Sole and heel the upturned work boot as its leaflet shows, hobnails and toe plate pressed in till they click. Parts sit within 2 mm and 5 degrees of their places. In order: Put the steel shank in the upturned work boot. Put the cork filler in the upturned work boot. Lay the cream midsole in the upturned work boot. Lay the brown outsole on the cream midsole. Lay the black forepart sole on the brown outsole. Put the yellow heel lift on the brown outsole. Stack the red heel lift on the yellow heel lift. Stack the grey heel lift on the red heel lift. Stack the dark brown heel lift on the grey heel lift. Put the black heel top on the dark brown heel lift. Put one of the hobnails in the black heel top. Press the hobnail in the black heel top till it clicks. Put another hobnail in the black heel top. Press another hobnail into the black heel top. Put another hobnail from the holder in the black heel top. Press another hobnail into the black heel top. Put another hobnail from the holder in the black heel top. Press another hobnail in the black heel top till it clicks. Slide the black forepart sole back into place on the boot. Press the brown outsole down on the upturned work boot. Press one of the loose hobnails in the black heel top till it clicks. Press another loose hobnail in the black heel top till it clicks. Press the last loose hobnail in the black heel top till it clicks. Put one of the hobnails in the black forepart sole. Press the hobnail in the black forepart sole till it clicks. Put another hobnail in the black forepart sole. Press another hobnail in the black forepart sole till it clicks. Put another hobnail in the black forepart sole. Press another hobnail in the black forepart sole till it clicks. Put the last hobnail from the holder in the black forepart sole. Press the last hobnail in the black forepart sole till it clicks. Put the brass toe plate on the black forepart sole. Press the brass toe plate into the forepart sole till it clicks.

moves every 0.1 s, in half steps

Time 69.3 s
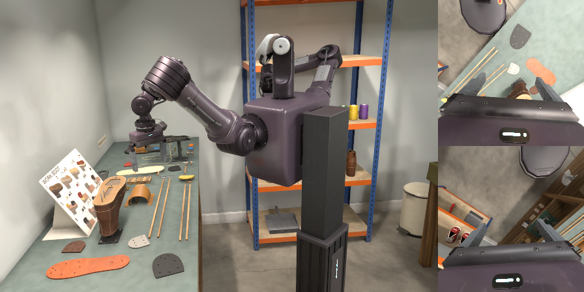C517 R560617682500600500431500428110e622530642 L437607542500600500430500428110e471524475

R502498498 L502500498
B500500502
B501498507
B502496514
B503495521
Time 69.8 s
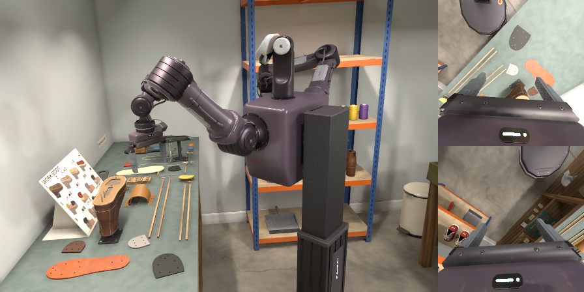C517 R556617683500600500433500426110e620530644 L437607540500600500433500426110e472524474

B504494528
B505492534
B505490540
L502498498 B506489546
B507488552
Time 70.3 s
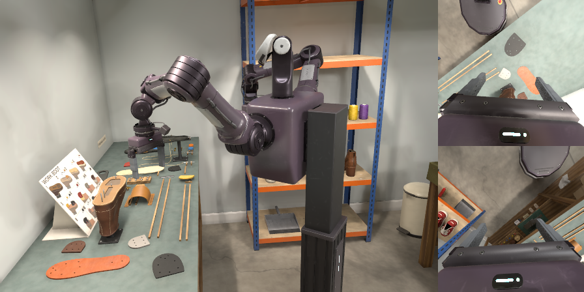C517 R535617686500600500445500417110e605530656 L439607526500600500444500417110e483524467

B509486558
B509485563
B510484567
B510484570
B511483573
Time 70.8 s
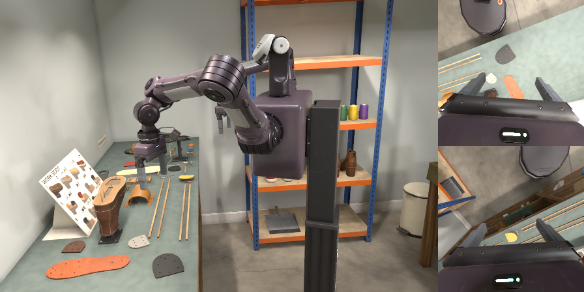C517 R500617684500600500468500405110e577530672 L448607505500600500467500405110e505524459

B511482576
B512481579
B512481581
B512481582
B512481583
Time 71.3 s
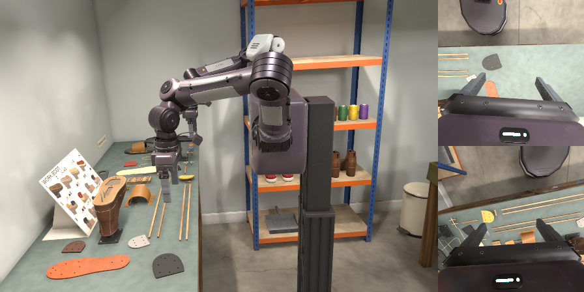C517 R461617670500600500498500400110e537530682 L465607484500600500498500400110e533524457

B512481583
B512482582
B512482580
B512481579
B511482577
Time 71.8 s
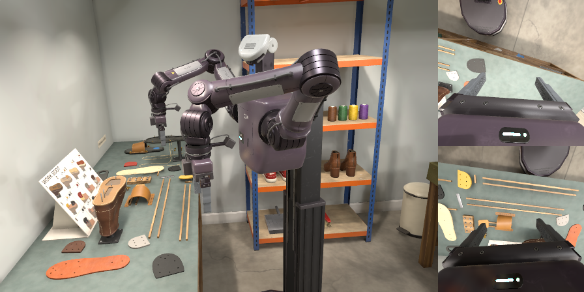C517 R427617643500600500529500404110e496530679 L489607468500600500529500404110e561524464

B511483574
B510484570
B509484566
B509485561
B508487557
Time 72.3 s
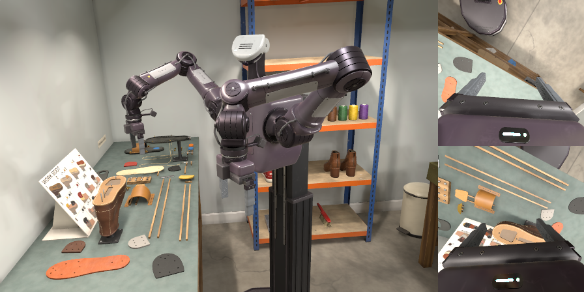C517 R406617615500600500553500415110e463530666 L511607461500600500552500415110e583524476

B507488552
B506489546
B506490540
B505492534
B504494527
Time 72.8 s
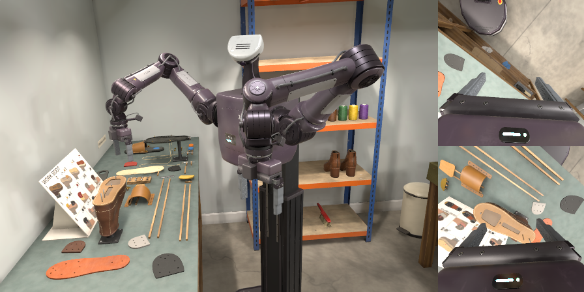C517 R397617595500600500565500424110e444530654 L525607460500600500565500424110e595524487

B503495520
B502497514
B501498507
hold
hold
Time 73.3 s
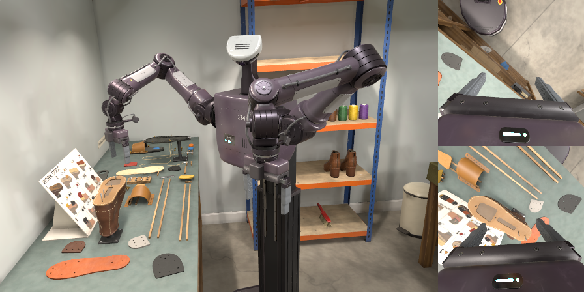C517 R396617590500600500568500427110e439530650 L528607460500600500568500427110e597524490

hold
hold
R502500504
R500506518500502500500
R497514538500504500460e508506517
R496526567500506500460e517510533
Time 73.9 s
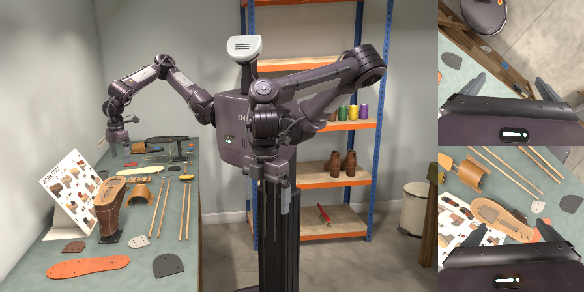C517 R395619594501600500567500426110e440531652 L528607459500600500568500426110e597524490

R494536591500508500460e527506540
R493544605500510500500e532508543
R492546613500512502460e532514545
R494548617500512502460e532516541
R496548617502512500462e529510532
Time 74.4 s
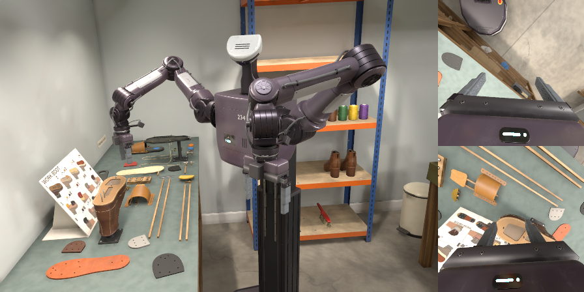C517 R392631622500600499559499420055e449534665 L528607460500600500568500426110e597524490

R500550616502512500500e526506522
R502550614502514500500e522504518
R506550614502514502500e517506517
R508550616500512502500e515506515
R512550615500512500500
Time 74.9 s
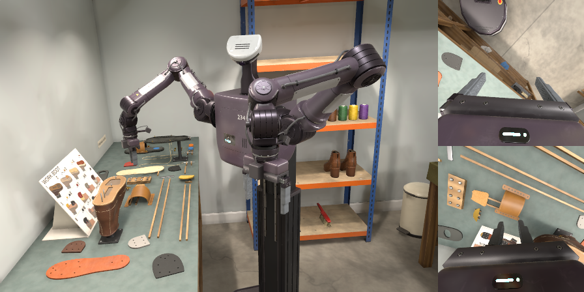C517 R392645654500600500549500413031e455536671 L528607460500600500568500427110e597524490

R516552613502514500500
R521552609502514500500
R527552608500512502500
R535554607500512502500
R541554605500514500500
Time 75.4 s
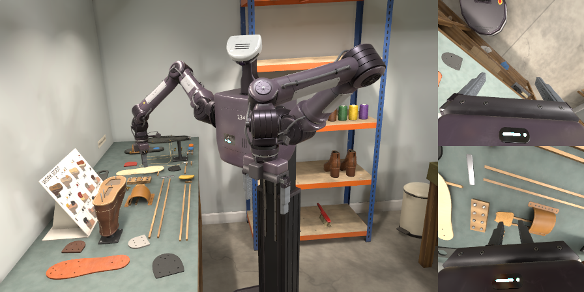C517 R398660685500600500538500408031e456541675 L528607460500600500568500426110e597524490

R549552600500514500500
R553552598502514502500
R556554596502514502500
R556552594500512500500
R549544582500510500500
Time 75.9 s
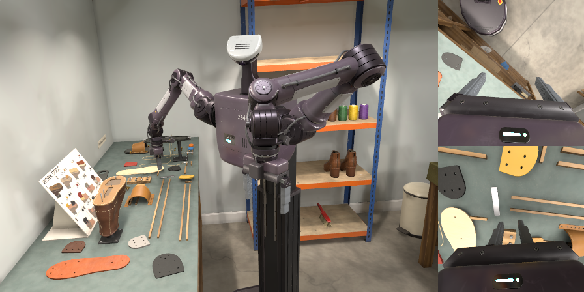C517 R411676712500600499526499403031e455551679 L528607460500600500568500426110e597524490

R538536567502510500500
R525530540
R513526517
R506514505
hold
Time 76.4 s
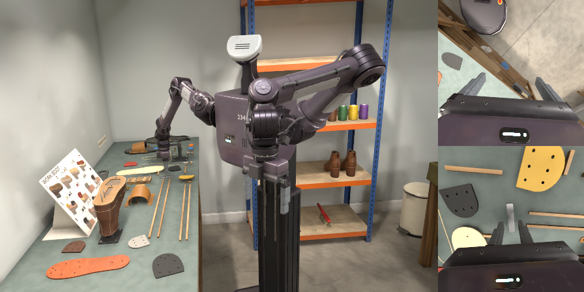C517 R417684722500600500522500402031e454558681 L528607460500600500568500426110e597524490

R502498500500502502500
R502498500
R502498500500500500500
R502500500
R502512500
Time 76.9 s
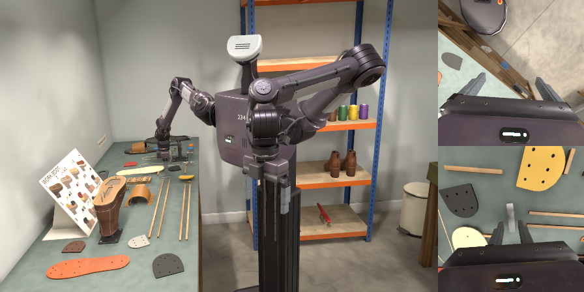C517 R417684722500600500521500402031e454558681 L528607460500600500568500427110e597524490

R502524500
R500530500
R500530500
R502524500
R502516500
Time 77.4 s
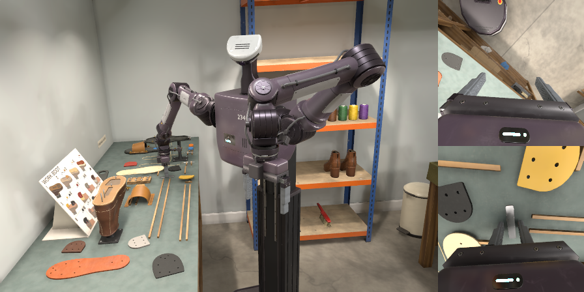C517 R416692722500600500521500402031e451565681 L528607460500600500568500426110e597524490

R502508500
hold
hold
R502498500500500500481
hold
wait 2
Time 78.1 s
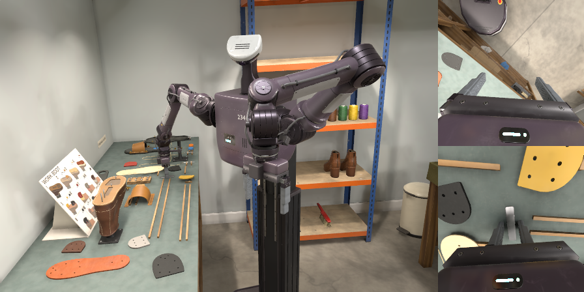C517 R416693722500600500521500402031e450566681 L528607460500600500568500426110e597524490

hold
hold
hold
R502498500500502500493
R502498500500500500504
hold
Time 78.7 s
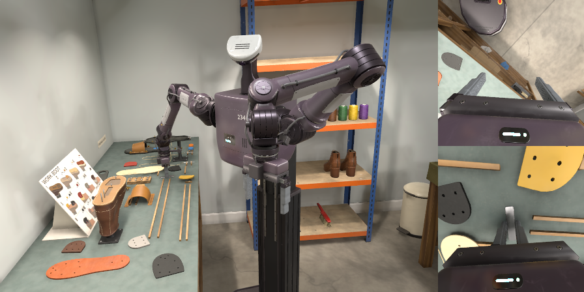C517 R416693722500600500521500402018e450566680 L528607460500600500568500426110e597524490

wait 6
R504498500
R506498499
hold
hold
hold
R504480500
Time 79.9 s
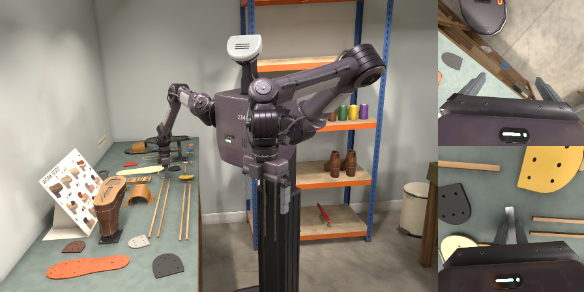C517 R417693722500600500521500402018e450565681 L528607460500600500568500427110e597524490

R502458500
R502434498
R499416490500498500500
R492406483500494500500
R484406473500492500500
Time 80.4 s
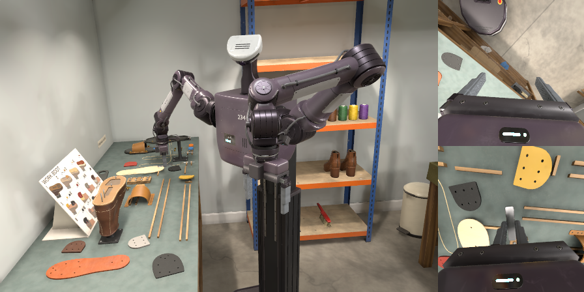C517 R415672720500600501524501403018e457551680 L528607460500600500568500427110e597524490

R476410460498488500500
R469416446498482500500
R460426435500478500500
R453438424500474500500e489456465
R447452414498472500500
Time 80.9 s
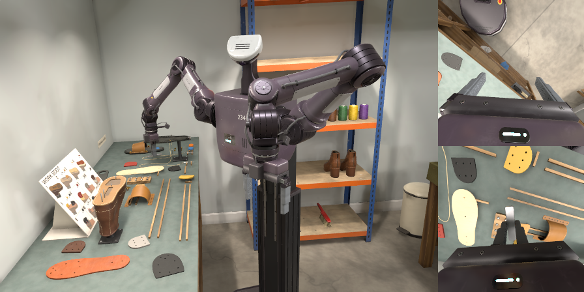C517 R404652702500600501543501410018e459535672 L528607460500600500568500427110e597524490

R444464406498470500500
R443472402500468500500
R445476400500466500500
R449478396500466500500
R455478391498466500500
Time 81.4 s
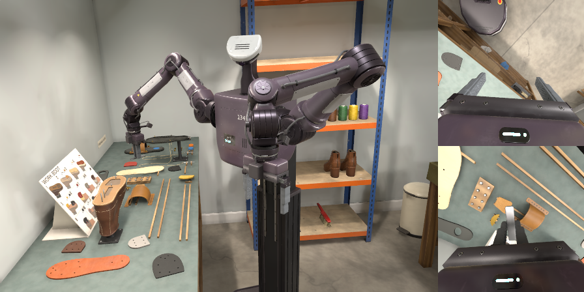C517 R389645674500600501569500428018e453530665 L528607460500600500568500427110e597524490

R462478389498466500500e471488468
R468478388500466500500e471488464
R474478386500466502500e475490464
R480478385498468500500e477490464
R486476385498468500500
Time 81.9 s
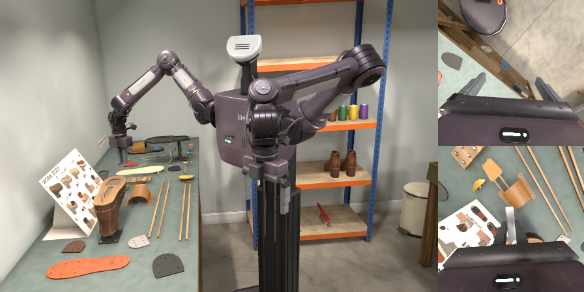C517 R381639642500600500588500453018e446527655 L528607460500600500568500426110e597524490

R492478382500468500500
R496480382500468500500e473502470
R500480382498468500500e472508474
R504484381498468500500e470512472
R506488383500468500500e465512461
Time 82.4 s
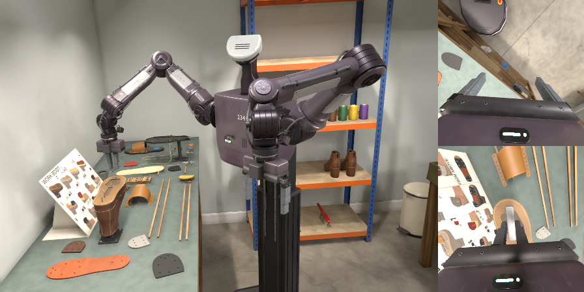C517 R380635609500600501598500483018e439527646 L528607460500600500568500427110e597524490

R506496383500470500500e460516453
R504506387498472500500e458522449
R502524409498476500500e460526453
R503534436498482500500e466524457
R503534464498490500500
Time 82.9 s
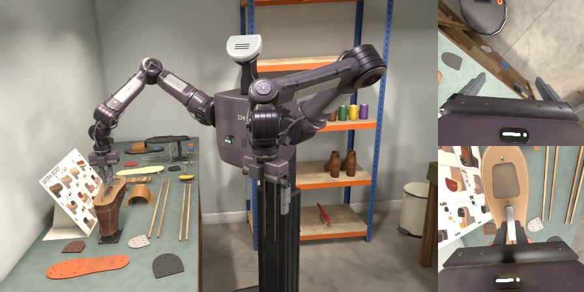C517 R381640584501600501600499505018e429533634 L528607459500600500568500426110e597524490

R503528486498496502500
R502516498
R502504502
hold
hold
hold
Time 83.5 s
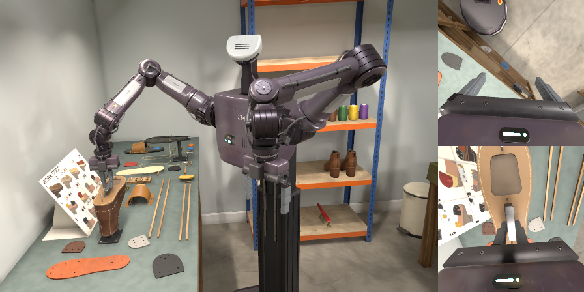C517 R381644584500600500600500506018e427535632 L528607460500600500568500427110e597524490

hold
R502498504
R500498504
hold
hold
hold
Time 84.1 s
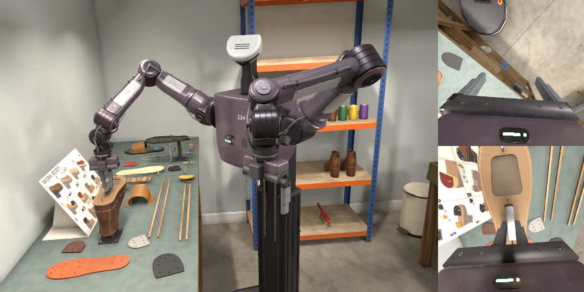C517 R381644584500600500600500506018e427535632 L528607460500600500568500426110e597524490

R502506500498500500500
R500512500496500500500
R500514500
R500512500
hold
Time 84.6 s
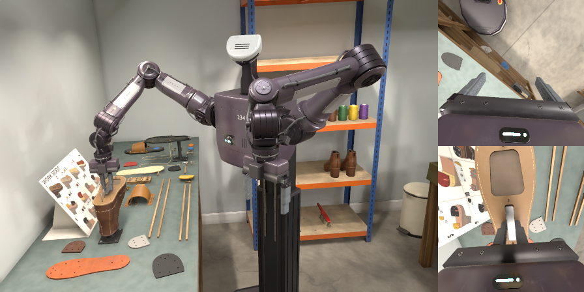C517 R380647584500600498600500506018e426536632 L528607460500600500568500426110e597524490

R502500502
hold
hold
R502500502
R502502502498500498500
R502504502
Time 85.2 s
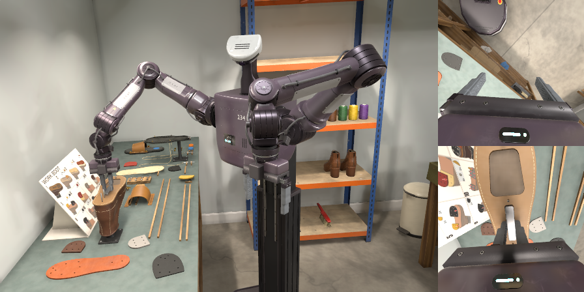C517 R380647584501600497600500506018e426537633 L528607460500600500568500426110e597524490

R502504502500500500500
R502500502
R502498504
hold
hold
R502498502
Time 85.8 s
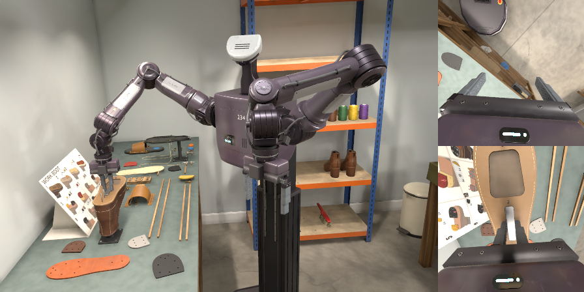C517 R381648584501600498600500506018e426537633 L528607460500600500568500426110e597524490

hold
hold
R502498502500500500511
hold
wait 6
R502492500
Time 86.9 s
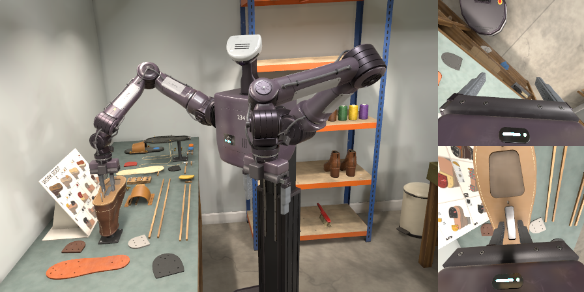C517 R381648584501600498600500506029e426537633 L528607460500600500568500426110e597524490

R502488502500500500472
R502490502
hold
hold
hold
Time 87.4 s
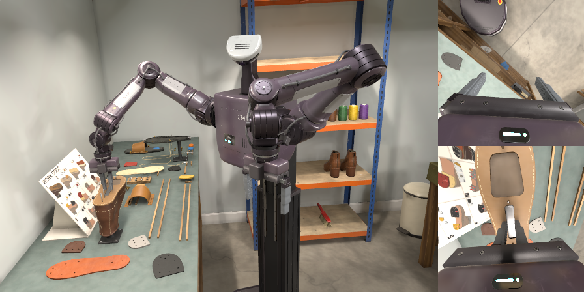C517 R380646584501600498600499506009e426537633 L528607460500600500568500426110e597524490

hold
hold
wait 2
R504498502502500502500
R504500502504500502500
R502506502
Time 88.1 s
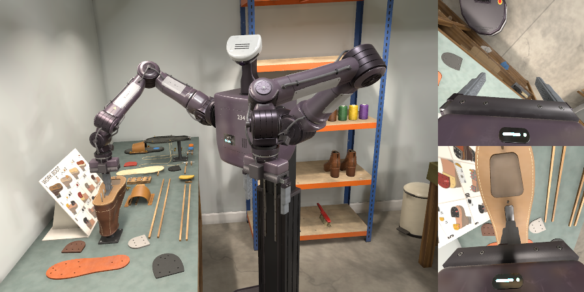C517 R381647584500600499600500506000e426536632 L528607460500600500568500426110e597524490

R502510502
R500506500
R500504498500498500500
R500504496
R500504496
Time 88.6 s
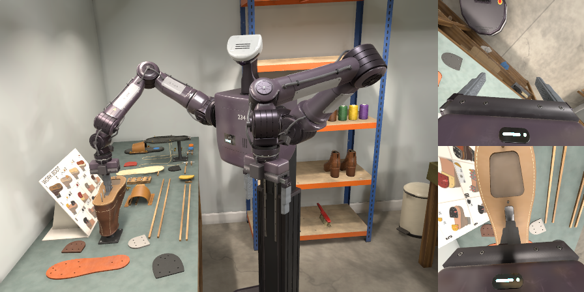C517 R381648584500600500600500506000e425537631 L529607460500600500568500426110e597524490

R500504496
R502498500
R502484502
R502470502500500500528
R504472502
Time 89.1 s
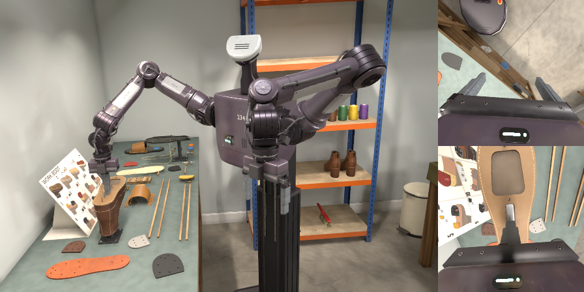C517 R380645583500600500600500507000e426536631 L528607460500600500568500426110e597524490

R502480502
hold
hold
hold
hold
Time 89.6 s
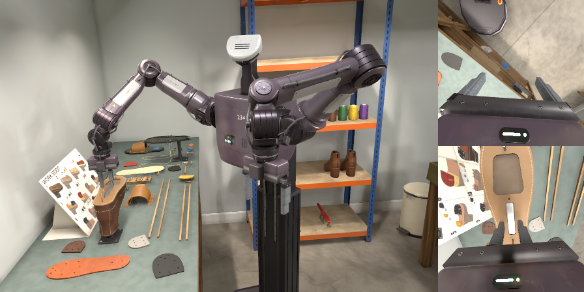C517 R380643583500600500600500507028e427535631 L528607459500600500568500427110e597524490

hold
hold
R502514502
R502526500500500500472
R502520502
hold
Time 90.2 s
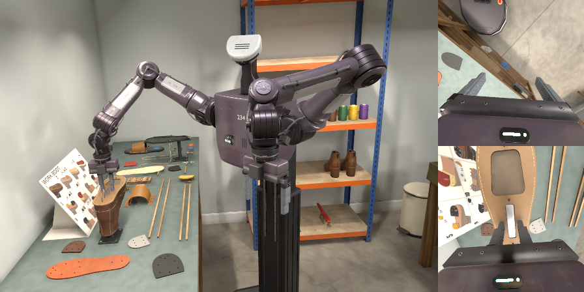C517 R380647583500600500600499507028e426536631 L528607459500600500568500426110e597524490

hold
hold
hold
hold
hold
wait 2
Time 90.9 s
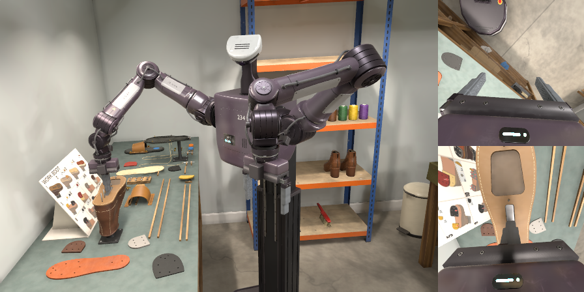C517 R380647583500600500600500507000e426536631 L528607460500600500568500426110e597524490

hold
R504504502
R504510502
R502510504
hold
R501504506
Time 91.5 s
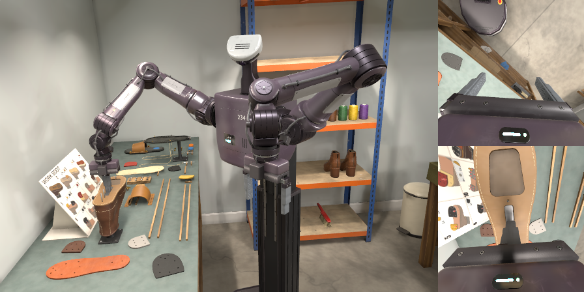C517 R381648584500600500600500507000e425537631 L529607460500600500568500426110e597524490

hold
R501504508
R501502508
R501488508
R501474506500500500528
R502472502
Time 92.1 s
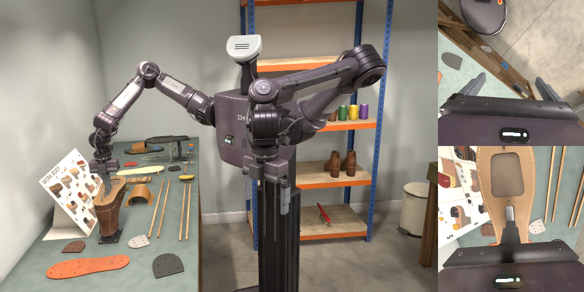C517 R380646584501600500600499507000e426536632 L528607460500600500568500426110e597524490

R502480502
R502490502
hold
hold
hold
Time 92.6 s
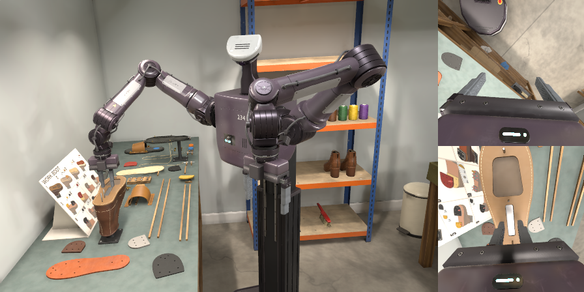C517 R381643584501600500600499507028e427535632 L528607459500600500568500426110e597524490

hold
hold
R502480502
R503460510500500500535
R506456544
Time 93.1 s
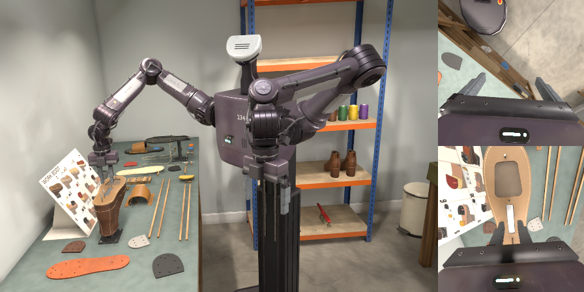C517 R380638586500600500600500507028e428533634 L528607459500600500568500427110e597524490

R507464582
R509484610e536494567
R509504624e536502567
R509518626e534508563
R509524624e533508553
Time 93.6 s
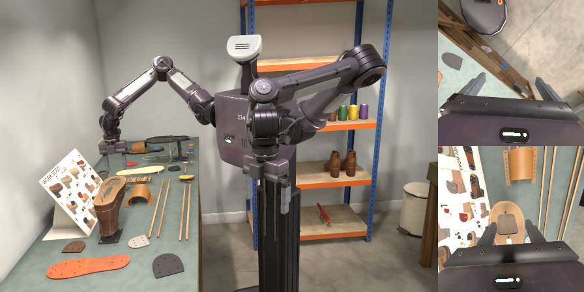C517 R382638617501600499600499507063e438533653 L528607460500600500568500426110e597524490

R508528622e532504543
R510530622502502502500e529502534
R510532622
R510536622
R510542620
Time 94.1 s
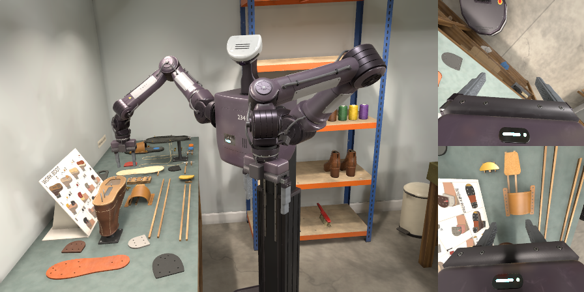C517 R384647651500600500600500506063e446534663 L528607460500600500568500427110e597524490

R510546618
R510552614
R509560608
R508572596
R507580582
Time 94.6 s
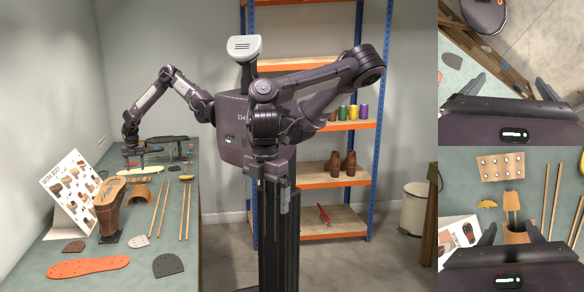C517 R385665680500600500600500506063e444543668 L528607460500600500568500427110e597524490

R507582558
R505576534
R503558514
R502538504
R502516500
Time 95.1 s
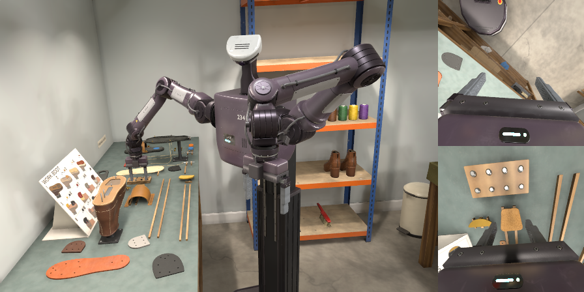C517 R385682687500600500600500506063e439557670 L528607460500600500568500426110e597524490

hold
hold
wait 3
R504498498
hold
hold
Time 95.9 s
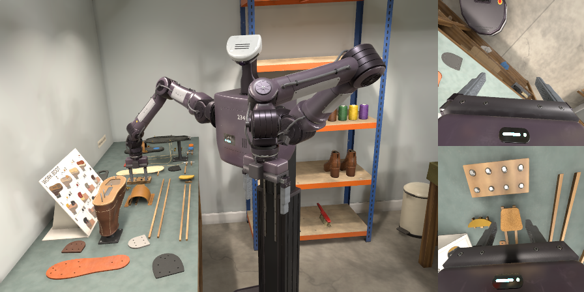C517 R386681686500600500600500506063e439557670 L528607460500600500568500426110e597524490

hold
R502512500
R502526500
R502530500
R500528502
R502524502
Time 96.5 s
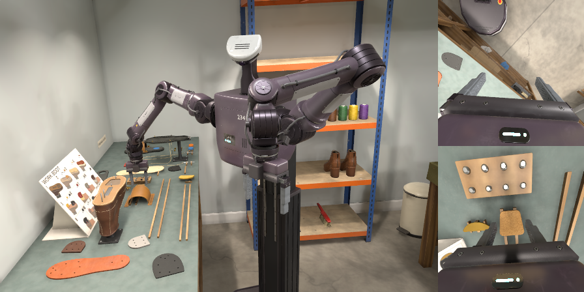C517 R385688686500600500600500506063e438563670 L528607460500600500568500426110e597524490

R504516500
R504506500
R502500500
hold
R502498502500500500489
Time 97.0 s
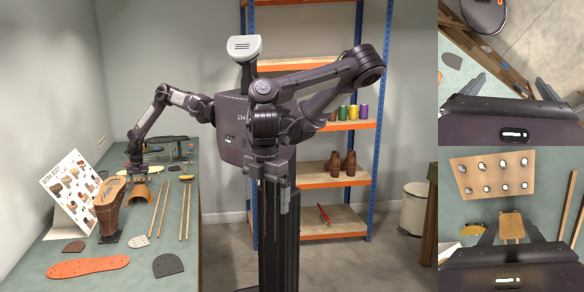C517 R385690686500600500600500506063e437565670 L528607460500600500568500427110e597524490

hold
hold
hold
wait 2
R502480500
R502458498
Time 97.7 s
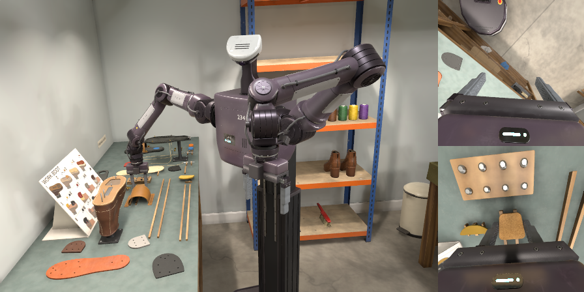C517 R385689686500600500600500506056e437564670 L528607460500600500568500427110e597524490

R504434496
R503418490
R500408480
R499406470
R498408456
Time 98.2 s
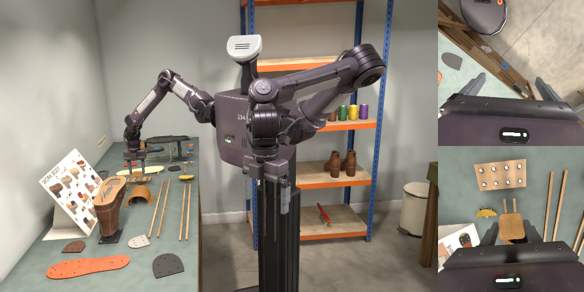C517 R385667682500600500600500506056e443547669 L528607460500600500568500427110e597524490

R497412444e520440480
R496422430e516448477
R495430418
R494438408
R493446400
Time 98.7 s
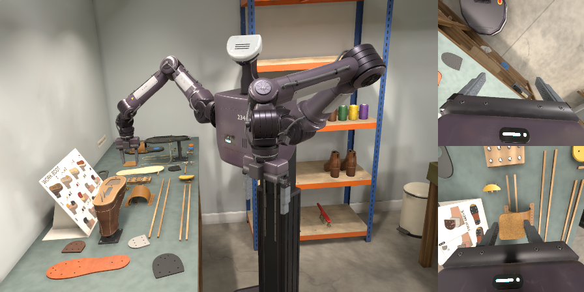C517 R383646662500600500600500506056e448533664 L528607460500600500568500427110e597524490

R493456394
R493464390
R492470386
R492474384e471498468
R492482386e465500461
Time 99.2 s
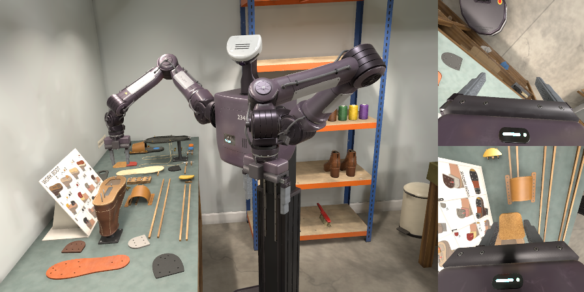C517 R381637631500600501600500506056e443531657 L528607460500600500568500427110e597524490

R493494390e458506457
R494512410e459512461
R496526432
R499530462
R501528486
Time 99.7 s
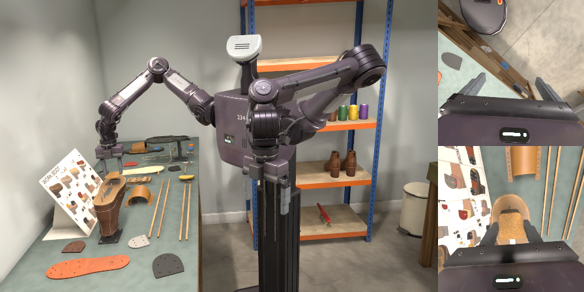C517 R379641609500600501600500506056e434534648 L528607459500600500568500427110e597524490

R502516498
hold
hold
hold
R500504500494500501500
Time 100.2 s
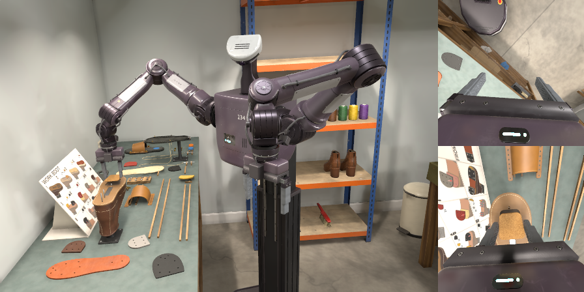C517 R379643609500600500600500506056e433535648 L528607460500600500568500427110e597524490

R500512498488502499500
R502514500490502499500
R502512502494500501500
hold
R502500500
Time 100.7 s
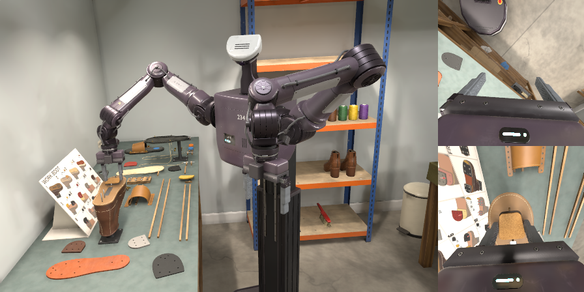C517 R379647608501600493600500505056e433539652 L528607460500600500568500426110e597524490

hold
hold
hold
hold
R504498504
hold
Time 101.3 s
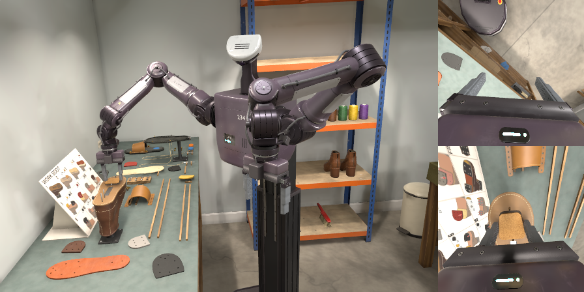C517 R379647608500600493600500505056e433539652 L528607460500600500568500427110e597524490

hold
hold
R502500502
R502502502
R502504500
R502502500
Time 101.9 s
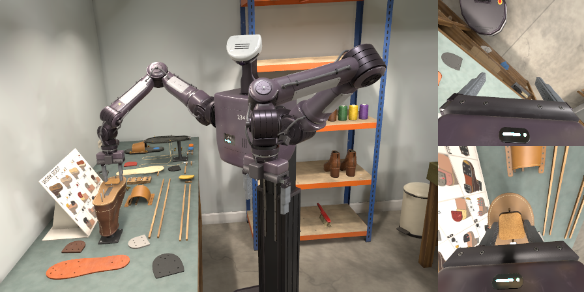C517 R379648609500600493600500505056e433539652 L528607460500600500568500427110e597524490

R502500504
R503500508
hold
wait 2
R502498502500500500511
hold
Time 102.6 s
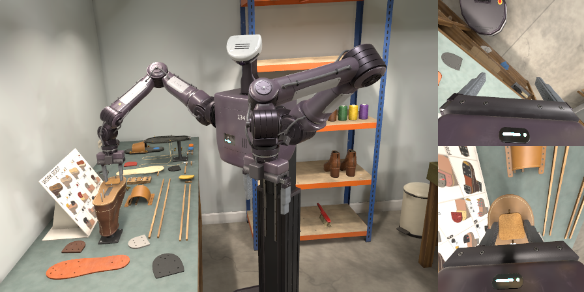C517 R379648609501600493600500505056e433539652 L528607460500600500568500427110e597524490

hold
hold
hold
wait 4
R502492502
R502488502500500500460
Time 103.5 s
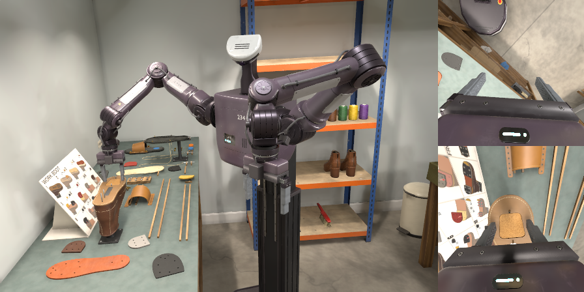C517 R379647609501600493600500505067e433539652 L528607460500600500568500426110e597524490

R504490500500500500460
R504496500500500500460
hold
R502498502500500500460
R502498502500500500460
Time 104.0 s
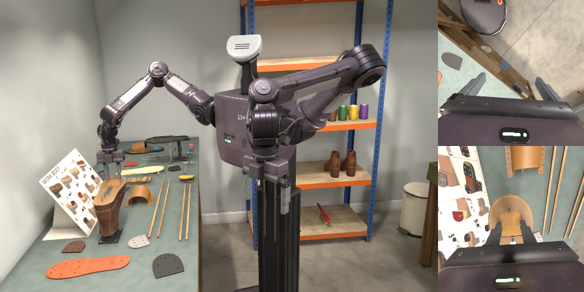C517 R379646609501600493600499505032e433539652 L528607460500600500568500426110e597524490

R502498502500500502468
hold
R504498500500500500500
hold
R502498500502500500500
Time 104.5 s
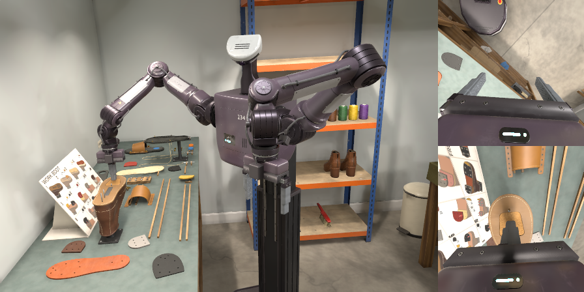C517 R379646609500600493600500505000e433539652 L528607460500600500568500427110e597524490

R502498498508500501500
R503500494512500501500
R505506494510500501500
R504510498
R502506500500500500500
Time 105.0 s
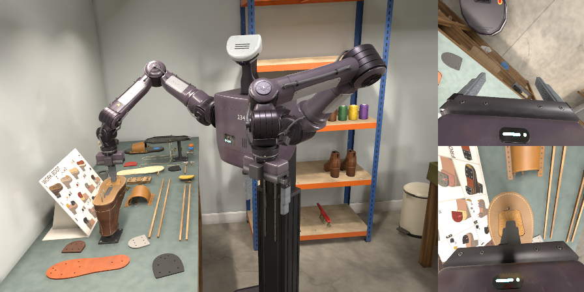C517 R379648608500600500600500505000e431538647 L528607459500600500568500427110e597524490

R502502500
R502500498
hold
R500498498
R500496498
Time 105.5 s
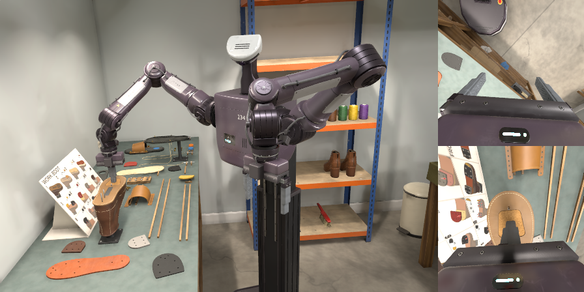C517 R379648607500600500600500505000e431538647 L528607460500600500568500427110e597524490

R502484500
R504470502500500500540
R504470502500500500540
R504480502500500500540
R502492502500500500540
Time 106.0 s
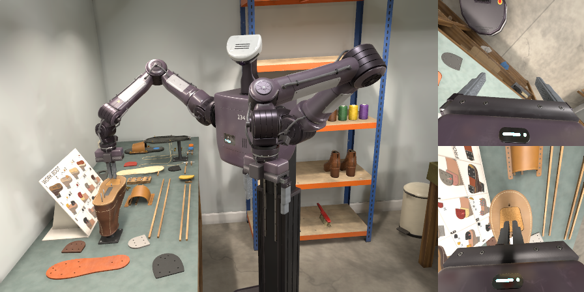C517 R379643607500600500600500505013e433536648 L529607460500600500568500426110e597524490

R502498502500500500540
R502498502500500500539
R502498500
hold
hold
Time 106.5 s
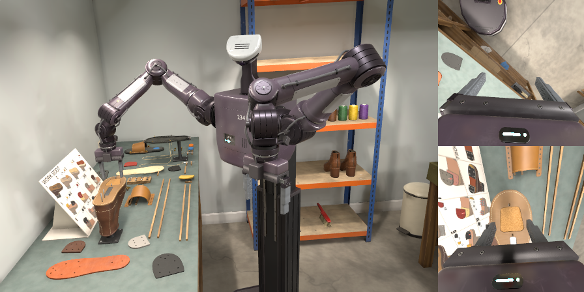C517 R379643607500600500600500505067e433536647 L528607460500600500568500426110e597524490

R502498502
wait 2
R502482502
R504466502500500500526
R504462500
R504468500
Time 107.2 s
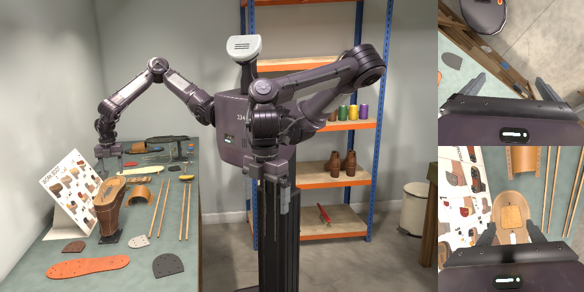C517 R379638607500600500600500505067e435533648 L528607460500600500568500426110e597524490

R502482500
hold
hold
R502498502
hold
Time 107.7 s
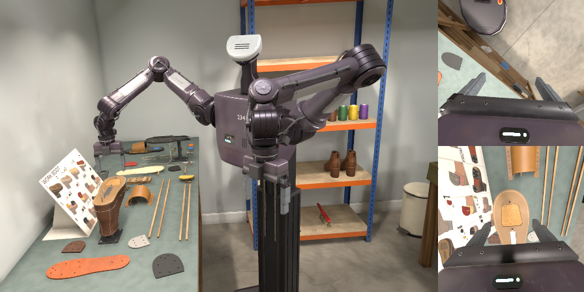C517 R379635607500600500600500505093e435532648 L528607460500600500568500426110e597524490

hold
hold
hold
B499499500
B495495503
B487487508
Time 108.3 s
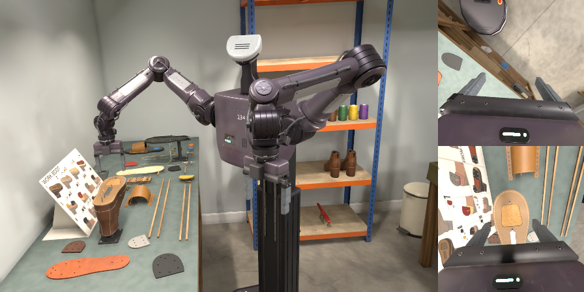C517 R379635608500600500600500506093e435532649 L529607461500600501568500427110e598524491

B478477514
B470469519
B464462522
B460458525
B458456526
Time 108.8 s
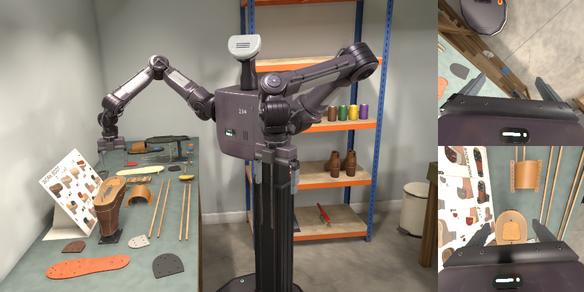C517 R378635623500600500599500514093e431532666 L540607489500600500574500433110e605524520

B458456526
B461458525
B465463523
B471469519
B478477514
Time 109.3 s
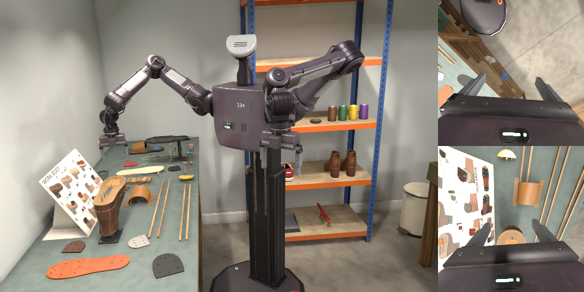C517 R375635637500600500597500523093e424532685 L547606518500600500579500439110e610524556

B487486508
B495495503
hold
hold
hold
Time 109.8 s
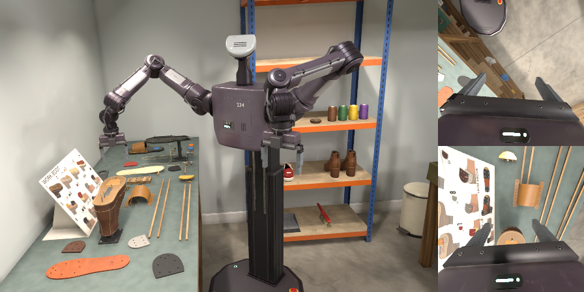C517 R374635637500600500597500524093e422532688 L548607519500600501580500440110e610524562

hold
hold
hold
hold
hold
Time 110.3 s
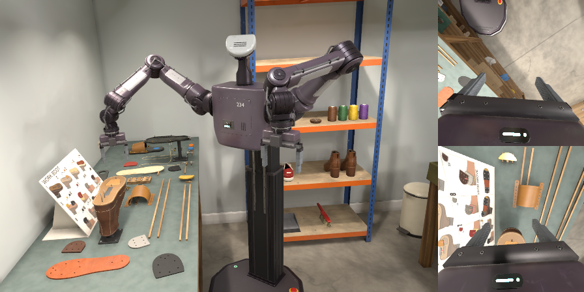C517 R374635638500600500597500524093e422532688 L548607520500600500580500440110e610524562

hold
R502500502
R502508504e498512496 L502510504e496510498
R502524504e498528496 L502526504e496526498
R502540502e498540496 L502540502e496538496
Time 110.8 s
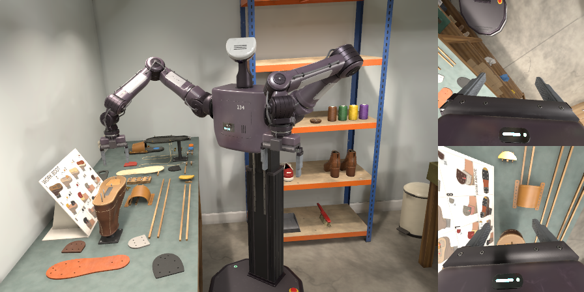C517 R374640639500600500597500524093e422535688 L548611520500600500580500440110e610527562

R502548500e496546494 L502548500e497544494
R502550500e496546494 L502552500e497546492
R502542500e498544496 L502544500e498542496
R504538502e498542498 L504538502e496540498
R504532502e500538498 L504532504e496536500
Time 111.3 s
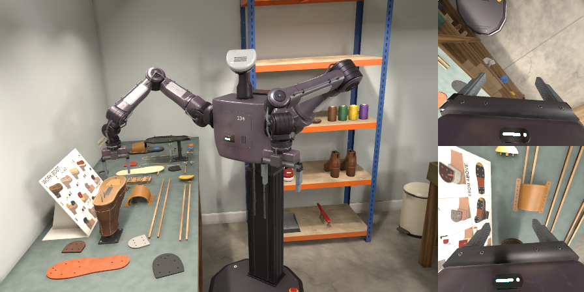C517 R375652638500600500597500524093e422548688 L548624520500600500580500440110e611539562

R502520502e504530496 L502522502e494530503
hold
hold
R502498502
hold
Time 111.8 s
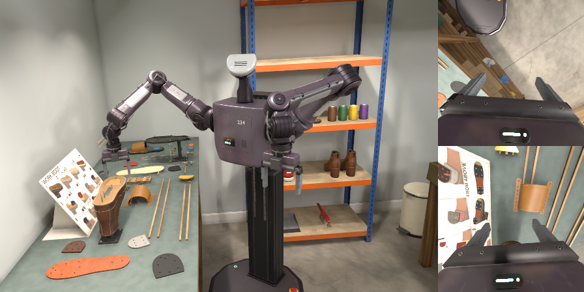C517 R375654638500600500597500523093e423551688 L548626520500600500580500440110e610543562

hold
R500504520500508500500 L502500502
R498508544500518500500
R494512573500532500500
R490518599500544500500
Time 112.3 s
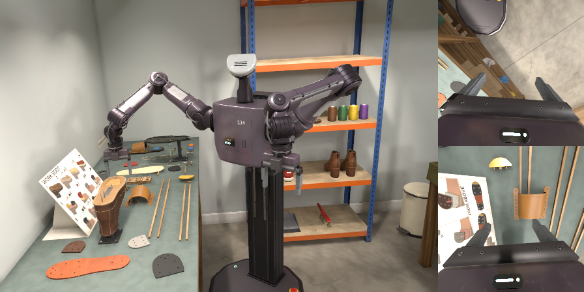C517 R373657650500600500600500505093e424553695 L548626520500600500580500440110e610543562

R488524615500550500500e517518555
R488526621500554498500e520514548
R488526623502556498500e520512540
R491526625502556498500
R489524625502554500500
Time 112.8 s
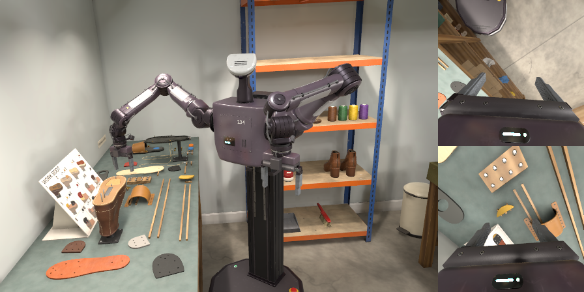C517 R369664684502600500589498455093e429558708 L548626520500600500580500440110e610543562

R488526623502554500500
R489526625502556500500
R489526625502556500500
R488526623502554500500
R488526621502554500500
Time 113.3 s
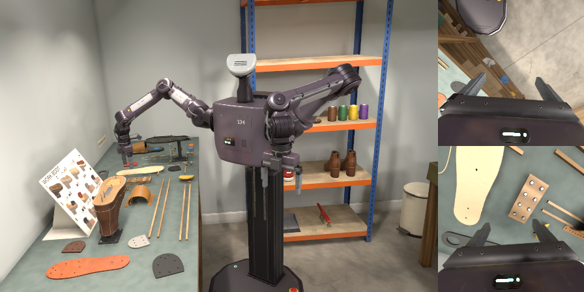C517 R364672718503600500554498416093e431564715 L548626520500600500580500440110e610543562

R490528621502554500500
R490528617504552500500
R491528603504546500500
R493526583502536500500
R496526550502522500500
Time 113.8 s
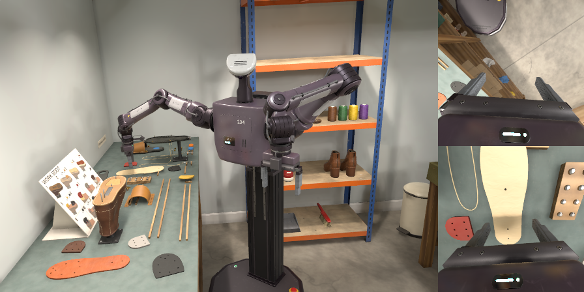C517 R361680746504600500514499401093e425578715 L548626520500600500580500440110e610543562

R500524522502510500500
R503514506
R502502500500500502500
hold
hold
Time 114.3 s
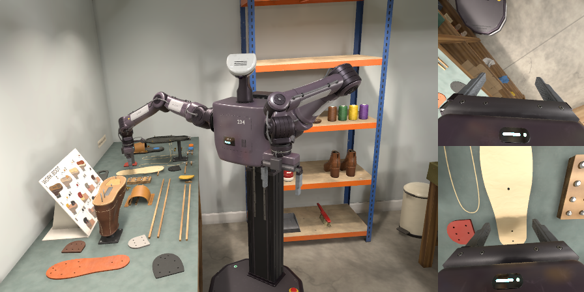C517 R361683747504600500512500401093e424581715 L548626520500600500580500440110e610543562

hold
R502500500
R504506500
R506518499
R508528499500502500500
R508530501
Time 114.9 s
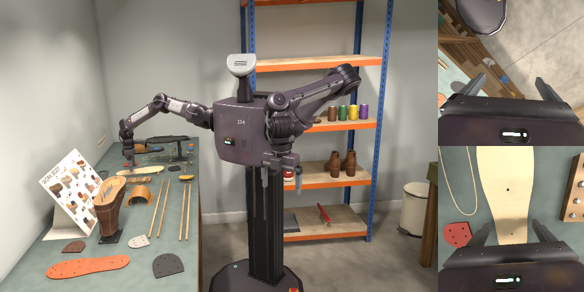C517 R362687747504600500511500401093e424583715 L548626520500600500580500440110e610543562

R506526501
R504520502
R502512500500500500500
hold
hold
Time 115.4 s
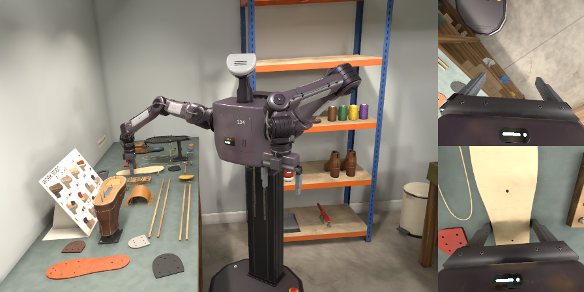C517 R362692747504600500511500401093e423587715 L548626520500600500580500440110e610543562

R502498502500500500479
hold
hold
hold
hold
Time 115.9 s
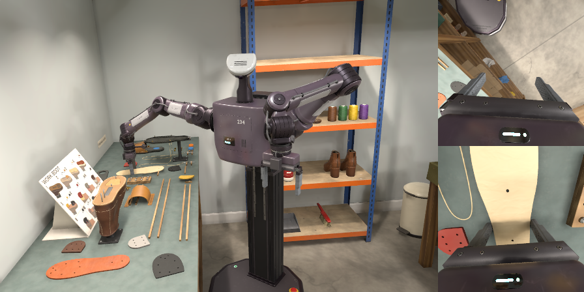C517 R362692747504600500511500401085e423587715 L548626520500600500580500440110e610543562

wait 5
R504496500
hold
R504498500
hold
hold
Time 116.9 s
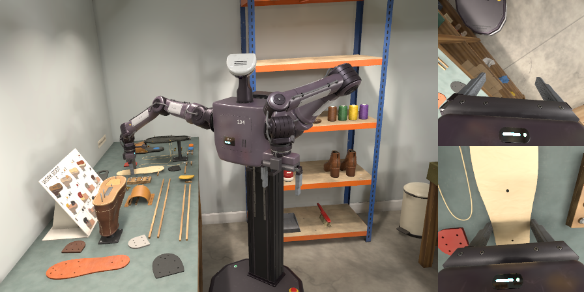C517 R362692747504600500511500401084e423587715 L548626520500600500580500440110e610543562

R502478500
R504456500
R510428497
R515404493
R519386488
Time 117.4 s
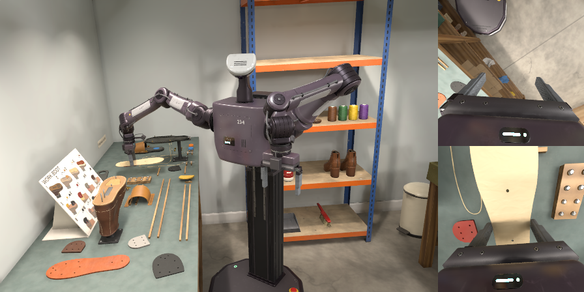C517 R364675746504600500511500401084e427576717 L548626520500600500580500440110e610543562

R523380486e534418495
R525378486
R525382486
R521398486
R517416489
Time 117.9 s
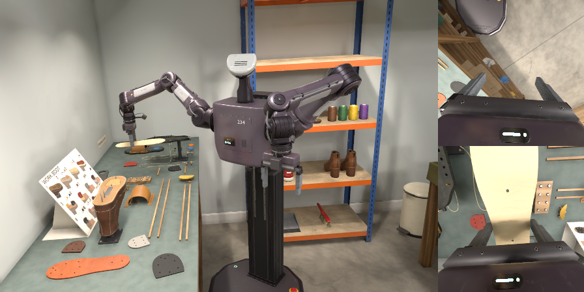C517 R369644742504600500511500401084e437556715 L548626520500600500580500440110e610543562

R511440493
R508460497
R506480499
hold
hold
hold
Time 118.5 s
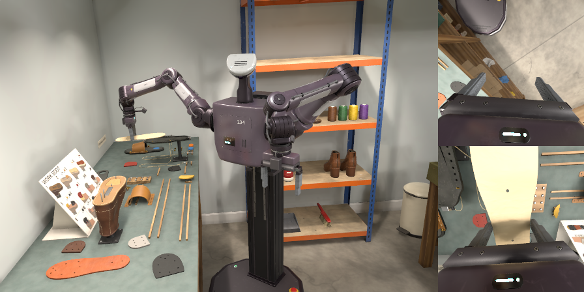C517 R370637741504600500511500401084e439551712 L548626520500600500580500440110e610543562

B502502502
B508509510
B518518521
B527527532
B533535540
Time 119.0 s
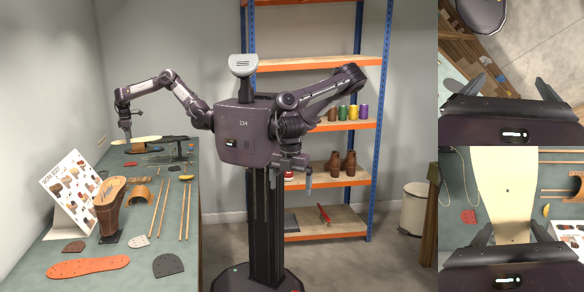C517 R367638723504600500517499401084e438550697 L557625513500600500583500445110e617543557

L503504490 B538541547
B541544551
B542544552
B541543550
B538540546
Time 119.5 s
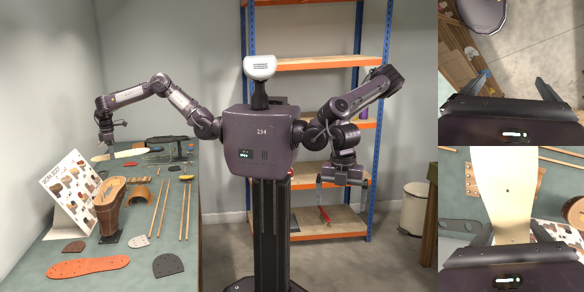C517 R363637656504600501535500406084e437551645 L590626486500600500592500462110e640543542

B533535541
B526528533
R501498506498500500500 B518520523
B510510512
hold
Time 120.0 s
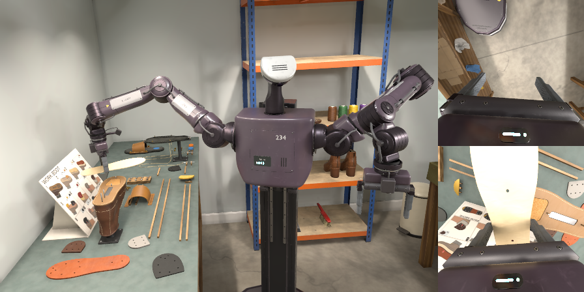C517 R368636618504600502545500411084e441551616 L612626474499600501596501472110e655543536

hold
hold
hold
hold
hold
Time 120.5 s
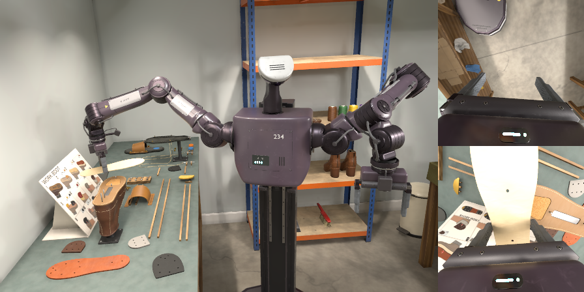C517 R366637619504600501545499411084e441551616 L611626475500600500596500472110e654543536

hold
hold
hold
hold
R513496493500490500500
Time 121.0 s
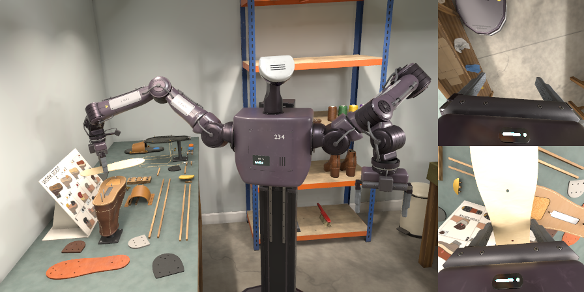C517 R366637619504600501545499411084e441551616 L611626475500600500596500472110e654543536

R529496483498476500500
R544494472498460502500
R557496463498446502500
R568496454498434500500
R576496449498426500500e551476528
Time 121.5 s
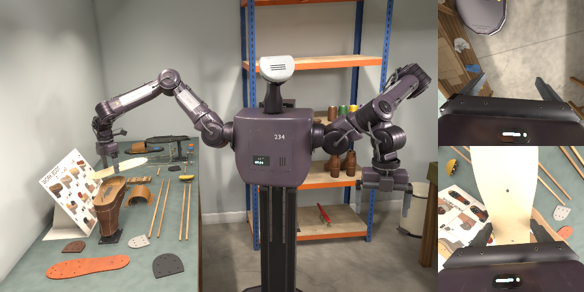C517 R379637610502600501578499438084e451543621 L611626475500600500596500472110e654543536

R576496447496426502500e546496544
R572496452498430500500e536510551
R563496461498440500500e524518544
R549498468498450500500e515522537
R536498477500464500500e506522528
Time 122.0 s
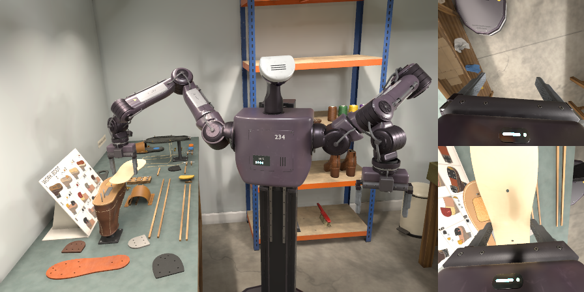C517 R397636598500600500600500495084e460546634 L611626475500600500596500472110e654543536

R525498484500478500500e501512516
R513498493500490500500e500504504
hold
R502498502
hold
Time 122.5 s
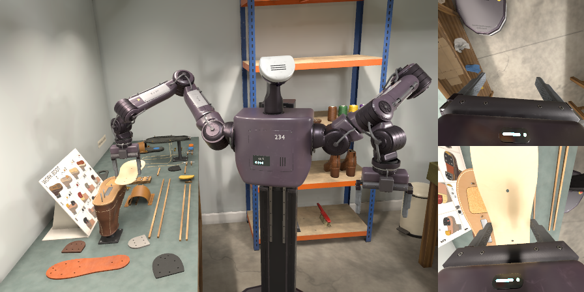C517 R400636596500600500600500505084e461548636 L611626475500600500596500472110e654543536

hold
hold
hold
R500500500
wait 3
R491498493
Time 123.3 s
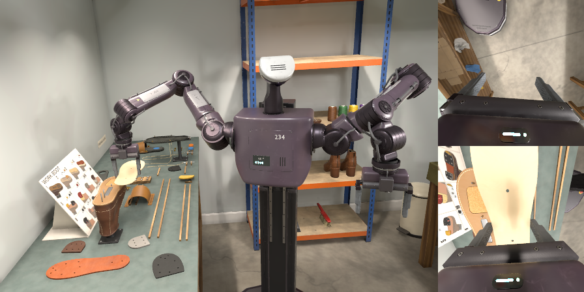C517 R399636595500600500600500505084e461548636 L611626475500600500596500472110e654543536

R478498482
R467500471
R459502465
R457500462500498502500
R457500464
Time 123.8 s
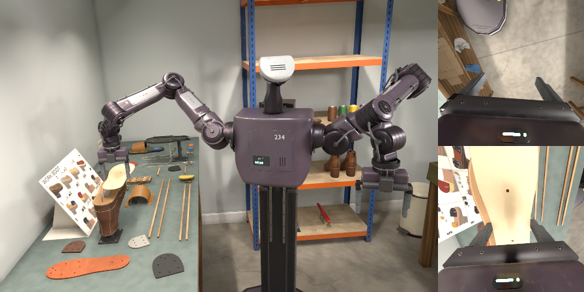C517 R389637586500600501600500506084e451549628 L611626475500600500596500472110e654543536

R459500465
R463502467
R474506476
R485508487
R496504496
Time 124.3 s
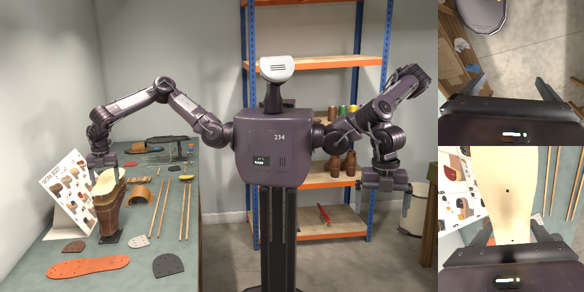C517 R381639579500600500600500506084e442552620 L611626475500600500596500472110e654543536

hold
hold
hold
hold
R502500502
R502502502
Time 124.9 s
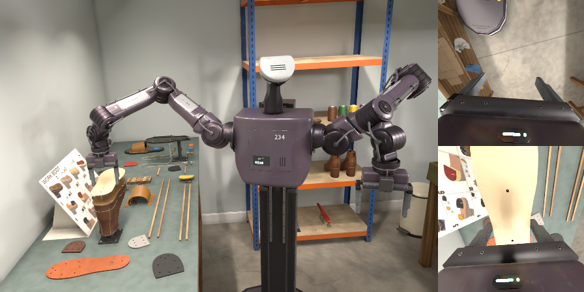C517 R381639579500600500600500506084e442552620 L611626475500600500596500472110e654543536

R502504502
R502506500
R502508500
R502508502
R502508502
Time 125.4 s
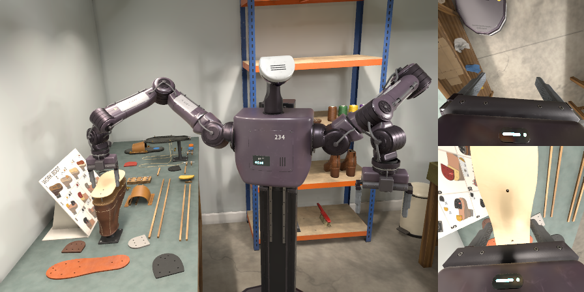C517 R381641579500600500600500506084e442553620 L611626475500600500596500472110e654543536

R502508502
R502510502
R502510502
R502508502
R502508502
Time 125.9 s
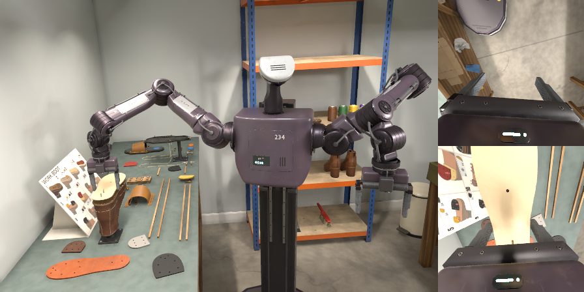C517 R381644579500600500600500506084e441554620 L611626475500600500596500472110e654543536

R502508502
R502508502
R502508502500498500500
R502508502
R502508502
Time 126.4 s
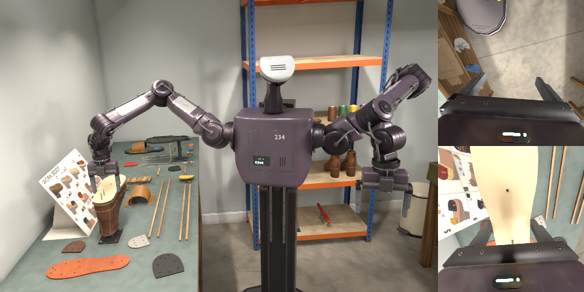C517 R381647579500600501600500506084e440555620 L611626475500600500596500472110e654543536

R502508502
hold
hold
R502502500500500500510
R502502500500500500508
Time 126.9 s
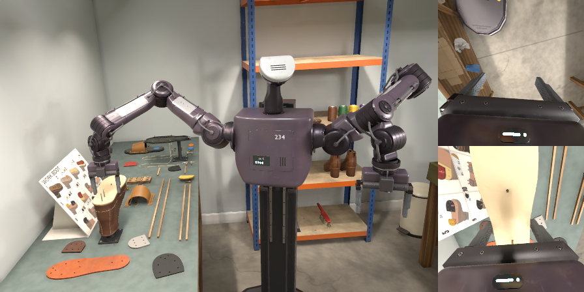C517 R381648579500600500600500506084e440556620 L611626475500600500596500472110e654543536

hold
hold
R500498502
hold
hold
hold
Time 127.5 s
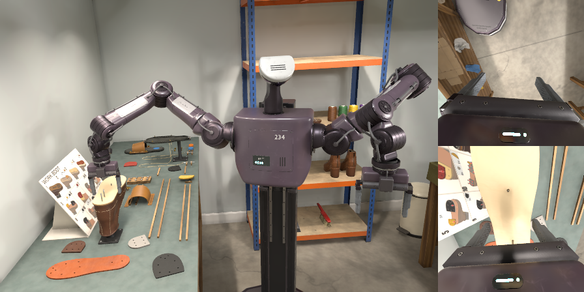C517 R380649579500600501600500507092e439556620 L611626475500600500596500472110e654543536

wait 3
R504480500
R503464494500492500505
R505456467500470500500
R509460437500446500500
R509468417500430500500
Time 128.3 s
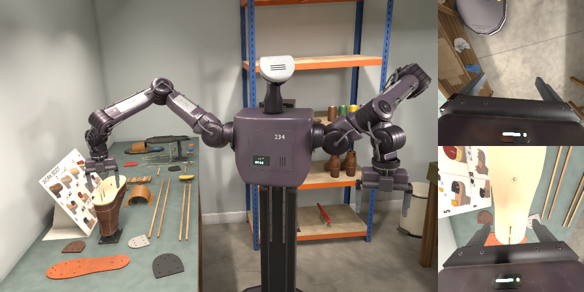C517 R381640572500600500596500529093e440552616 L611626475500600500596500472110e654543536

R508478409500422500500e490476435
R510484405500420500500
R510488405500420500500
R510498407498418500500
R510514407498418500500
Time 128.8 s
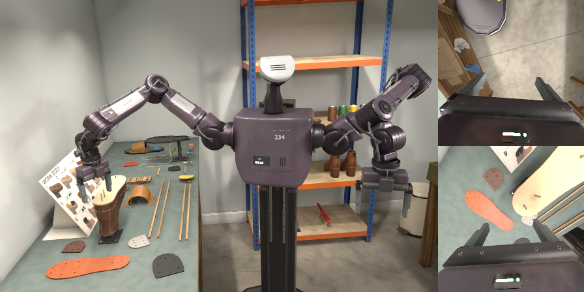C517 R383637545500600501549499587097e438547596 L611626475500600500596500472110e654543536

R508542411498424500500
R509568419498430500500
R507590437498444500500
R504604455498460500500
R502610472498474500500
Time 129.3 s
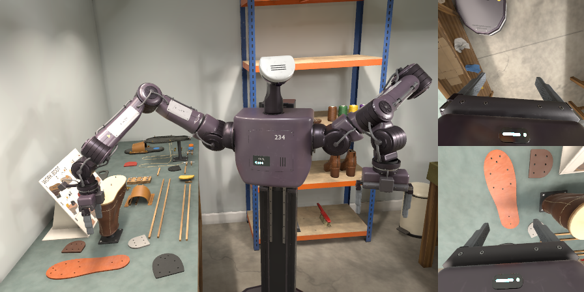C517 R386658525501600501491499600097e433554578 L611626475500600500596500472110e654543536

R501608484498484502500
R499594494498494502500
R502578500498498500500
R500554502
R500534502
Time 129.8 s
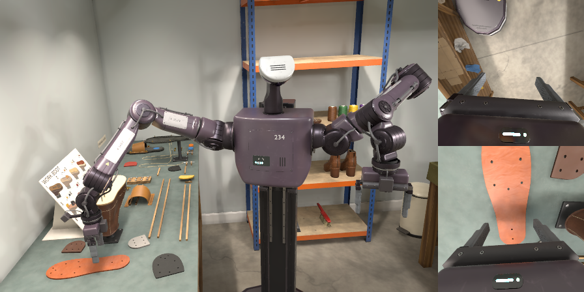C517 R386682522501600500483500599097e428567570 L611626475500600500596500472110e654543536

R502516502
hold
hold
hold
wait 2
R500510502
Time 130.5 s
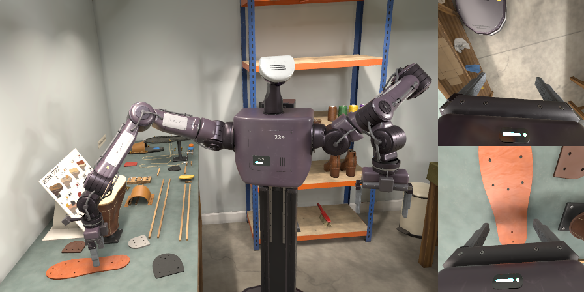C517 R386684522500600500483500599097e427568570 L611626475500600500596500472110e654543536

R500524502
R500530502
R500528500
R500522500
R502516502
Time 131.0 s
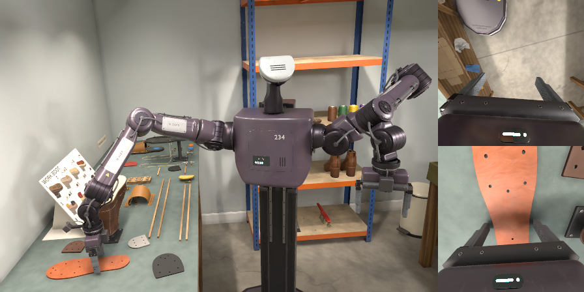C517 R385692522500600500483500599097e426573567 L611626475500600500596500472110e654543536

R502508504
hold
hold
R502498502500502502474
hold
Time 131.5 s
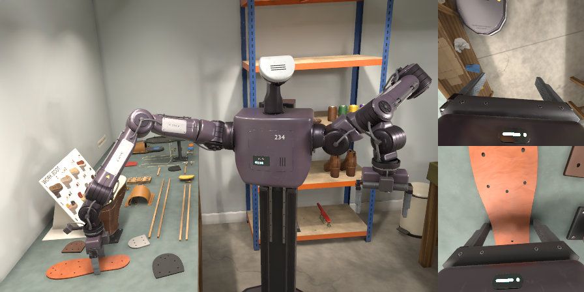C517 R385693522500600500484500599097e426573567 L611626475500600500596500472110e654543536

R502498500500500500500
hold
R502498502
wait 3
R502480502
R502458502
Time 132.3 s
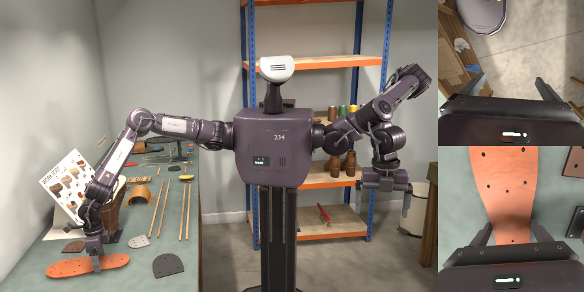C517 R385690522500600500484500599085e426573568 L611626475500600500596500472110e654543536

R502434502
R502414504500502500500
R504402506500504500500
R507400507500508500500
R507400509500512500500
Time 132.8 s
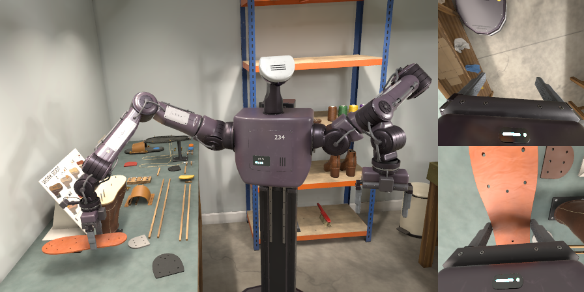C517 R386666523500600499488501599085e430560575 L611626475500600500596500472110e654543536

R507400515502516500500e528448520
R510398521502522500500
R514398527500530500500
R522404540500546500500
R527412554500560500500
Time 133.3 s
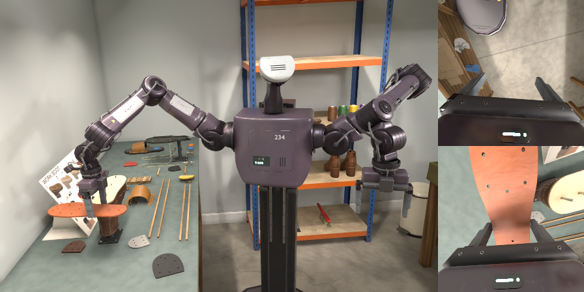C517 R389640531500600500521500598085e437547587 L611626475500600500596500472110e654543536

R532436564500570500500
R532460568502578500500
R532484570502582500500
R534498569500582500500e510514573
R534504569500580500500e523502562
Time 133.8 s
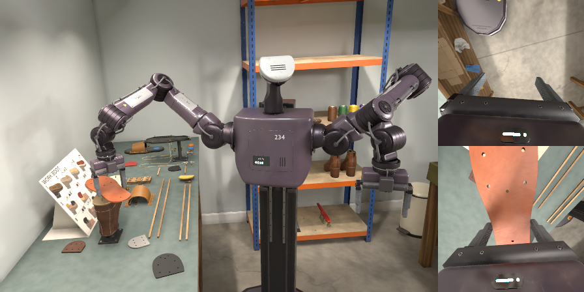C517 R398633550500600499582501557085e441547609 L611626475500600500596500472110e654543536

R534504567502576500500e529496554
R531506558500566500500e520504548
R524508546500554500500
R517510533500538498500
R510510521500524498500
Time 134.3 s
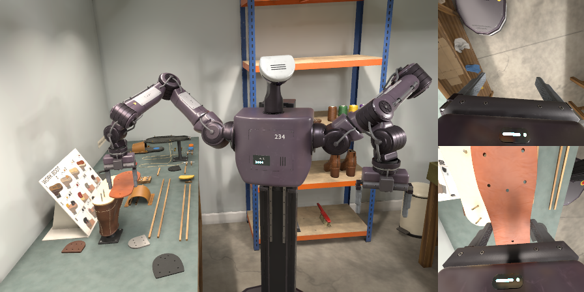C517 R404635562500600499600500509084e446549622 L611626475500600500596500472110e654543536

R505506512502512500500
hold
hold
hold
R489498511
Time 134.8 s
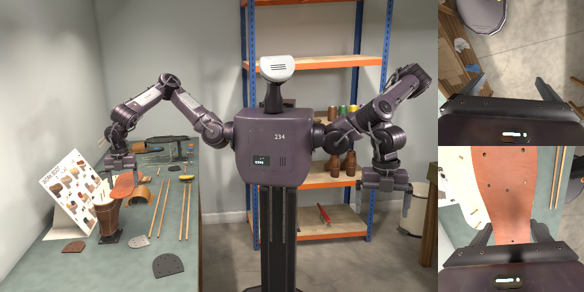C517 R404636563500600500600500506084e446549623 L611626475500600500596500472110e654543536

R472498522
R459500532502500502500
R451500536504500502500
R447500541
R447500539502500502500
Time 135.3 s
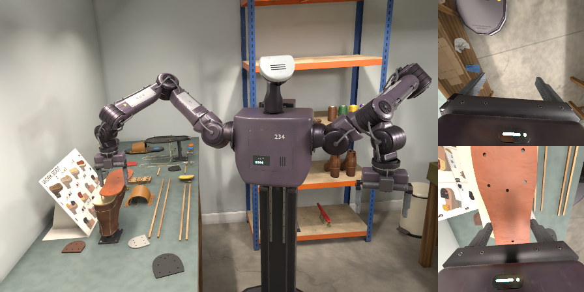C517 R391637572500600502600500506084e445548621 L611626475500600500596500472110e654543536

R449500538504500502500
R453500536
R466504527502500502500
R481506516502500502500
R495504508
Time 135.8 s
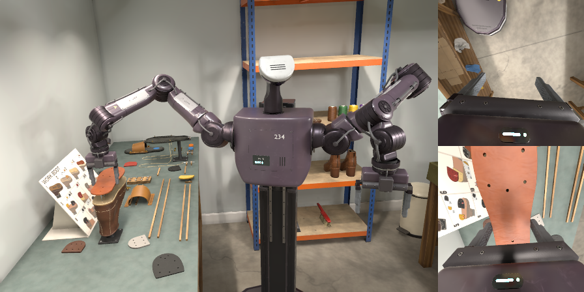C517 R381638579499600504600501506084e442549617 L611626475500600500596500472110e654543536

hold
hold
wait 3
R502498502
R502500502
R502502502
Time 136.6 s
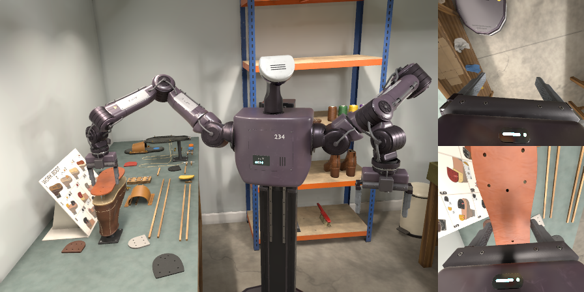C517 R381639579499600504600501506084e442549617 L611626475500600500596500472110e654543536

R502506502
R502508502
R502508502
R502506502
R502506502
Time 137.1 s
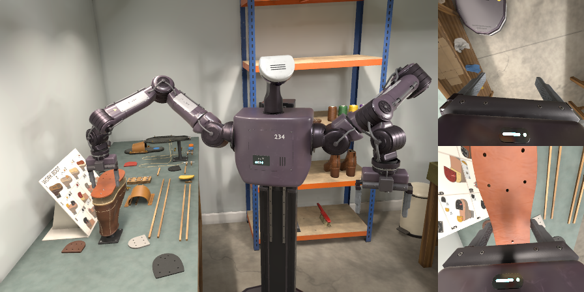C517 R380641579499600504600501506084e441551617 L611626475500600500596500472110e654543536

R504506500
R504508500
R502508502
R502508502
R502506502
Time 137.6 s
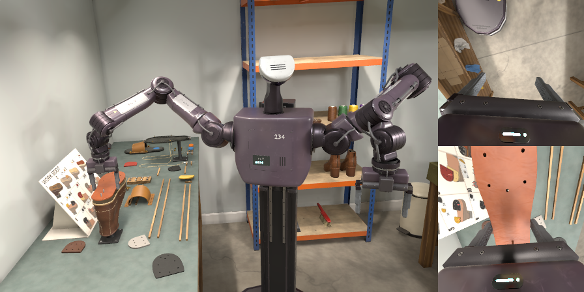C517 R381644579499600504600501506084e441552617 L611626475500600500596500472110e654543536

R502506502
R502506502
R502506502
R502508502
R502508502
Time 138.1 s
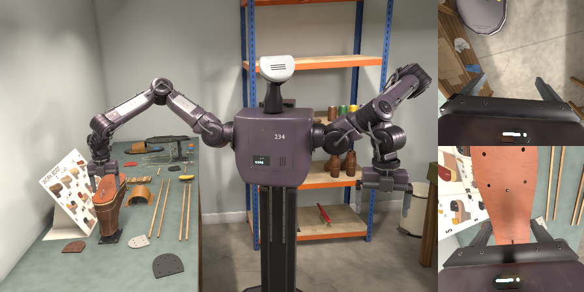C517 R381647579499600505600501506084e440553617 L611626475500600500596500472110e654543536

R502506502
hold
hold
R502500502500500500510
R502500502500500500508
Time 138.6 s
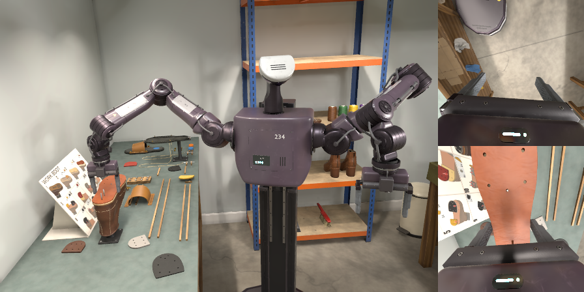C517 R381647579500600504600500506084e440553617 L611626475500600500596500472110e654543536

hold
hold
hold
hold
hold
hold
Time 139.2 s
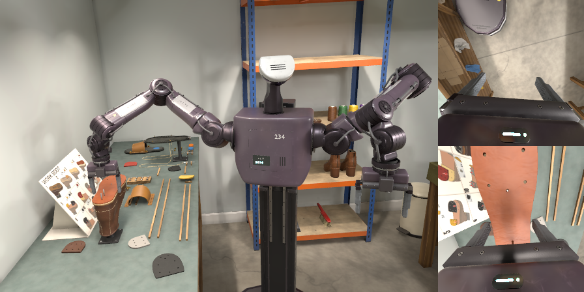C517 R381648579499600504600500506092e439553618 L611626475500600500596500472110e654543536

R502480500
R502460500500500502518
R507436493
R516420479500498500500e523464482
R532434449498494498500
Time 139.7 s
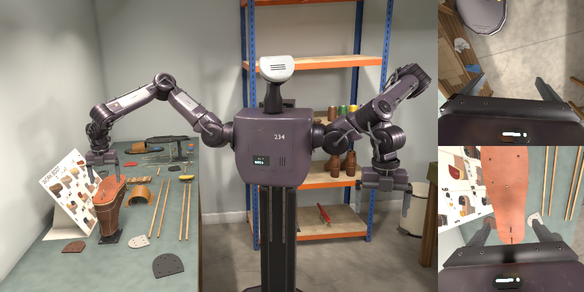C517 R383633575499600504600501507093e443548616 L611626475500600500596500472110e654543536

R545466420498492498500
R552506407498490498500
R554536407498490500500
R557548413498490500500
R561550416498490498500
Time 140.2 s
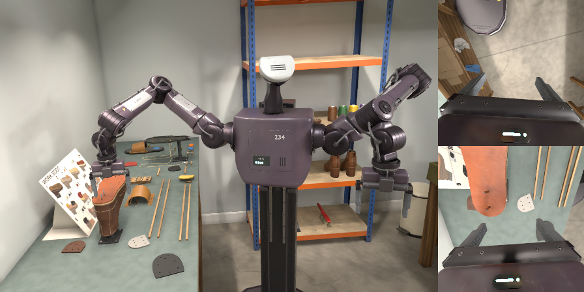C517 R397639550499600503599500516110e439550610 L611626475500600500596500472110e654543536

R570550422498490498500
R576550425498492500500e473522462
R580548431498492500500e476520460
R585548437498490498500e476520456
R589546440498490498500e480518452
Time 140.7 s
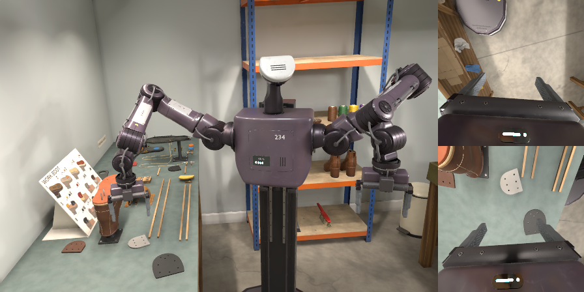C517 R419653531500600502597500525110e432556600 L611626475500600500596500472110e654543536

R592546444496492500500e485512445
R592550448498492500500
R588554452498492498500
R580564455498492498500
R569570462498494500500
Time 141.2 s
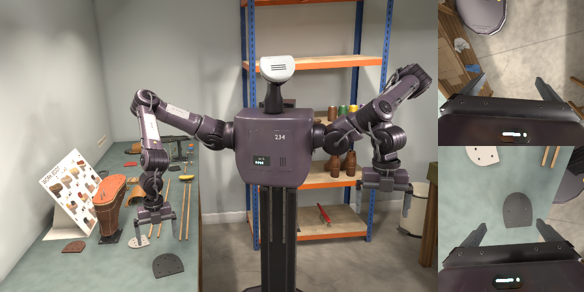C517 R443669517499600501595500532110e430558581 L611626475500600500596500472110e654543536

R550572474498496500500
R529566485
R510550495498498498500
R502534500
R500516502
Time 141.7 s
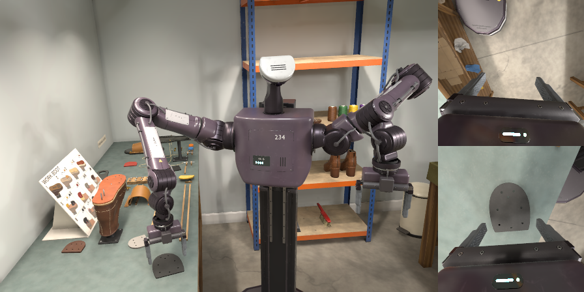C517 R449684514500600500594500534110e430564567 L611626475500600500596500472110e654543536

hold
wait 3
R498498502
hold
hold
hold
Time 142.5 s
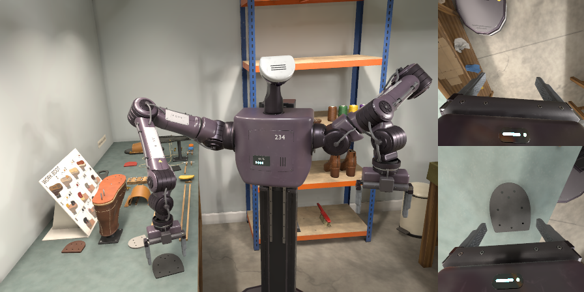C517 R448684514500600500594500534110e430564567 L611626475500600500596500472110e654543536

R498514502
R498528502
R498532504
R500528502
R500524502
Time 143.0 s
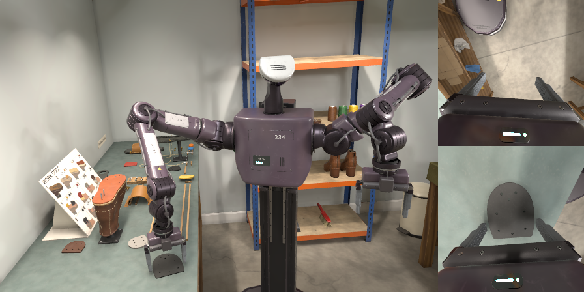C517 R448691514500600500594500534110e430567564 L611626475500600500596500472110e654543536

R502518502
hold
R500500502
R500498502500500500483
hold
R500500502
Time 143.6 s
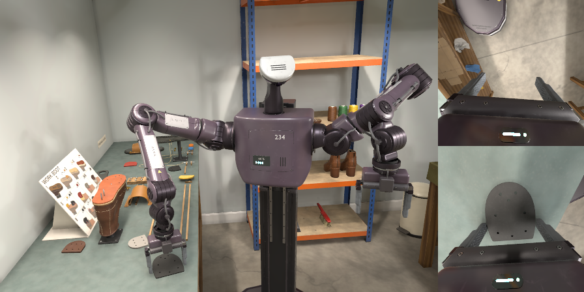C517 R448693514500600500594500534106e430568562 L611626475500600500596500472110e654543536

hold
hold
hold
R500480502
R500456502
R498430504
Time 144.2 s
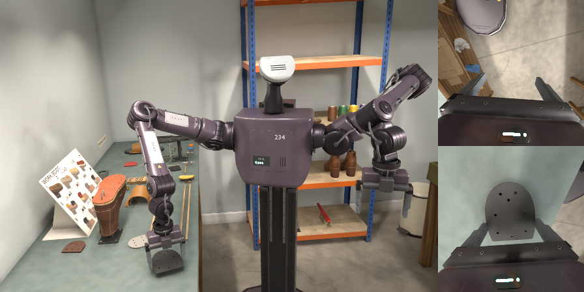C517 R448686514500600500594500534105e430566565 L611626475500600500596500472110e654543536

R493410509500502500500
R485398515
R478398522500502500500
R465402531500504502500e508470572
R449406542502506502500
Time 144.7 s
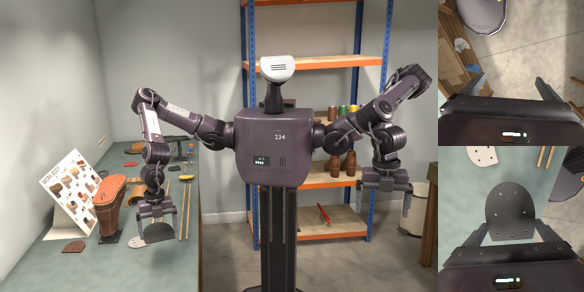C517 R441659520500600499595501531105e430557584 L611626475500600500596500472110e654543536

R434420554502506500500
R423438565500508500500e511498581
R414454576500510500500e526480574
R409462586502510502500e536470563
R414464594502510502500e537474559
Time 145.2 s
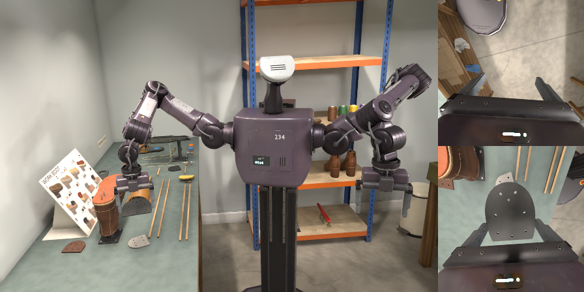C517 R419645539500600500597500524105e435554607 L611626475500600500596500472110e654543536

R422466599502510502500e539478557
R433466606500510502500e545476554
R443466611500510502500
R456464616502512502500e549484552
R468468619502512500500
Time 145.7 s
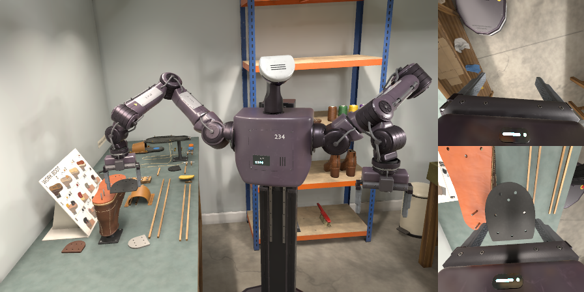C517 R403636568500600500599500513105e448548624 L611626475500600500596500472110e654543536

R474476623502510500500
R478488618500508500500
R482512598500508500500
R488536571502506500500
R493540541502504502500
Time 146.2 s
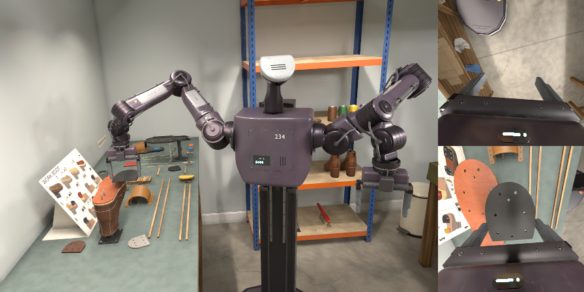C517 R397639594500600500600500506105e458548634 L611626475500600500596500472110e654543536

R497532516
R502518504
hold
hold
hold
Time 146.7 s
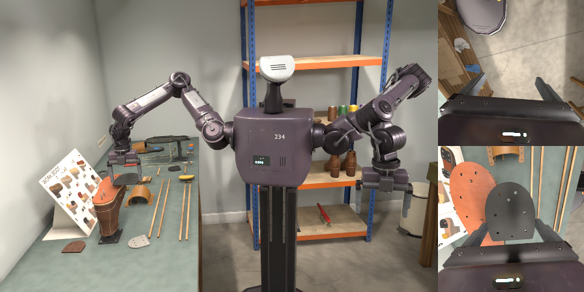C517 R397643595500600500600500506105e457549635 L611626475500600500596500472110e654543536

hold
hold
R502498500
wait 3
R489500509
R473500516
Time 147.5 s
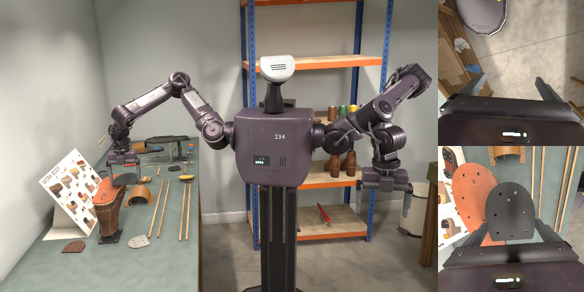C517 R395643596500600500600500506105e457549634 L611626475500600500596500472110e654543536

R458500524
R448500529
R446502531
R450502528
R466504521
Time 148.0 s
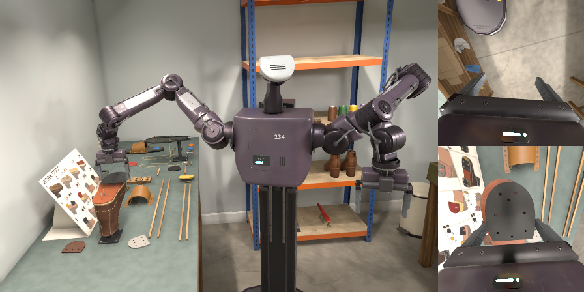C517 R381644603500600500600500506105e450551629 L611626475500600500596500472110e654543536

R481506514
R493504507
hold
R502498502
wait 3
R502500500
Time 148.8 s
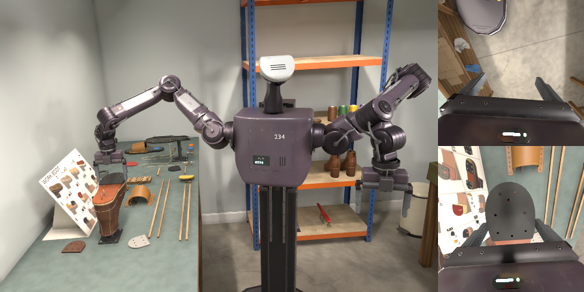C517 R379645604500600500600500506105e448552628 L611626475500600500596500472110e654543536

R502504500
R502508502
hold
hold
R502500502500500500510
hold
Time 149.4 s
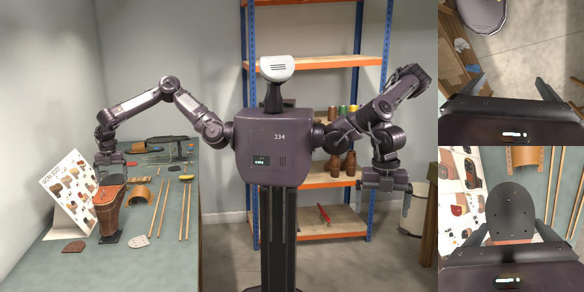C517 R379646604500600500600500506105e447552628 L611626475500600500596500472110e654543536

hold
hold
hold
hold
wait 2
R502486502
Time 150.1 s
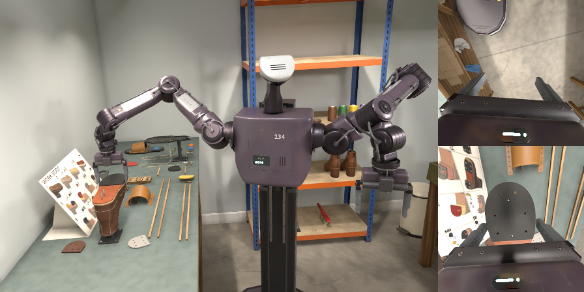C517 R379646604500600500600500506110e447552628 L611626475500600500596500472110e654543536

R502474502500500500482
R504464502
R504458500
R502464500
R502476502
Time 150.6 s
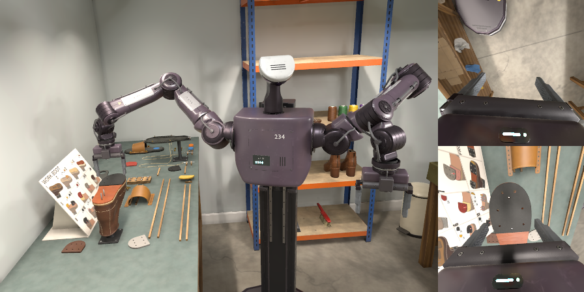C517 R379638604500600500600500506095e449549626 L611626475500600500596500472110e654543536

R502488502
hold
hold
R502498502
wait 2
B501500497
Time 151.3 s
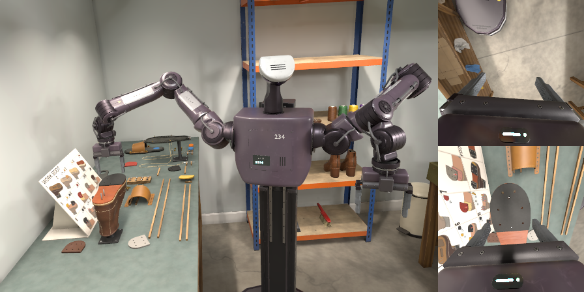C517 R379636604500600500600500506092e450548626 L611626475500600500596500472110e654543536

B504500487
B509499473
B513499459
B517498448
B520497439
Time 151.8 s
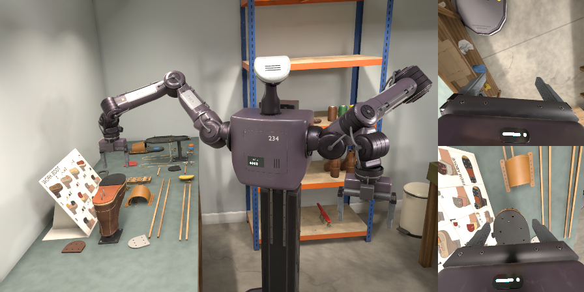C517 R381636623500600500600500492092e453548633 L592626462500600500591500459110e645543519

B522497432
B522497429
B522497429
B522497431
B520498436
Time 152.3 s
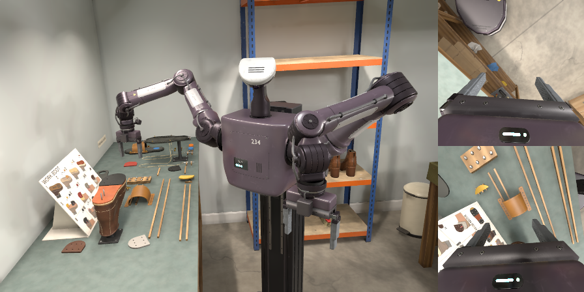C517 R390636657500600500594500465092e462548648 L550626446500600500577500436110e617543487

B517498445
B514498455
B510499467
B506500481
hold
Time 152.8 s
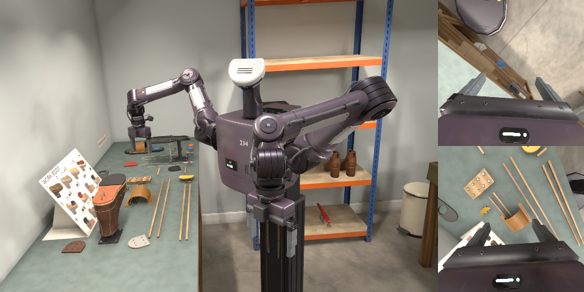C517 R398636673500600500588499453092e470548655 L529626442500600500568500426110e598543472

hold
hold
hold
hold
hold
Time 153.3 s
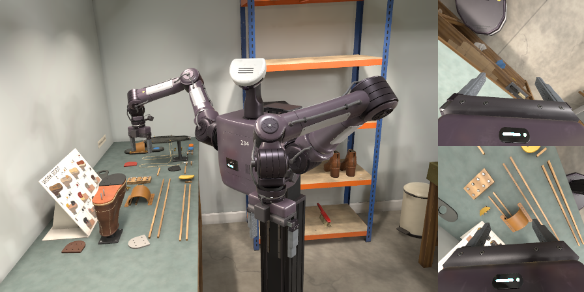C517 R398636672500600500589500454092e470548655 L530626442500600500568500427110e598543472

hold
hold
R515508509498498500500
R528520522498494500500
R545534536496492500500
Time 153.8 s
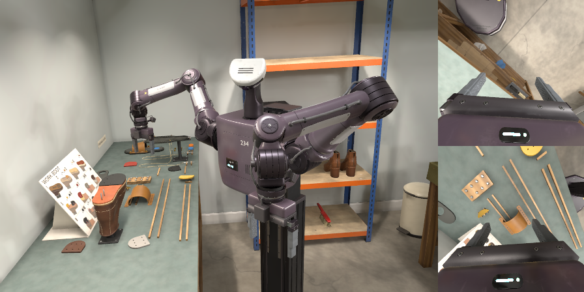C517 R401640675501600499590499456092e471549656 L530626442500600500568500427110e598543472

R560548549494488501500
R571558556492486501500
R576562562492484501500
R578564564492484501500
R578564564492484501500
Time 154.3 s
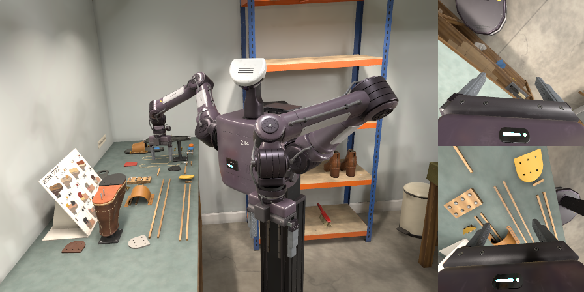C517 R421657692501600491595496470092e479554661 L530626442500600500568500427110e598543472

R578564564492484501500
R578564564492484501500
R578562564492486503500
R575560560492486503500
R567552553494486501500
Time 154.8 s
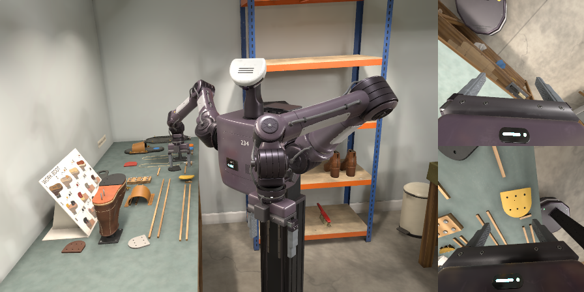C517 R441675709502598483599495484092e481563666 L530626442500600500568500427110e598543472

R552544542496490500500
R532534525498494500500
R515526511
R504512502
R502502500
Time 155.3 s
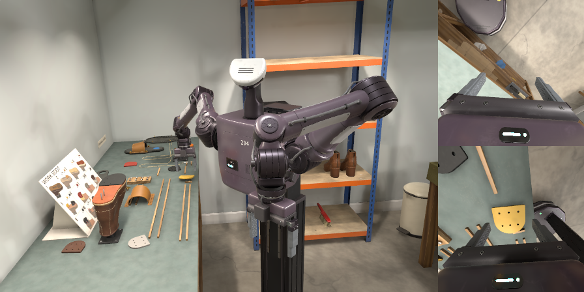C517 R446682714502598481599495489092e479570669 L530626442500600500568500427110e598543472

hold
hold
R502512500500500502500
R500526498
R500530498498498502500
R500528500
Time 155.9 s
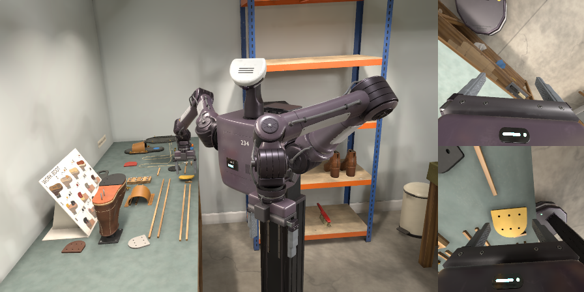C517 R446687714501598480599496489092e479573670 L530626442500600500568500427110e598543472

R500524500
R502518498
R502508498
hold
R502498500500500500478
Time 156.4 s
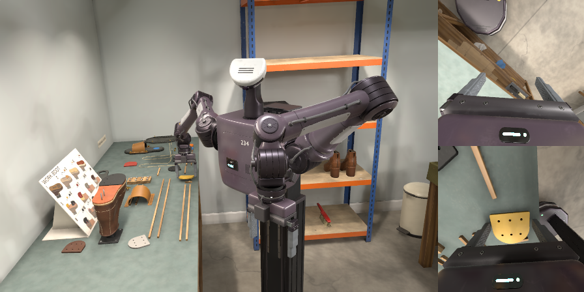C517 R446691714501598480599496489092e478576671 L530626442500600500568500427110e598543472

hold
hold
hold
hold
hold
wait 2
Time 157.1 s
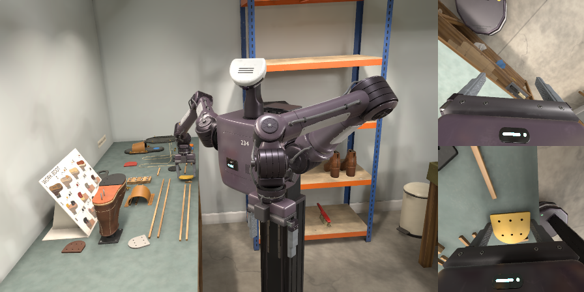C517 R446691714501598480599496489082e478576671 L530626442500600500568500427110e598543472

R502480500
R500456498
R495432490
R484416481
R467414465502498500500
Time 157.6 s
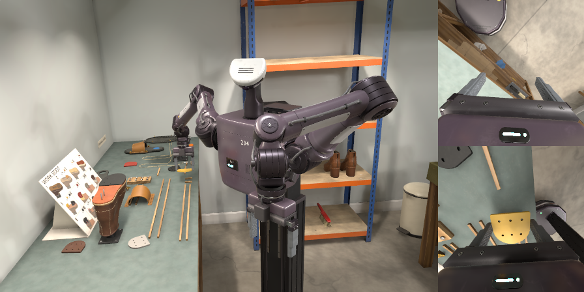C517 R444677712501598481599496489082e480566668 L530626442500600500568500427110e598543472

R452420452502498502500
R441430441502498502500
R434440433502498500500
R428450428502496500500
R423456424502496502500
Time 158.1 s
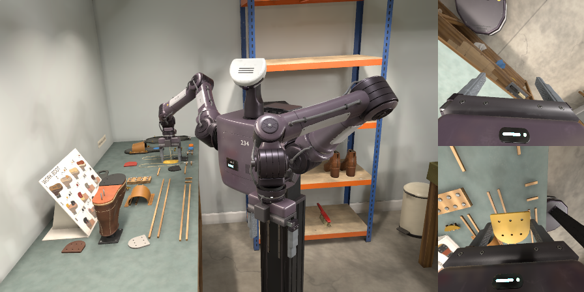C517 R427659695502599484600497492082e479553661 L530626442500600500568500427110e598543472

R421462420502498502500
R419464417502498502500
R422468412504496502500
R428468408504496502500
R437468401502496502500
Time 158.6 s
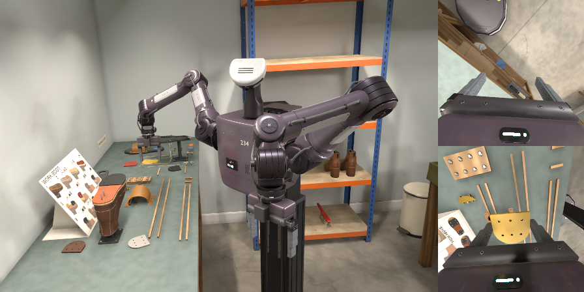C517 R405650671501599488600498495082e473550657 L529626442500600500568500427110e598543472

R445466396502496502500
R453466394504496502500
R462468389504496500500
R470468384502496500500
R478468383502496502500
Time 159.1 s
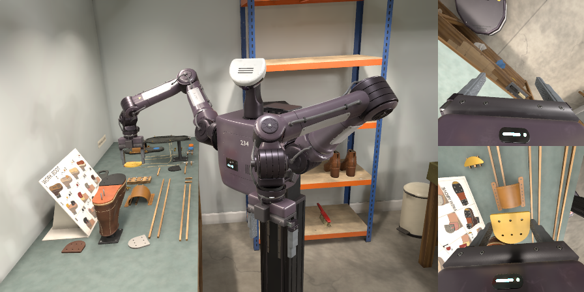C517 R392641641501600492600499498082e465548653 L530626442500600500568500427110e598543472

R488470383502498502500
R496470382504498502500
R502470379504496500500
R508472379502496500500
R512474379502496500500
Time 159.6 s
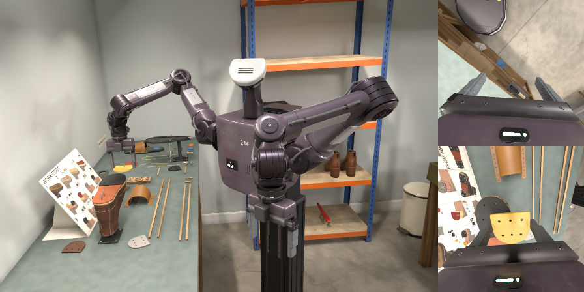C517 R391633608500600496600500501082e456547647 L530626442500600500568500427110e598543472

R514474380
R516476380502498500500
R516480378502496502500
R516490378502496502500
R514500382
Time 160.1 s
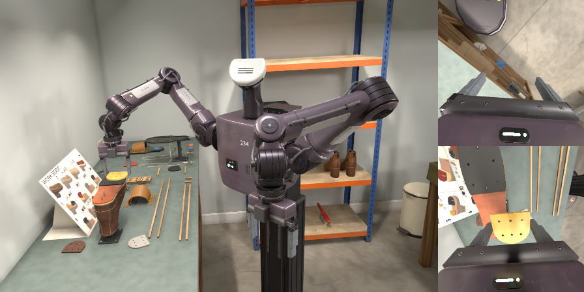C517 R395629574500600499600500504082e444543631 L530626442500600500568500427110e598543472

R512514401500496500500e460498431
R510526425e461510445
R504530455e471512464
R500526482e482510481
R502516498e491508491
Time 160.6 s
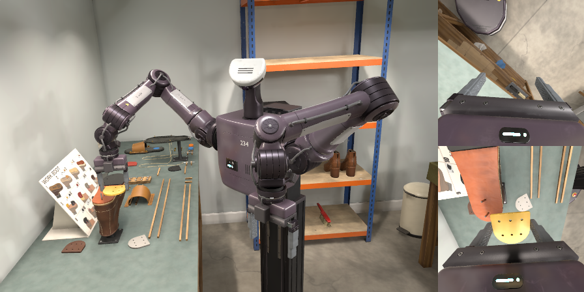C517 R397635556500600500600500505082e436544619 L530626442500600500568500427110e598543472

R502504502500500500500e496504494
hold
hold
hold
hold
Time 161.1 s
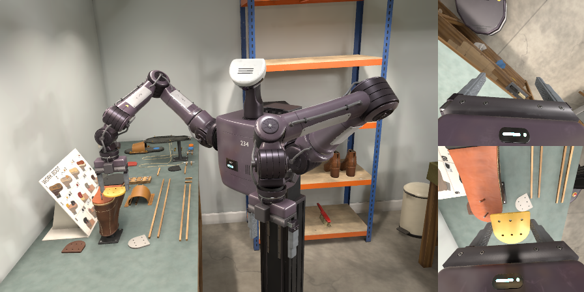C517 R397636556500600500600500505082e436545619 L530626442500600500568500427110e598543472

R500498504
R501498506
hold
R502500502
hold
hold
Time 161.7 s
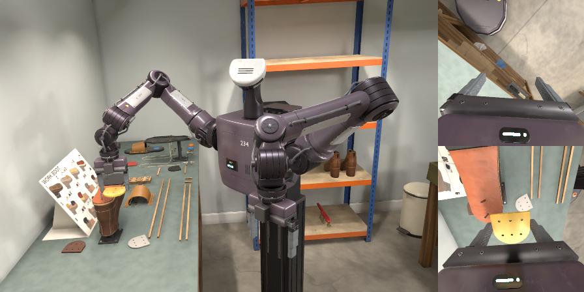C517 R397636557500600500600500505082e436545619 L530626442500600500568500427110e598543472

R489498509
R475500518
R464500525
R454500530
R452502530500498502500
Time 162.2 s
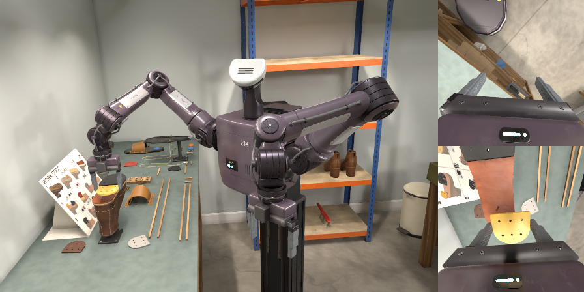C517 R388636562500600500600500506082e435546619 L530626442500600500568500427110e598543472

R456504528
R470506521
R483508513
hold
R500500502
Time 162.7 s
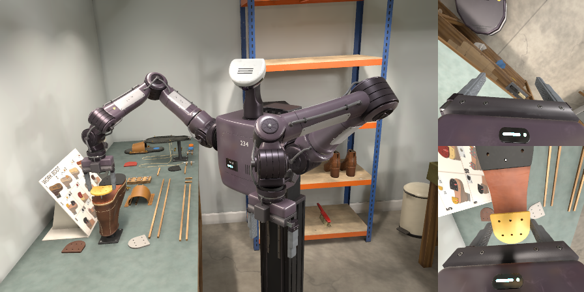C517 R381638566499600500600501506082e434547618 L530626442500600500568500427110e598543472

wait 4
R502500502
R502502502
R502506502
R502508502
R502508502
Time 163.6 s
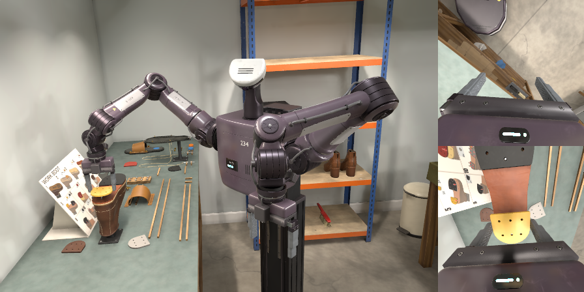C517 R381640566500600500600500506082e434547618 L530626442500600500568500427110e598543472

R502508502
R502508500
R502508500
R502508502
R502508502
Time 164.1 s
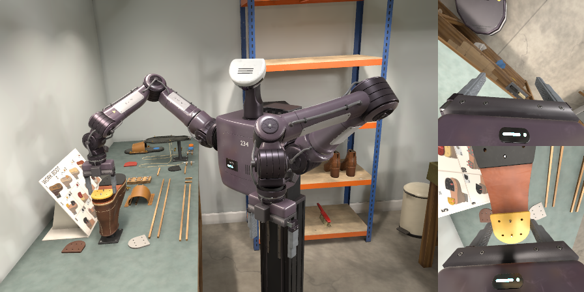C517 R381642566499600500600501506082e433549618 L530626442500600500568500427110e598543472

R502508502
R502508502
R502508502
R502508502
R502508500
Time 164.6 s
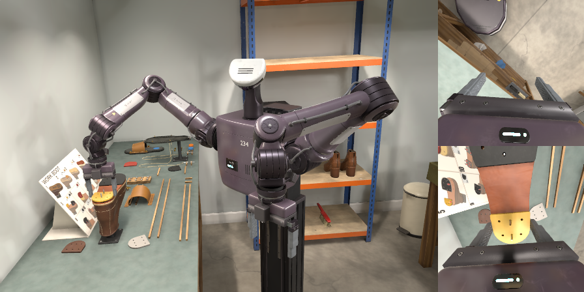C517 R381645566500600500600500506082e432550618 L530626442500600500568500427110e598543472

R502508500
hold
hold
R502498502
hold
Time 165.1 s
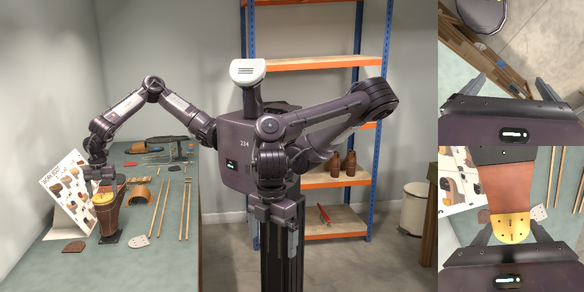C517 R382646566500600500600500506082e431550618 L530626442500600500568500427110e598543472

hold
hold
R502498500500500500510
R502498500500500500509
hold
hold
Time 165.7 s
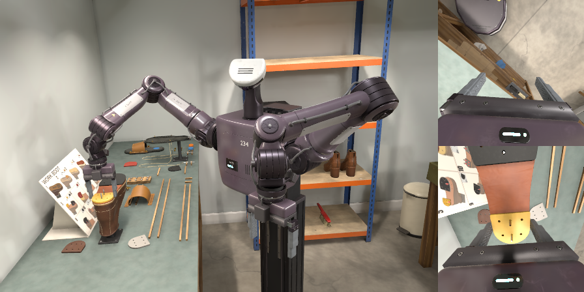C517 R382646566500600500600500506082e432550618 L530626442500600500568500427110e598543472

hold
hold
hold
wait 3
R502488502
R502476502500500500503
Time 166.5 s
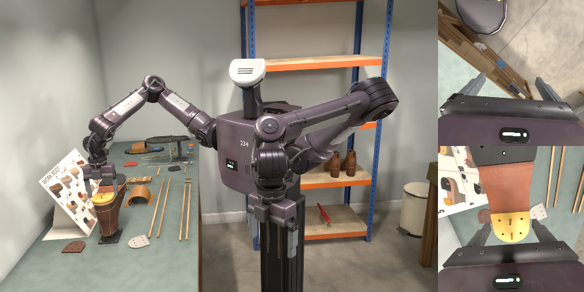C517 R381644566500600500600500506091e432550618 L530626442500600500568500427110e598543472

R502466502
R502460502
R502466502
R502476502
R502488502
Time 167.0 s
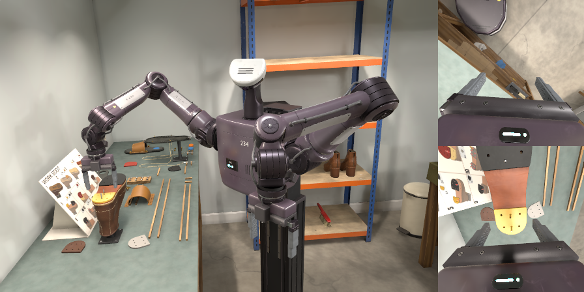C517 R382636566500600500600500506094e434546618 L530626442500600500568500427110e598543472

hold
hold
hold
B497497502
B491493505
B484487508
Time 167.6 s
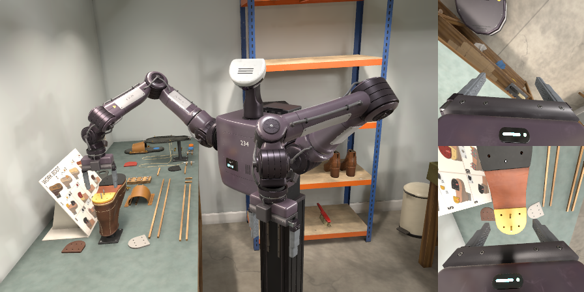C517 R382636566500600501600500507094e435546619 L531626444500600501569500427110e599543475

R503498510498500500500 B479482511
R503498510 B473477514
B468473517
B463468519
B459465521
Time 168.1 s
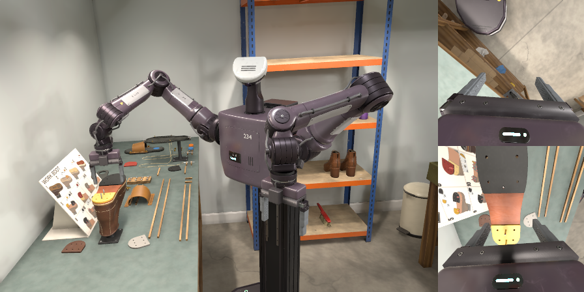C517 R385636580500600500599500514094e434546634 L542626467500600501573500432110e607543499

B456462523
R500498504 B453459525
B450457527
B448455528
B448455528
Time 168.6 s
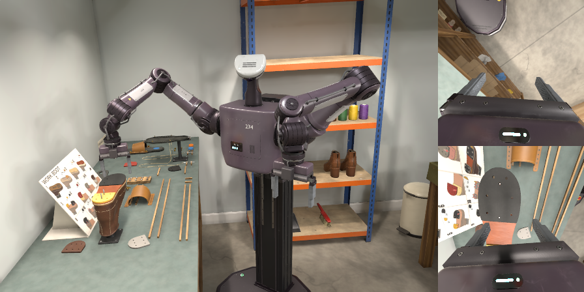C517 R388636600500600500597500524094e431546658 L555626504500600500580500439110e617543541

B448455528
B448455527
B450456527
B452458526
B454460524
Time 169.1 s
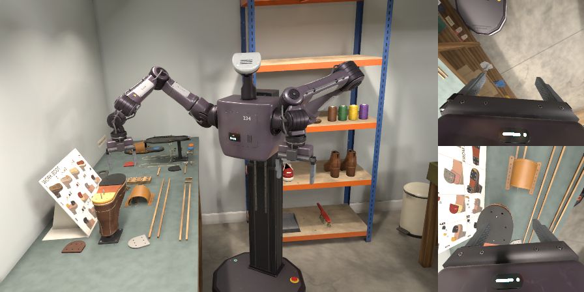C517 R388636621500600500594500533094e425546683 L564626543500600500585500448110e622543586

B457463522
B461467521
B466471519
B471475516
B476480512
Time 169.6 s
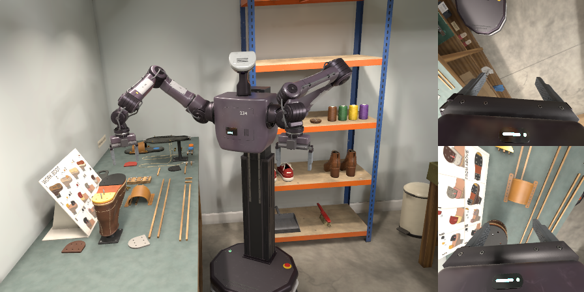C517 R387636636500600500592500540094e420546701 L569626570500600500589500454110e623543620

B481485509
B488489506
B494494504
hold
hold
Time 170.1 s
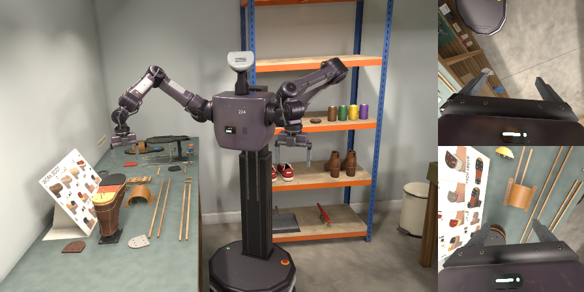C517 R386636639500600500591500542094e418546706 L569626576500600500590500456110e622543629

hold
hold
hold
hold
hold
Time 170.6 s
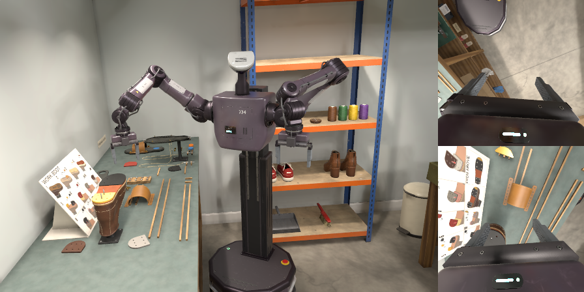C517 R387636639500600500591500542094e418546707 L569626577500600500590500456110e623543629

hold
hold
R500500504500498500500
R498504520500490500500
R492510543500478500500
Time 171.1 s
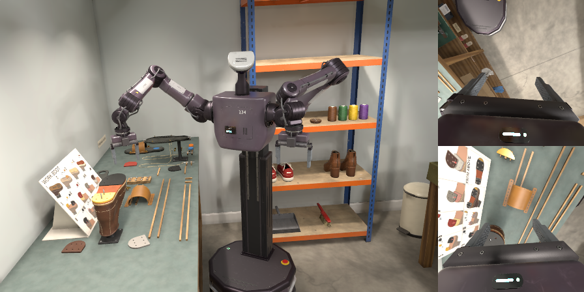C517 R386637641500600500588500547094e417546708 L570626576500600500590500456110e623543629

R484518572500462500500
R478524594500450500500
R475530611500440500500
R474532617500434502500
R472534619500432502500e521498562
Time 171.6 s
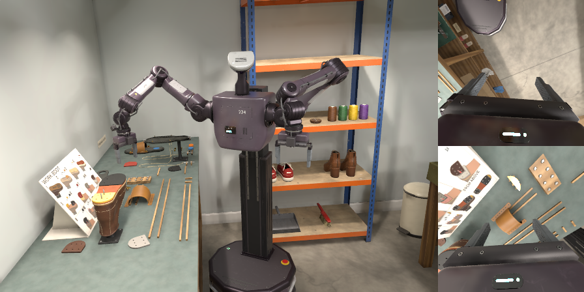C517 R379645669500600499552501585094e419549727 L569626577500600500590500456110e623543629

R472534621502432500500e528490548
R472532621502434500500e529488538
R474534621502434502500e528486528
R474534621502432502500
R474532621500432500500
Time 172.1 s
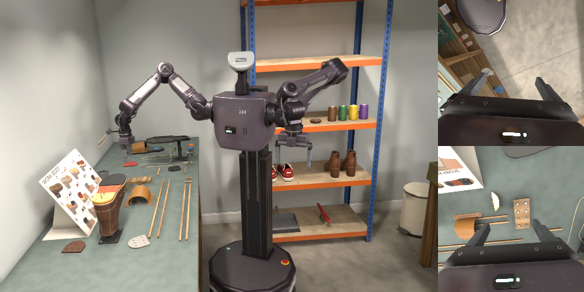C517 R371655702500600500490500600094e426546737 L569626576500600500590500456110e623543629

R472532621500432500500
R472534621500432502500
R474534621502434502500
R472534619502434502500
R472534619500432502500
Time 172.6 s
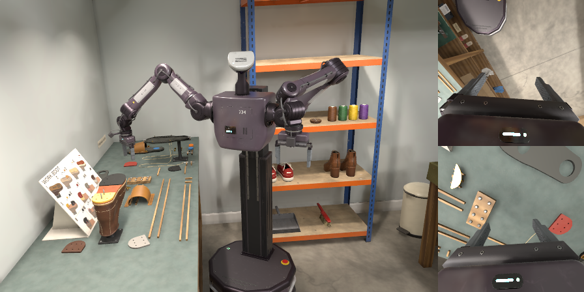C517 R362665735500600500433500574094e426546738 L569626576500600500590500456110e623543629

R474534619500432502500
R474534619500432500500
R474534619502434500500
R474536617502434502500
R475536612500436502500
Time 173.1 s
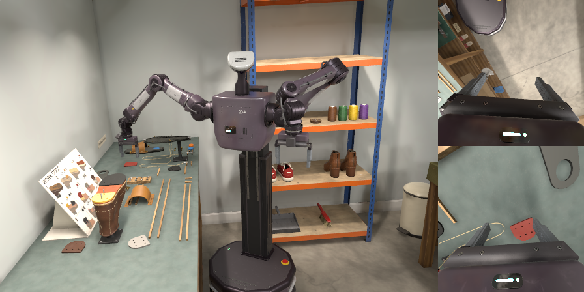C517 R354675767500600500402500519094e417558739 L569626576500600500590500456110e623543629

R478534598500444502500
R483532578500456502500
R492530547500474502500
R498526520500488502500
R500514504
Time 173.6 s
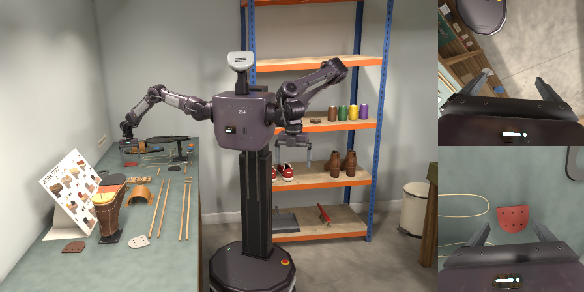C517 R350684782500600499401500489094e412574744 L569626576500600500590500456110e622543629

R502504500
R502498502502502500500
hold
R502498500
R502500500
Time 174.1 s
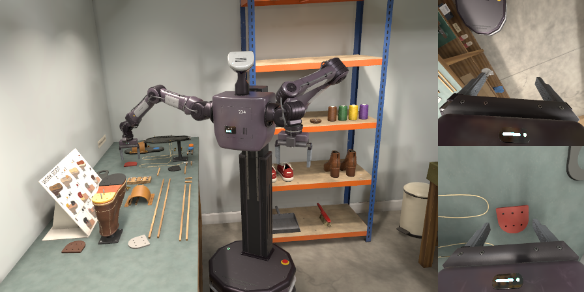C517 R350684782500600500401500490094e412575743 L569626576500600500590500456110e622543629

R498512498
R496524496
R496530496
R498528496
R500524498
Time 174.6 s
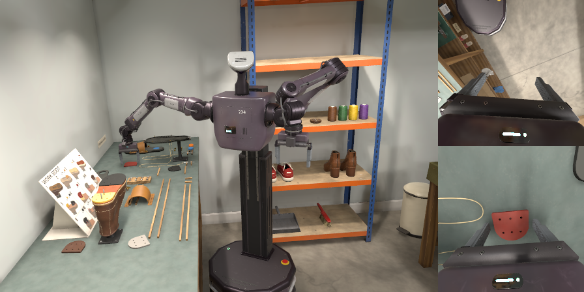C517 R349691781500600500400500490094e411580744 L569626576500600500590500456110e622543629

R502516500
R504508500
hold
R502498502
R502498502500500500475
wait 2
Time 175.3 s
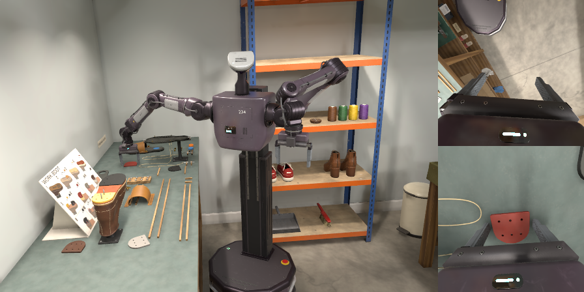C517 R349693781500600500401500490090e410582744 L569626576500600500590500456110e622543629

hold
R502498500
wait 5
R504498502
hold
R504498500
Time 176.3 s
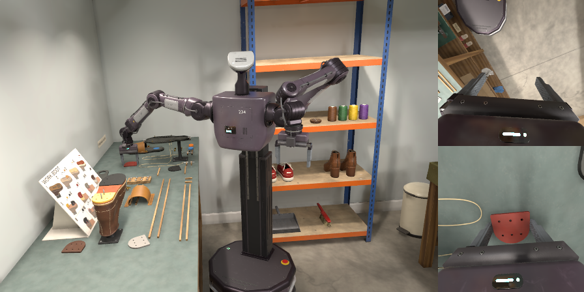C517 R349693781500600500400500490081e410582744 L569626576500600500590500456110e622543629

hold
hold
R502478500
R504456500
R516428495
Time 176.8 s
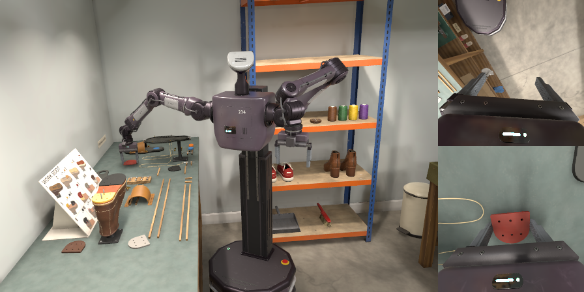C517 R349688780500600500400500490081e411578743 L569626576500600500590500456110e622543629

R529408487
R537392481
R544386476
R546386474
R544390476e554414473
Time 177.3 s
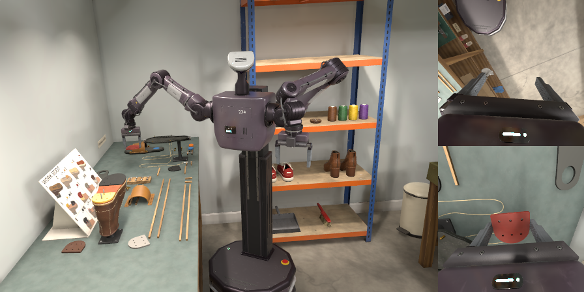C517 R359660775499600501401499490081e421551736 L569626576500600500590500456110e622543629

R540402478
R535418483
R523442488
R515462493
R508482497
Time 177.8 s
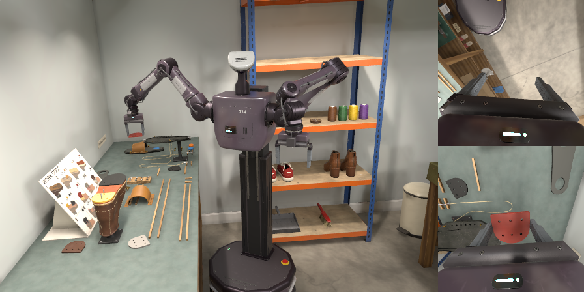C517 R366641771500600500401500490080e432537731 L569626576500600500590500456110e622543629

hold
hold
R502498502
B501500501
B508504505
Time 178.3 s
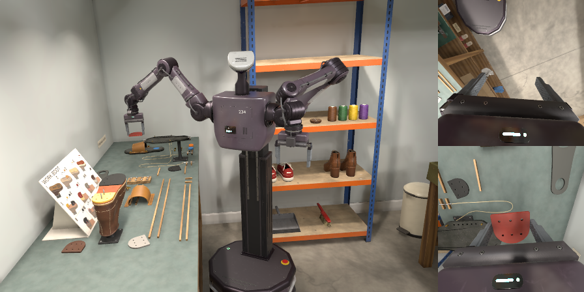C517 R366640770500600500401500490080e432537730 L569626576500600500590500456110e622543629

B520510513
B533517521
B540521526
B541522527
B536519524
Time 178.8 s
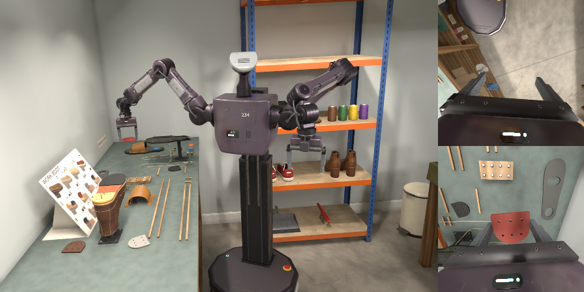C517 R362640737500600501402500482080e431537703 L580626559500600501593500463110e629543617

B525513517
B511505507
R499504516496500500500 B507502505
B516505511
B530511520
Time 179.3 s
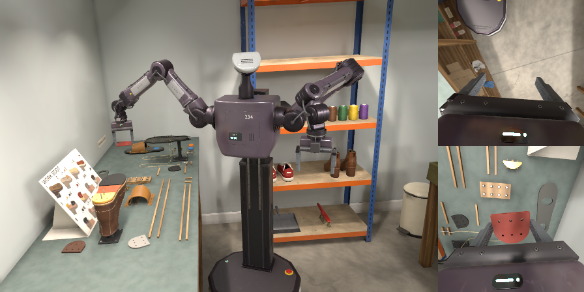C517 R360641722500600498403499478080e430537688 L586624554500600499595500467110e632543611

B540516525
B544517527
B540515524
B530511519
B516506510
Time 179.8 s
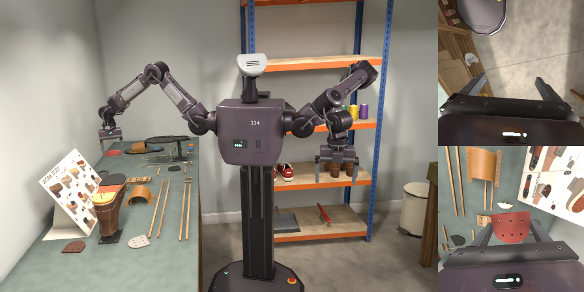C517 R358640678500600501405500469080e430537656 L598627532500600501597500476110e638543597

B507502505
B511503507
B524506515
B537510522
B544511526
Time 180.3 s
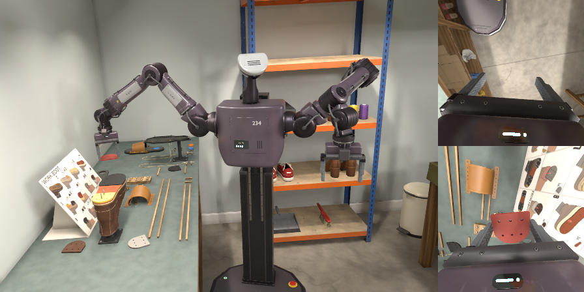C517 R356641663500600499407499465080e430537640 L603625528500600499598500481110e640543591

B543511525
B536509521
B524507515
B509503507
hold
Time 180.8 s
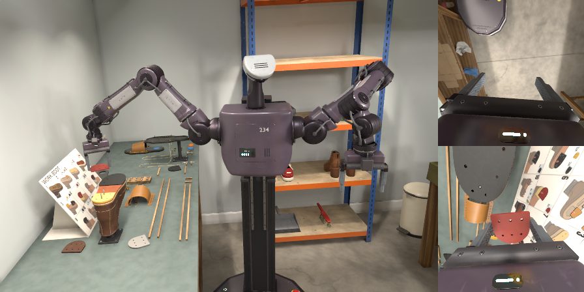C517 R357640630500600500409500458080e432537615 L612626513500600501599500487110e645543582

hold
hold
R501498492
hold
hold
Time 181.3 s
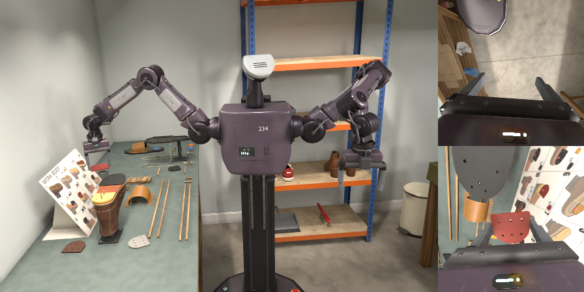C517 R357640632500600500409500458080e431537616 L611626514500600500599500487110e645543581

hold
hold
hold
R505496492500512500500
R508494477500528500500
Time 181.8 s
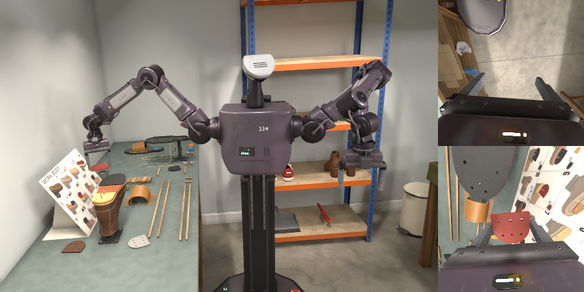C517 R357640632500600500408500462080e432537616 L611626515500600500599500487110e645543581

R513492463500546500500
R516492454500558500500
R514492457500556500500e516492523
R513492463498550500500e512500545
R513492467498546500500e508504544
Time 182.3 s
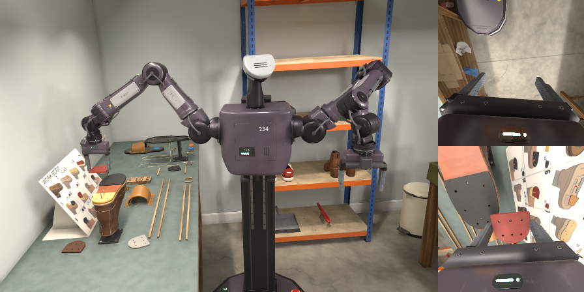C517 R360639620500600500400500509080e436535621 L612626514500600500599500487110e645543581

R513492461500550500500e503504530
R518492448502564500500e500504518
R521492438500578500500e496510522
R520490434500582500500e485524537
R521490436500582498500e472542549
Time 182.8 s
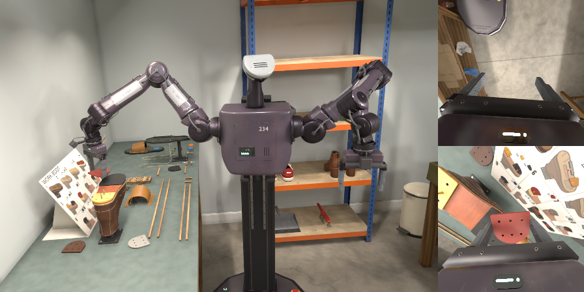C517 R365637605499600500426499567080e435538630 L612626514500600500599500487110e645543581

R521490438498584498500e464552543
R521492438500584500500e468544521
R521492436500582500500
R522492434500582500500
R520490434500584500500e476514478
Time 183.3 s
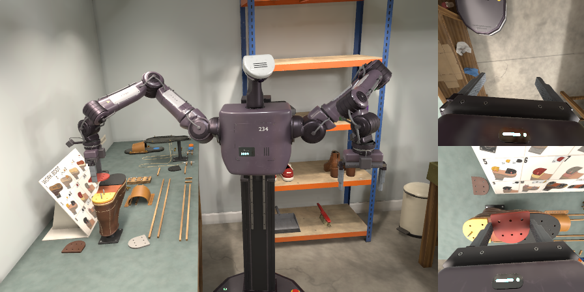C517 R370635587499600500496500600080e427548635 L611626514500600500599500487110e645543581

R521492436500584498500e481504469
R521494438498584498500e487496465
R521496436498582500500e489494461
R521494436500582500500e490494457
R523496436500584500500e488498457
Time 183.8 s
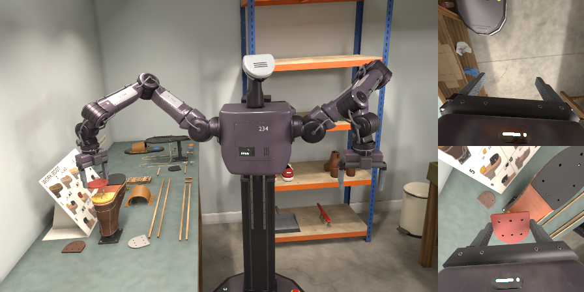C517 R375633568500600500569500573080e423548625 L611626514500600500599500487110e645543581

R521500436500582500500e490498457
R519502440498576500500e488506459
R516504448498566500500e489508467
R513506463498554500500e488510473
R510512475500536500500
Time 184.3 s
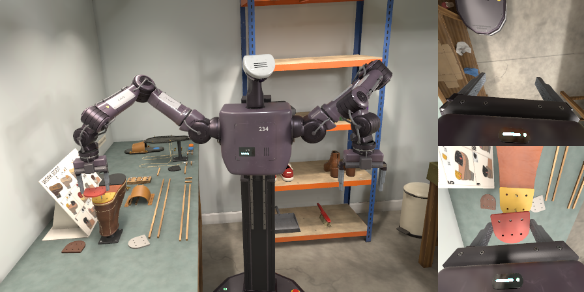C517 R380635553500600500599500515080e420549615 L612626514500600500599500487110e645543582

R507512487500520500500
R504506496
R502500500498502500500
hold
R502496504
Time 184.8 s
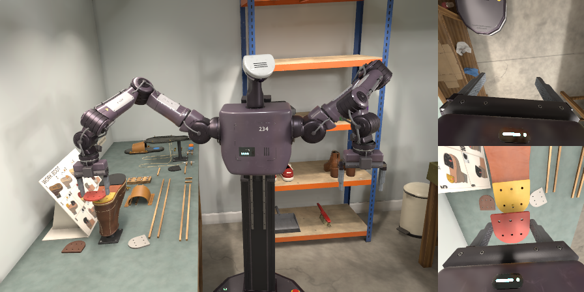C517 R380637551500600500600500505080e419551614 L611626514500600500599500487110e645543582

R503498510
R504500526e509490513
R506500544
R507498560
R507502562
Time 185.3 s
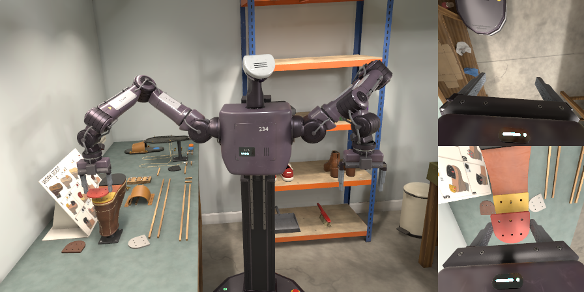C517 R381637559500600500600500505080e421549622 L612626514500600500599500487110e645543582

R506506548
R502506528
R501502510
hold
R502498502
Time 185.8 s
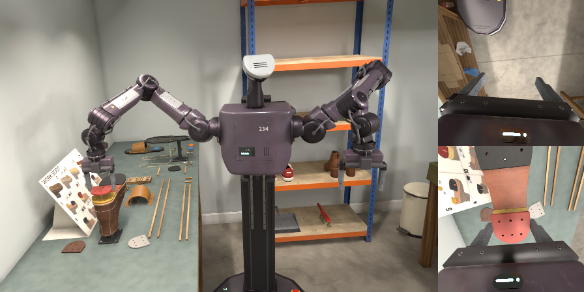C517 R381638566500600500600500505080e423549627 L611626514500600500599500487110e645543581

hold
R502498504
R502500502
R502504502
R502506502
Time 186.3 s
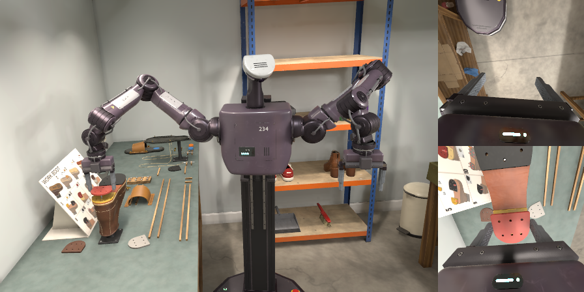C517 R381639566500600500600500505080e422549627 L612626514500600500599500487110e645543582

R502508502
R502510502
R502510502
R502508502
R502508502
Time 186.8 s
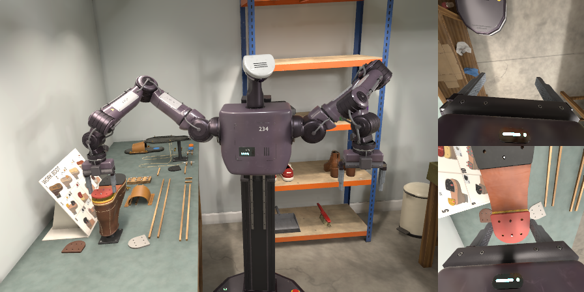C517 R381642566500600500600500505080e421551627 L611626514500600500599500487110e645543582

R502510502
R502510502
R502508502
R502506502
hold
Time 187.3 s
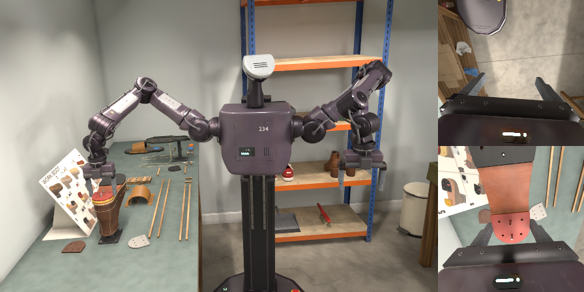C517 R381645566500600500600500505080e421552627 L611626514500600500599500487110e645543582

R502500502
hold
hold
R502500502500500500510
R502500502498500500509
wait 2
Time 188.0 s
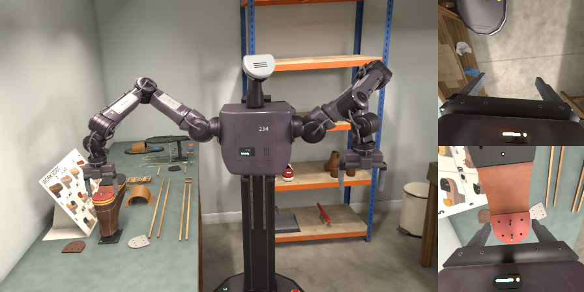C517 R382645566500600499600500505090e420552627 L612626514500600500599500487110e645543582

hold
hold
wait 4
R502480502
R502458502500498500503
R512436499500484500500
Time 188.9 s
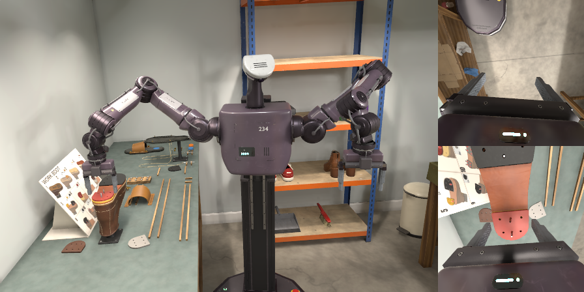C517 R381641566500600499600500506089e422550627 L611626514500600500599500487110e645543582

R524428496502466500500
R536450493500444502500e532462493
R545486488500426502500e522476500
R549516488500418500500e499504506
R547534488500418500500e490512505
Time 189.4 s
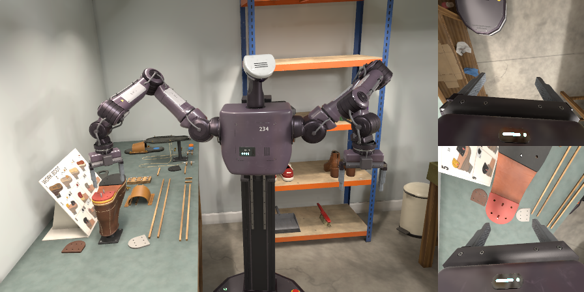C517 R391632563500600500581500559092e427544628 L612626514500600500599500487110e645543582

R547546488500418500500e492508497
R547552488500418500500
R549558488500418500500
R549564488500418500500
R549578488500418500500
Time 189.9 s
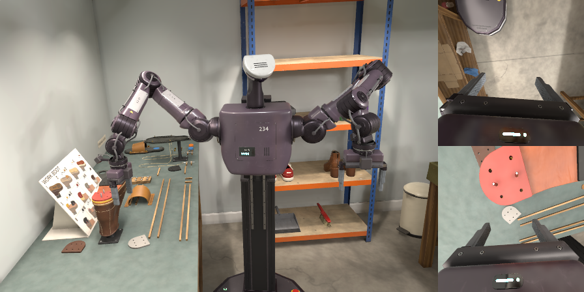C517 R404648559500600500515500599092e425546625 L612626514500600500599500487110e645543582

R547590488500420500500
R539600491500430500500
R531604491500444500500
R522594496498464500500
R510578499498482500500e471544468
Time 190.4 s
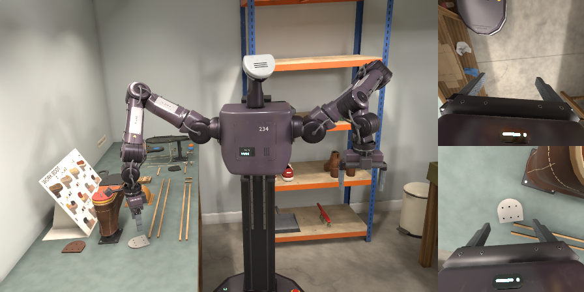C517 R414675556500600500457500590092e415557614 L612626514500600500599500487110e645543582

R504554502
R502534502
R502516502
hold
R500498502
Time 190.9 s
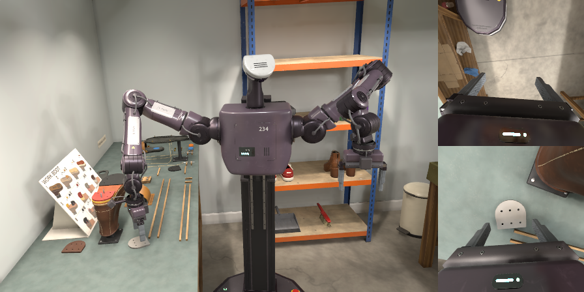C517 R415684556500600500455500589092e412562611 L612626514500600500599500487110e645543582

hold
hold
hold
R500498500
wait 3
R500512502
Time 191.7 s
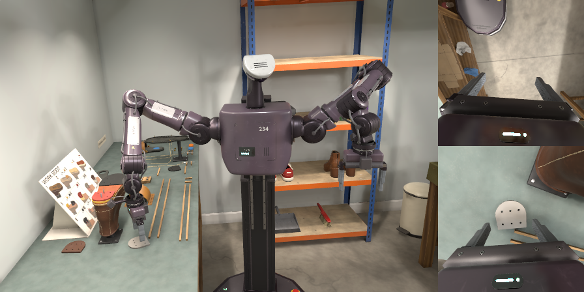C517 R414684556500600500455500589092e412563611 L612626514500600500599500487110e645543582

R500526502
R500530502
R500528502
R500524502
R502518504
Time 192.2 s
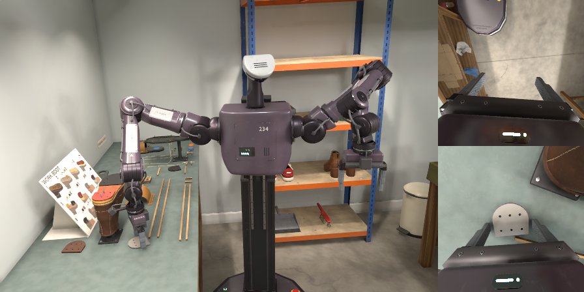C517 R414692556500600500455500589092e409569609 L612626514500600500599500487110e645543582

hold
hold
R500498502500500500475
hold
hold
hold
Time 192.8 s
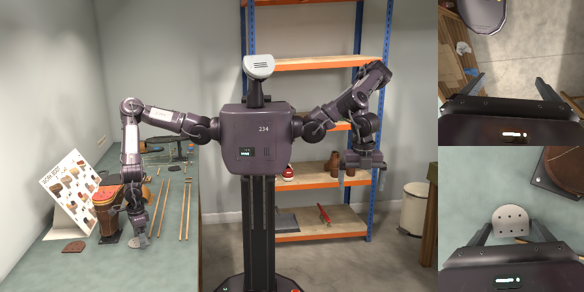C517 R414693556500600500455500589084e409570609 L612626514500600500599500487110e645543582

hold
hold
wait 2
R502482502
R502460502
R500434502500498502500
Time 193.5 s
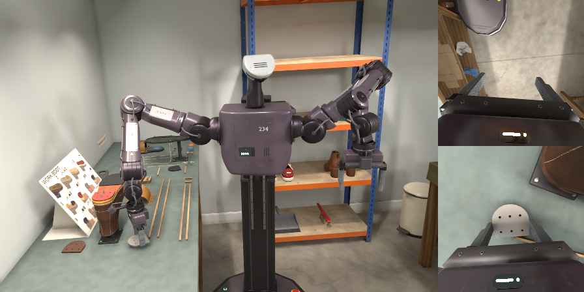C517 R414689556500600500455500589079e410567610 L611626514500600500599500487110e645543582

R502416504500496500500
R500406504500494500500
R498402504500492500500
R497400506500488500500e547438528
R495398506500482500500e549444532
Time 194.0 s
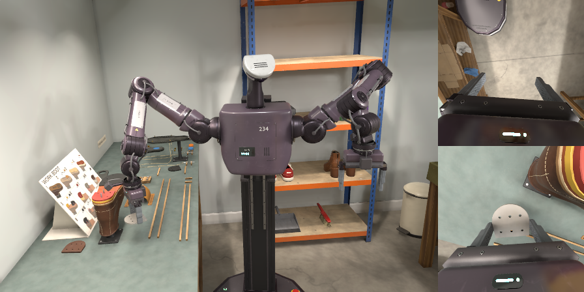C517 R414663557499600500449500586079e421549618 L612626514500600500599500487110e645543582

R491396511502472500500e536470543
R485398515502460500500e519496553
R478412520500444500500e504514550
R472432524500428500500e503512538
R470456529502420500500e512496519
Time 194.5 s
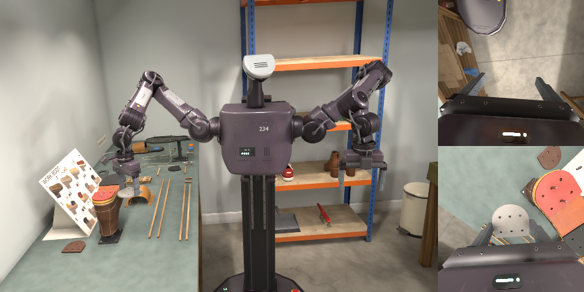C517 R409638561499600499416500555079e427546632 L612626515500600500599500487110e645543582

R470476527502422500500e507498513
R476488522500434500500e503504510
R480494520500446500500
R485500515500460500500
R491506511500474500500
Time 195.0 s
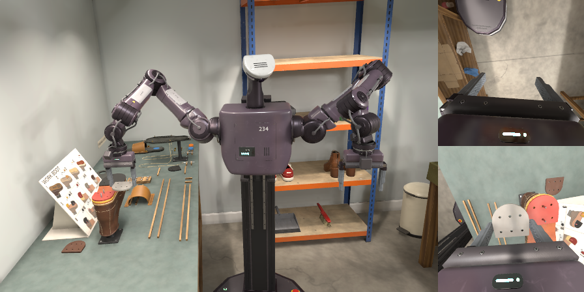C517 R402635566500600500400500500079e429545634 L612626514500600500599500487110e645543581

hold
R500500502500498502500
hold
R502498502500500500500
R498498502
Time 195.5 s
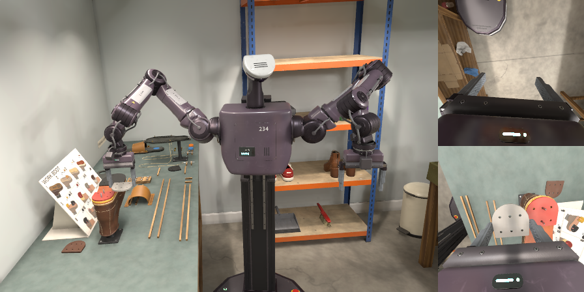C517 R402636567500600500400500495079e429545634 L612626514500600500599500487110e645543581

R484500501
R470502501
R454502498
R442500497
R440500499
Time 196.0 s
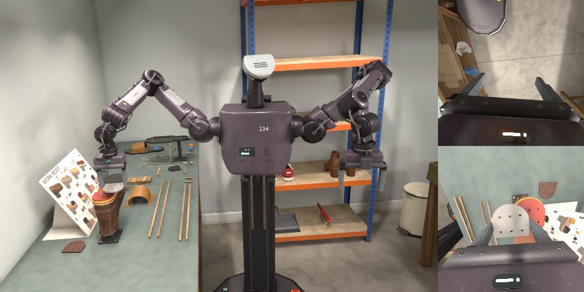C517 R391636566500600500400500495079e427545630 L612626514500600500599500487110e645543581

R444502501
R458506502
R476508502
R492504501
R500500502
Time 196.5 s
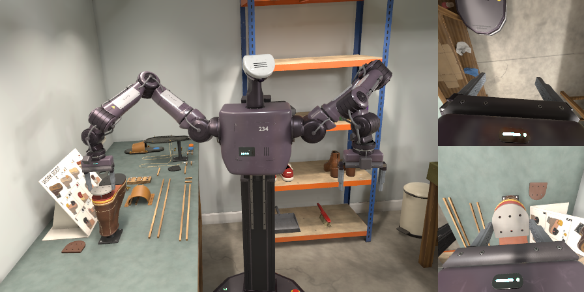C517 R381638565500600500400500495079e424546625 L611626514500600500599500487110e645543582

R502498502
hold
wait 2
R502500502
hold
R502504502
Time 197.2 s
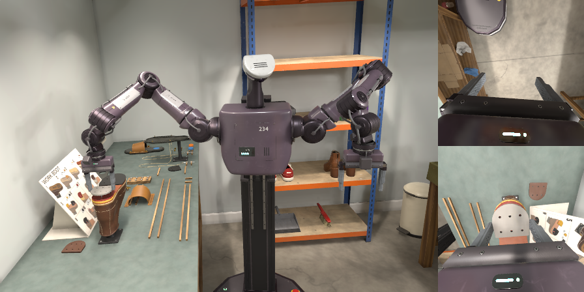C517 R381639565500600500400500495079e424546625 L612626514500600500599500487110e645543582

R502506502
R502508502
R502508502
R502508502
R502508502
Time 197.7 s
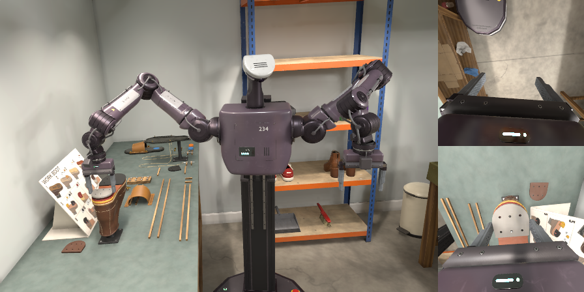C517 R381641565500600500400500495079e423547625 L612626514500600500599500487110e645543582

R502508502
R502508502
R502506502
hold
hold
R502500502502500500510
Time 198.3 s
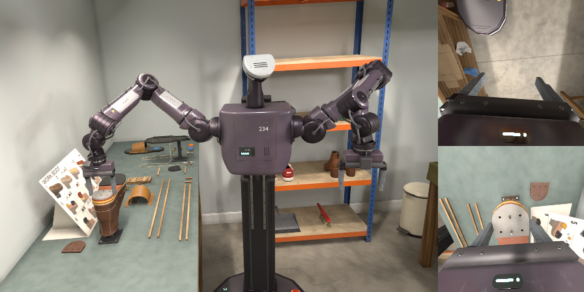C517 R382643565500600500400500495079e423548625 L612626514500600500599500487110e645543582

R502500502502500500509
hold
hold
hold
R500500502
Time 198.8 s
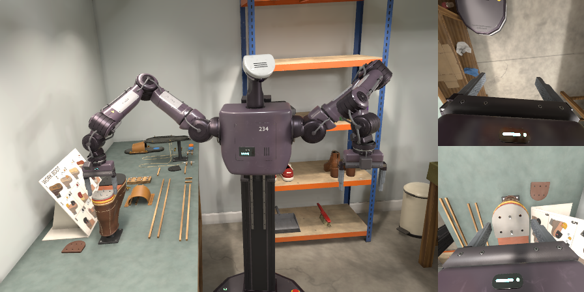C517 R382643565500600501400500495088e423548624 L612626514500600500599500487110e645543582

hold
hold
hold
hold
R498480500
R488462495498502500503
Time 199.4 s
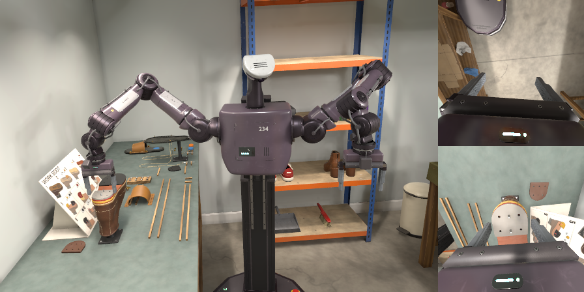C517 R381641565500600501400500495088e423548624 L611626514500600500599500487110e645543582

R460454481498504500500
R431454468500506500500
R410466457500506500500
R404484454500506500500
R419530463500506502500
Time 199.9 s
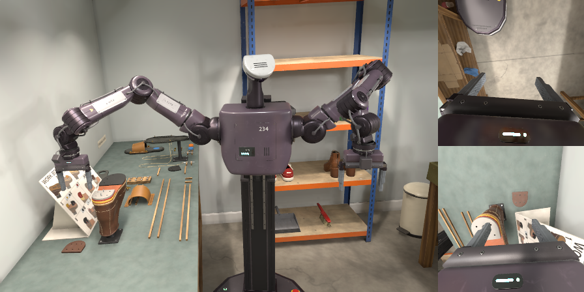C517 R359633554500600501400500501091e421548604 L611626514500600500599500487110e645543581

R440580475498504502500
R459610487498504502500
R473620494
R486622495
R494620497
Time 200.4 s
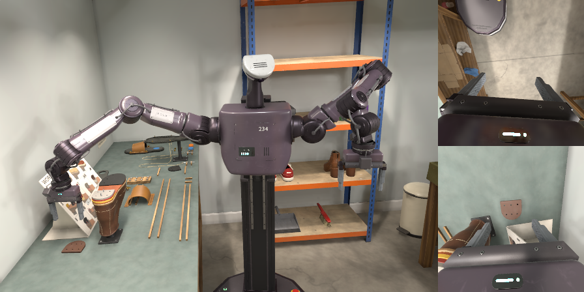C517 R350664551500600501400500503091e412565593 L611626515500600500599500487110e645543582

R500608498
R502590500
R502564502
R502540504
R502518502
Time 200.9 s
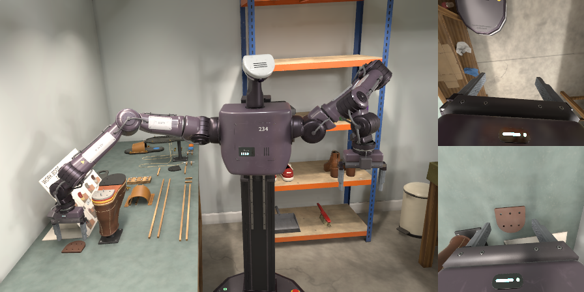C517 R350684551500600500400500503091e409577590 L611626514500600500599500487110e645543582

hold
hold
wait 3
R504496502
hold
hold
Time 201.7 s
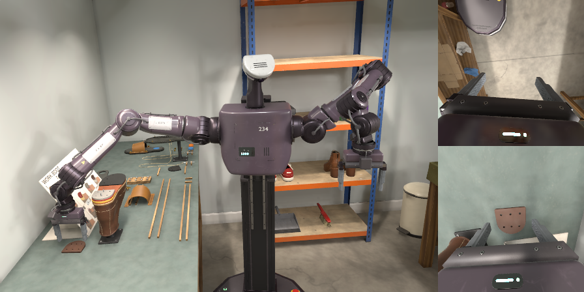C517 R350684550500600500400500503091e409577590 L611626514500600500599500487110e645543582

hold
R502512502
R502526502
R502530502
R502528502
R502522502
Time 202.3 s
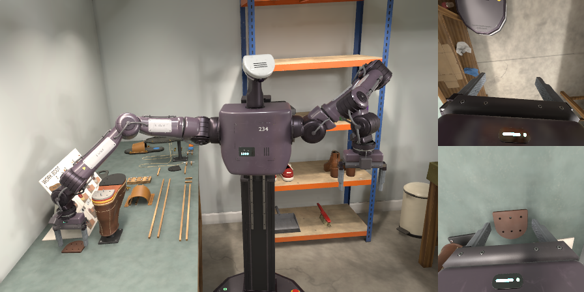C517 R350690550500600500400500503091e409581588 L611626514500600500599500487110e645543582

R502516502
hold
R504500502500502500500
hold
R502496502500500500475
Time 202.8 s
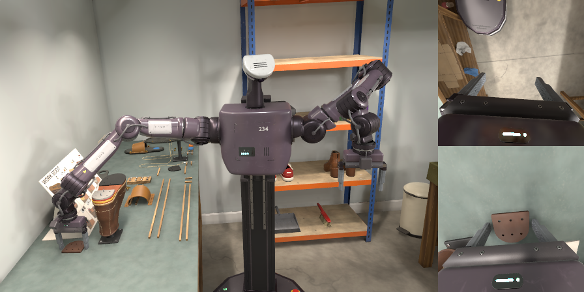C517 R350693550500600500400500504091e409583587 L611626514500600500599500487110e645543582

hold
hold
R502498502
hold
hold
hold
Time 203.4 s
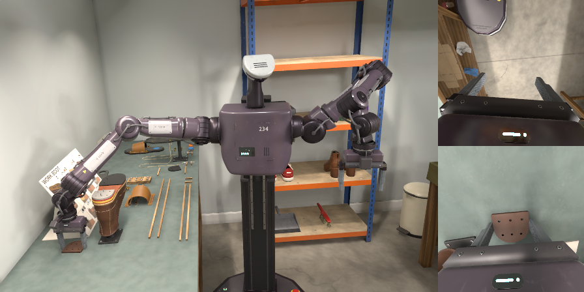C517 R350693550500600500400500503077e409583587 L611626514500600500599500487110e645543582

hold
R502480502
R502458502
R504434502500502500500
R504414504500506500500e504462520
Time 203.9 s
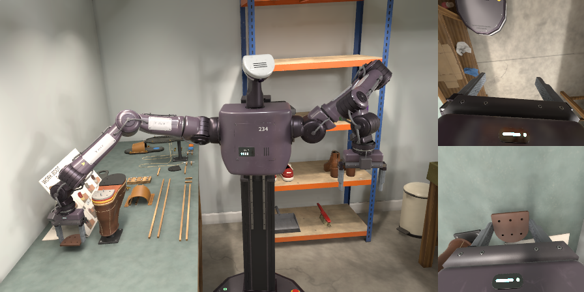C517 R350683550500600500400500505077e409578589 L611626514500600500599500487110e645543582

R506402503500514500500
R508400503500520500500
R510398503500532500500
R512396505502544498500
R517400507502560498500
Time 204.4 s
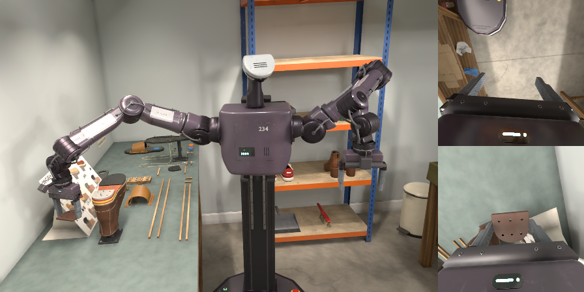C517 R352655551500600500406500535077e412566596 L611626514500600500599500487110e645543582

R518408504500574500500
R521426506500580500500
R521442506500580500500e514470505
R521456506500580500500e518466502
R521464506500582500500e514472505
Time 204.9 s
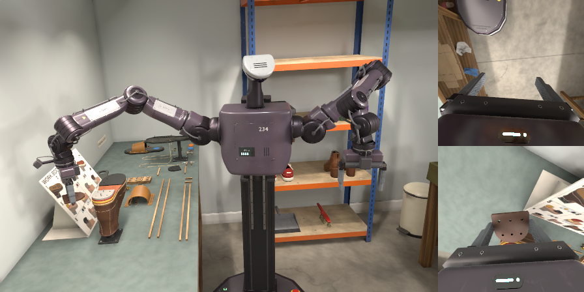C517 R357638552500600500456500590077e415557600 L611626514500600500599500487110e645543582

R521474506500582500500e512476505
R521480506500582500500e511482507
R521484506500582500500e509486509
R521486506500582500500e509486509
R521486506500582500500e509486509
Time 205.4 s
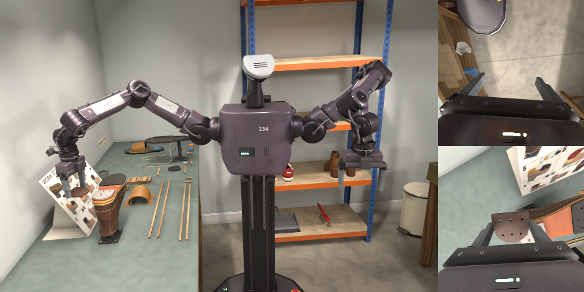C517 R362634553500600500533500594077e418552604 L611626514500600500599500487110e645543582

R521488506500582500500e507490511
R521490506500582500500e505492512
R521492506500582500500e507490509
R521496506500580500500e507492509
R521498506500578500500e503496512
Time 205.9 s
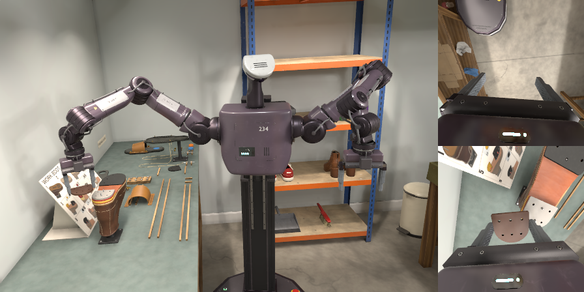C517 R367632554500600501590500544077e420549608 L611626514500600500599500487110e645543582

R516502505500568500500e501500510
R514508505498556498500e501500506
R510514503498538500500e499504506
R508516503500522500500
R504512504500510500500
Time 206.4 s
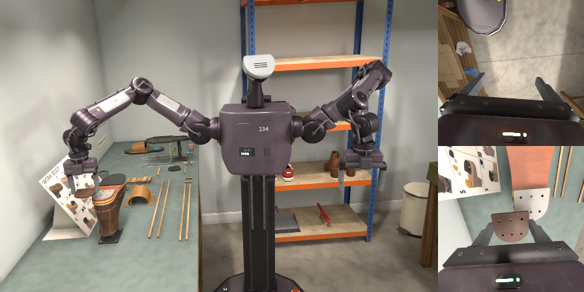C517 R370636555500600500600500507077e419550611 L611626514500600500599500487110e645543582

R502502502500504500500
hold
hold
R517500515
R533500529498500500500
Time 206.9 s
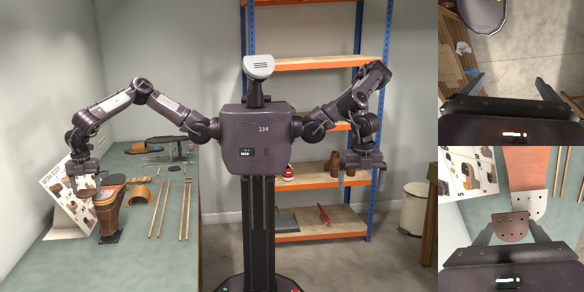C517 R372636556500600500600500506077e419550613 L611626514500600500599500487110e645543582

R546500542
R550500546498500500500
R541504537
R528508522500500498500
R515508511
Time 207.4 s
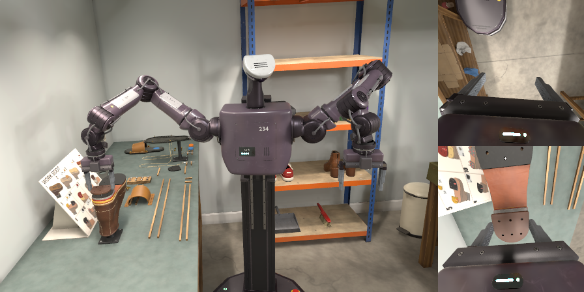C517 R382638565500600499600500505077e422550627 L612626515500600500599500487110e645543582

hold
hold
hold
hold
hold
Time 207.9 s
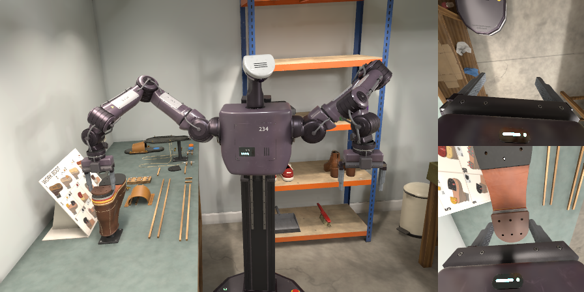C517 R382638566501600499600499505077e422551628 L612626514500600500599500487110e645543582

hold
R500500500
R500504502
R502506502
R502506502
R502506502
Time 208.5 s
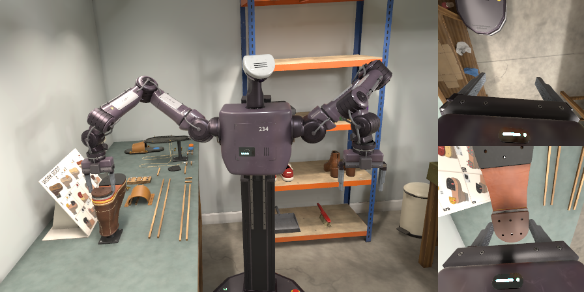C517 R381640565501600499600499506077e421551627 L611626514500600500599500487110e645543582

R502508502
R502508502
R502504502
R502500502
hold
hold
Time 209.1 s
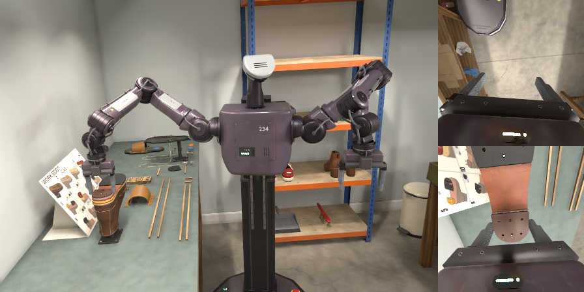C517 R382641565501600499600499506077e421552627 L612626514500600500599500487110e645543582

R502500502498500500510
R502500502498500500509
R502500502500500500500
hold
hold
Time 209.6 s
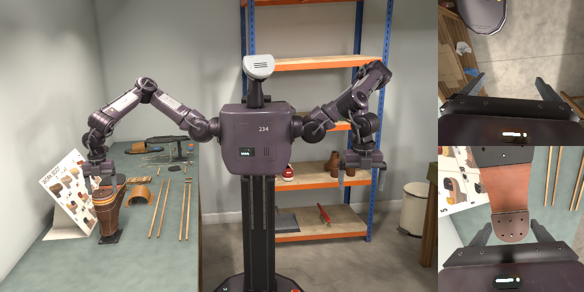C517 R382642565501600499600499506086e421552628 L611626514500600500599500487110e645543582

hold
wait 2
R502484502
R502468502500500500497
R502454502
R502448502
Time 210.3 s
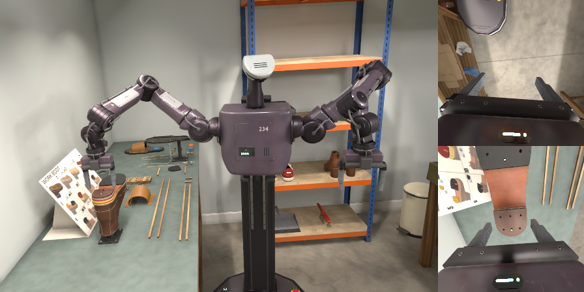C517 R382634565501600499600500506086e423550628 L611626514500600500599500487110e645543582

R502456502
R502472504
R502486502
R500494502
hold
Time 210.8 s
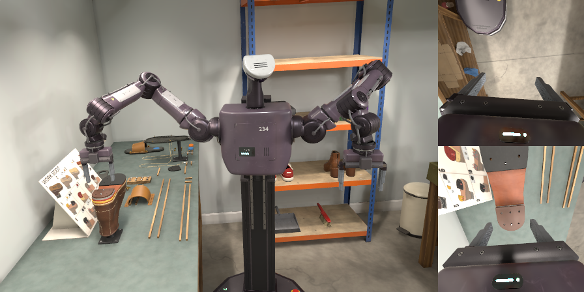C517 R382629565501600499600499506083e425547627 L612626514500600500599500487110e645543582

hold
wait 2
B500501497
B499503487
B498505472
B497508457
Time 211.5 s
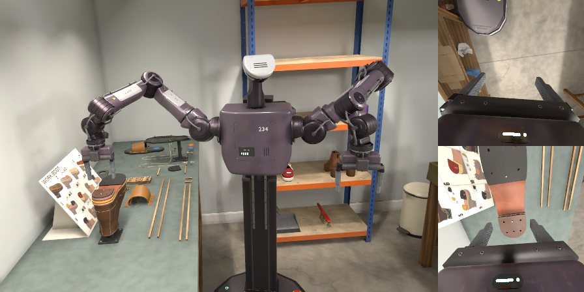C517 R380629575501600499600499500083e426547632 L607626510500600500598500482110e644543577

B496511446
B495513438
B494513432
B495514428
B495514429
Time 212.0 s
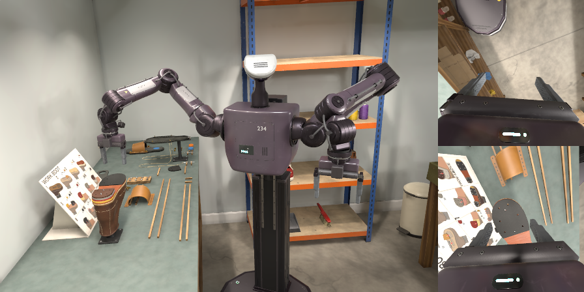C517 R382629618500600498597499474083e440547660 L585626498500600500590500457110e638543554

B495513433
B495512440
B496510449
B497508461
B498505475
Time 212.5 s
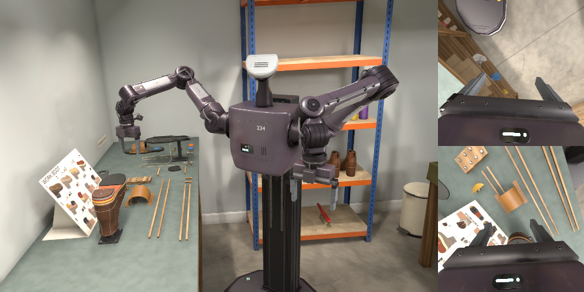C517 R391629649500600498590499456083e458547681 L567626492500600500580500441110e629543535

B499502490
hold
hold
hold
hold
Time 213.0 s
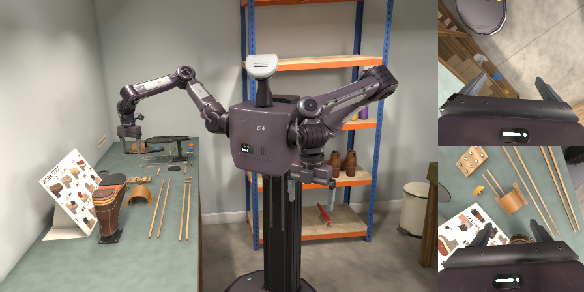C517 R391629650500600499589499455083e459547683 L566626492500600500580500440110e628543534

hold
hold
hold
R507506515500504500500
R515516535500508500500
R523528560500512500500
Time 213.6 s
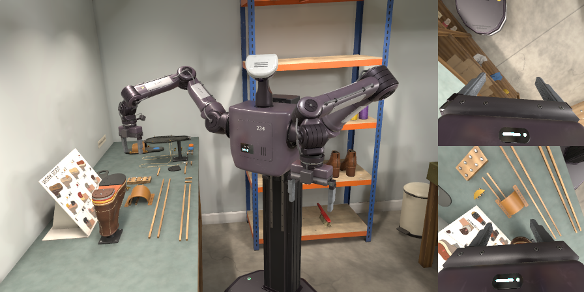C517 R392631654500600499588499453083e461548685 L566626492500600500580500440110e628543534

R529538582500516500500
R534544595500520500500
R539548603500524500500
R539550605502524500500
R539552603502522500500
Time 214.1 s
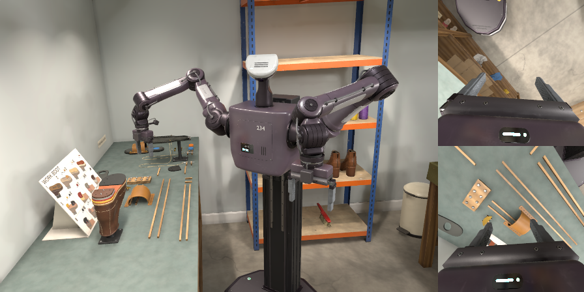C517 R401644680500600499577499436083e472552695 L566626492500600500580500440110e628543534

R537550603500522500500
R537550605500524500500
R539550607502524500500
R539550605502524500500
R539550605502524500500
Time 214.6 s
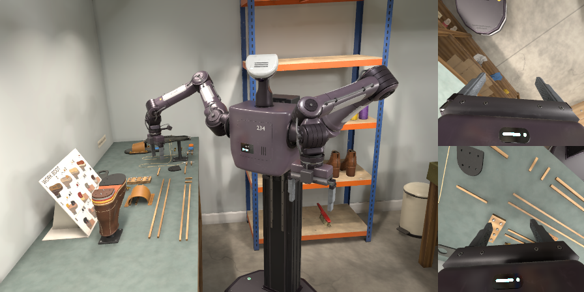C517 R411659709500600499561499421083e479557701 L566626492500600500580500440110e628543534

R539550605502522500500
R537550603502522500500
R537550603502524502500
R537550603500522502500
R537546599500522500500
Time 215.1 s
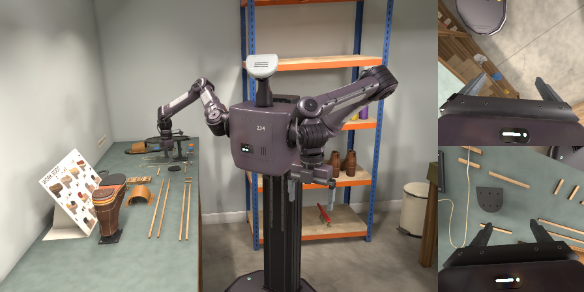C517 R420673738500600499542499409083e479566706 L566626492500600500580500440110e628543534

R531540586502520500500
R526534570502516500500
R518528543
R510524517502504500500
R504514504
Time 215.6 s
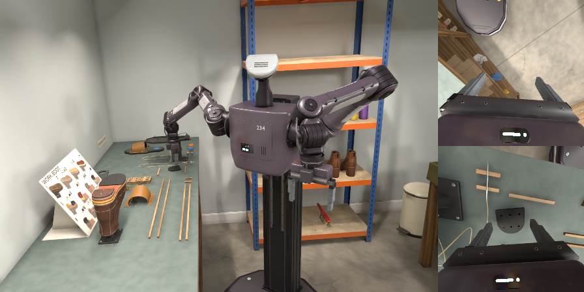C517 R426683754501600500531499405083e476575708 L566626492500600500580500440110e628543534

hold
hold
hold
R500512500
R498526500
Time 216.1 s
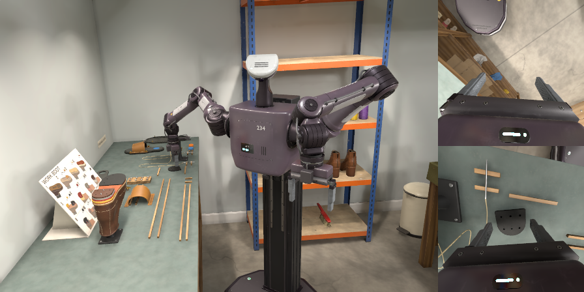C517 R426686754501600500531500405083e475577708 L566626492500600500580500440110e628543534

R498530500
R498530500500500502500
R500524500
R502516500
R504508500
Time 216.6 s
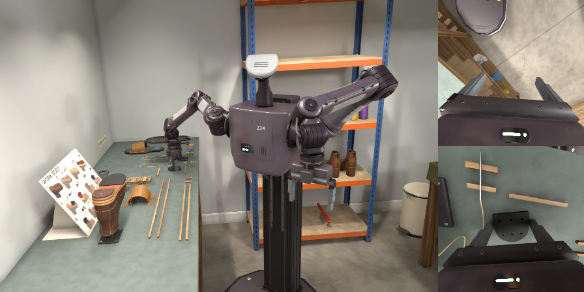C517 R425693754500600500531500405083e473582709 L566626492500600500580500440110e628543534

hold
hold
R500498498500500500481
hold
R502498500
hold
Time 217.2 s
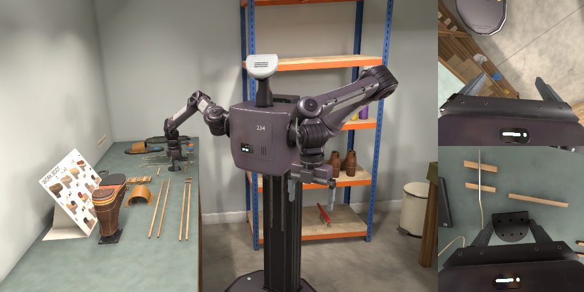C517 R425693754500600500531500405076e473582709 L566626492500600500580500440110e628543534

hold
hold
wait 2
R502482500
R502462500
R504438500
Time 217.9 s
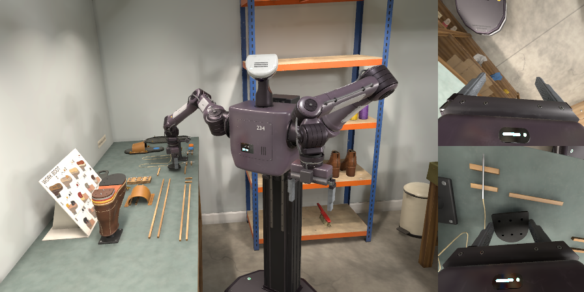C517 R425687754500600500531500405075e474579709 L566626492500600500580500440110e628543534

R502420500
R502418500
R502428500
R502448500
R502466500
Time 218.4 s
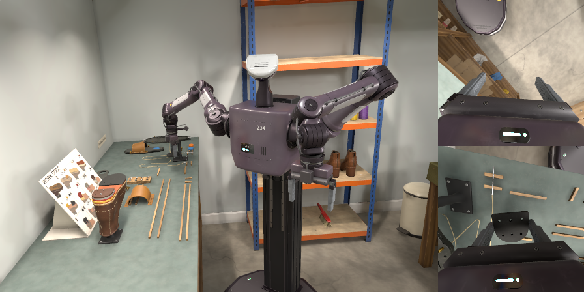C517 R425669754500600500531500405075e478568706 L566626492500600500580500440110e628543534

R502482500
hold
R502498500
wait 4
R502500500
hold
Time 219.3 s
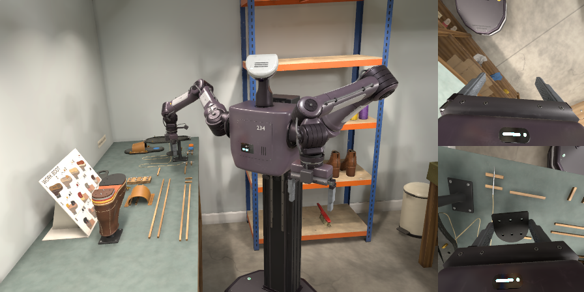C517 R425668754500600500531500405075e478567706 L566626492500600500580500440110e628543534

hold
hold
B504500504
B515500514
B529499528
B540499539
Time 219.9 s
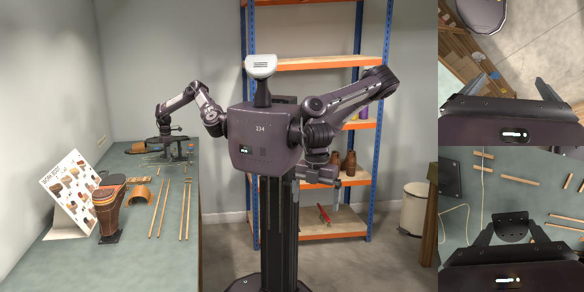C517 R413668740499600499536500407075e470567698 L569625488500600500583500445110e627543532

B545500544
B542500541
B533500532
B519500519
hold
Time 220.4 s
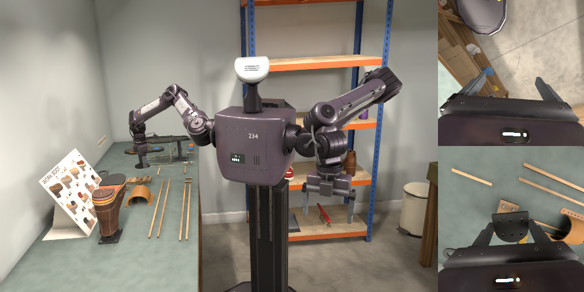C517 R388668706500600501547501412075e449567670 L573626474500600501589500455110e627543527

hold
hold
hold
hold
hold
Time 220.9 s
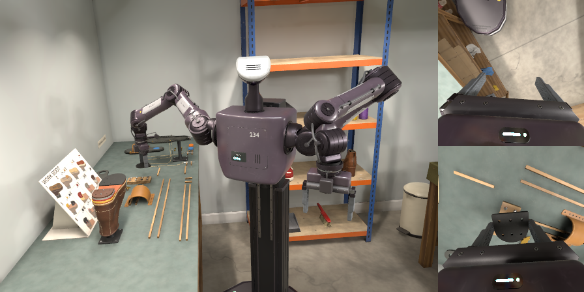C517 R389668708500600500547500412075e449567670 L573626475500600500589500455110e627543527

hold
hold
hold
hold
R502478500
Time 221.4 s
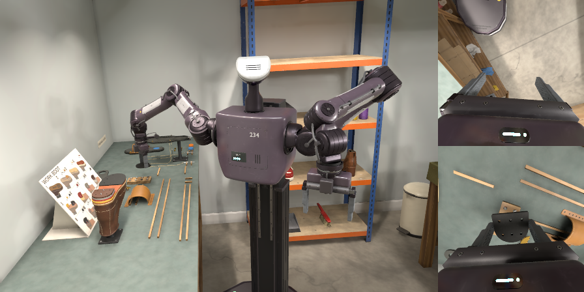C517 R389668708500600500547500412075e449567670 L573626475500600500589500455110e627543527

R501456494
R498438472500494500500
R490430449500488500500
R481438423500482500500
R476450404500476500500
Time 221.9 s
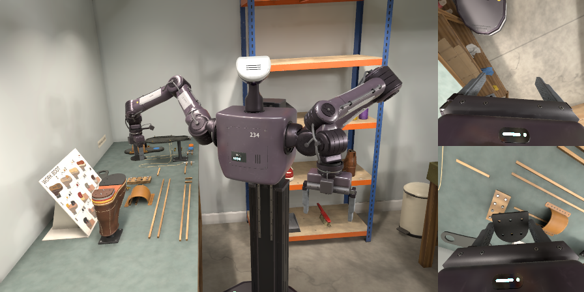C517 R386651695500600501556501417075e452556666 L574626475500600500589500455110e627543527

R473462394498474500500
R472470388498474500500
R474474384498472500500
R476476382500470500500
R482478379500472500500
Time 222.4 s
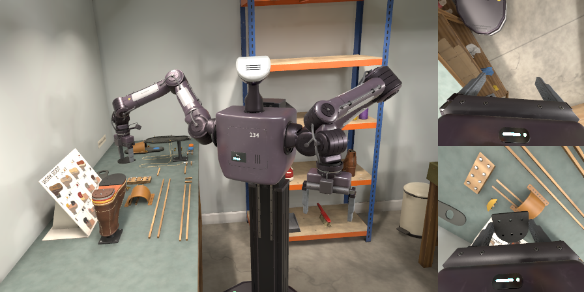C517 R378644662500600501576501435075e451549660 L573626475500600500589500455110e627543527

R487480377498472500500
R496480378498472500500
R504480377498472500500e481506494
R512478379500474500500e477510494
R516478378500474500500e475502484
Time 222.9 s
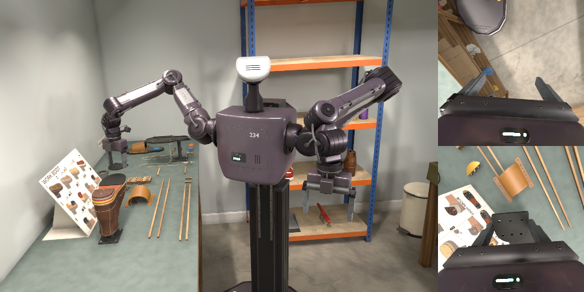C517 R379638628499600501590501457075e447548656 L573626475500600500589500455110e627543527

R522480380498474500500e474496478
R528482379498474498500
R534482381498476500500e471494468
R538482380498476500500e473490460
R540482382498476500500
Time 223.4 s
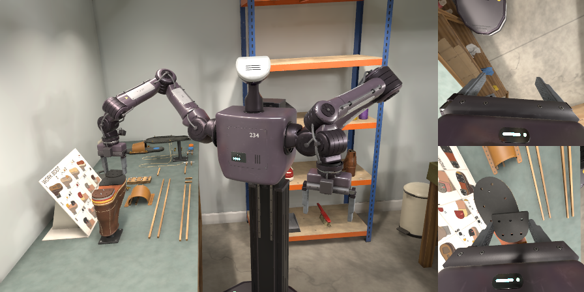C517 R387634594500600501598501480075e440546648 L574626475500600500589500455110e627543527

R540486384500476500500
R540490384500476500500
R538494386498476498500
R534500401498480498500e472490436
R529508419498484500500
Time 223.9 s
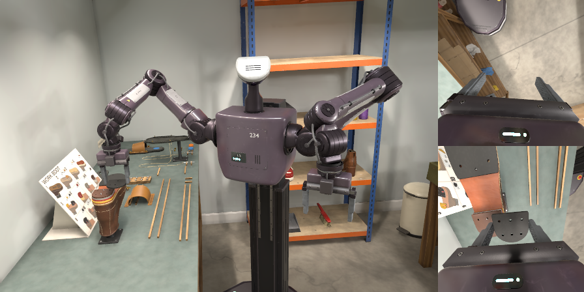C517 R397633564500600501600500501075e430545632 L573626475500600500589500455110e627543527

R520516448498488500500
R510518473498494500500e480514480
R503512490e483514493
hold
hold
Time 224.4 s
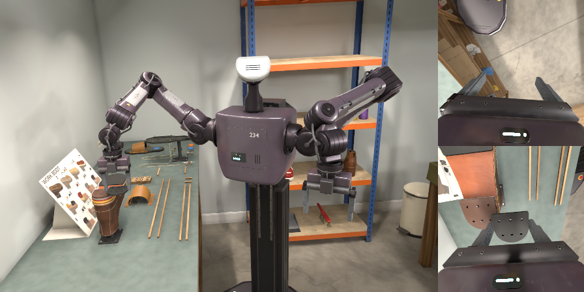C517 R399636559500600500600500505075e426547627 L574626475500600500589500455110e628543527

hold
R487498507
R471498515
R458500522
R448502525
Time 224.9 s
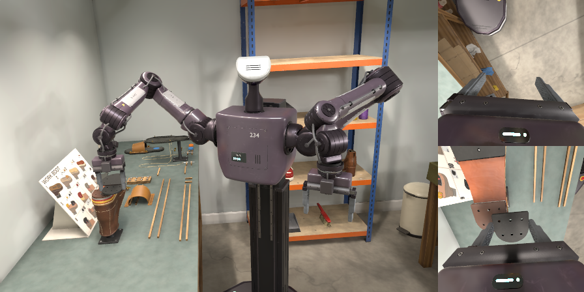C517 R392636562500600500600500505075e426547627 L574626475500600500589500455110e627543527

R444502525
R450502522
R465504517
R479506512
R493504507
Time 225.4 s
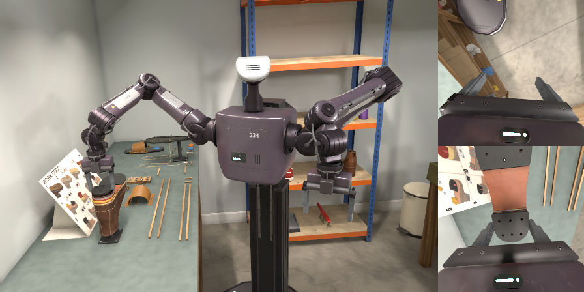C517 R381638566500600500600500505075e424548625 L574626475500600500589500455110e627543527

R500500502
hold
R502498502
hold
R502500502
R504502500
R504504500
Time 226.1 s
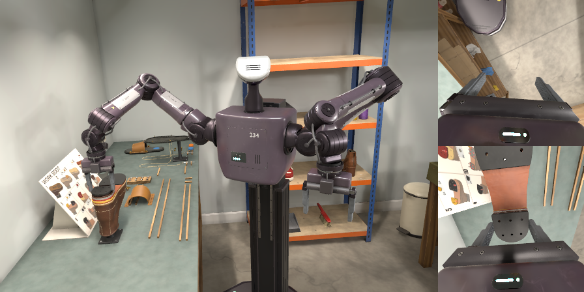C517 R381639566500600500600500505075e424548625 L574626475500600500589500455110e627543527

R502504502
R500506502
R500506502
hold
hold
R502500502500498500510
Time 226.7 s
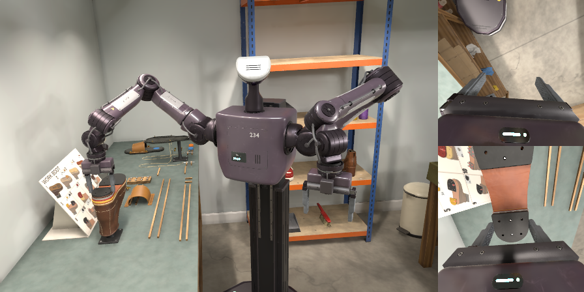C517 R381640566500600500600500505075e424549625 L574626475500600500589500455110e627543527

R502500502498498500509
hold
hold
hold
hold
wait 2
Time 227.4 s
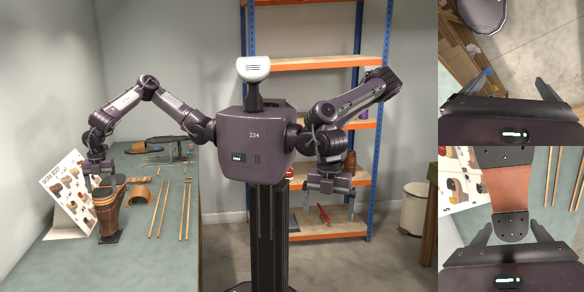C517 R381640566500600499600500506084e424549626 L574626475500600500589500455110e627543527

R502480504
R501462510500500500460
R499452536500494502460
R500454568502488500460
R496470599500482500500e540482549
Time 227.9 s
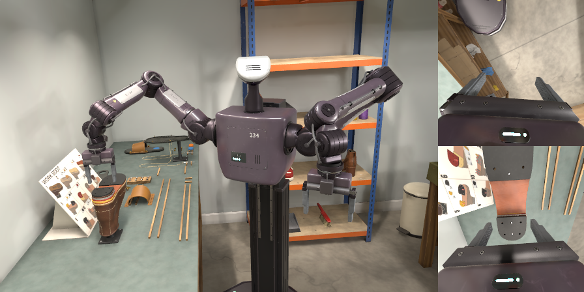C517 R381631573500600500599500511081e429546631 L574626475500600500589500455110e627543527

R494492617500478500460
R494508623502476500460
R494516621502476500472
R494518619502478500500
R496522619502478500500e532512545
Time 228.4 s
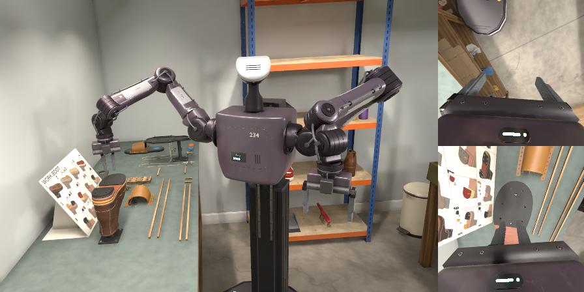C517 R378633606500600500595500532024e440544646 L574626475500600500589500455110e627543527

R498524619500476502500e530514544
R500524620500476502500e528518542
R502522622502476500500e527514534
R508524618502476500500e526504522
R510524618502476500500
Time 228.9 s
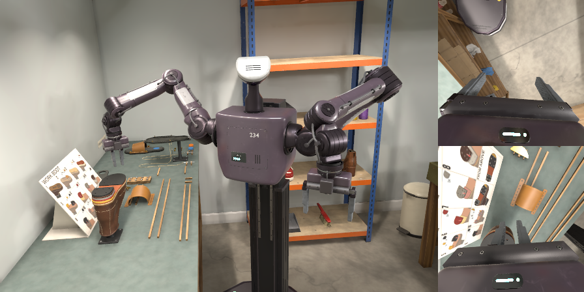C517 R378640639500600499585500552024e449548657 L573626475500600500589500455110e627543527

R512524617500476500500
R516524617500476502500
R520524617502476502500
R524524618502476500500
R524524616500476500500
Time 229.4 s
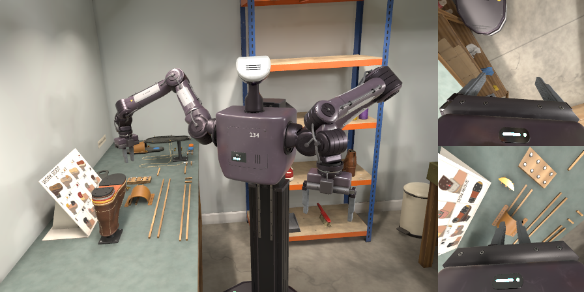C517 R382648671500600500571500571024e452548660 L574626475500600500589500455110e627543527

R526528614500476502500
R528534612502476502500
R527544610502476500500
R527554604500478500500
R524568590500480502500
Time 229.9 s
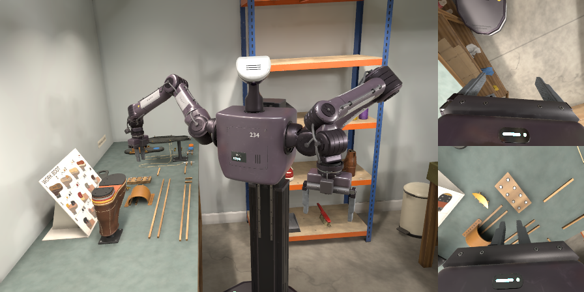C517 R388659702500600499553500585024e449556664 L574626475500600500589500455110e627543527

R518580575502484502500
R512580551502490500500
R506572526500494500500
R503556510
R502536502502500502500
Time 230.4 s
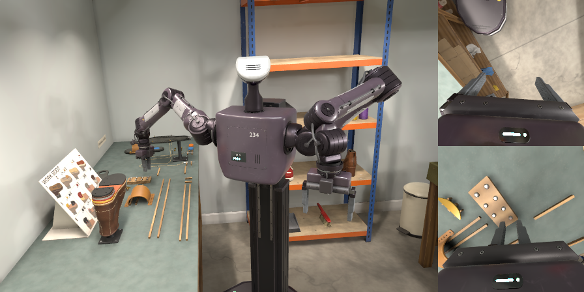C517 R391679715500600499545501589024e444571668 L573626475500600500589500455110e627543527

R504516500
hold
hold
hold
R500510498
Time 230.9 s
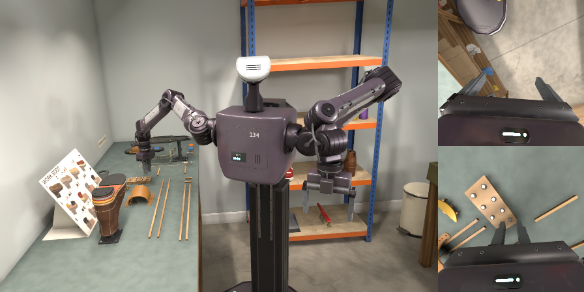C517 R391682715500600500545500589024e444572669 L574626475500600500589500455110e627543527

R500520496
R500522496
R500520498
R502518500
R502514502
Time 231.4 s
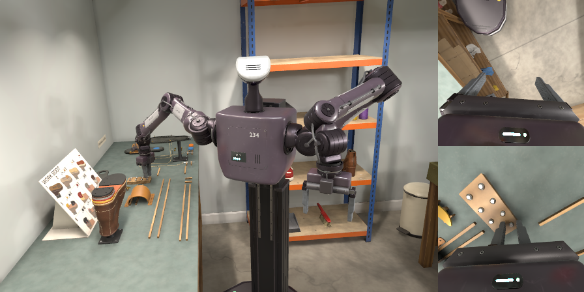C517 R391688714500600500545500589024e442576669 L573626475500600500589500455110e627543527

hold
hold
R504498500500500500476
hold
hold
hold
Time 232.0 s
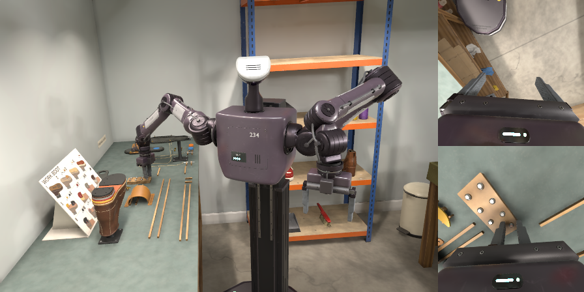C517 R391688714500600500545500589024e442576669 L574626475500600500589500455110e627543527

hold
hold
hold
hold
R502480500
R500456500
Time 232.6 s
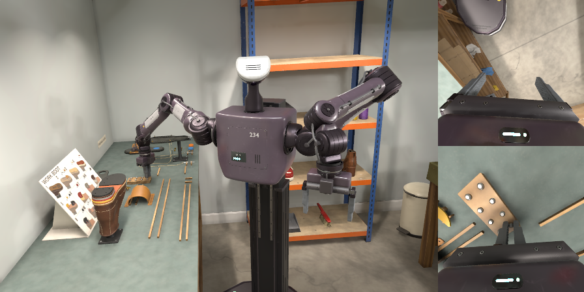C517 R391687714500600500545500589011e442575669 L573626475500600500589500455110e627543527

R500430496
R499412490
R496404478500502500500
R491402467498504500500e518442480
R484408449498506500500e518446478
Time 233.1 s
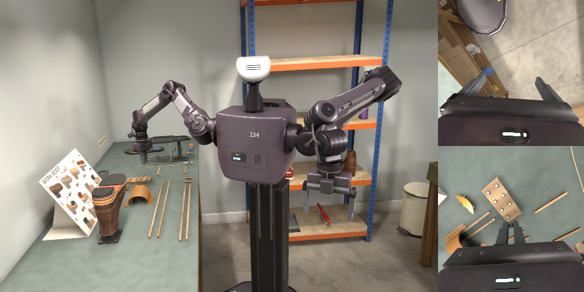C517 R389664709500600500546500589011e447560665 L574626475500600500589500455110e627543527

R478416436500508500500
R473430420500508500500
R468442408498510500500
R463456399498512498500
R463466393498512498500
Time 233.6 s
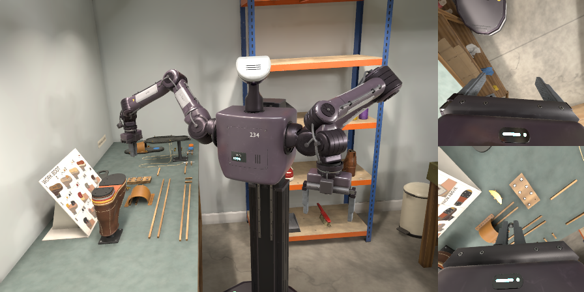C517 R381646686500600500554500584011e449548657 L574626475500600500589500455110e627543527

R462474389500512500500
R464478385500512502500
R470480382498512500500
R476480384498512500500
R482480381498512500500
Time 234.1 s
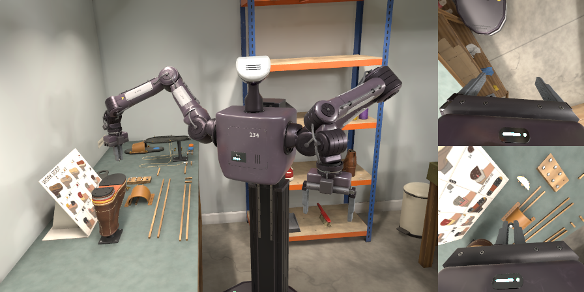C517 R372640654500600500564500577011e446545652 L573626475500600500589500455110e627543527

R486480379498512500500
R490480378500512500500
R496482378500510500500
R502482377498510500500
R508480379498512500500
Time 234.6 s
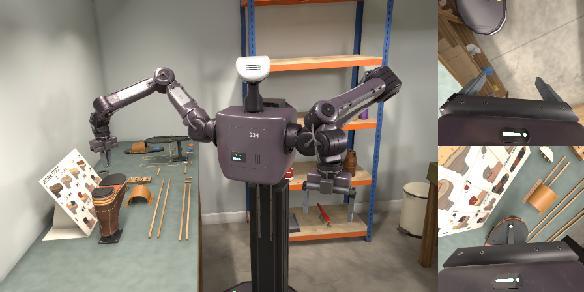C517 R369635619500600500572500570011e439545646 L573626475500600500589500455110e627543527

R512480381500512500500
R516482378500510500500
R516484378498510500500
R518486378498512500500
R518488380498512500500
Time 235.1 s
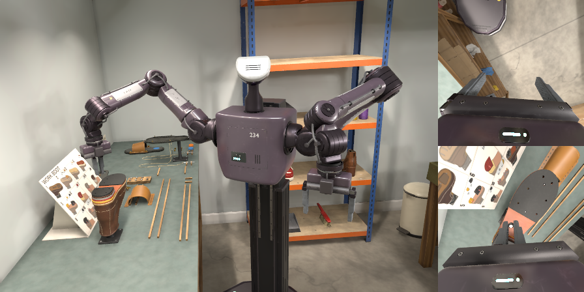C517 R373630585500600501579500561011e430546634 L573626475500600500589500455110e627543527

R518494384498510500500
R515502398498508500500
R513510417498508500500
R508518449
R504522478
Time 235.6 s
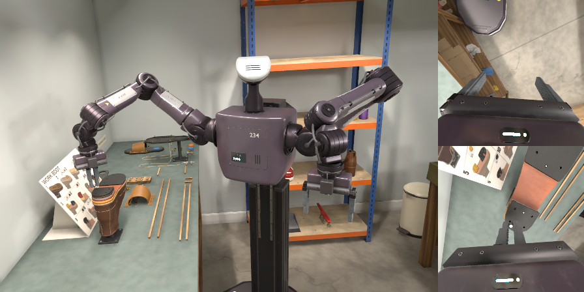C517 R376633560500600501584500555011e424547619 L574626475500600500589500455110e628543527

R502514496
hold
hold
hold
R502504500
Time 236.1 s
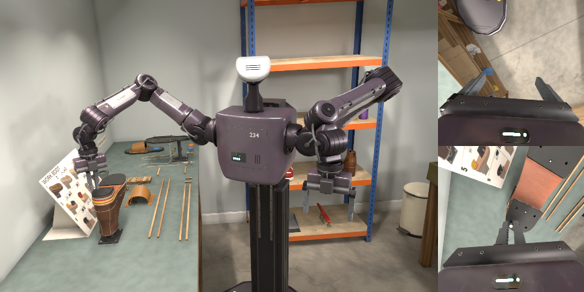C517 R376635560500600500584500555011e423548618 L574626475500600500589500455110e628543527

R502508502
R502510502
R502508502
R502508502
R502506502
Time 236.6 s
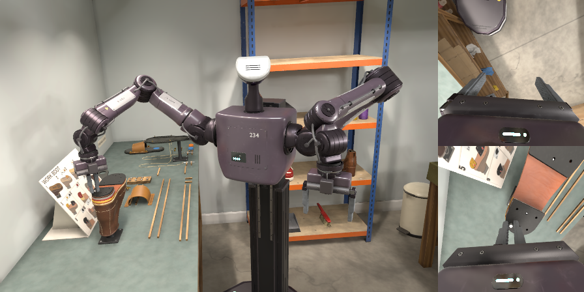C517 R376637559500600500583500555011e422549618 L574626475500600500589500455110e628543527

R502504502
hold
hold
R502498502500500500510
R502498502500500500507
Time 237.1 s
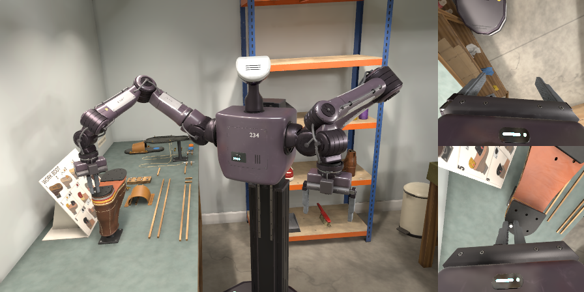C517 R376638559500600500583500555011e422549618 L574626475500600500589500455110e627543527

hold
hold
hold
hold
hold
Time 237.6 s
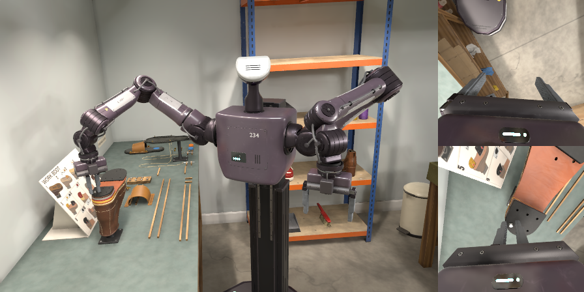C517 R376638559500600500583500555018e422549618 L574626475500600500589500455110e627543527

R502490502
R502484502500500500482
R502486502
hold
hold
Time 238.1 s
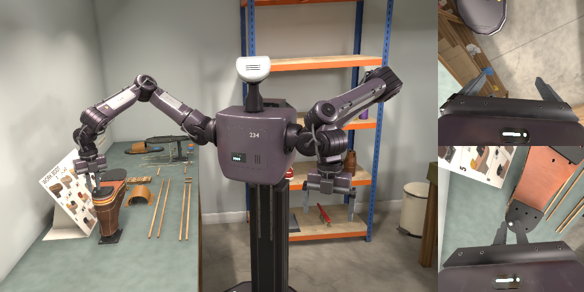C517 R377636559500600500583500555018e422548618 L574626475500600500589500455110e628543527

hold
hold
R502500502
R502504502
R502508502
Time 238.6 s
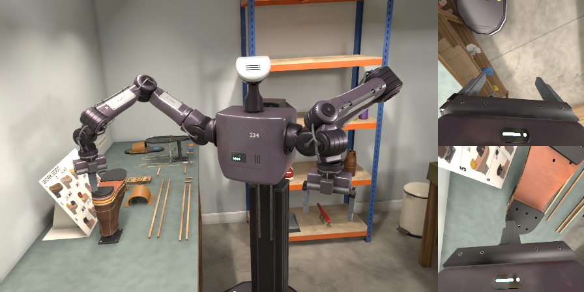C517 R376636560500600500583500555000e422549618 L574626475500600500589500455110e628543527

R502510502
R502516502
R502520502
R502524502
R502526502
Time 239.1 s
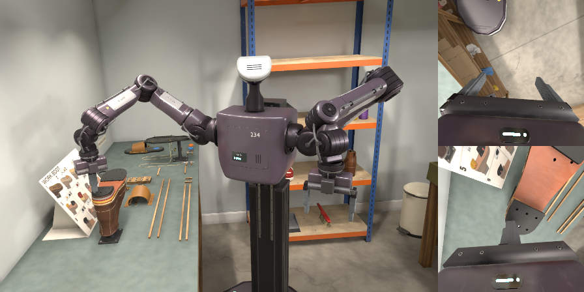C517 R377637559499600500584501555000e422549618 L574626475500600500589500455110e627543527

hold
hold
hold
R501494506
R499468514500500498524
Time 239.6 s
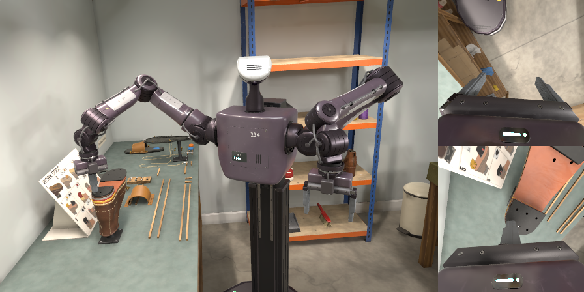C517 R377637560500600500583500555000e422549618 L574626475500600500589500455110e627543527

R494460549
R492470591e523490554
R490488617
R484500624
R480510624
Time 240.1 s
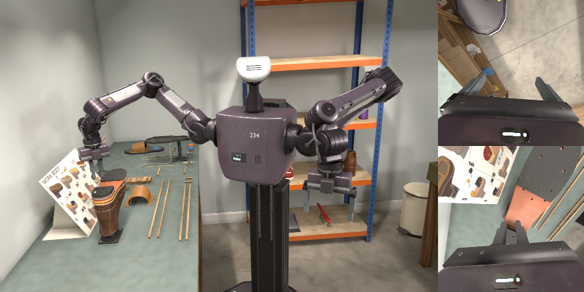C517 R373631583500600499584501555024e428548634 L574626476500600500589500455110e628543528

R480512622
R484514622
R490514623
R495512625e531492530
R501514626
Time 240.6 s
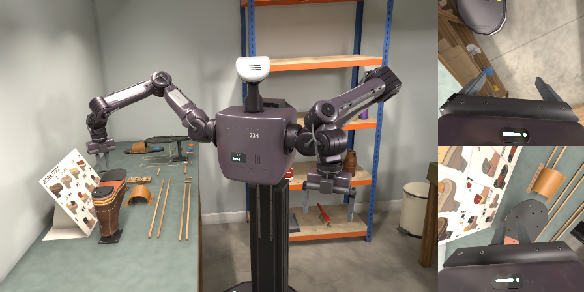C517 R368635617500600499584500555024e436548647 L573626475500600500589500455110e627543527

R507514626
R511516624
R519516623
R524514620
R530514620
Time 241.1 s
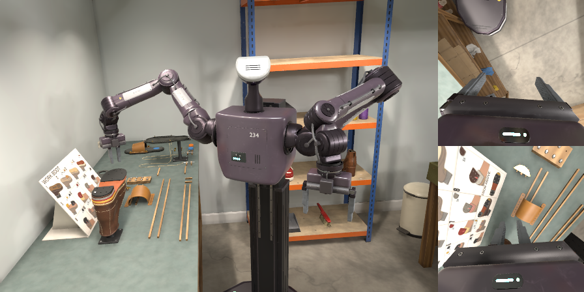C517 R371640651500600499584501555024e445548655 L573626475500600500589500455110e627543527

R538516619
R544518617
R548520612
R548530610
R545544607
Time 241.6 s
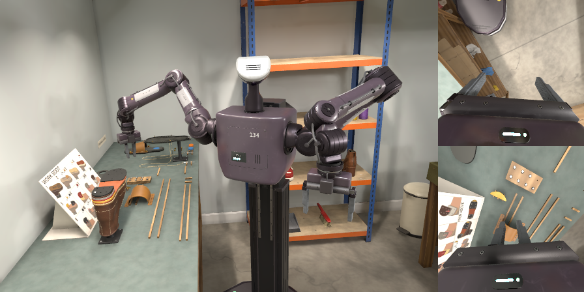C517 R382647683500600499584501555024e452550661 L574626475500600500589500455110e627543527

R540562595
R535578583
R530594566
R522604548
R512598527
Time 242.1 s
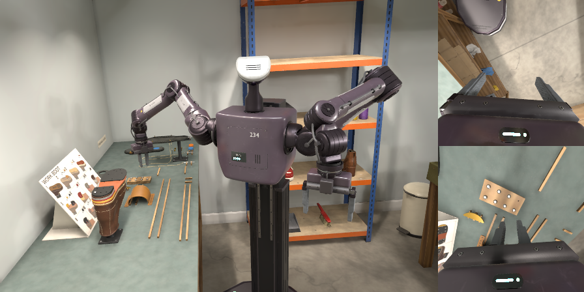C517 R391670704500600499584501555024e450563669 L574626475500600500589500455110e627543527

R507582511
R504558504
R502536502
R500518500
R502504500
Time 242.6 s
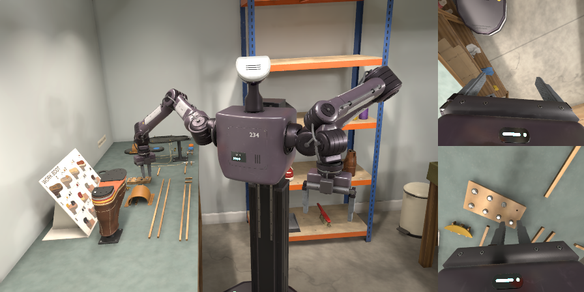C517 R391685706500600500584500555024e447572671 L574626475500600500589500455110e627543527

hold
hold
R502506500
R502514500
R502514500
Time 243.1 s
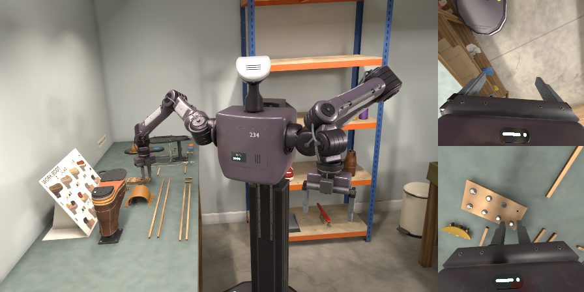C517 R391687706500600500584500555024e446573671 L573626475500600500589500455110e627543527

R502510502
hold
R502500500
R502498500500500500476
hold
hold
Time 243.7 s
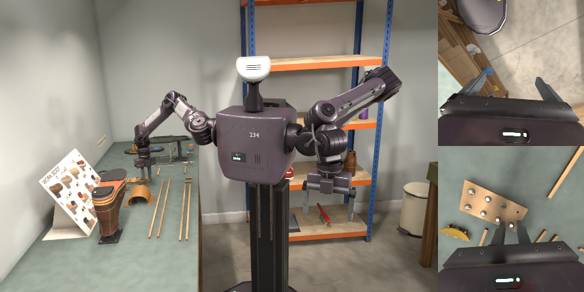C517 R391688706500600500584500555024e446575671 L573626475500600500589500455110e627543527

hold
hold
hold
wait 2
R502482500
R502460500
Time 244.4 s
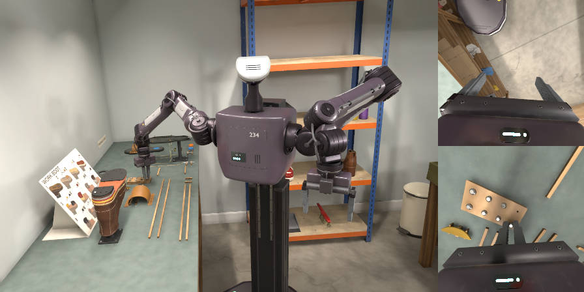C517 R391686706500600500584500555011e446574671 L573626475500600500589500455110e627543527

R502434498
R503416492
R498406482
R493406470
R490410457e518450480
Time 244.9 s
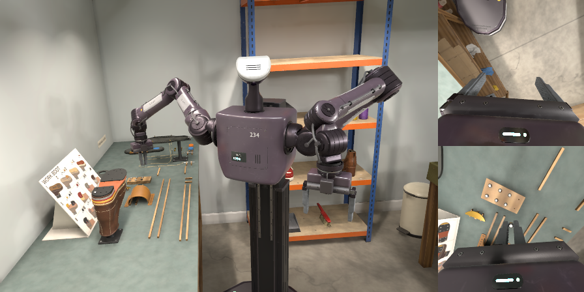C517 R390662701500600500584500555011e451559667 L574626475500600500589500455110e627543527

R487416443e518454478
R482426429e514458477
R479438414
R474452402
R473462396
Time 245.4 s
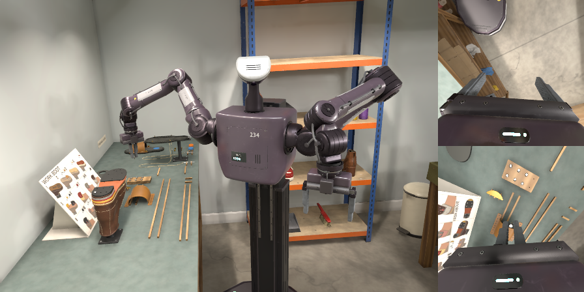C517 R384645678500600500584500555011e455548661 L574626475500600500589500455110e627543527

R473472392
R475478390
R478480387
R484480383e480508496
R490480382e474518500
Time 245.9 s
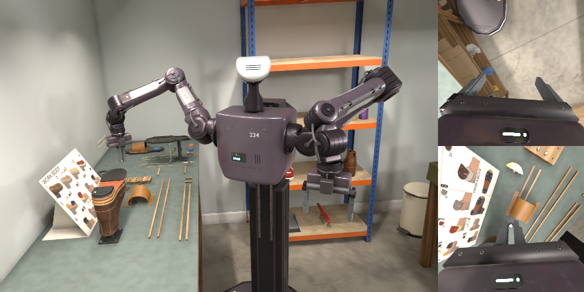C517 R378639646500600500584500555011e451547657 L573626475500600500589500455110e627543527

R494480384e471512492
R498480386e466506483
R502480383e466500475
R506480383e467494467
R512482385e465494465
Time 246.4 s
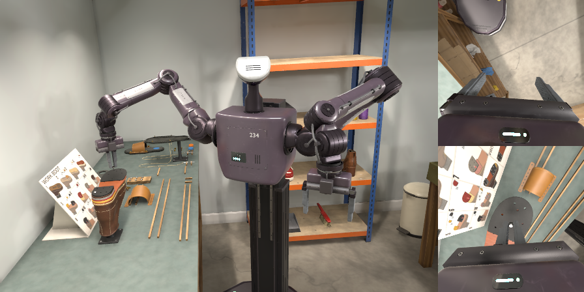C517 R378634613500600500584500555011e442547652 L573626475500600500589500455110e627543527

R516482384
R518480384e464496455
R520482384e465492447
R522486384e463494441
R522490386
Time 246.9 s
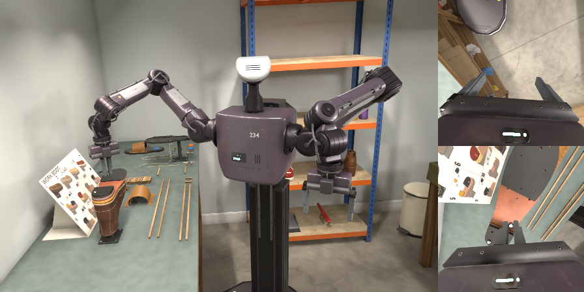C517 R383630581500600501584500555011e433546639 L574626475500600500589500455110e627543527

R521494392
R518502406
R516512426
R508518455
R504520482
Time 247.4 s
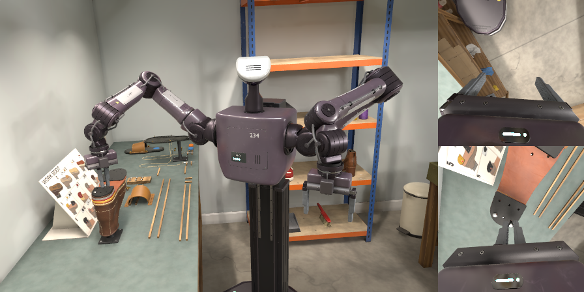C517 R387633560500600500584500555011e426546624 L574626475500600500589500455110e627543527

R504514496
hold
hold
hold
R500498502
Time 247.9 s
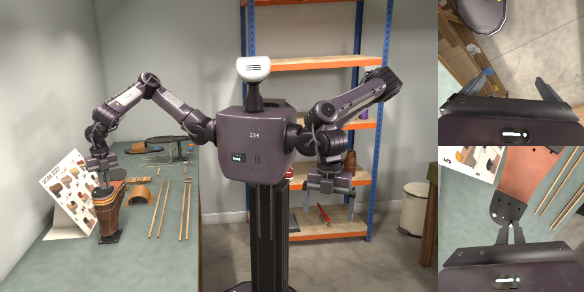C517 R387634560500600500584500555011e425547624 L574626475500600500589500455110e627543527

hold
R502500502
R502506504
R502510504
R502510502
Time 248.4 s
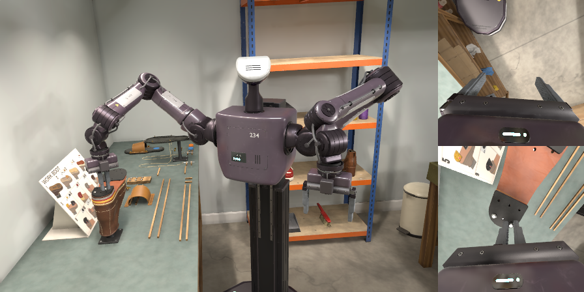C517 R387636560500600500584500555011e425548624 L574626475500600500589500455110e627543527

R502508502
R502508502
R502506502
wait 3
R502498502500500500510
R502498502500500500507
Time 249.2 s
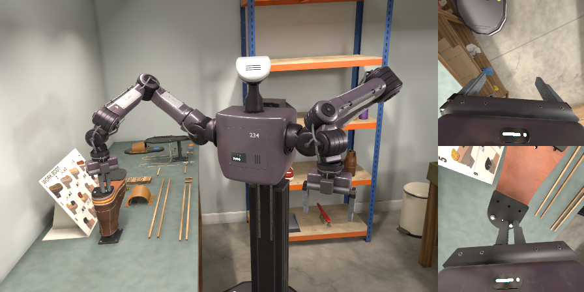C517 R387638560500600500584500555011e424548624 L574626475500600500589500455110e627543527

hold
hold
hold
hold
R502494500
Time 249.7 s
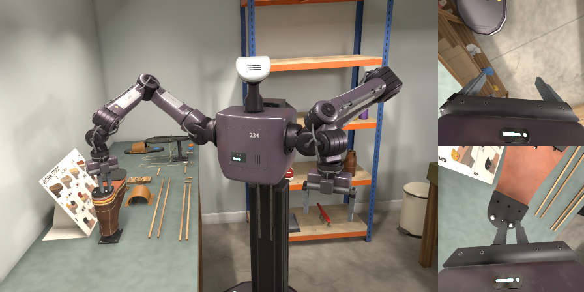C517 R387638560500600500584500555018e424548624 L574626475500600500589500455110e627543527

R502488500
R502488502500500500482
hold
hold
hold
R500502502
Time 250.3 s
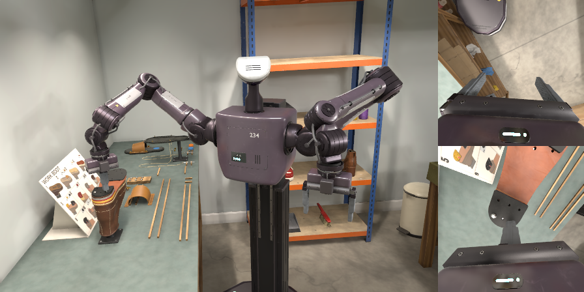C517 R387636560500600500584500555000e424548624 L574626475500600500589500455110e627543527

R500506502
R502510502
R502512502
R502518502
R502524502
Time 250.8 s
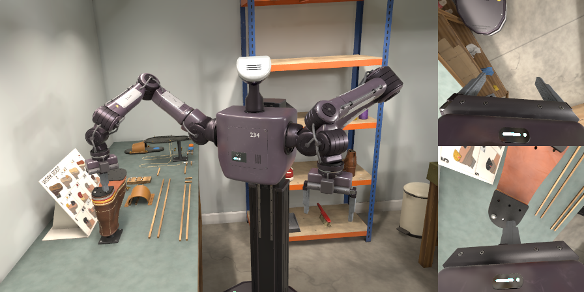C517 R387637560499600500584501555000e424548624 L574626475500600500589500455110e627543527

R502526502
hold
hold
R503494506
R502468518500498498524
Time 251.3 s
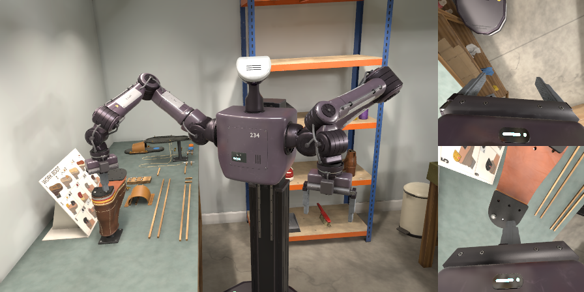C517 R387636560500600500583500555000e424548623 L574626475500600500589500455110e627543527

R496460552500490500500
R494470593500482500500e531490560
R490488617498478500500e538494569
R487500626500478500500
R485510626502478500500
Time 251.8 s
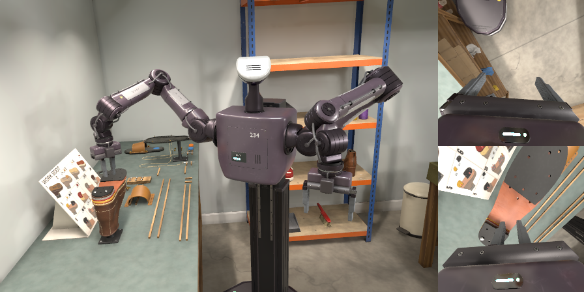C517 R384631588500600500572500569024e433546640 L574626476500600500589500455110e628543527

R485514626502476500500
R487514626502476500500
R489512627500476502500e539500539
R491514627500476502500e535508539
R493516627502476500500e531508531
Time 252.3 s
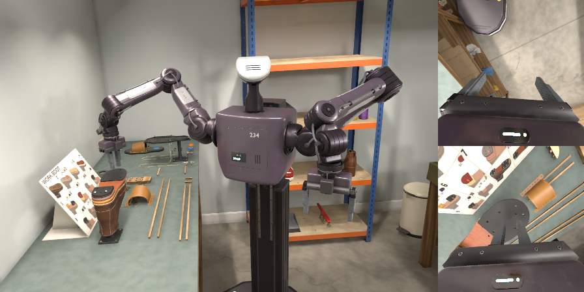C517 R379636622500600499555501584024e445546653 L574626475500600500589500455110e627543527

R495516627502476500500e525512530
R499514627502476500500e524508526
R503516626502474500500
R503514624500474502500
R507514626500476502500
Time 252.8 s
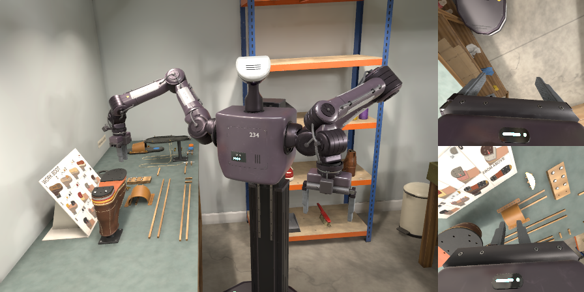C517 R378641657500600499534501594024e451548659 L573626475500600500589500455110e627543527

R511516626502474500500
R511516626502474500500
R513520623500474502500
R514530621500476502500
R514542617502476500500
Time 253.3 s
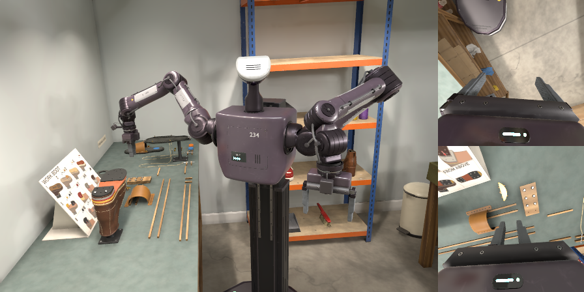C517 R381648692500600499510500599024e449550660 L574626475500600500589500455110e627543527

R513560605502478500500
R512578593500482502500
R508596574500486502500
R506606552502488500500
R505602530
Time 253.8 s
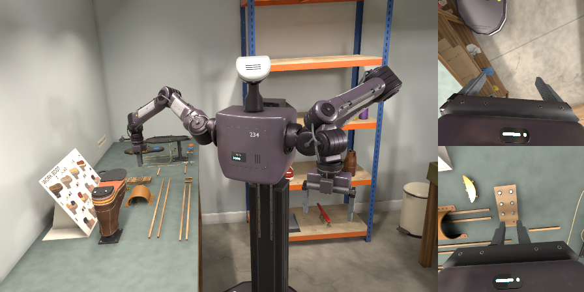C517 R383672713501600500495500600024e440568665 L573626475500600500589500455110e627543527

R501586514500498502500
R500562504500498502500
R502540500
R502518500
R502504498
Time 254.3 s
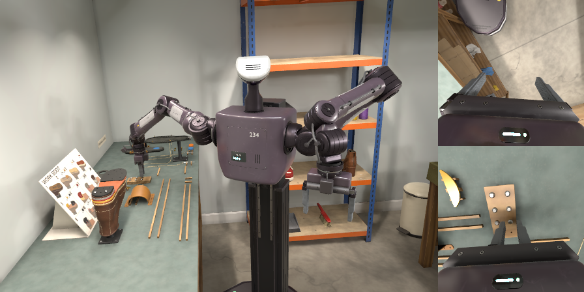C517 R383685714500600500494500600024e437578667 L574626475500600500589500455110e627543527

hold
hold
R500508500
R500516498
R500516498
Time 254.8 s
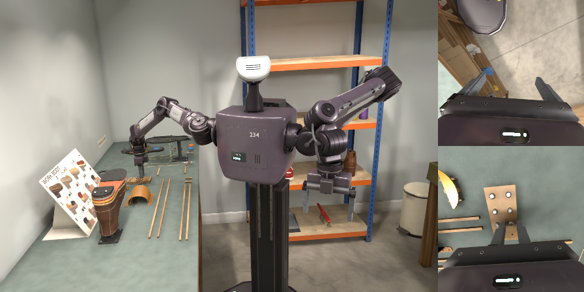C517 R383687713500600500494500600024e437580667 L573626475500600500589500455110e627543527

R502512502
hold
R502500500
R502498500500500500476
hold
hold
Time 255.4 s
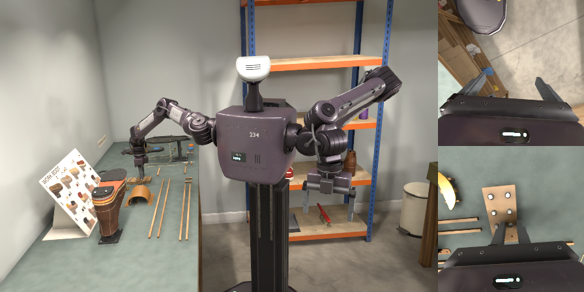C517 R383688714500600500494500600017e437581667 L574626475500600500589500455110e627543527

hold
hold
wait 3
R502480500
R502458498
R503432494500502500500e518456498
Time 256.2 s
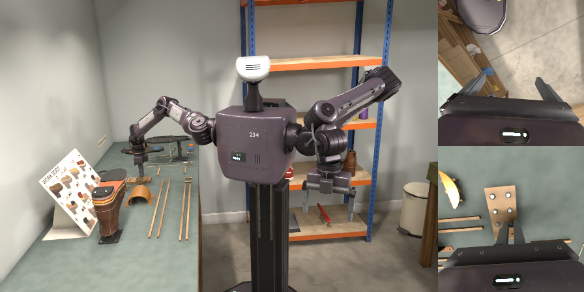C517 R383684713500600500494500600010e437578667 L573626475500600500589500455110e627543527

R502414482
R501408466500504500500
R500410450500506500500
R498418434498506500500
R497428422498508500500
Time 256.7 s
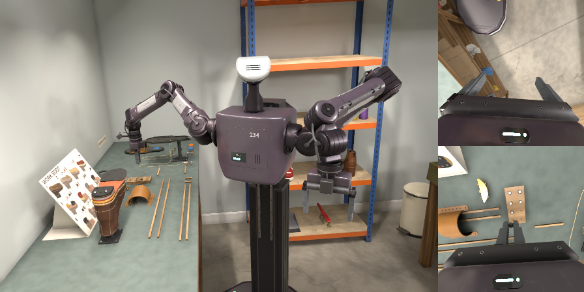C517 R382661702500600501498499600010e445559663 L574626475500600500589500455110e627543527

R496438410498510500500
R496444404498510500500e527462488
R495452400498510498500
R497458394498512498500
R497462390500512500500
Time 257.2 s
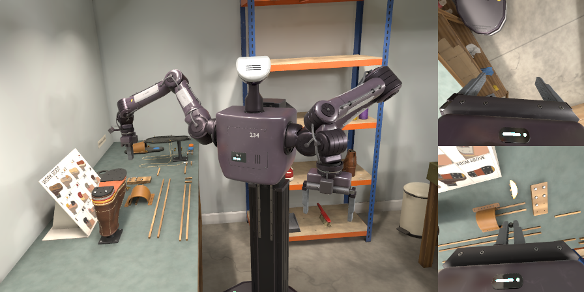C517 R381646675500600500508500600010e452548659 L573626475500600500589500455110e627543527

R494466388500512500500
R494470386498512500500
R496474384498512500500e491512507
R496476382498512500500e481520508
R494478380498512500500e467514495
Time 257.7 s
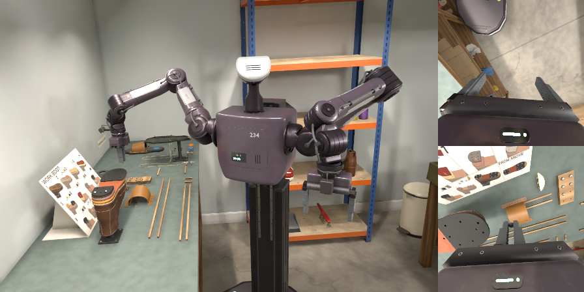C517 R379638643500600500520500598010e451548659 L574626475500600500589500455110e627543527

R494480380500512500500e462502477
R494482378500512500500e457496466
R496482378498514500500
R496482378498514500500e450500456
R494484380498512500500e453490440
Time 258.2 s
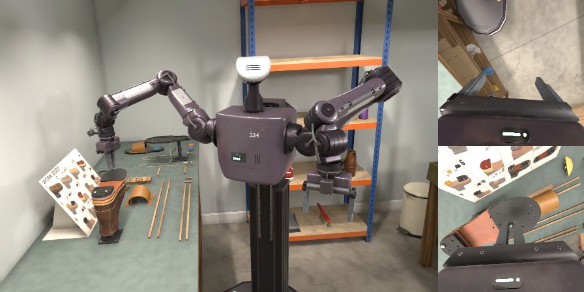C517 R377633608500600501532500595010e439548649 L573626475500600500589500455110e627543527

R494486380498512500500e458484427
R496488378498512500500e456490426
R496492382498512500500
R495498398498512500500
R497506418498508500500
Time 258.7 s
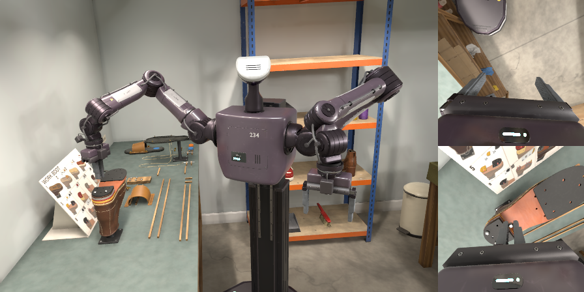C517 R376631576500600501543499590010e428546630 L574626475500600500589500455110e627543527

R498514448498506500500
R500516476
R501510492
hold
hold
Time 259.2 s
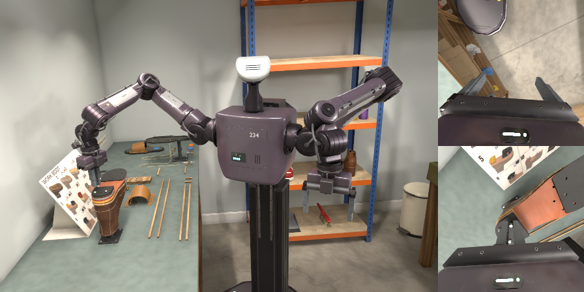C517 R375634568500600500545500589010e424548625 L574626475500600500589500455110e628543527

hold
R502504502
R504508502
R504510504
R502508504
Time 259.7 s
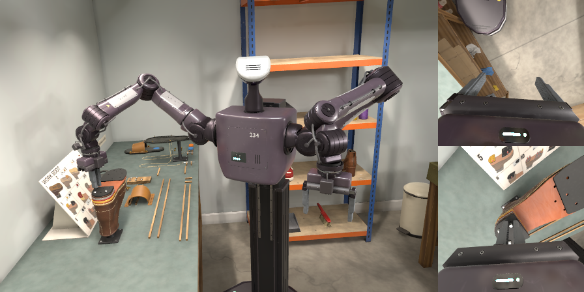C517 R376636568500600500545500589010e424548625 L574626475500600500589500455110e628543527

R502508502
R502508502
hold
R504500502
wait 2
R504498502500500500510
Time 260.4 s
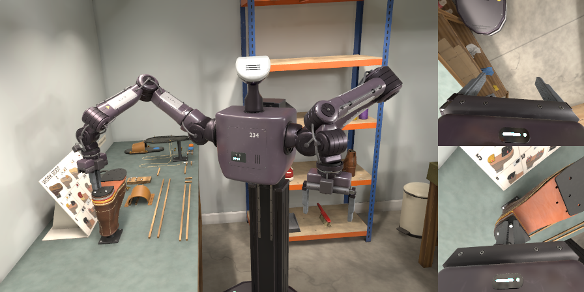C517 R375638568500600500545500589010e423549625 L573626475500600500589500455110e627543527

R504498502500500500508
hold
hold
hold
hold
R502494502
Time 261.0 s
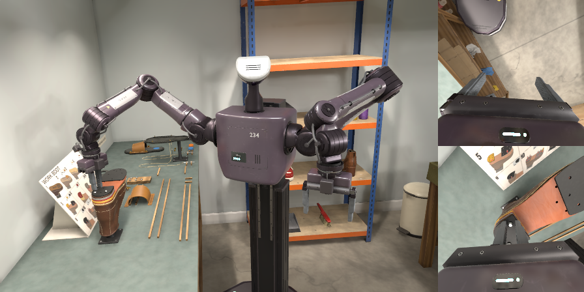C517 R376638568500600500545500589018e423549625 L574626475500600500589500455110e628543527

R502488500
R502486500500500500482
hold
R502496502
hold
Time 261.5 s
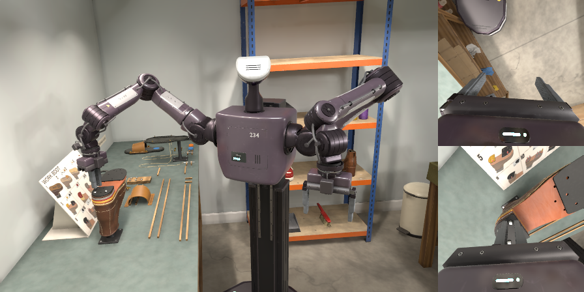C517 R376636568500600500545500589007e424548625 L574626475500600500589500455110e628543527

hold
hold
R502502502
R502508502
R502512502
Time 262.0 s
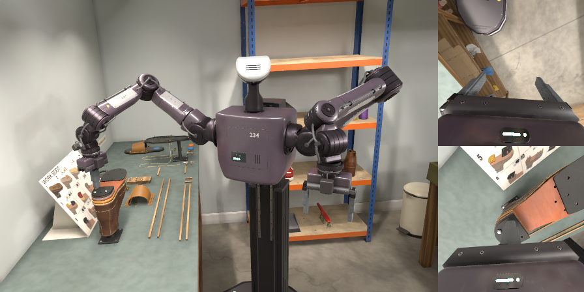C517 R376636568500600500545500589000e424549625 L574626475500600500589500455110e627543527

R502514502
R502520502
R502526502
R502528502
hold
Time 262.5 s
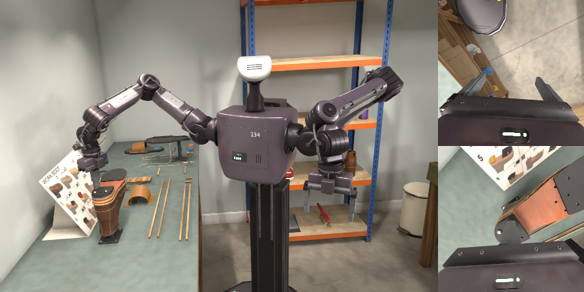C517 R376637568499600500545501589000e423549624 L574626475500600500589500455110e627543527

hold
R502532502
R502534502
R502538502
R502542502
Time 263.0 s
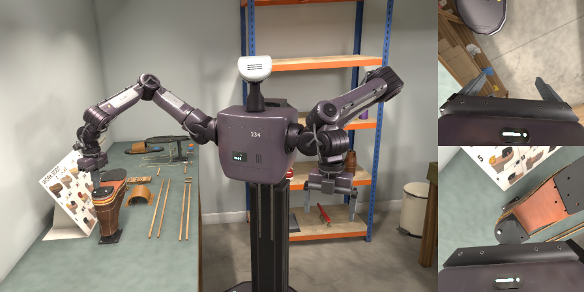C517 R375637568498600500545501589000e423549624 L574626475500600500589500455110e627543527

hold
hold
hold
hold
R502548502
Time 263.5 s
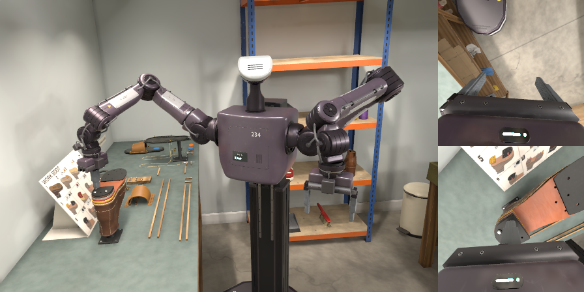C517 R375637568498600500545501589000e423549624 L575626475500600500589500455110e627543527

R502552502
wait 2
R502552502
hold
R502546504
R503514508
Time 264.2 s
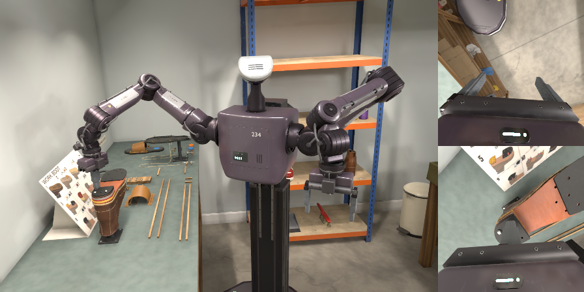C517 R375637568498600500545501589000e423549624 L575626475500600500589500455110e627543527

R502482522502500496524
R499476558
R498484597
R498498619e530500566
R495506625e535498557
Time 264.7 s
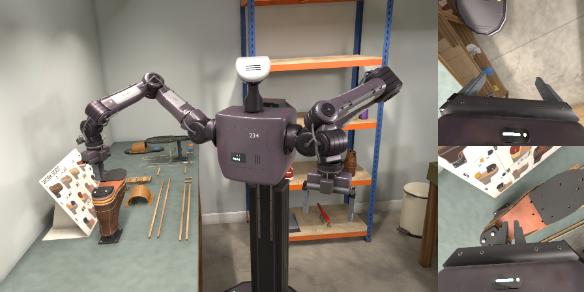C517 R374634586500600500545500589019e429548637 L574625475500600500589500455110e628543528

R492512623e536498551
R490514623
R495514625
R499512625
R503512626
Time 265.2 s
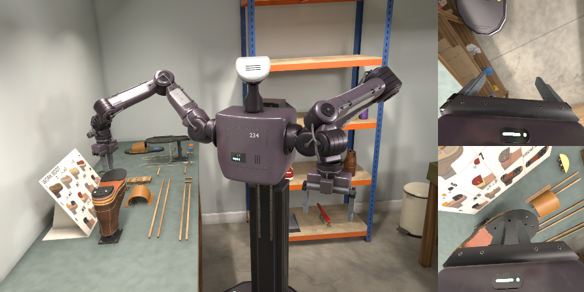C517 R372638621500600500545500589024e440548649 L573626475500600500589500455110e627543527

R507512626
R509514624
R511514624
R517514623
R521514623
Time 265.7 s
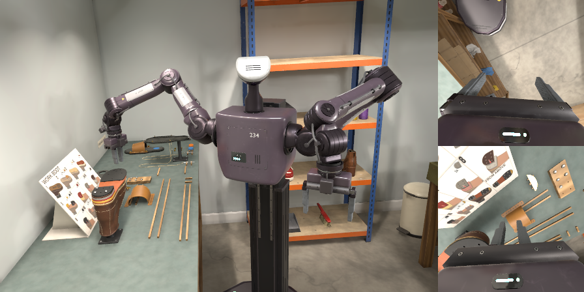C517 R373642655500600500545500589024e447548656 L573626475500600500589500455110e627543527

R524514622
R526516620
R526526618
R528540612
R525560600
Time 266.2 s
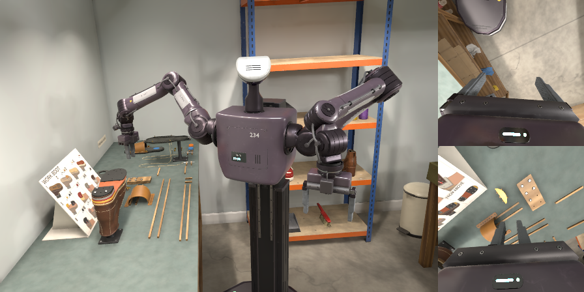C517 R380649688500600500545500589024e448552660 L574626475500600500589500455110e627543527

R522580588
R518596569
R512604547
R506598528
R503584512
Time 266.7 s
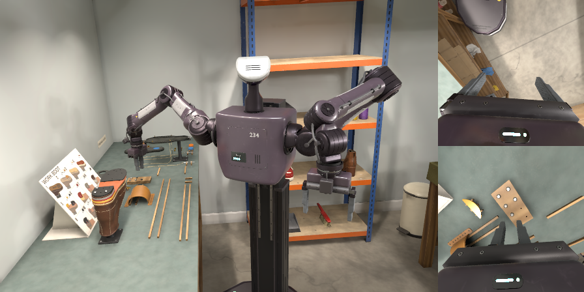C517 R383675705500600500545500589024e442569667 L573626475500600500589500455110e627543527

R502560502
R502538500
R502518500
hold
hold
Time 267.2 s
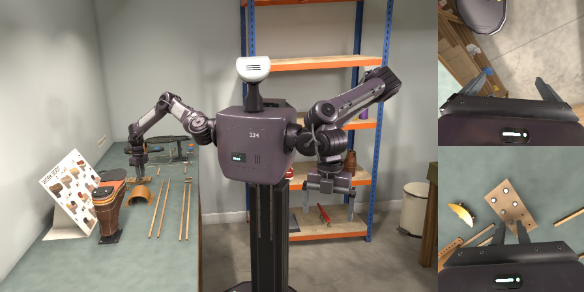C517 R383685705500600500545500589024e440575668 L574626475500600500589500455110e627543527

hold
R504506502
R504514502
R502514502
R500510502
R502506500
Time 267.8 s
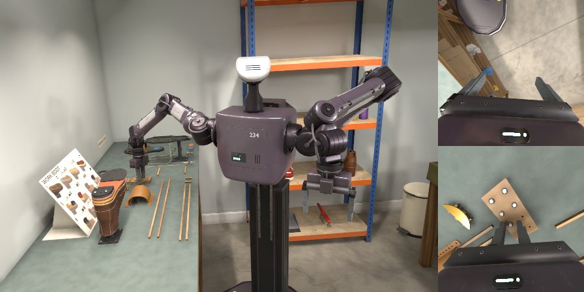C517 R383688706500600500545500589024e439577668 L573626475500600500589500455110e627543527

hold
hold
R502498502500500500476
hold
hold
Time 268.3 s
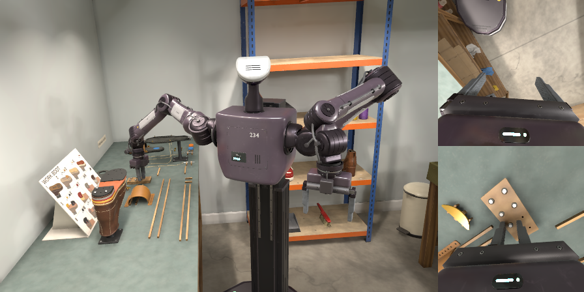C517 R383688706500600500545500589022e439577668 L573626475500600500589500455110e627543527

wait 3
R502498500
hold
hold
R502480500
R502458500
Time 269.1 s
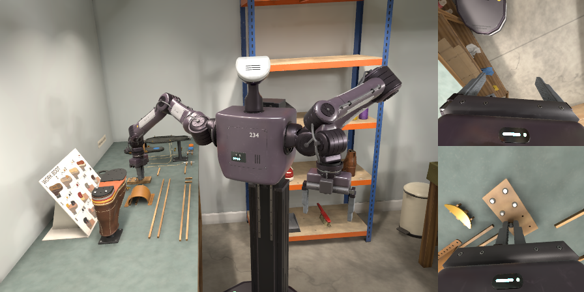C517 R383686706500600500545500589011e440576668 L573626475500600500589500455110e627543527

R504434498
R503414492
R500404482e521446490
R498404472
R496408456
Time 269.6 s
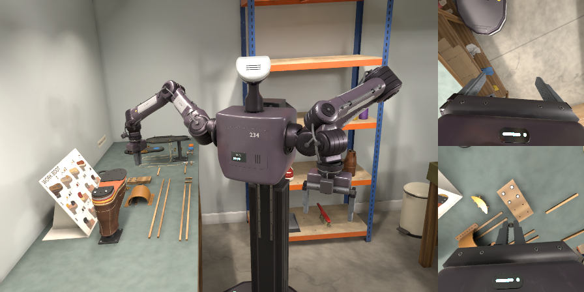C517 R383662701500600501545500589011e445561665 L574626475500600500589500455110e627543527

R495414440
R491424422
R490436409
R489452399
R489466391
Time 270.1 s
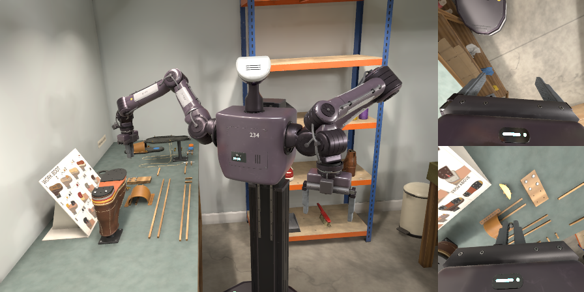C517 R380644676500600501545500589011e451548659 L574626475500600500589500455110e627543527

R488474385
R490476382
R494478382e494500497
R498480384e489514507
R502480381e484512501
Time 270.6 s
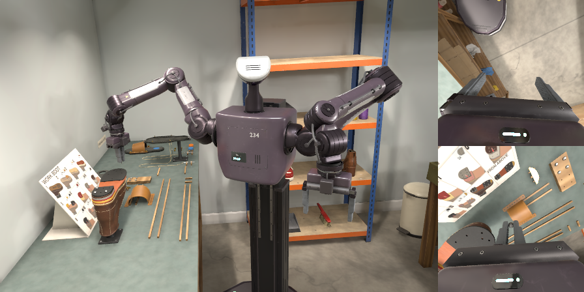C517 R378638643500600501545500589011e450546657 L574626475500600500589500455110e627543527

R506478381
R508478383
R512480381
R516480380
R518480384e467494465
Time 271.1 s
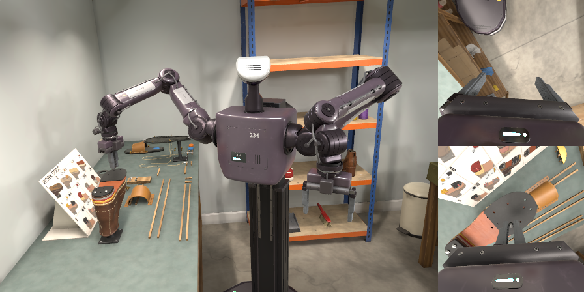C517 R381633610500600501545499589011e443547652 L573626475500600500589500455110e627543527

R518480384e464492459
R520482384e460498455
R520488384e458500449
R521494388
R518502402
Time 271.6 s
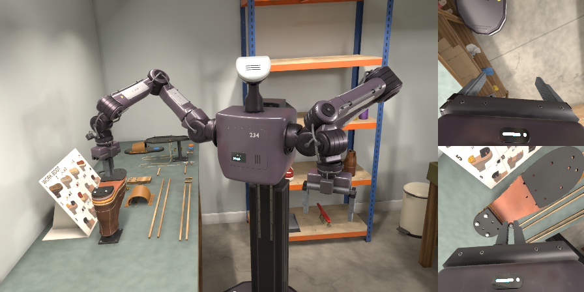C517 R386630578500600501545499589011e432546638 L574626475500600500589500455110e627543527

R516510424
R510518455
R504522480
R501514494
hold
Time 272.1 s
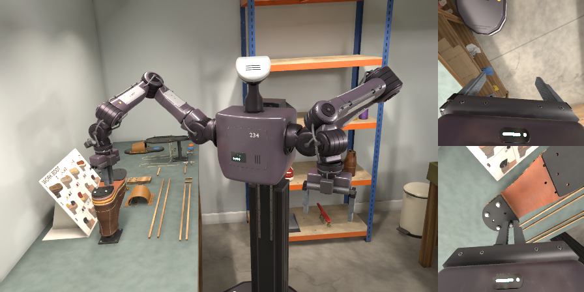C517 R388634569500600500545500589011e427547631 L574626475500600500589500455110e628543527

hold
hold
R500504504
R498508504
R498510504
R500510502
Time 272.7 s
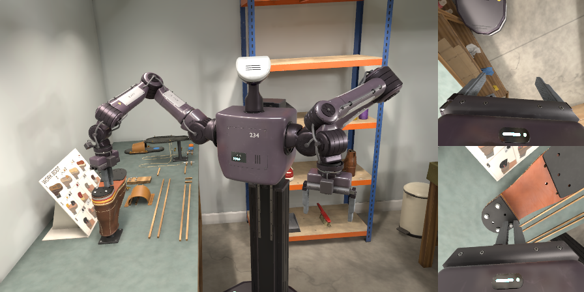C517 R387636569500600500545500589011e427548631 L574626475500600500589500455110e627543527

R502508502
R502506502
R502504502
hold
hold
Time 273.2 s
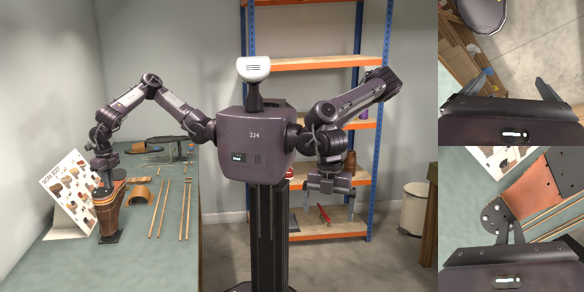C517 R387638569500600500545500589011e426549631 L574626475500600500589500455110e627543527

R502500502500500500510
R502500502500500500507
hold
hold
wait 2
R502496502
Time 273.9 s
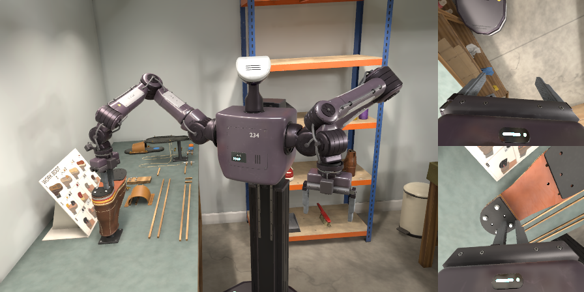C517 R387638569500600501545500589018e426549631 L574626475500600500589500455110e627543527

R502488502
R502486502498500500482
hold
hold
hold
R502502502
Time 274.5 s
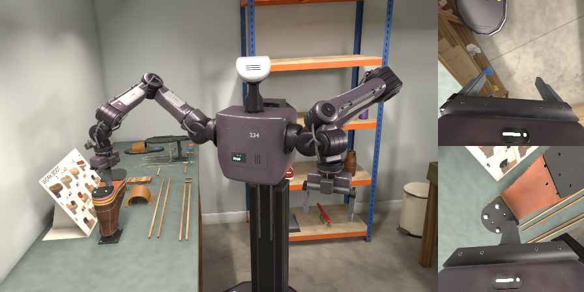C517 R387636569500600500545500589000e427548632 L574626475500600500589500455110e627543527

R502508502
R502512502
R502518502
R500524502
R500530502
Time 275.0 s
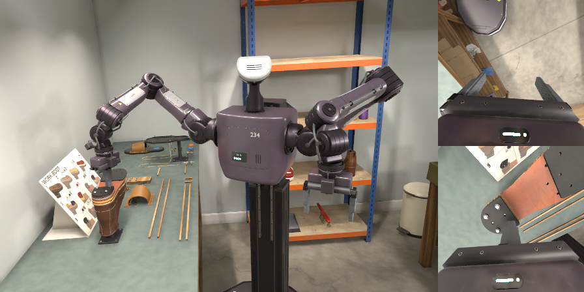C517 R387636569499600499545501589000e426549632 L574626475500600500589500455110e627543527

R500536502
R500540502
R500544502
hold
hold
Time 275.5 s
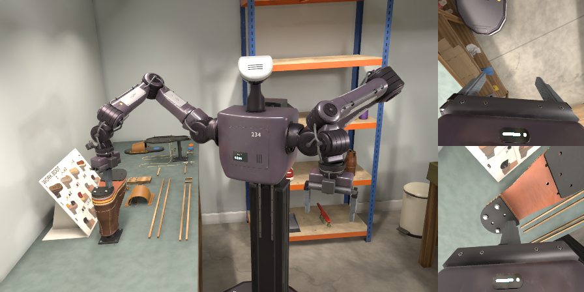C517 R387637569497600499546502589000e426549632 L575626475500600500589500455110e627543527

hold
R500542504
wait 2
R500548502
R500554502
hold
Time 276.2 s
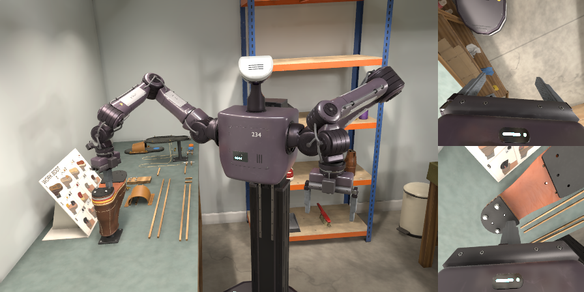C517 R387637569497600499546502589000e426549632 L575626476499600500589500455110e627543527

hold
hold
hold
R500544502
R500536502
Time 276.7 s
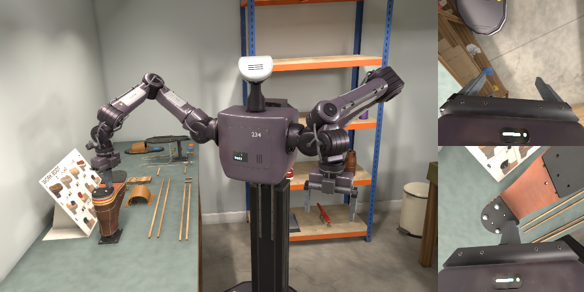C517 R387637569498600499545502589000e426549632 L575626476500600500589500455110e627543527

R500526502
R502516502
R502508500
R502500500
R502490500
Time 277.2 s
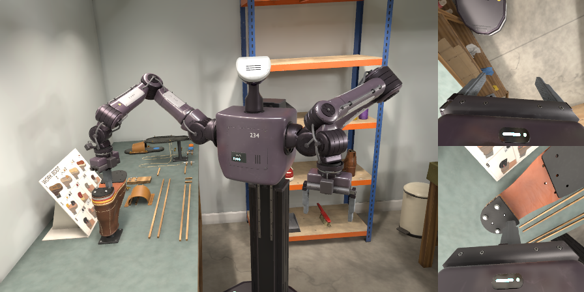C517 R387637569500600500545500589000e426549631 L574626475500600500589500455110e627543527

R502478500
R502474502
R502478504
R502488504
R502496502
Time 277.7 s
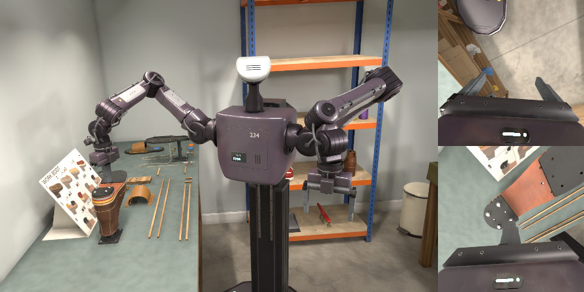C517 R387632569500600500545500589000e428547632 L574626475500600500589500455110e627543527

hold
hold
hold
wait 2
R500500504
hold
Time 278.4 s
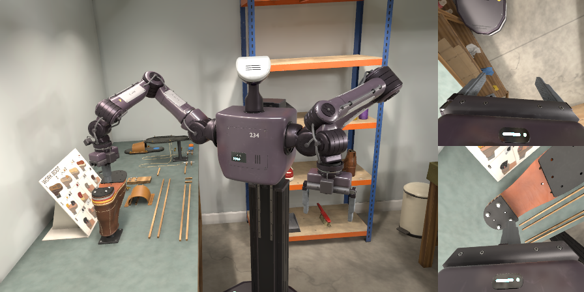C517 R387632569500600500545500589000e428547632 L574626475500600500589500455110e627543527

R502500502
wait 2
R501484506500502500540
R499474514502510500540e514484497
R494482543502530500540e525480508
R488498573502552500540e525492530
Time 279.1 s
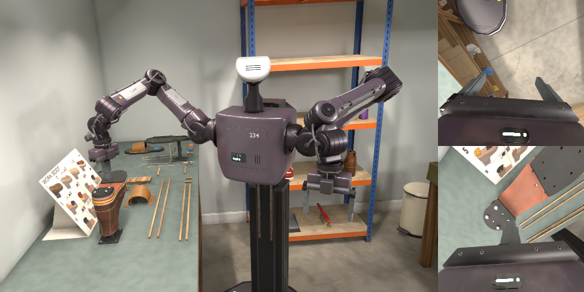C517 R386629574500600501555499584000e431544633 L574626475500600500589500455110e627543527

R484508596502568500540e518508547
R483514606502576502540e524502542
R481518606504576502540e525500536
R482516600504574502540e519508533
R485512584504564502540
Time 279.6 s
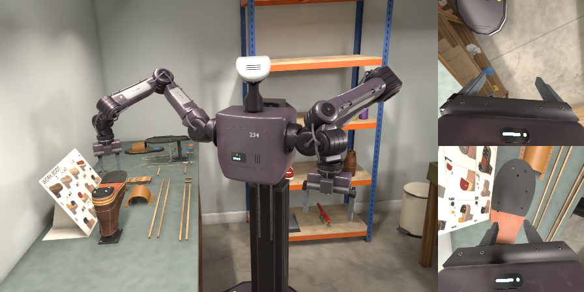C517 R381633601501600503596499529062e438546645 L574626475500600500589500455110e627543527

R488512567504550502540
R496516543502530502533
R500518518
R500510504500502500500
hold
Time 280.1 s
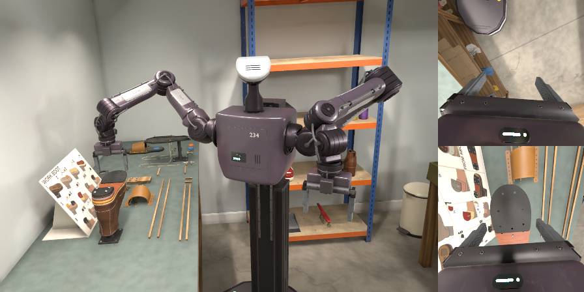C517 R379637610501600504600499504110e438548649 L574626475500600500589500455110e627543527

hold
R504500502
hold
R502500502
R502512502502500502500
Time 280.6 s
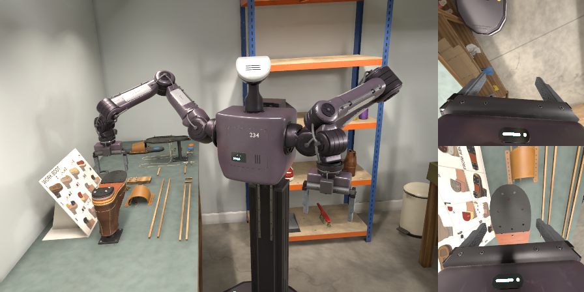C517 R379637610501600504600499504110e438548649 L574626475500600500589500455110e627543527

R502526502
R504530500502500502500
R504528500
R502524502
R502518502
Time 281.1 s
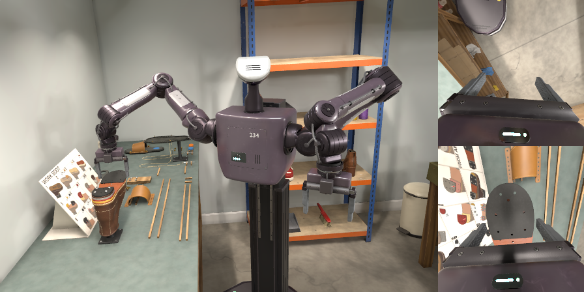C517 R379644610500600506600500504110e436551650 L573626475500600500589500455110e627543527

R502508502
hold
hold
R502498500500500500484
hold
hold
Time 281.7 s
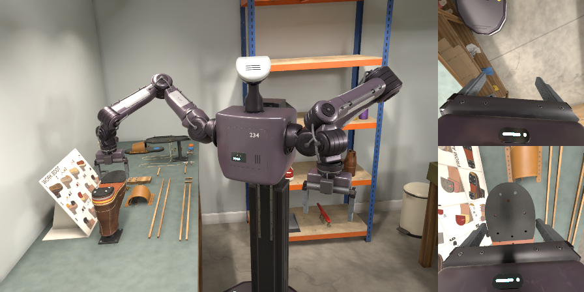C517 R379646610500600506600500504106e436552650 L574626475500600500589500455110e627543527

hold
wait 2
R503490494498500500500
R505482484496498500500
R504486474492498501500
R503494470492498499500
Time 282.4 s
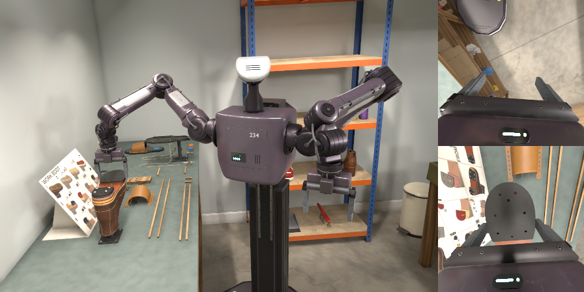C517 R379644607500600502600500505105e436552650 L574626475500600500589500455110e627543527

R502498482494498499500
hold
hold
R504498502
R504500500
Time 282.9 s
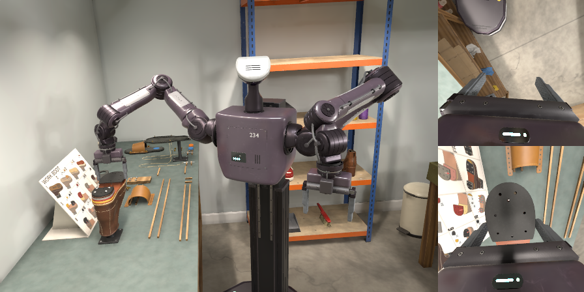C517 R379644604500600500600500506105e435553650 L573626475500600500589500455110e627543527

R502504500
R502508500
hold
R502500502
hold
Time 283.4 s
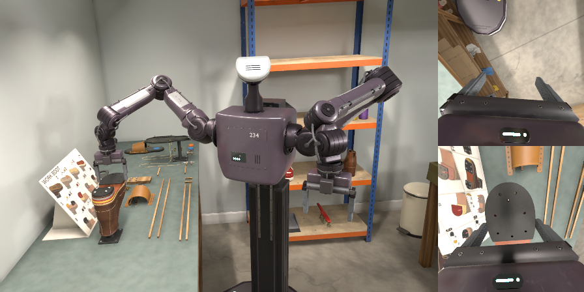C517 R379645604500600500600500506105e435553650 L573626475500600500589500455110e627543527

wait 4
R502496502
hold
hold
hold
R502500500
R502502500
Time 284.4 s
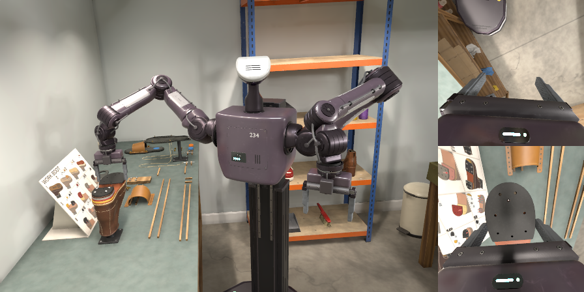C517 R379645604500600500600500506105e435553650 L574626475500600500589500455110e627543527

R502504500
R502506502
R502506502
hold
hold
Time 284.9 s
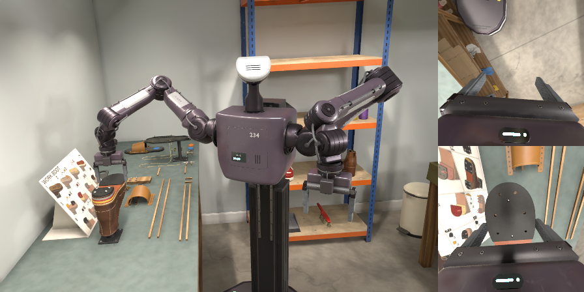C517 R379646604500600500600500506105e434554650 L574626475500600500589500455110e627543527

R504500502500500500510
hold
hold
hold
hold
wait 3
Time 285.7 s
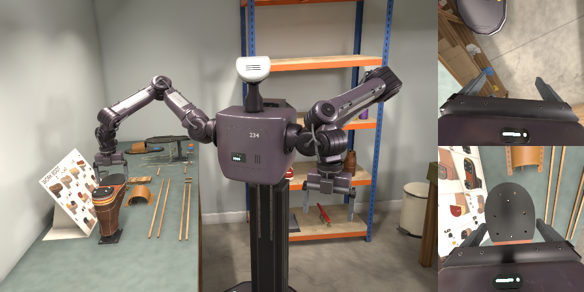C517 R379647604500600500600500506110e434554650 L574626475500600500589500455110e627543527

R502480498
R501462490500500502460
R496456456500500502460e490486473
R493458418500500500460e475476442
R489462395e465476423
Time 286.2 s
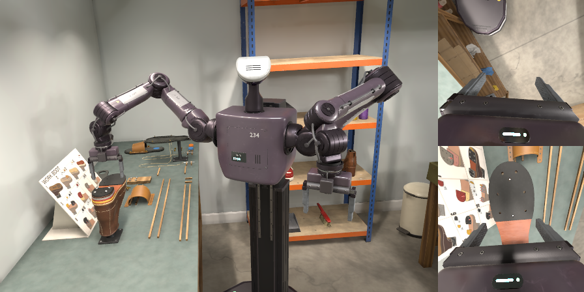C517 R378637592500600501600500506101e432550644 L574626475500600500589500455110e627543527

R488464387500500500460e463484419
R489470399498500500460e469490424
R493478418498500500460
R498496450498500500460
R500512476498500500460
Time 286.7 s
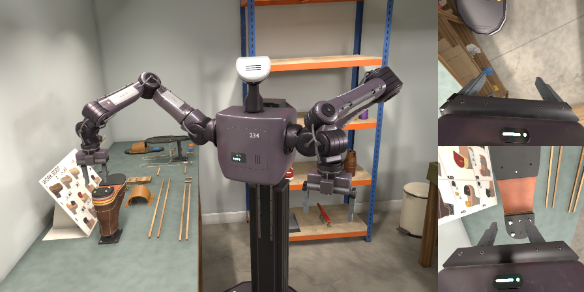C517 R376633569500600500600500506053e425547625 L574626475500600500589500455110e627543527

R499512492498500500460
R500504498500500502460
R502498502500500502468
hold
R502498502
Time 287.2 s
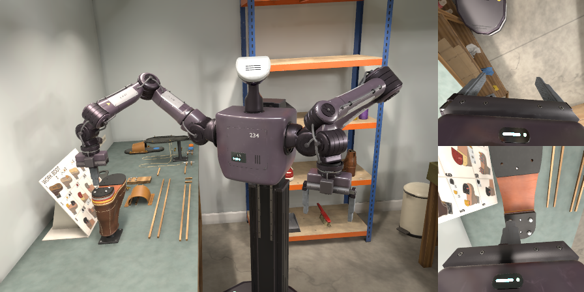C517 R375634568499600500600501506000e425548625 L574626475500600500589500455110e627543527

hold
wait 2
R502506502
R502514502
R502516504
R502514504
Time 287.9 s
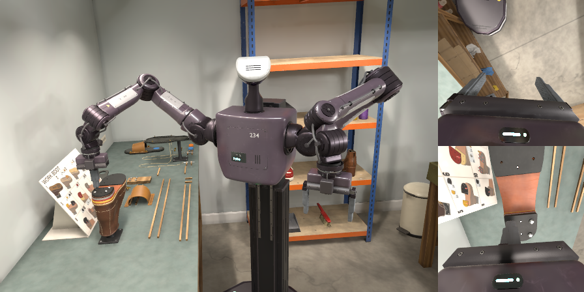C517 R375636569500600500600500506000e424549625 L574626475500600500589500455110e627543527

R502512502
R502516502
R500522502500500498500
R500526502
hold
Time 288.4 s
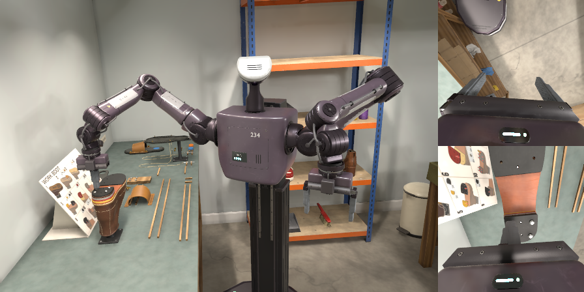C517 R375637569499600500600501506000e423549625 L574626475500600500589500455110e627543527

hold
hold
R500520502
R500512502
R502502502
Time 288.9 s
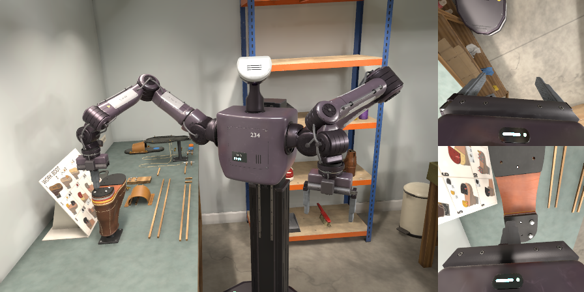C517 R375637569499600500600501505000e423549624 L574626475500600500589500455110e627543527

R502492498
R505482484
R507476469
R509488463
R507504465
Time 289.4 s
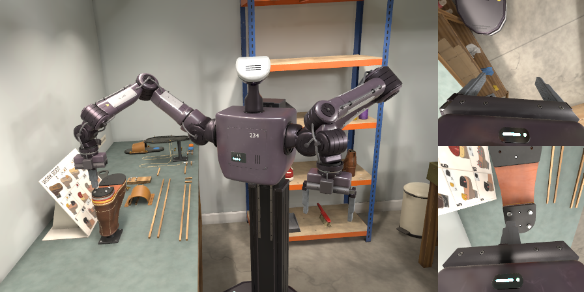C517 R376634562500600500600500506000e424548620 L574626475500600500589500455110e627543527

R504510480
R501510494
R502510502
R502510504
R502512502
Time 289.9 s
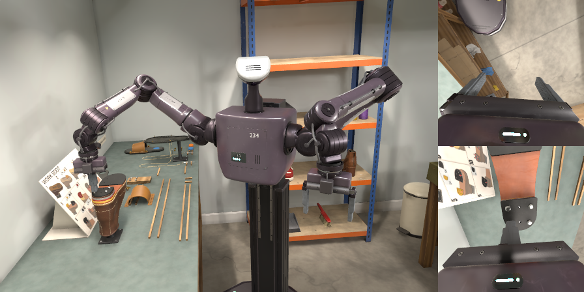C517 R377637560500600500600500506000e422549618 L574626475500600500589500455110e628543527

R502516502
R502522502
R502528504
hold
hold
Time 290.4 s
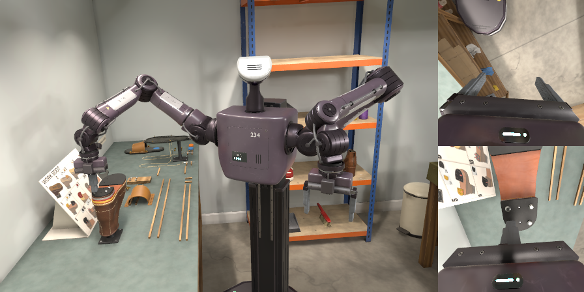C517 R377637560498600499600502505000e422549618 L574626475500600500589500455110e627543527

hold
R502520504
R502512502
R502504502
R504494502
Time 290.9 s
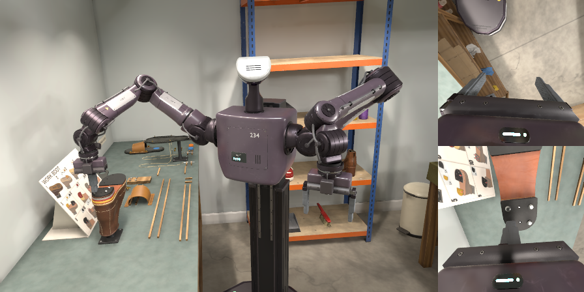C517 R377637559500600500600500506000e422549618 L574626475500600500589500455110e627543527

R510482503
R520474504
R539482505
R549494504
R540504503
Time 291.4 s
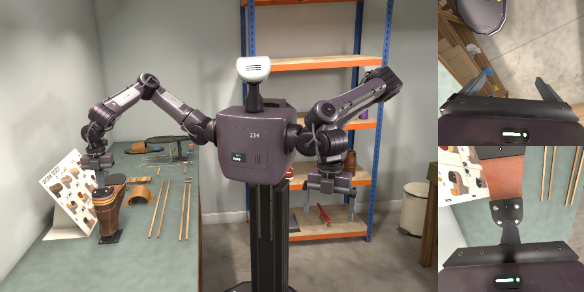C517 R385633560500600500600500506000e424548623 L574626475500600500589500455110e628543528

R526510502
R514512501
R506510501
R502510504
R502510504
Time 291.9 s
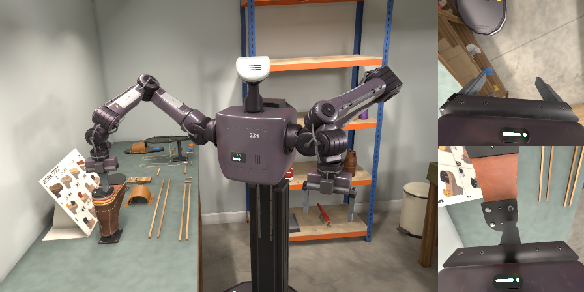C517 R387637560500600500600500506000e423549625 L574626475500600500589500455110e627543527

R502512502
R500516502
R500522502
R500528504
hold
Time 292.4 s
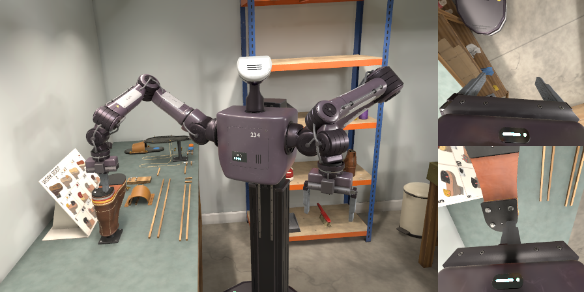C517 R387637560499600499600501506000e423549624 L574626475500600500589500455110e627543527

hold
hold
R500520504
R502512502
R502504502
R502492502e506490496
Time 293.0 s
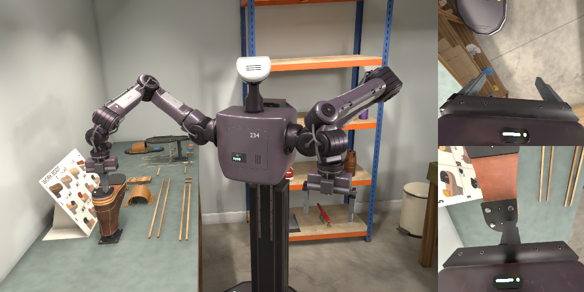C517 R387637560500600500600500506000e423549624 L574626475500600500589500455110e627543527

R501480506
R502470518500500500524
R501476554e523486532
R496484589e537484553
R494494613e540492569
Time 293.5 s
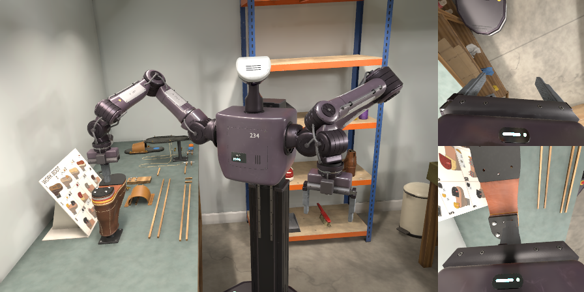C517 R386632574500600500600500506006e429546632 L574626475500600500589500455110e628543527

R492502623e542498571
R493508625
R493510625e541508561
R492512623
R492512623
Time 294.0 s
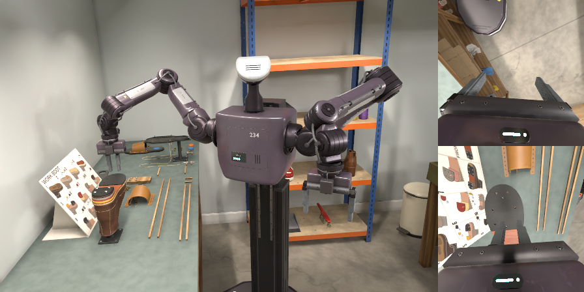C517 R383634608500600500600500506024e441547650 L574626475500600500589500455110e627543527

R494512623
R495514625
R492514623e530506526
R492514623e522510524
R492516623e514520527
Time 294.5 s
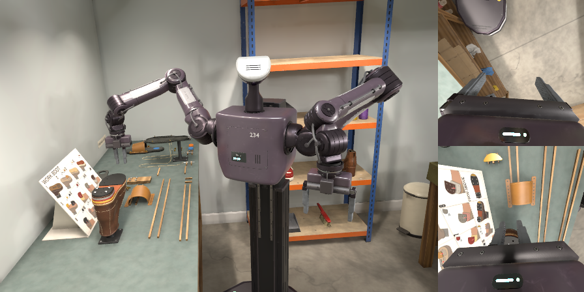C517 R380639642500600500600500506024e451547658 L574626475500600500589500455110e627543527

R492518621e508520521
R494522619
R494524619
R494530619
R494534619
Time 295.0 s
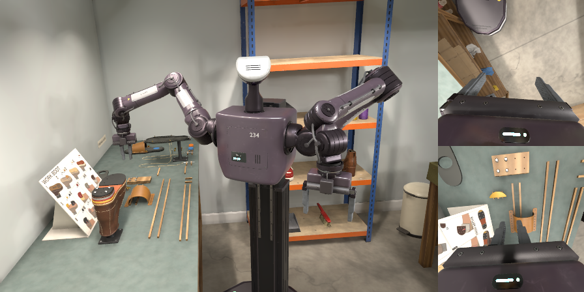C517 R378646675500600500600500506024e450552662 L574626475500600500589500455110e627543527

R494542615
R494548613
R493558607
R494568599
R495582585
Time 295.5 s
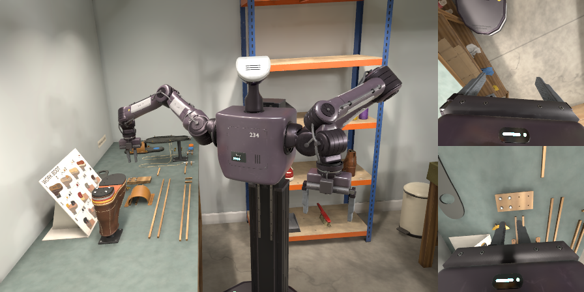C517 R376662705501600500600499506024e439566663 L573626475500600500589500455110e627543527

R496592569
R498590544
R498580522
R499558508
R500538500
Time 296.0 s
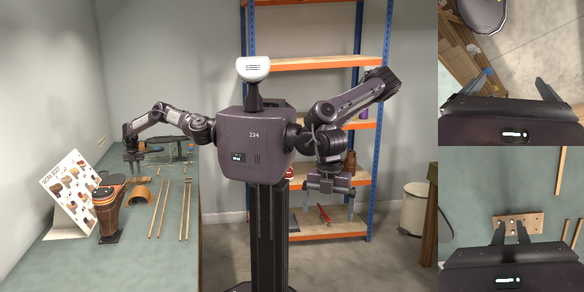C517 R374683714500600500600500506024e432585664 L573626475500600500589500455110e627543527

R502518498
hold
hold
hold
R504506502
R508512501
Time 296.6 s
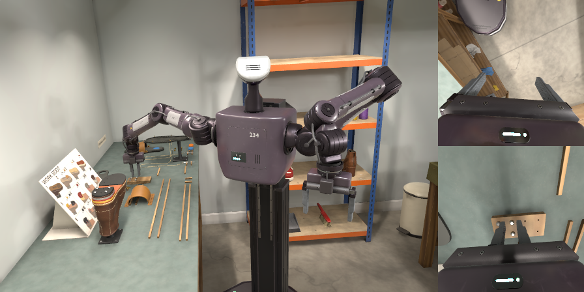C517 R375685713500600500600500506024e431587664 L574626475500600500589500455110e627543527

R506514499
R504512500
R502506500
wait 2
R502498500500500500476
hold
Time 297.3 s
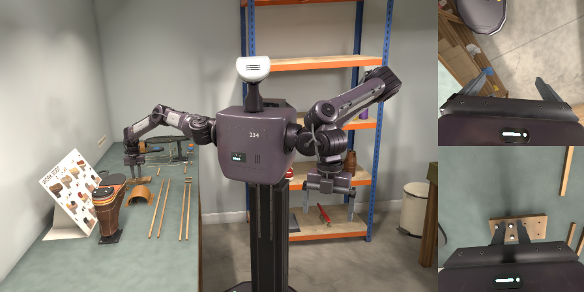C517 R375688713500600500600500506024e431588664 L574626475500600500589500455110e627543527

hold
hold
hold
hold
hold
hold
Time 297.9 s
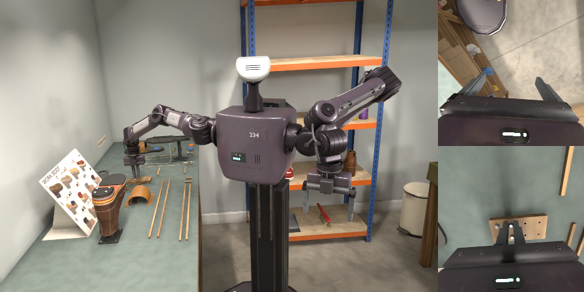C517 R375688713500600500600500506011e431588664 L573626475500600500589500455110e627543527

R504478502
R504456498
R503432486
R501416466
R500416434
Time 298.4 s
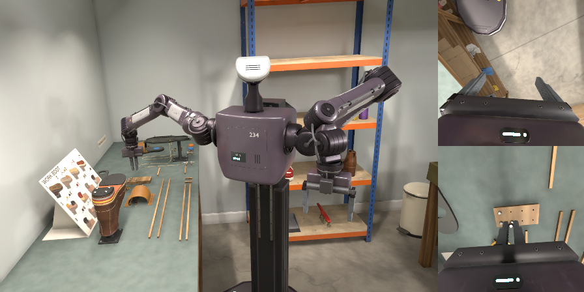C517 R375672708500600501600500505011e435577664 L573626475500600500589500455110e627543527

R498428406
R497442390
R496450384498500500500
R498454380
R498454380
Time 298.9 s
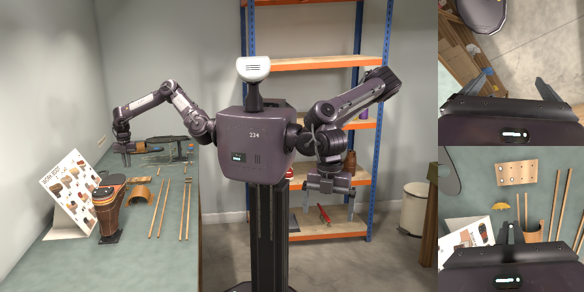C517 R374657677500600501600500506011e444560663 L573626475500600500589500455110e627543527

R498452382
R498452382
R498452382
R498452384
R498452384
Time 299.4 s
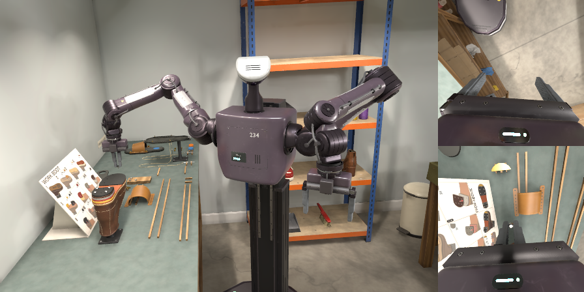C517 R373644644500600501600500506011e445554660 L573626475500600500589500455110e627543527

R498454382e477484470
R498454382e473478460
R496452382e474470450
R496458382e471474446
R498470386e471480446
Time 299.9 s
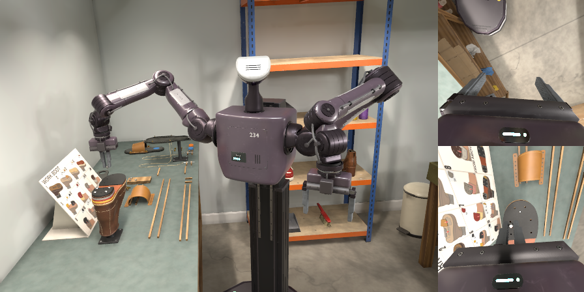C517 R372632611500600501600500506011e438548648 L573626475500600500589500455110e627543527

R498506410e472492456
R499540440e470510474
R500546472
R501536494
R502518502
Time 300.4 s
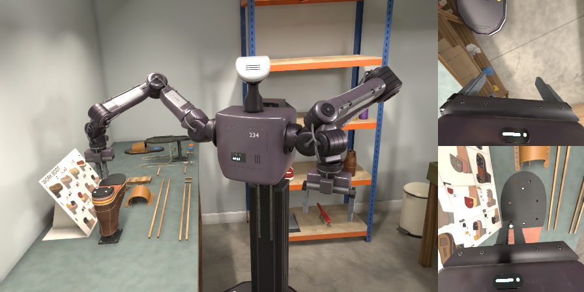C517 R372641599500600500600500506011e431550642 L573626475500600500589500455110e627543527

R502504502
hold
hold
R502504500
R502512502
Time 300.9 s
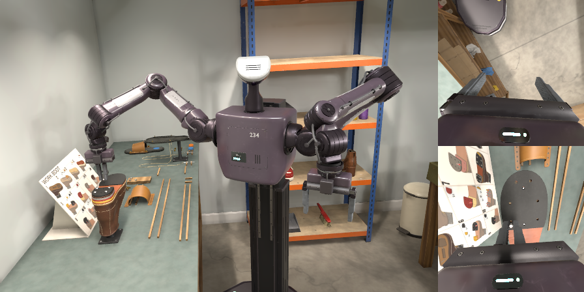C517 R372642599500600500600500506011e430550642 L574626475500600500589500455110e627543527

R502514502
R502512500
hold
hold
hold
R502498500498500500510
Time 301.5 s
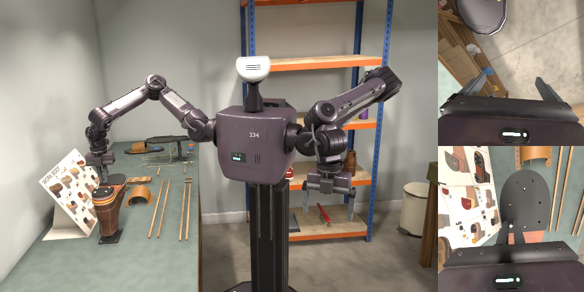C517 R371644599500600500600500506010e430552642 L573626475500600500589500455110e627543527

R502498500498500500508
hold
hold
hold
hold
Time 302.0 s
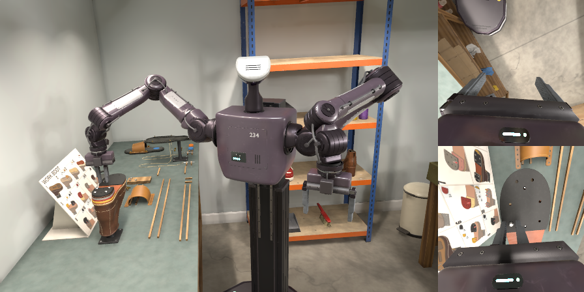C517 R371644599500600500600500506018e430552642 L574626475500600500589500455110e627543527

R504494504
R504488502
R504486502500500500482
hold
R502496500
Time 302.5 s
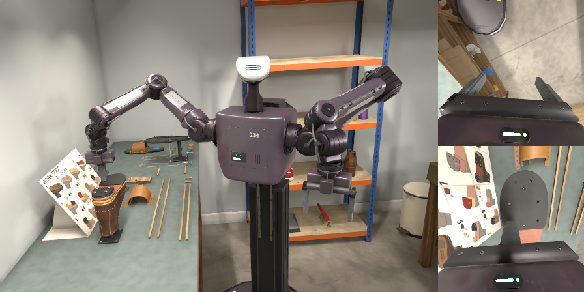C517 R372642599500600500600500506000e430551643 L574626475500600500589500455110e627543527

hold
R502502502
R502508502
R502512502
R502514502
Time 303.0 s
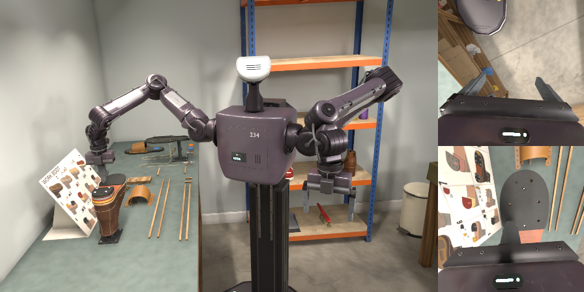C517 R372643599500600499600500506000e430551643 L574626475500600500589500455110e627543527

R502520502
R502524502
R502528502
hold
hold
hold
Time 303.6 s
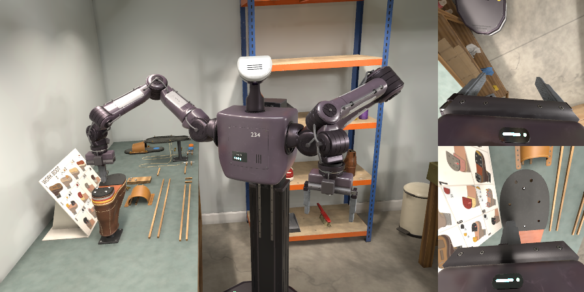C517 R372643599499600500600501505000e430552643 L574626475500600500589500455110e627543527

R502520502
R502512502
R502502502
R502492502
R502480504
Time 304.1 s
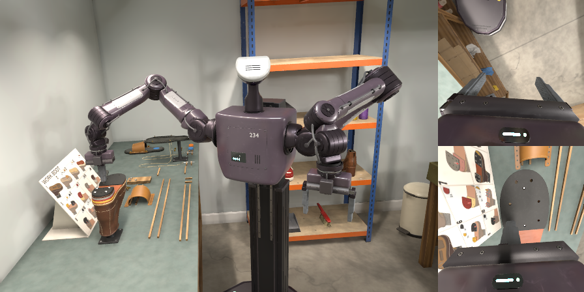C517 R371643599500600500600500506000e430551642 L573626475500600500589500455110e627543527

R503470514500500502524
R506472548
R507480584
R507490608
R508500618
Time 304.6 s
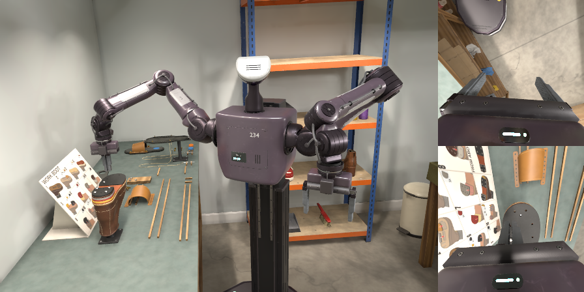C517 R372638618500600500600500506012e438548648 L574626475500600500589500455110e627543527

R508508620
R508510620
R508510620e525494512
R508512620
R508514620
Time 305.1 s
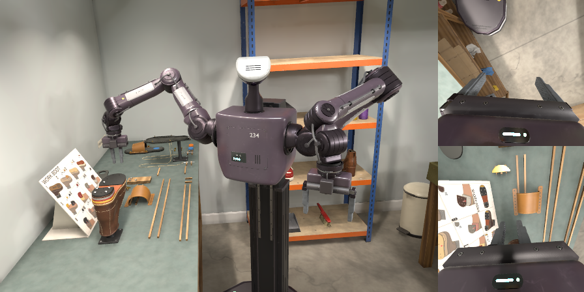C517 R374641652500600500600500506024e447547654 L574626475500600500589500455110e627543527

R508518620
R508524618
R508530614
R506538612
R507548608
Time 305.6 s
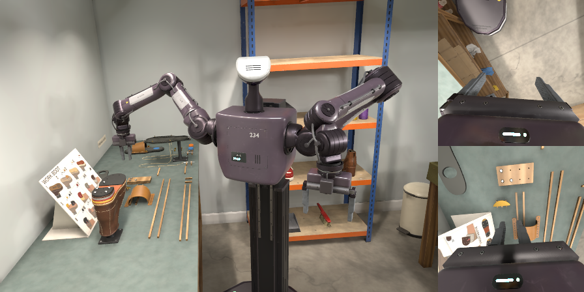C517 R375650683500600499600500506024e445552658 L574626475500600500589500455110e627543527

R507562600
R506574590
R506588572
R505596554
R503590534
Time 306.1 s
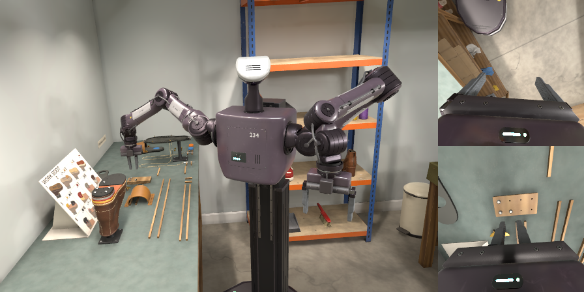C517 R376673704500600499600500506024e437569663 L573626475500600500589500455110e627543527

R501576516
R502556504
R502536502
R502516500
hold
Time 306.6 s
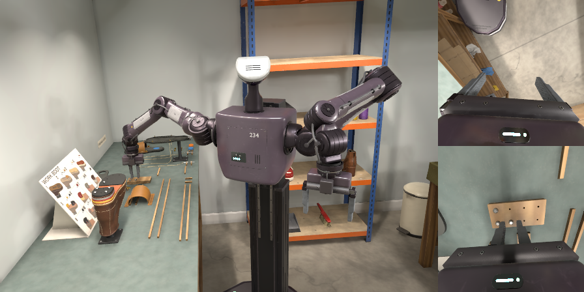C517 R375685705500600500600500506024e434579664 L574626475500600500589500455110e627543527

R502498500
hold
R502500500
R502508500
R502514502
R502514502
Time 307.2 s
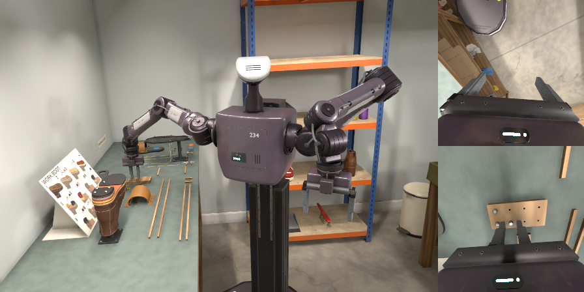C517 R375686705500600500600500506024e434580664 L573626475500600500589500455110e627543527

R502512500
hold
hold
R504498502500500500476
hold
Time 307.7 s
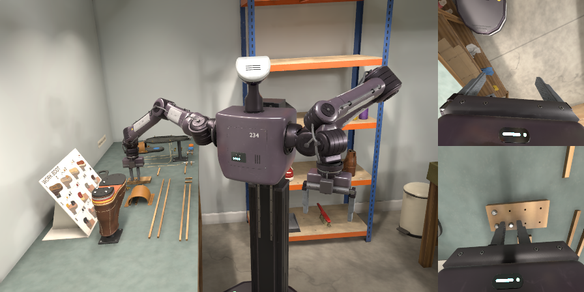C517 R376688705500600500600500506024e433581664 L573626475500600500589500455110e627543527

hold
hold
hold
hold
hold
hold
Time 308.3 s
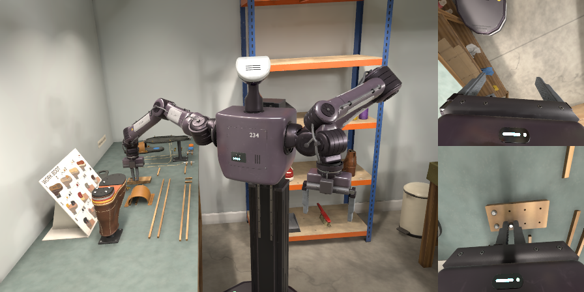C517 R376688705500600500600500506011e433581664 L573626475500600500589500455110e627543527

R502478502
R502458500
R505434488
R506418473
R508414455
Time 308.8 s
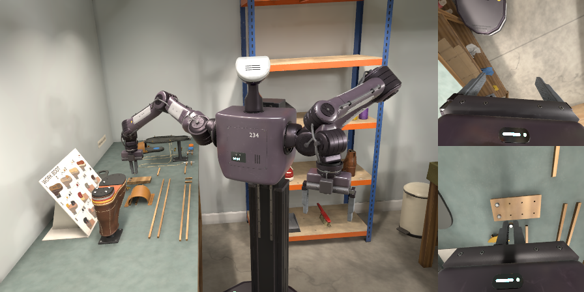C517 R376675703500600500600500506010e437571664 L573626475500600500589500455110e627543527

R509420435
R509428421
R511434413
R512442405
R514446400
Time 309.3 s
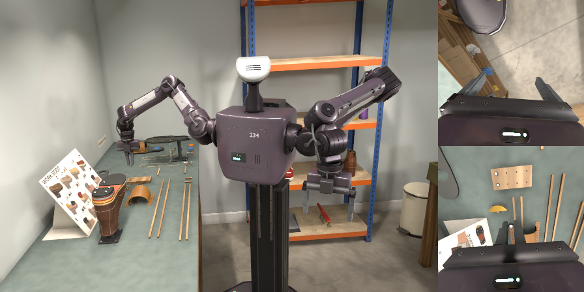C517 R378656680499600500600501506012e447554661 L573626475500600500589500455110e627543527

R515450396
R515454392
R515458388
R514460386e510494501
R514462384e499516514
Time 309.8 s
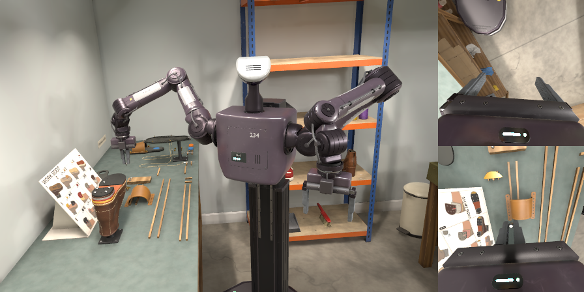C517 R382643650500600501600500506010e453547659 L574626475500600500589500455110e627543527

R514464384e489516509
R514468384
R512472385
R514478382
R514488386
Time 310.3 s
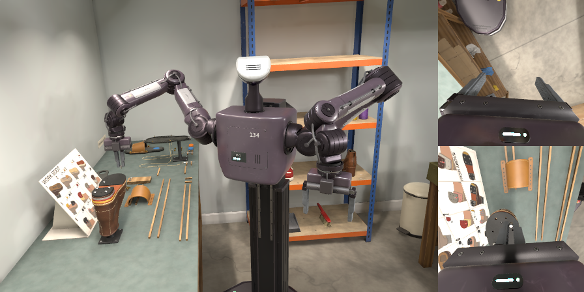C517 R386635617500600500600500506010e447549657 L574626475500600500589500455110e627543527

R512506403
R510520427e462506473
R506528457e478494476
R505528486e489496485
R502516498
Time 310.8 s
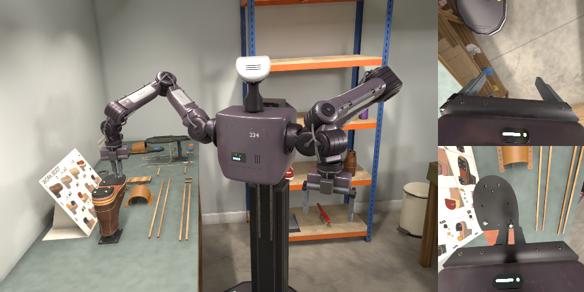C517 R388640600500600500600500506011e439550651 L573626475500600500589500455110e627543527

R502504502
hold
hold
R500504502
R500508502
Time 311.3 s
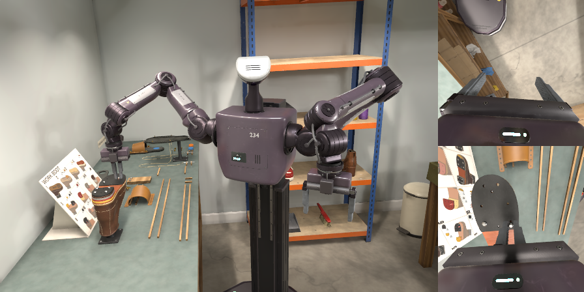C517 R388641600500600500600500506011e439550651 L574626475500600500589500455110e627543527

R500510502
R502510502
R502508502
R502506502
R502504502
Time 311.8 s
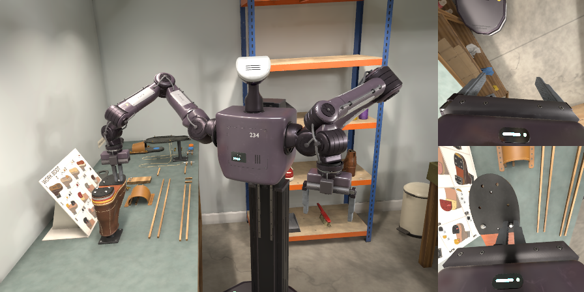C517 R387644600500600500600500506011e438551651 L574626475500600500589500455110e627543527

hold
hold
R502500500500500500510
R502500500500500500507
hold
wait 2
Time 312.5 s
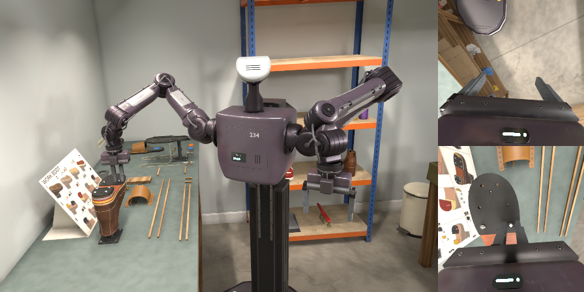C517 R387645600500600500600500506018e438551651 L574626475500600500589500455110e627543527

R502498502
R502494502
R502486502
R502486502
R502492502
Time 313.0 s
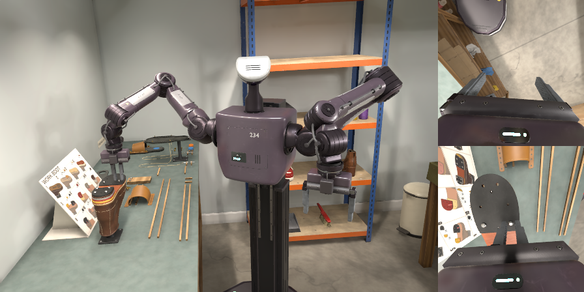C517 R388643600500600500600500506018e438551651 L574626475500600500589500455110e627543527

hold
hold
R502498502500500500482
hold
hold
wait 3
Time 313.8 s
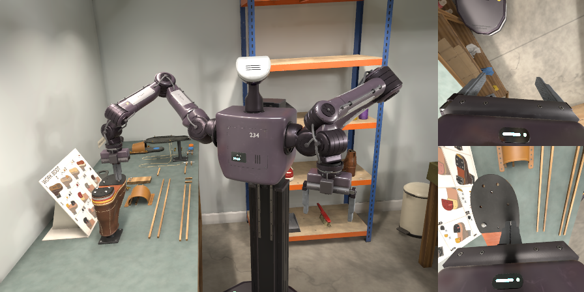C517 R388642600500600500600500506000e438550651 L574626475500600500589500455110e627543527

hold
hold
R502502502
R502508502
R502512502
R502514502
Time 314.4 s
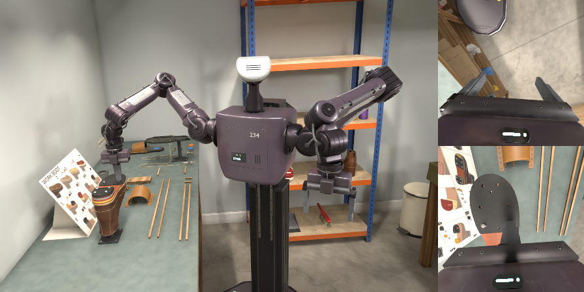C517 R388643600500600500600500506000e438551651 L574626475500600500589500455110e627543527

R502520502
R500526502
R500526504
hold
hold
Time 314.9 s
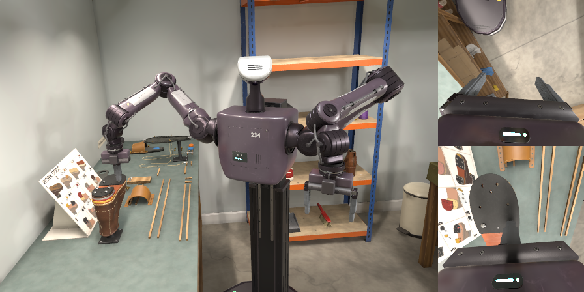C517 R388643600499600500600501505000e438551651 L575626475500600500589500455110e627543527

hold
hold
R502520504
R502512502
R502504502
R502494502
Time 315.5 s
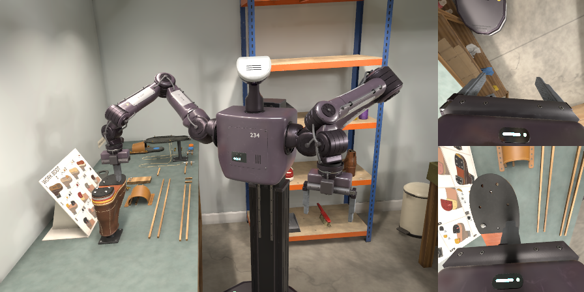C517 R388643600500600500600500506000e438551651 L574626475500600500589500455110e627543527

R502480502
R502470502500500500524
R502468502
R502470504
R502482502
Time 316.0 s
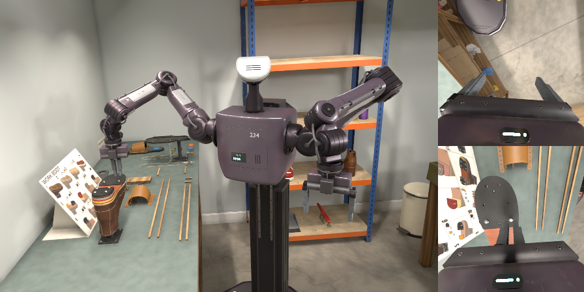C517 R388637600500600500600500506016e440549651 L574626475500600500589500455110e627543527

hold
hold
hold
R502498502
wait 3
B496498500
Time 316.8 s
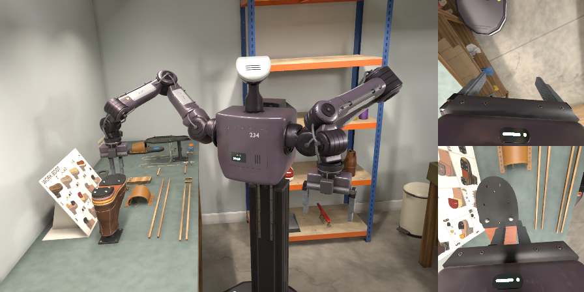C517 R387636600500600500600500506024e440548651 L574626475500600500589500455110e627543527

B486490500
B474482501
B466476501
B466476500
B474481500
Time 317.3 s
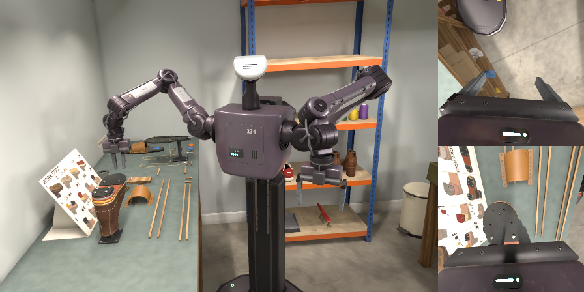C517 R385636618500600500600500506024e438548668 L572625493500600500589500455110e626543544

B487491500
hold
hold
hold
hold
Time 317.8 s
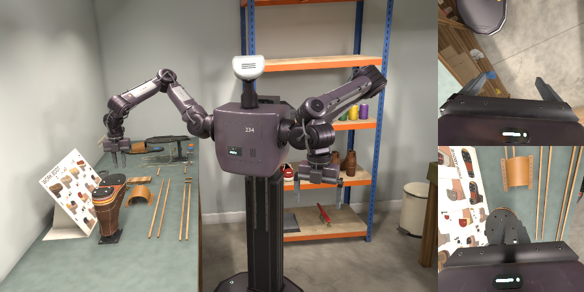C517 R385636618500600501600500506024e437548671 L571627494500600501589501455110e624543547

R499500514498500500500
hold
hold
R502500496
hold
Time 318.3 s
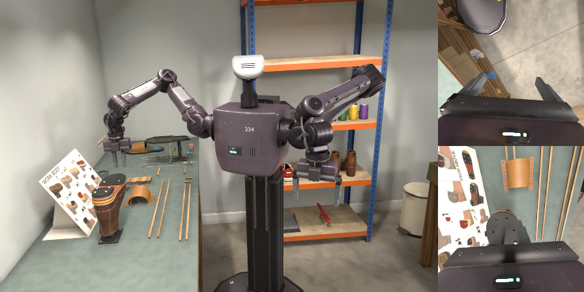C517 R385636620500600500600500506024e437548671 L571626496500600500589500455110e624543548

R502498502
R500502518
R497508536
R491516561
R487526583
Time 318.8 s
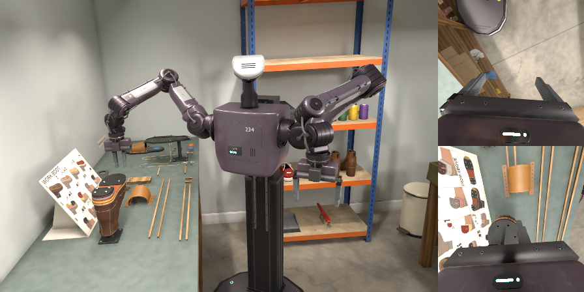C517 R383638628500600500600500506024e440549674 L571626495500600500589500455110e625543548

R485532602
R483534612
R482534618
R480534618
R480534616
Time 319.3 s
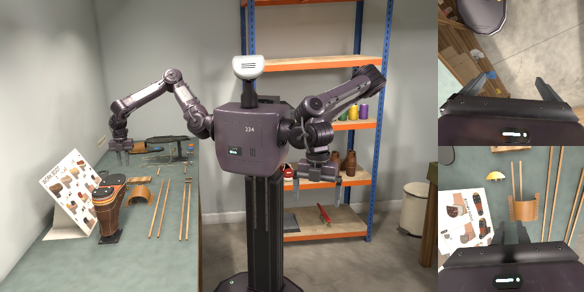C517 R377648658500600500600500506024e445550679 L571626496500600500589500455110e624543548

R482534616
R482534616
R482536616
R482536616
R482536614
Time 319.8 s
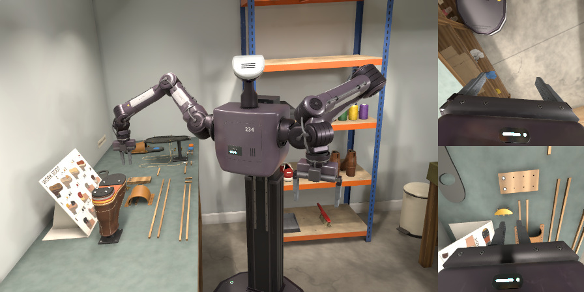C517 R371658690500600500600500506024e440555680 L571626495500600500589500455110e624543547

R483544608
R484556598
R490566571
R493572541
R497560516
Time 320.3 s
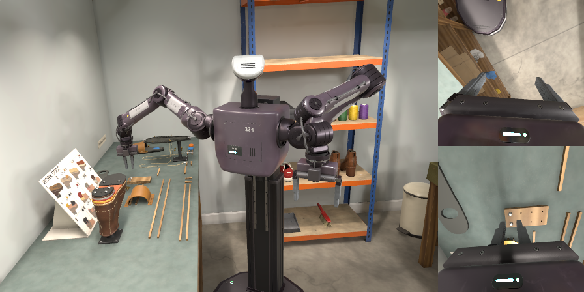C517 R367675713501600500600500506024e431570681 L571626496500600500589500455110e624543547

R502540504
R504520500
hold
hold
hold
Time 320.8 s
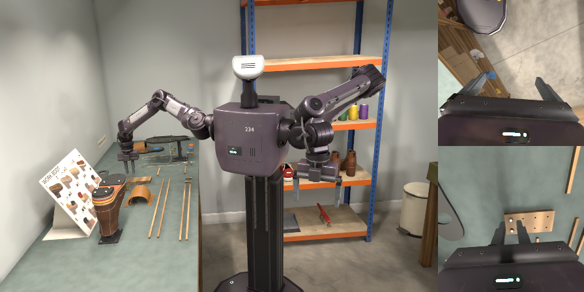C517 R367681713500600500600500506024e429574681 L571626495500600500589500455110e624543547

R502510500
R502520500
R502524500
R502522500
R502518500
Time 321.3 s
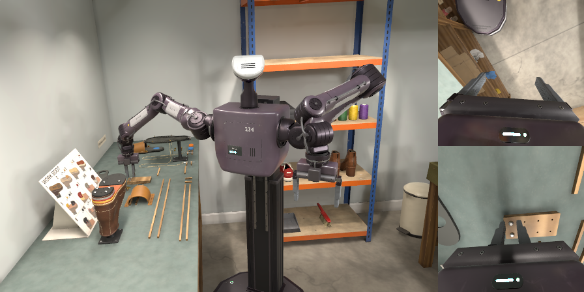C517 R367687713500600500600500506024e428577681 L571626495500600500589500455110e624543547

R502514500
R502508500
hold
hold
R502496500500500500476
hold
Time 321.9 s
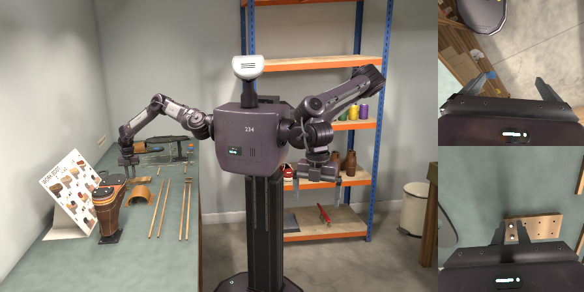C517 R367688713500600500600500506024e428578681 L571626495500600500589500455110e624543547

hold
hold
hold
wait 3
R502480502
R502456498
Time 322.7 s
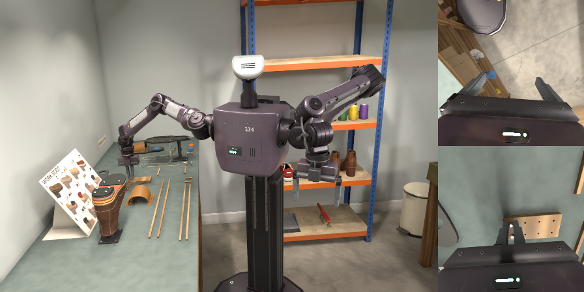C517 R367687713500600500600500506011e428577681 L571626495500600500589500455110e624543547

R505432486
R505416467
R505418437
R504430411500500500500
R505442393
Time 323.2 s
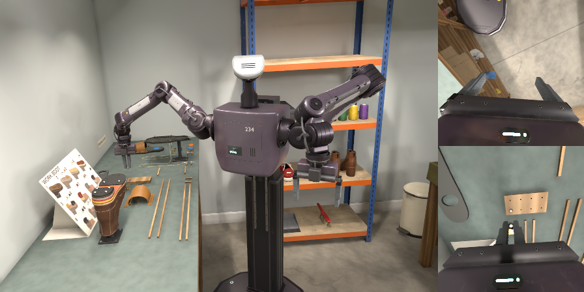C517 R368667700500600501600500506011e435562680 L571626495500600500589500455110e624543547

R504450385
R506454385
R506452385
R506452385
R506452383
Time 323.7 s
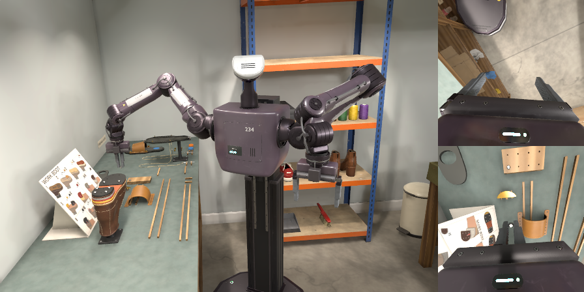C517 R369653667500600501600500506011e439554677 L571626495500600500589500455110e624543547

R506452383
R506454385
R506454385
R506452383
R506452385e472482454
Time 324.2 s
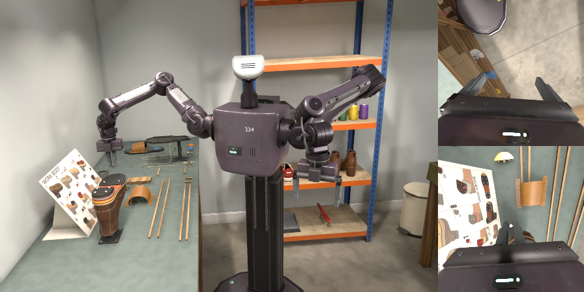C517 R370640635500600501600500506011e434552671 L571626495500600500589500455110e624543548

R506458387e473478444
R506476401e472490450
R505498419e474496456
R502514452e485494467
R502524482e491500485
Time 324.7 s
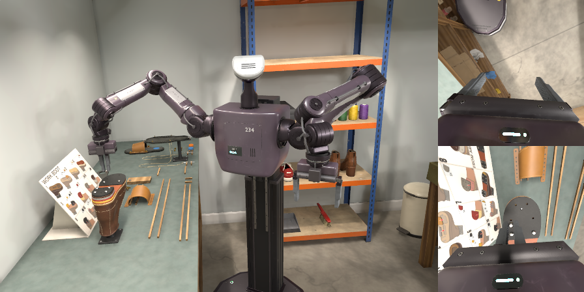C517 R371637611500600501600500506011e427548658 L571626495500600500589500455110e625543548

R502516498
hold
hold
hold
R502504500
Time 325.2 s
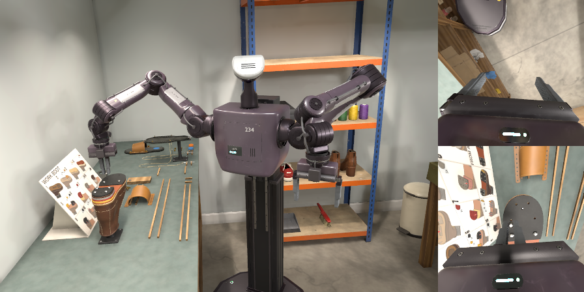C517 R371639610500600501600500506011e427548658 L571626495500600500589500455110e625543548

R502510502
R502512502
R502510500
R504510500
R504510502
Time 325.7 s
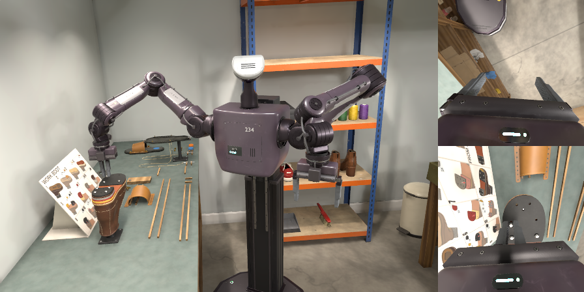C517 R371642610500600501600500506011e425550658 L571626495500600500589500455110e625543548

R502508502
R502506502
R502504502
hold
hold
R502500500498500500510
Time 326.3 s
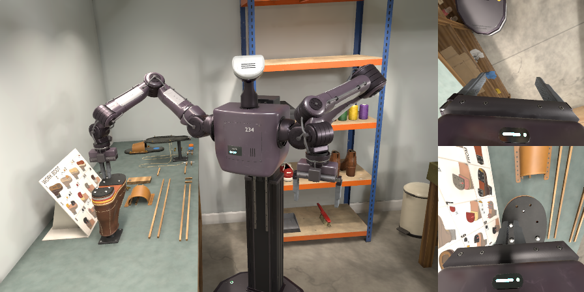C517 R371644610500600501600500506011e425551658 L571626495500600500589500455110e625543548

R502500500498500500507
hold
hold
hold
hold
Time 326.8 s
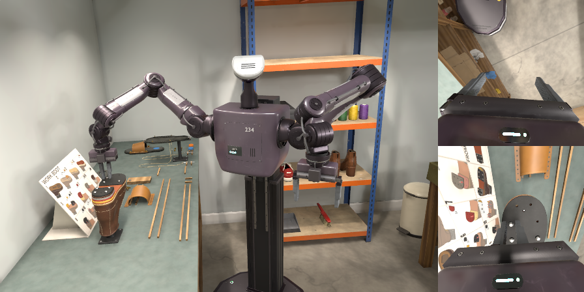C517 R371644610500600500600500506018e425551659 L571626495500600500589500455110e625543548

R502494502
R502488504
R502486502500500500482
hold
hold
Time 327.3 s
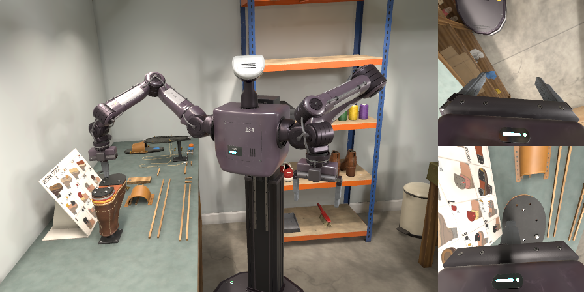C517 R371643610500600500600500506000e425550658 L571626495500600500589500455110e625543548

hold
R502502502
R504506502
R504510502
R502514502
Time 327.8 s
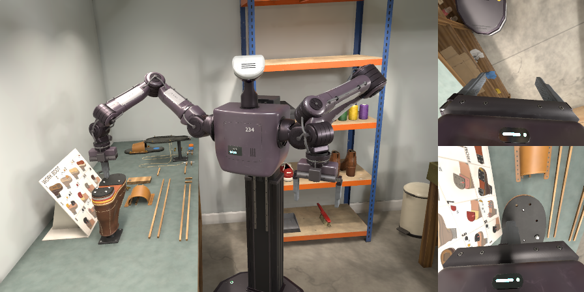C517 R371643610500600500600500506000e425551659 L571626495500600500589500455110e625543548

R502520504
R502526504
R502528504
hold
hold
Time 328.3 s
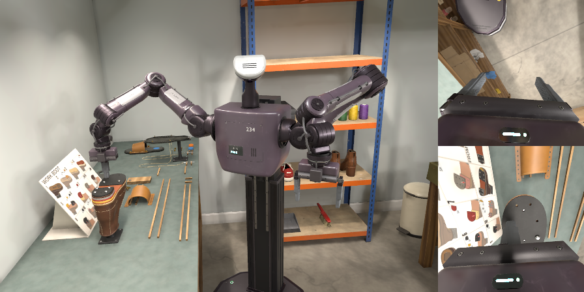C517 R371643610499600500600501506000e425551659 L572626495500600500589500455110e624543547

R502520504
R502514504
R502504502
R502494502
R502480502
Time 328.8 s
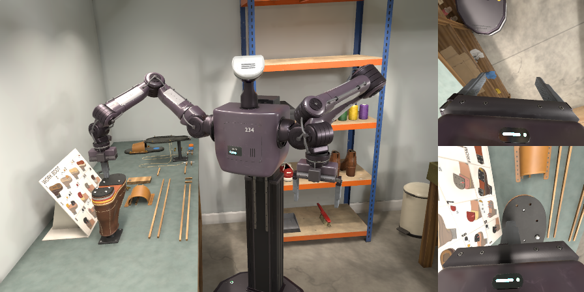C517 R371643610500600500600500506000e425551658 L571626495500600500589500455110e624543548

R503466508500500500524
R504454528
R502452552
R501488580
R498532598e525502536
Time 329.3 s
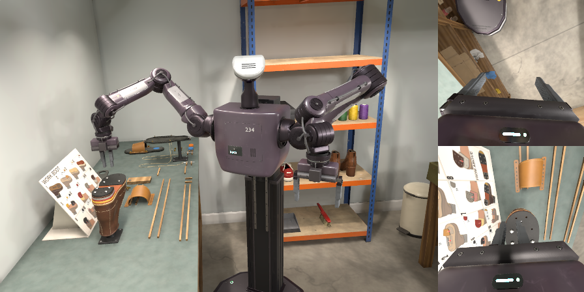C517 R371636624500600500600500506024e432547663 L571626495500600500589500455110e625543548

R497554605
R497558605
R499558602
R501556602
R501556602
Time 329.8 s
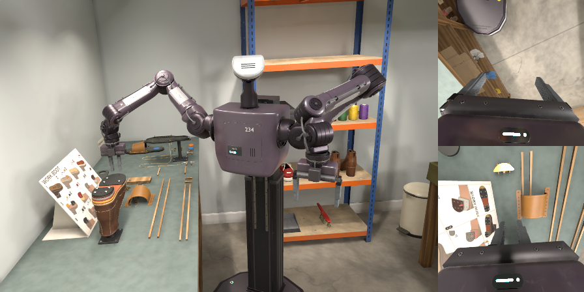C517 R370653652501600500600499506024e436550672 L571626495500600500589500455110e624543548

R501558602
R499558602
R499556602
R499556602
R499556600
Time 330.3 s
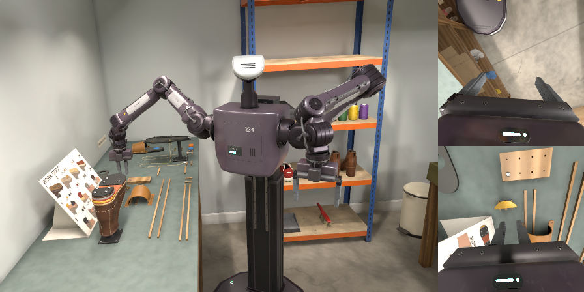C517 R369669680501600500600499506024e434557676 L571626495500600500589500455110e624543548

R501554600
R500552594
R499546582
R500538566
R502528544
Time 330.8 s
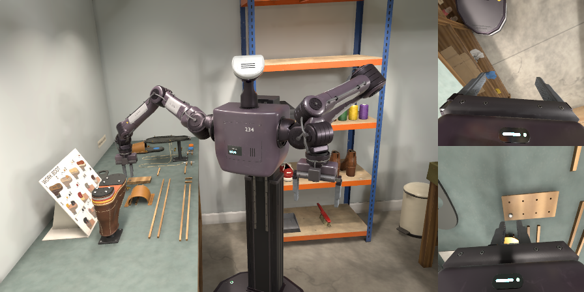C517 R368682703501600500600499506024e429568678 L571626496500600500589500455110e624543547

R502520522
R503510508
hold
hold
R502506504
R503514506
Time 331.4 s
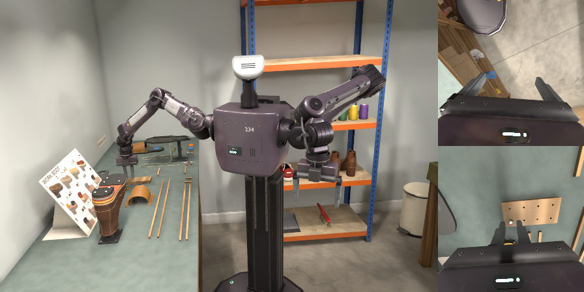C517 R368685705500600500600500506024e428571679 L571626495500600500589500455110e624543547

R502514502
R502512502
hold
R502500500
hold
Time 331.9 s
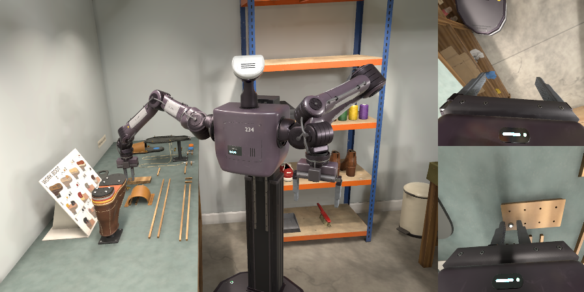C517 R368688705500600500600500506024e427573679 L571626495500600500589500455110e624543547

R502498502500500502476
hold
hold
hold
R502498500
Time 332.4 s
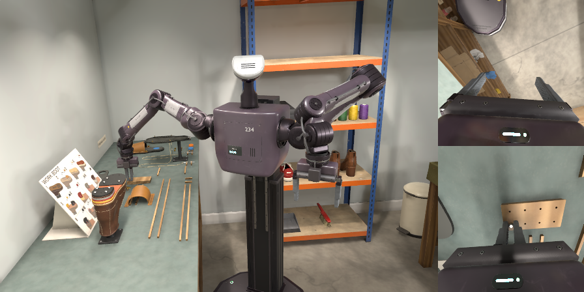C517 R368688705500600500600500506011e427573679 L571626495500600500589500455110e624543547

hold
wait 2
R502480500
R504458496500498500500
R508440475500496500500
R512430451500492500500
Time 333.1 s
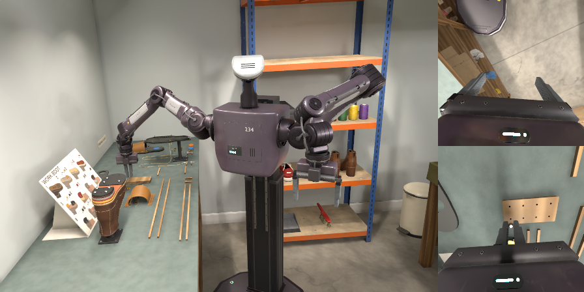C517 R368680703500600500600500507011e430567679 L571626496500600500589500455110e624543547

R518430426500488500500
R520434406498486498500
R521438398498484498500
R521442394500482500500
R521442394500482500500
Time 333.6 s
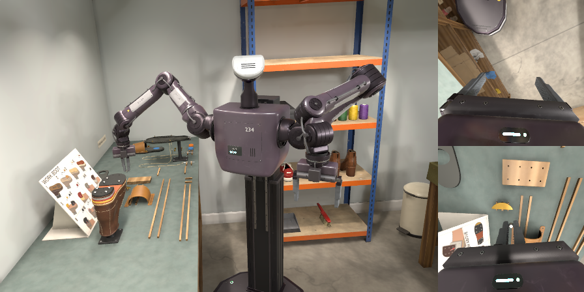C517 R373663677499600501598500521010e439551675 L571626495500600500589500455110e624543547

R523442394498484498500
R523442394498484498500
R523442394498482500500e516488501
R523442394498482500500e506516524
R521440396500484500500e492526521
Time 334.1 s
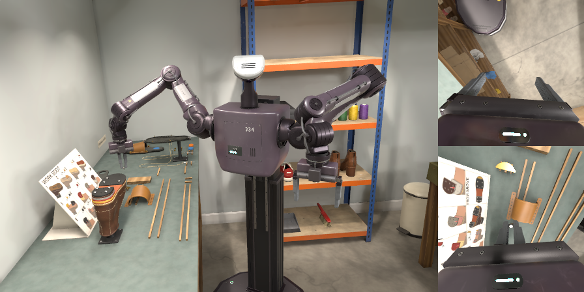C517 R379647648499600500593500537010e444546675 L571626495500600500589500455110e624543547

R521442398500484498500e484510497
R521444396500482498500
R523448392500482498500
R523460396498484500500
R517498420498488500500
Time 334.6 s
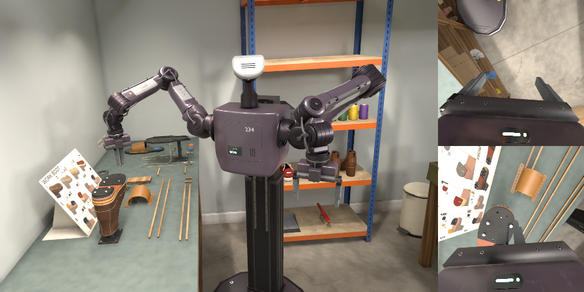C517 R385632619500600501586500552010e438546669 L571626495500600500589500455110e624543548

R512534447498492500500
R506544473498496500500
R501536494
R502518502
hold
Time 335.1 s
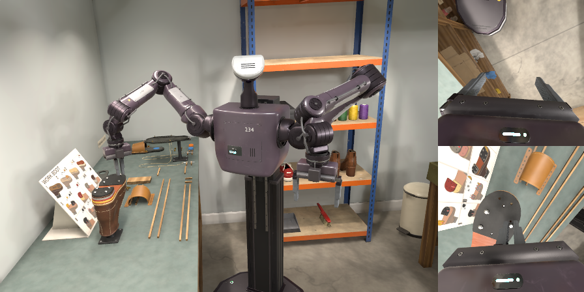C517 R386641611500600500584500555010e432550667 L571626495500600500589500455110e625543548

R502498502
hold
hold
hold
hold
R500498502
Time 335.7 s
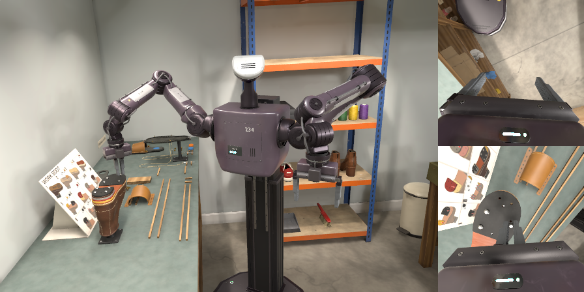C517 R386641611500600500584500555010e432550667 L571626495500600500589500455110e625543548

hold
hold
hold
R502506504
R502512504
R500514502
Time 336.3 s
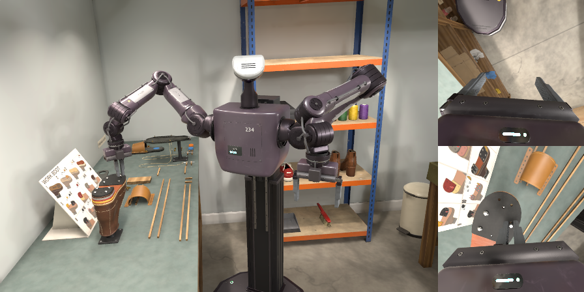C517 R386643611500600500584500555010e432550667 L571626495500600500589500455110e625543548

R500512502
R502506502
hold
hold
hold
R502500502500498500510
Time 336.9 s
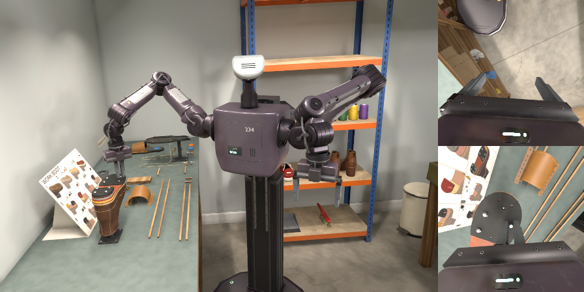C517 R386644611500600500583500555010e431551667 L571626495500600500589500455110e625543548

R502500502500498500508
R502500502500500500500
hold
R502496500
R502490500
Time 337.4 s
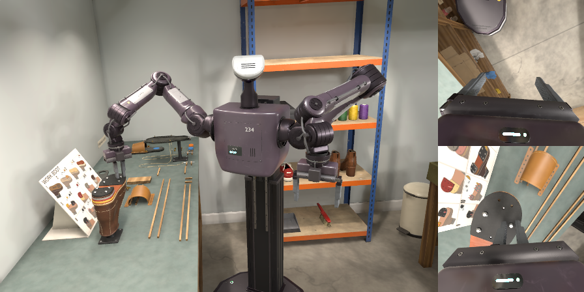C517 R386644611500600500583500555018e431551667 L571626495500600500589500455110e625543548

R502486500
hold
R502496502
R502498502500500500482
hold
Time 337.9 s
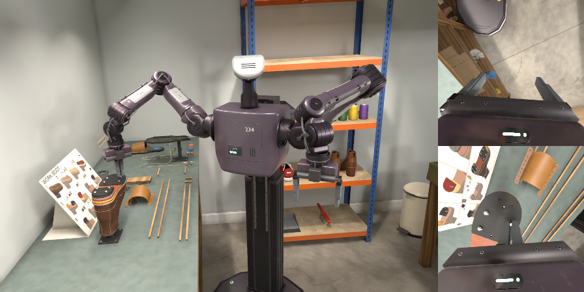C517 R386643611500600500583500555000e431550667 L571626495500600500589500455110e625543548

hold
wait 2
R502504502
R502510502
R502512502
R502518502
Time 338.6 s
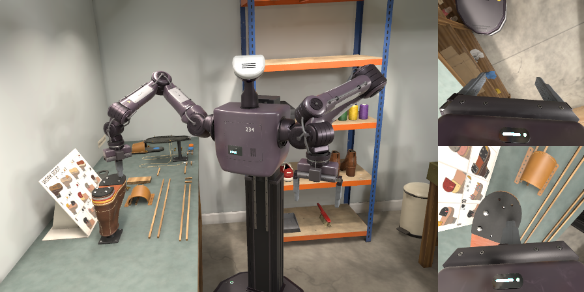C517 R386643611499600500583500555000e431550667 L571626495500600500589500455110e625543548

R502524502
R502528502
hold
hold
hold
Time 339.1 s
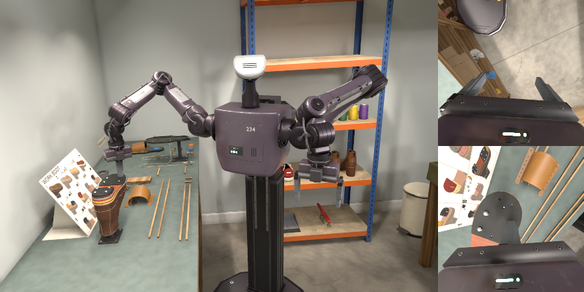C517 R386643611498600500583501555000e431551667 L572626495500600500589500455110e624543547

hold
R502522502
R502514502
R502504502
R502494502
R502482502
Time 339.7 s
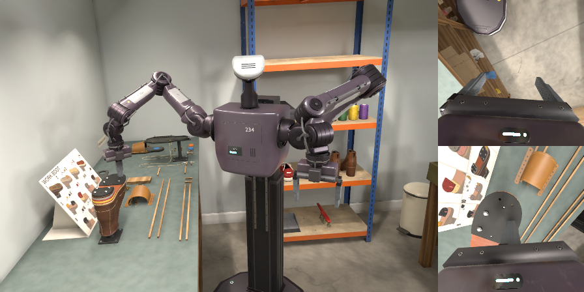C517 R386643611500600501583500555000e431551667 L571626495500600500589500455110e624543548

R503468506498504500532
R498454524500518500500
R490450547500536500500
R482484574500558500500
R476526592500574500500e517514531
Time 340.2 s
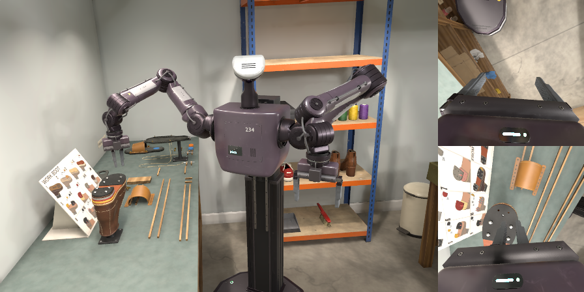C517 R384635621500600500595500531026e437548671 L571626495500600500589500455110e625543548

R470550599500578500500e511520529
R470556599500580500500
R474556597500580500500
R474556599500580502500
R474556599502580502500
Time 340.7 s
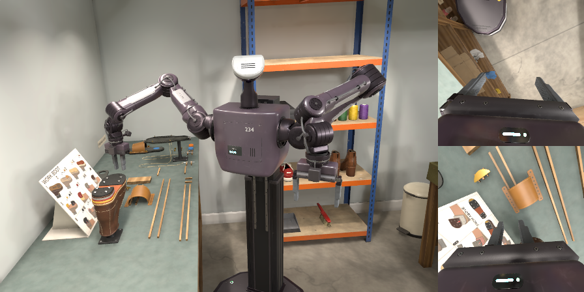C517 R375650648500600500590500456032e439556679 L571626495500600500589500455110e624543548

R474554599502580500500
R474554597500578500500
R474556597500578502500
R476558594500576502500
R479560586500570502500
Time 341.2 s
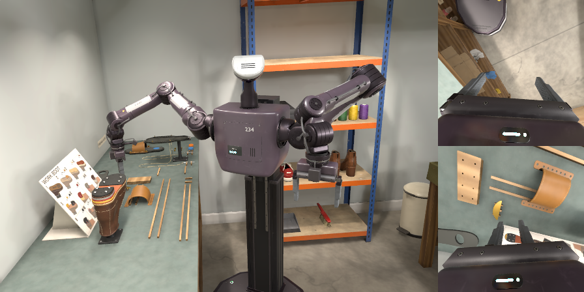C517 R367666674500600500535500406032e436566683 L571626495500600500589500455110e624543548

R485562563502552500500
R491560539502532500500
R495546516500514502500
R500530504500504502500
R502514502
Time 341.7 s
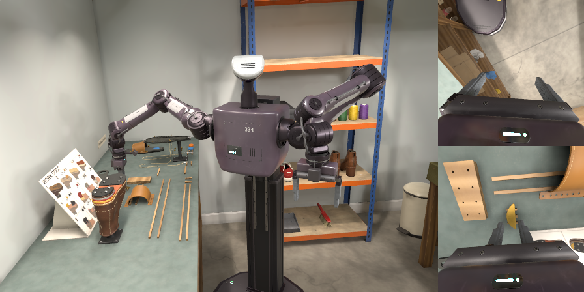C517 R364680684500600500507500400032e431575683 L571626495500600500589500455110e624543547

hold
hold
hold
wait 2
R504498498
hold
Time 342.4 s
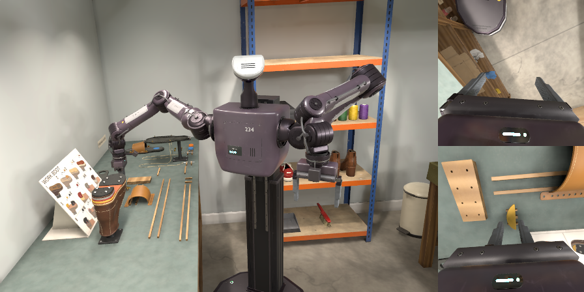C517 R364681684500600500507500400032e431575683 L571626495500600500589500455110e624543547

hold
hold
R502512502
R504526502500502500500
R504530502
R502528502
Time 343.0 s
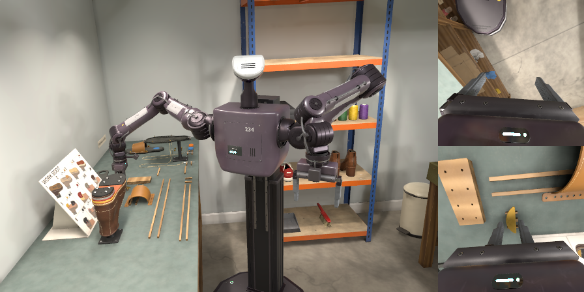C517 R364686684500600500507500400032e430577683 L571626495500600500589500455110e624543547

R502522502
R502516500
R502508500
hold
hold
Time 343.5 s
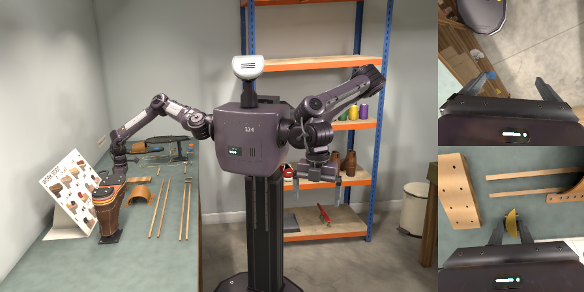C517 R364690684500600500506500400032e428579682 L571626495500600500589500455110e624543547

R502498502500502500480
hold
hold
hold
hold
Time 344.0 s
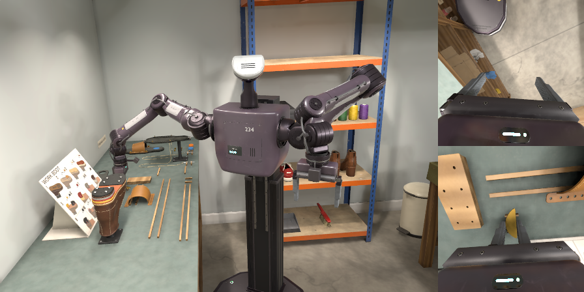C517 R364690684500600500506500400023e428579682 L571626495500600500589500455110e624543547

hold
hold
hold
R504480500
R504460498
R505436492
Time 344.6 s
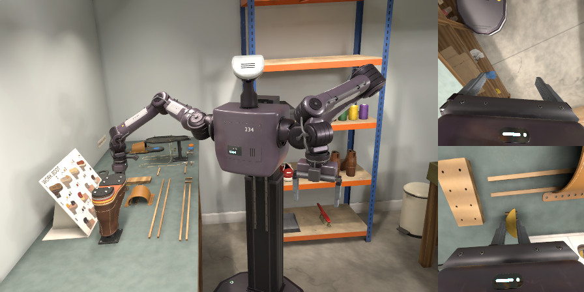C517 R365684684500600500506500400023e430577683 L571626495500600500589500455110e624543547

R508418477
R512412457
R516418434
R519426418
R520430408
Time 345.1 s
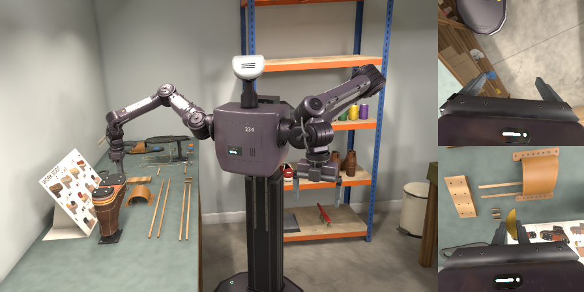C517 R368662667500600501506501400023e436568684 L571626495500600500589500455110e624543547

R522432404e505468488
R522434404e502450474
R524434404e499444464
R524434404498498500500e499452466
R522436406e497456464
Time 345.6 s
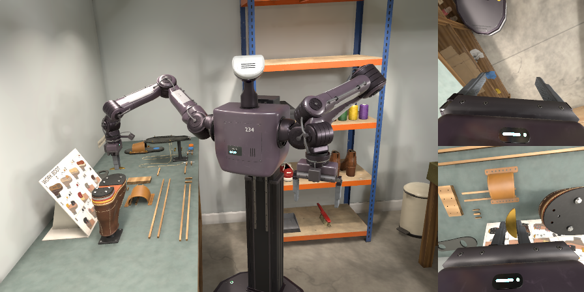C517 R374644640500600501506501400023e437556678 L571626495500600500589500455110e624543547

R520440410e491466465
R519456418e489472463
R516478432e487480467
R510502457
R506516481
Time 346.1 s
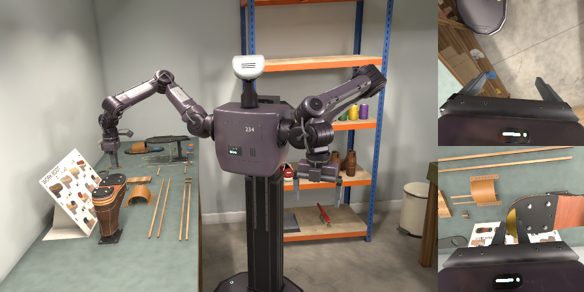C517 R378638622500600500506500400023e434549669 L571626495500600500589500455110e625543548

R504514496
hold
hold
hold
R500506500
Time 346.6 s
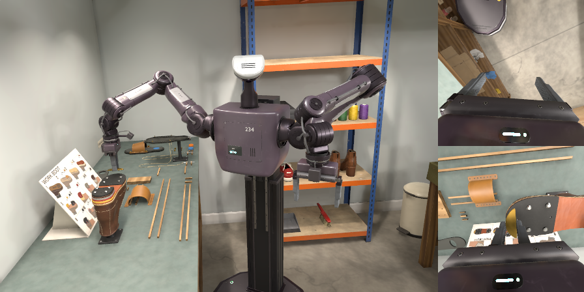C517 R378639622500600500506500400023e434550670 L571626495500600500589500455110e625543548

R500516500500498500500
R500518502
R500514504
R502506502
hold
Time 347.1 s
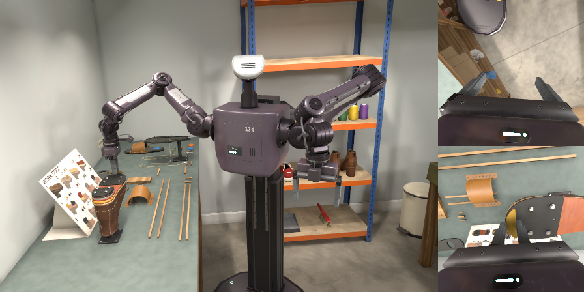C517 R378643622500600500507500400023e432552670 L571626495500600500589500455110e625543548

hold
hold
R502502502
R502504502
R502506502
R502506502
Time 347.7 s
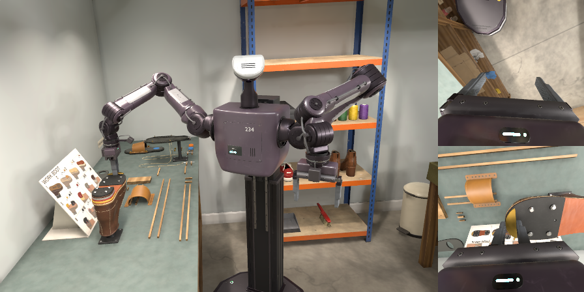C517 R378644622500600500507500400023e432552670 L571626495500600500589500455110e625543548

hold
hold
hold
R502498500500500500510
R502498502500500500509
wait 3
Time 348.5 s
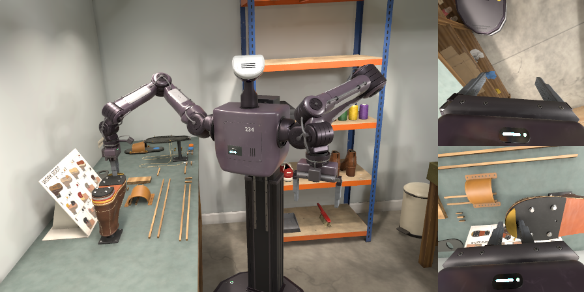C517 R378645622500600500507500400032e432553670 L571626495500600500589500455110e625543548

hold
R504496500
R504492496
R503492494500500500468
hold
hold
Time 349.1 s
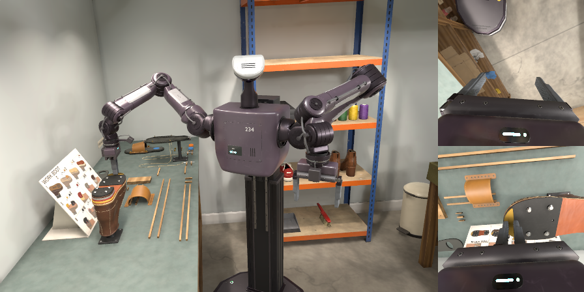C517 R378644621500600500507500400003e431552669 L571626495500600500589500455110e625543548

hold
R502500502
R502506502
R502510502
R502512502
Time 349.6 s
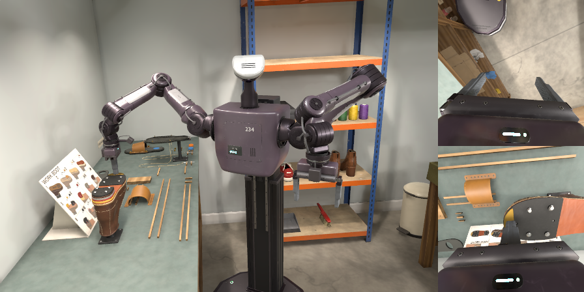C517 R378644621500600500507500400000e431553669 L571626495500600500589500455110e625543548

R502518502
R502522502
R502524502
R500524502
hold
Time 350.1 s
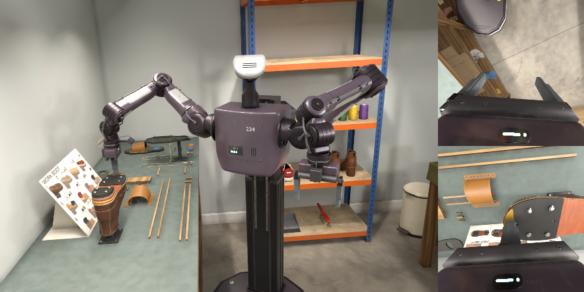C517 R378644621499600500507500400000e431553669 L572626495500600500589500455110e624543547

hold
R500518502
R502510502
R502502502
R502492502500500500540
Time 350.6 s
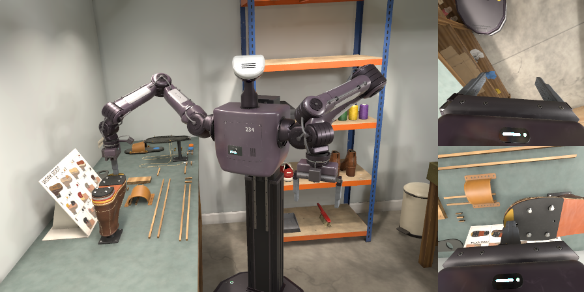C517 R378644621500600500507500400000e431553669 L571626495500600500589500455110e624543547

R502478502500500500540
R506460503500500500540
R518436502498500500540
R532418503498500500540e542464502
R554414503500500500540
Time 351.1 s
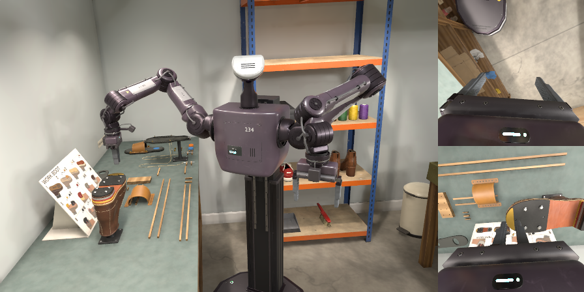C517 R383629621500600500507500400026e437547670 L571626496500600500589500455110e625543548

R575420504502500500540
R575430504500500500540
R567442504500500500540
R549458504500500498540
R532474503500500498533
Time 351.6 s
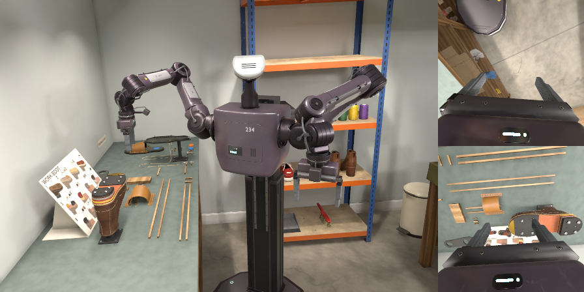C517 R400613622500600500507500400098e452542675 L571626495500600500589500455110e624543548

R516488503
hold
hold
hold
hold
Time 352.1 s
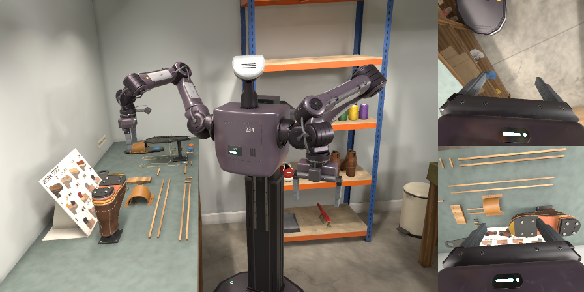C517 R401612622500600500507500400110e454542676 L571626495500600500589500455110e624543548

hold
hold
R500500502
hold
hold
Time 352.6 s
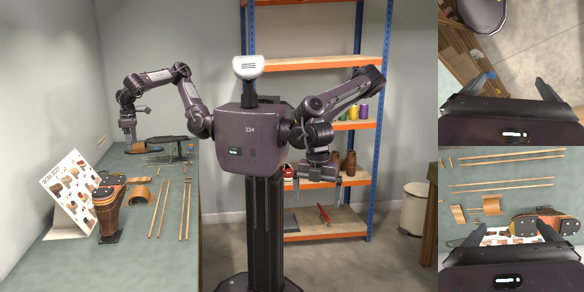C517 R401612622500600500507500400110e453542676 L571626495500600500589500455110e624543548

hold
hold
hold
hold
hold
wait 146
done
